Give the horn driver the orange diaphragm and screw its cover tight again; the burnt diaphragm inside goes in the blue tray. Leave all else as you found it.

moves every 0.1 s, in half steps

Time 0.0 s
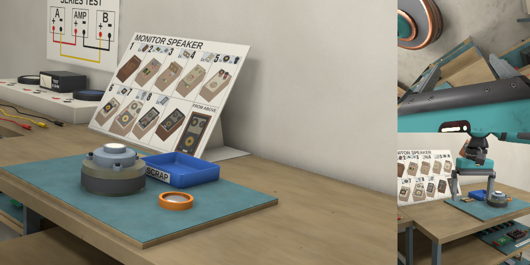C512 R350535515500600500458500591110

R499498498500500500460
R508498498500498500460
R520500500500496500460
R545504501500490500460
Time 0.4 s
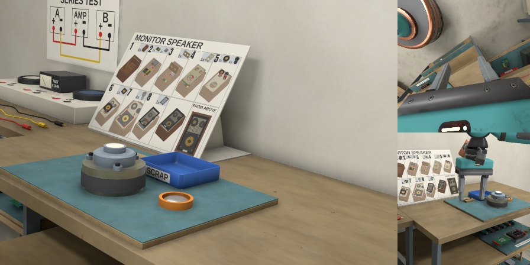C512 R351535515500600500457500590062

R571510506502482499460
R595514510502476499471
R612516512502472499500
R618516511500472500500
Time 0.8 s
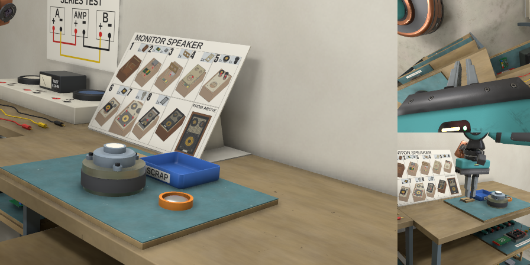C512 R368538518500600500444500583012

R620516510500472500500
R620518512499472498500
R619518513501470497500
R619518513501470497500
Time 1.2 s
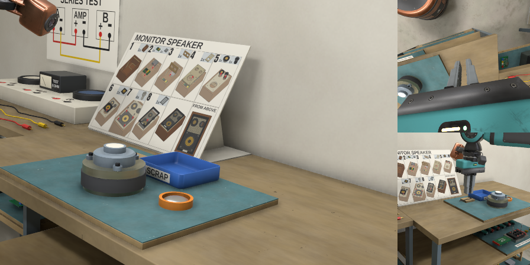C512 R387541520499600500432500573012

R618516511502472499500
R615516510500472500500
R612516512500474500500
R593512509501478497500
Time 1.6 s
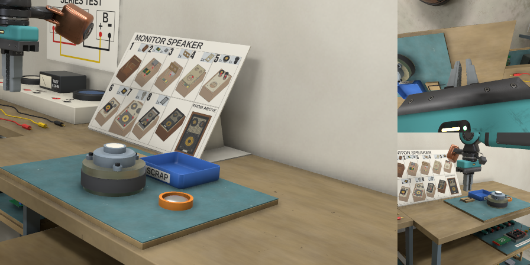C512 R410545523499600500419499558012

R567508506501484497500
R538502500
R515498499
hold
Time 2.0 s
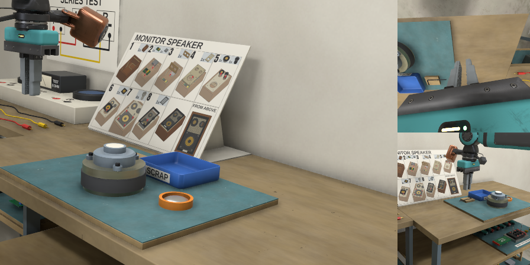C512 R417546524500600500416500554012

R499498498
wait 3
R498496496
R497494495
hold
hold
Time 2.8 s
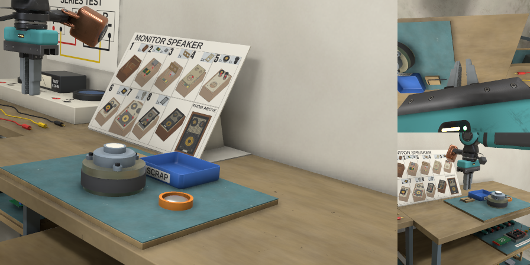C512 R417546523500600500416500554012

hold
R517506499497484495500
R537516498495466489500
R572530499492434477500
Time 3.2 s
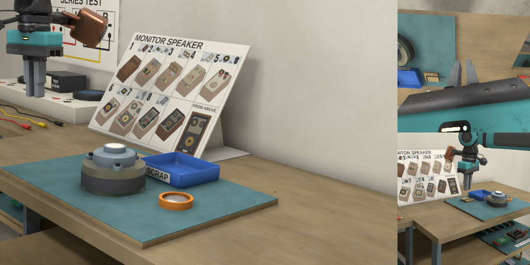C512 R420548524504600498410504543012

R600540497491412467500
R623548498494392459500
R631552501498384454500
R629550506507384455500
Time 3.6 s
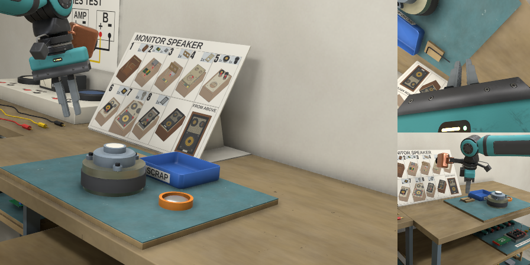C512 R441556524527596506406528481012

R621550509515388457500
R603552511517406466500
R583554512517426474500
R555550514513456485500
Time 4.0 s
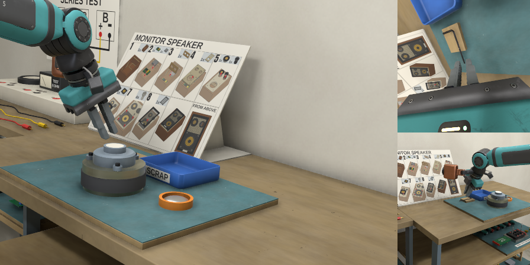C512 R459566527535588532436547440012

R531538510
R511520504503494496500
hold
hold
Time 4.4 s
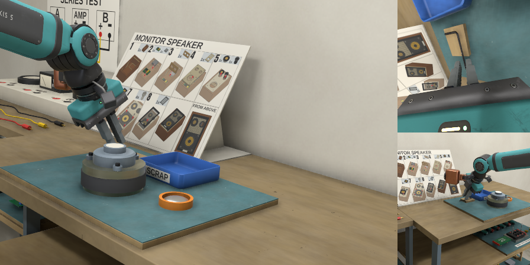C512 R462570528535587536440550437012

hold
R496500502
R495504504501502502500
R500512509
R505520511
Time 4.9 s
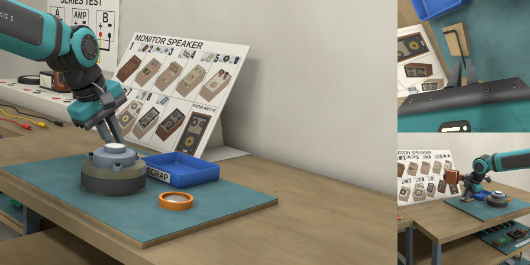C512 R461571529535587536439550438012

R509522509
R508520507
R506512504
R503508501
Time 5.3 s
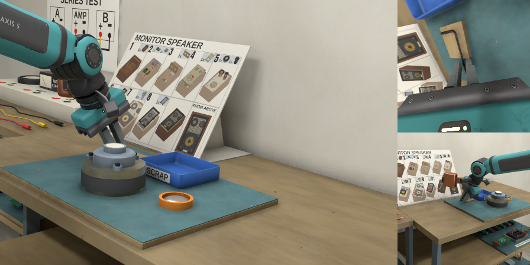C512 R463575531535587536439550438012

hold
hold
hold
R499498498502500499497
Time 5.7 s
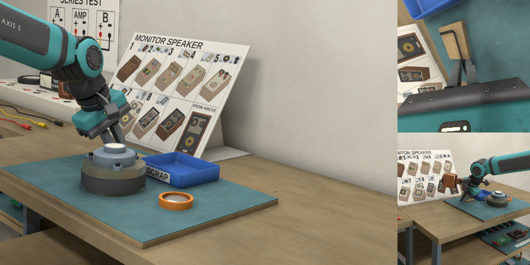C512 R463576531535587536439550438012

hold
R499498498500500500497
R499496498
hold
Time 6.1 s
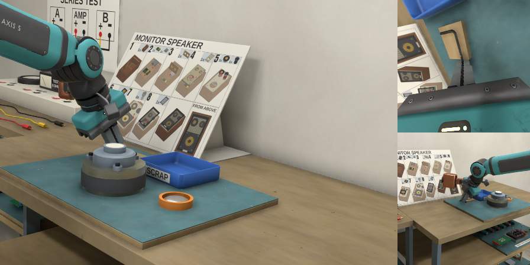C512 R463576531535587536439550438003

hold
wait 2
R496488497494500505500
R491480495486504513500
R476474500477522526500
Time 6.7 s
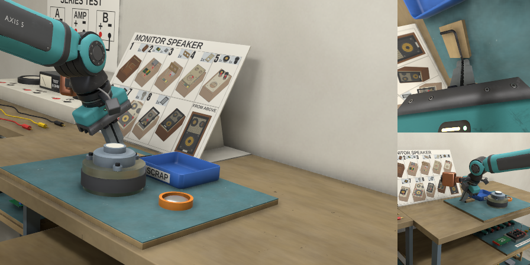C512 R462574531531590531437544436003

R458474504473546537500
R441478501471570547500
R437482488474586552500
R446484459478596557500
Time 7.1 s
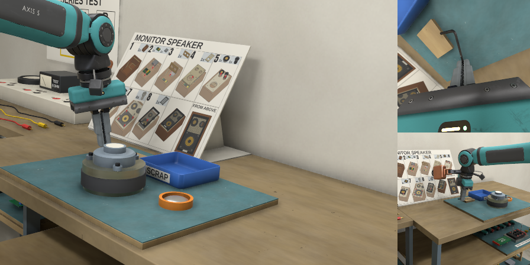C512 R453571531512599506407513465003

R462484434486600560500
R487484407495598560500
R509484396503594558500
R520486402507578548500
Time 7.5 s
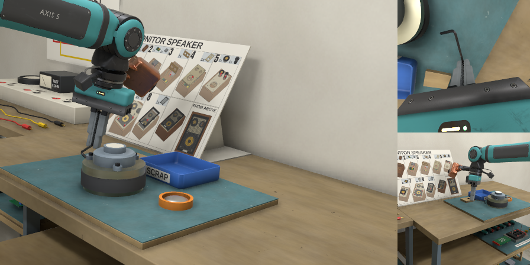C512 R451569516478597506405478522003

R522490424510558535500
R512494455507532519500
R506496480
hold
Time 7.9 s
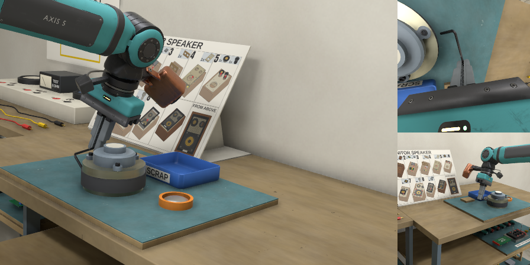C512 R454568508469594515415465540003

hold
hold
R506496493499500498500
R511494490497500495500
R516488488493500486500
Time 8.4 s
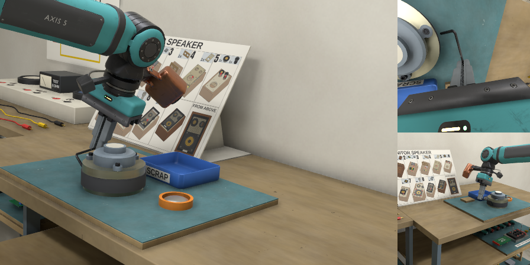C512 R455568508470594514415467540003

R515480489489500476500
R514476487486500469500
R513476485485500467500
R512478483484500466500
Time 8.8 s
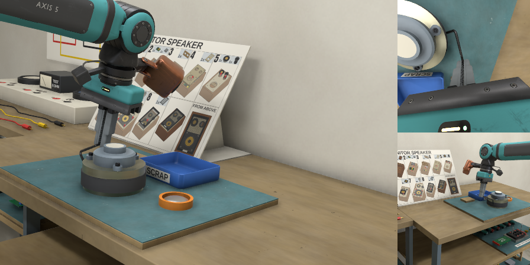C512 R457565506485599507411483542004

R510480484485500467500
R508482485489500476500
R509486487
hold
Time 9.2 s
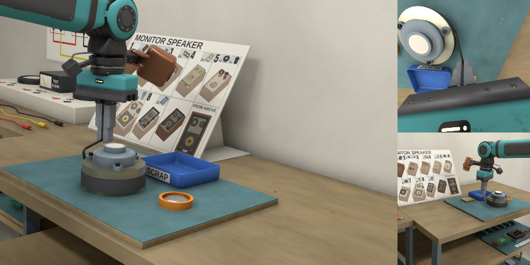C512 R459562504500600500409500543003

R503496496500498500500
R493498508500494500500
R487502524500488500500
R488508554500466500500
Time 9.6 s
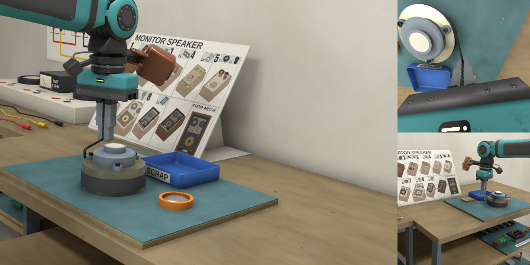C512 R459562505500600500408500540003

R496514577500446500500
R520518570500430500500
R536522543500432500500
R537526509503450501500
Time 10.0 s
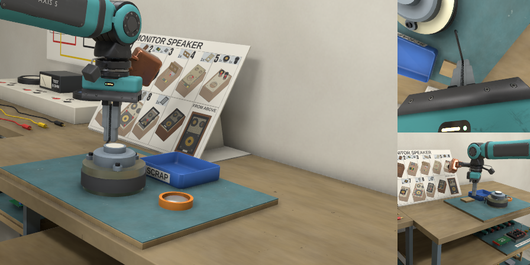C512 R461566517500600499400500504003

R524528491503470501500
R511526477
R504518467
R502510457
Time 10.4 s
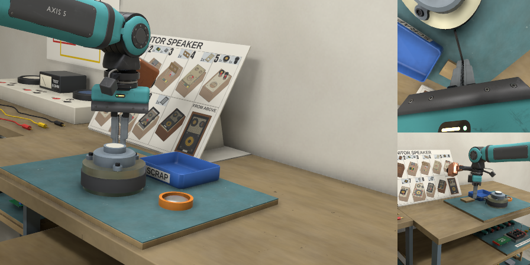C512 R464570515500600500400500491004

R503502450500502500509
R503500450
R504498456
R502500475
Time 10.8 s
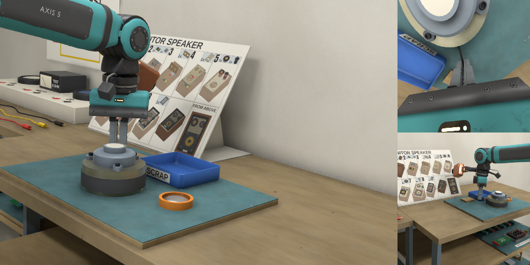C512 R465571508500600501400500492004

hold
hold
hold
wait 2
R500498487
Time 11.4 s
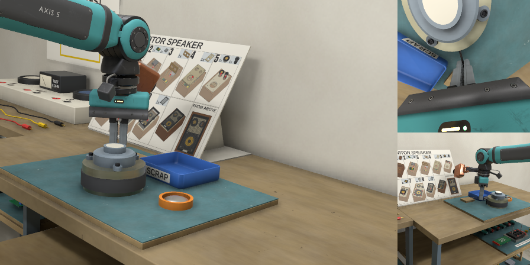C512 R465572506500600501400500492004

R502500475
R502502466
R502504466
R501506473
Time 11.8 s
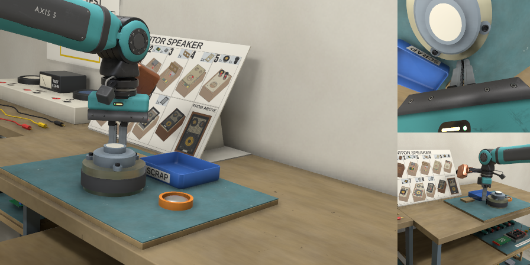C512 R465572502500600501400500492004

R501506478
hold
hold
R499500494
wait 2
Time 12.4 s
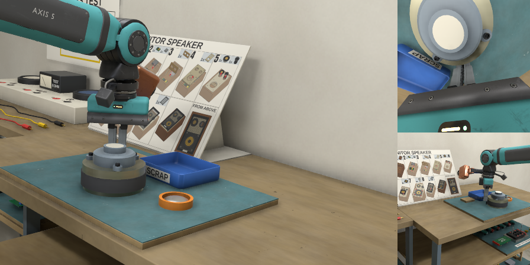C512 R466573500500600501400500491004

R499496498498500501490
R499486503
R498456505
R498424505
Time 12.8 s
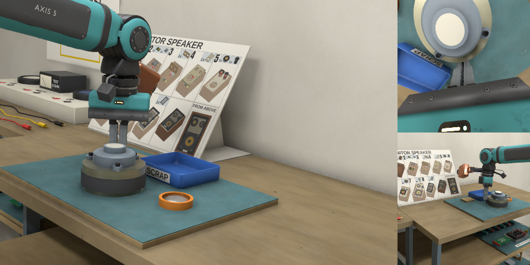C512 R466569501500600500400500492003

R496402502
R499402498
R498432496
R499464498
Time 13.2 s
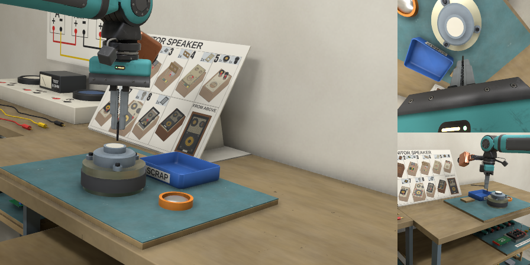C512 R465555501500600500400500492003

hold
R499496498
hold
R498498496502506499500
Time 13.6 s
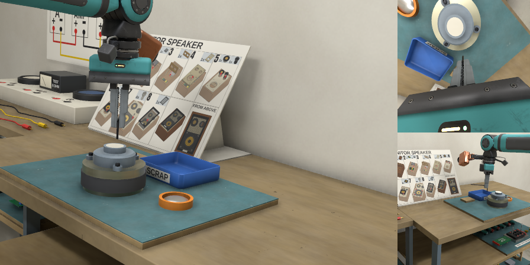C512 R465554501500600500400500492003

R494496496502540499500
R488494493501578497500
R476494482499606498500
R468496473499614498500
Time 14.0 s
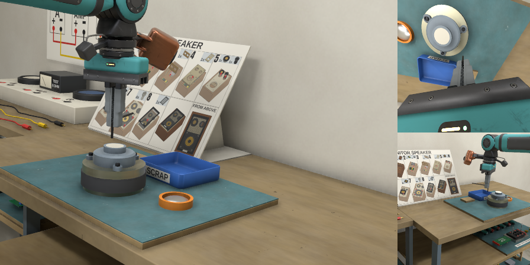C512 R463554500500600500407500537003

R463498460500616500500
R467496449500618500500
R475498443500618500500
R487498444500618500500
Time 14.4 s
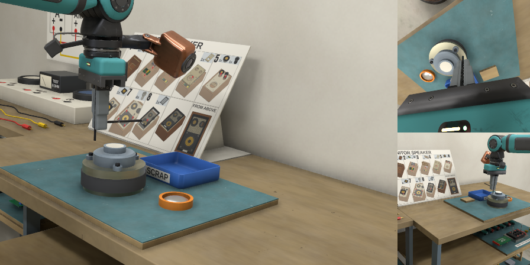C512 R458554491500600500455500589003

R493498452500616500500
R498498463500616500500
R499502474498616501500
R499510485498618501500
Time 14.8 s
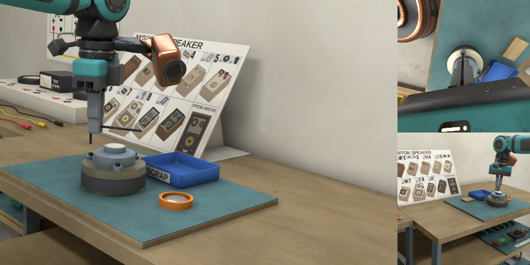C512 R458555485500600500524500597003

R497514488498618501500
R494514492500618500500
R492510493500616500500
R493506494500610500500
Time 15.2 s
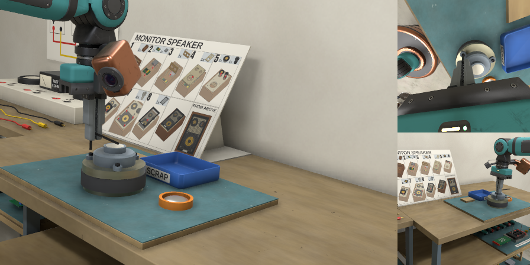C512 R457557484500600500582500557003

R493502494498576501500
R496500495498540501500
R498498496
hold
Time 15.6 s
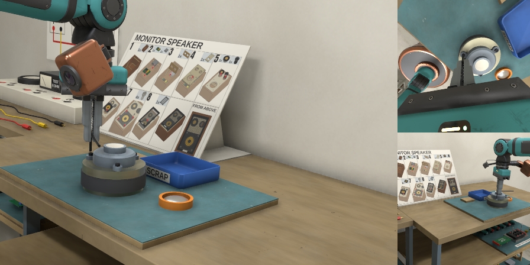C512 R456558484500600499594500534003

hold
R499500498500506500500
R499504498502514499500
R500508500500514500500
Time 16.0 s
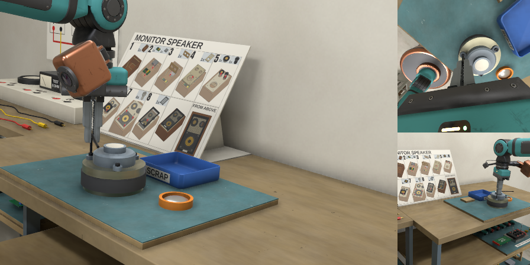C512 R457559484500600500596500529003

R499508498
hold
hold
hold
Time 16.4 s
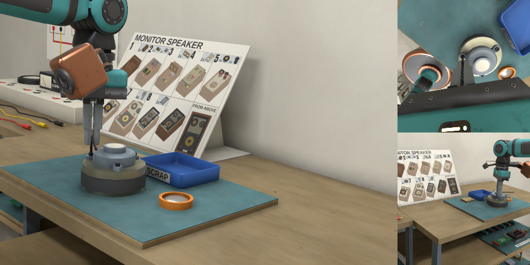C512 R456559484500600499596500527003

R502498499502456499500
R504498500500412500500
R505498502500374500500
R506498504500366500500
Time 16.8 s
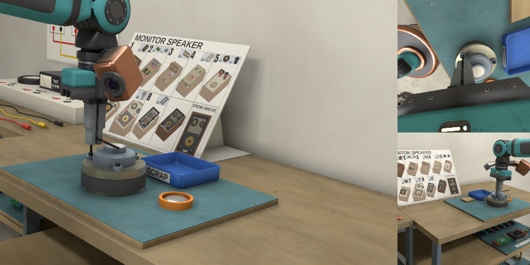C512 R457559485499600499570501572003

R504498505502364499500
R503498505502364499500
R501498506502364499500
R499498507502364499500
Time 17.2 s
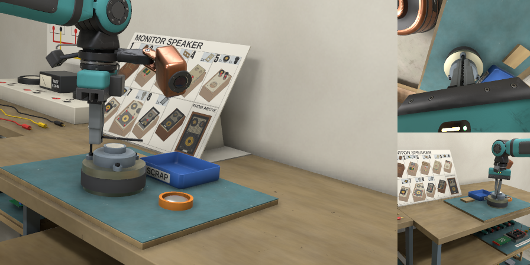C512 R458559486500600499493501600003

R496498506502364499500
R494498505502364499500
R493498503503364501500
R493498503501364502500
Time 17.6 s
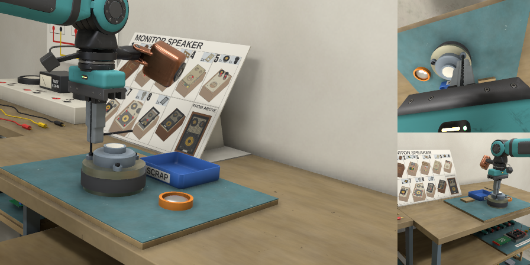C512 R457559488501600500422501562003

R492498502501364502500
R491498500500364500500
R490498498501364502500
R489498496501364502500
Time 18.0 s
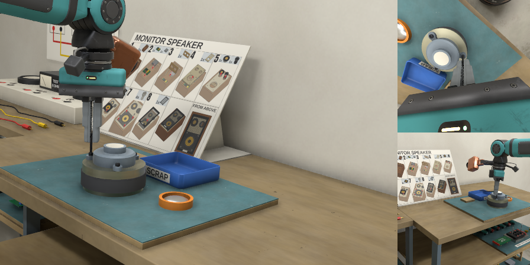C512 R456559488501600500401501484003

R490498493501364502500
R491498491500364500500
R493498490498364501500
R495498489498364501500
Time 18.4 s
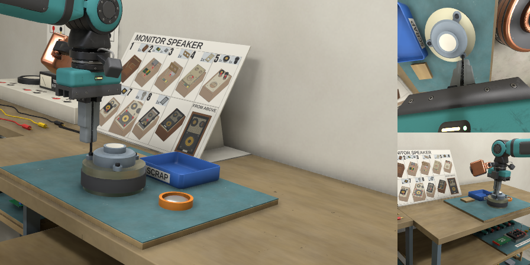C512 R454559487500600501446501416003

R497498488498366501500
R499498487500368500500
R501498488499370498500
R501498488499370498500
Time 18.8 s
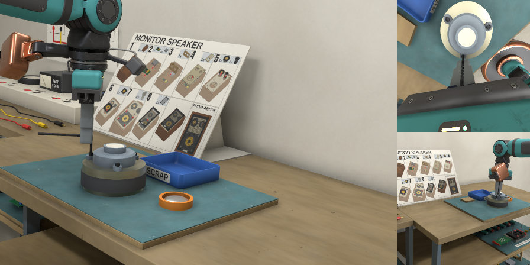C512 R454559486499600501524501403003

R502498490499392498500
R503498492499422498500
R502494495497462499500
R501488497497488499500
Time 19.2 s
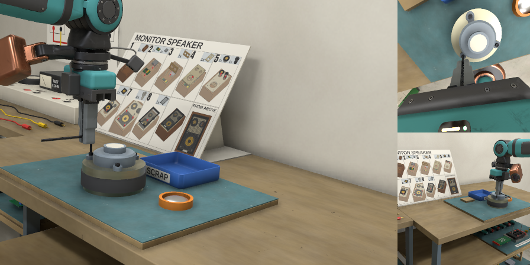C512 R454559485499600500563500423003

R499486498499502498500
hold
hold
hold
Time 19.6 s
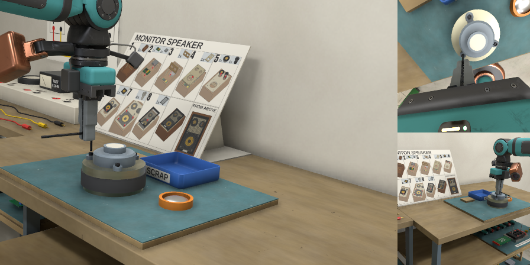C512 R454558485500600500562500422003

hold
R498496501501546502500
R497494504501592502500
R496496506500626500500
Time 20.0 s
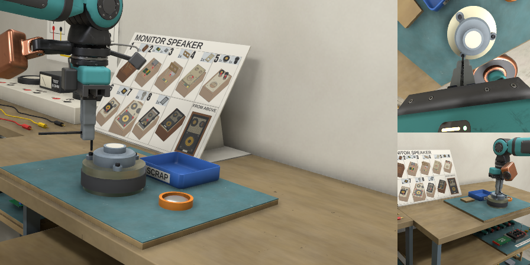C512 R454557485500600500533500406003

R496496506500630500500
R499498507502632499500
R501496506502632499500
R503498505502632499500
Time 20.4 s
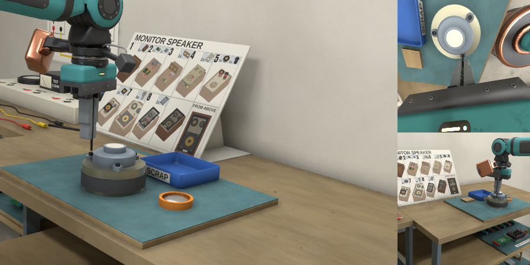C512 R454557487500600500455500411003

R504496505502632499500
R506498504502632499500
R508496503502632499500
R507498501500632500500
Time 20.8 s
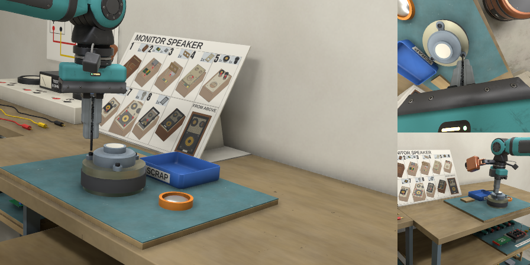C512 R455557488500600500404500471003

R508498498499634498500
R507498497499636498500
R508498494499638498500
R507498492501638497500
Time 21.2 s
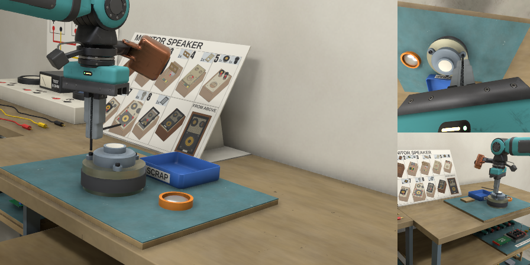C512 R457557488500600500414500551003

R507498490499638498500
R504498489499638498500
R501496488500636500500
R501498488500634500500
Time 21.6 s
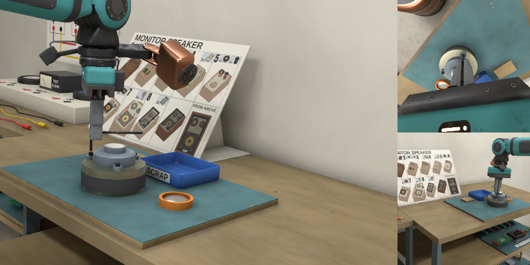C512 R458558486500600500481500598003

R499496489500632500500
R498498490498632501500
R495498489498632501500
R493498490500632500500
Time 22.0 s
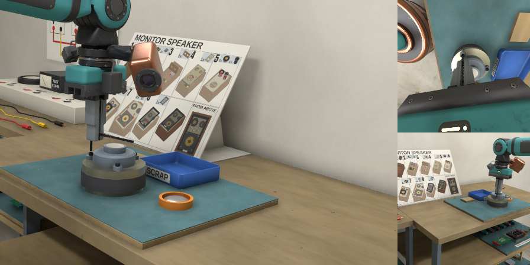C512 R458558485500600500558500581003

R491496491500632500500
R490496493500632500500
R491498495498626501500
R494502496499590503500
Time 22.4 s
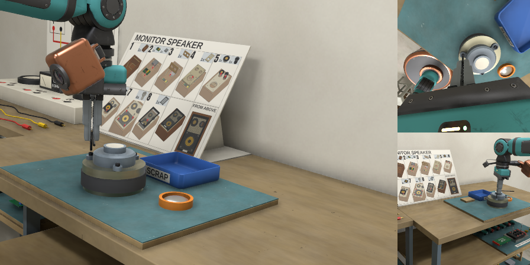C512 R456558484500600500599500516003

R496506497501544502500
R498508496
R499506498
R499504498
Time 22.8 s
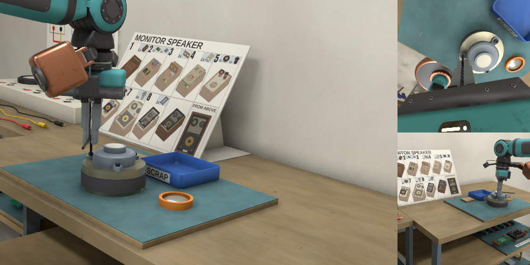C512 R456559484499600500600501505003

hold
hold
R502498499500454500500
R504498500500406500500
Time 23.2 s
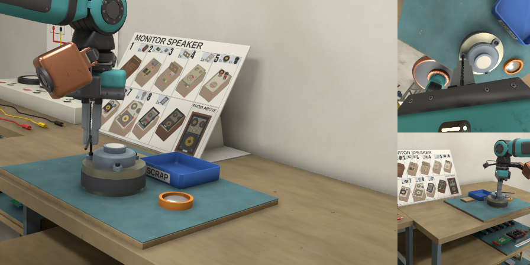C512 R456559484499600500599501510003

R507498501500370500500
R508498503501364497500
R506498504501366497500
R504498505501366497500
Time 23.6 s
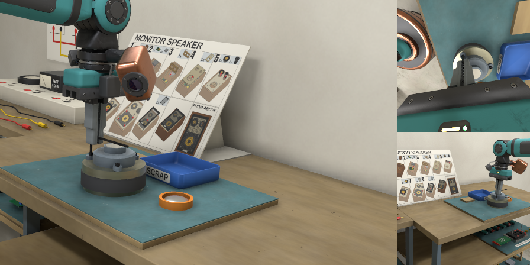C512 R458559485499600499553501585003

R503498505502366499500
R501498506502364499500
R499498507502364499500
R496498506502364499500
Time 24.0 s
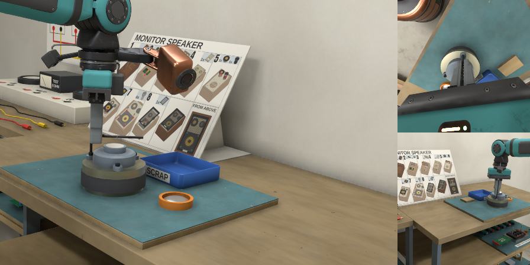C512 R458559487500600499473501596003

R494498505502364499500
R494498505501364502500
R493498503501364502500
R492498502501366502500
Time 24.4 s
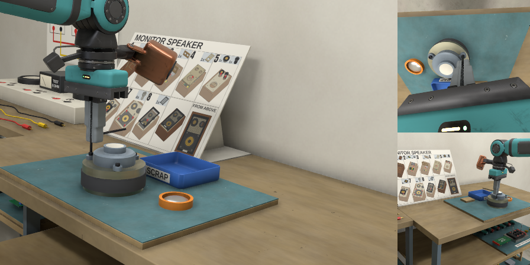C512 R457559488500600499411501545003

R491498500501366502500
R490498498501364502500
R489498496500364500500
R490498493501364502500
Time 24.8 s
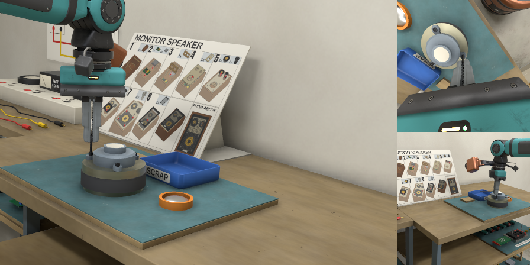C512 R455559488501600500407501464003

R492498493500364500500
R493498490499364503500
R495498489498364501500
R497498488500366500500
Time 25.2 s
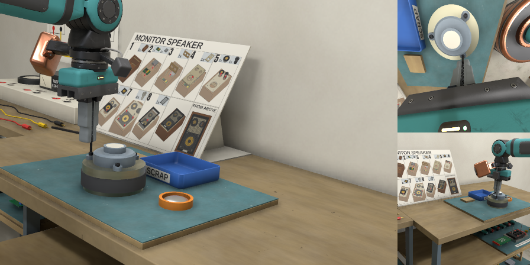C512 R454559487500600501464500407003

R499498487500366500500
R501498488500366500500
R501498488497368499500
R502498490499392498500
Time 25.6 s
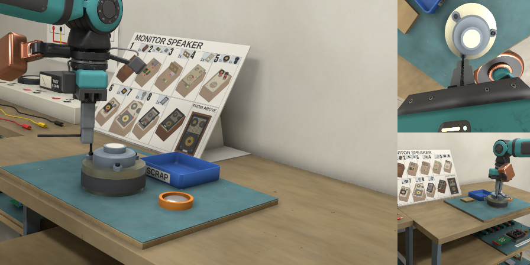C512 R454559485499600500543501410003

R503498492499424498500
R502494495499462498500
R501488497499488498500
R499486498499502498500
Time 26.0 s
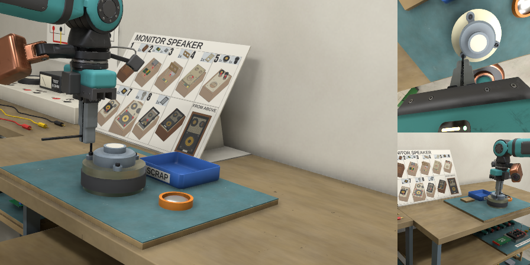C512 R454558485500600500563500423003

R499486498
hold
hold
hold
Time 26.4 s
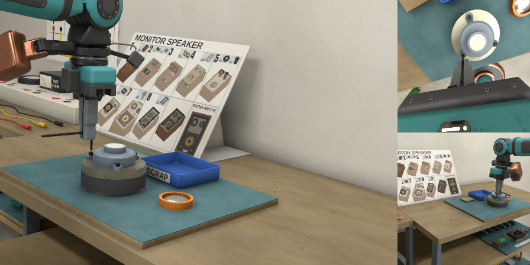C512 R454557485500600500562500422003

R498498501500546500500
R497496504500592500500
R496496506500626500500
R496496506502630499500
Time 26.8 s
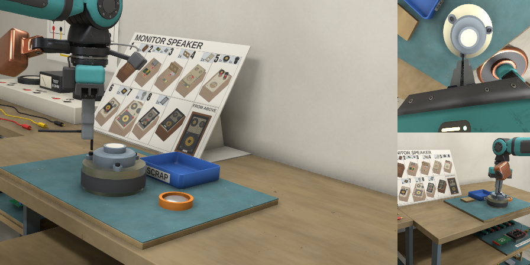C512 R454557486500600499514499401003

R499498507502630499500
R501498506502632499500
R503498505502632499500
R504496505502632499500
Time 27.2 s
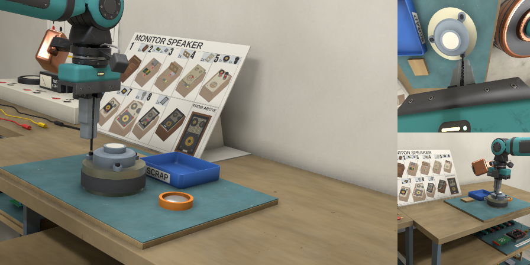C512 R454557487500600499446499416003

R506496504502632499500
R507496501502632499500
R507498501502632499500
R508498498501634497500
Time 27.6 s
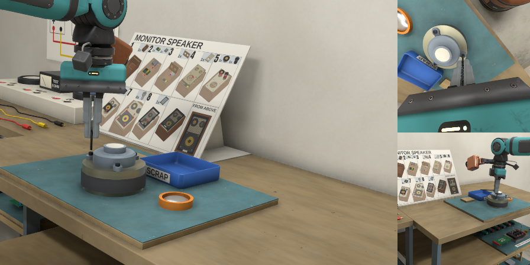C512 R456557488500600500400500491003

R507498497499636498500
R508498494499638498500
R507498492500638500500
R507498490500638500500
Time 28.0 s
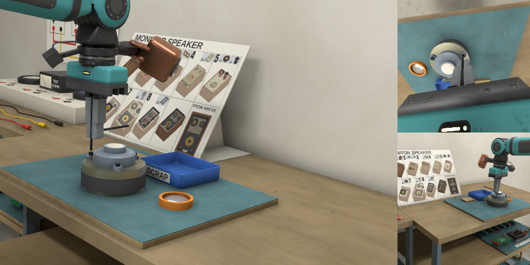C512 R457557487500600500427500568003

R504498489500638500500
R502498490499636498500
R499498489499634498500
R499498489497632499500
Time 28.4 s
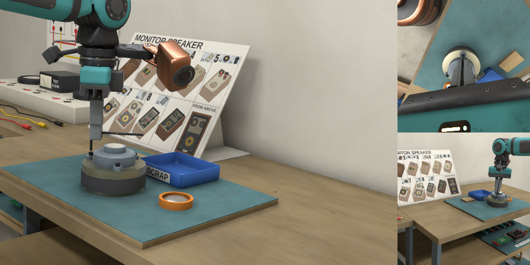C512 R458558486500600500501500600003

R497496488498632501500
R495496489498632501500
R493496490500632500500
R492498493500632500500
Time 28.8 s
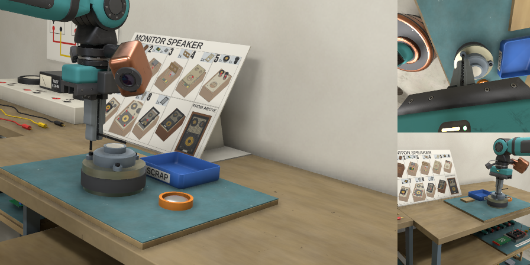C512 R457557484500600500573500568003

R492498493500632500500
R491498495500626500500
R493500494501590502500
R496504497
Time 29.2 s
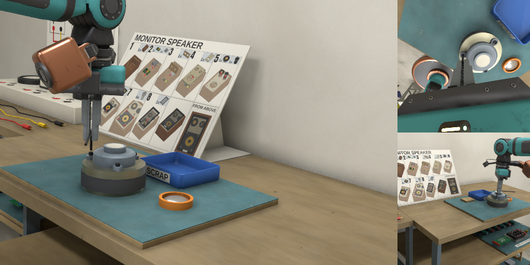C512 R456558484500600500600500507003

R498508496
R499508498
hold
hold
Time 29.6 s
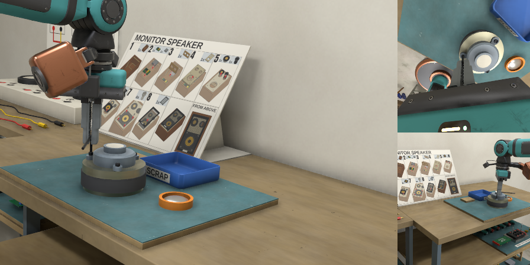C512 R456559484499600500600501505003

hold
R502498499499452498500
R504498500499406498500
R507498501500370500500
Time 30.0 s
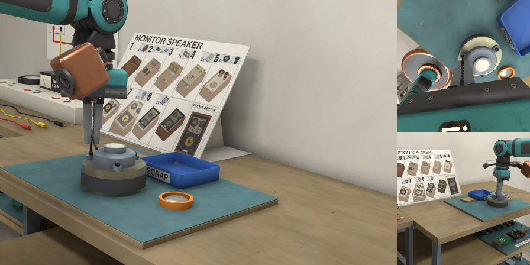C512 R457559484500600499592501538003

R508498503500366500500
R506498504502366499500
R504498505501364497500
R503498505502364499500
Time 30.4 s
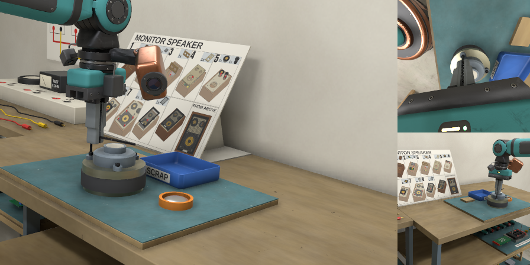C512 R458559485500600499534501594003

R501498506502364499500
R499498507502366499500
R496498506502364499500
R494498505502364499500
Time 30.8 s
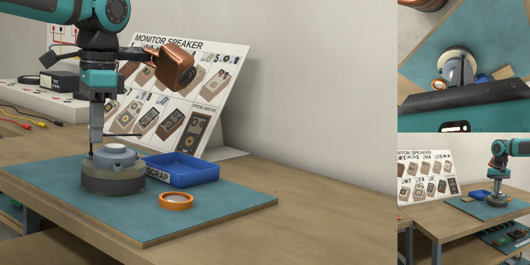C512 R458559487500600499463501593003

R493498503501364502500
R492498502501366502500
R492498502501366502500
R491498500501364502500
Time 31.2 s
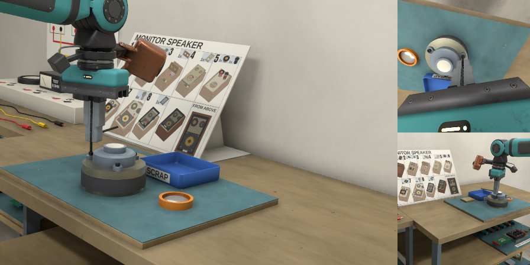C512 R457559488501600500407501536003

R490498498501364502500
R489498496501364502500
R490498493500364500500
R491498491500364500500
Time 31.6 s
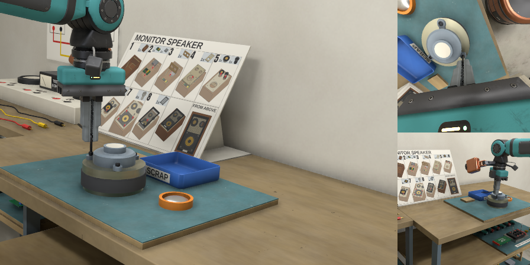C512 R455559488500600501411501455003

R493498490498364501500
R495498489498366501500
R497498488498366501500
R499498487500366500500
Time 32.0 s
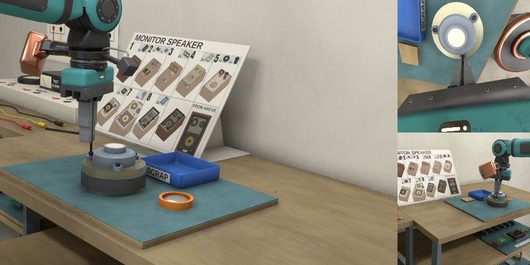C512 R454559486500600501483501401003

R500498487500366500500
R501498488499368498500
R502498490497392499500
R503498492497424499500
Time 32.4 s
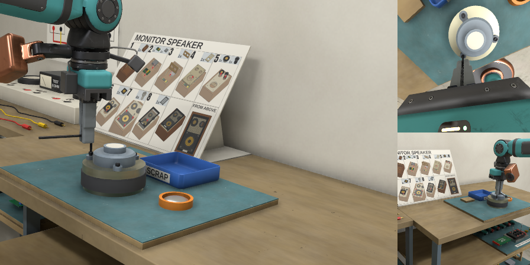C512 R454559485499600501555501416003

R502494495497462499500
R501488497499488498500
R499486498499502498500
R499486498
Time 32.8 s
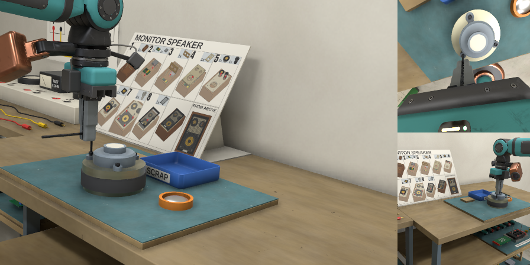C512 R454558485500600500563500422003

hold
hold
hold
R498498501502546499500
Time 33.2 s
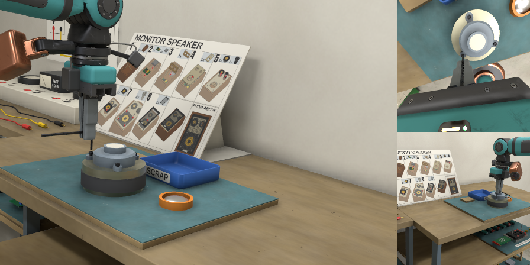C512 R454557485500600500562500421003

R496496502502590499500
R496496506500626500500
R496496506501630502500
R499498507503632501500
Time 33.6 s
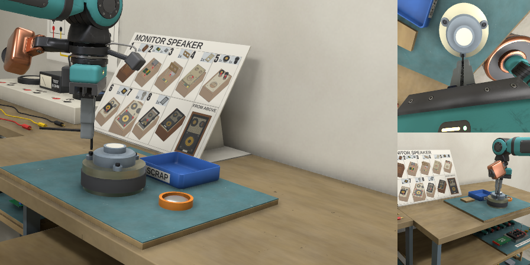C512 R454557486500600499504499400003

R501498506502632499500
R503496505502632499500
R504498505502632499500
R506498504502632499500
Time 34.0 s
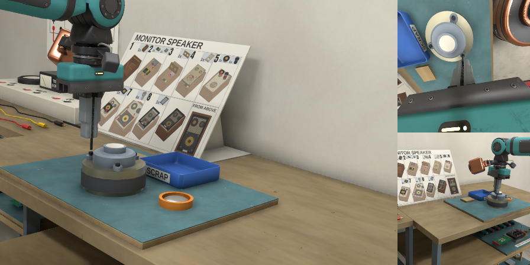C512 R455557487500600500424500435003

R507498501499632498500
R507496501499632498500
R508496498499634498500
R507498497502636499500
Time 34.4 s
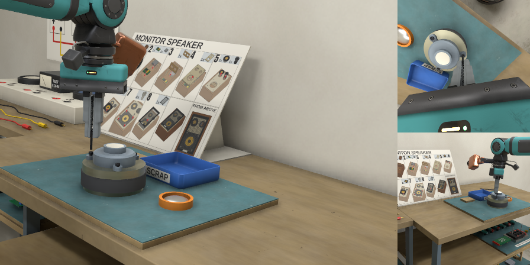C512 R456557488500600500401500511003

R508498494502638499500
R507498492500638500500
R507498490499638498500
R505498491497638499500
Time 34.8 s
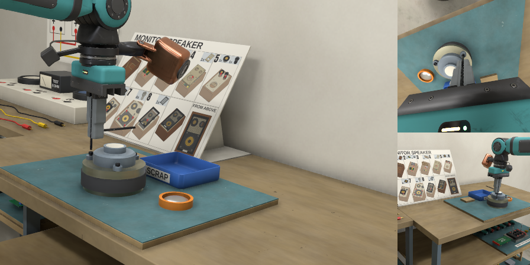C512 R457557487500600500434499575003

R502498490499636498500
R499498489500634500500
R499498487500632500500
R497496488498632501500
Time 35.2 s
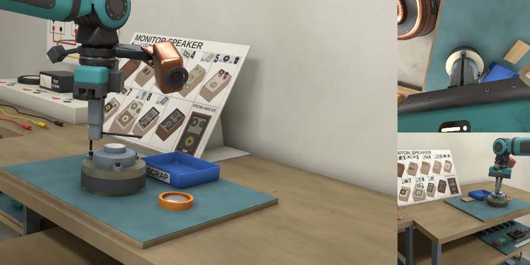C512 R458557485500600500521500598003

R495496489498632501500
R494496492498632501500
R492498493500632500500
R490498493500632500500
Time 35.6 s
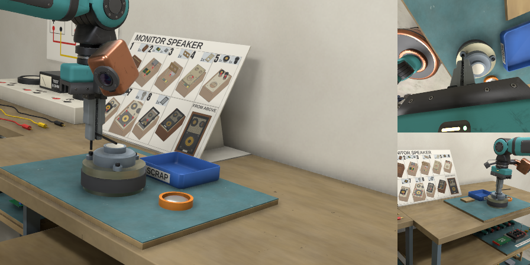C512 R457557484500600500580500560003

R490498493500626500500
R493500494500590500500
R496504497
R499508498501510502500
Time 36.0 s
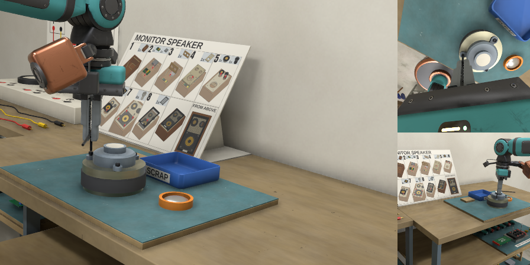C512 R456558484500600500600500505003

R499508498
hold
R499502498
hold
hold
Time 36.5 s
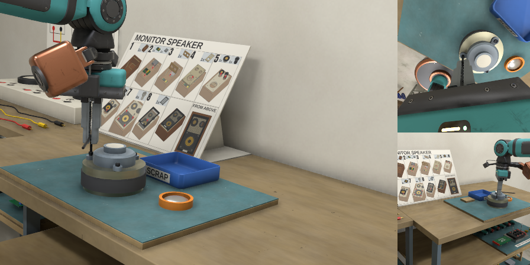C512 R456559484500600500600500505003

R502498499500454500500
R504498500500408500500
R507498501500370500500
R506498504499364498500
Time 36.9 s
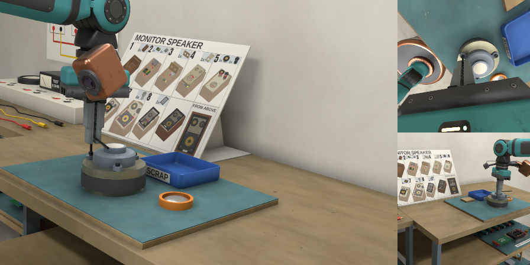C512 R457559484499600500583501556003

R506498504501364497500
R504498505501366497500
R503498505502366499500
R501498506502364499500
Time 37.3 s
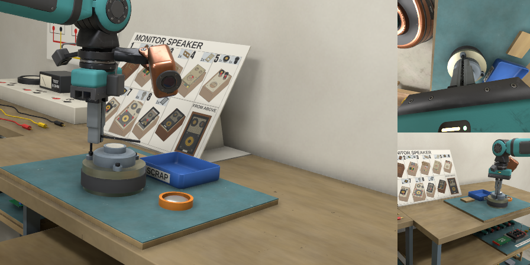C512 R458559486500600499515501599003

R499498507502364499500
R496498506502364499500
R494498505501364502500
R494498505501364502500
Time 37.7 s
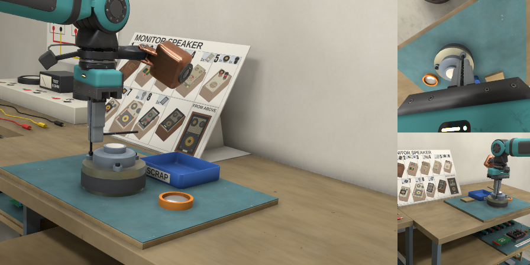C512 R458559487501600499445501583003

R493498503501364502500
R491498500503366501500
R491498500503366501500
R490498498501366502500
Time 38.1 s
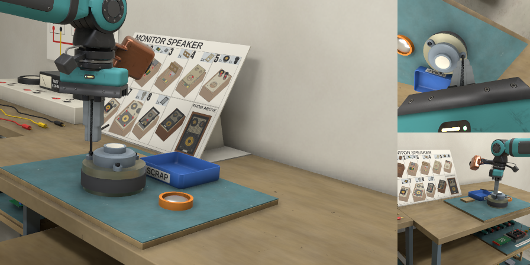C512 R456559488501600501400501505003

R489498496498364501500
R490498493500364500500
R491498491500364500500
R493498490501364502500
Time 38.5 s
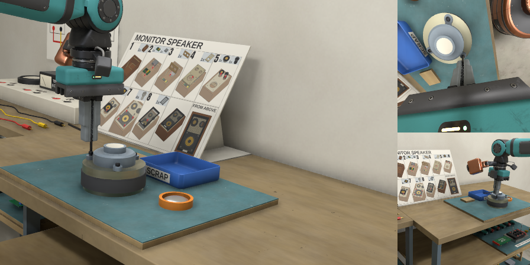C512 R454559487501600501429501430003

R495498489498364501500
R497498488498364501500
R499498487497366499500
R501498488500366500500
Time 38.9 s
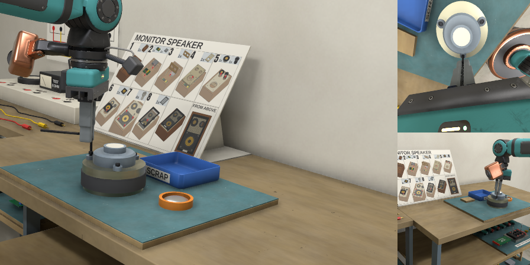C512 R454559486500600501504501400003

R501498488499370498500
R502498490499392498500
R503498492499424498500
R502494495497462499500
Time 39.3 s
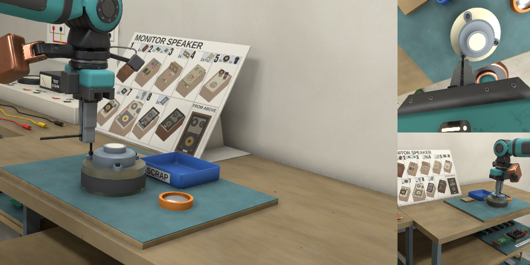C512 R454559485499600501561501421003

R501488497498488501500
R499486498499502498500
hold
R498492496
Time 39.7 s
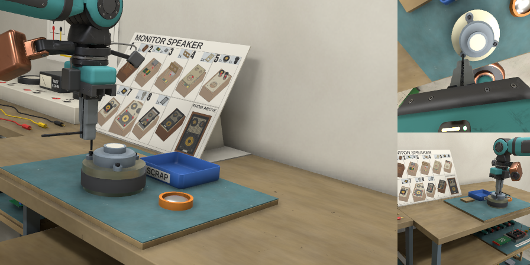C512 R454557485500600500562500422003

hold
hold
R498498501500546500500
R495496504500590500500
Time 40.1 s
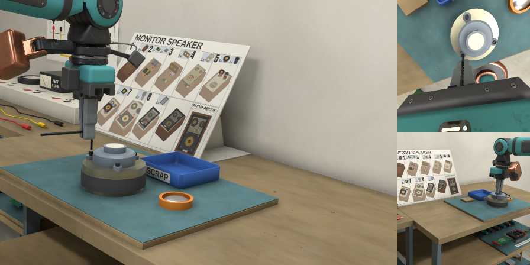C512 R454557485500600500551500414003

R496496506500626500500
R497496508502630499500
R499498507502632499500
R501498506502632499500
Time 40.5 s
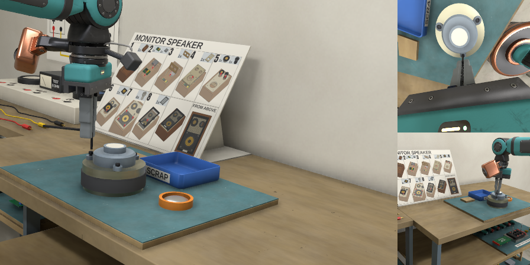C512 R454557486500600499474500403003

R503496505502632499500
R504496505502632499500
R506496504502632499500
R507498501502632499500
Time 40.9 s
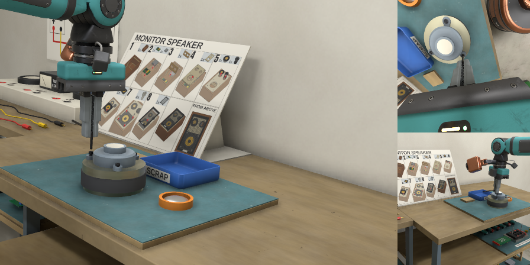C512 R455557488500600500412500452003

R507498501502632499500
R508498498502634499500
R507498497499636498500
R508498494499638498500
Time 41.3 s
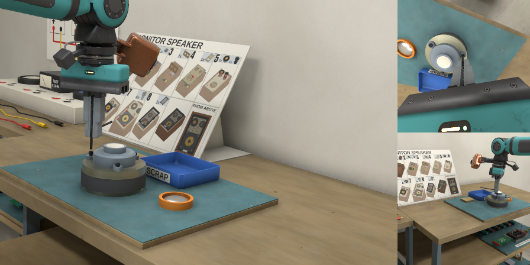C512 R457557488500600500405500532003

R507498492499638498500
R505498491500638500500
R504498489500638500500
R502498490500636500500
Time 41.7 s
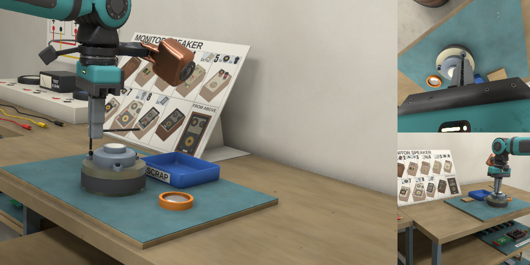C512 R458557487500600500461500592003

R501498488499634498500
R499498489497632499500
R497496488498632501500
R495496489498632501500
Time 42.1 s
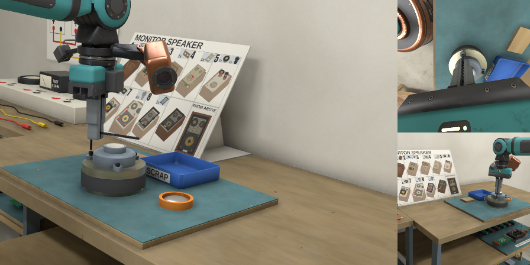C512 R458557485500600500540500591003

R493496490500632500500
R492498493500632500500
R490498493500632500500
R491498495500626500500
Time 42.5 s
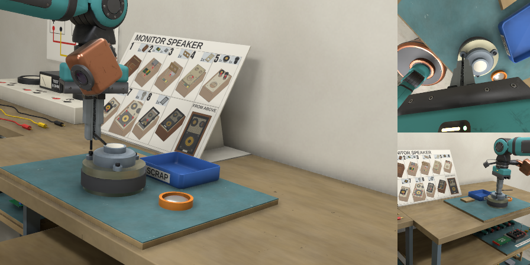C512 R457557484500600500594500534003

R494500496501590502500
R496504497501544502500
R498508496
R498508496
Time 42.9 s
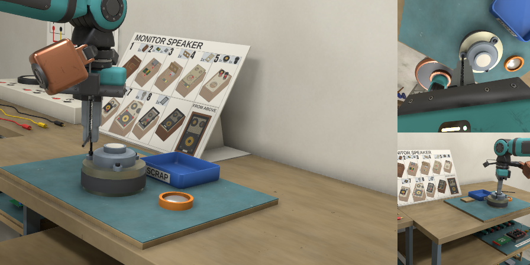C512 R456558484500600500600500505003

hold
R499502498
hold
hold
R502498499500454500500
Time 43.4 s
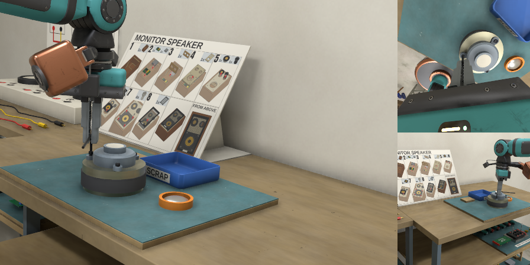C512 R456559484500600500600500505003

R504498500500408500500
R507498501500372500500
R506498504499366498500
R504498505501366497500
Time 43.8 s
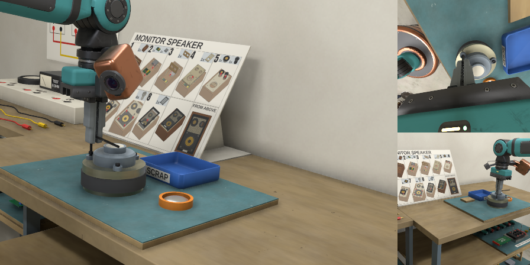C512 R457559485499600499570501572003

R504498505501366497500
R503498505502366499500
R501498506502366499500
R499498507500366500500
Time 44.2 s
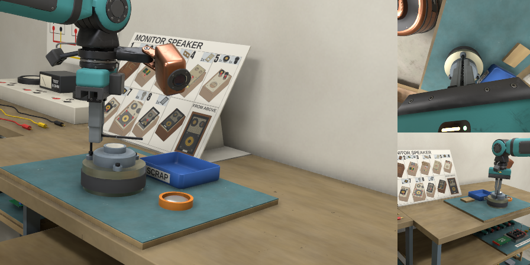C512 R458559486500600499495501600003

R496498506500366500500
R494498505501366502500
R493498503503364501500
R493498503503364501500
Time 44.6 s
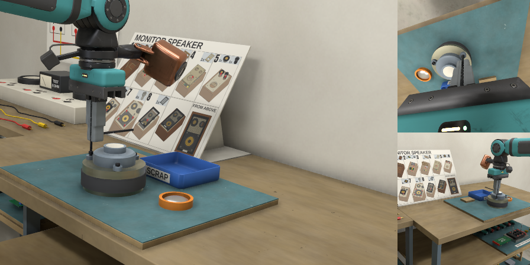C512 R457559488501600500423501564003

R490498502501366502500
R491498500501366502500
R490498498501366502500
R489498496501366502500
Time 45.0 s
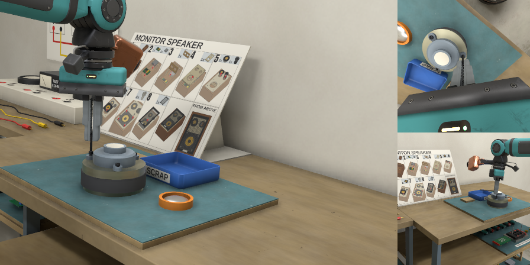C512 R456559488501600500401501487003

R490498493500366500500
R492498493498366501500
R491498491498366501500
R493498490498366501500
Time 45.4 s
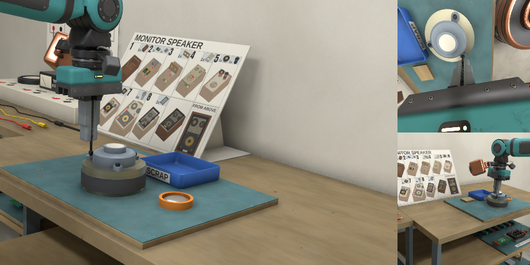C512 R454559487500600500442500419003

R495498489500366500500
R497498488501368502500
R499498489498394501500
R500496491498428501500
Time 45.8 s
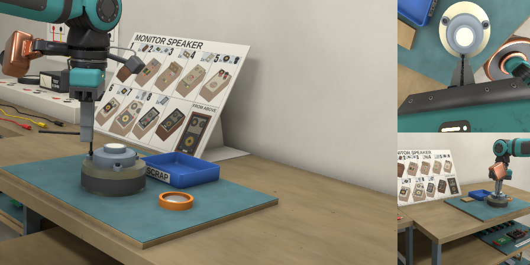C512 R454559486500600501512501401003

R500488496
R498478496500492500500
R499478498499504498500
hold
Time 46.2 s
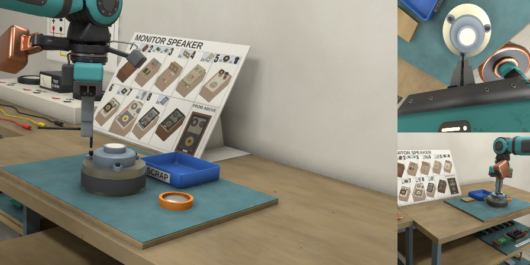C512 R454556485500600500519500402003

R499494498500502500500
hold
hold
R496490497500546500500
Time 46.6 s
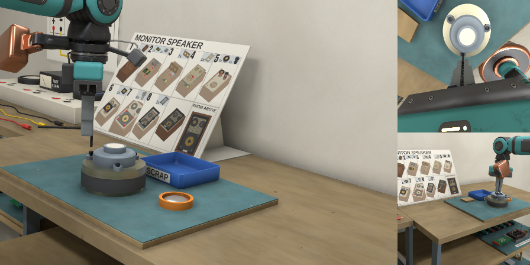C512 R454556485500600500519500402003

R496484497500592500500
R498486490500628500500
R500492480502634499500
R503498470502634499500
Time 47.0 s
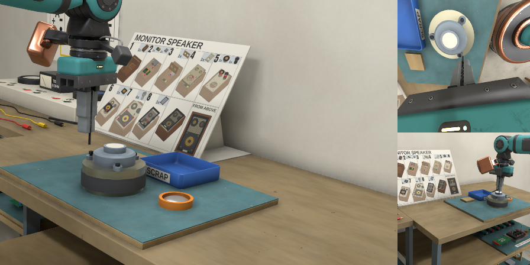C512 R454554484500600500448500415003

R509496463502634499500
R521498459500634500500
R531498459499636498500
R541498461499636498500
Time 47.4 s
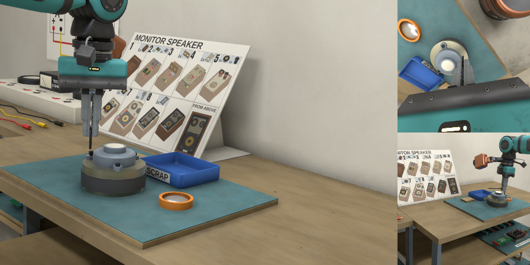C512 R458554477499600500402499481003

R547498464499634498500
R549498473499634498500
R551498481499634498500
R546498490499636498500
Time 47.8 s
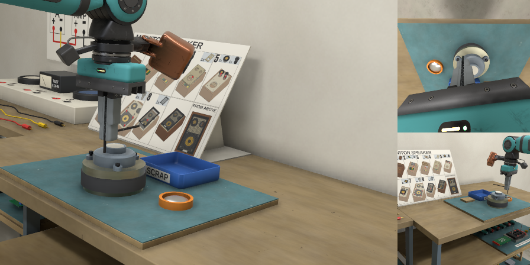C512 R467554473500600500420500559003

R541498494499634498500
R529498495499634498500
R519498493499634498500
R507502490500636500500
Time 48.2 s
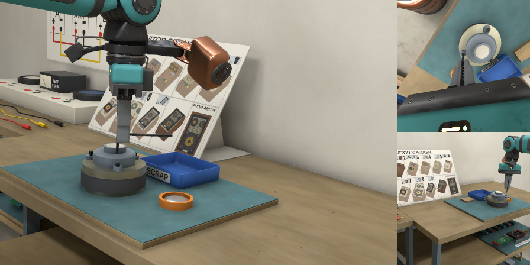C512 R472554472500600500489500599003

R502508490500636500500
R498514490498634501500
R494514492498634501500
R491512491498634501500
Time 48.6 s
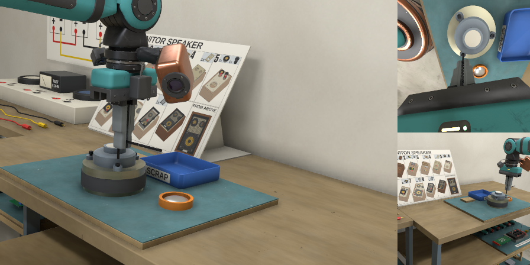C512 R472557471500600500566500575003

R490506493500628500500
R493502494500590500500
hold
hold
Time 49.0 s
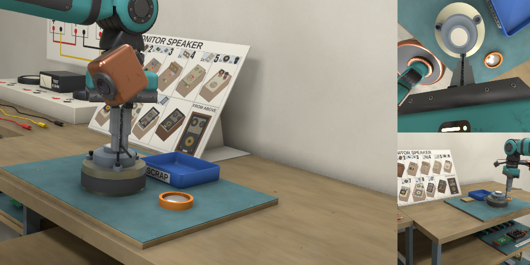C512 R471558470500600500594500534003

hold
R499498498500500500500
R499498498500502500500
R499500498500508500500
R496504497500514500500
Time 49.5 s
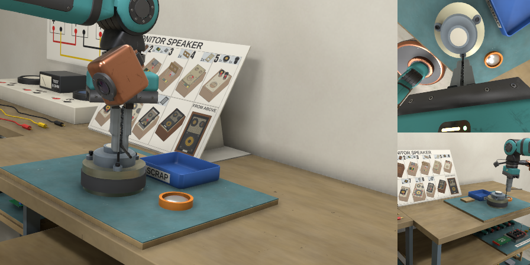C512 R471558470500600500594500533003

R496508497500514500500
R496508497
R499504498
hold
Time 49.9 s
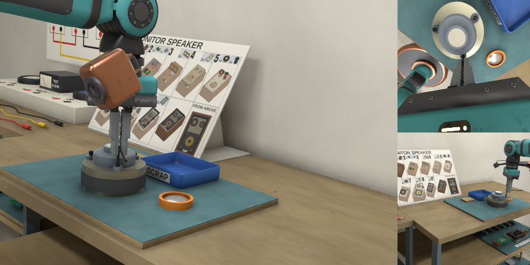C512 R471559470500600500596500527003

hold
R502498499500454500500
R504498500500410500500
R505498502500374500500
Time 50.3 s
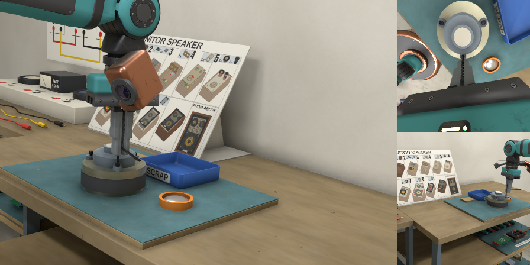C512 R471559470499600499582501557003

R504498505502370499500
R503498505501368497500
R501498506502366499500
R499498507502364499500
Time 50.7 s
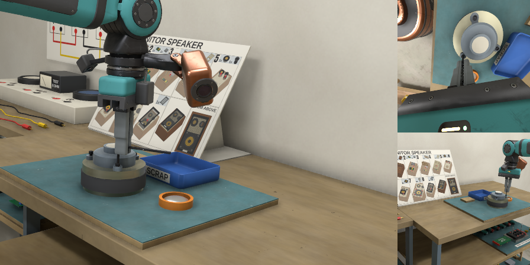C512 R472559472500600499516501599003

R497498508500362500500
R496498506500362500500
R494498505500362500500
R491498504501362502500
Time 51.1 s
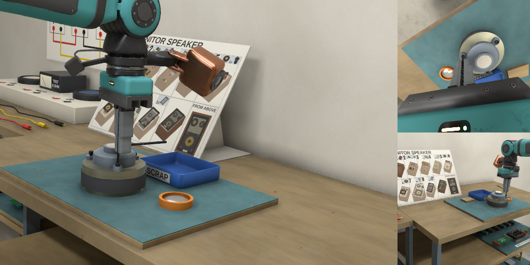C512 R472559473501600499445501583003

R490498502501362502500
R489498501501362502500
R488498499501362502500
R490498498501362502500
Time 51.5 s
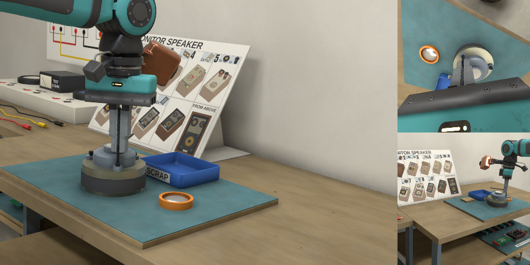C512 R470559474501600500400501503003

R489498496499364503500
R490498493499368503500
R492498493499370503500
R491498491498370501500
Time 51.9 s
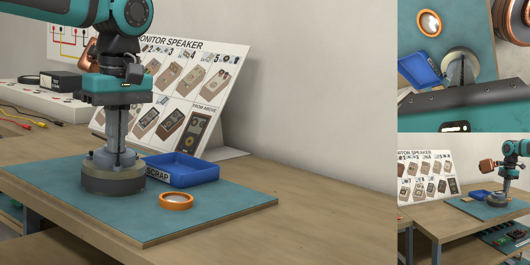C512 R469559474500600501429501430003

R493498490498368501500
R495498489498368501500
R497498488498368501500
R499498489498370501500
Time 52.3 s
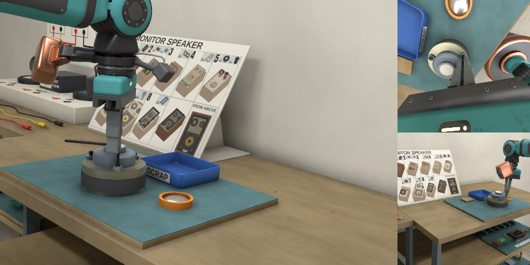C512 R468559472500600501502501400003

R499498489498382501500
R500498491498410501500
R499496494498446501500
R500490496497480499500
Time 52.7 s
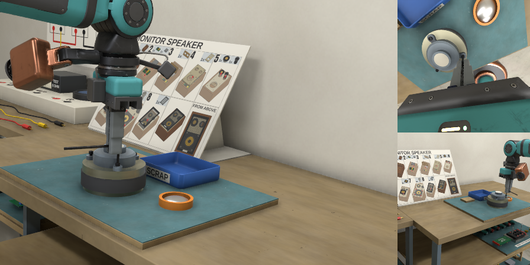C512 R468559471499600500551501414003

R499486498498498501500
R499486498
R499492498500502500500
hold
hold
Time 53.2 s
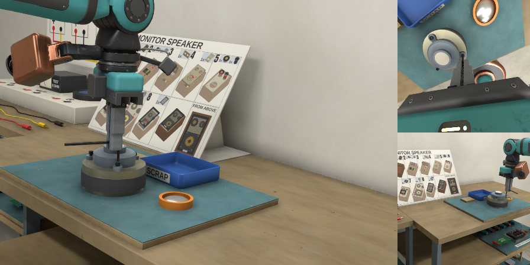C512 R469558471499600499550500414003

R496496502502544499500
R495496504502590499500
R496496506502626499500
R499498507500630500500
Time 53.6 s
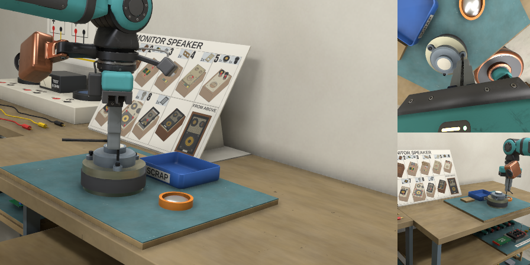C512 R468557472500600500510500401003

R501498506502632499500
R503498507502632499500
R503496505502632499500
R504496505502632499500
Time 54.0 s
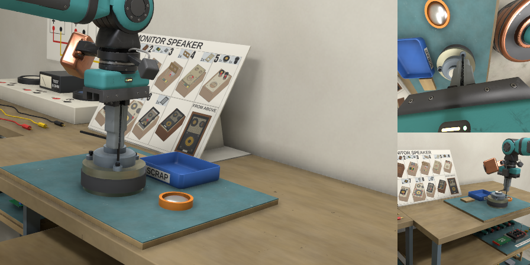C512 R469557473500600500435500424003

R505498502500632500500
R507498501499632498500
R508498498499632498500
R508498498501634497500
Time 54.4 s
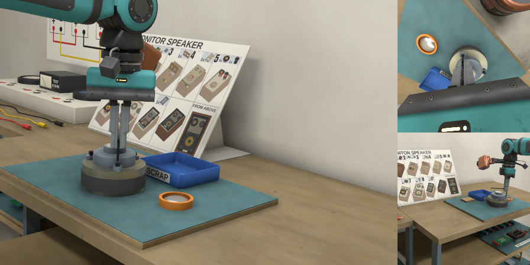C512 R470557474500600500400500495003

R507498497501636497500
R506498495499636498500
R507498492500638500500
R505498491500638500500
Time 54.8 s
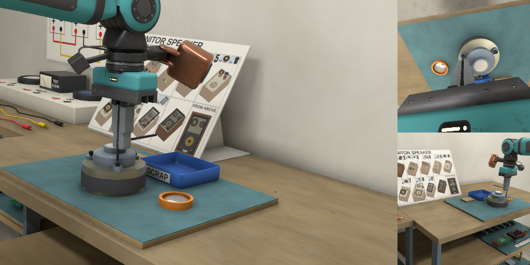C512 R472558474500600500429500570003

R504498489499638498500
R499496489499636498500
R499496489497634499500
R497498488500632500500
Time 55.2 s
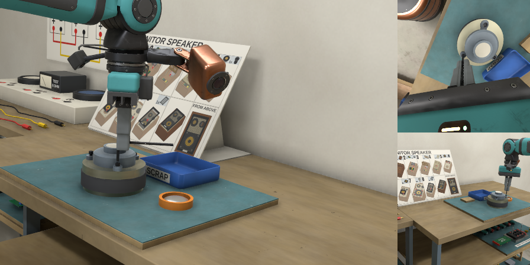C512 R472557472500600500505500600003

R495498489500632500500
R493498490500632500500
R492496493498632501500
R492498493499632503500
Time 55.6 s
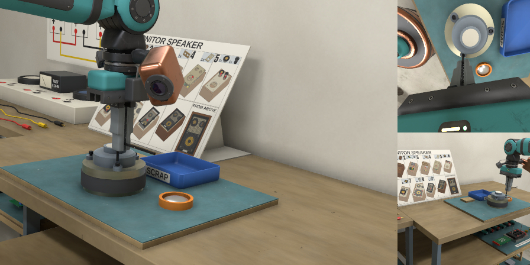C512 R471557470500600500576500565003

R491498495501632502500
R489498496500626500500
R492500497500590500500
R495506498
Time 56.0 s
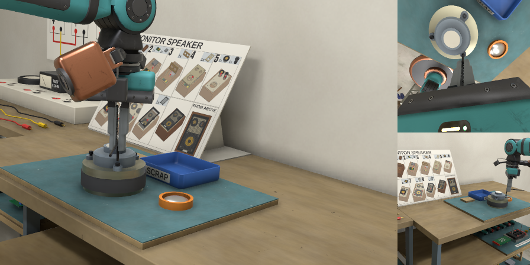C512 R470558470500600500600500496003

R499508498
R499508498
R499504498500498500500
hold
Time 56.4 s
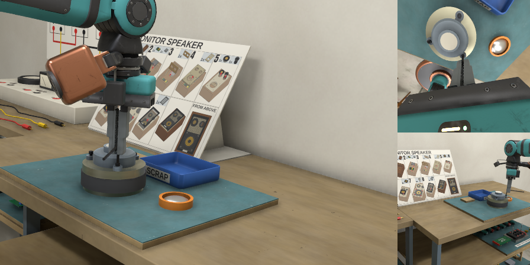C512 R470559470500600500600500491003

hold
R502498499500454500500
R504498500500408500500
R507498501500370500500
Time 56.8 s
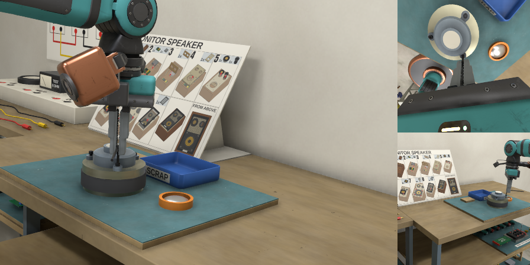C512 R471559470499600500599501514003

R507498501500364500500
R506498504502364499500
R504498505502364499500
R503498505501364497500
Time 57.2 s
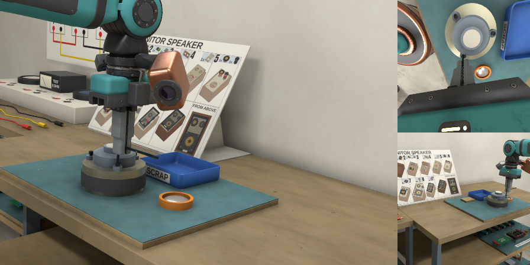C512 R472559471499600499556501583003

R501498506501364497500
R499498507502366499500
R496498506501366502500
R494498507501364502500
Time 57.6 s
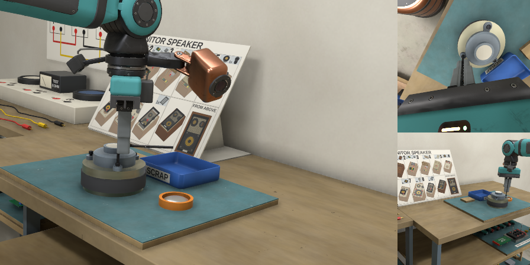C512 R472559473500600499477501597003

R494498505500364500500
R491498504503364501500
R490498502501364502500
R489498501501364502500
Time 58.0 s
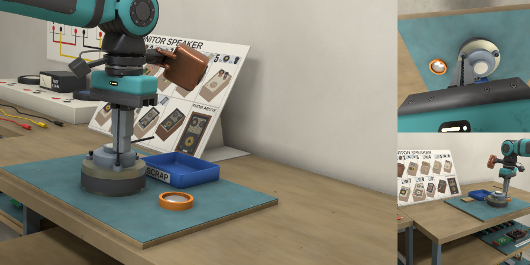C512 R471559474501600500412501548003

R488498499501364502500
R489498496501366502500
R489498494499366503500
R490498493499366503500
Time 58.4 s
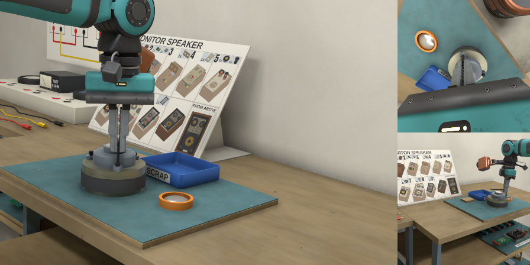C512 R470559474501600501405501468003

R491498491499364503500
R493498490499364503500
R495498489498364501500
R495498489498366501500
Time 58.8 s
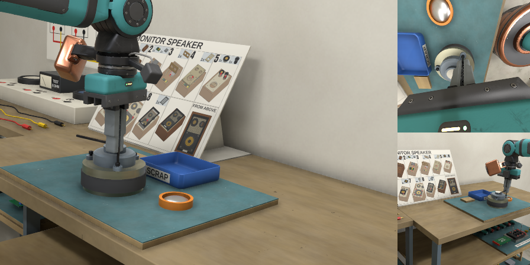C512 R468559473500600501460501408003

R497498488498366501500
R499498489500370500500
R500498491498392501500
R501498493498424501500
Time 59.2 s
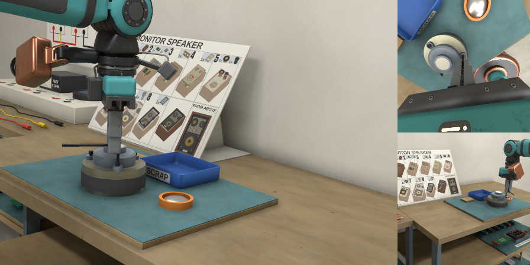C512 R468559471499600501537501407003

R500494496497462499500
R498488496499488498500
R499486498499502498500
R499488498
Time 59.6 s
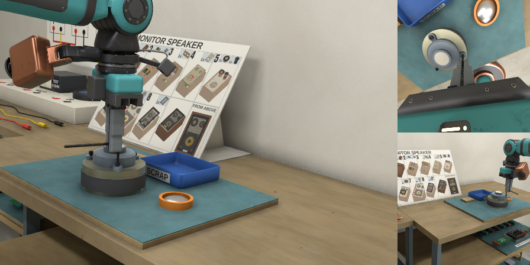C512 R468558471500600500551500414003

R499494498
hold
hold
R498498501502546499500
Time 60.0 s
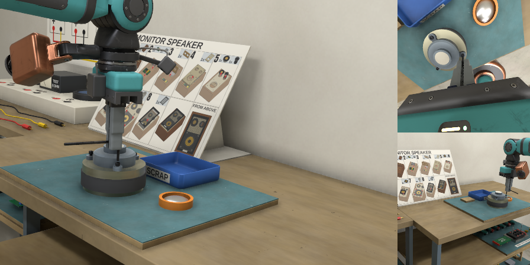C512 R468557471500600500550500414003

R497496504502590499500
R496496506502626499500
R497496508500630500500
R499498507501632502500
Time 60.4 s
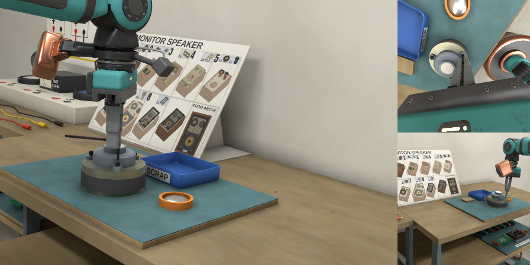C512 R468557472500600499480499402003

R503498507502632499500
R504498505502632499500
R504496505501632497500
R506498504502632499500
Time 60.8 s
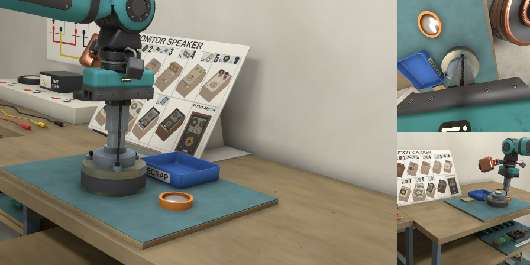C512 R469557474500600500421499438003

R507498501502632499500
R508498498502632499500
R507496497499634498500
R507496497499636498500
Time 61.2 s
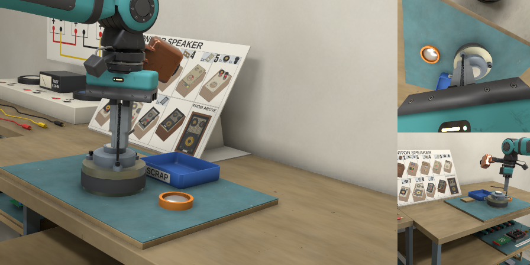C512 R471557474500600500403500525003

R506498495499636498500
R507498492499638498500
R505498491500638500500
R504498489500638500500
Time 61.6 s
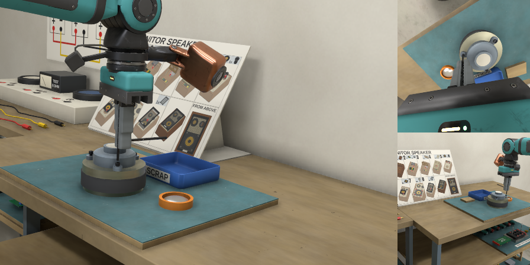C512 R472557473500600500455500589003

R499498489500636500500
R499498489497634499500
R498498490498632501500
R496498491498632501500
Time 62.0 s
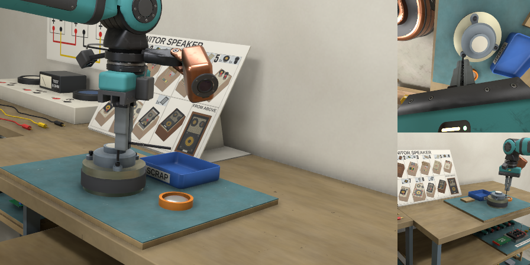C512 R472557471500600500534500594003

R493498490500632500500
R491496491500632500500
R490496493500632500500
R491498495498632501500
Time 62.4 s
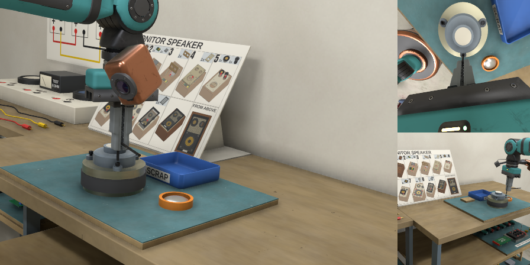C512 R471557470500600500592500540003

R489500496498626501500
R492502497501590502500
R495504498501544502500
R499506498
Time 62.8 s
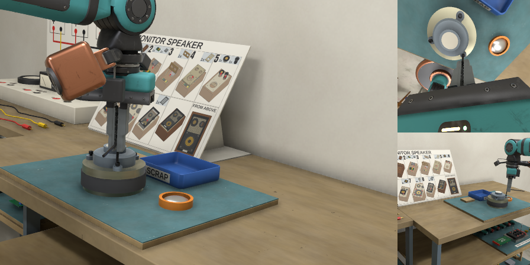C512 R470558470500600500600500491003

R499508498
hold
hold
hold
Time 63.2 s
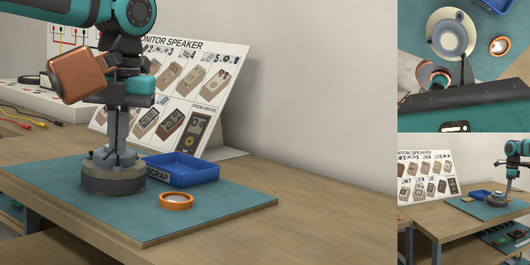C512 R470559470500600500600500492003

R502498499500454500500
R504498498500406500500
R507498501500370500500
R507498501500364500500
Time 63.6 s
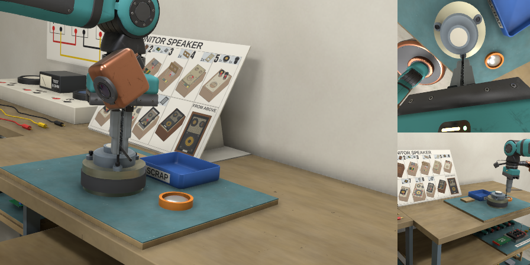C512 R471559470499600500590501544003

R506498504499364498500
R504498505502364499500
R503498505502364499500
R501498506502364499500
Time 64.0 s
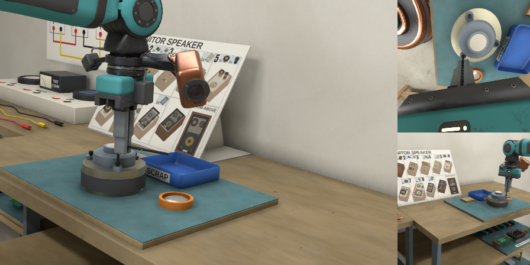C512 R472559471499600499538501593003

R499498507502364499500
R496498506502364499500
R494498507501364502500
R494498505501364502500
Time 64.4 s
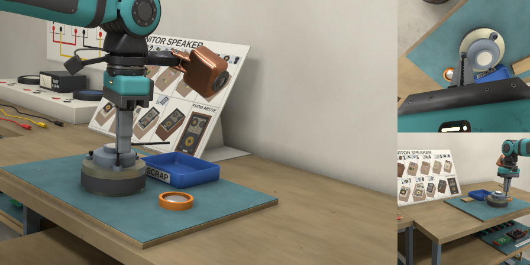C512 R472559473501600499448501585003

R491498504501364502500
R490498502501364502500
R489498501501364502500
R488498499501364502500
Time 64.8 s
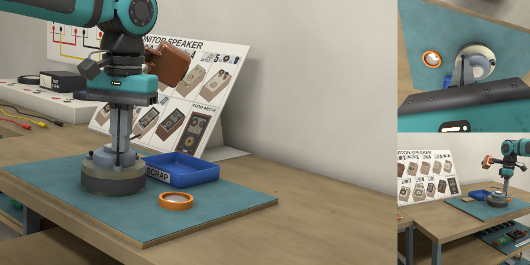C512 R471559474501600500402501519003

R489498496501364502500
R489498494501364502500
R490498493499364503500
R491498491499364503500
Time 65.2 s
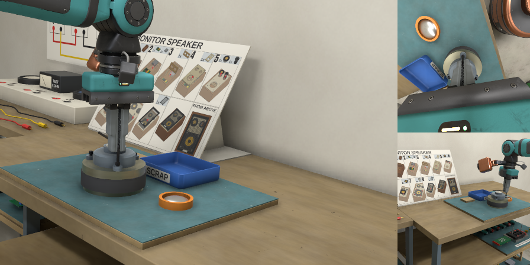C512 R469559474501600501420501440003

R491498491498366501500
R493498490500366500500
R495498489498366501500
R497498488498366501500
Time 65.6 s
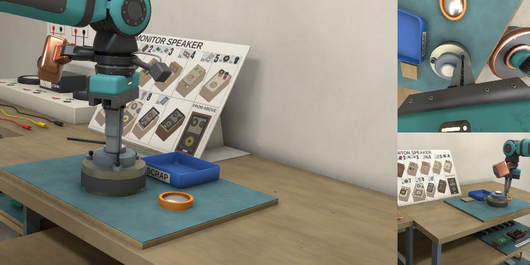C512 R468559473501600501480501402003

R499498489498368501500
R500498491498392501500
R501498493498424501500
R500494496497462499500
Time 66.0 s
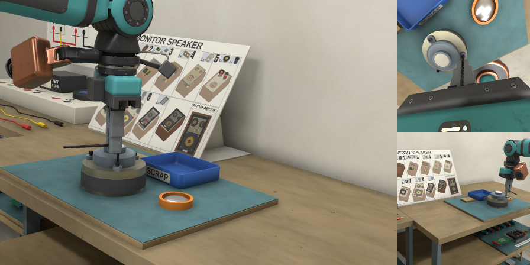C512 R468559471499600500549501413003

R498488496499488498500
R499486498499502498500
R499488498500504500500
R499494498
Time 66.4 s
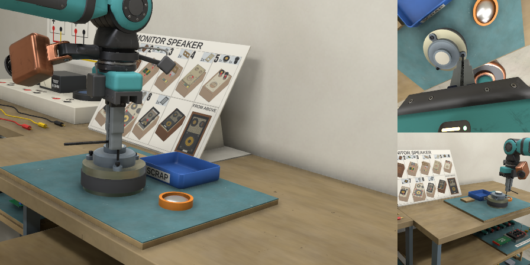C512 R468557471500600500551500414003

hold
hold
R496496502500546500500
R495496504500590500500
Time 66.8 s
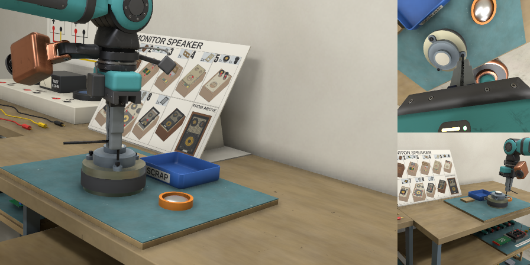C512 R468557471500600500539500408003

R496496506500626500500
R499498507502630499500
R501498506502632499500
R503498507502632499500
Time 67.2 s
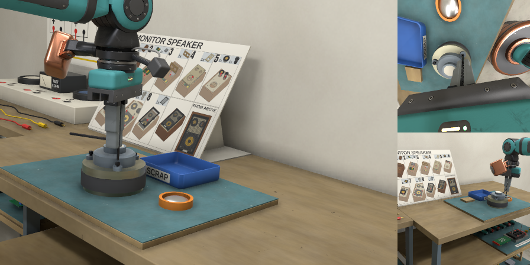C512 R468557473500600500461500408003

R504496505502632499500
R506496504502632499500
R505496502502632499500
R507498501501632497500
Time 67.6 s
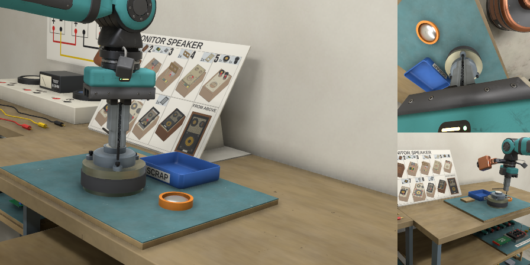C512 R469557474499600500410500456003

R507498501499632498500
R508498498499634498500
R507498497500636500500
R507498492500636500500
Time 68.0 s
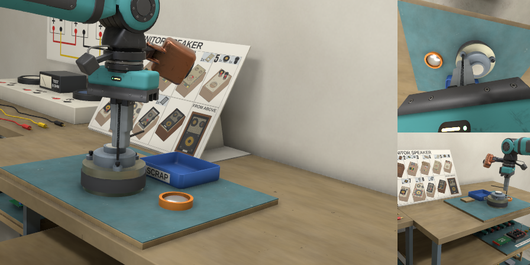C512 R471557474500600500411500545003

R505498491499638498500
R505498491499638498500
R502498490499638498500
R502498490500636500500
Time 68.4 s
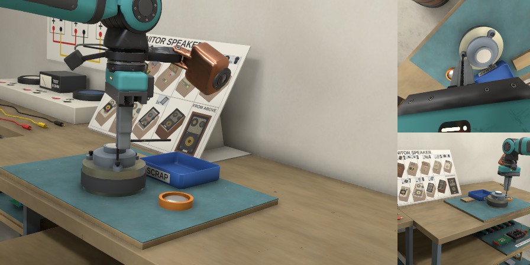C512 R472557472500600500474500597003

R499498489500634500500
R498498490498632501500
R495496489498632501500
R493496490498632501500
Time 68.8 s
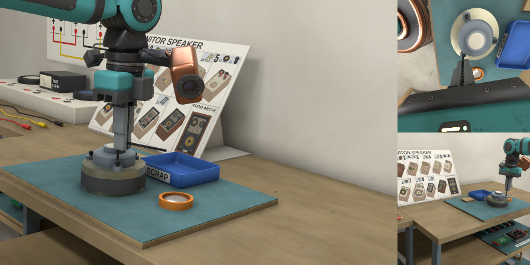C512 R472557471500600500553500585003

R491496491500632500500
R490498493500632500500
R491498495500632500500
R492500497498626501500
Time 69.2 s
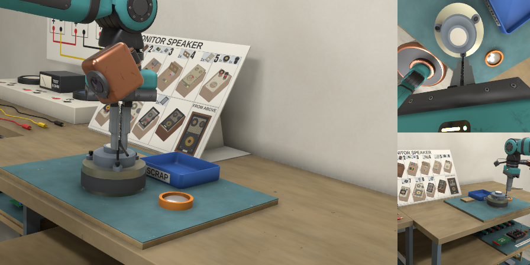C512 R471557470500600500598499520003

R492502497499590503500
R495506498
R497508499501510502500
R499508498
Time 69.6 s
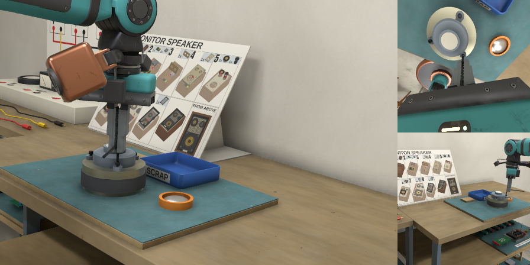C512 R470558470499600500600501491003

hold
hold
hold
R501498497500454500500
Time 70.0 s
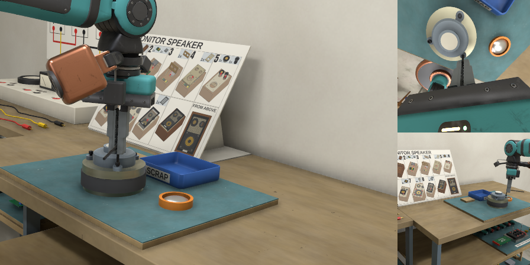C512 R470559470499600500600501492003

R504498498500406500500
R507498501500370500500
R507498501499364498500
R506498504499364498500
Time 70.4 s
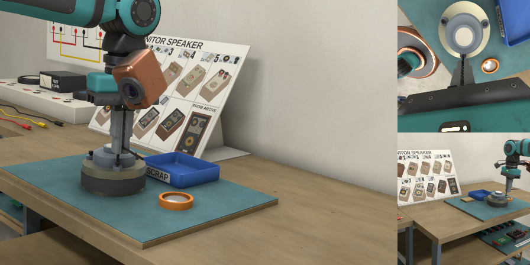C512 R471559470499600499579501562003

R504498505502364499500
R503498505502364499500
R501498506502364499500
R499498507502364499500
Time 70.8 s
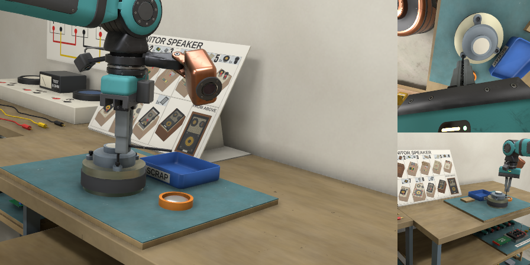C512 R472559472500600499508501600003

R497498508500364500500
R494498507501364502500
R492498506500364500500
R491498504503364501500
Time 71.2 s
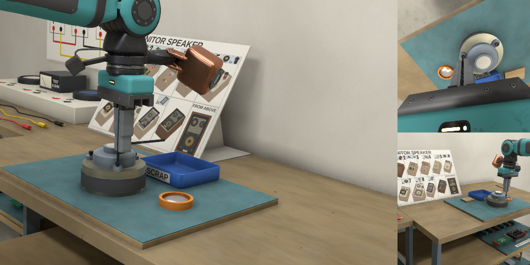C512 R472559474501600499432501573003

R490498502501364502500
R489498501501364502500
R488498499499364503500
R489498496501364502500
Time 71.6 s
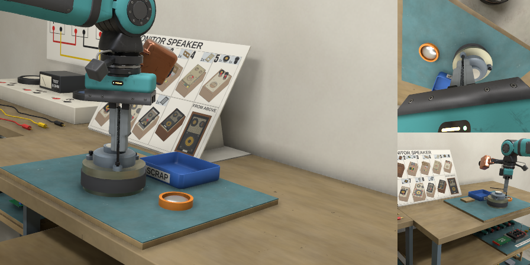C512 R470559474501600500400501498003

R489498494499364503500
R490498493499364503500
R491498491499364503500
R491498491499364503500
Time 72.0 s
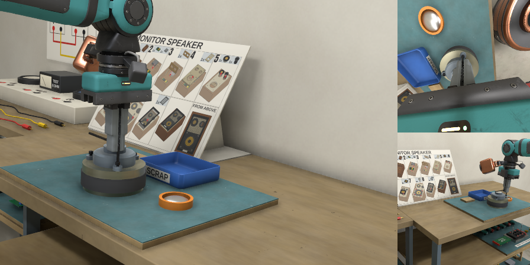C512 R469559473500600501434501425003

R493498490500364500500
R495498489498366501500
R497498488498368501500
R499498489498370501500
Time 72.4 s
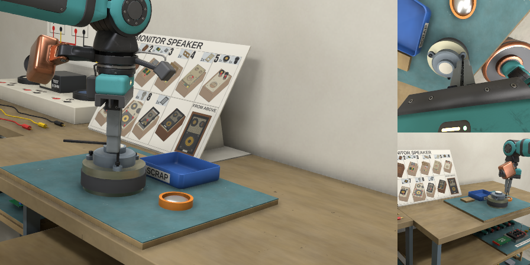C512 R468559472500600501510501401003

R500498491498392501500
R501498493498422501500
R500492496
R498488496500488500500
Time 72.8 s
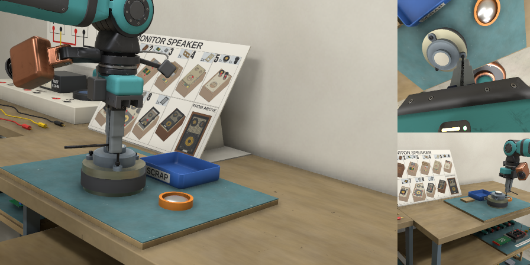C512 R468558471499600500552501415003

R497486499499502498500
R497490499
R499494498
hold
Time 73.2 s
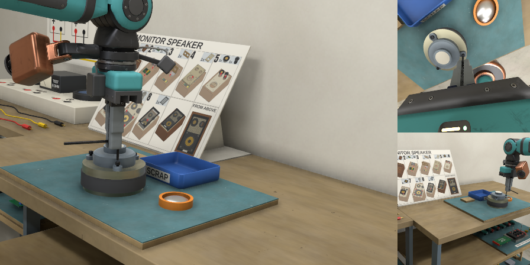C512 R468557471500600500551500414003

hold
R498498501500546500500
R498496505500590500500
R497496508500626500500
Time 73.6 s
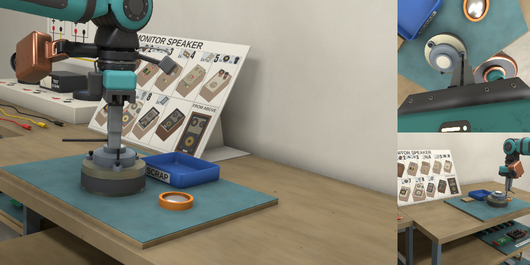C512 R468557472500600499521499402003

R497496508502630499500
R499498507502632499500
R503498505502632499500
R504498505502632499500
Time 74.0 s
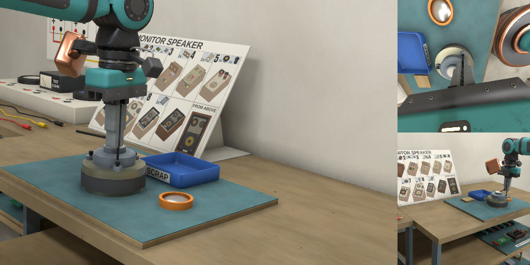C512 R469557473499600499443499418003

R506498504502632499500
R505496502501632497500
R507496501501632497500
R507496501501632497500
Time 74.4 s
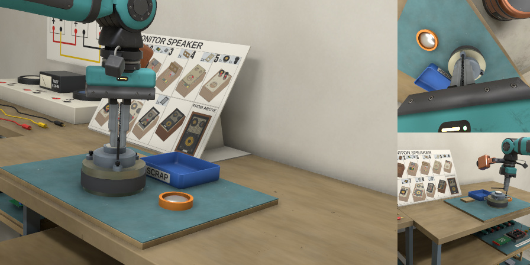C512 R470557474500600500401500484003

R508498498502634499500
R507498497500636500500
R507498492500638500500
R505498491499638498500
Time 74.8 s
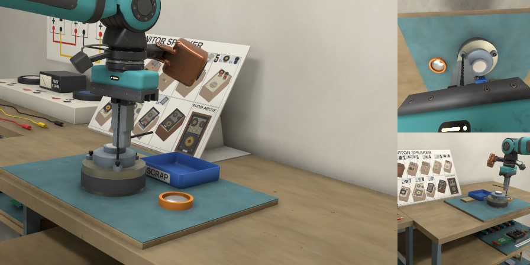C512 R471557474500600500422499563003

R504498489499638498500
R502498490499638498500
R502498490500636500500
R499498489498634501500
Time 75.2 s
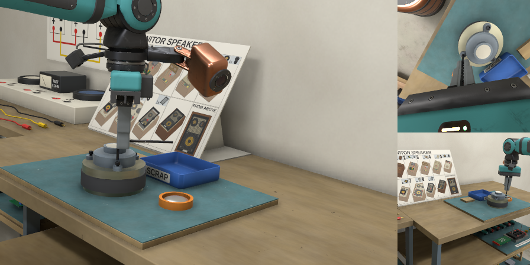C512 R472557472500600500495500600003

R498498490498632501500
R495498489498632501500
R494498492500632500500
R492496493500632500500
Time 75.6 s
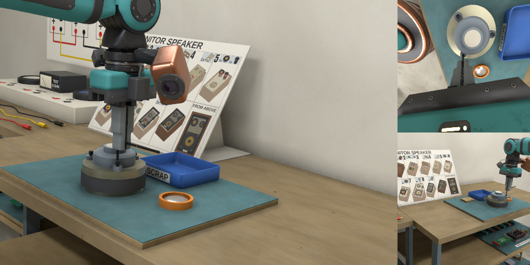C512 R472557471500600500569500573003

R492496493500632500500
R490498493498632501500
R489498496500626500500
R492502497501590502500
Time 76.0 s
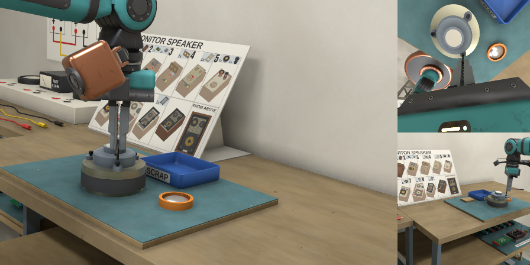C512 R470557470500600500599500511003

R495506498
R499508498501510502500
R499508498
R499504498
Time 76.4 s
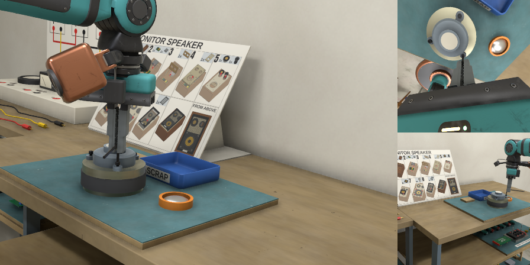C512 R470559470500600500600500492003

hold
hold
R502498499500454500500
R504498498500410500500
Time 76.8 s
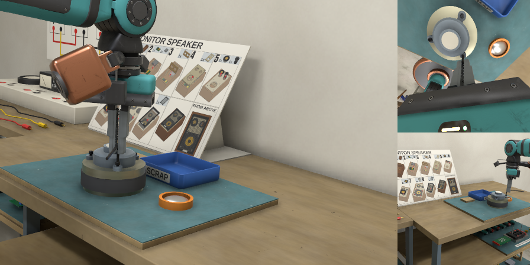C512 R470559470500600500600500505003

R506498499500374500500
R505498502499370498500
R506498504499368498500
R504498505499368498500
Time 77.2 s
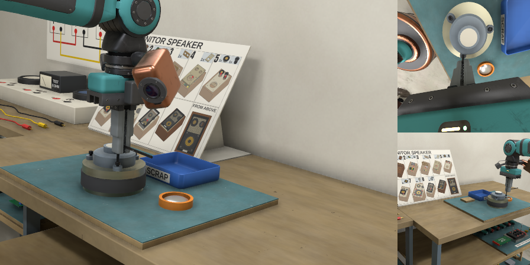C512 R472559471500600499566501575003

R503498505500366500500
R501498506502368499500
R499498507502368499500
R496498506503368501500
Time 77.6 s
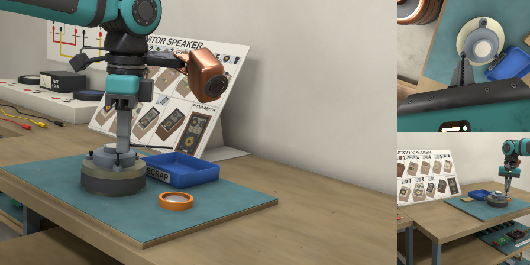C512 R472559472500600499491501600003

R496498506501368502500
R494498505501366502500
R491498504500364500500
R490498502503364501500
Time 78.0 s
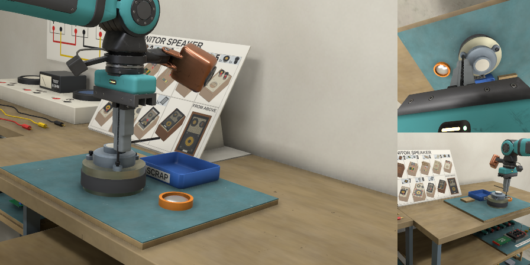C512 R471559474501600499421501561003

R489498501501366502500
R488498499501368502500
R490498498499368503500
R489498496499368503500
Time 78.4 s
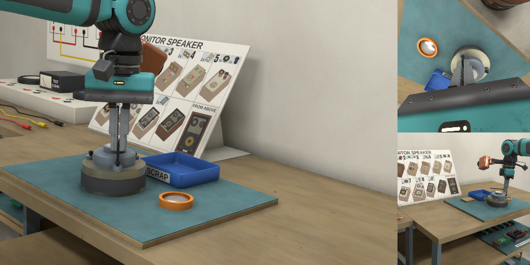C512 R470559474501600500401501484003

R490498493499368503500
R489498492501368502500
R491498491501368502500
R493498490498368501500
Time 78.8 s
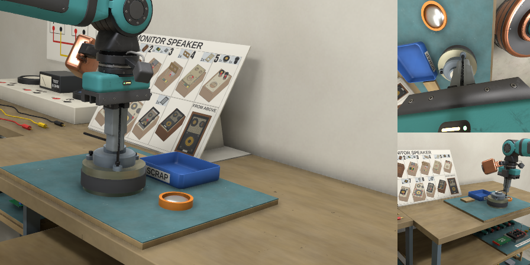C512 R468559473500600501443501418003

R495498489498368501500
R497498488498372501500
R498498490498398501500
R498496492498432501500
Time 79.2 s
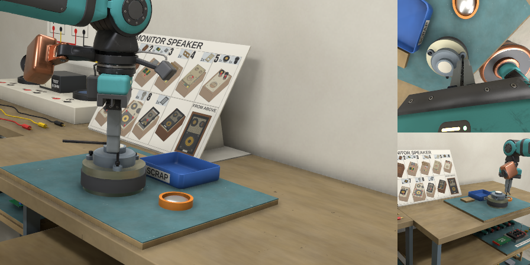C512 R468559472500600501512501401003

R498488496498468501500
R499478498498492501500
R499478498
R499486498500504500500
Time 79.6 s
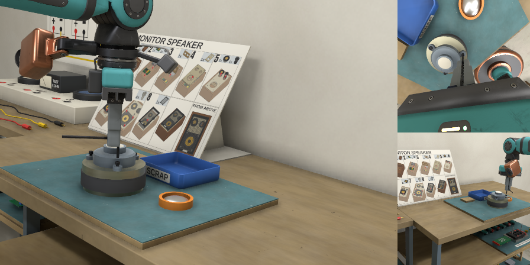C512 R468556472499600499519500402003

hold
hold
hold
R504490503502546499500
R508484507502592499500
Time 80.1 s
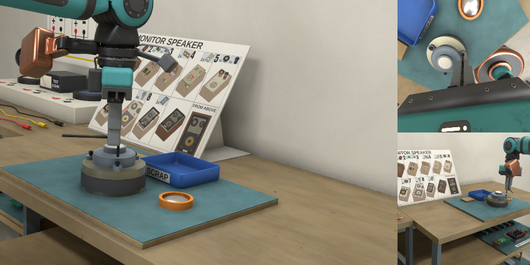C512 R468556472499600500514500401003

R517486512500628500500
R526492517500634500500
R535498523500634500500
R539498530501634497500
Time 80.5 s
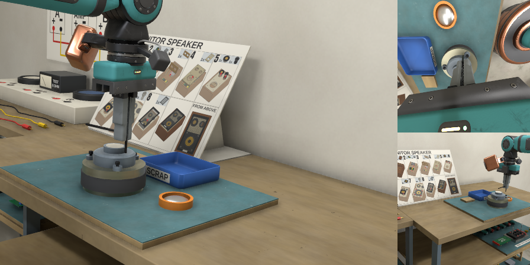C512 R472554475499600500439499421003

R538498538501632497500
R533498542501630497500
R526498545501630497500
R517498545501628497500
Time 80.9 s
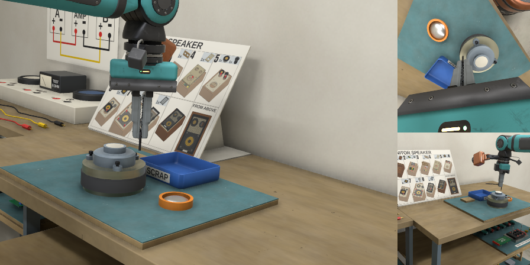C512 R479554482500600500401500489003

R505498544499628498500
R496496539500628500500
R490498531500628500500
R489498523502630499500
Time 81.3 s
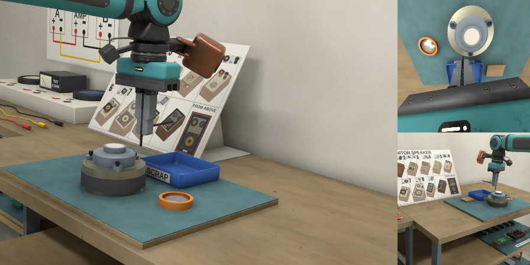C512 R479554490500600500422500563003

R486496513501630497500
R489496505499632498500
R490500498499632498500
R494508492500634500500
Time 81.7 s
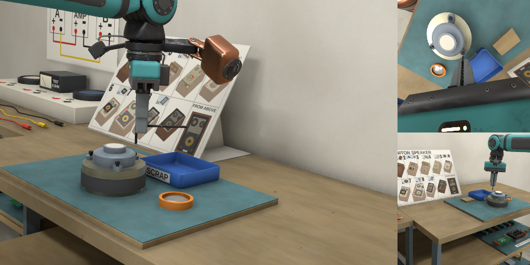C512 R477554492500600500491500600003

R495512489500634500500
R494514487500634500500
R493512490498634501500
R492508493498634501500
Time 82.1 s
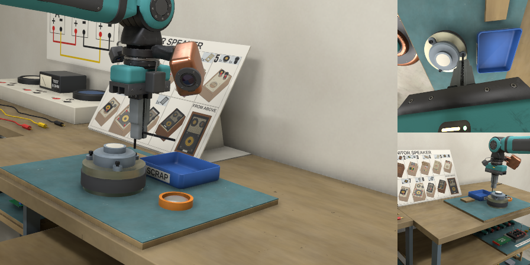C512 R476557490501600500567500574003

R495504494501606502500
R496500495501562502500
hold
hold
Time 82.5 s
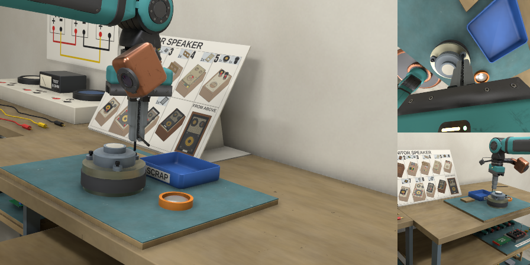C512 R476558490500600500594500535003

R499498498500500500500
hold
R499500498500506500500
R498504496500514500500
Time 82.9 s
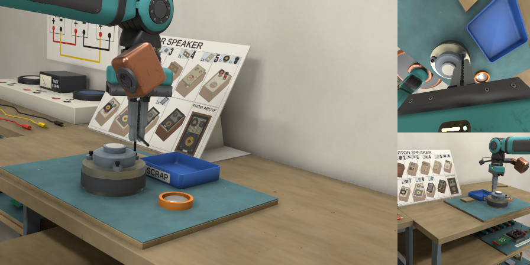C512 R476558490500600500594500533003

R498508496500516500500
R498508496
hold
hold
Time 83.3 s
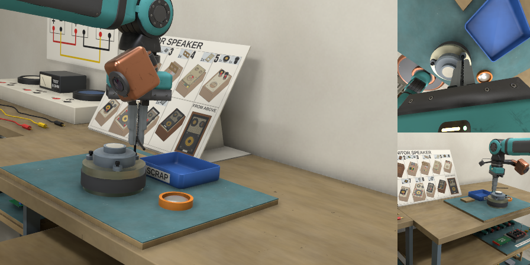C512 R476559489500600500596501527003

hold
R502498499500454500500
R504498500500408500500
R506498504500372500500
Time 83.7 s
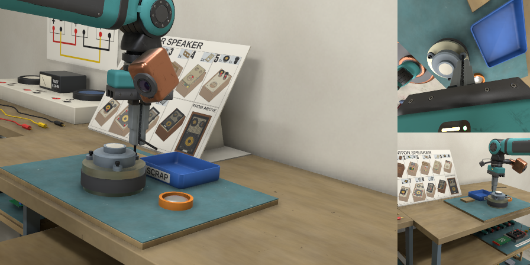C512 R476559490499600499582501557003

R504498505502366499500
R503498505502366499500
R501498506502366499500
R499498507502366499500
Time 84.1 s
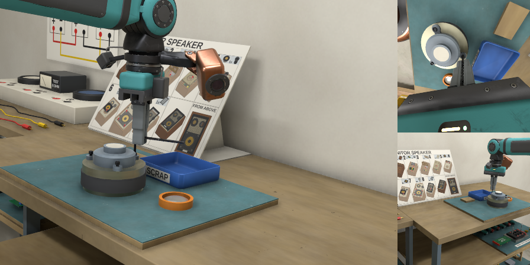C512 R477559491500600499514501599003

R499498507502366499500
R496498506503366501500
R494498505503366501500
R494498505503366501500
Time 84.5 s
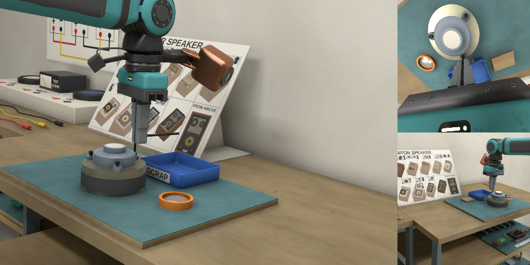C512 R477559493501600499437501577003

R491498504503366501500
R490498502501366502500
R491498500501366502500
R490498498501366502500
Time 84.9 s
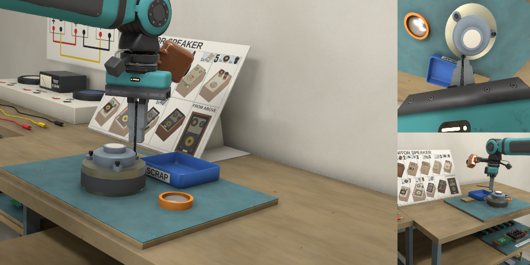C512 R475559494501600500400501506003

R489498496501366502500
R490498493501366502500
R490498493501366502500
R491498491499366503500
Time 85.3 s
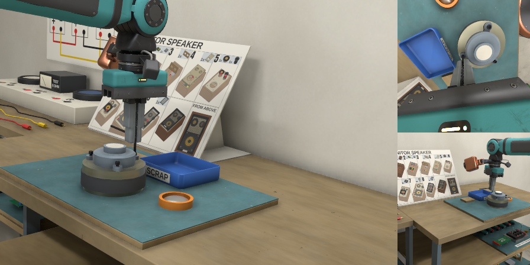C512 R474559493501600501428501431003

R493498490498366501500
R495498489498366501500
R497498488498366501500
R499498489498366501500
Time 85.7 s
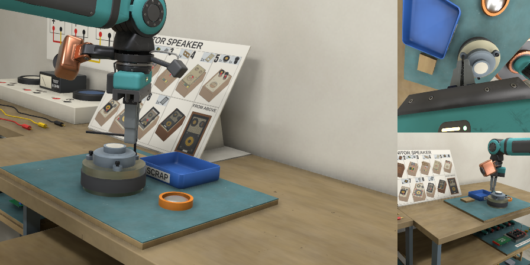C512 R473559491500600501501501400003

R501498488498370501500
R502498490498398501500
R501496493500432500500
R500492496
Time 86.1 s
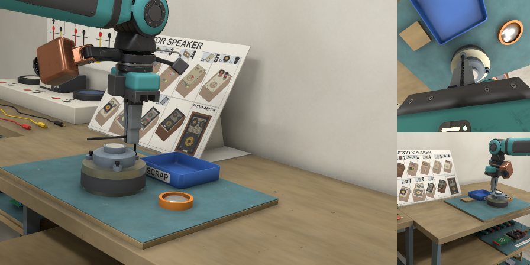C512 R473559490499600500556501417003

R499486498500494500500
R499484498
hold
hold
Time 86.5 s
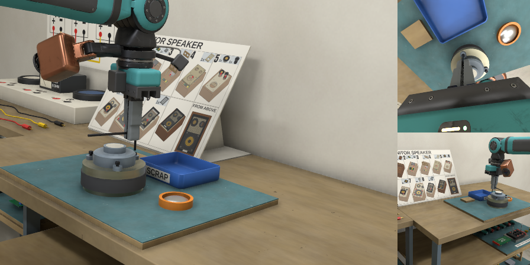C512 R473557490499600500556500417003

hold
R498498501500546500500
R497496504500590500500
R496496506500626500500
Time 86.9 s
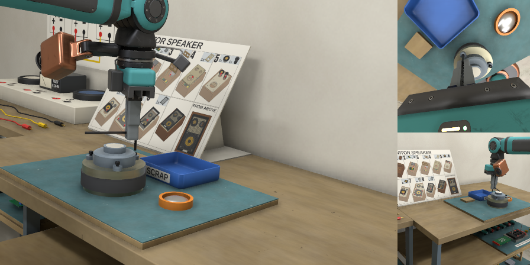C512 R473557491499600500527500404003

R498496505500630500500
R501498506502632499500
R503498505502632499500
R503498505502632499500
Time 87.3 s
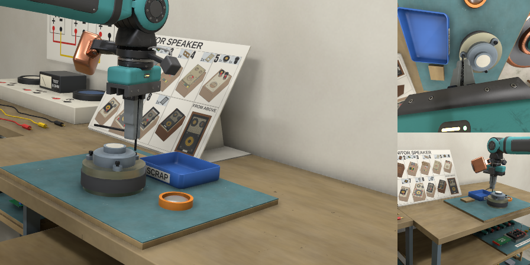C512 R473558492500600500449500414003

R504496505502632499500
R506496504500632500500
R507496501499632498500
R508498498499632498500
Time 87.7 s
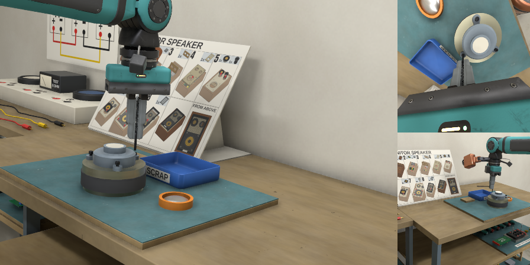C512 R475557493499600500402499478003

R507498497501632497500
R507496497501632497500
R506496495502632499500
R507496492500634500500
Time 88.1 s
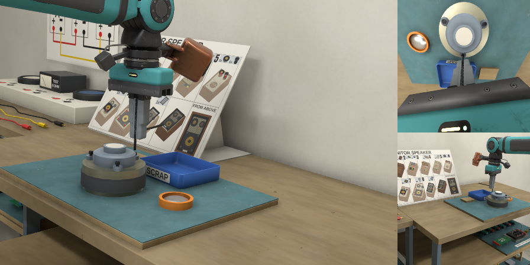C512 R476557493500600500417500555003

R507498490500638500500
R504498489497638499500
R501498488497638499500
R499498487499634498500
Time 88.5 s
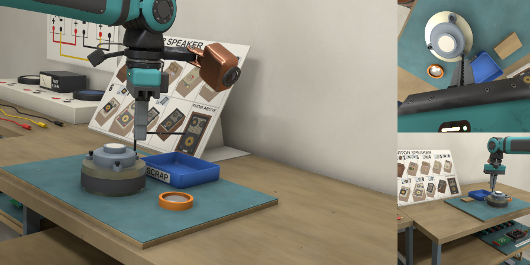C512 R477558492500600500486500599003

R499498487500632500500
R497496488500632500500
R496496491500632500500
R492498493498632501500
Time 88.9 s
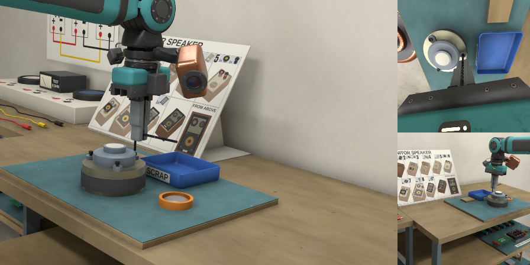C512 R477557490500600500562500578003

R490498493498632501500
R490498493501632502500
R491498495500628500500
R494500496500594500500
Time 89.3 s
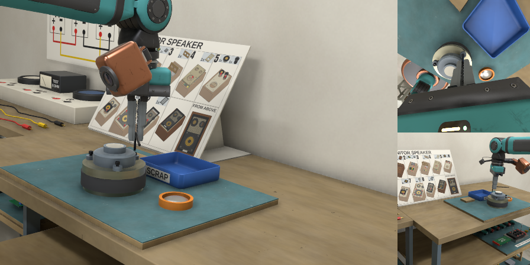C512 R475558489500600500599500510003

R496504497
R499508498
R498508496
hold
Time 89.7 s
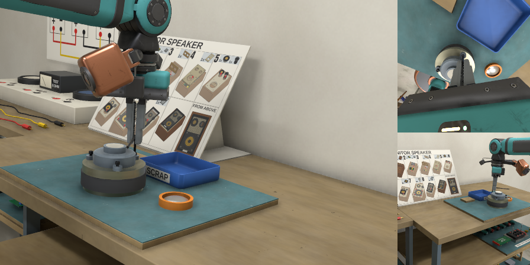C512 R475559489500600500600500498003

R499502498
hold
hold
R502498499500452500500
R506498499500406500500
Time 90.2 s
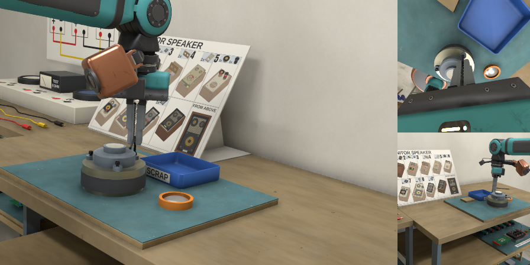C512 R475559489500600500599500512003

R507498501500370500500
R507498501500366500500
R506498504502366499500
R504498505502364499500
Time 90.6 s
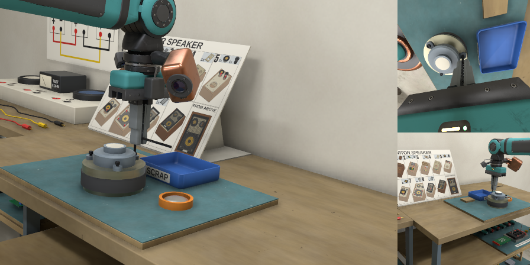C512 R477559490499600499559501581003

R503498505502364499500
R501498506502364499500
R499498507502364499500
R496498506502364499500
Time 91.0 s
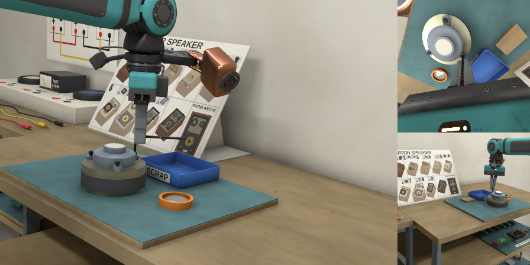C512 R477559492500600499480501598003

R494498507502364499500
R494498505503366501500
R493498503501366502500
R492498502501366502500
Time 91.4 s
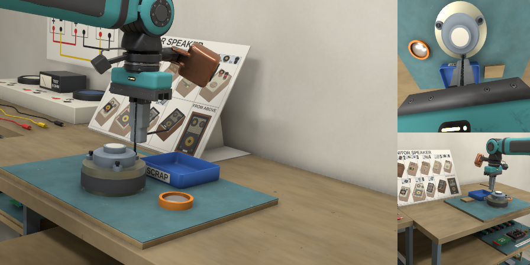C512 R476559493501600499414501551003

R489498501501364502500
R490498498501364502500
R489498496501364502500
R490498493501364502500
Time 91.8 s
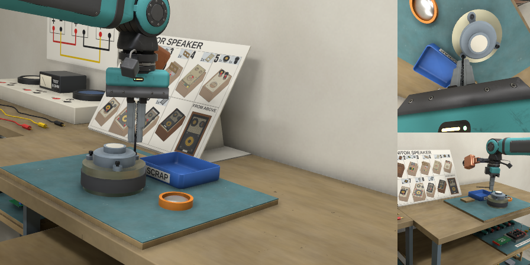C512 R474559493501600500404501471003

R490498493501364502500
R491498491499364503500
R493498490498366501500
R495498489498366501500
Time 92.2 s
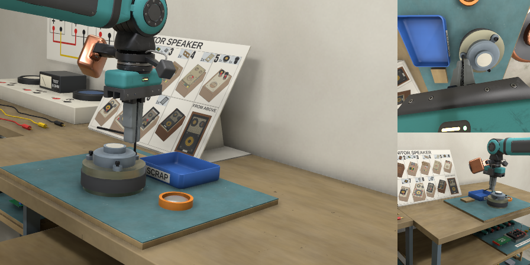C512 R473559492500600501457501410003

R497498488498366501500
R499498487498366501500
R501498488498368501500
R502498490500392500500
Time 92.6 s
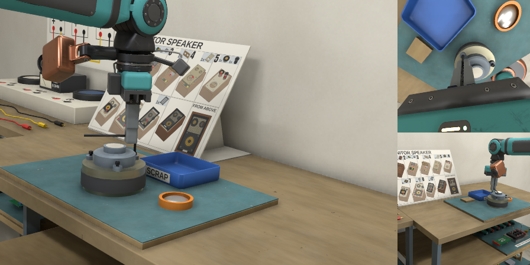C512 R473559491500600501527501404003

R501496493498424501500
R500492496499462498500
R500486496499488498500
R499484498
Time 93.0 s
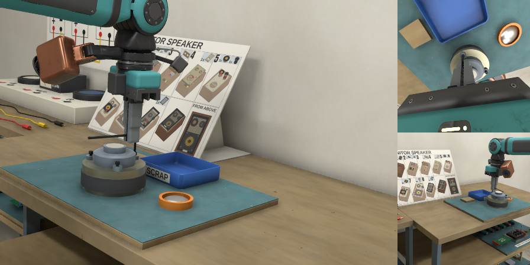C512 R473558490500600500557500418003

R499488498500504500500
R499496498
hold
hold
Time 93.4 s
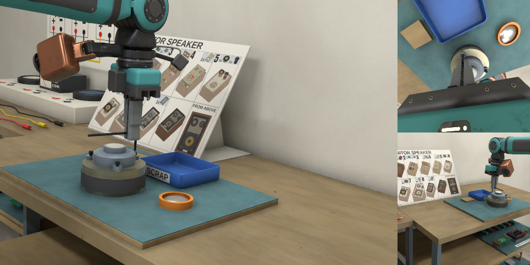C512 R473557490500600500556500417003

R498496501500546500500
R497496504500590500500
R496496506502626499500
R496498506502630499500
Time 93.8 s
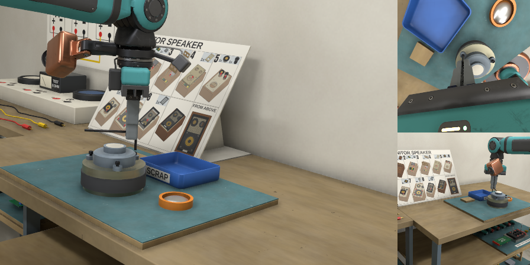C512 R473557491500600500507500400003

R499496507502632499500
R503496505502632499500
R504498505502632499500
R506498504502632499500
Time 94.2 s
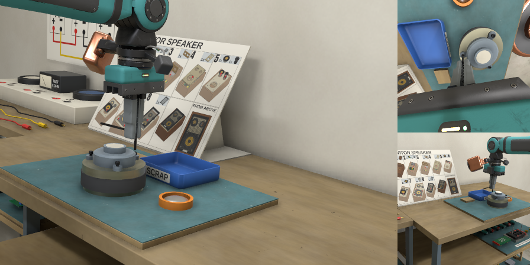C512 R474557493500600500433500426003

R506498504502632499500
R507496501502632499500
R506496499500632500500
R507496497499632498500
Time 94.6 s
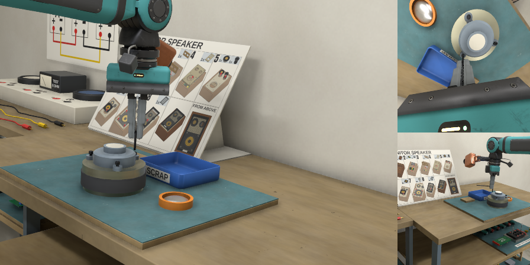C512 R475557493499600500400499498003

R507498497499632498500
R508498494499632498500
R507496492501634497500
R507496490500636500500
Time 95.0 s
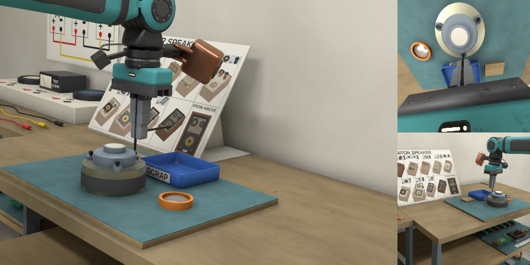C512 R477557493500600500430500571003

R504498489500638500500
R501498488500638500500
R499498489499636498500
R497496488497634499500
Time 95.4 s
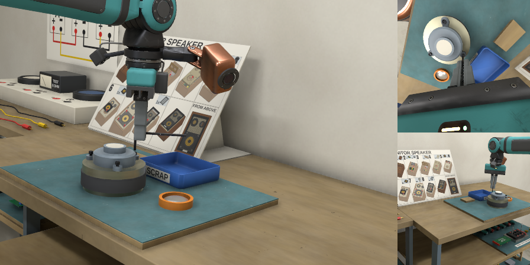C512 R477557491500600500507500600003

R495496489498632501500
R495498489500632500500
R494498492500630500500
R492498493500632500500
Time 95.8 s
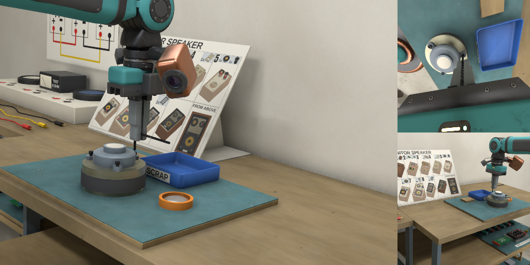C512 R476557490501600500577500564003

R491498495499632503500
R491498495501630502500
R494500496500594500500
R496504495500548500500
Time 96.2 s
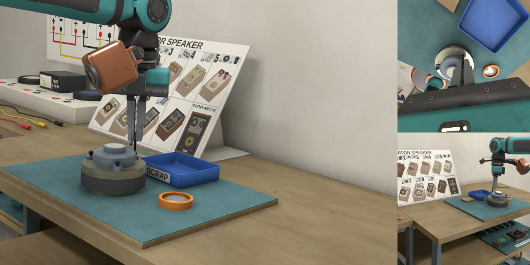C512 R475558489500600500600500500003

R496508497
R499508498
R499504498
hold
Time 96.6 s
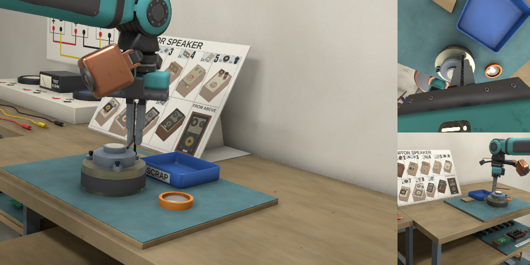C512 R475559489500600500600500498003

hold
R502498499500452500500
R506498499500406500500
R507498501500370500500
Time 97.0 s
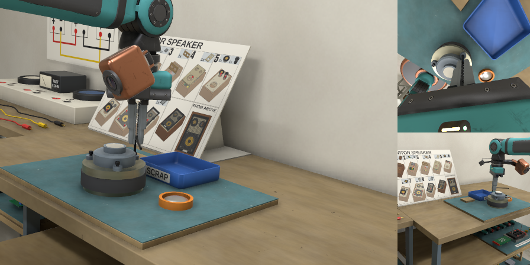C512 R476559489499600500595501531003

R507498501500366500500
R506498504501366497500
R504498505502364499500
R503498505502364499500
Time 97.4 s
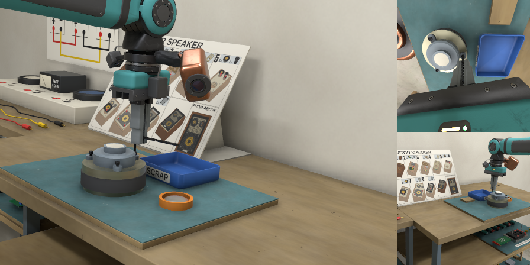C512 R477559491499600499541501591003

R501498506502364499500
R499498507502366499500
R496498506502364499500
R494498505502364499500
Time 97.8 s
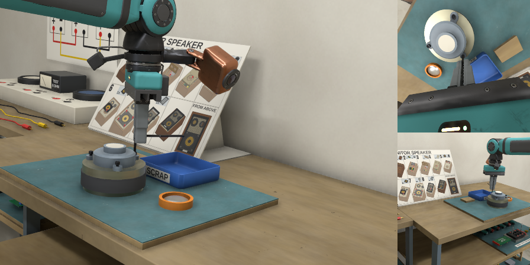C512 R477559492500600499460501592003

R494498505503364501500
R493498503501366502500
R490498502501366502500
R489498501501364502500
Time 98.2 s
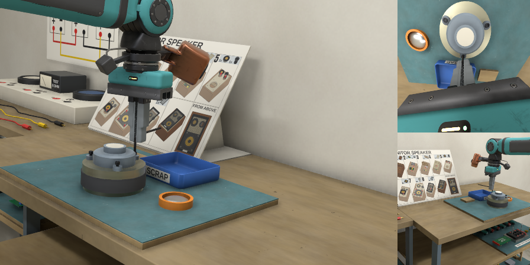C512 R476559493501600499409501542003

R490498498501364502500
R489498496501364502500
R490498493501366502500
R489498492501364502500
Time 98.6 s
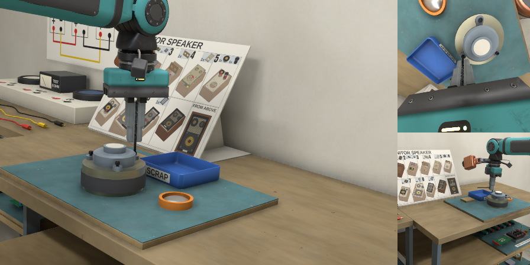C512 R474559493501600501412501452003

R491498491499364503500
R493498490498364501500
R495498489498366501500
R497498488498366501500
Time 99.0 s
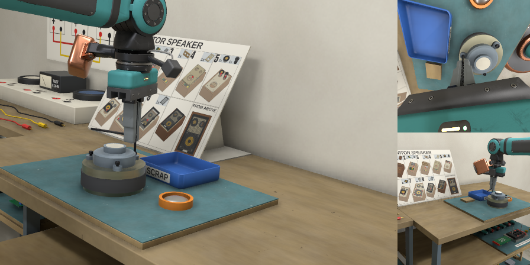C512 R473559492500600501476501403003

R499498487498366501500
R501498488498368501500
R502498490500392500500
R501498493498424501500
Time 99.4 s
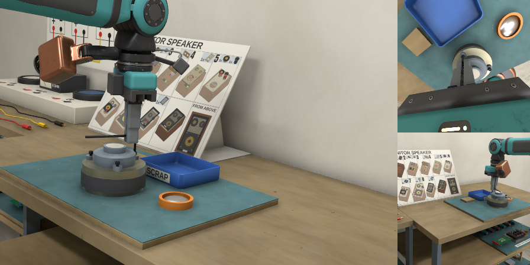C512 R473559490499600501549501413003

R500492496499462498500
R498486496499488498500
R499484498499502498500
hold
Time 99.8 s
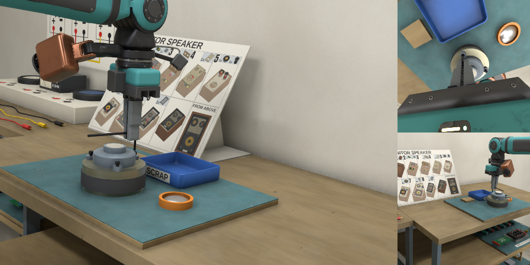C512 R473557490500600500557500418003

R499496498
hold
hold
R497496499502546499500
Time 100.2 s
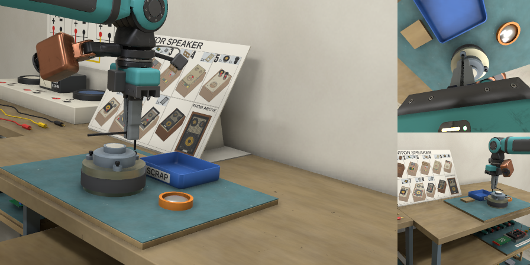C512 R473557490500600500556500417003

R497496504502590499500
R498496505502626499500
R499496507501630502500
R501498506501632502500
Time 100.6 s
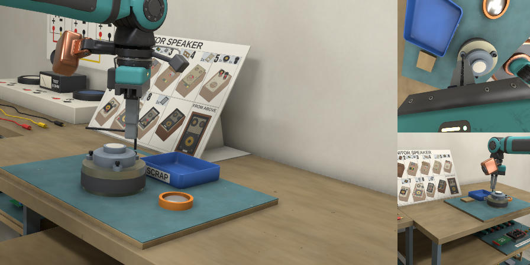C512 R473557492500600500487500401003

R501498506502632499500
R503498505502632499500
R504496505501632497500
R506496504502632499500
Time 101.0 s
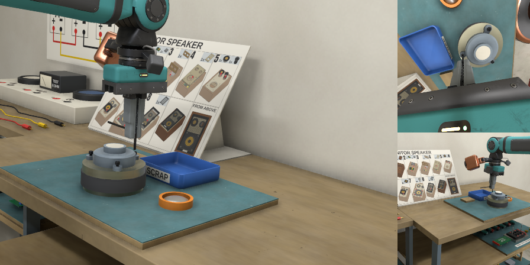C512 R474557493500600500425500433003

R507498501502632499500
R508496498502632499500
R507496497499632498500
R509496496499632498500
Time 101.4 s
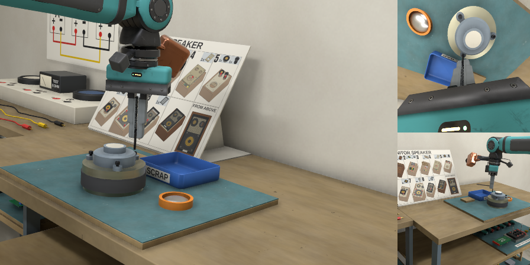C512 R475557493500600500402500518003

R506498495499632498500
R507498492500634500500
R505498491500636500500
R504498489500634500500
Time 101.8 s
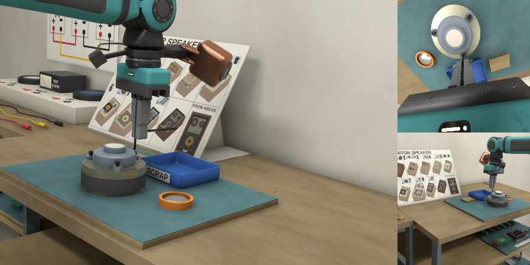C512 R477557493500600500438500578003

R501498488499632498500
R499496489499632498500
R499496489499632498500
R498496490500632500500
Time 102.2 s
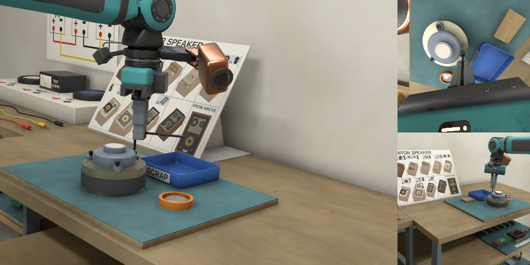C512 R477557491501600500524500597003

R495498489498632501500
R493498490499632503500
R492498493498632501500
R490498493500632500500
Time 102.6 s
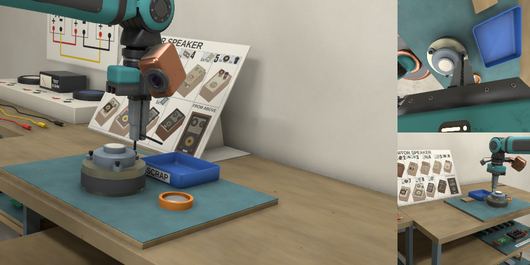C512 R476557490500600500587500549003

R491498495500630500500
R491500495501598502500
R496504497
R498508496
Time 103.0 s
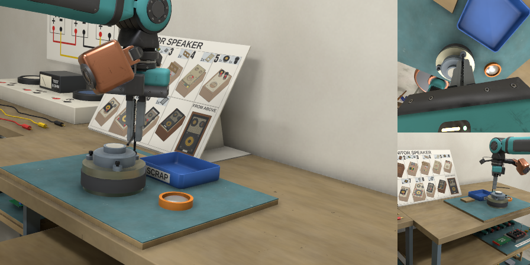C512 R475558489500600500600500498003

R499508498
hold
hold
hold
hold
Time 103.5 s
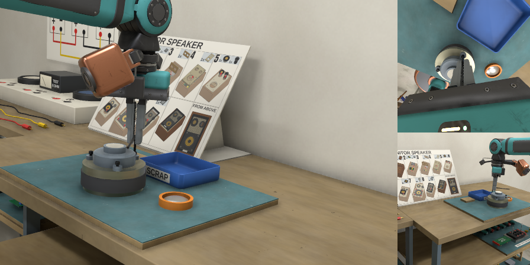C512 R475559489499600500600501498003

R502498499500454500500
R505498497500408500500
R507498501500370500500
R507498501502364499500
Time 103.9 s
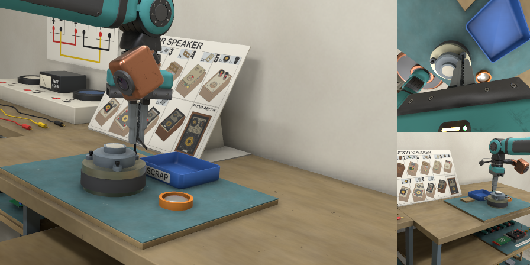C512 R476559490499600500591501541003

R506498504501364497500
R504498505501366497500
R503498505501366497500
R501498506502364499500
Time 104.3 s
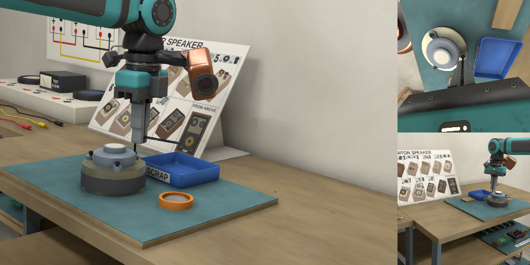C512 R477559491500600499532501595003

R499498507502364499500
R496498506500364500500
R494498505500364500500
R493498503501364502500
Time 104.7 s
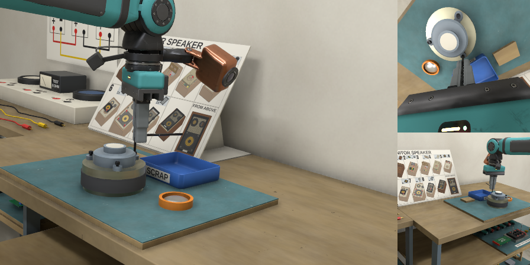C512 R477559492501600499451501587003

R492498502501364502500
R489498501501366502500
R489498501501366502500
R490498498501366502500
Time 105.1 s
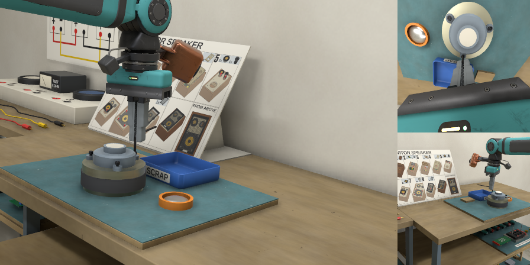C512 R475559493501600500403501523003

R489498496501364502500
R490498493501364502500
R489498492499364503500
R491498491499364503500
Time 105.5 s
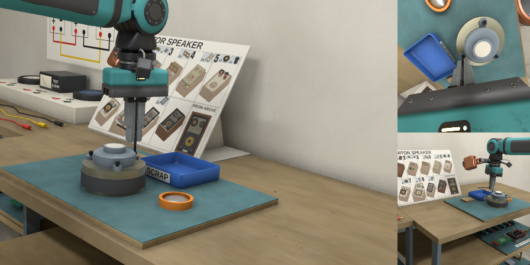C512 R474559493501600501418501443003

R493498490498364501500
R494498487498364501500
R497498488498366501500
R499498487498368501500
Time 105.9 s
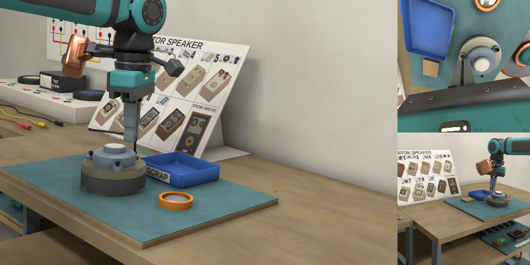C512 R473559492500600501487501401003

R501498488498370501500
R502498490498392501500
R501498493498422501500
R500492496
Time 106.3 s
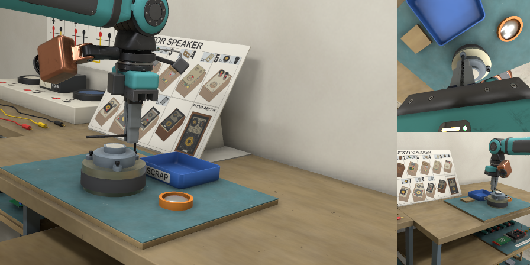C512 R473559490499600500552501415003

R498488496499488498500
R498486496499502498500
R498488496
hold
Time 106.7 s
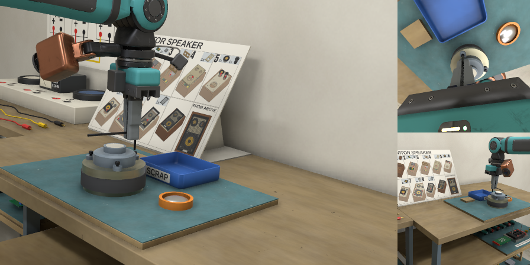C512 R473557490500600499556500417003

hold
R499498498
R499498498502502499500
R498498501502534499500
R497496504502576499500
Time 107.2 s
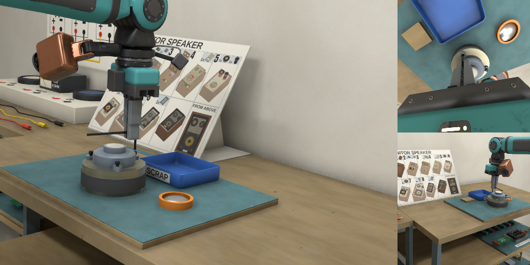C512 R473557490500600500548500412003

R498496505500614500500
R499496507501628502500
R501496506503632501500
R501496506502632499500
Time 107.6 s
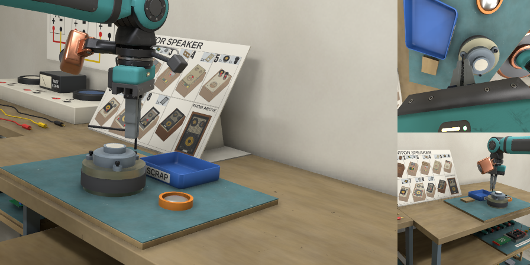C512 R473557492500600500483500401003

R502496504502632499500
R504498505500630500500
R506498504502630499500
R507498501502632499500
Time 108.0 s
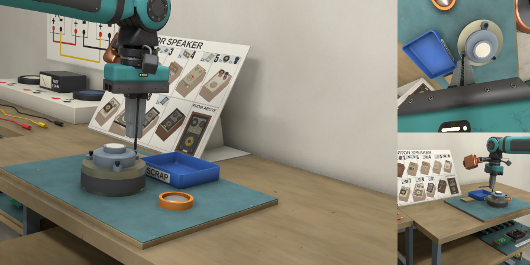C512 R474557493499600500412500453003

R506496499501632497500
R507496497499632498500
R507498497499632498500
R506498495500634500500
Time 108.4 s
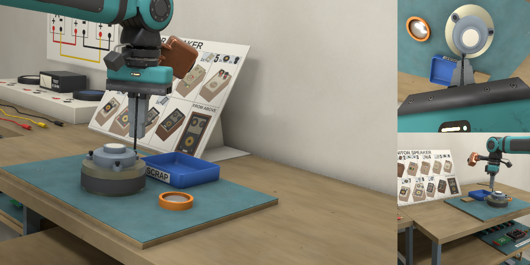C512 R475557493500600500402500522003

R506498493502636499500
R507496490500636500500
R505498491499634498500
R504498489497632499500
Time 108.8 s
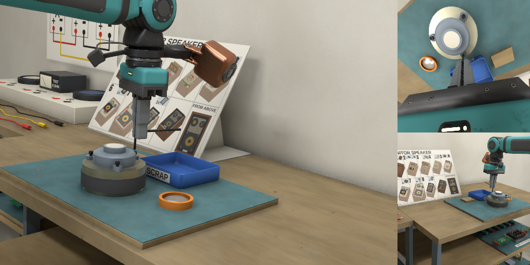C512 R477557492500600500459500591003

R499498489499632498500
R499496487500632500500
R497496488500632500500
R496496491500632500500
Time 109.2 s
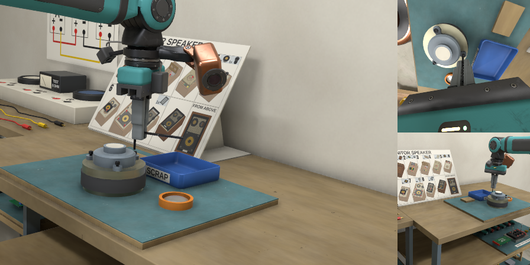C512 R477557490500600500538500593003

R494498492498632501500
R492498493498632501500
R492498493501632502500
R491498495501632502500
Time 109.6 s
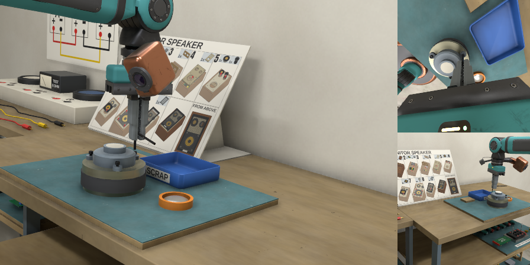C512 R476557490500600500593500536003

R491500495501610502500
R494504496498566501500
R496506497
R499506498500502500500
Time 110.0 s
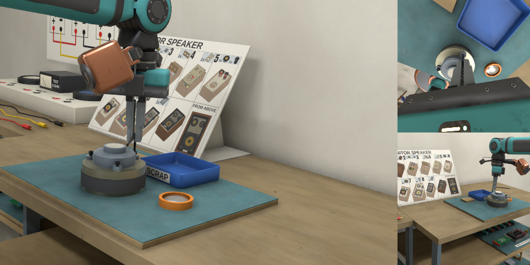C512 R475558489500600499600500498003

R499506498
hold
hold
R502498499500456500500
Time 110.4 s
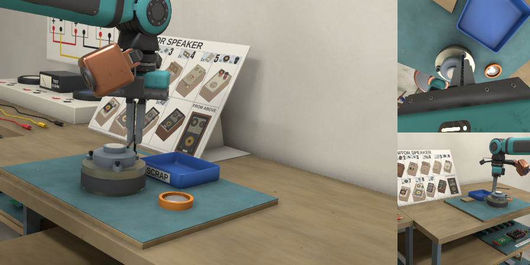C512 R475559489500600500600500499003

R506498499500412500500
R507498501500374500500
R507498501500366500500
R506498504501364497500
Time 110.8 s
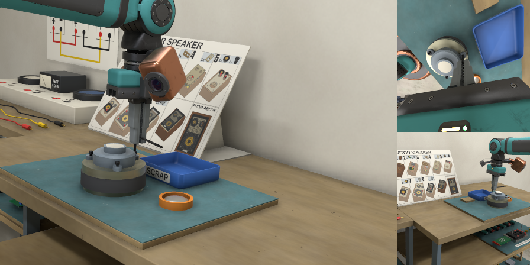C512 R476559490499600499582501557003

R504498505502364499500
R503498505502364499500
R501498506502364499500
R499498507502364499500
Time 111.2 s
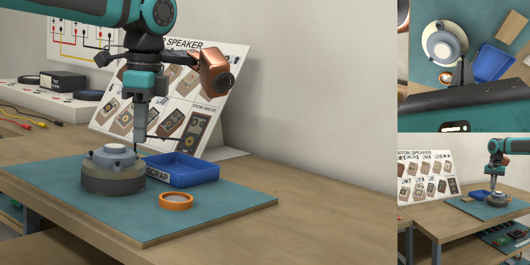C512 R477559491500600499502501600003

R496498506502362499500
R494498505502362499500
R494498505502364499500
R493498503501364502500
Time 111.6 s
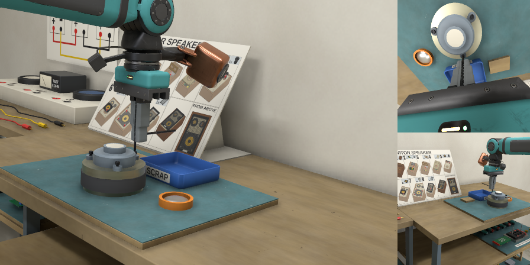C512 R476559493501600500427501568003

R490498502501364502500
R489498501501364502500
R490498498503364501500
R489498496501364502500
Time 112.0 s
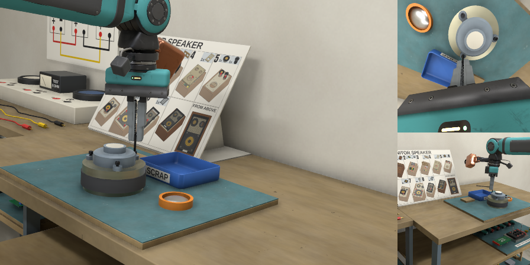C512 R475559493501600500400501491003

R490498493499364503500
R489498492498364501500
R491498491500366500500
R493498490501368502500
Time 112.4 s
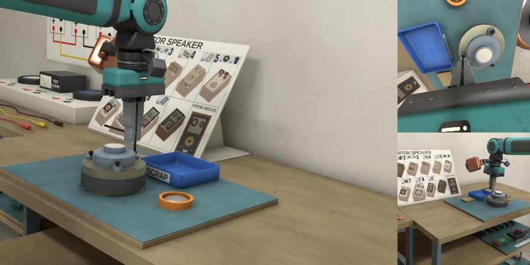C512 R473559493501600501439501421003

R495498489499370503500
R497498488498370501500
R499498489497388499500
R500498491497418499500
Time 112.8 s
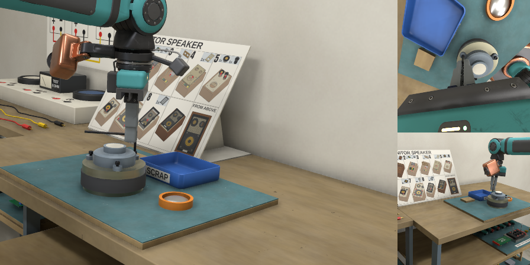C512 R473559491500600501509501400003

R499490494498458501500
R498480496500488500500
R499476498500502500500
hold
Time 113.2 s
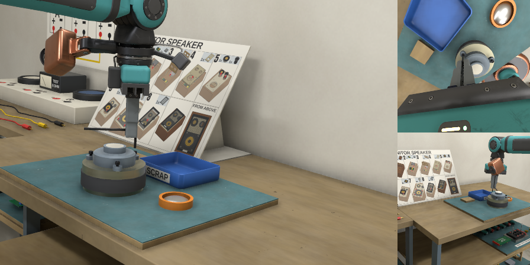C512 R473556491500600500519500402003

R499492498
hold
hold
R516496488500508500500
R541498479500514500500
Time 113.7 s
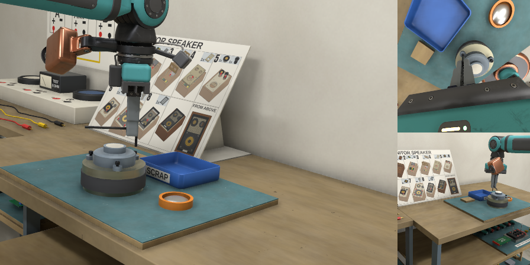C512 R473556491500600500519500402003

R575498463500526500500
R597498452502532499500
R609498445502538499500
R609504445501536497500
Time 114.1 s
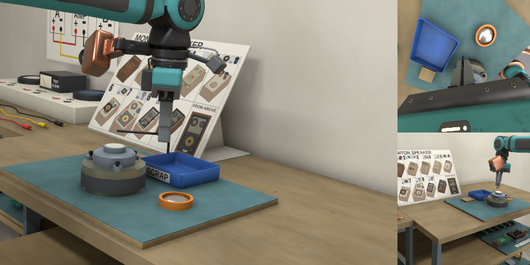C512 R491556483499600501498501400003

R591526453499530498500
R569550463499524498500
R538570478499516498500
R520576486
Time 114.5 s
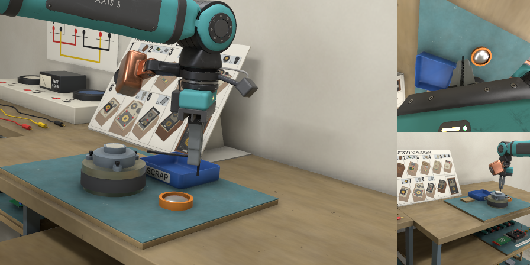C512 R503565477500600500484500401003

R502562495500504500500
R495540498
R493516499
R493504499
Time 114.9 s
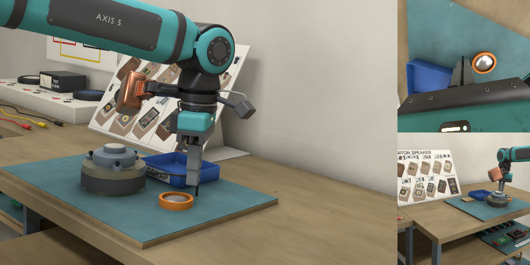C512 R503572477500600500482500402003

hold
hold
hold
R493498499500500500509
R483498501
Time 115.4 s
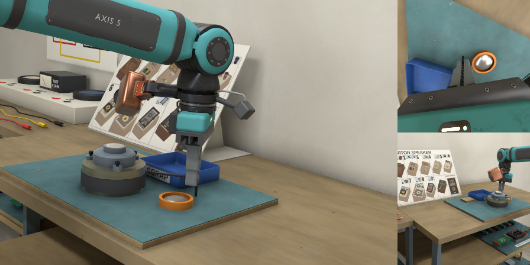C512 R502572477500600500483500402003

R470498503
R461496505
R452496507500500500509
R449496509
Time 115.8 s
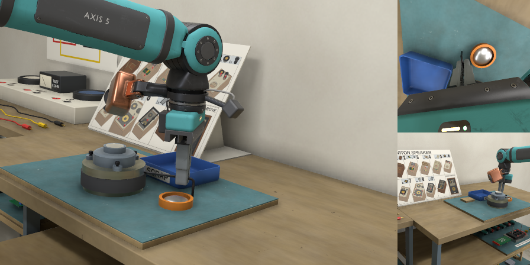C512 R497572478501600500482500402004

R449498509
R451498510
R457498507
R469498504
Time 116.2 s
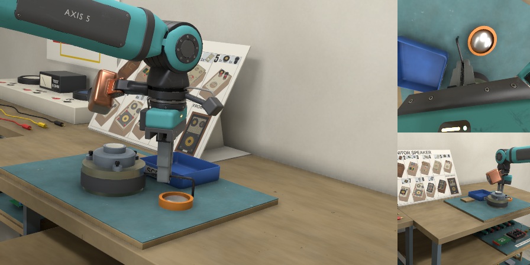C512 R489572479501600500482500402004

R485496501
R499494498
R508486498
R508472503500502500500
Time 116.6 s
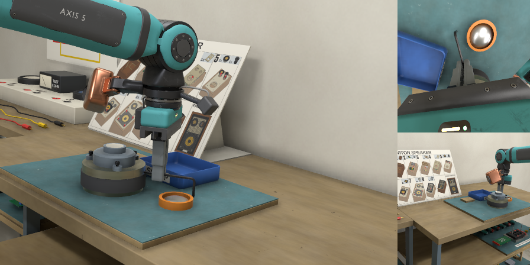C512 R488572479500600500483500402004

R499448522500506500500
R487430548500514500500
R474436585500524500500
R463458615500534500500
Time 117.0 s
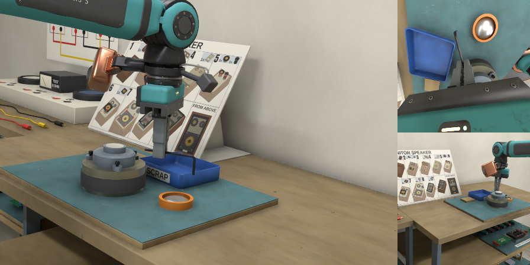C512 R486562487500600500475500403004

R456482638502538499500
R453492646502540499500
R454496647502540499500
R455500645503542501500
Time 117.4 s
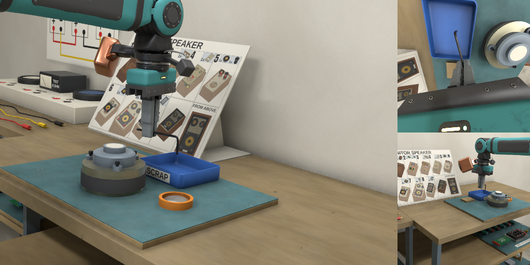C512 R479560511500600499453499412004

R458508637503540501500
R461520624502536499500
R468540597502528499500
R476556567502520499500
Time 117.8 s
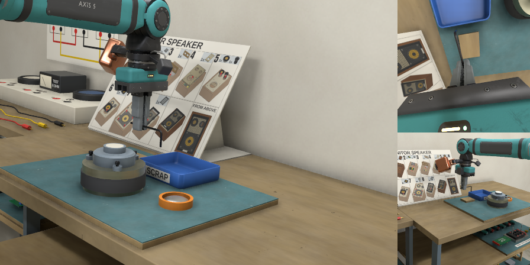C512 R472563534500600499434500425004

R485554529
R487538506
R489518490502502499500
R486506484
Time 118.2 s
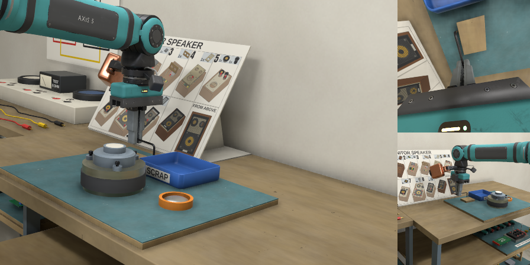C512 R469571538500600500431500428004

R484500481
R483498482
R483500482
R483502483
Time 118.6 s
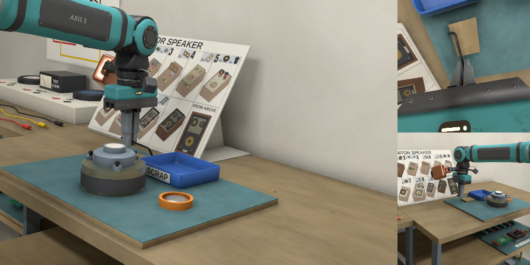C512 R467572535501600500430501428004

R482504480502500499500
R481508478506500495500
R484510479516500486500
R489512485523500478500
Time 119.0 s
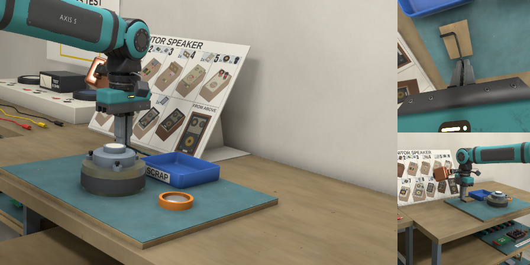C512 R464574532503600504430505428004

R494512492530500470500
R496512497533500467500
R499508498530500470500
R499504498523500478500
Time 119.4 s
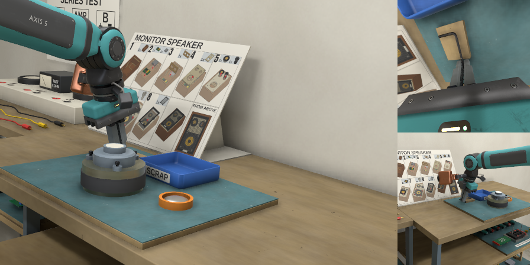C512 R463576531521595521434530432004

R501500497514500487500
hold
R499496498
hold
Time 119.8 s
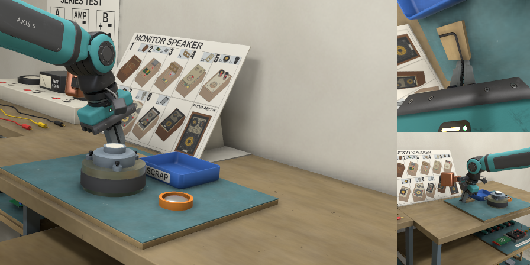C512 R463577531526593527435538434004

hold
R499496498500500500510
R499496498500500500508
hold
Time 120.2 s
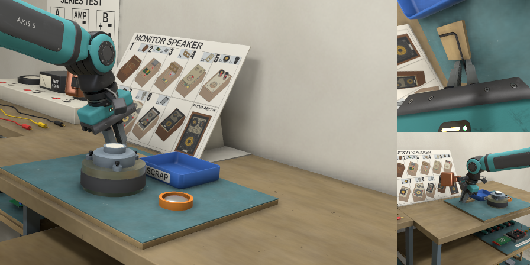C512 R463577531526593527435538434012

hold
R498492496
R495482494
R493470490
R490462489
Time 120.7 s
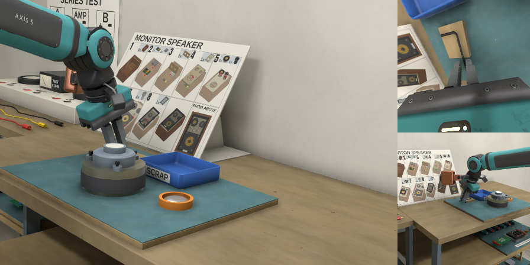C512 R462574531526593527435538434012

R492452484
R492440477497500504500
R494430454491500509540
R499434428483500517540
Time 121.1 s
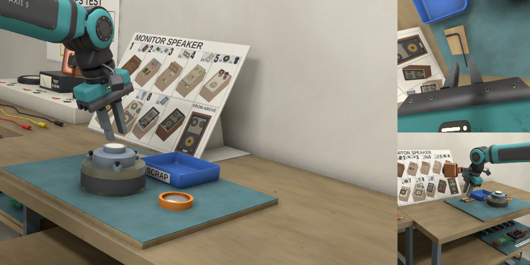C512 R461564526524594524434534432033

R508444399477500522534
R513456381472500529500
R515464372472500529500
R516470369473500528500
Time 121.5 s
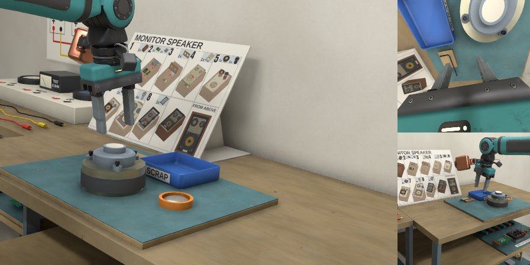C512 R464556506508599509431512429056

R514478374479500521500
R514488385484500514500
R510498405
R509500430
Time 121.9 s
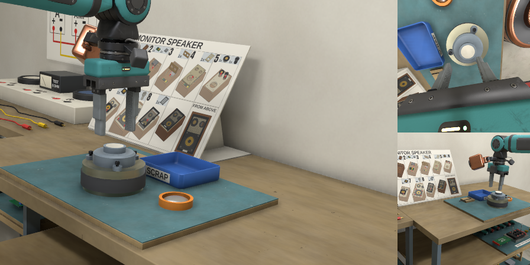C512 R466555487500600501431501428056

R505500454
hold
hold
hold
hold
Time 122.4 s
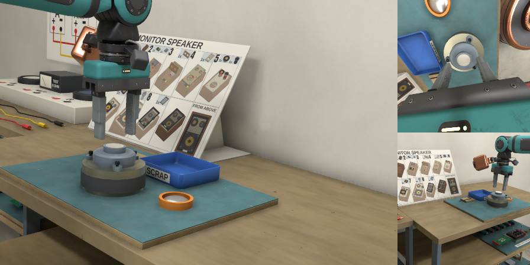C512 R467555483500600501431501428056

R499506498
R499514498
R498524496
R498526496
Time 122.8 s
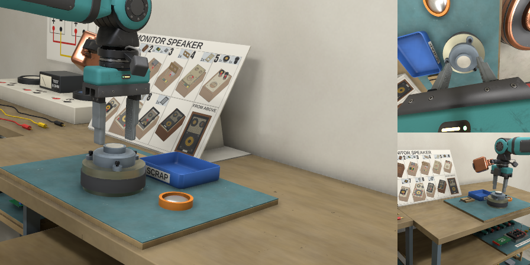C512 R467557483500600500430500428056

R496522497
R499516498
hold
hold
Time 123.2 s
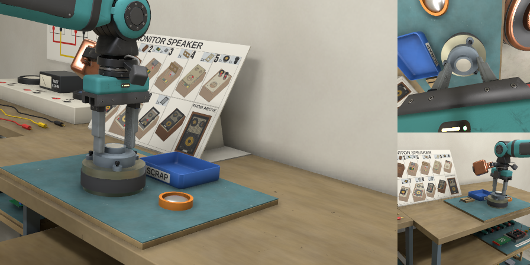C512 R467561483500600500430500428056

hold
R497496499500500500495
hold
R499498498500500500495
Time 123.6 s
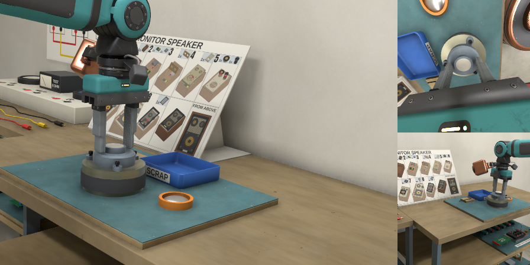C512 R467561483500600500430500428046

hold
R498498496500500500495
hold
R498496496500500500495
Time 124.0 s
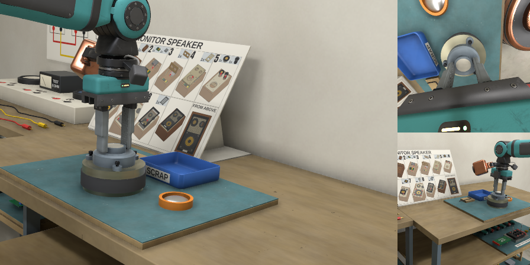C512 R467561483500600500430500428039

hold
R499498498500500500495
hold
R499498498500500500495
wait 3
R499492498
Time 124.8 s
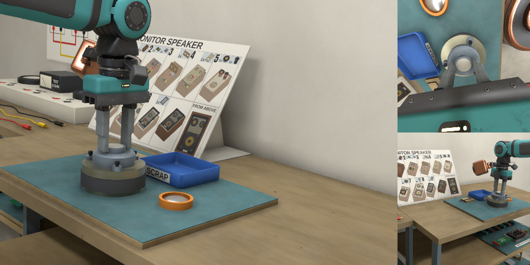C512 R467561483500600500431500428039

R499486498
R499472498
R497460499
R496454497
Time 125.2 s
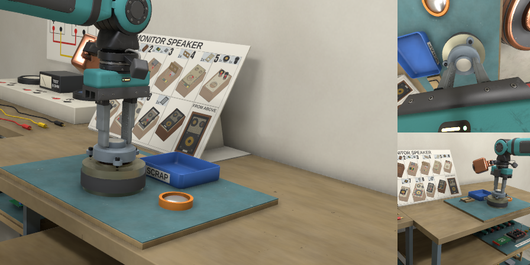C512 R467558483500600500430500428039

R498458496
R498474496
R499486498
hold
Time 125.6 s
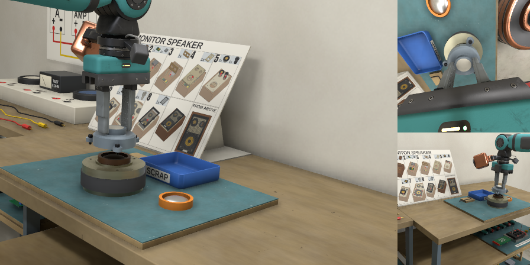C512 R467553483500600500430500428039

hold
hold
R493498508
R483498521
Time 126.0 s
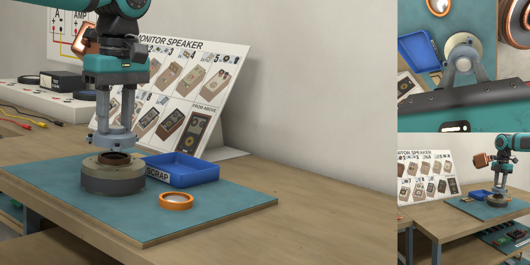C512 R466552484500600500430500428039

R468498544
R453496564
R443496580
R439498586
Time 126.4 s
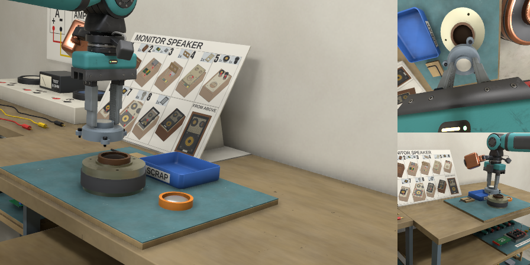C512 R458552495500600500430500428039

R442504583
R445514572
R460536552
R477556531
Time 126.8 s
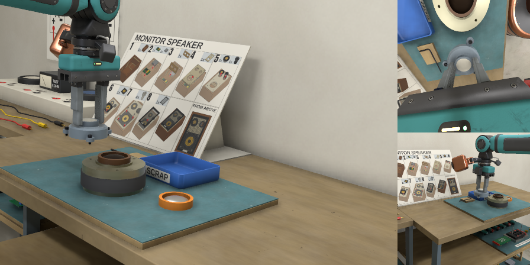C512 R450557508500600500430500428039

R490572511
R496574502
R496564497
R498546496
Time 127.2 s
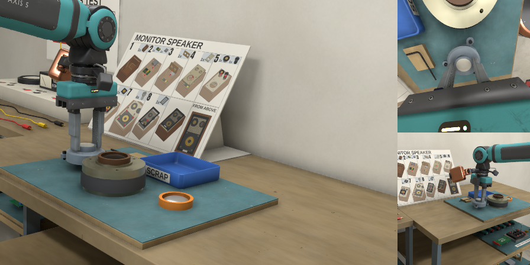C512 R449569509500600500430500428039

R499528498
R499514498500500500517
R499506498
hold
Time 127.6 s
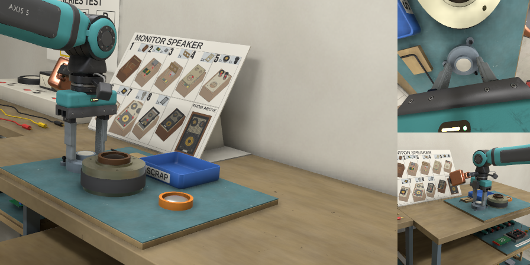C512 R449573509500600500430500428056

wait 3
R499490498
R499482498500504500500
R499470498500516500500
R498462496500536500517
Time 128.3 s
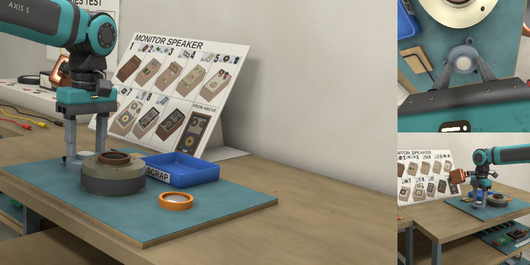C512 R449570509500600500429500430056

R498462496502566499500
R500464496502592499500
R501468497502610499500
R499470498500618500500
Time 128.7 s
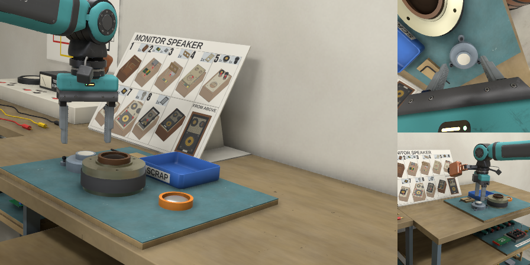C512 R449564509500600500404500472073

R499470498500622500500
R498470496500622500500
R506474489499612498500
R511478477499596498500
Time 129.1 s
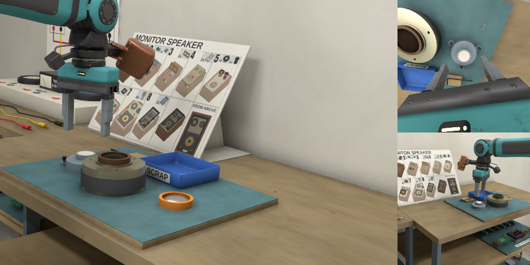C512 R449560508500600500410500543073

R526484457499566498500
R540488439500540500500
R550494423
R558500416500506500500
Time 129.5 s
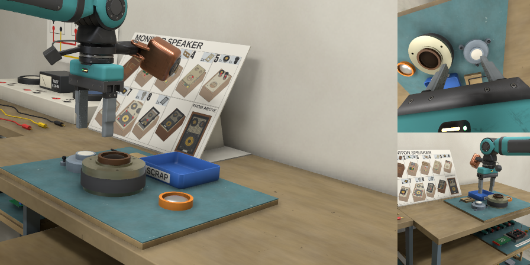C512 R455558499500600500428500570073

R557502414
R553500420
R540498435
R528498456
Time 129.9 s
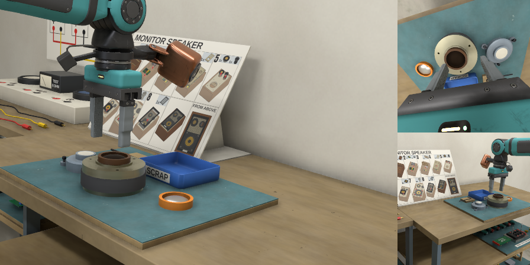C512 R465559486500600500429500570073

R515498475
hold
hold
hold
R497506499
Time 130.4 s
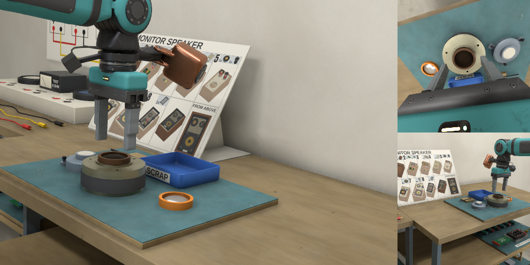C512 R467559483500600500428500570073

R499514498
R499526498
R499532498
R499528498
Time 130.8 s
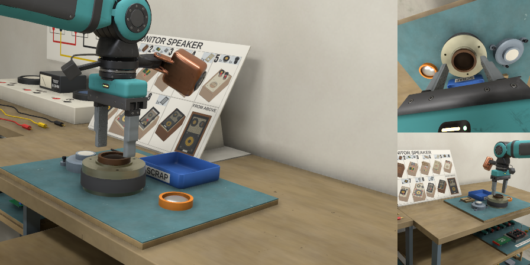C512 R467562483500600500428500570073

R499520498
R498508496
hold
hold
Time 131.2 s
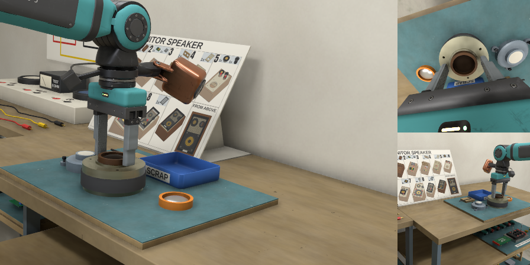C512 R467566483500600500428500570073

R499496498500500500497
hold
R499498498500500500497
hold
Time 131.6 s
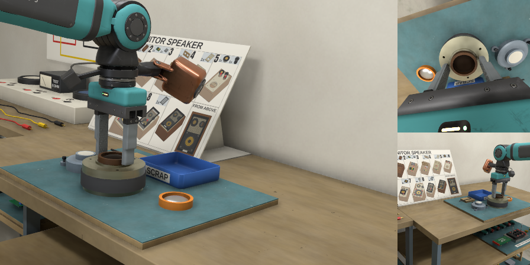C512 R467565483500600500428500570067

R499498498502500499497
hold
R499496498500500500497
hold
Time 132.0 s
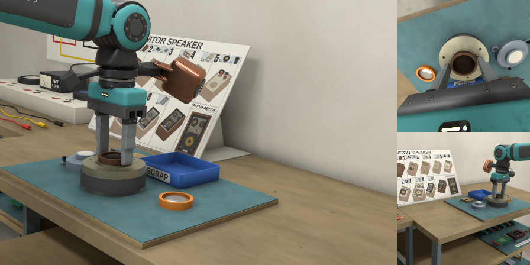C512 R467565483500600500428500570061

R499498498500500500497
hold
R498498496500500500497
hold
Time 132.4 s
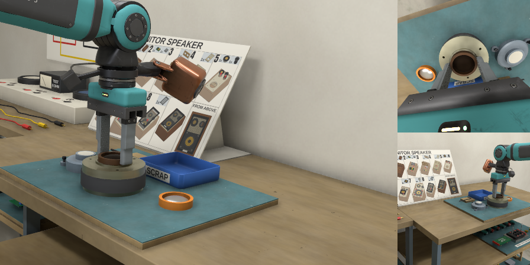C512 R467566483500600500428500570058

hold
hold
R499492498
R500486500
R507476506
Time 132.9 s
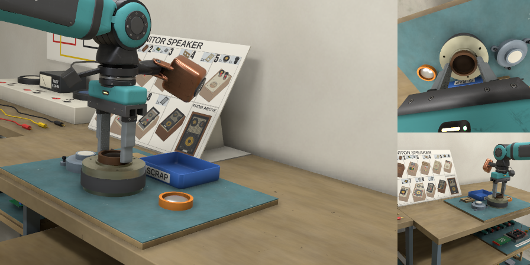C512 R467564483500600500428500570057

R518470514
R541474531
R565482549
R586496566
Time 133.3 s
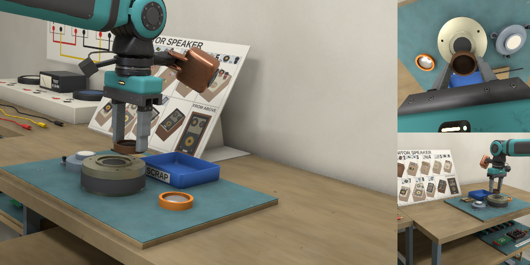C512 R475561489500600500428500570057

R596508572
R593516571
R583520563
R562518548
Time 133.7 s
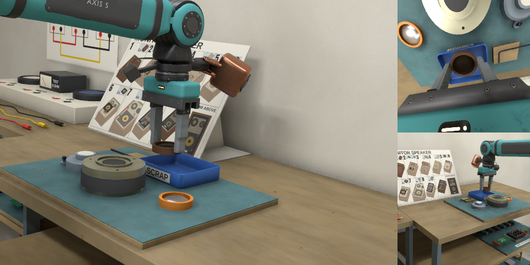C512 R491564502499600499428500570057

R543514531
R522506514
hold
hold
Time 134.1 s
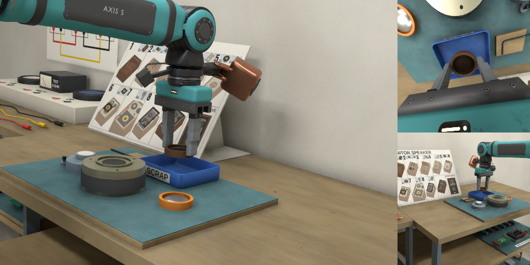C512 R495565505500600499428500570057

R499496498
hold
hold
hold
R499510498
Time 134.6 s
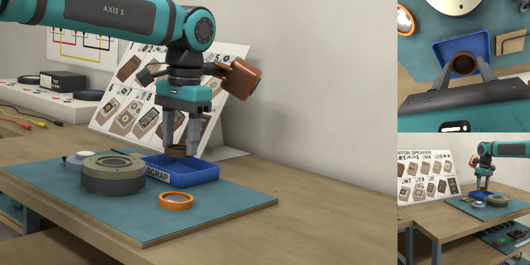C512 R495565505500600500428500570057

R500524500
R500544500
R499552498
R499544498
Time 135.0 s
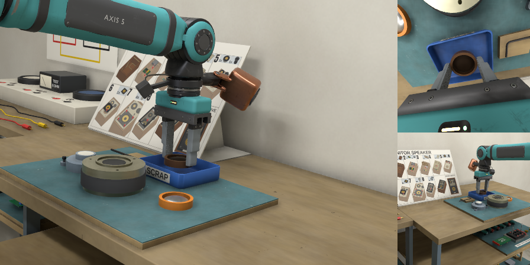C512 R495572506500600500428500570057

R499530498502500499514
R501512497
hold
hold
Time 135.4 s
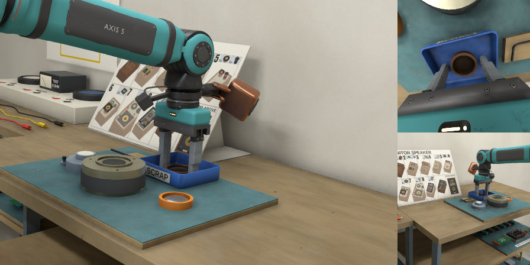C512 R495576506500600500428500570071

hold
hold
R499484498
R498470496
R499452483
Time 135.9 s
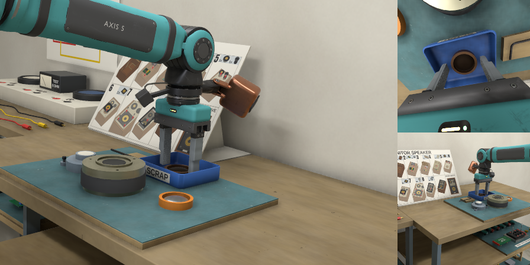C512 R495574506500600500428500570071

R498448463
R500458429
R500476401
R500494378
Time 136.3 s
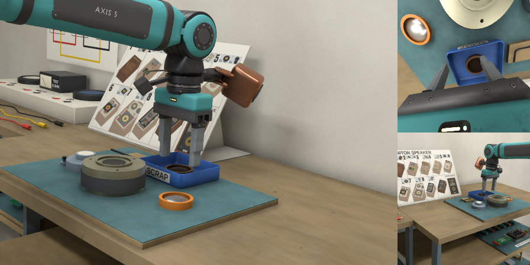C512 R496567493500600500428500570071

R500502368
R500508372
R500512383
R500512411
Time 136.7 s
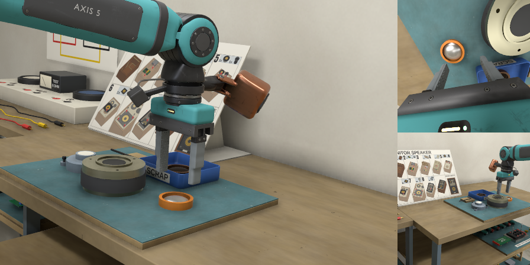C512 R496569472500600501429499570071

R500510438
R499504470
R499500487
hold
hold
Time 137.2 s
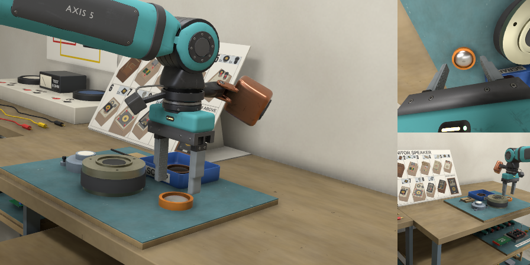C512 R496570466500600500428500570071

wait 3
R498498501
hold
hold
R499498498
hold
hold
R499506498
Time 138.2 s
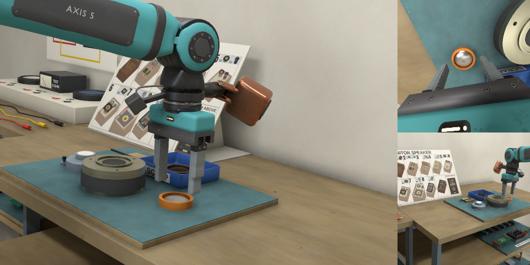C512 R496571466500600500428500570071

R499514498
R499526498
R499530498
R496526497
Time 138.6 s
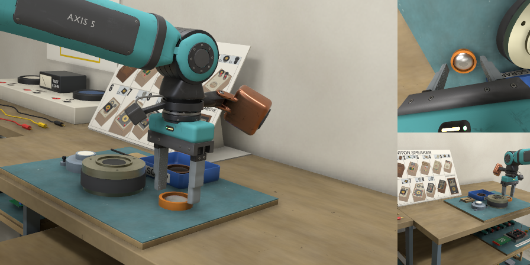C512 R496575466500600500428500570071

R497516499
R497506499
hold
hold
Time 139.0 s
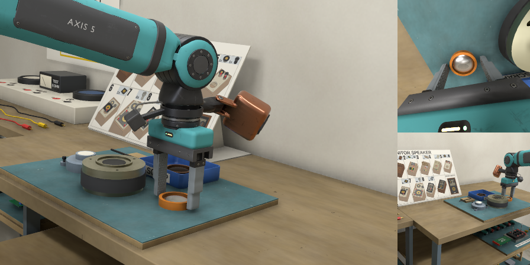C512 R496577466500600500428500570071

R499498498500500500497
hold
R499498498500500500497
hold
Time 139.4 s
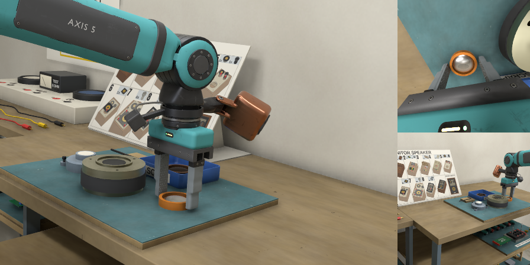C512 R496577466500600500428500570066

R499496498500500500497
hold
R499498498500500500497
hold
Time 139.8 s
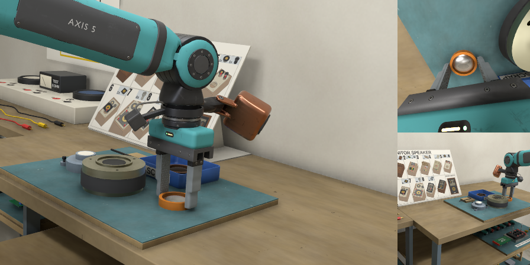C512 R496577466500600500428500570060

R497498499500500500497
hold
R497496499500500500497
hold
hold
R499498498
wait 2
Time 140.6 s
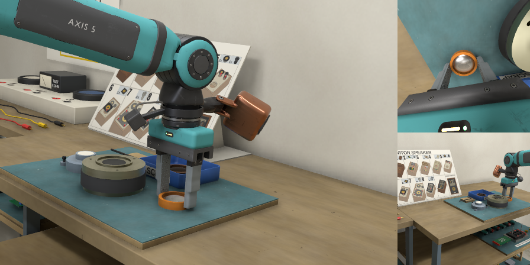C512 R496577466500600500428500570057

R499484498
R499468498
R497440499
R492424502
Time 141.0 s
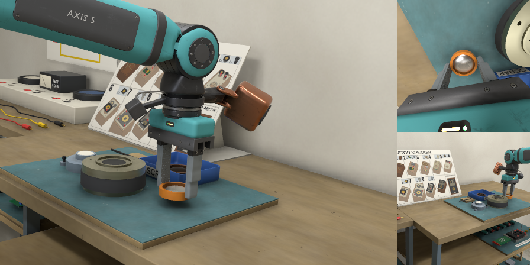C512 R496573466500600500428500570057

R475424512
R456438523
R434462538
R418480547
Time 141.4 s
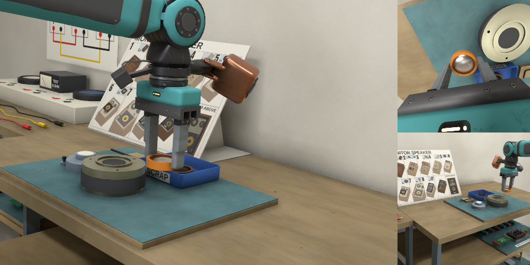C512 R488561471500600500428500570057

R406492555
R404498554
R413502550
R427504541
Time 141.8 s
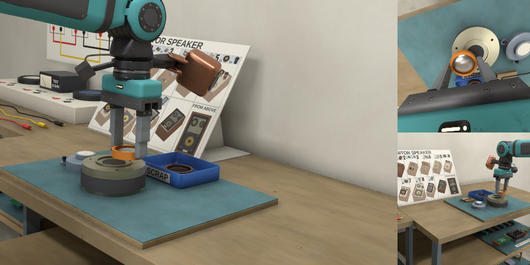C512 R472561480500600500428501570057

R449508528
R471508514
R486504504
hold
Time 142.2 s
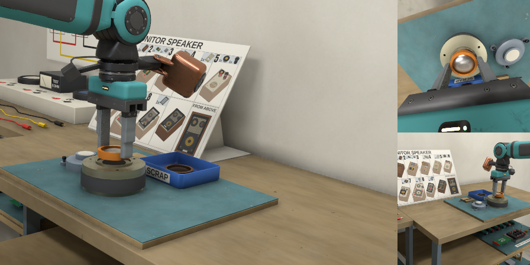C512 R467563483500600500428500570057

hold
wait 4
R500498496
hold
hold
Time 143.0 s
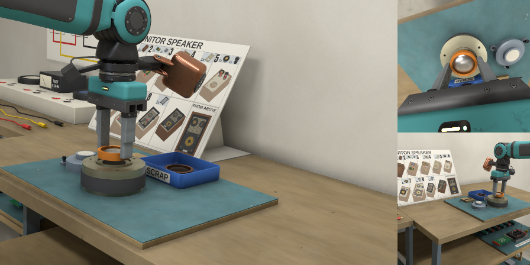C512 R467563483500600500428500570057

hold
R499500498
R499504498
R499508498
R499512498
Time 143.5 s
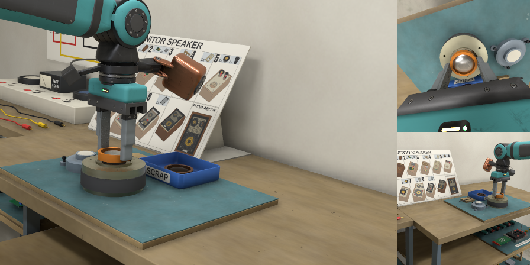C512 R467564483500600500428500570057

R499510498
R499508498500500500513
hold
hold
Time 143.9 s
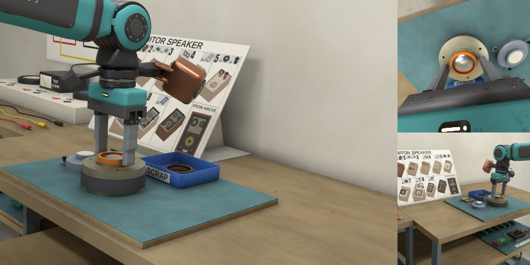C512 R467566483500600500428500570070

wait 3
R497490499
R496480502500494500500
R490472511500478500500
R482470522500454500486
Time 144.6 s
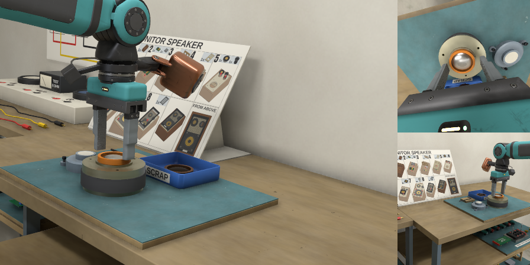C512 R466563484500600500424500565070

R469476541500424500500
R459484554502400499500
R454494566500384500500
R450496568500378500500
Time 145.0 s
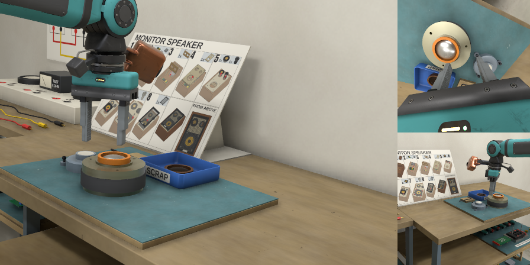C512 R459561494501600499400501510056

R449498570501376502500
R449498566501378502500
R457510558501392502500
R467520547501414502500
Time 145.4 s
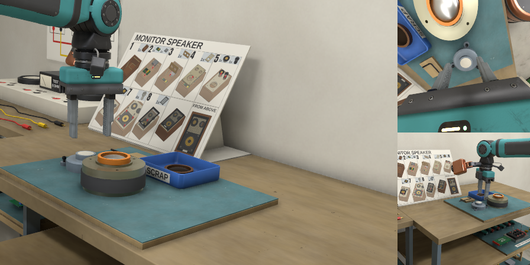C512 R451562506501600500418500442056

R478526528501446502500
R488524512501472502500
R495516503
hold
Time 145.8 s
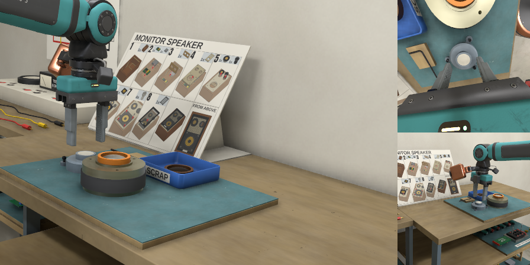C512 R449566509500600500431500428056

hold
hold
hold
R498506496
R498514496
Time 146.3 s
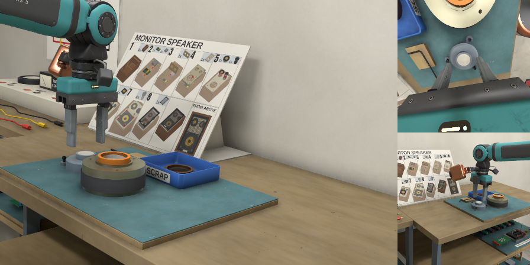C512 R449567509500600500430500428056

R498524496
R499528498
R499526498
R499518498
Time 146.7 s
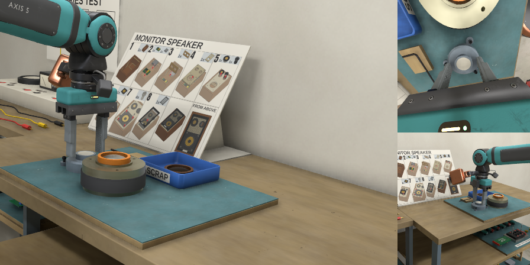C512 R449572509500600500430500428056

hold
R498500496
hold
R498498496502498499495
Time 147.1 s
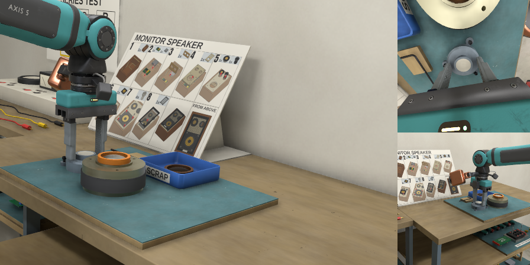C512 R449573509500600500430500428053

hold
R499498498500500500495
hold
R499496498500500500495
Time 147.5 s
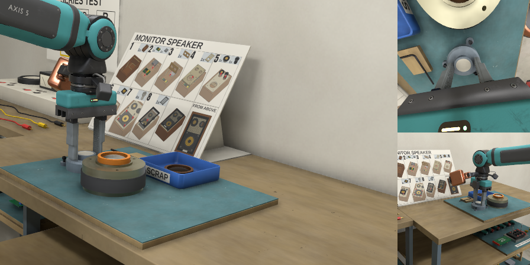C512 R449573509500600500430500428041

hold
R498496496500500500495
hold
R499498498500500500495
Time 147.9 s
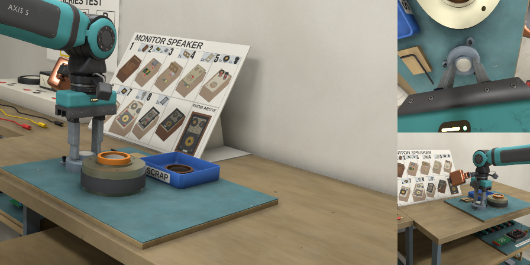C512 R449572509500600500431500428039

hold
R499498498500500500495
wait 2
R501492497
R501484497
R499462498
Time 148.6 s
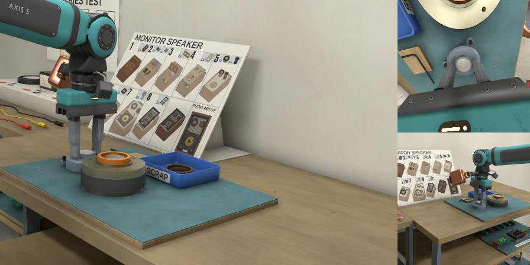C512 R449571509500600500430500428039

R498438496
R500414496
R506404489502498499500
R520418471
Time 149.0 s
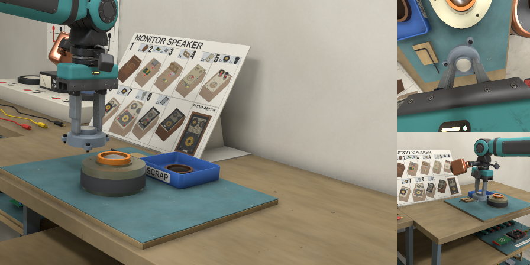C512 R449558508500600500431500428039

R532440450
R547468427
R557486414
R562498407
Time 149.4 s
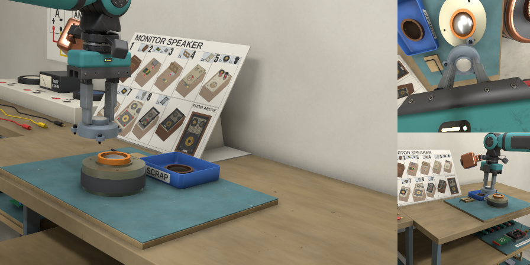C512 R458552496500600501431500427039

R559502410
R547510427
R534518446
R519520469
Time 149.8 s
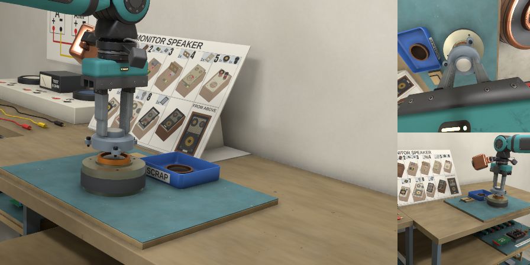C512 R466555484500600501431500427039

R507516486
R500510496
hold
R499498498
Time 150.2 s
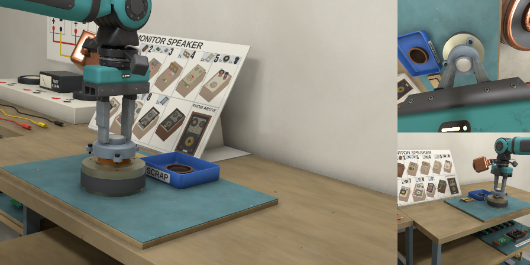C512 R467557483500600500431500428039

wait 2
R499500498
R499504498
R499508498
R499510498
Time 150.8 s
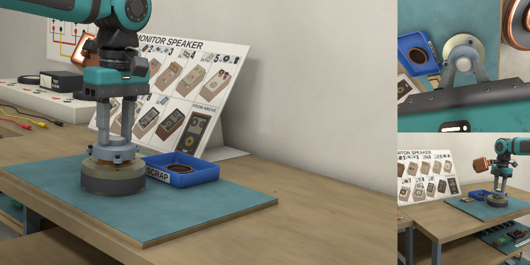C512 R467558483500600500431500428039

R499510498
R499508498
R498506496
R498506496
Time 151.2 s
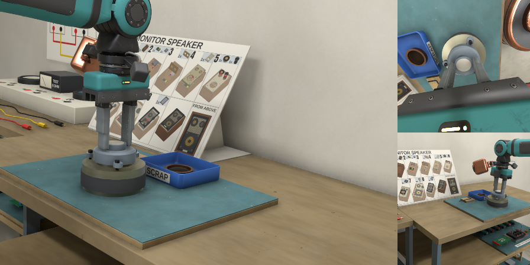C512 R467560483500600500431500428040

R499504498500500500500
R501502497
hold
R499500498500500500517
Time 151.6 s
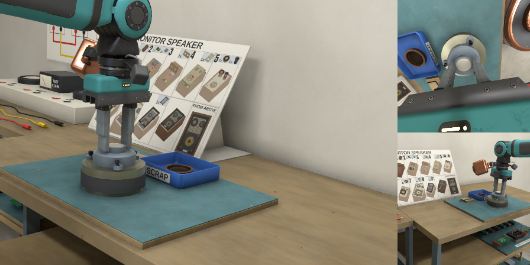C512 R467561483500600500431500428039

hold
hold
hold
R498496496
R498486496
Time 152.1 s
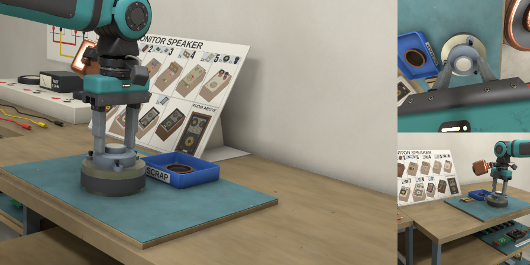C512 R467561483500600500431500428056

R498474496
R499462498
R499458498
R499468498
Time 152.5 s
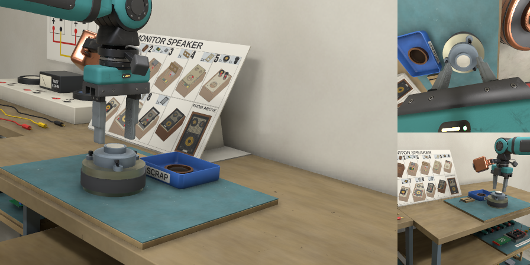C512 R467556483500600500431500427056

hold
hold
hold
R499506498
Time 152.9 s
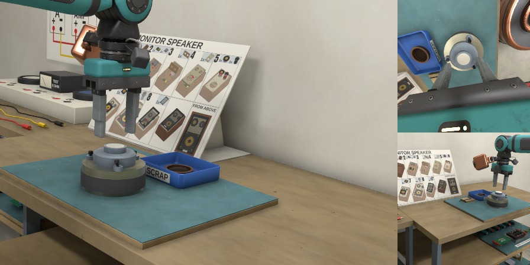C512 R467554483500600500431500428056

R501514497
R500526496
R500532496
R498528496
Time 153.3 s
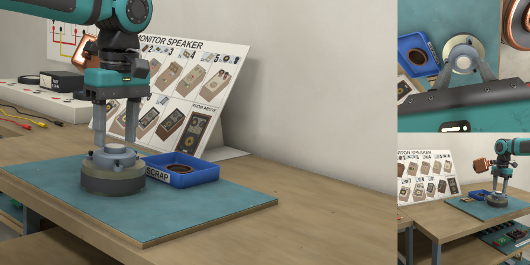C512 R467558483500600500431500428056

R499518498
R499508498
hold
hold
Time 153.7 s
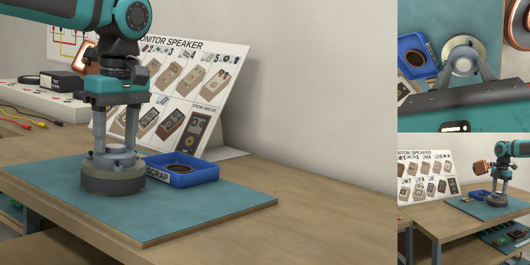C512 R467561483500600500431500428056

R499498498500500500495
hold
R499498498500500500495
hold
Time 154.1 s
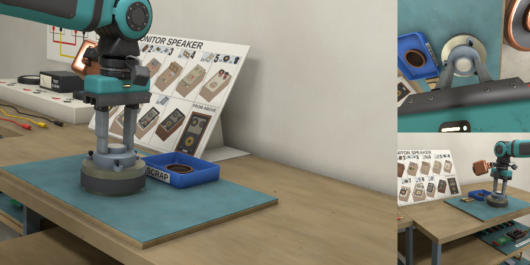C512 R467561483500600500431500428046

R498496496500500500495
hold
R499496498500500500495
hold
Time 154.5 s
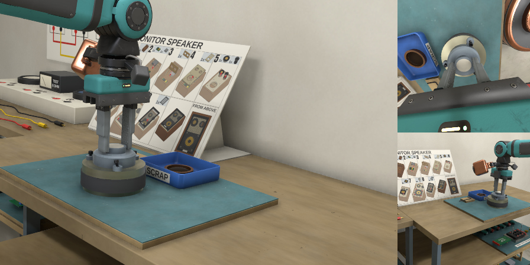C512 R467561483500600500431500428039

R499498498500500500495
R497498499
R497498499500500500495
R496498500
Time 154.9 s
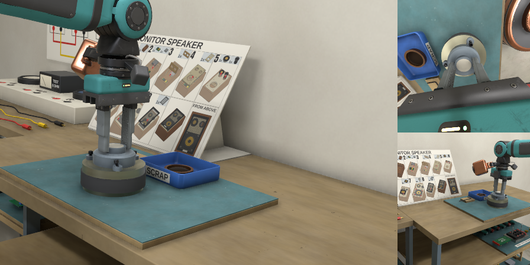C512 R467561483500600500431500428039

hold
hold
hold
hold
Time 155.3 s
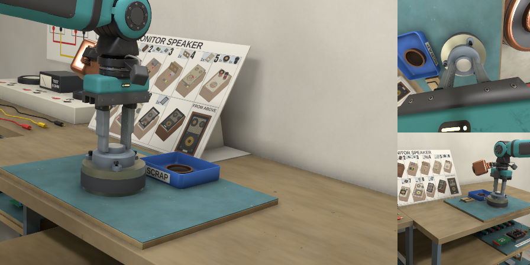C512 R467561483500600500431500428039

hold
R501498497
hold
hold
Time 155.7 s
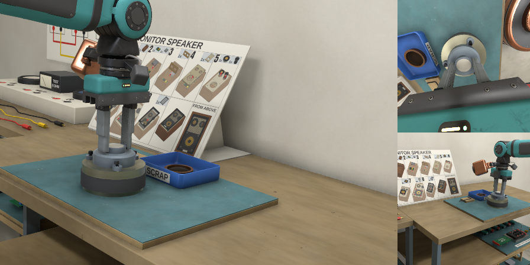C512 R467561483500600500431500427039

hold
R498498496
hold
R500498496
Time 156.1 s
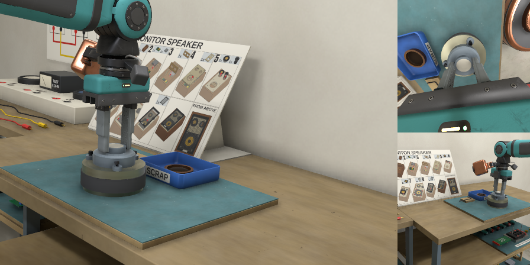C512 R467561483500600500431500427039

hold
hold
hold
hold
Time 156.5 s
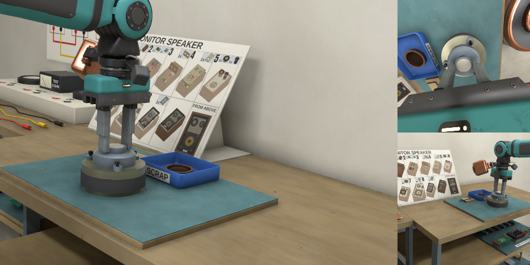C512 R467561483500600500431500427039

R497498499
hold
hold
hold
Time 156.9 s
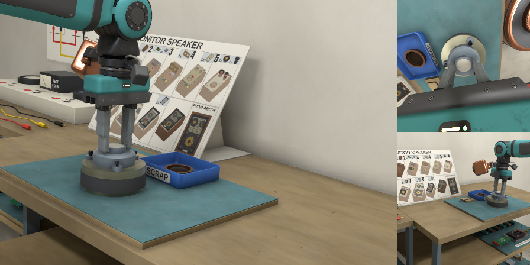C512 R467561483500600500431500428039

R499496498
R499494498
R499492498
R498490496
hold
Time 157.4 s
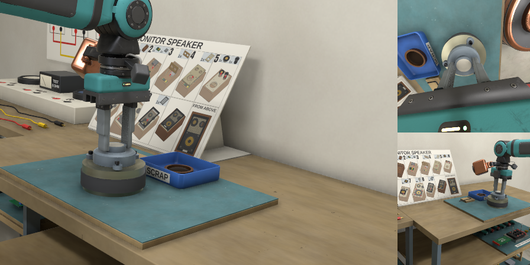C512 R467560483500600500431500428039

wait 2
R499498498
R499500498
R499502498
R499504498
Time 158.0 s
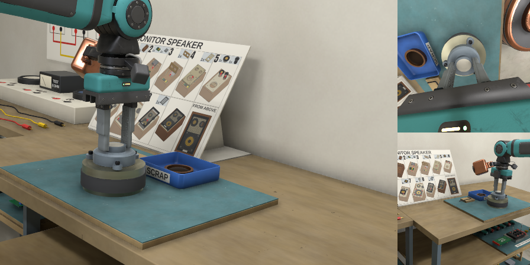C512 R467560483500600500431500428039

hold
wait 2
R499498498502500499517
hold
hold
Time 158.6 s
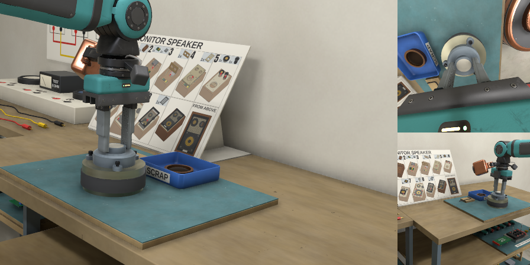C512 R467561483500600500431500428039

R499498498500500500500
hold
hold
R499492498
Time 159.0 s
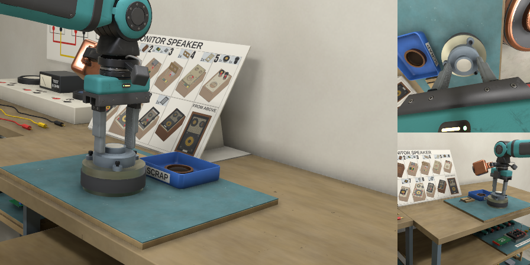C512 R467561483500600500431500428056

R499484498
R496472506502500499500
R491464524505500496500
R485466553509500491460
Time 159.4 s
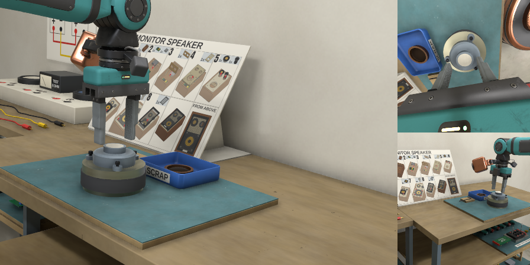C512 R466557486501600501431502428056

R479478587515500484460
R476500613523500478462
R475518626528502471500
R477530630535502466500
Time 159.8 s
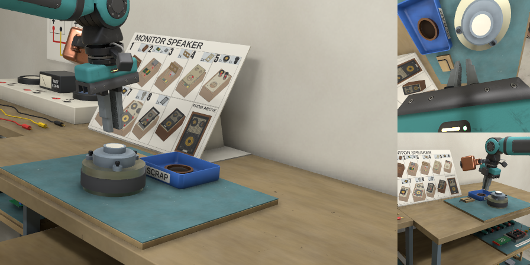C512 R463557505515598514432520430012

R477536630538500464500
R482542617538498467500
R490548597531500472500
R498548567522500481500
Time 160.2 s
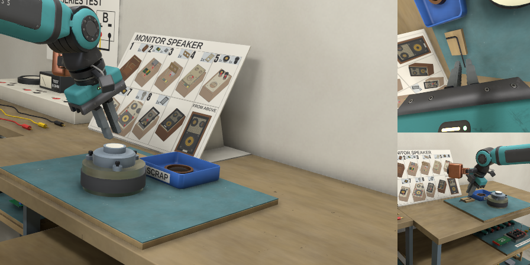C512 R460565525532589533438546436012

R503540539
R503526516
hold
hold
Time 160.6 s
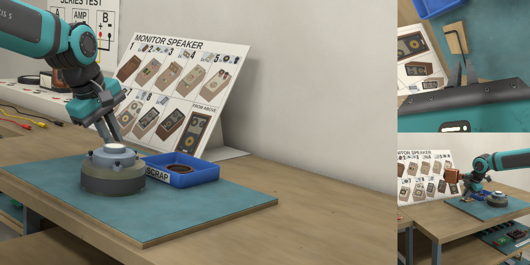C512 R460570529534587536439550438012

hold
hold
R504512503
R508524507502498499500
R511532510
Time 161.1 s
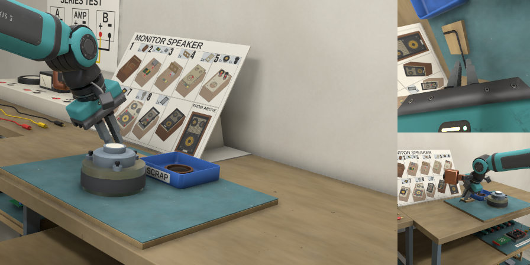C512 R461572529534587536440550438012

R511526508
R506514504
R503506501
R500500500
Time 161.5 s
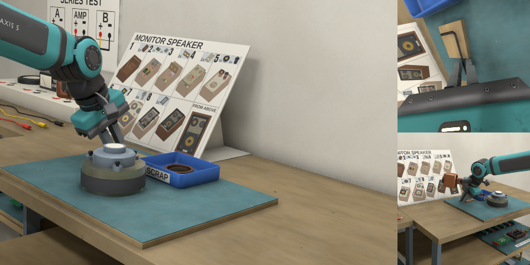C512 R462576531534586537440550437012

R499500498500500500497
hold
R499498498500500500497
hold
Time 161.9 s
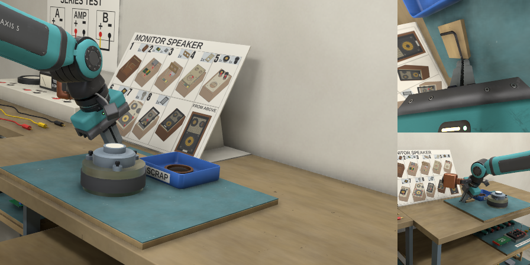C512 R462576531534587537440550437003

hold
hold
R498490496494500505500
R491482495486502513500
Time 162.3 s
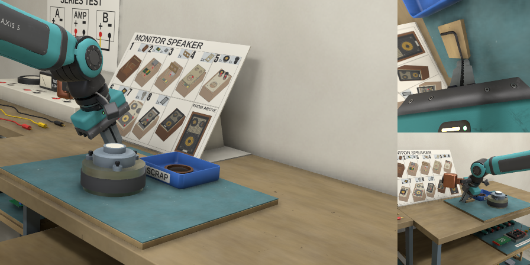C512 R462576531533588535440548437003

R473474495477512522500
R449474495472526531500
R426478493472540535500
R414482485473550537500
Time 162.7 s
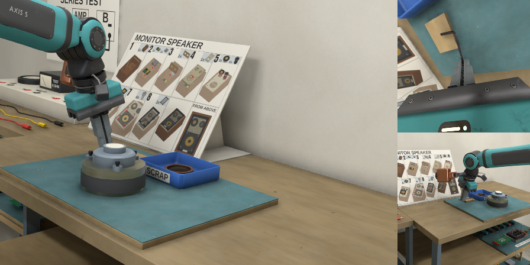C512 R455572531522596519426529440003

R416486467475554541500
R425486444478556543500
R447488421482558546500
R467488407485560549500
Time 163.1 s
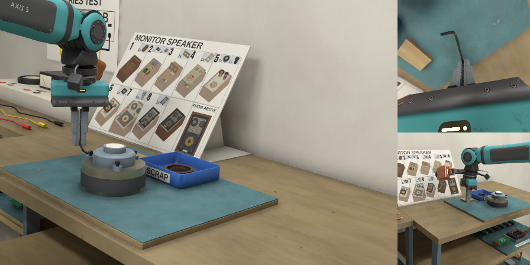C512 R442570521498600500405498470003

R496488398490560549500
R519488398493556547500
R529490411496546539500
R526492433498534529500
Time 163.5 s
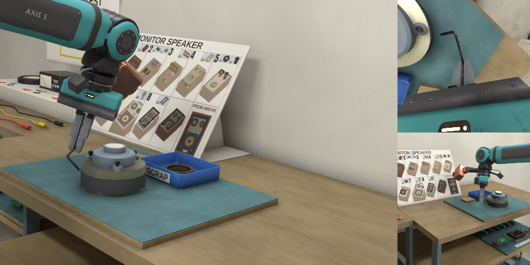C512 R444569505471596501404471502003

R513494463500520518500
R505494482
hold
hold
R507496497499500498500
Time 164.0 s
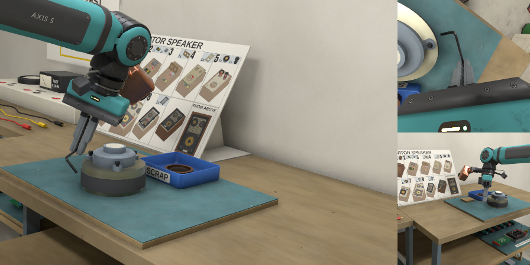C512 R446568502466594503406466508003

R515494495499500494500
R519488493499500483500
R518482492499500474500
R515476491497500466500
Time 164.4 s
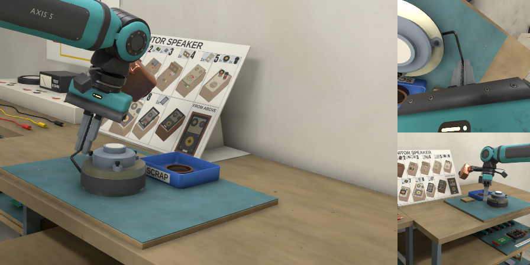C512 R449567501473596502404473509004

R515476491496498464500
R515478491496498462500
R515480489496498464500
R513482490499500474500
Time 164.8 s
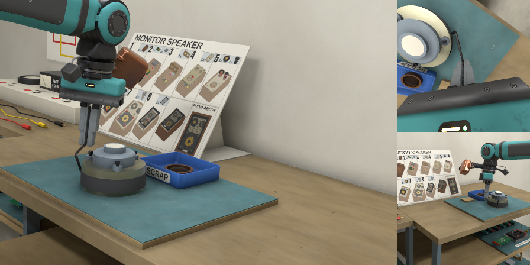C512 R451564500494600500401494508004

R514488491
R510492493500500496500
R503496496
R488498503500496500500
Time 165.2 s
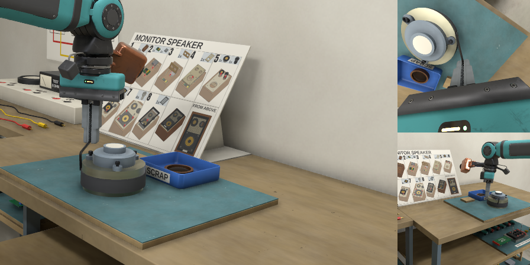C512 R453562499500600500400500509003

R477500517500488500500
R468506546500468500500
R470512572500446500500
R494520571500432500500
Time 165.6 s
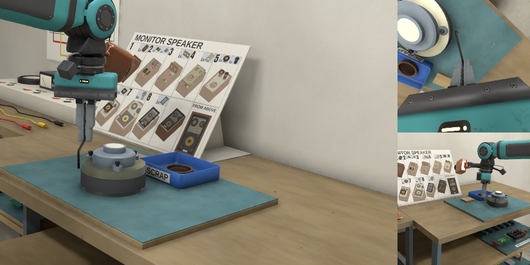C512 R449563505501600500400501492003

R519524555500432500500
R531526523501448502500
R528528502501468502500
R518526483
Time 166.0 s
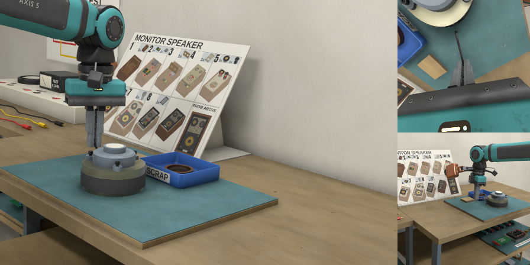C512 R452568513500600500409500459003

R516520473
R516510464
R519504456500502500509
R520502453
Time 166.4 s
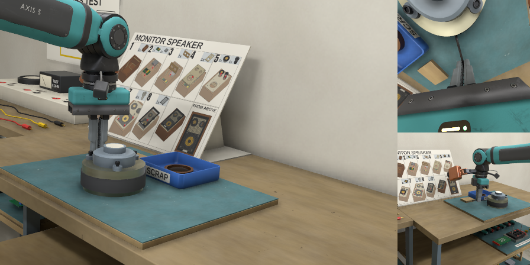C512 R455571509499600501409500458004

R513498463
R508498479
hold
R502498495499500498500
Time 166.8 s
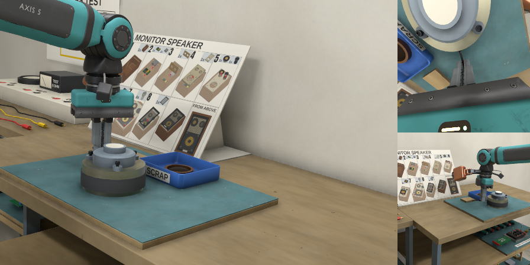C512 R457571504500600500409500458004

hold
hold
R503500488
R507500477
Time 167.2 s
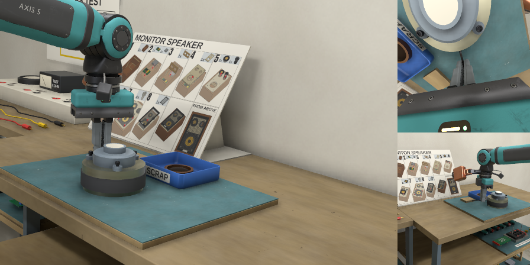C512 R457572504500600500409500458004

R511502471
R511504471
R510506475
R508506479
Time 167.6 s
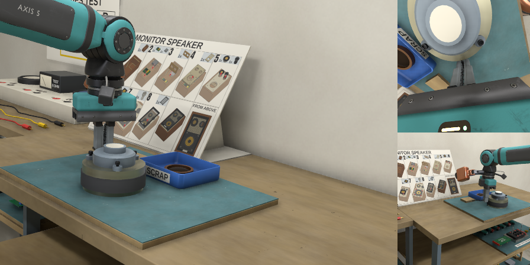C512 R459572500500600501409500458004

hold
hold
hold
R499496498500500500490
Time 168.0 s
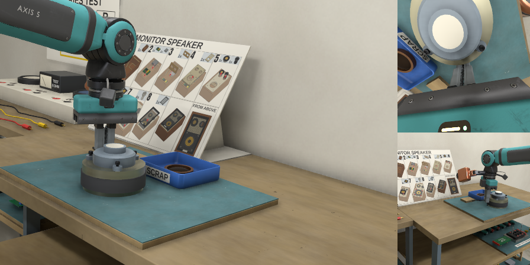C512 R460573498500600500409500458004

R496488502
R497458504
R495424504
R496400502500500500500
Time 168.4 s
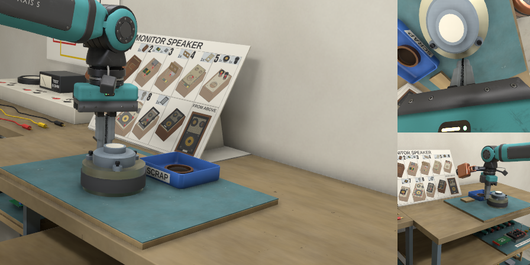C512 R460568499500600500409500458003

R496402497
R498432496
R500466496
hold
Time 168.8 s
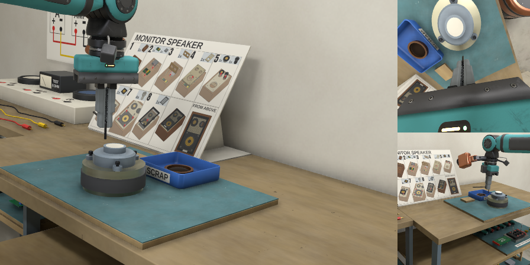C512 R459554499500600500409500458003

R499498498
hold
hold
R495494494500498500500
R489492490500494500500
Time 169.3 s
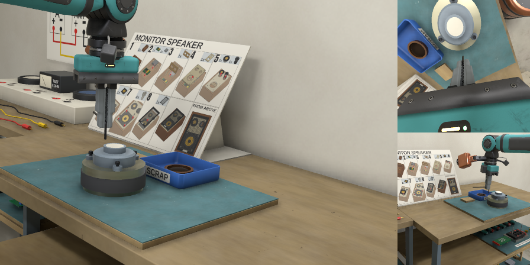C512 R459555499500600500410500457003

R481492483500492500500
R477496473500492500500
R477498465500494500500
R480498458500494500500
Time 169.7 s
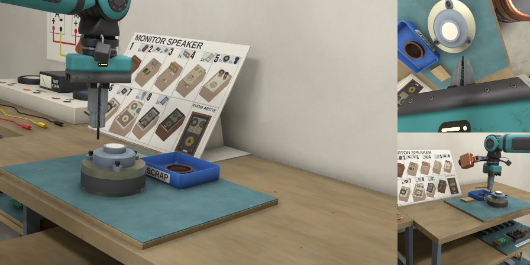C512 R456554495500600500412500453003

R487498458500492500500
R495498461500492500500
R499498470500492500500
R502498477500494500500
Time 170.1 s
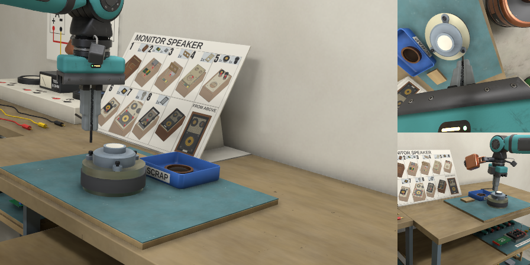C512 R454554489500600500414500449003

R500502487500492500500
R501506493500492500500
R498508496500492500500
R499510498500494500500
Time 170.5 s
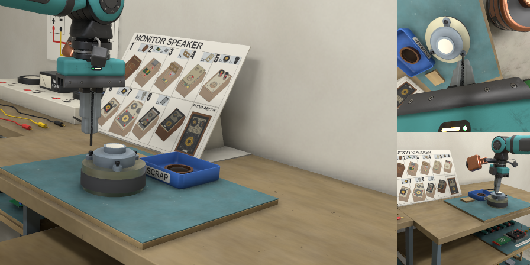C512 R455555488500600500416500445003

R496508497500494500500
R496504497500492500500
R499500498
R499498498
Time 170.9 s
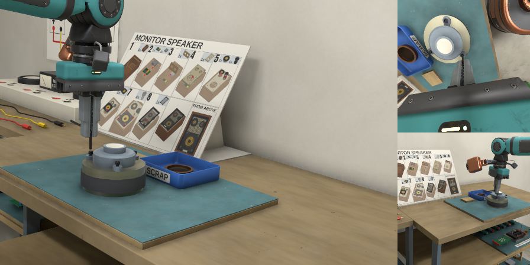C512 R454557487500600500419500442003

hold
hold
hold
R498502496502492499500
R498506496502486499500
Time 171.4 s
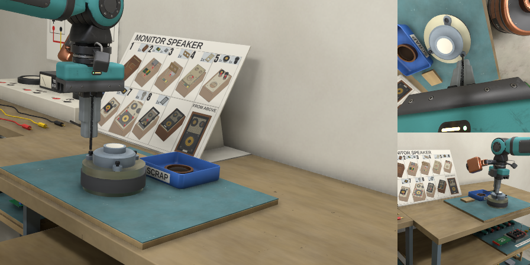C512 R455557487500600500420500440003

R498508496500486500500
R499506498
hold
hold
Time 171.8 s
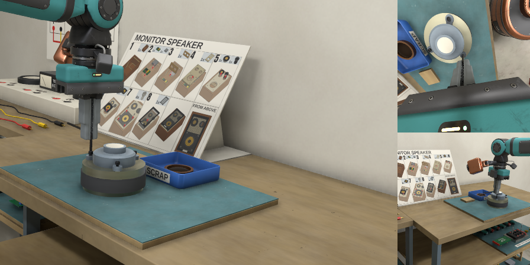C512 R454558487500600500423500436003

R498502496501488502500
R498502496501476502500
R498500496500476500500
hold
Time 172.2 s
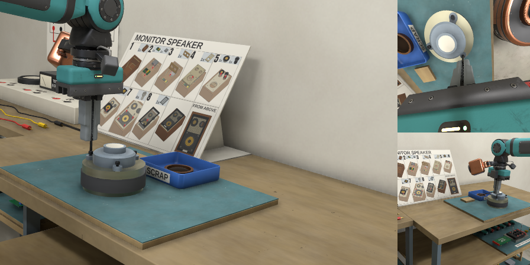C512 R454558487500600500431500428003

hold
hold
R502498499500546500500
R504500500502592499500
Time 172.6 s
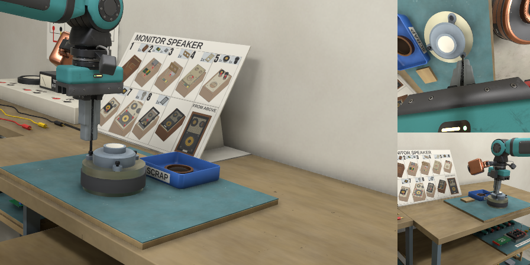C512 R455558487500600500422500437003

R507500501502628499500
R509500500502632499500
R508498498500634500500
R507498497499634498500
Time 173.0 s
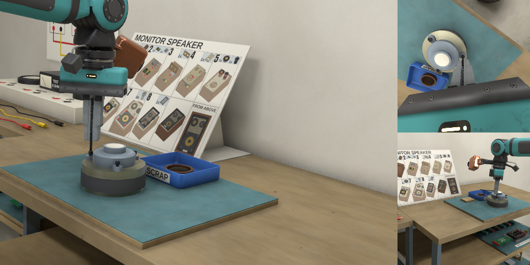C512 R456558488499600500401499513003

R508498494499634498500
R507498492499634498500
R505498491499634498500
R504498489499634498500
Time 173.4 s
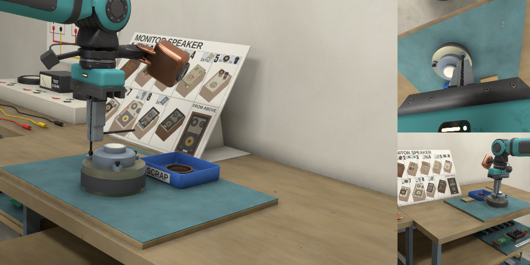C512 R457558487500600500442500582003

R502498490497634499500
R501498488500634500500
R499498489498634501500
R497498488498634501500
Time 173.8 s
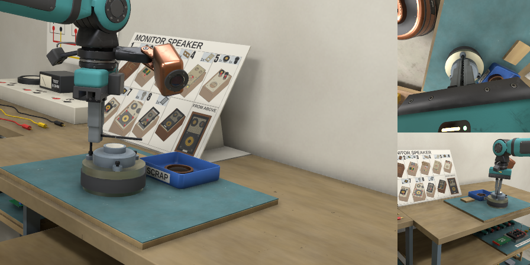C512 R458558485500600501521499598003

R495498489498634501500
R493498490498634501500
R491498491498634501500
R490498493498634501500
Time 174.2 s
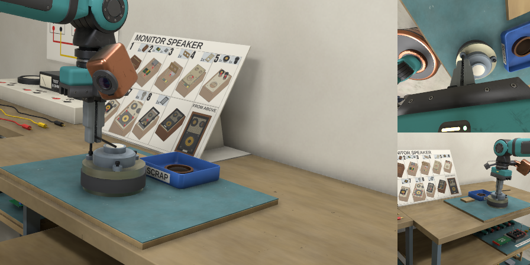C512 R457558484500600500586500551003

R489498496499632503500
R489498496499632503500
R490498498501628502500
R491498500501602502500
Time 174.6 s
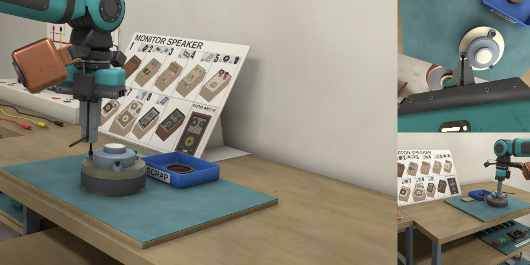C512 R455559484500600500597500474003

R493498499501568502500
R497492499
R499486498501506502500
hold
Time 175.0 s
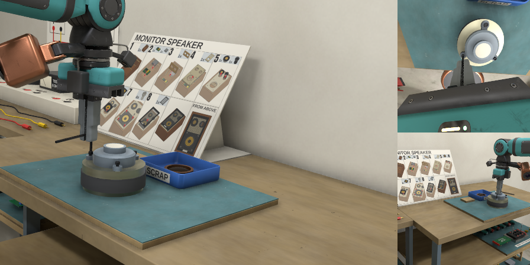C512 R455557484499600500590501456003

hold
hold
hold
R501496497499456498500
R505496496501410497500
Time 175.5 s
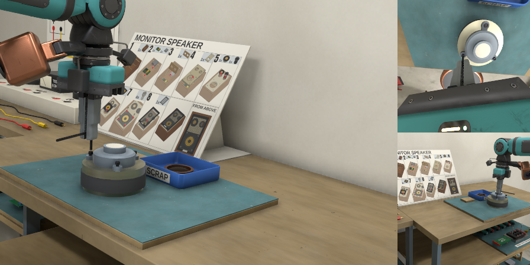C512 R455557484499600500592501461003

R507496497502376499500
R508496498500370500500
R507496501500368500500
R505498502499368498500
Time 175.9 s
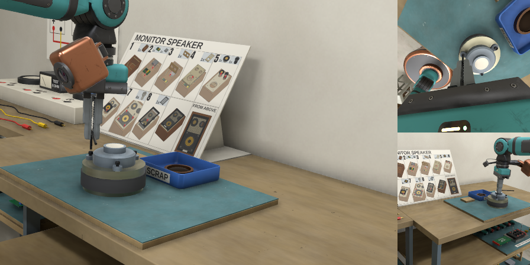C512 R456557484499600500596501527003

R505498502502368499500
R504498503501368497500
R504496505502368499500
R501496506502368499500
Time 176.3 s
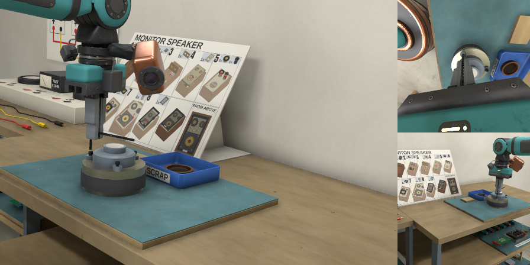C512 R458557485500600499537501593003

R501496506502368499500
R499498507502366499500
R496498506502364499500
R494498507500364500500
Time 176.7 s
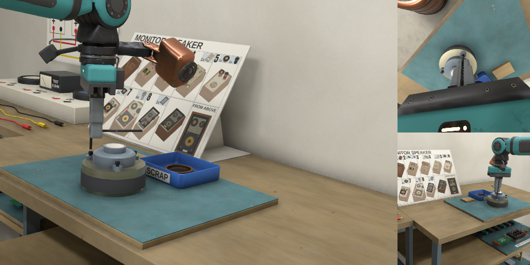C512 R458557487500600499458501591003

R494498505500362500500
R493498503500362500500
R489498501501362502500
R488498499501364502500
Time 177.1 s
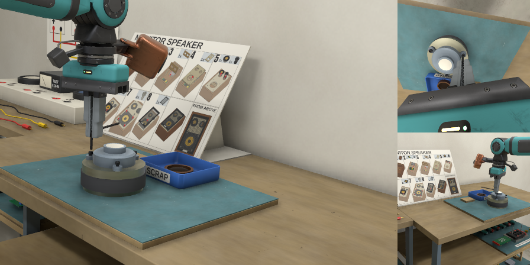C512 R456557488501600499404501528003

R490498498501366502500
R491498495501366502500
R490498493501368502500
R492496493501368502500
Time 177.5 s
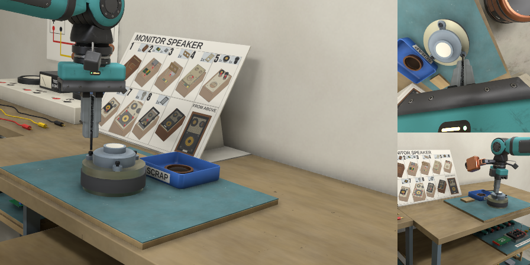C512 R455557488500600500414500449003

R494496492501368502500
R496496491500368500500
R495498489500368500500
R495498489500374500500
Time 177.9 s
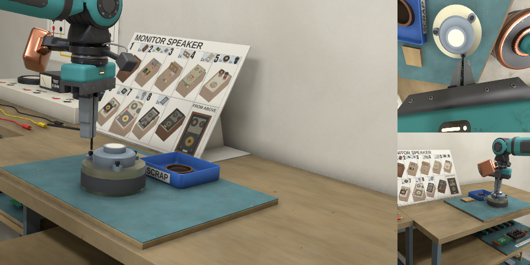C512 R454557486500600501477501403003

R498502490498410501500
R499506494498456501500
R499508498
R499506498
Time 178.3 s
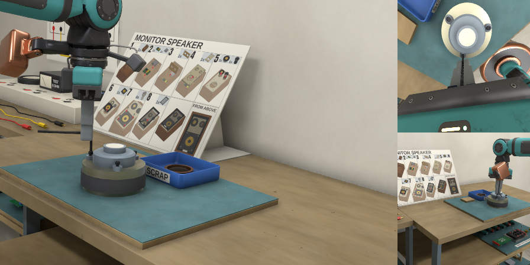C512 R454558485500600500517500401003

R499504498
hold
hold
R498498501500544500500
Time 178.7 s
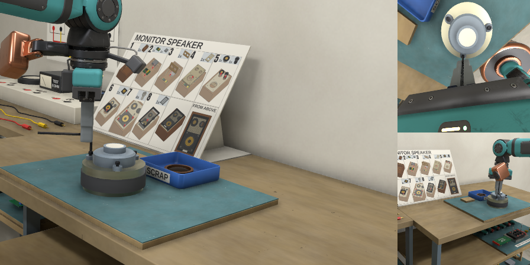C512 R454559486500600500516500401003

R500498504500590500500
R501498506500626500500
R503498505502632499500
R504498505501634497500
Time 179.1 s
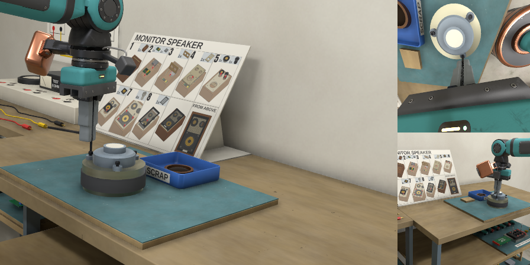C512 R454559487499600499455499411003

R506498504501634497500
R506498504501636497500
R507498501501636497500
R508498498501636497500
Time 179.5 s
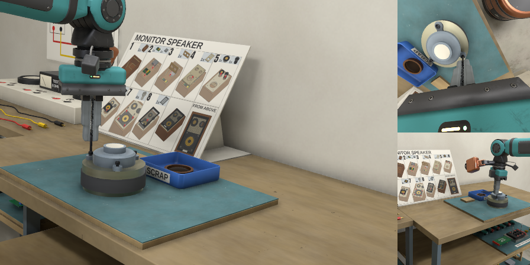C512 R455559488500600500404500473003

R507498497502636499500
R508498494499636498500
R507498492499636498500
R507498492497634499500
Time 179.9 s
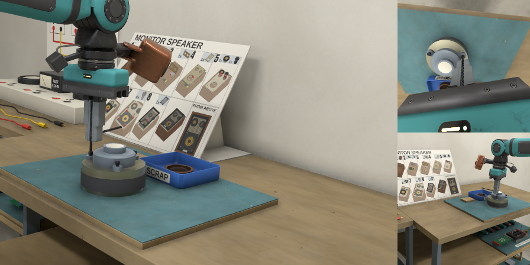C512 R457559488500600500415500553003

R505498491499634498500
R504498489499634498500
R501498488499636498500
R499498489498636501500
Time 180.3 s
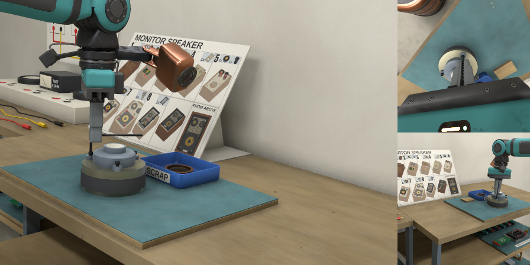C512 R458559486500600501481499598003

R497498488498636501500
R495498489498634501500
R493498490498634501500
R491498491498634501500
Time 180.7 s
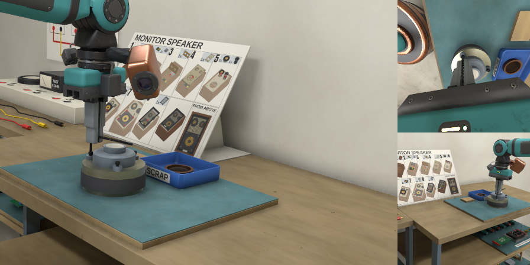C512 R457559485500600500560499580003

R492498493498636501500
R490498493500636500500
R489498496499634503500
R490498498501630502500
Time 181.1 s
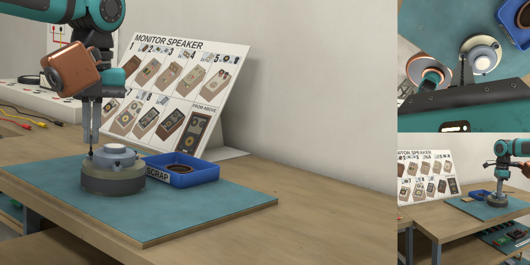C512 R456559484501600500600499510003

R491498500499610503500
R493498499501580502500
R496494500501542502500
R497488499501514502500
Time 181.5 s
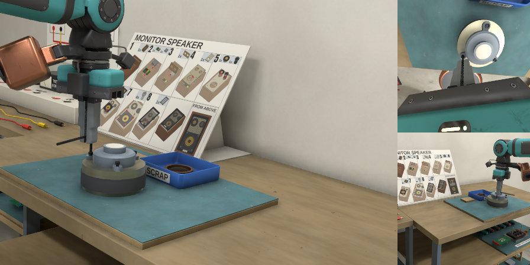C512 R455559484500600499590500456003

R499486498501498502500
hold
R498494496502498499500
hold
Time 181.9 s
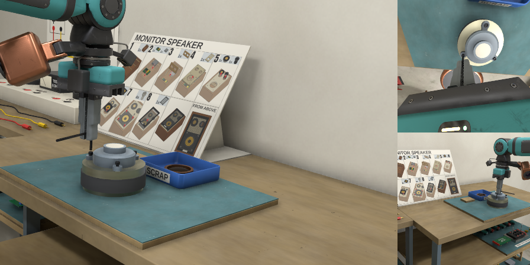C512 R455557484499600500590501457003

hold
R499498498500494500500
R504498498500456500500
R507496497500412500500
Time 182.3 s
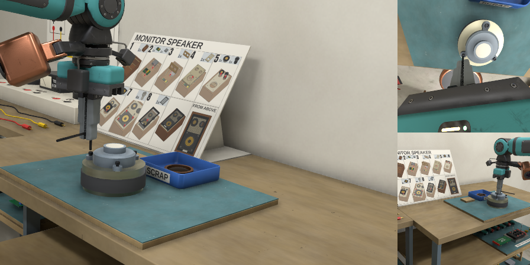C512 R455557484499600500593501463003

R507496497502380499500
R508496498501370497500
R506498499501368497500
R507496501499368498500
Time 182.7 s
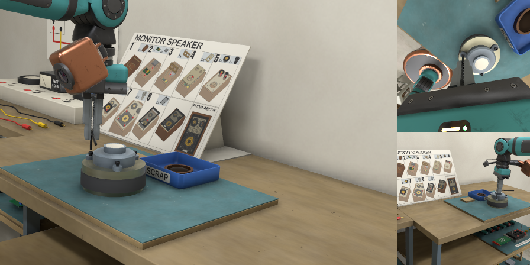C512 R457557484499600500593500537003

R506498504500368500500
R504496505500368500500
R503498505502368499500
R501498506502368499500
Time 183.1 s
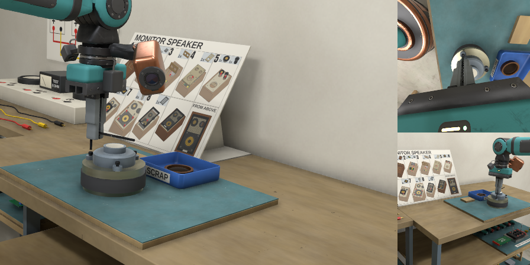C512 R458557485499600499537501593003

R499498507502368499500
R499498507502366499500
R496498506502364499500
R495498504502364499500
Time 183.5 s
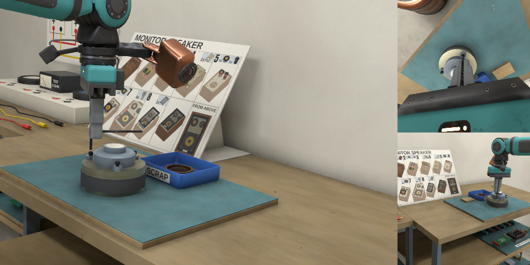C512 R458557487500600499458501591003

R493498503500362500500
R492498502501362502500
R490498502501362502500
R491498500501364502500
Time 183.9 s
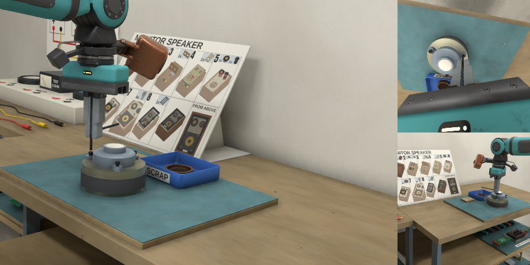C512 R456557488500600499404500528003

R490496498501366502500
R489496496501368502500
R490496493501368502500
R492498493500368500500
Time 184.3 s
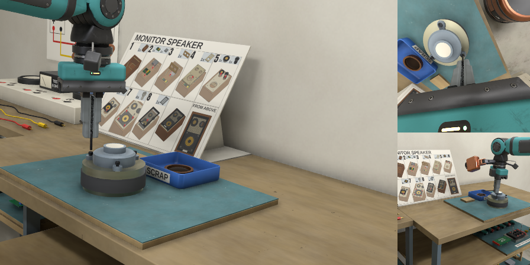C512 R455557488500600500409500458003

R493498490500368500500
R493498490500368500500
R495496489501368502500
R498498490498374501500
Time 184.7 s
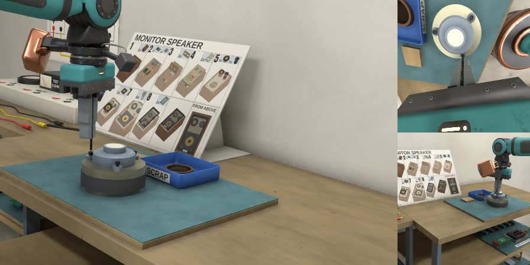C512 R454557486500600501477501403003

R498500492498410501500
R500506496
R498508496
R499508498500502500500
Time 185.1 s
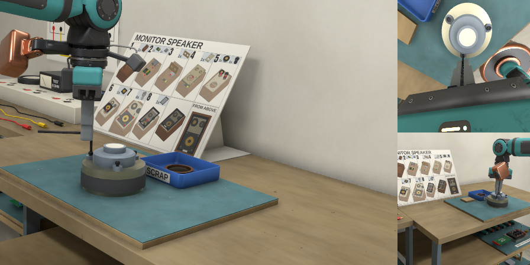C512 R454558486500600500517500401003

hold
R499502498
hold
hold
R498500501500544500500
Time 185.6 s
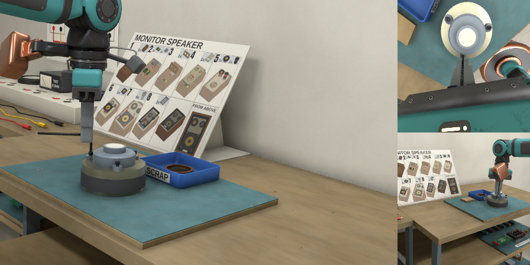C512 R454559486500600500516500401003

R500498504500588500500
R501498506500626500500
R503498505502634499500
R504498505502636499500
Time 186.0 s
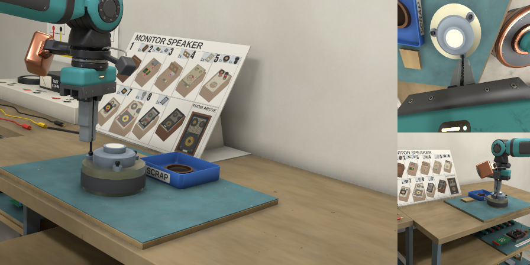C512 R454559487499600499455499411003

R506498504501636497500
R508498503501636497500
R507498501501634497500
R508498498501634497500
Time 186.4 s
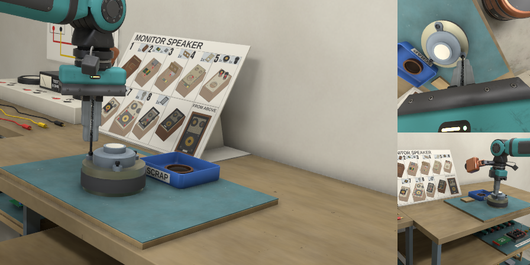C512 R455559488499600500404499473003

R507498497501634497500
R509498496499636498500
R508498494499636498500
R507498492499636498500
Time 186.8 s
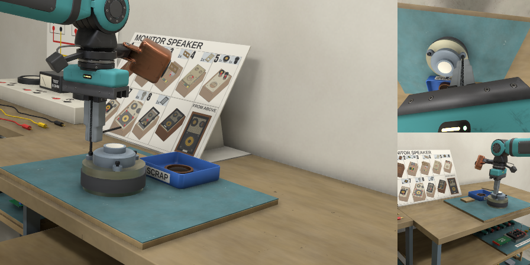C512 R457559488499600500415499553003

R505498491499636498500
R504498489499636498500
R501498488497636499500
R499498489498634501500
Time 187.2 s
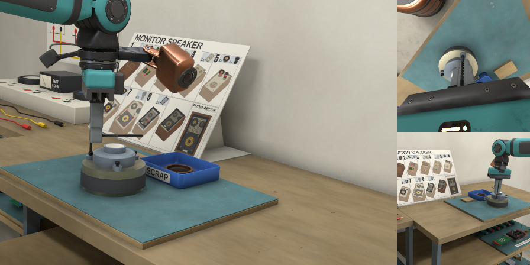C512 R458559486500600500482500598003

R497498488497634499500
R495498489498634501500
R493498490497636499500
R493498490498636501500
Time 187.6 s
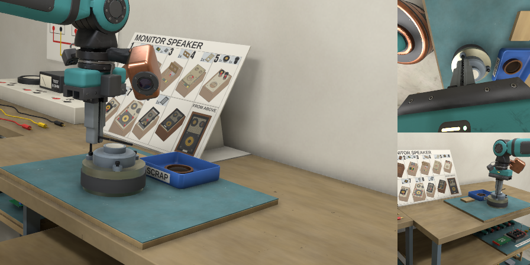C512 R457559485500600500560500580003

R492498493500636500500
R490498493501634502500
R489498496500634500500
R490498498501632502500
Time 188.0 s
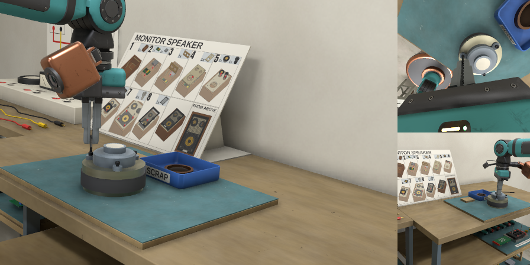C512 R456559484501600500600499510003

R491498500501610502500
R493498499501580502500
R497494499501542502500
R499488498500514500500
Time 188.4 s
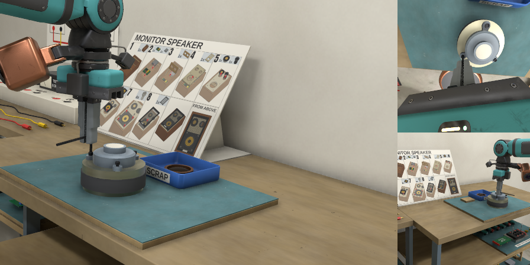C512 R455559484500600499590500456003

R499486498501498502500
hold
hold
hold
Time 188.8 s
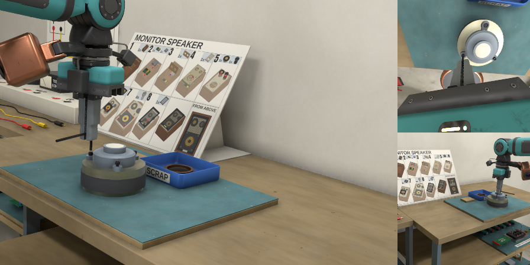C512 R455557484499600500590501457003

R503496496500456500500
R505496496502410499500
R507496497502374499500
R508496498501370497500
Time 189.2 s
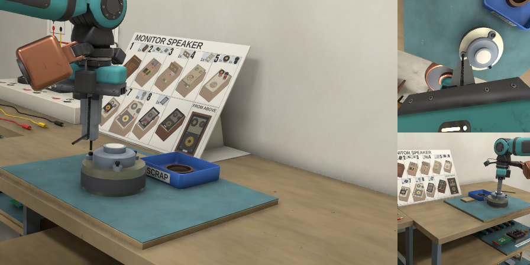C512 R456557484499600500600501497003

R507496501499368498500
R507496501499368498500
R505498502500368500500
R504498505502368499500
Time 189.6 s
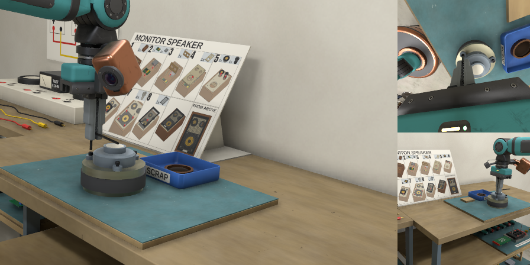C512 R457557484499600499571501571003

R503498505502368499500
R501496506502368499500
R501496506502368499500
R499498507502366499500
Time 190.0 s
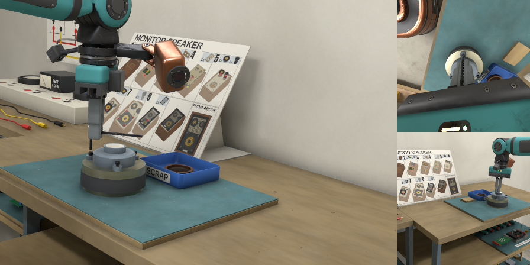C512 R458557486500600499498501600003

R496500506502364499500
R494498505500364500500
R493498503500362500500
R493498503500362500500
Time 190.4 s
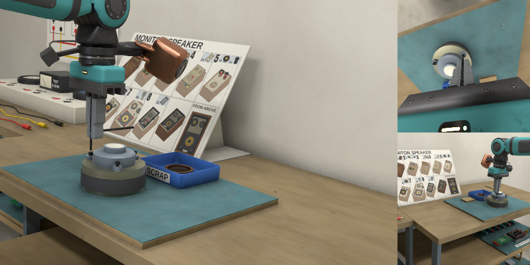C512 R457557487500600499424501565003

R490498502503362501500
R489496501501364502500
R490496498501366502500
R491498495501368502500
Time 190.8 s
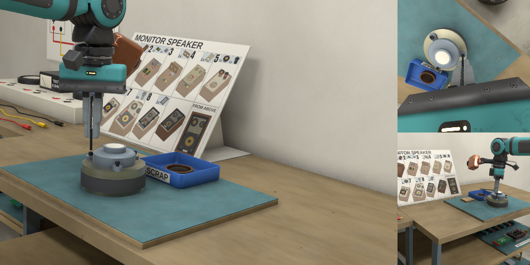C512 R456557488501600500401501487003

R490498493501368502500
R491498491501368502500
R491496491500368500500
R495496489500368500500
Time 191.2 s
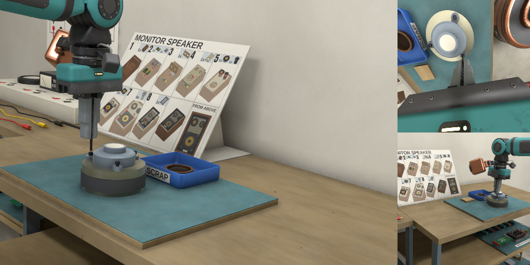C512 R454557487500600500433500426003

R496496491500368500500
R498498490498374501500
R498502492498410501500
R499506494
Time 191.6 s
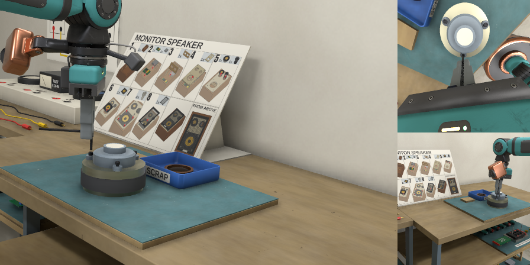C512 R454557486500600500512500401003

R498508496
R499508498
R499504498500502500500
hold
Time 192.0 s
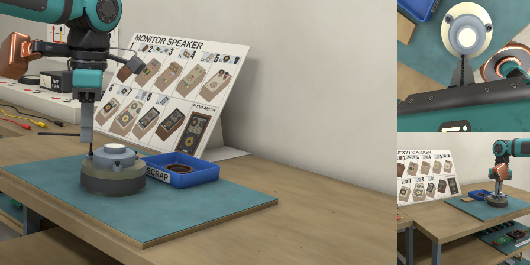C512 R454559486500600500516500401003

hold
R500498500500544500500
R500498504500588500500
R501498506500626500500
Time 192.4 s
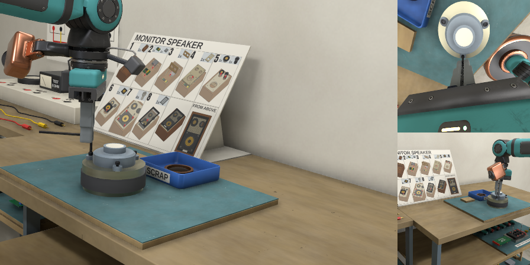C512 R454559486499600500494500400003

R503498505501634497500
R504498505503636496500
R506498504501634497500
R508498503502634499500
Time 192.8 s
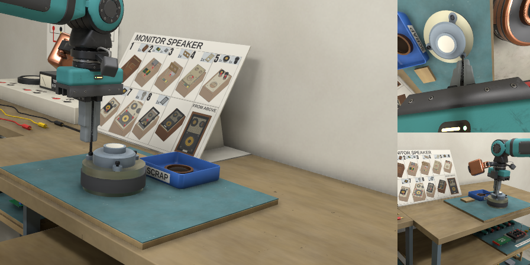C512 R455559487500600500423500436003

R509498500499636498500
R508498498501636497500
R510498498498636496500
R509498496501634497500
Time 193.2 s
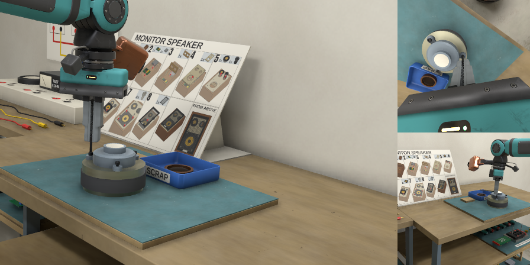C512 R456559488499600500400499504003

R508498494499636498500
R507498492499636498500
R505498491499636498500
R504498489497634499500
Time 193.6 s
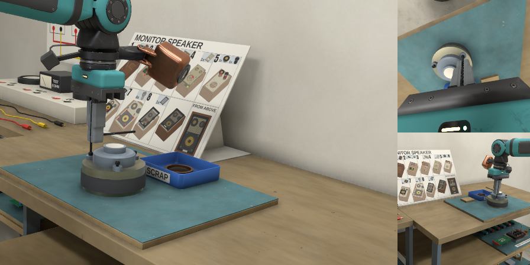C512 R457559487499600500444499583003

R501498488499634498500
R499498489497636499500
R497498488497636499500
R497498488497634499500
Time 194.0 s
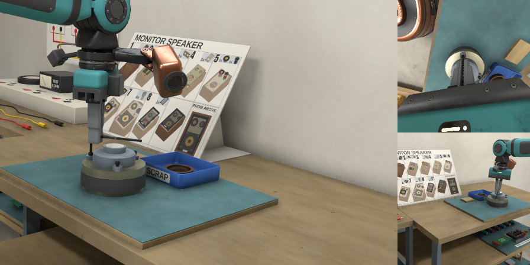C512 R458559485500600500523500597003

R495498489498634501500
R493498490498634501500
R492498493498636501500
R490498493498636501500
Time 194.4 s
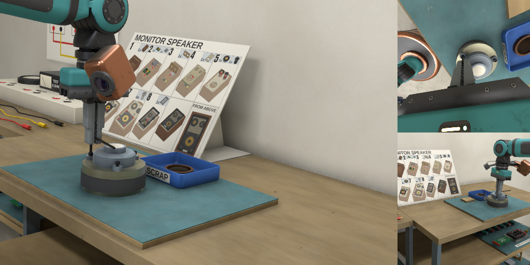C512 R457559484500600500587500549003

R489498496500634500500
R490498498500632500500
R491498500500610500500
R493498499501580502500
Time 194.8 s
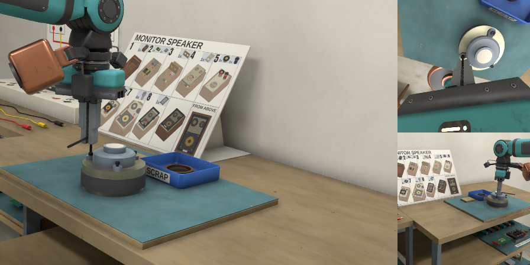C512 R455559484501600499596499472003

R497494499501542502500
R499488498501514502500
R499486498
R499488498502496499500
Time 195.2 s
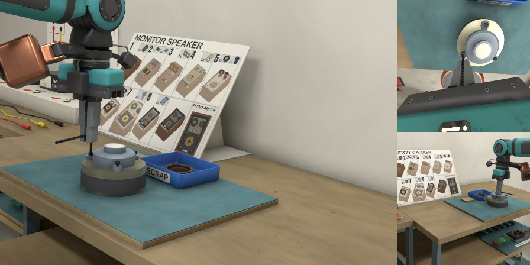C512 R455558484499600499590500456003

hold
hold
hold
R503496496500456500500
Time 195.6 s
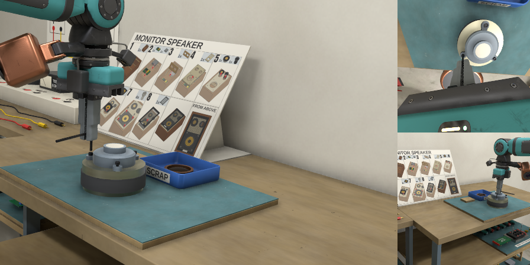C512 R455558484500600500590500456003

R505496496500410500500
R507496497500374500500
R508498498500368500500
R506498499500368500500
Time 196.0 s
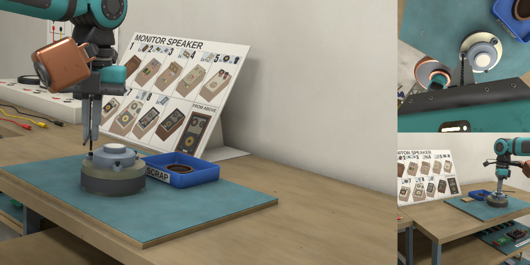C512 R456557484499600500598501518003

R507496501502368499500
R505496502501368497500
R504496505501368497500
R503498505501368497500
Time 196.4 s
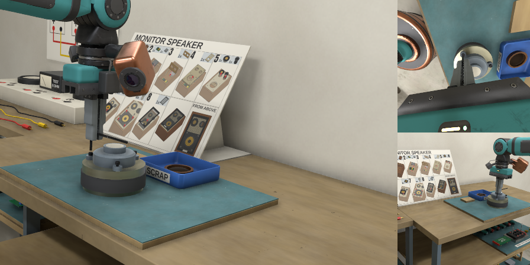C512 R457557485500600499555501583003

R502498508500370500500
R501498506500368500500
R499498507500366500500
R496498506503364501500
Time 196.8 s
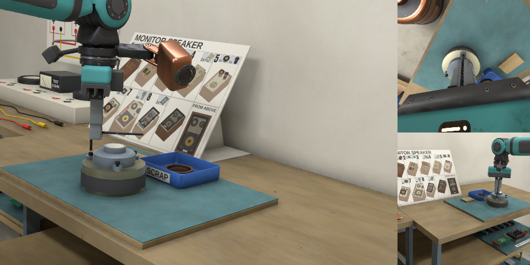C512 R458557486500600499477501597003

R494498505503364501500
R493498503503362501500
R492498502500362500500
R492496502500362500500
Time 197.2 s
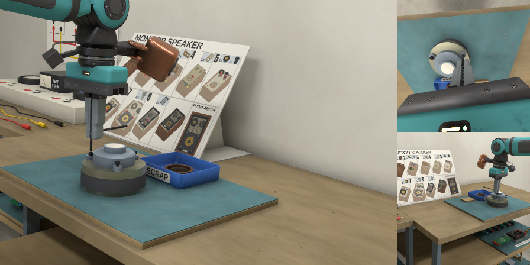C512 R457557487500600500418501557003

R491498500501364502500
R490498498501366502500
R489498496501366502500
R490496493501368502500
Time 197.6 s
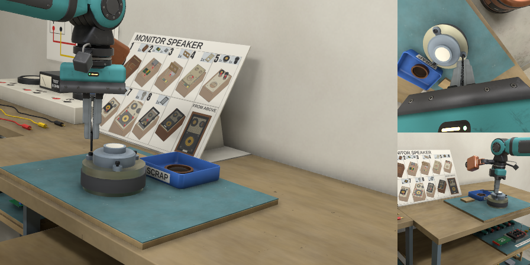C512 R455558488501600500405501468003

R490496493501368502500
R493496490500368500500
R493498490500368500500
R495498489500368500500
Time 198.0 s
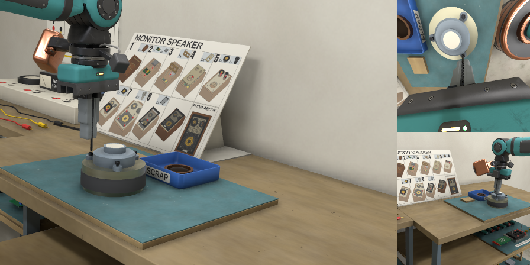C512 R454557487501600501458501409003

R498498490498374501500
R498502492498410501500
R499504494498456501500
R498508496
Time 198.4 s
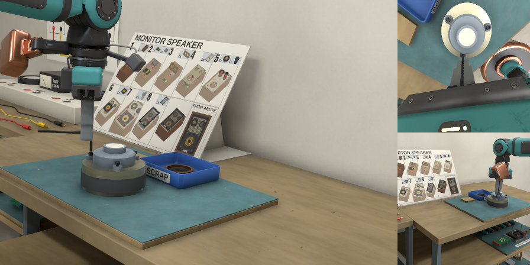C512 R454558486500600500516500401003

R499506498
R499504498
hold
hold
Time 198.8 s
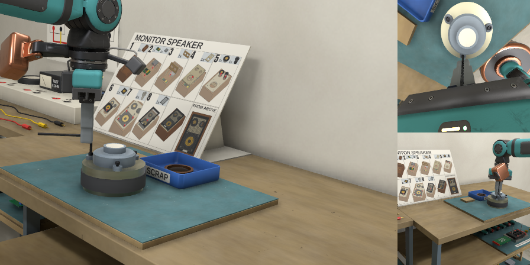C512 R454559486500600500516500401003

R500498500500546500500
R500498504500590500500
R501498506500626500500
R503498505501632497500
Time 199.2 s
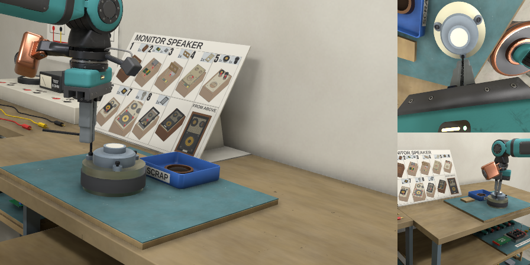C512 R454559486499600499474499403003

R504498505501632497500
R506498504501632497500
R508498503502632499500
R507498501501632497500
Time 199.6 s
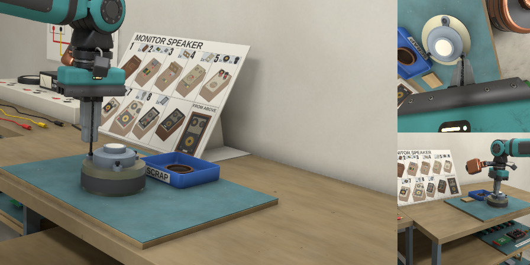C512 R455559488499600499412499452003

R508498498501632497500
R509498496498634496500
R509498496499636498500
R508498494499638498500
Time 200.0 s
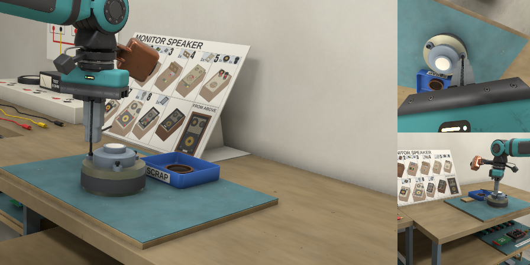C512 R456559488499600500405499532003

R507498492499638498500
R507498490499638498500
R504498489498638496500
R501498488496636497500
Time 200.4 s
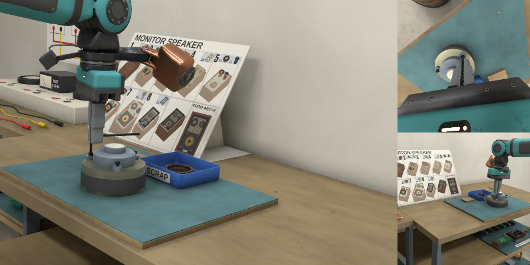C512 R458559487499600501461499592003

R499498489497634499500
R499498487498632501500
R497498488500630500500
R495498489497630499500
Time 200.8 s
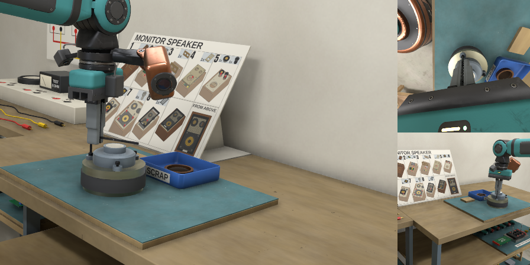C512 R458559485500600500541500591003

R493498490497632499500
R492498493498632501500
R490498493500632500500
R491498495500624500500
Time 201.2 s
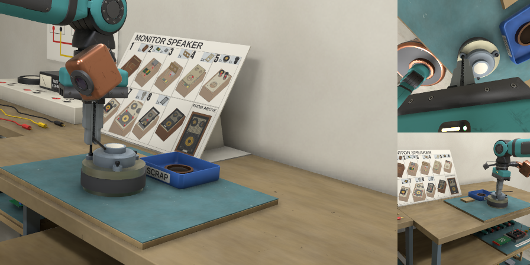C512 R456559484500600500594500534003

R492498497500598500500
R495496498501564502500
R496490497501526502500
R499486498501504502500
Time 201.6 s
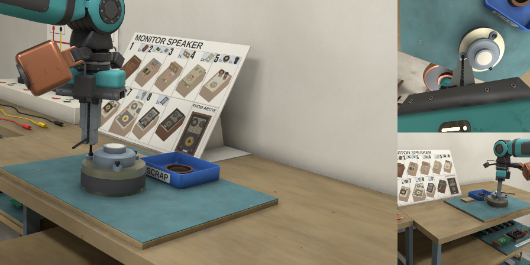C512 R456559484500600499599500487003

hold
R499492498
hold
hold
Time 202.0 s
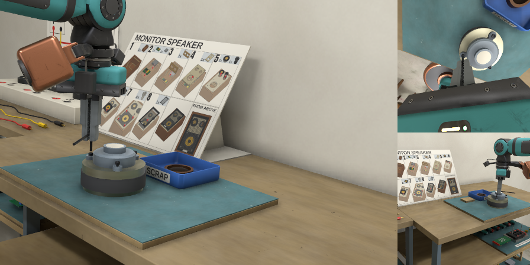C512 R456558484500600500599500489003

R501496497500456500500
R505496497500410500500
R508496498500376500500
R509498500502370499500
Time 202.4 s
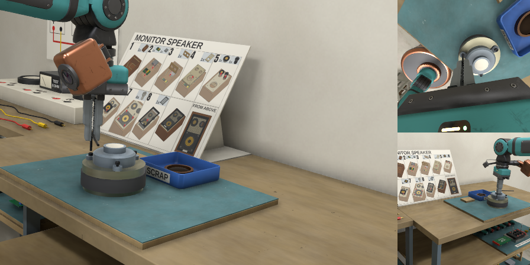C512 R457558484499600499592501540003

R506496504502368499500
R504496505502368499500
R503496505499368498500
R503498505501368497500
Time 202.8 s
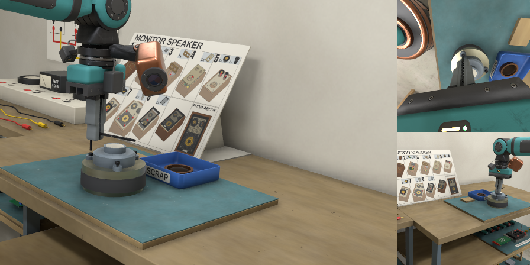C512 R458557485500600499534501594003

R501498506502368499500
R499498507502366499500
R496498506500364500500
R494498507500362500500
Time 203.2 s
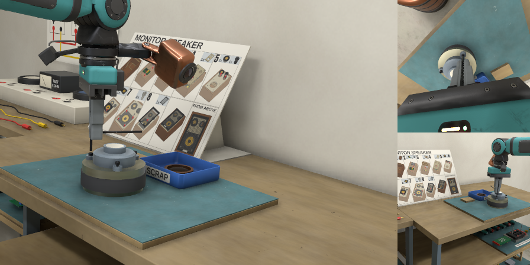C512 R458557487500600499454501589003

R494498505501362502500
R493498503501362502500
R492498502501362502500
R488498499503364501500
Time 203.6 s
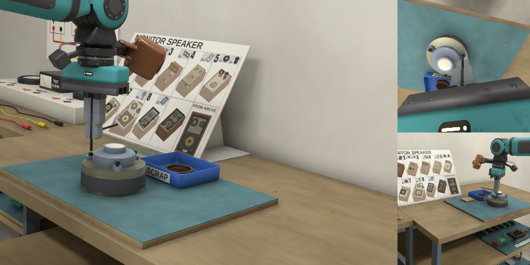C512 R456558488500600499403501524003

R490498498501366502500
R489498496501368502500
R491496495500368500500
R490496493500368500500
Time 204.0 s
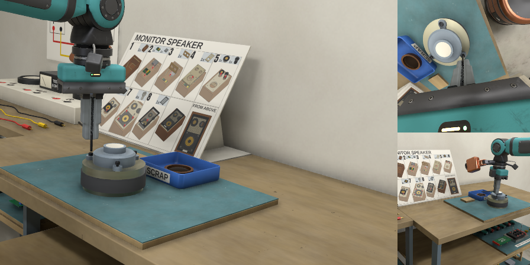C512 R455558488500600500411500455003

R491496491500368500500
R493498490499368503500
R497498488499368503500
R498498490499368503500
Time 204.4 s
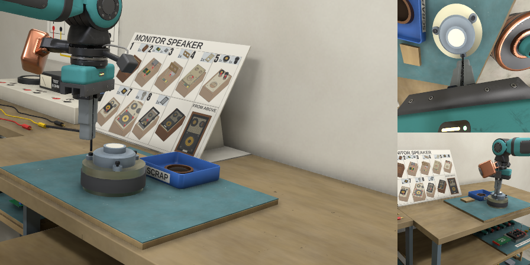C512 R454558486500600500481500402003

R499498489500368500500
R499498489500374500500
R500500491500410500500
R499504494
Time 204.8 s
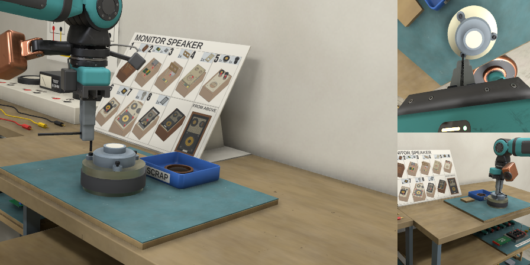C512 R454558485500600501547501412003

R499508498
R499508498499502498500
R499504498
hold
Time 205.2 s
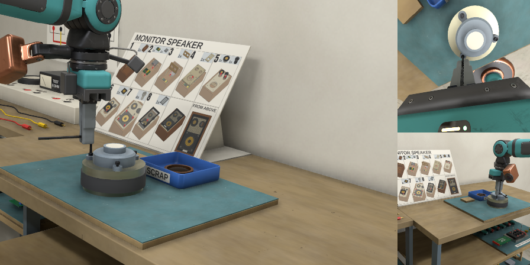C512 R454559485500600500548500412003

hold
R498498501500534500500
R499498503500568500500
R497498504500596500500
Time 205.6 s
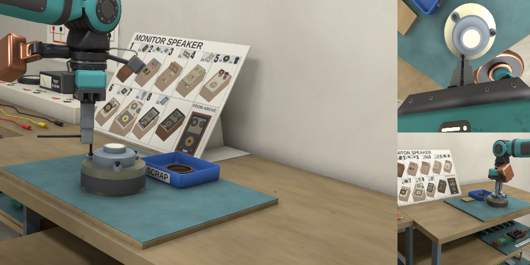C512 R454559485500600499525499403003

R500498504502602499500
R500498504502602499500
R502498504502602499500
R502498504502608499500
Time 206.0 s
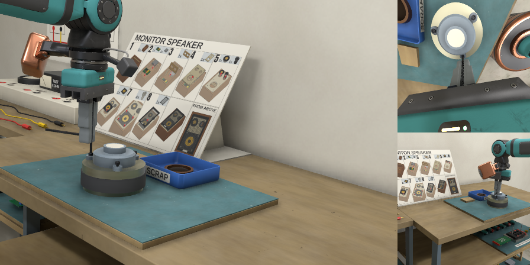C512 R454559487500600500464499407003

R504498505502614499500
R504498503502608499500
R505498502500592500500
R502498499500560500500
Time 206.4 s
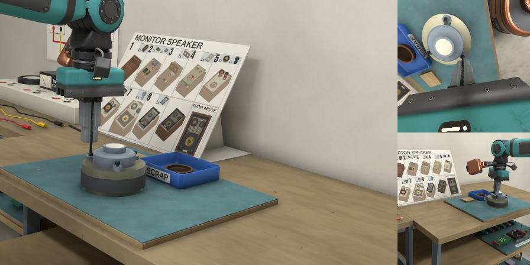C512 R455559488500600500417500444003

R502498499
hold
R501498497500504500500
hold
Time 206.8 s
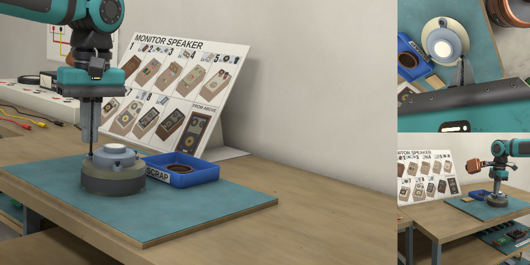C512 R455559488500600500413500451003

hold
R501498497500522500500
R502498499500540500500
R504498498500556500500
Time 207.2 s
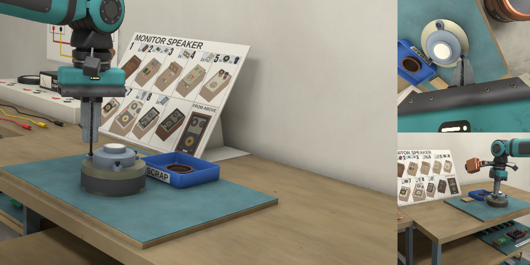C512 R455559488500600500407500463003

R504498498500556500500
R503498496500540500500
R501498497500522500500
hold
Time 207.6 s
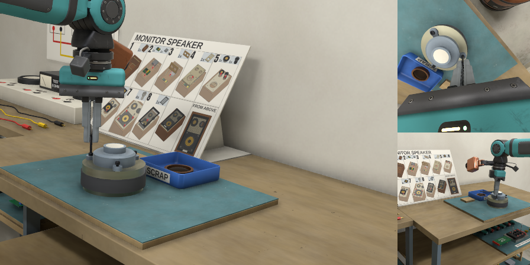C512 R455559488500600500401500483004

hold
hold
R498498496500482500500
R498496496500464500500
R498490496501464502500
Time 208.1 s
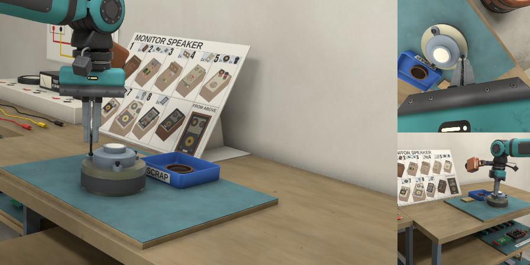C512 R455559488501600500403501474003

R498484496501478502500
R498474496500486500500
R497468495499484498500
R494472487500484500500
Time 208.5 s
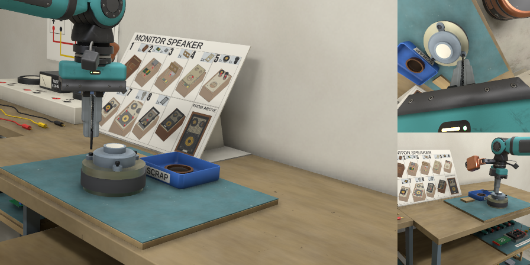C512 R455557488500600500407500463003

R493482477500486500500
R497492457500490500500
R506496442500492500500
R524496433500492500500
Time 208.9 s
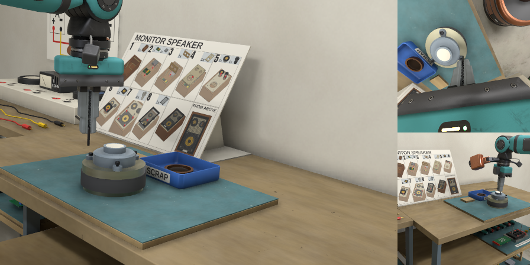C512 R455554482500600500411500455003

R544498438500492500500
R558498455500492500500
R562498473500492500500
R553498491500492500500
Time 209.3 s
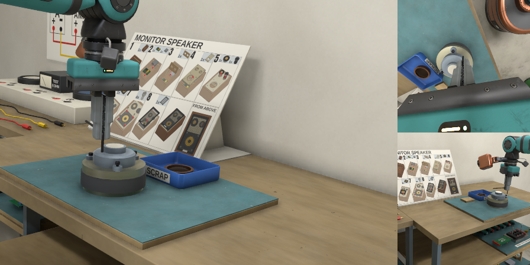C512 R464554473500600500413500451003

R539500497499492498500
R521502501499492498500
R507506501499492498500
R499508498500492500500
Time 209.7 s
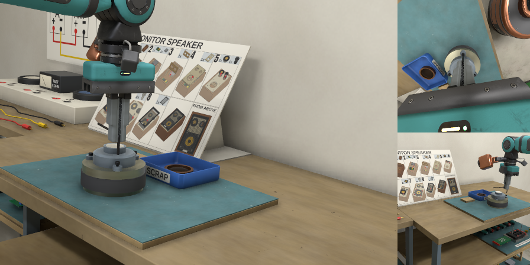C512 R469555474500600500415500447003

R496510497500492500500
R498508496500492500500
R499504498500494500500
hold
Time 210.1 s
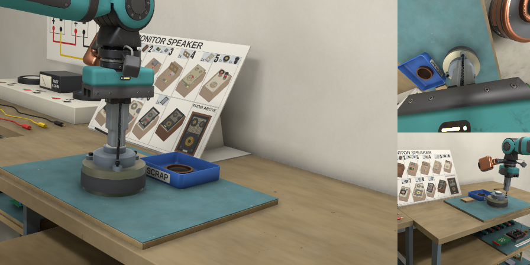C512 R469557473500600500418500443003

hold
hold
R497502499502492499500
R497506499502484499500
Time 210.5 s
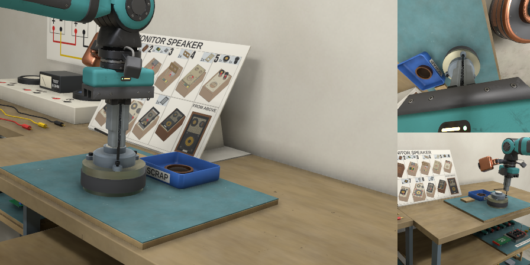C512 R469557474500600500420500440003

R497508499
R498506496500492500500
R498504496
hold
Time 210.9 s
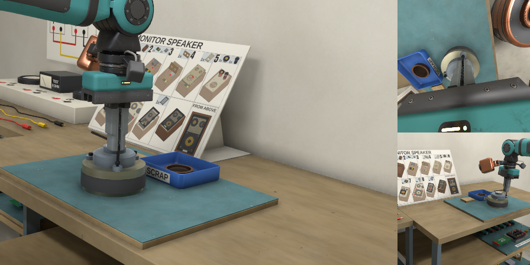C512 R469558474500600500423501436003

hold
R502498499500546500500
R504498500500592500500
R507498501500628500500
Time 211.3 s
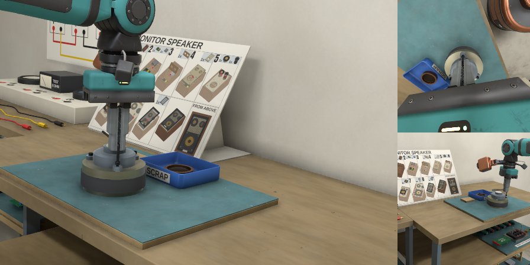C512 R469558474500600500410500455003

R508498498500634500500
R508498498500634500500
R509498496499634498500
R508498494499634498500
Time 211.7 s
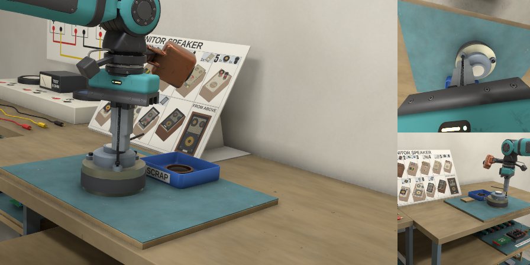C512 R471558474499600500411499545003

R507498492499634498500
R505498491499636498500
R504498489497634499500
R501498488497634499500
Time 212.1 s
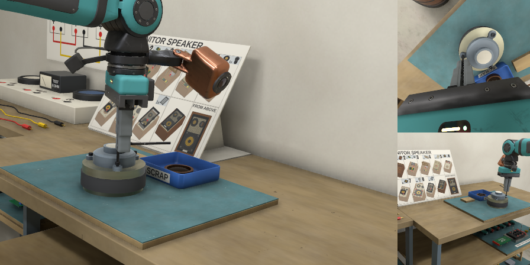C512 R472559473499600500472499596003

R499498489497634499500
R497498488497634499500
R497498488497634499500
R495498489497634499500
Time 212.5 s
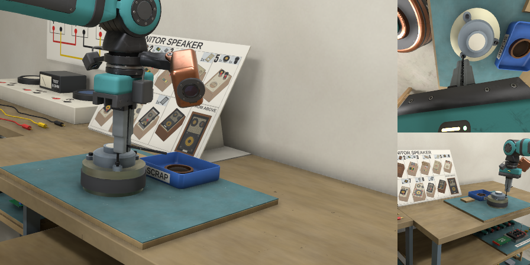C512 R472559471500600500552500586003

R494498492498634501500
R492498493498634501500
R491498495500634500500
R489498496500636500500
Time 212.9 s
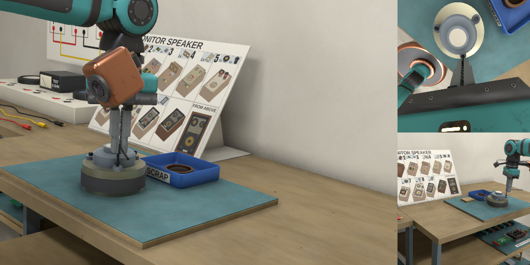C512 R471559470500600500598500520003

R490498498500636500500
R491498500501630502500
R493498499501602502500
R496496500501566502500
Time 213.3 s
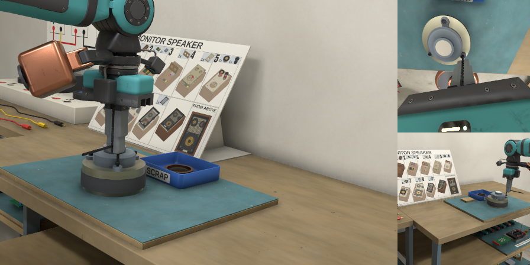C512 R469559470500600500586500450003

R497492499
R499486498500506500500
hold
R499490498
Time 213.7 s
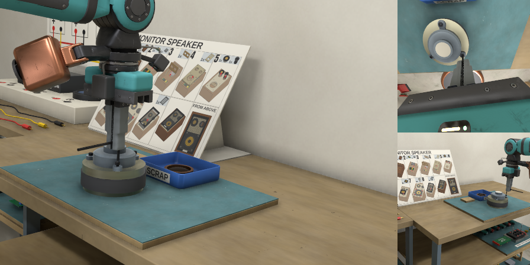C512 R469557470500600500583500444003

hold
hold
hold
R501498497500454500500
R505496496500410500500
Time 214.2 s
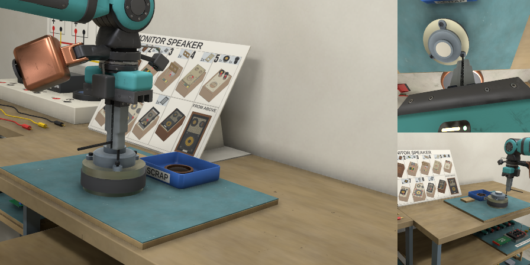C512 R469557470500600500586500448003

R506496495500374500500
R507496497500370500500
R506498499499368498500
R507498501499368498500
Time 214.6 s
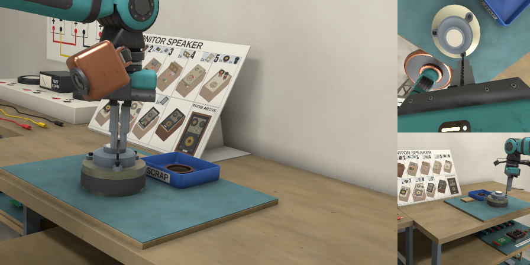C512 R471557470499600500597501524003

R505498502501368497500
R506496504502368499500
R504496505502370499500
R503496507500368500500
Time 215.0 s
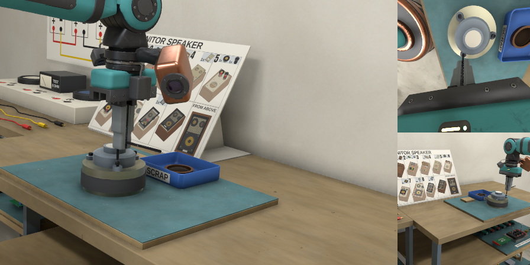C512 R472557471499600500550501587003

R501498506500368500500
R499498507502366499500
R496498506502364499500
R494498507502362499500
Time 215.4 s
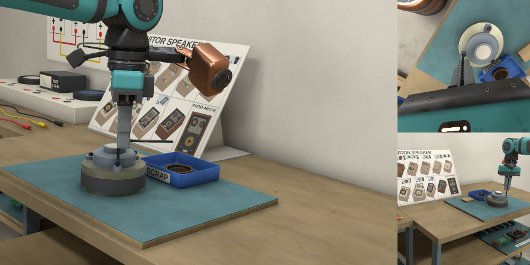C512 R472557473500600499471501596003

R494498505500362500500
R494498505500362500500
R492498502501362502500
R489498501501364502500
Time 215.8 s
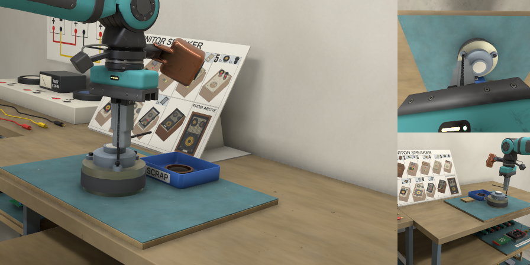C512 R471557474501600499409501541003

R490498498501366502500
R490498498501368502500
R491498495501368502500
R491498495501368502500
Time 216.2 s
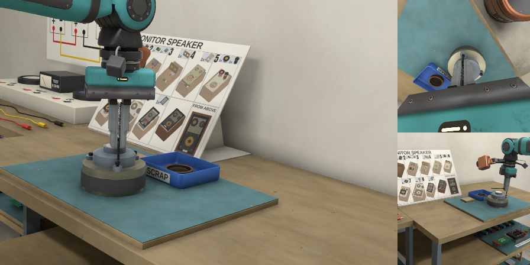C512 R469557474500600500408500462003

R492496493501368502500
R494496492500368500500
R495496489500368500500
R495498489500374500500
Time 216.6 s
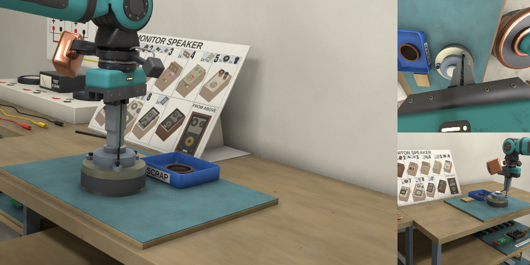C512 R469557473501600501464501407003

R497502493498410501500
R497506495498456501500
R499508498
R499508498
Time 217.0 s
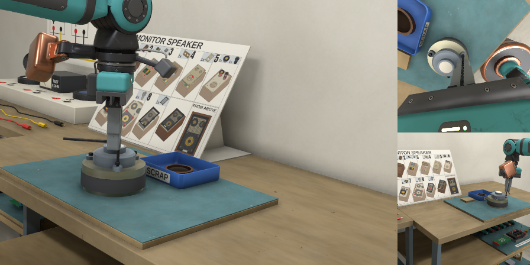C512 R468558472500600500503500400003

hold
hold
hold
hold
R500498500500544500500
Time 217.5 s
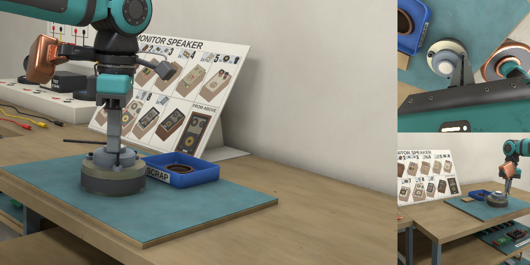C512 R468559472500600500502500400003

R500498504500590500500
R501498506500626500500
R503498505502634499500
R504498505501634497500
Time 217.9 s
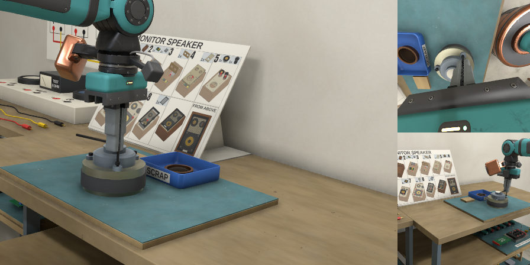C512 R469559473499600499443499418003

R506498504501634497500
R507498501499634498500
R508498498501636497500
R508498498501636497500
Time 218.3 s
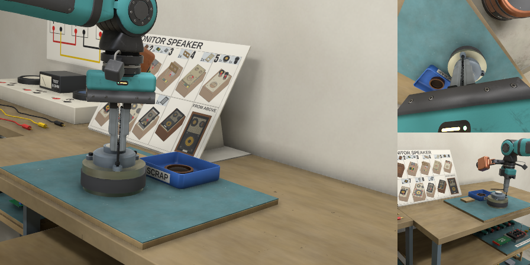C512 R470559474499600500401499486003

R509498496501636497500
R508498494499636498500
R507498492499636498500
R507498490499634498500
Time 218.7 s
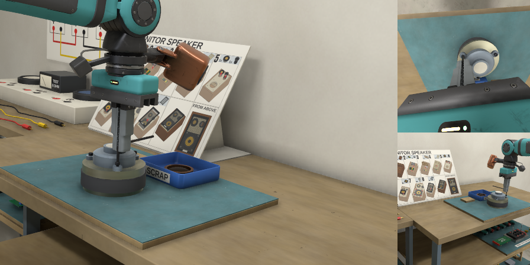C512 R471559474499600500423499564003

R504498489497634499500
R501498488497634499500
R501498488497636499500
R499498487497636499500
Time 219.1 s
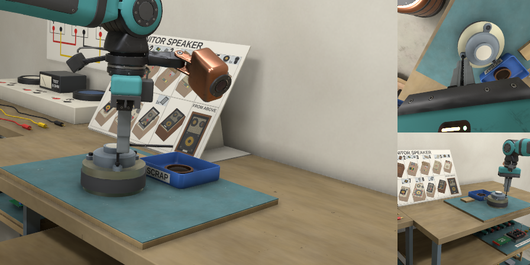C512 R472559472500600500495500600003

R497498488498636501500
R495498489498636501500
R493498490498636501500
R492498493498636501500
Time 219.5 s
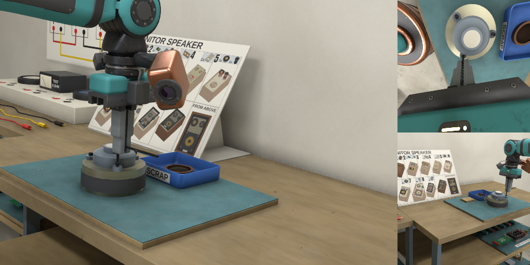C512 R472559471500600501563500577003

R490498493498634501500
R491498495498634501500
R490498498498634501500
R490498498500632500500
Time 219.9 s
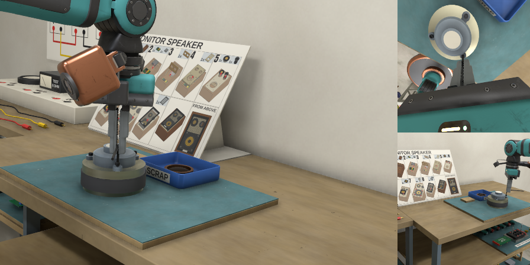C512 R470559470500600500600500496003

R491498500501610502500
R494498501501580502500
R497494499501542502500
R497488499500514500500
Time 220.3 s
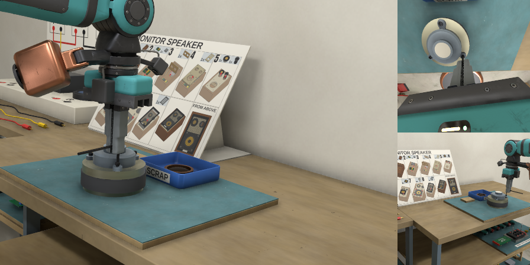C512 R469559470500600500583500444003

R499486498500498500500
hold
hold
R499498498
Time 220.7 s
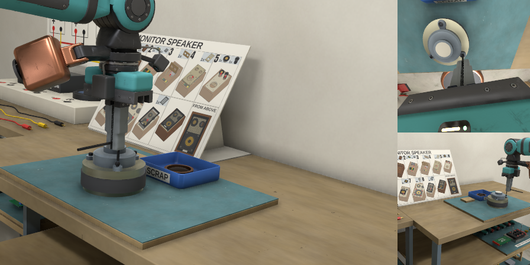C512 R469557470500600500583500444003

hold
hold
R501496497500472500500
R503496496500428500500
R505496496500390500500
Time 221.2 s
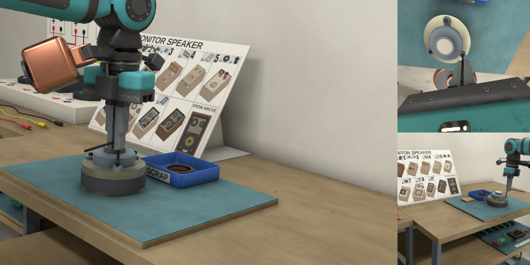C512 R470557470499600500594501467003

R507498497500372500500
R508498498502370499500
R507498501502368499500
R505496502501368497500
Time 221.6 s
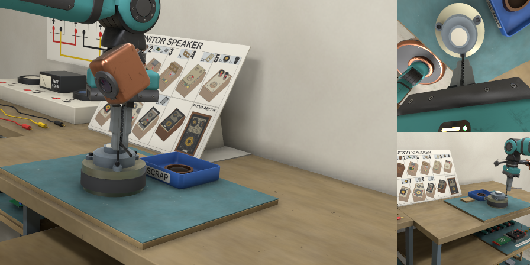C512 R471557470499600500590501544003

R505496502499368498500
R504496505499368498500
R503498505500368500500
R502498508502368499500
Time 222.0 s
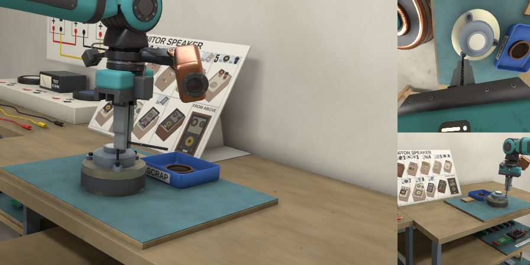C512 R472557471500600499530501596003

R501498506502368499500
R499498507502366499500
R496498506500362500500
R494498507500362500500
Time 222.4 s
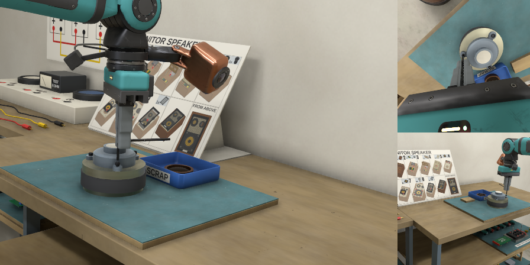C512 R472557473500600499459501591003

R494498505501362502500
R493498503501362502500
R491498500501362502500
R488498499503364501500
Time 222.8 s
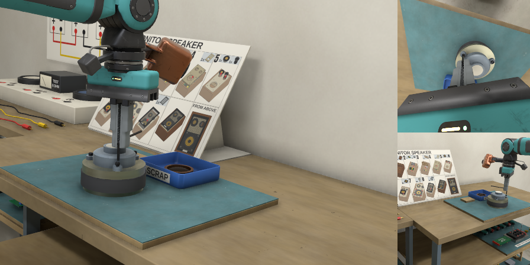C512 R471557474501600499402501519003

R488496499501368502500
R489496496501368502500
R491496495500368500500
R492498493501368502500
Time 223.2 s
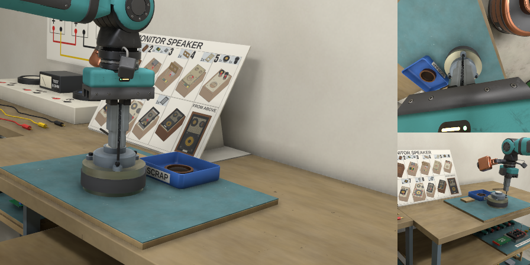C512 R469557474501600500418501442003

R492498493500368500500
R493498490498368501500
R495498489498368501500
R498500490498394501500
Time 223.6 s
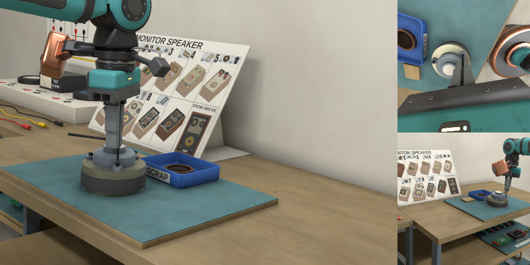C512 R468557472501600500485500401003

R499504494
R498508496
R499508498
R499506498500500500500
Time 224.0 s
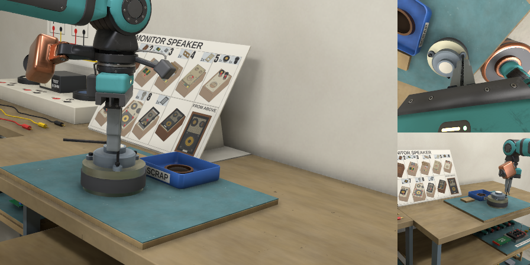C512 R468558472500600500502500400003

R499504498
hold
hold
R500498500500544500500
R500498504500588500500
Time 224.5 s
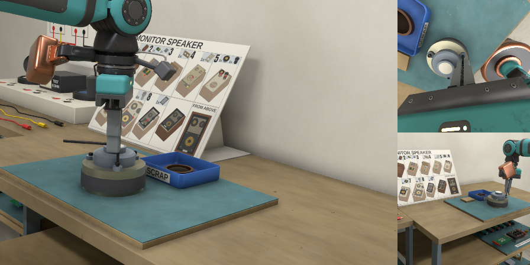C512 R468559472500600500498500400003

R503498505500626500500
R503498505502634499500
R504498505502636499500
R506498504501636497500
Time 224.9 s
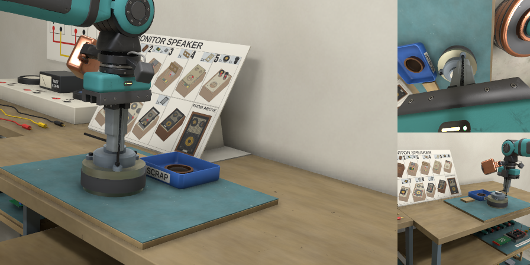C512 R469559473499600500427499431003

R507498501501636497500
R508498498501634497500
R508498498501634497500
R509498496499634498500
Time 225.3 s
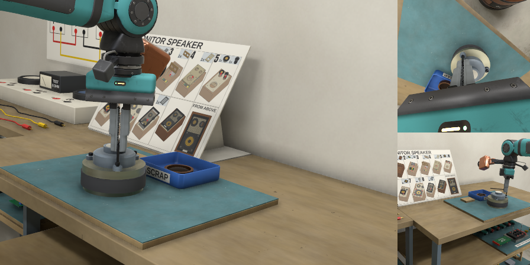C512 R470559474499600500400499507003

R508498494499636498500
R507498492499636498500
R505498491499636498500
R504498489497636499500
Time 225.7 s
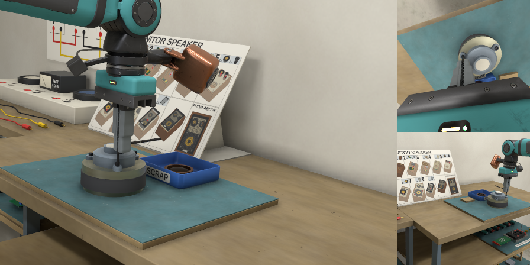C512 R472559473499600501438499579003

R501498488497636499500
R501498488497636499500
R499498487497634499500
R497498488498634501500
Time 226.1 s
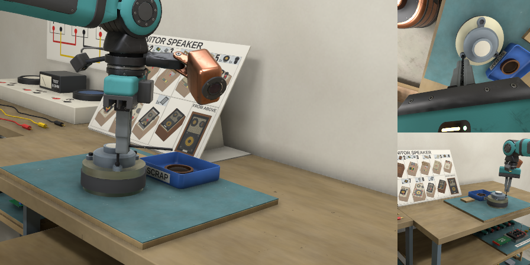C512 R472559472500600500517500599003

R495498489498634501500
R493498490498636501500
R491498491498636501500
R490498493498636501500
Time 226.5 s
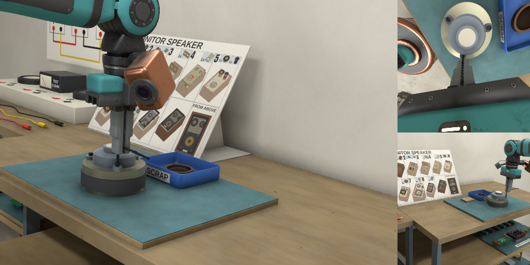C512 R471559470500600500584500554003

R489498496498636501500
R490498498498634501500
R490498498501630502500
R491498500501610502500
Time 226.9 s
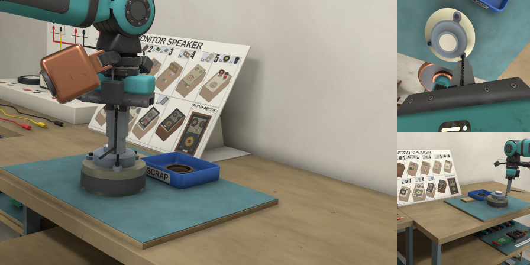C512 R470559470501600500597499475003

R494498501501580502500
R496494500500544500500
R497488499500514500500
R498486496501498502500
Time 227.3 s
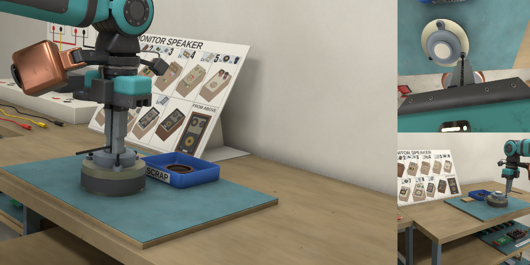C512 R469559470500600500582500442003

hold
R499494498
hold
hold
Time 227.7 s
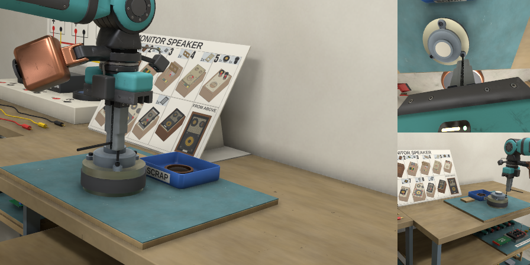C512 R469557470499600500583501444003

R499498498501492497500
R503498496502454499500
R505496496502412499500
R507496497500380500500
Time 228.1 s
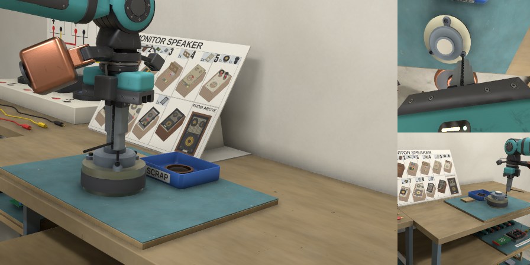C512 R469557470499600501594501465003

R507498497499372498500
R508498498499368498500
R507498501499368498500
R506496504499368498500
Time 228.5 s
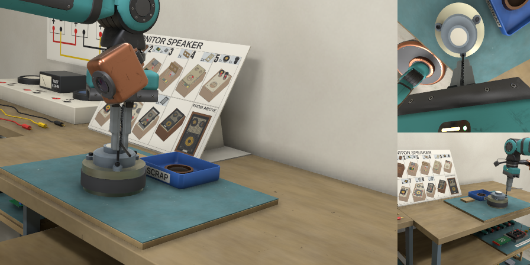C512 R471557470499600500590501543003

R504496505499368498500
R504496505502368499500
R503498505502368499500
R501498506502368499500
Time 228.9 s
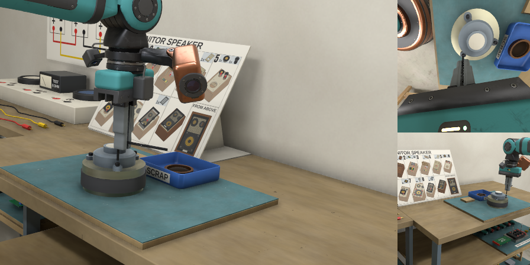C512 R472557471500600499532501595003

R499498507500366500500
R497498508500364500500
R496498506500362500500
R494498505503362501500
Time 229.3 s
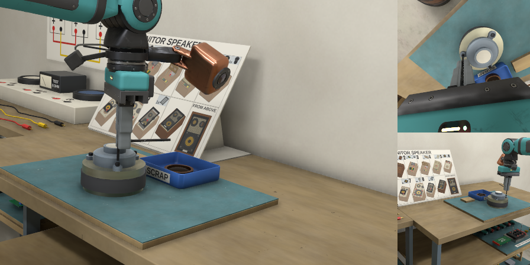C512 R472557473500600499451501587003

R493498503503362501500
R490498502501362502500
R489498501500364500500
R488498499500366500500
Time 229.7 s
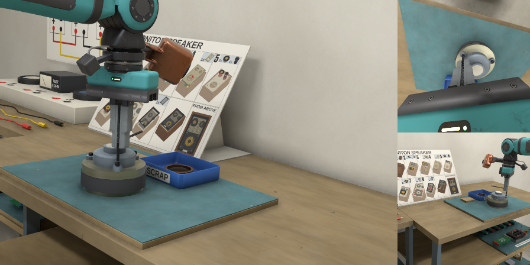C512 R471557474501600499402501521003

R490498498501368502500
R491496495501368502500
R493496494501368502500
R492496493500368500500
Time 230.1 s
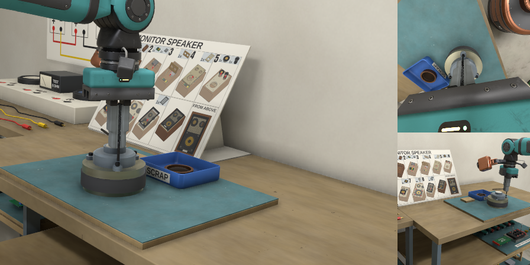C512 R469557474501600500412501453003

R493498490498368501500
R493498490498368501500
R495498489498374501500
R497502493498412501500
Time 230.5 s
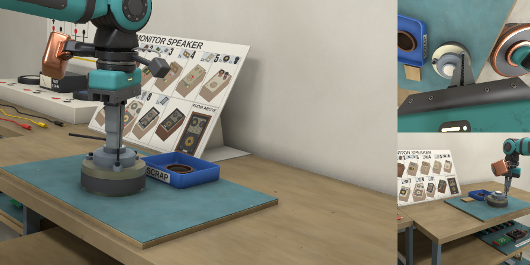C512 R468557472500600500483500401003

R498506496
R499508498
R499508498501500502500
hold
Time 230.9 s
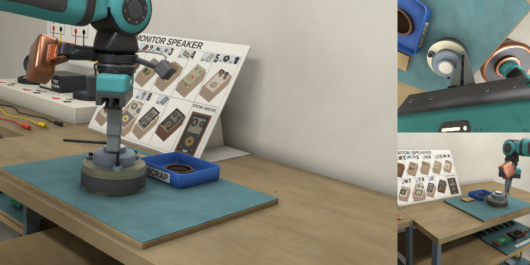C512 R468559472500600500502500400003

hold
hold
R500498500500544500500
R500498504500588500500
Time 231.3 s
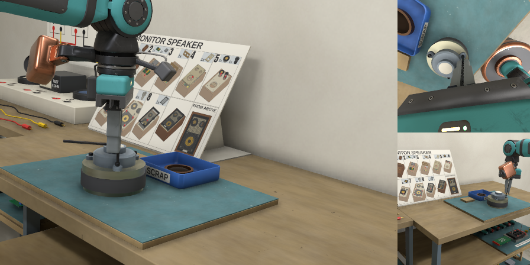C512 R468559472500600500502500400003

R503498505500624500500
R503498505499632498500
R504498505501634497500
R506498504501636497500
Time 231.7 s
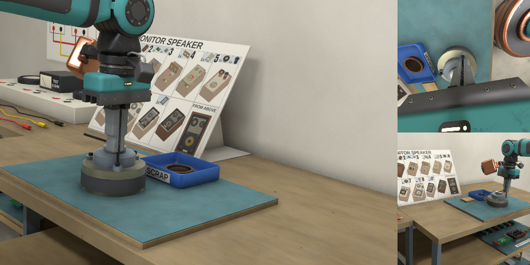C512 R469559473500600499428499431003

R507498501502636499500
R509498500502636499500
R508498498501636497500
R509498496498636496500
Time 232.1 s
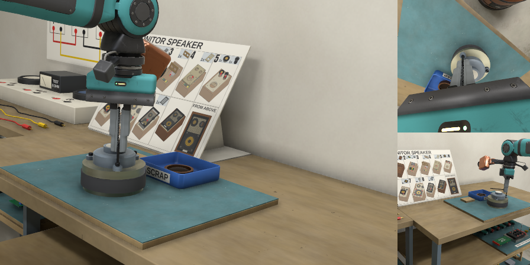C512 R470559474499600500400499507003

R508498494499636498500
R507498492499634498500
R505498491499634498500
R504498489497634499500
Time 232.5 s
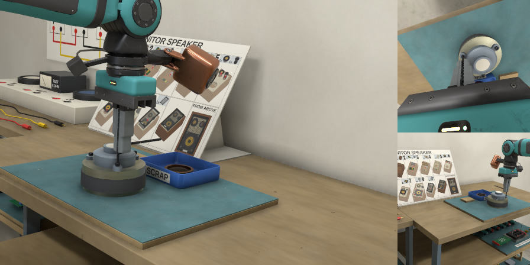C512 R472559473500600501438499578003

R501498488497636499500
R499498489497636499500
R499498487497634499500
R497498488497634499500
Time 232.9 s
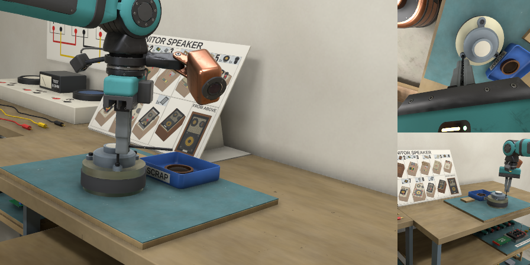C512 R472559472500600500516500599003

R495498489498634501500
R493498490498636501500
R492498493498636501500
R490498493498636501500
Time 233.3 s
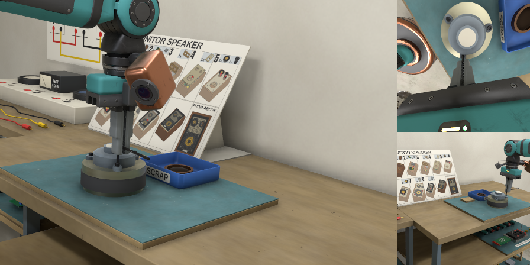C512 R471559470500600500584500555003

R489498496498634501500
R490498498500632500500
R490498498500630500500
R491498500501612502500
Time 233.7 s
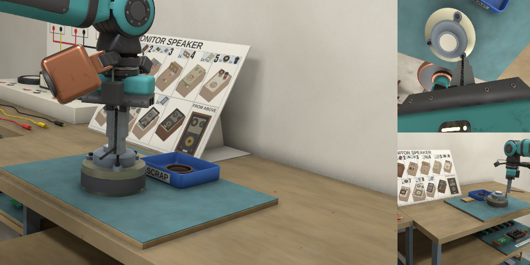C512 R470559470501600499597499477003

R494498501501580502500
R496494500501544502500
R497488499500514500500
R499486498500500500500
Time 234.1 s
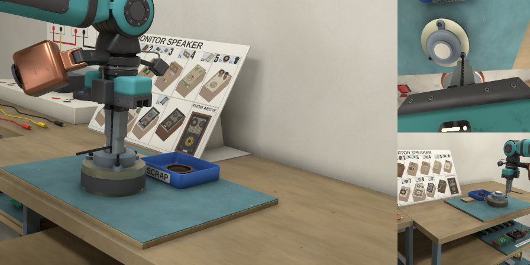C512 R469559470500600499582500443003

hold
hold
R499498498
hold
hold
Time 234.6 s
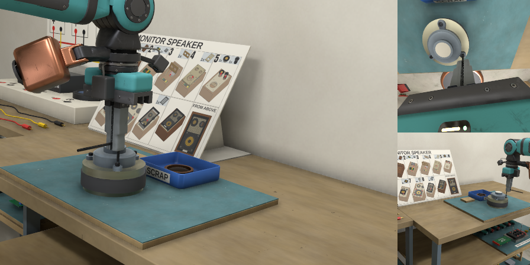C512 R469558470500600499583500444003

R501496497503472501500
R503496496503428501500
R506496495502388499500
R507496497499372498500
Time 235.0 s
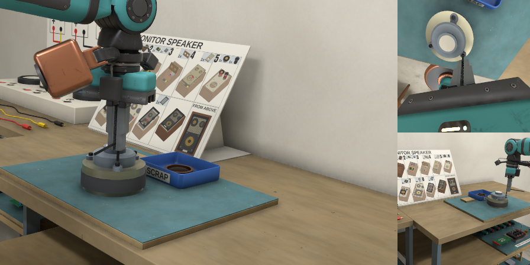C512 R470557470499600501599501486003

R508498498499370498500
R507498501499370498500
R505498502500368500500
R504496503500368500500
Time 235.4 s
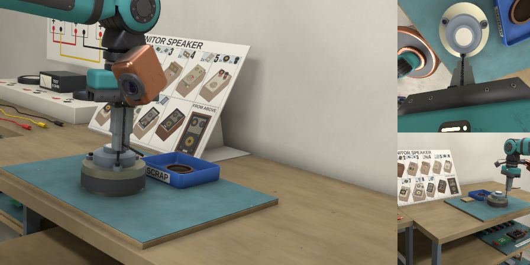C512 R471557470499600500579501561003

R504496505500368500500
R503498505502368499500
R503498505502368499500
R499498507502366499500
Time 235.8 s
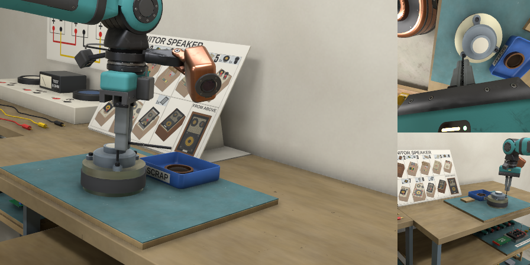C512 R472557472499600499510501600003

R499498507502366499500
R497498508502364499500
R494498507502362499500
R494498505502362499500
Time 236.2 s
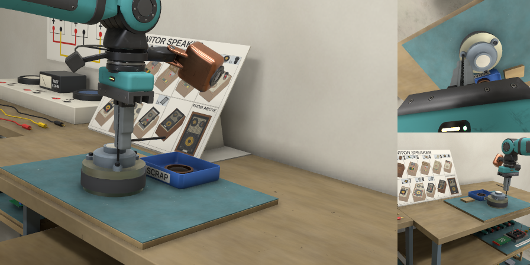C512 R472557473500600499441501581003

R490498502500362500500
R491498500501362502500
R488496499501364502500
R490496498501366502500
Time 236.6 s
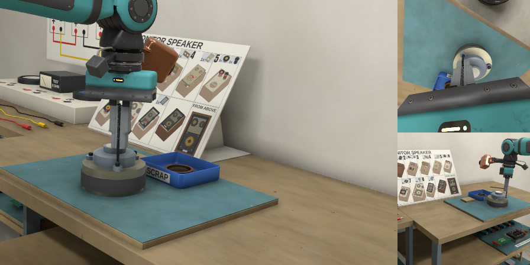C512 R470557474501600500400501499003

R489496496500368500500
R491498495500368500500
R492498493500368500500
R492498493499368503500
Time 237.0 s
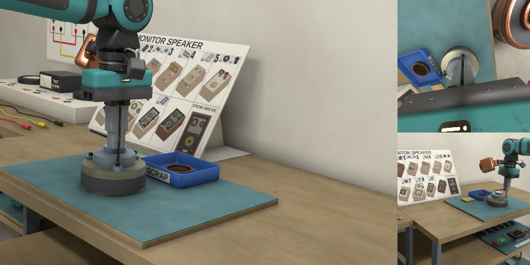C512 R469557473501600501432501427003

R493498490499368503500
R496498491498368501500
R498500490500394500500
R499504494
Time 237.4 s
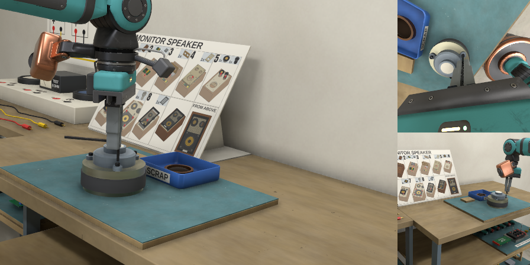C512 R468558472500600501499501400003

R498508496498480501500
R499508498
R497506499
hold
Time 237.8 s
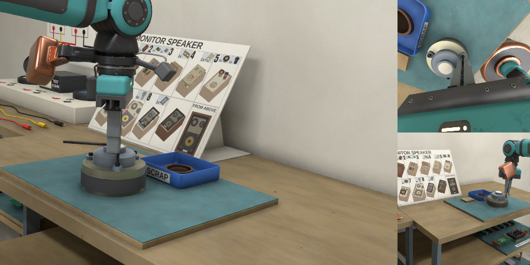C512 R468559472500600500502500400003

hold
R500498500500544500500
R500498504500590500500
R503498505500624500500
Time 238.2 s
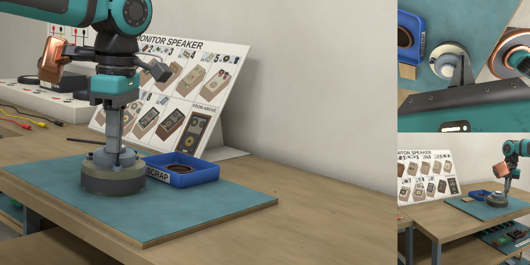C512 R468559473500600499471499404003

R503498505502630499500
R504498505502632499500
R506498504501634497500
R507498501501636497500
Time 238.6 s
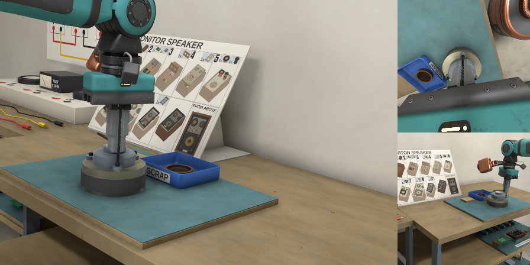C512 R469559474499600499411499455003

R508498498501636497500
R508498498501636497500
R509498496499636498500
R508498494499636498500
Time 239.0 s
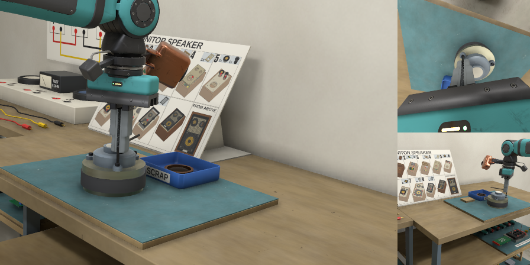C512 R471559474499600500407499536003

R507498492499636498500
R505498491499636498500
R504498489497636499500
R501498488497636499500
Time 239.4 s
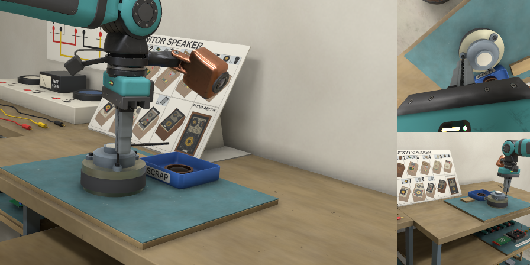C512 R472559473500600501465499594003

R499498489497636499500
R499498487497636499500
R497498488498636501500
R495498489498636501500
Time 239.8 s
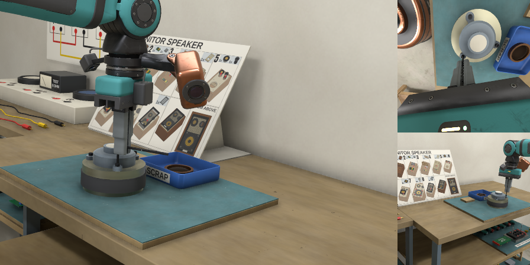C512 R472559471500600501546499589003

R493498490498636501500
R491498491498636501500
R490498493498634501500
R489498496498632501500
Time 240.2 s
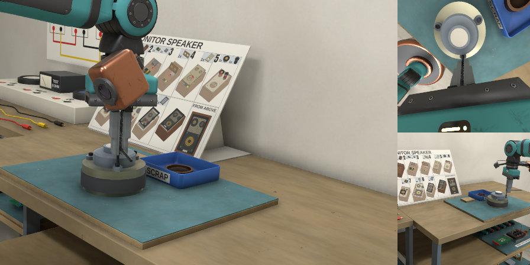C512 R471559470500600500596500526003

R492498497498610501500
R492498497501580502500
R496494497501542502500
R496488497501514502500
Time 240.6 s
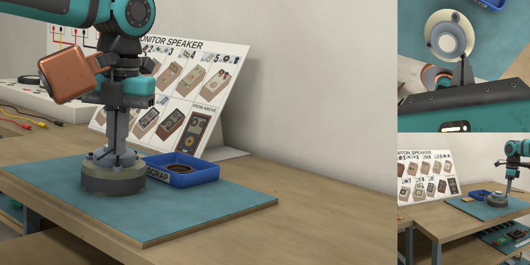C512 R470559470500600500598500481003

R499484498
R499488498500496500500
R499494498
hold
hold
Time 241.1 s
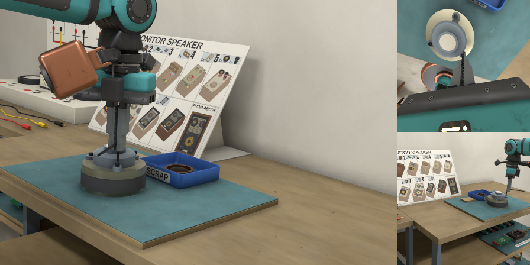C512 R470558470500600500598500482003

R501496497500456500500
R504496498500410500500
R506496499500374500500
R507498501500368500500
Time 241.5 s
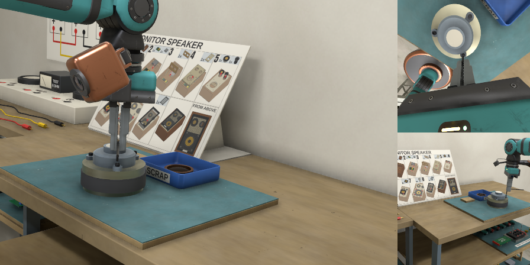C512 R470557470499600500597501524003

R508498503502368499500
R506498504502368499500
R504496505502370499500
R503496505501368497500
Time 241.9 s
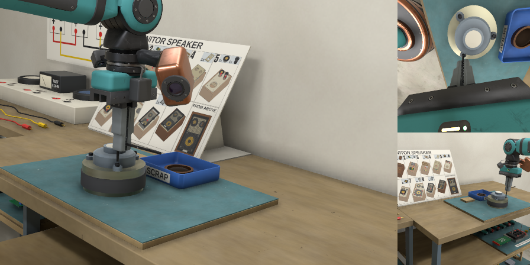C512 R472558471499600499550501587003

R501496506501368497500
R499498507502366499500
R497498508502364499500
R494498507501362502500
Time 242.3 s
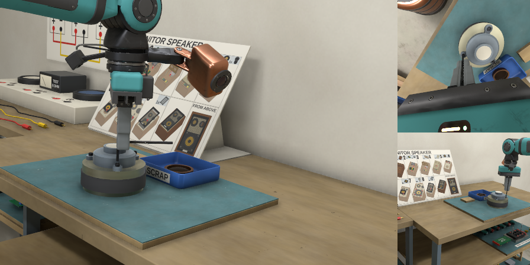C512 R472557472500600499470501596003

R494498507500362500500
R493498503500362500500
R493498503503362501500
R489498501501364502500
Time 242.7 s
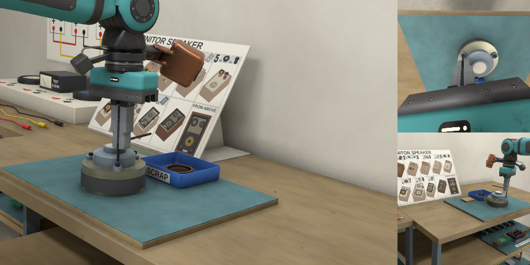C512 R471558474501600499409501541003

R488498499501366502500
R489498496501368502500
R491498495501368502500
R493498494501368502500
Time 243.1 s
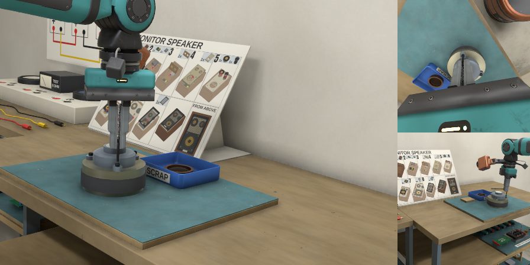C512 R469558474500600500408500461003

R492498493500368500500
R491496491500368500500
R493496490500368500500
R495498489498368501500
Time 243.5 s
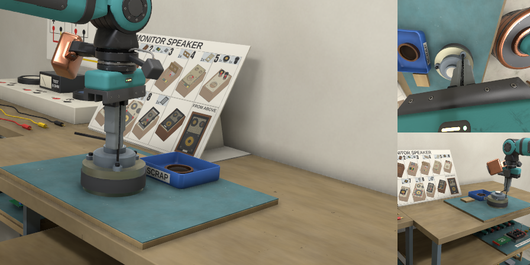C512 R468557473501600501465501406003

R499500489498368501500
R499500489498374501500
R501500493498412501500
R500504496
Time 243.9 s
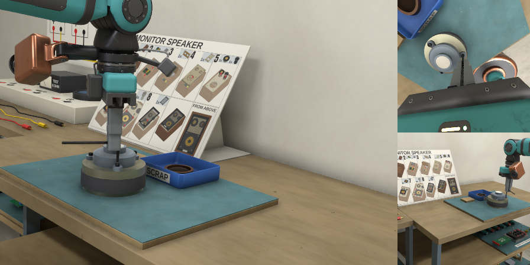C512 R468558471500600500538500407003

R499506498
R499508498500500500500
hold
R499502498
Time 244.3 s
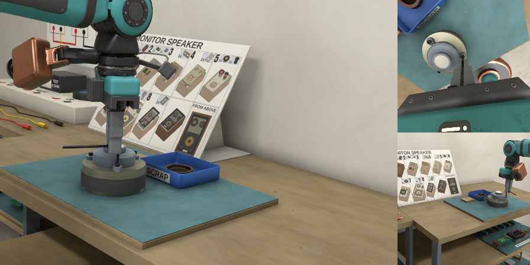C512 R468559471500600500542500409003

hold
hold
R498498501500534500500
R497498504500570500500
R497498504500596500500
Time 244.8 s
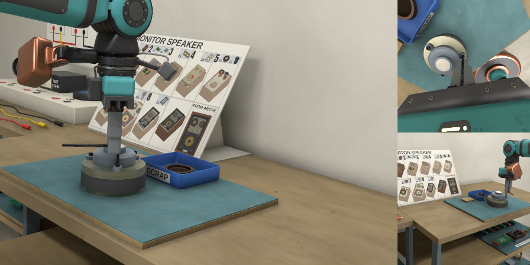C512 R468559472500600499518499402003

R498498505502600499500
R500498504502600499500
R500498504502604499500
R502498504502610499500
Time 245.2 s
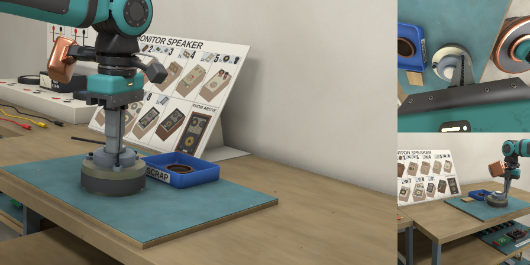C512 R468559473500600499465499406003

R504498503502614499500
R504498503502608499500
R505498502500592500500
R502498499500560500500
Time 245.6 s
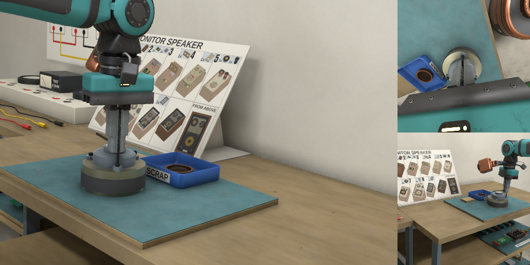C512 R469559474500600500413500451003

hold
R499498498
hold
hold
R501498497500522500500
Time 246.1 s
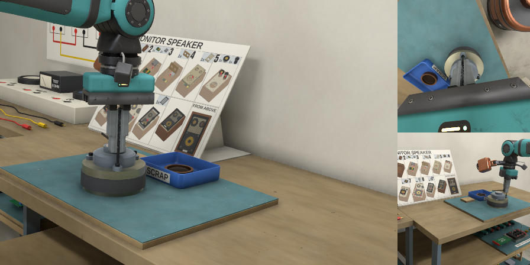C512 R469559474500600500410500457003

R502498499500542500500
R504498498500558500500
R504498498500556500500
R501498497500540500500
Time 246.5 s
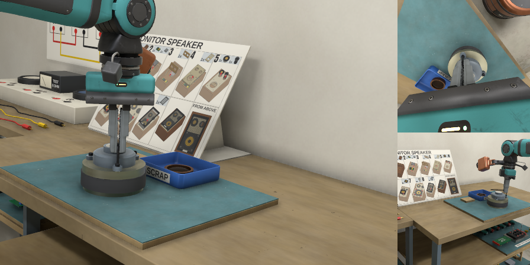C512 R470559474500600500402500482003

R501498497
hold
hold
R498496496501482502500
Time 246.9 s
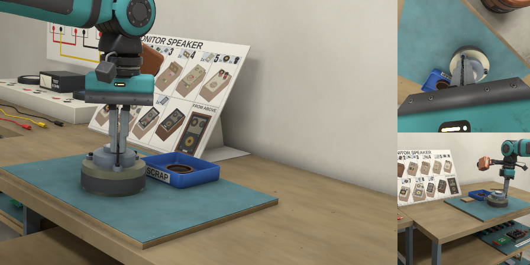C512 R470559474501600500401501490004

R496496497501464502500
R496490497500464500500
R496484497500478500500
R498474496500486500500
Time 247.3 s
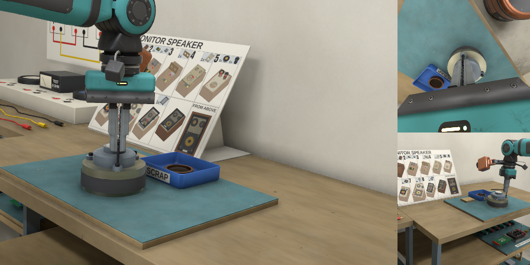C512 R470558474500600500404500472003

R499470498500484500500
R507472501500484500500
R519482507500486500500
R533492518500488500500
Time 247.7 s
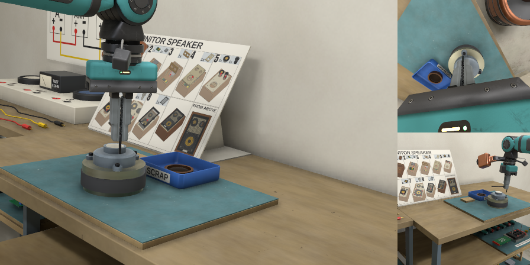C512 R471554474500600500407500464003

R544498532500490500500
R540498552500490500500
R527498567500490500500
R505498571500488500500
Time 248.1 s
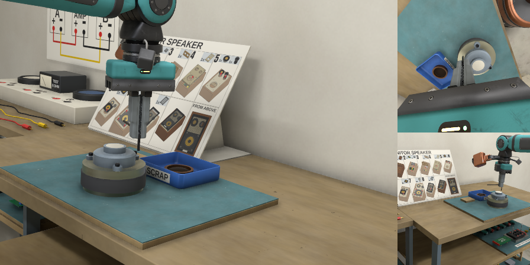C512 R478554482500600500409500458003

R487498566502488499500
R476496549502488499500
R477498531502490499500
R484502514500490500500
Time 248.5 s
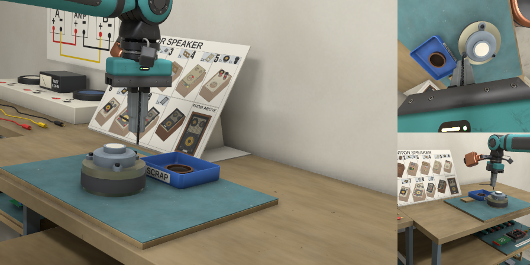C512 R475554492501600500413500451003

R493506503501490502500
R496510497501488502500
R498510496501490502500
R498508496500490500500
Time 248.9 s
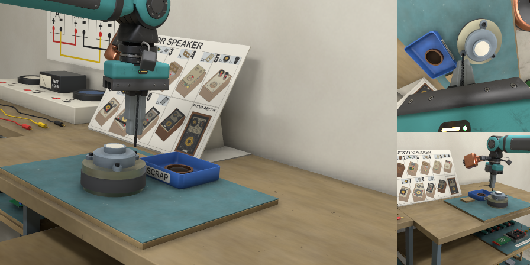C512 R474556493500600500416500446003

R498504496500490500500
hold
hold
R499498498
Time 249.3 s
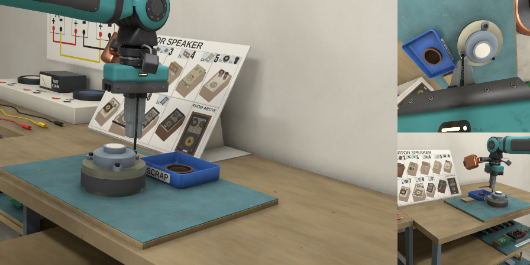C512 R474557493500600500419500442003

hold
hold
R498500496500492500500
R498504496502484499500
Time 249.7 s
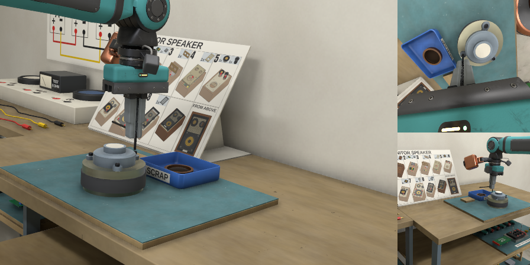C512 R474557493500600500420500440003

R498506496
R499506498
R499504498
R499504498498500501500
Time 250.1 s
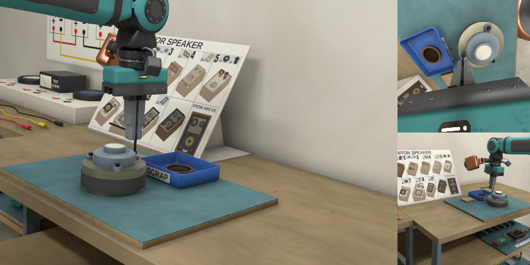C512 R474558493500600501423501436003

hold
hold
hold
R498502496500486500500
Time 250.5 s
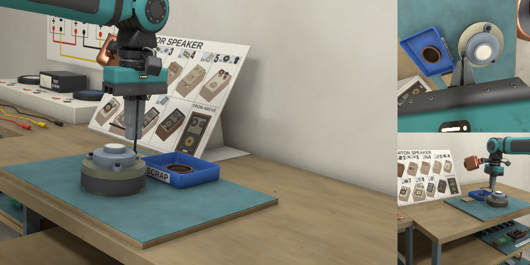C512 R474558493500600500423500436003

R498502496500476500500
R498502496500476500500
hold
hold
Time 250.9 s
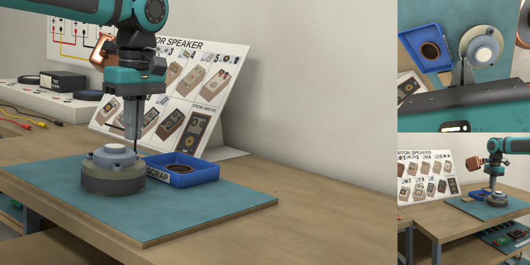C512 R474558493500600500431500428003

hold
R498500496500474500500
R496500495500454500500
R496500495500454500500
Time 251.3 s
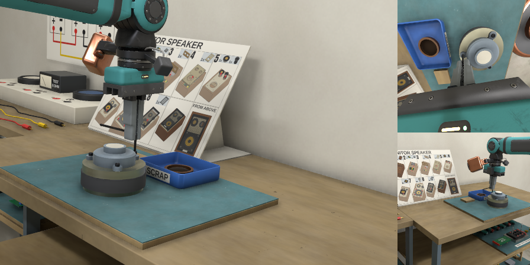C512 R473558492500600500444500417003

R498500496
hold
hold
hold
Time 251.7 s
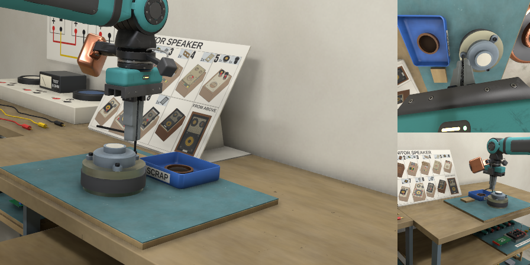C512 R473558492500600500449500414003

R500498500502544499500
R504500503502588499500
R506500504502626499500
R508500503500634500500
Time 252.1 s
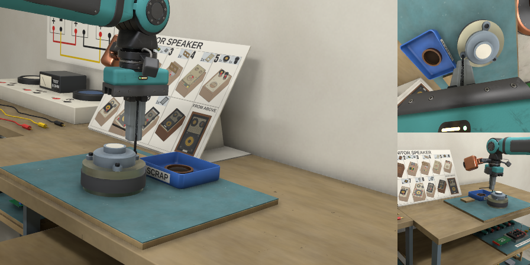C512 R474558493500600500413500451003

R509498500502636499500
R508498498501636497500
R507498497501636497500
R508498494501636497500
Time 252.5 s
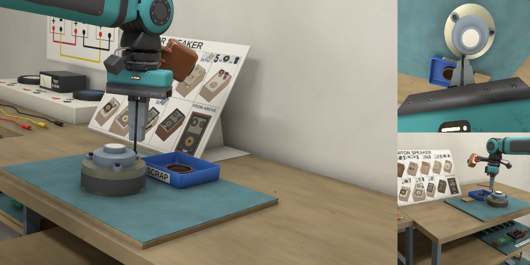C512 R476558493500600500405500532003

R507498492499638498500
R505498491499638498500
R505498491499638498500
R502498490499636498500
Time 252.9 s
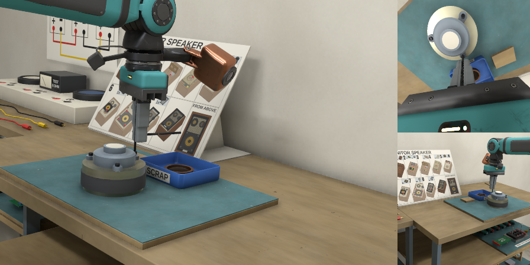C512 R477559492500600500451500587003

R501498488500636500500
R499498489498636501500
R497498488498636501500
R495498489498636501500
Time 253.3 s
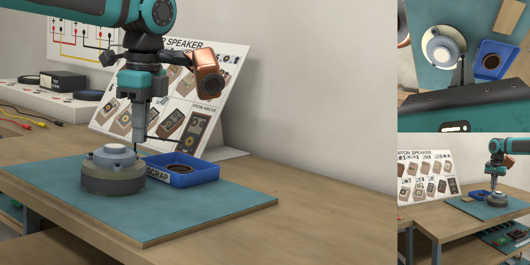C512 R477559490500600500542500591003

R493498490500636500500
R492498493498634501500
R491498495498632501500
R491498495499630503500
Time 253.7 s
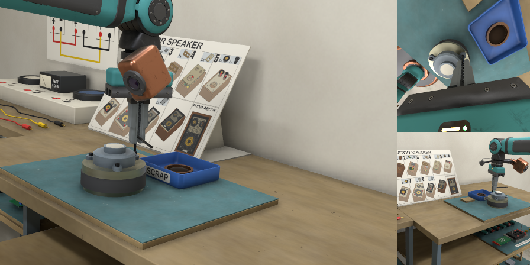C512 R476559489500600500595500531003

R490498498501630502500
R490498498501630502500
R491498500500610500500
R494498501500580500500
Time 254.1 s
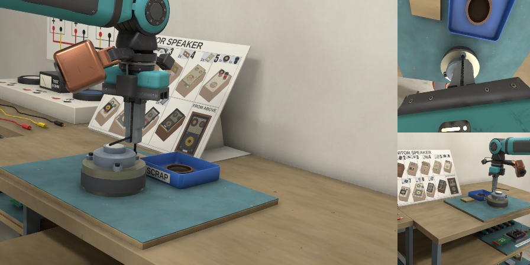C512 R474559489501600500591499459003

R496494500501542502500
R499488498501514502500
R499486498503498501500
R499488498502496499500
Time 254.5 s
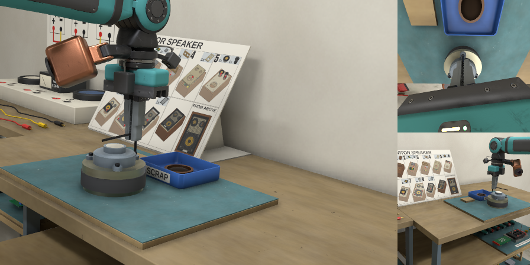C512 R474557490500600500587500450003

hold
hold
R499496498500492500500
R503496496500454500500
R505496496500412500500
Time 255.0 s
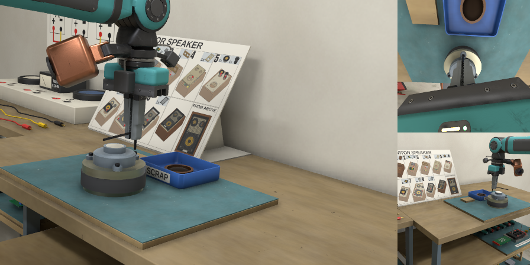C512 R474557490500600500590500456003

R506496495500380500500
R507496497500370500500
R508496498499368498500
R507498501499368498500
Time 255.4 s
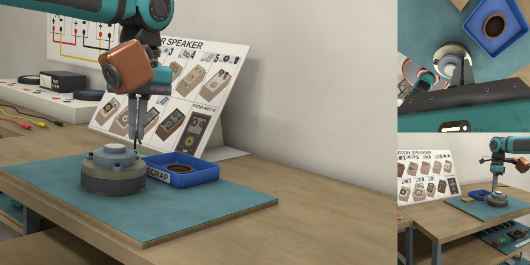C512 R476557489499600500595501530003

R505498502501368497500
R504498505502368499500
R504496505502368499500
R503496505500368500500
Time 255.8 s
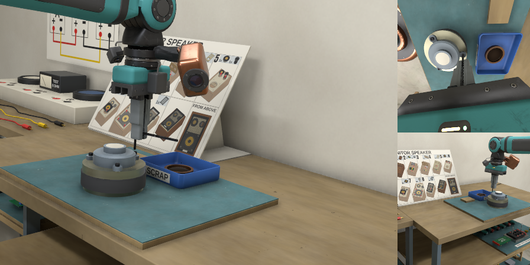C512 R477557491500600500544501590003

R501496506500368500500
R498498505502366499500
R496498506502364499500
R494498505502364499500
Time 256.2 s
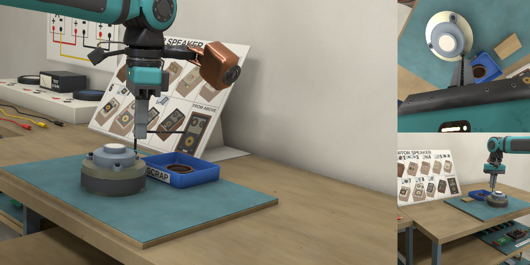C512 R477557492500600499464501593003

R494496505500362500500
R493498503501364502500
R492498502501366502500
R491498500501368502500
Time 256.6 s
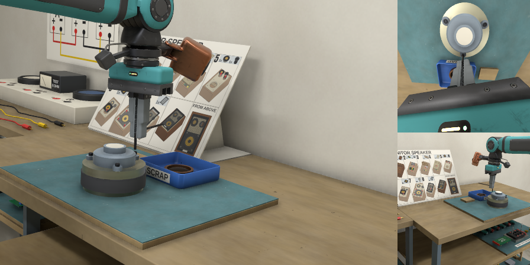C512 R476557493500600499411501545003

R490496498501368502500
R491496495501368502500
R490498493501368502500
R492498493501368502500
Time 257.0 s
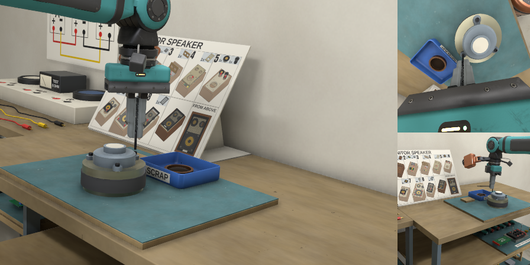C512 R474557493500600500410500457003

R492498493500368500500
R494496492500368500500
R496498491500368500500
R498498490500372500500
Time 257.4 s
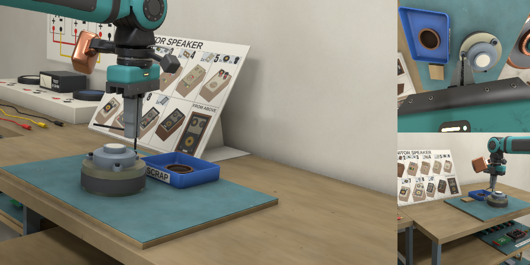C512 R473557492501600500469501405003

R498502492498406501500
R497504495
R498506496498488501500
R499508498
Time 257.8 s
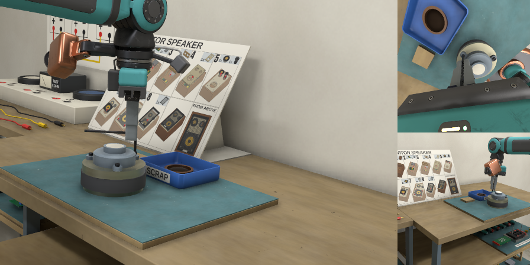C512 R473558491500600500509500400003

hold
R499504498
hold
hold
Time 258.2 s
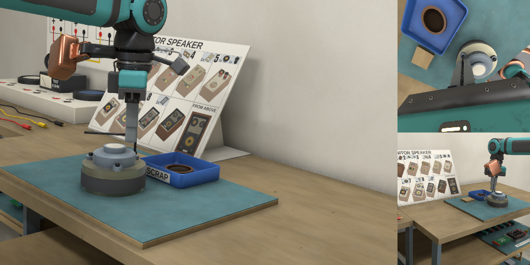C512 R473559491500600500509500400003

R500498500500546500500
R500498504500594500500
R501498506500630500500
R503498505502636499500
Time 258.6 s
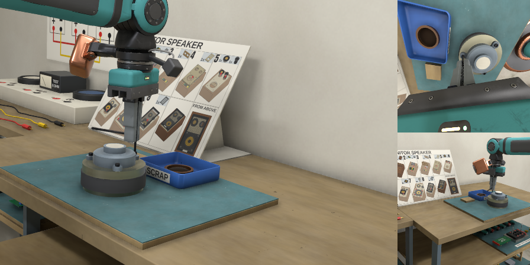C512 R473559492500600499466499406003

R504498505504634498500
R506498504503636496500
R507498501501636497500
R509498500499636498500
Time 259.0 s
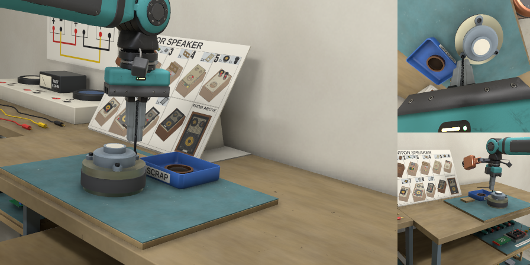C512 R474559493500600500404500472003

R508498498502634499500
R509498496501634497500
R508498494501636497500
R507498492499636498500
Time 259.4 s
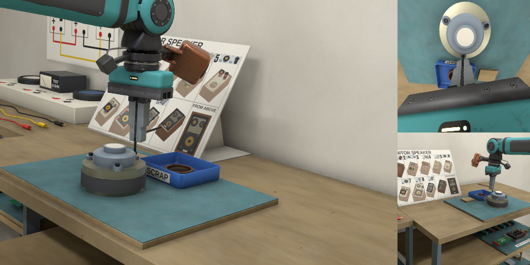C512 R476559493500600500415499552003

R505498491499636498500
R504498489499634498500
R502498490499636498500
R501498488498636501500
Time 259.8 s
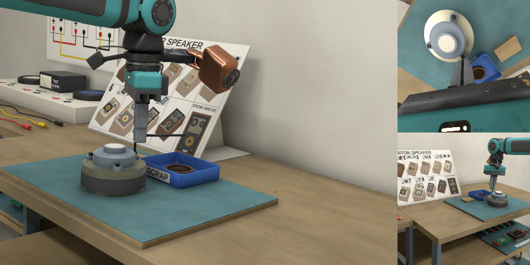C512 R477559492500600501481499598003

R499498489498636501500
R497498488498634501500
R495498489497634499500
R493498490498636501500
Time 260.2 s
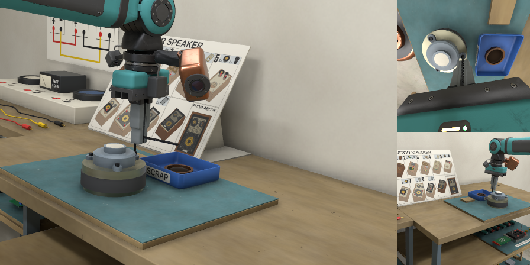C512 R477559490500600500551500586003

R492498493498634501500
R490498493498634501500
R489498496498634501500
R490498498501634502500
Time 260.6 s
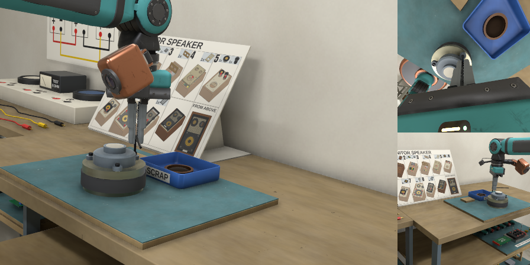C512 R475559489501600499598500521003

R490498498501632502500
R491498500501608502500
R494498501501576502500
R497494499501538502500
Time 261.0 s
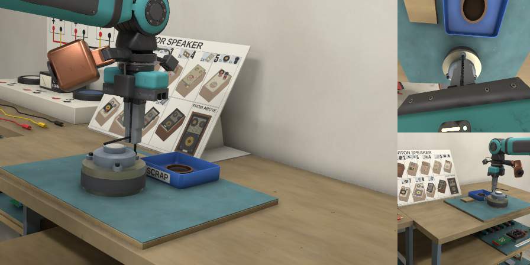C512 R474559490500600499587500451003

R499488498501512502500
R499486498502498499500
R499488498
hold
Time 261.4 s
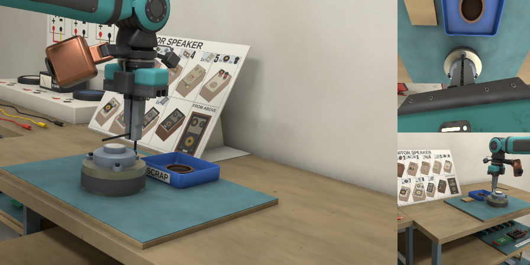C512 R474557490500600500587500450003

R498496496500500500500
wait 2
R501496497500468500500
R505496496500424500500
R507496497500386500500
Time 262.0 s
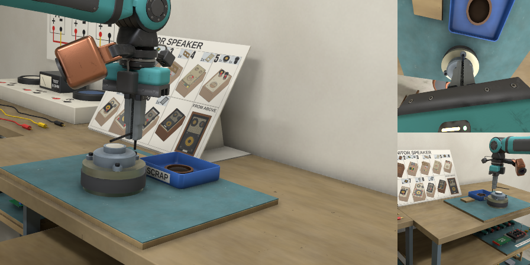C512 R475557489500600500597500475003

R507498497500372500500
R506498499500370500500
R507498501500368500500
R507496501502368499500
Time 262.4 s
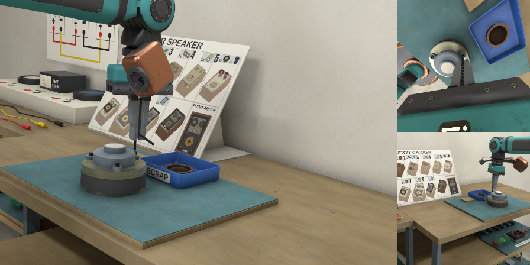C512 R476557490499600499590501543003

R506496504502368499500
R504496505501368497500
R503498505501368497500
R501498506502368499500
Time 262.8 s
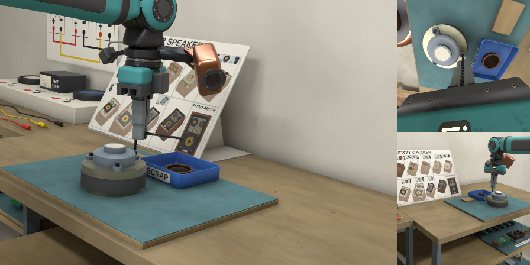C512 R477557491500600499521501598003

R498496505502368499500
R496496506500368500500
R495498504500368500500
R494498505500366500500
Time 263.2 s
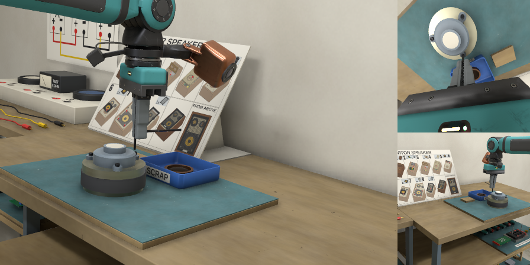C512 R477557492500600499444501583003

R493498503503364501500
R492496502503364501500
R491496500501366502500
R491498500500368500500
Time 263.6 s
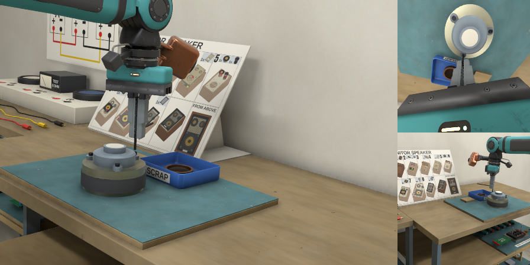C512 R475557493501600500401501514003

R490498498500368500500
R491498495501368502500
R492496493501368502500
R492498493499368503500
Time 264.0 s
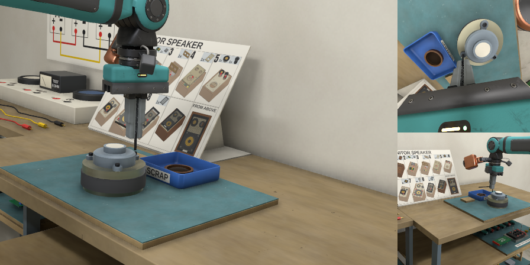C512 R474557493501600500421501438003

R494498492500368500500
R494498492498368501500
R497498488500370500500
R498500490498390501500
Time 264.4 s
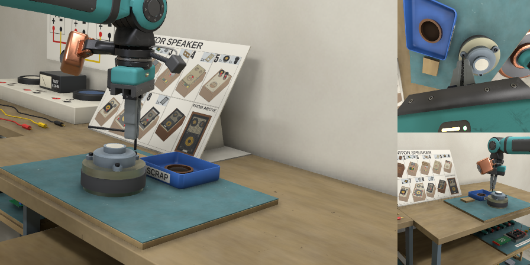C512 R473557492501600500490501401003

R498502492498434501500
R498506496
R499508498500498500500
R499506498
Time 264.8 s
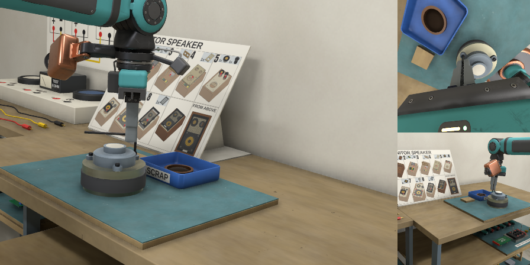C512 R473559491500600500509500400003

hold
hold
R500498500500546500500
R500498504500592500500
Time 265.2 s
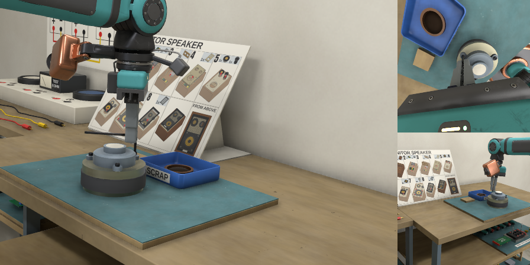C512 R473559491500600500496500400003

R501498506500630500500
R503498505502634499500
R504498505502636499500
R506498504502634499500
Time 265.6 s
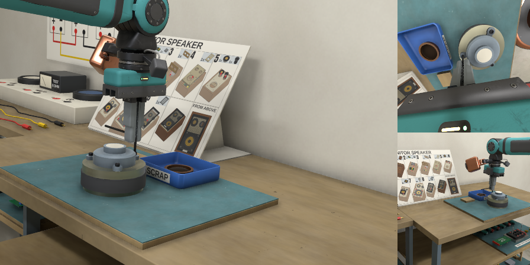C512 R474559493500600500424499435003

R507498501502636499500
R509498500501636497500
R508498498501636497500
R509498496499636498500
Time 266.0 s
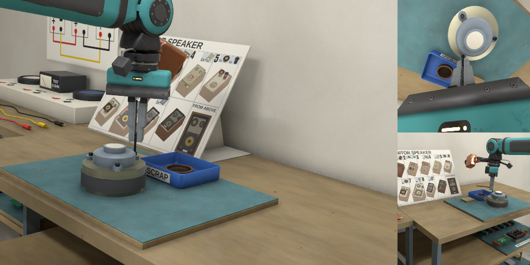C512 R475559493499600500401499513003

R508498494499634498500
R507498492499634498500
R505498491498634496500
R504498489498636496500
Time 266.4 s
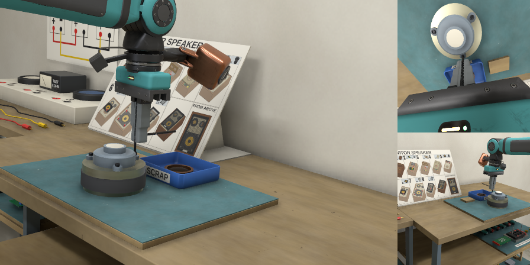C512 R477559492500600500442500582003

R503498488499636498500
R501498488500636500500
R499498487498636501500
R497498488497636499500
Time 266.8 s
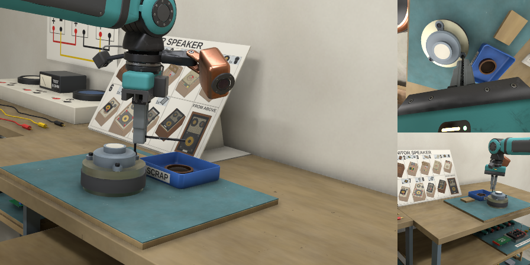C512 R477559491500600501522499598003

R495498489498636501500
R493498490498634501500
R492498493499634503500
R490498493496634502500
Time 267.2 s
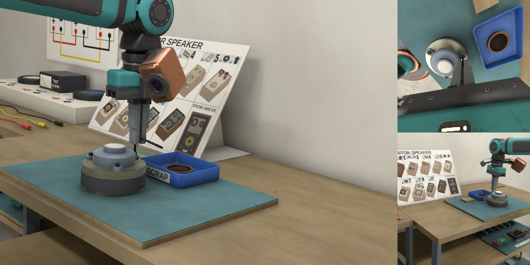C512 R476559490500600500587500550003

R491498495498634501500
R489498496498632501500
R490498498501630502500
R491498500501608502500
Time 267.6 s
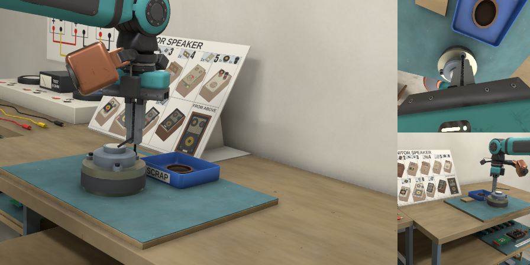C512 R475559489500600499598499481003

R493498499501578502500
R497494499
R499488498
R499486498500498500500
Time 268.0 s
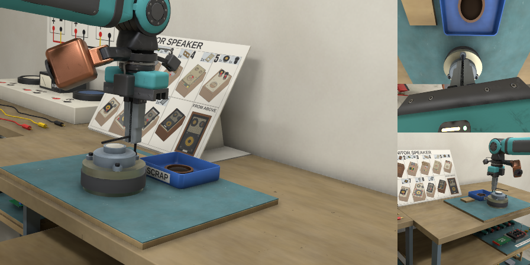C512 R474558490499600499586500449003

hold
hold
R498496496502500499500
hold
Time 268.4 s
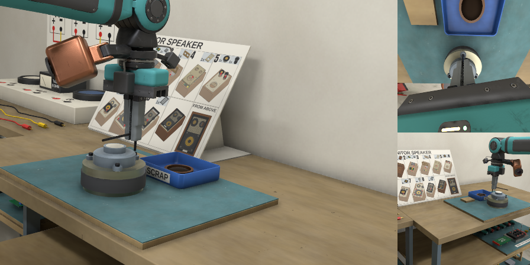C512 R474557490500600500587500450003

hold
R503496496500456500500
R505496497500410500500
R507496497500374500500
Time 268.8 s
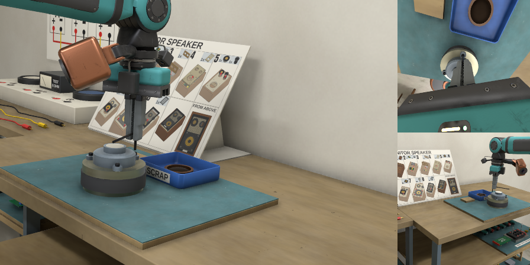C512 R475557489500600500598500480003

R507498497500368500500
R506498499500368500500
R507498501500368500500
R506496504500368500500
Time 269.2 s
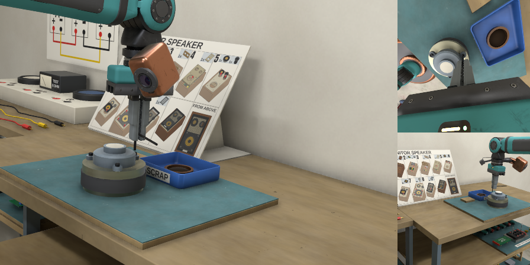C512 R476557490499600499582501557003

R506496504501368497500
R504496505502368499500
R503498505502370499500
R501498506502368499500
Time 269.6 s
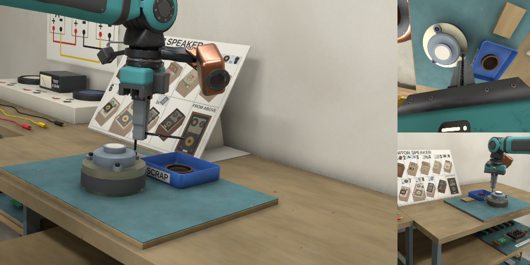C512 R477557491499600499525501597003

R498498505502366499500
R496496506502364499500
R494496505502364499500
R494498505500362500500
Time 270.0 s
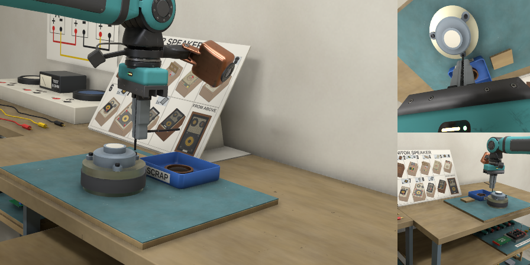C512 R477557493500600499437501578003

R492498502501364502500
R492498502501366502500
R491498500501368502500
R490496498503368501500
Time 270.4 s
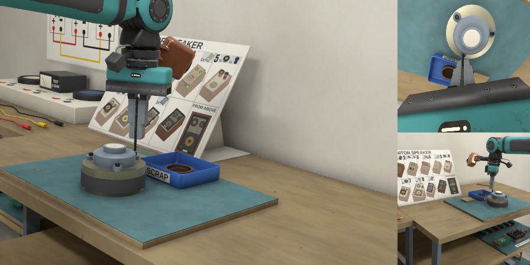C512 R475557493500600499400500507003

R489496496501368502500
R491496495501368502500
R490498493500368500500
R492498493500368500500
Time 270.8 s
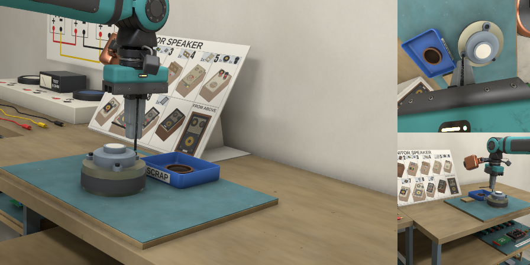C512 R474557493501600500426500432003

R493496490500368500500
R498498490498368501500
R498498490499372503500
R498502492498406501500
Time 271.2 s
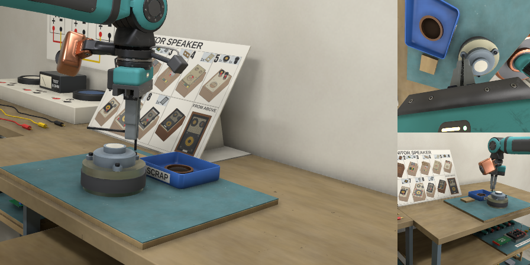C512 R473557491500600500497500400003

R497504495
R498508496500488500500
R499508498
hold
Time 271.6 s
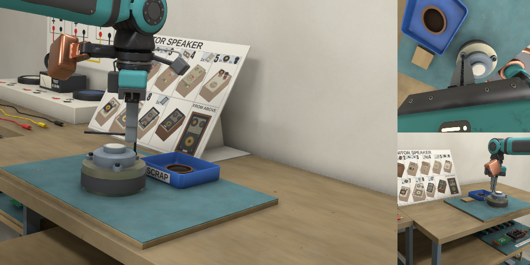C512 R473558491500600500509500400003

hold
hold
R500498500500546500500
R500498504500592500500
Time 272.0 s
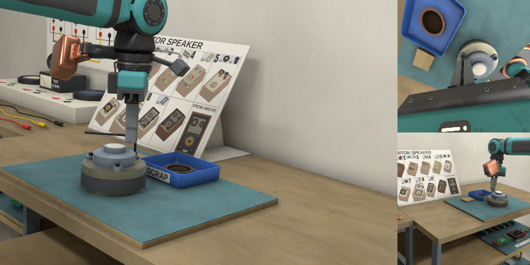C512 R473559491500600500496500400003

R501498506500630500500
R503498505502636499500
R504498505502636499500
R506498504501634497500
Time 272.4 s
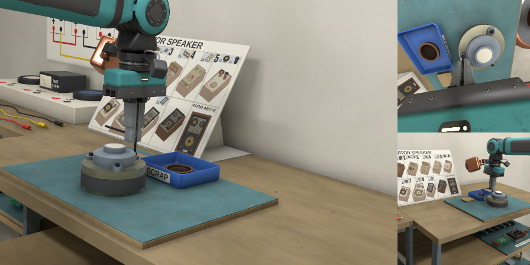C512 R474559493499600500424499436003

R507498501501634497500
R509498500501636497500
R508498498501636497500
R509498496499636498500
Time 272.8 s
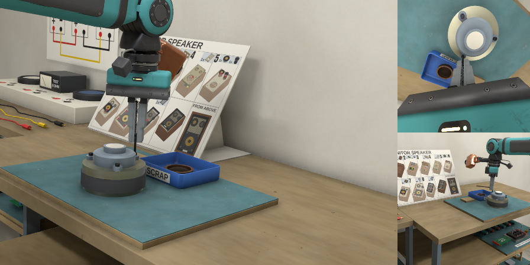C512 R475559493499600500401499513003

R508498494499634498500
R507498492501636497500
R505498491499636498500
R504498489499636498500
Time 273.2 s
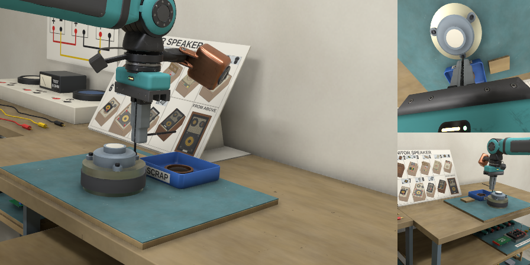C512 R477559492499600501443499582003

R502498490497634499500
R501498488497634499500
R499498489497634499500
R497498488498636501500
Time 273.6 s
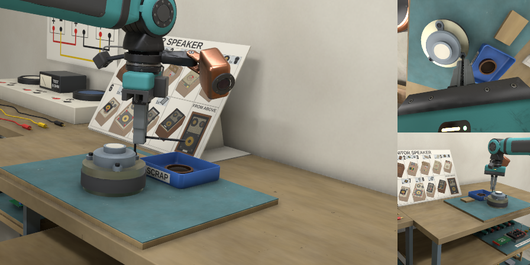C512 R477559491500600500522500598003

R495498489500636500500
R493498490498636501500
R491498491498636501500
R490498493498634501500
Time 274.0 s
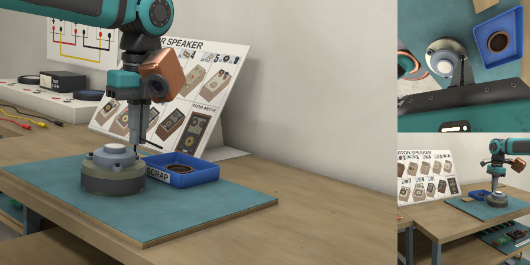C512 R476559490500600500587500549003

R489498496498634501500
R490498498499632503500
R490498498499630503500
R491498500501606502500
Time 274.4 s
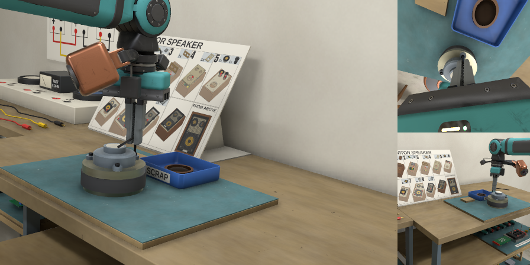C512 R475559489500600499596500472003

R493498499501576502500
R497494499501538502500
R497488499501512502500
R499486498
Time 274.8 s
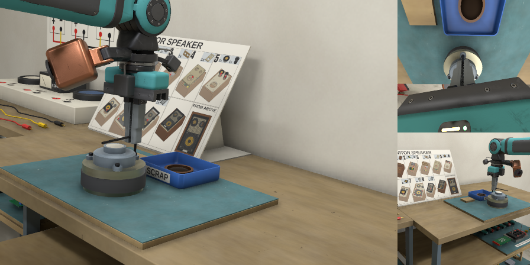C512 R474559490499600499586500449003

R499488498502496499500
hold
hold
R500496496500456500500
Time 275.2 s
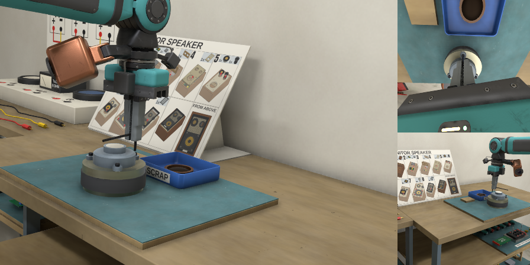C512 R474558490499600500587501451003

R505496496500412500500
R506496495500376500500
R509496496502370499500
R508496498502368499500
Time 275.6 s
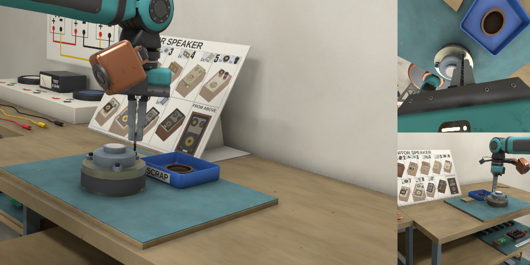C512 R475557489499600500599501510003

R507496501501368497500
R506498504499368498500
R504498505499368498500
R503498505502368499500
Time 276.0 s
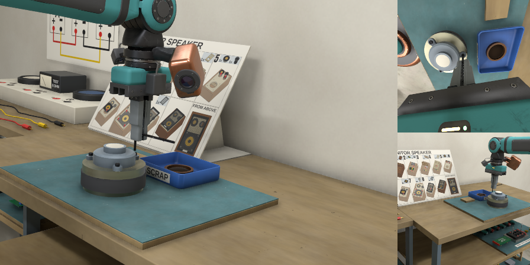C512 R477557490499600499553501585003

R503496505502368499500
R501496506502368499500
R498496505502368499500
R496498506502368499500
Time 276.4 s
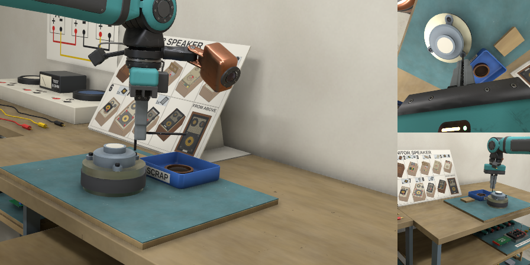C512 R477557492500600499485501599003

R495498504503368501500
R494498505500366500500
R493498503500364500500
R490498502500364500500
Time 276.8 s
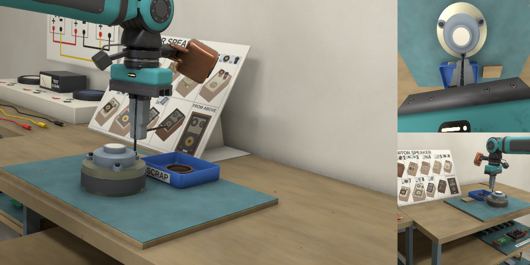C512 R476558493501600499412501547003

R491496500501366502500
R490496498501368502500
R491496495501370502500
R490498493501370502500
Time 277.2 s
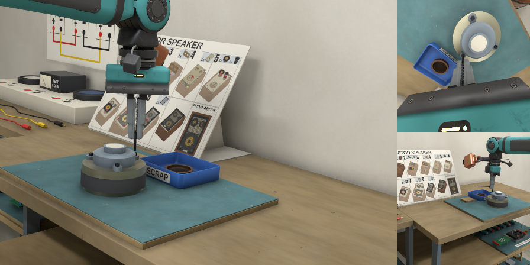C512 R474557493501600500405501469003

R492498493501368502500
R492498493501368502500
R494498492500368500500
R496498491500368500500
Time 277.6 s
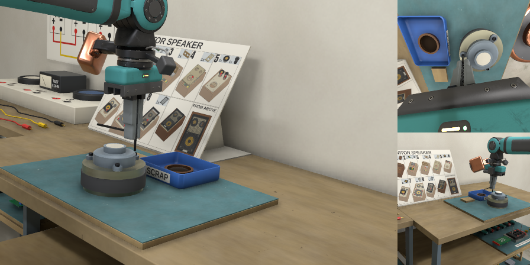C512 R473557492501600501457501410003

R498498490498370501500
R498500490498402501500
R499504494
R498506496
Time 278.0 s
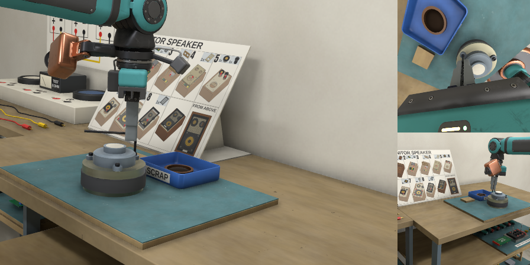C512 R473558491500600500509500400003

R499508498
hold
hold
hold
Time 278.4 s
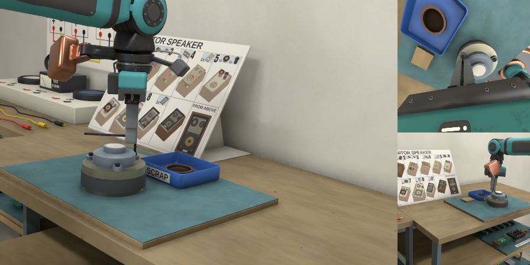C512 R473559491500600500509500400003

R500498500500544500500
R500498504500588500500
R501498506500626500500
R503498505502634499500
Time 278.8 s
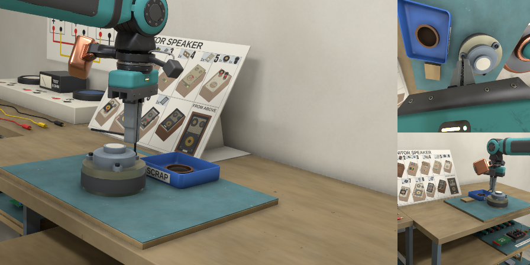C512 R473559492500600499467499405003

R504498505502636499500
R506498504502636499500
R507498501501636497500
R509498500501636497500
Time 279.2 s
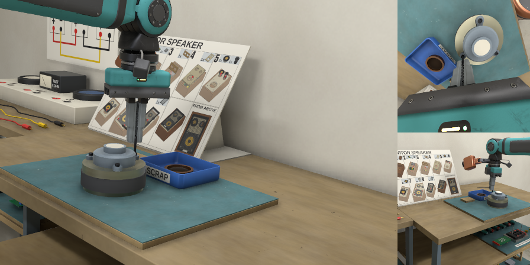C512 R474559493499600499404499470003

R508498498501636497500
R509498496501636497500
R508498494499636498500
R507498492499636498500
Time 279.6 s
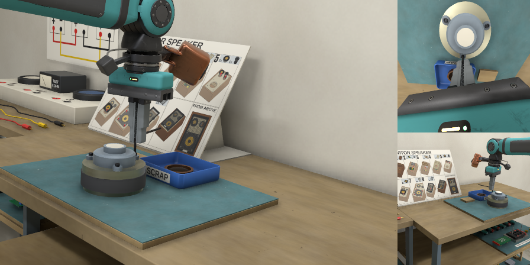C512 R476559493499600500414499551003

R507498490499636498500
R504498489499636498500
R501498488497636499500
R501498488497636499500
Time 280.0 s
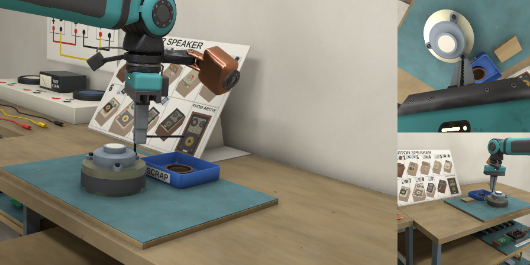C512 R477559492500600501480499598003

R499498487497636499500
R497498488497636499500
R495498489498636501500
R493498490498634501500
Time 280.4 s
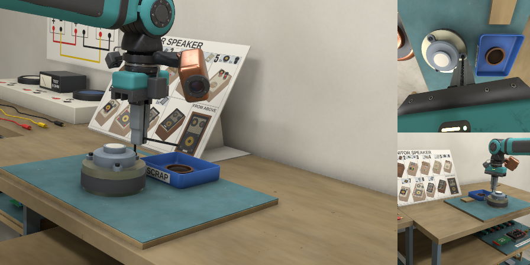C512 R477559490500600500559500580003

R491498491498632501500
R490498493498630501500
R491498495499606503500
R494498496499574503500
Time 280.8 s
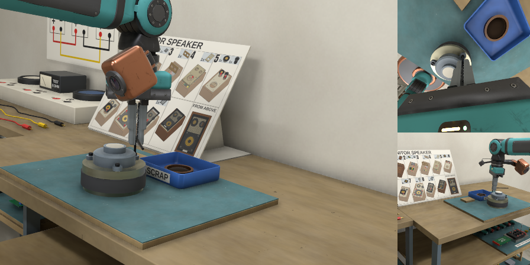C512 R475559489500600499598500520003

R496492497
R498486496501510502500
R498486496500498500500
R498490496
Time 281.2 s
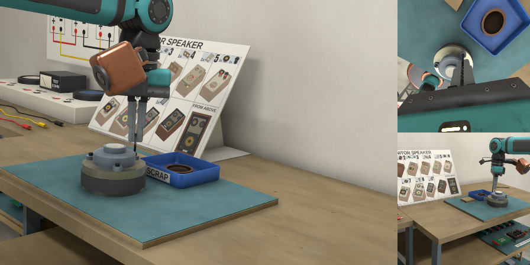C512 R475558489500600499599501511003

R499496498
hold
hold
R502496499502454499500
R504496500502410499500
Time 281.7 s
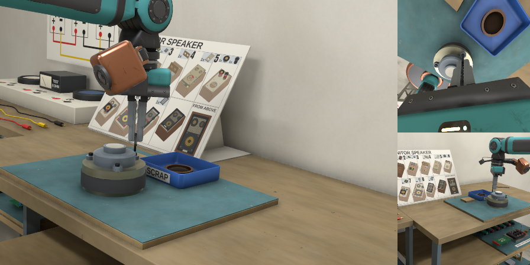C512 R475558489500600499599500516003

R507496501500374500500
R506498504500368500500
R504498505500366500500
R503496505502366499500
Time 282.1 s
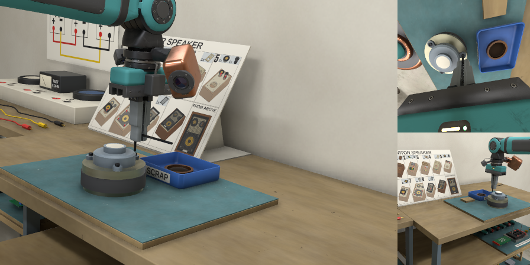C512 R477558490499600499558501582003

R503496505502368499500
R501496506502368499500
R498498505502368499500
R496496506502366499500
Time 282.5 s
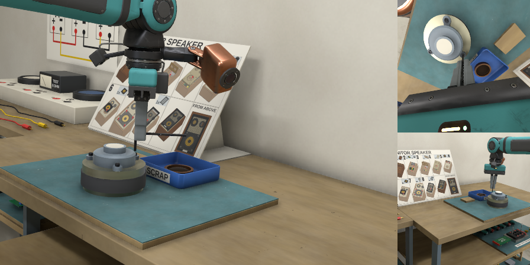C512 R477558492500600499480501598003

R494496505500366500500
R494496505500366500500
R493498503501368502500
R491498500501368502500
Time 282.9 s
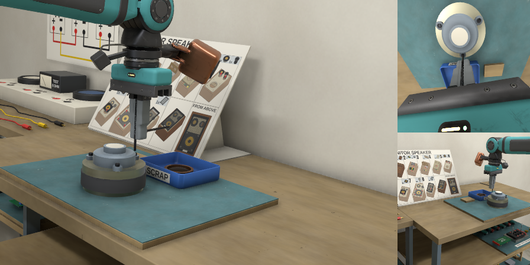C512 R476558493501600499415501553003

R490498498501366502500
R490498498501366502500
R492498497501366502500
R491498495501368502500
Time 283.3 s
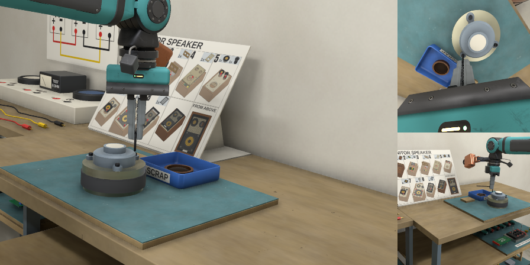C512 R475558493500600499401500484003

R492496493501368502500
R491496491501366502500
R494498492500374500500
R497502493500414500500
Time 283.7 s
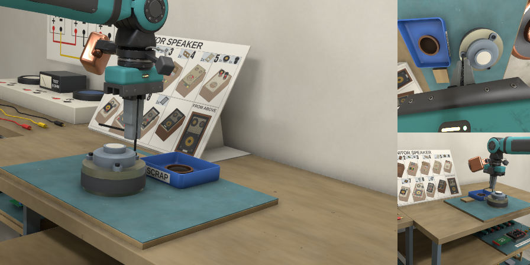C512 R473558492500600500444500417003

R497506495
R498508496
R499508498
hold
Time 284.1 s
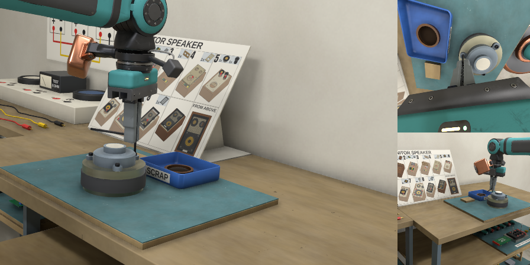C512 R473559492500600500469500405003

hold
hold
R500500500500536500500
R501498502500570500500
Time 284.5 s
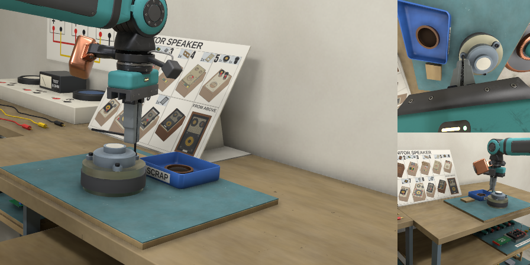C512 R473559492500600500459500409003

R504498503500596500500
R504498503502600499500
R505498502502602499500
R505498502502604499500
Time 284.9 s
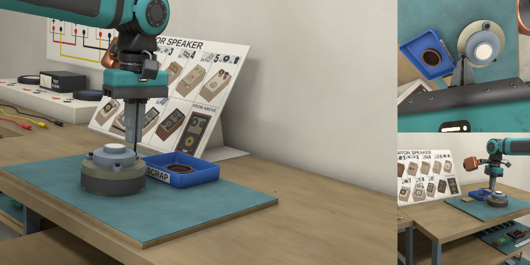C512 R474559493500600500414500449003

R506498499500610500500
R506498499501614497500
R505498497501608497500
R505498497501592497500
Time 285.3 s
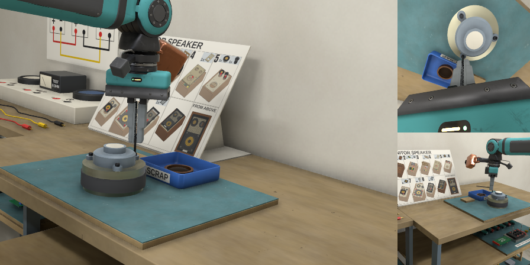C512 R475559493500600500401500512003

R503498496500560500500
hold
hold
hold
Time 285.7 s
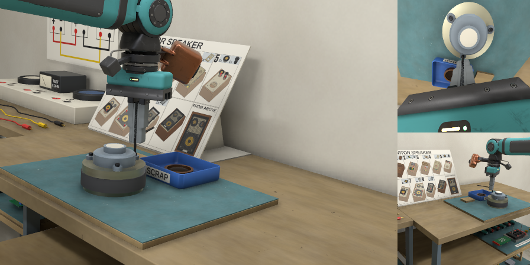C512 R476559493500600500405501530003

R501498497500522500500
R501498497500542500500
R503498496500556500500
R502498495501556502500
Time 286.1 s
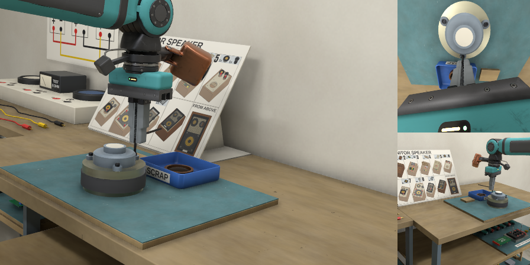C512 R476559493501600500413501550004

R502498495501540502500
hold
hold
R499498498
R499498498500504500500
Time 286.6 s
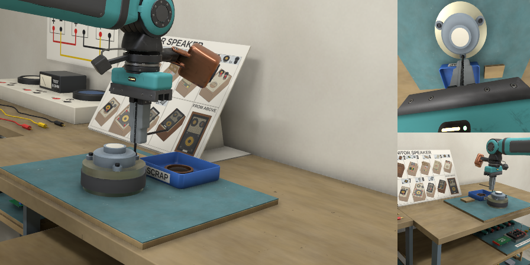C512 R476559493500600499420500560004

hold
hold
R497496499503482501500
R497496499503464501500
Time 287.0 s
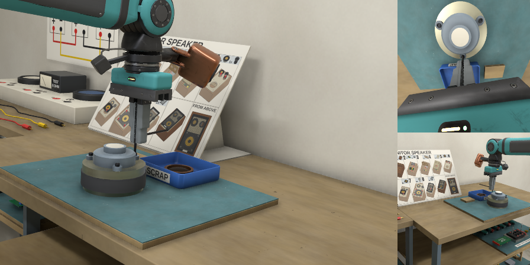C512 R476559493500600499419501558004

R497490499502464499500
R497482499
R496474497500488500500
R500468496501482502500
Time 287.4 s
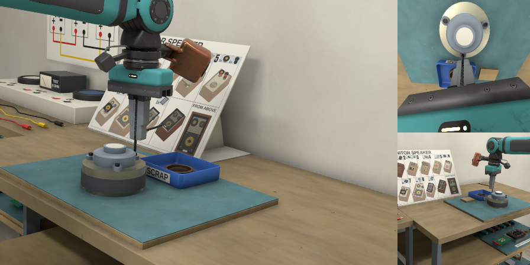C512 R476557493501600500410501544003

R511470490501464502500
R524476484500446500500
R540478477500420500500
R552478469500400500500
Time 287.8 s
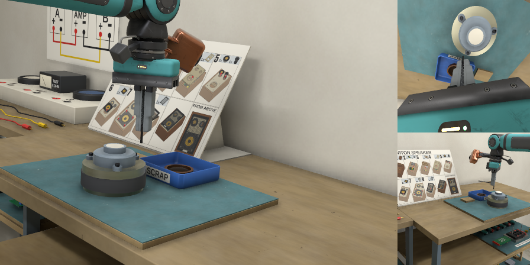C512 R479553491500600500401500516003

R560482463500388500500
R565488459500384500500
R562502458500384500500
R562516458500384500500
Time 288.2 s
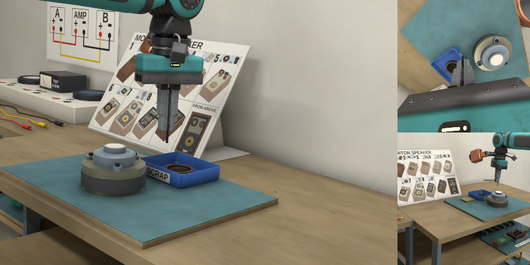C512 R490551485500600500414500449003

R558540459500392500500
R554566464500402500500
R545584468498416501500
R536588472498428501500
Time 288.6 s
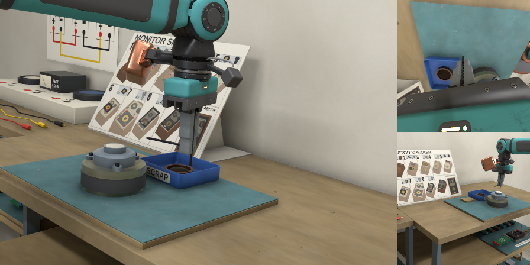C512 R500561479500600501460501408003

R521570479499448498500
R506548489499470498500
R494524496
R494510501500498500500
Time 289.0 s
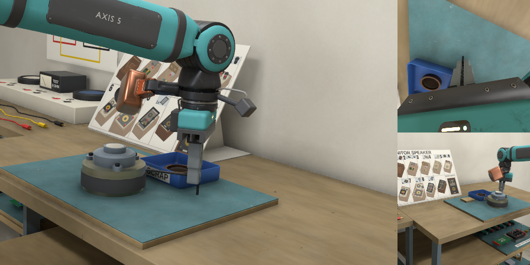C512 R503572476500600500483500401003

hold
R499498498
hold
R499496498500500500509
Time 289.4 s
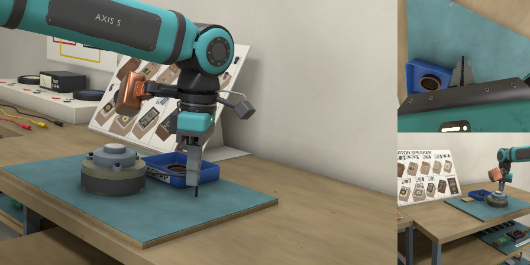C512 R503572477500600500483500401003

R493498499
R487498501
R475498503
R465496505
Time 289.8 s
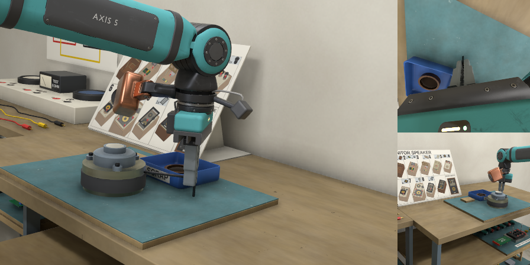C512 R501572477500600500483500401004

R454496506500500500509
R449496509
R449498509
R451500508
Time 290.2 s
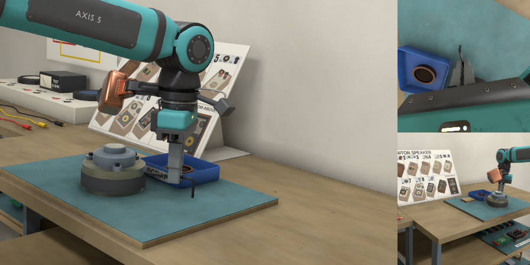C512 R494572478501600500483500402004

R454498506
R462498504
hold
R496496500
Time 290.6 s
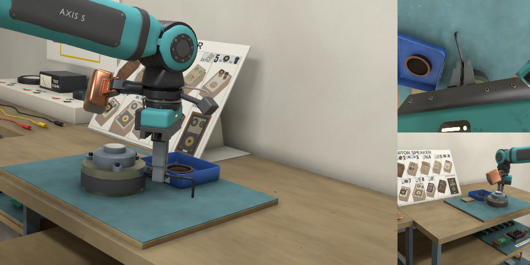C512 R487572479501600500483500402004

R506490499
R511478499
R504458514500506500500
R493434537502512499500
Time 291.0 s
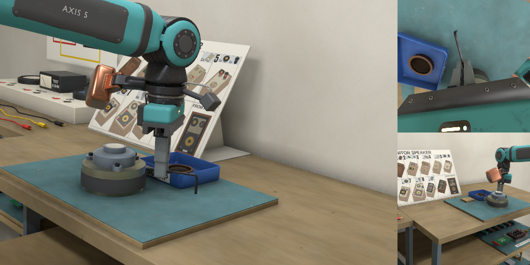C512 R488571480500600500483500401004

R479432572500520500500
R467448604500528500500
R458474628500536500500
R454490641502540499500
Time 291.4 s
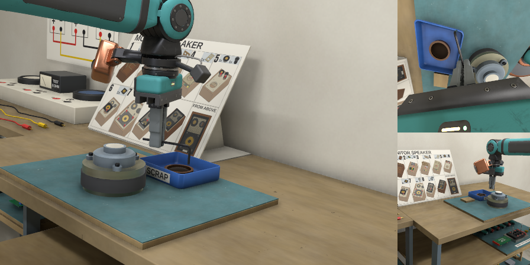C512 R484560496500600499467499406004

R452494646502542499500
R454496647502542499500
R458504641503540501500
R461516633503538501500
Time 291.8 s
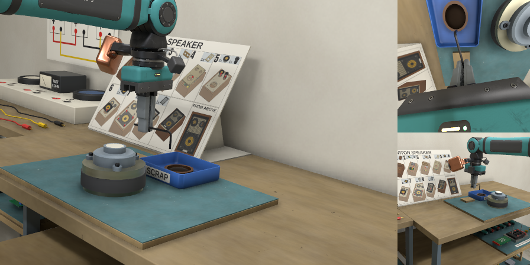C512 R476560522500600499444500417004

R467532608503532501500
R473552579502524499500
R480556542502514499500
R486546513
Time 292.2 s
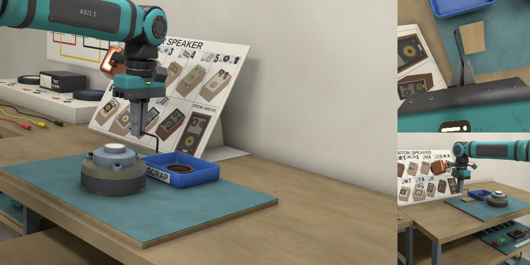C512 R471566537500600500432500427004

R489526494
R487510486
R485502483
R483498483
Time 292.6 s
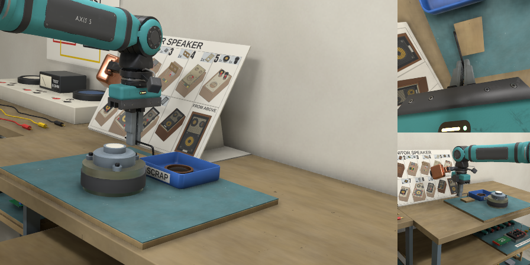C512 R468572537500600500431500428004

R483500482
R483502483
R483504482502502499500
R481506478505502496500
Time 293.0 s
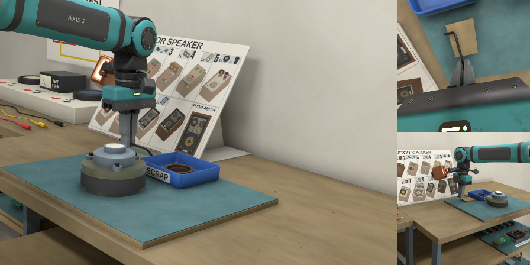C512 R466572534500600500431501428004

R481508478511500490500
R485510483520500482500
R493512490527500474500
R497512495533500467500
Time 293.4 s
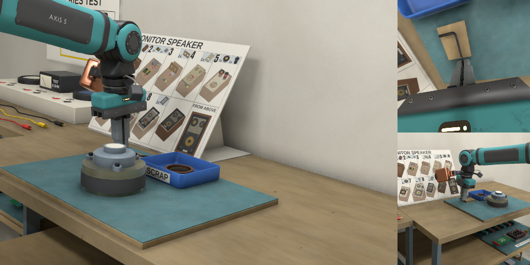C512 R463575531509599510431514429004

R499510498531500468500
R499506498526500475500
R500502500517500483500
hold
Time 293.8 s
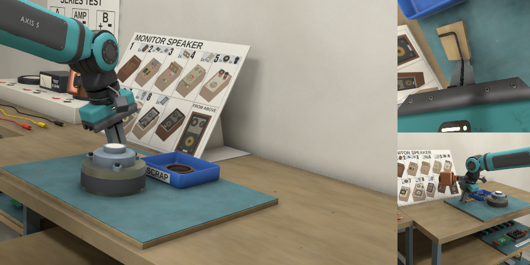C512 R463576531524594525435534433004

hold
R499496498502500499500
hold
R498496496
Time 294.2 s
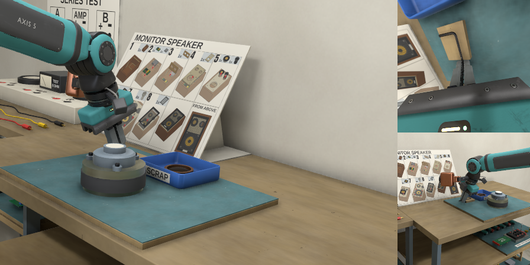C512 R463577531526593527436538433004

R498496496500500500510
R498496496500500500508
hold
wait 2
R498492496
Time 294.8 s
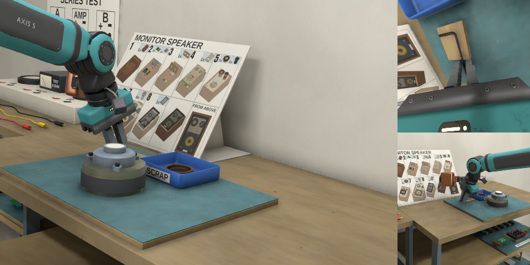C512 R463577531526593527436538433012

R495480494
R493470490
R490464489
R490452489497500504500
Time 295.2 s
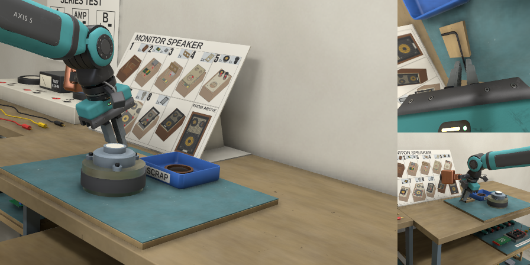C512 R462573530526593527436538434012

R490430487494500507540
R490406483486500513540
R491392476479500521540
R496392458474500525525
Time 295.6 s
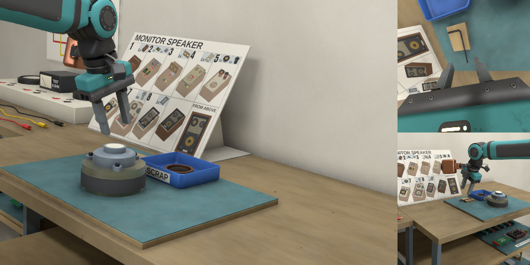C512 R461559528520596521433529431054

R503404432474500525500
R506416409475500523500
R509426396479500521500
R509442407482500517500
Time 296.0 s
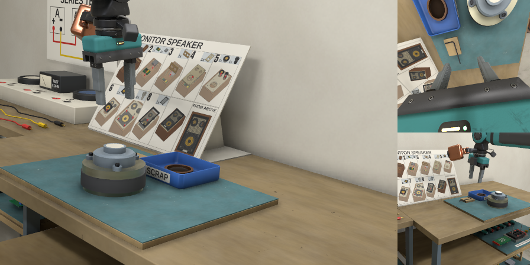C512 R462544515506600506431509428060

R510458427486500513500
R505476454
hold
hold
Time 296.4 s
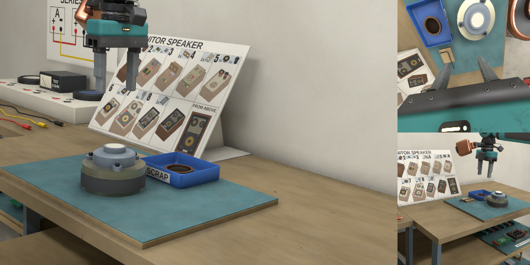C512 R463538505500600501431501428060

hold
hold
hold
hold
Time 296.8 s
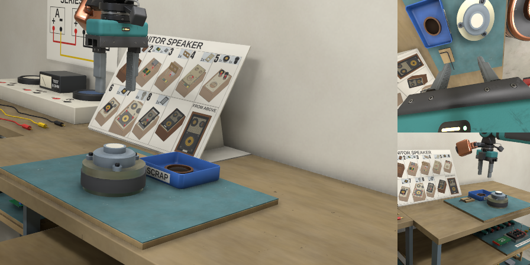C512 R463538505500600500431500428060

hold
hold
hold
hold
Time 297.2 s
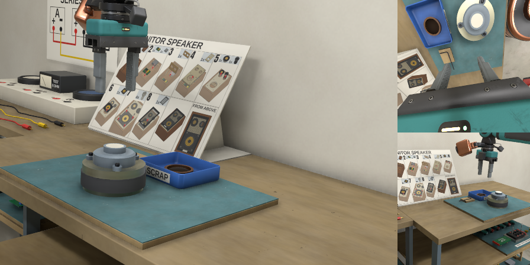C512 R463538505500600500431500428060

done
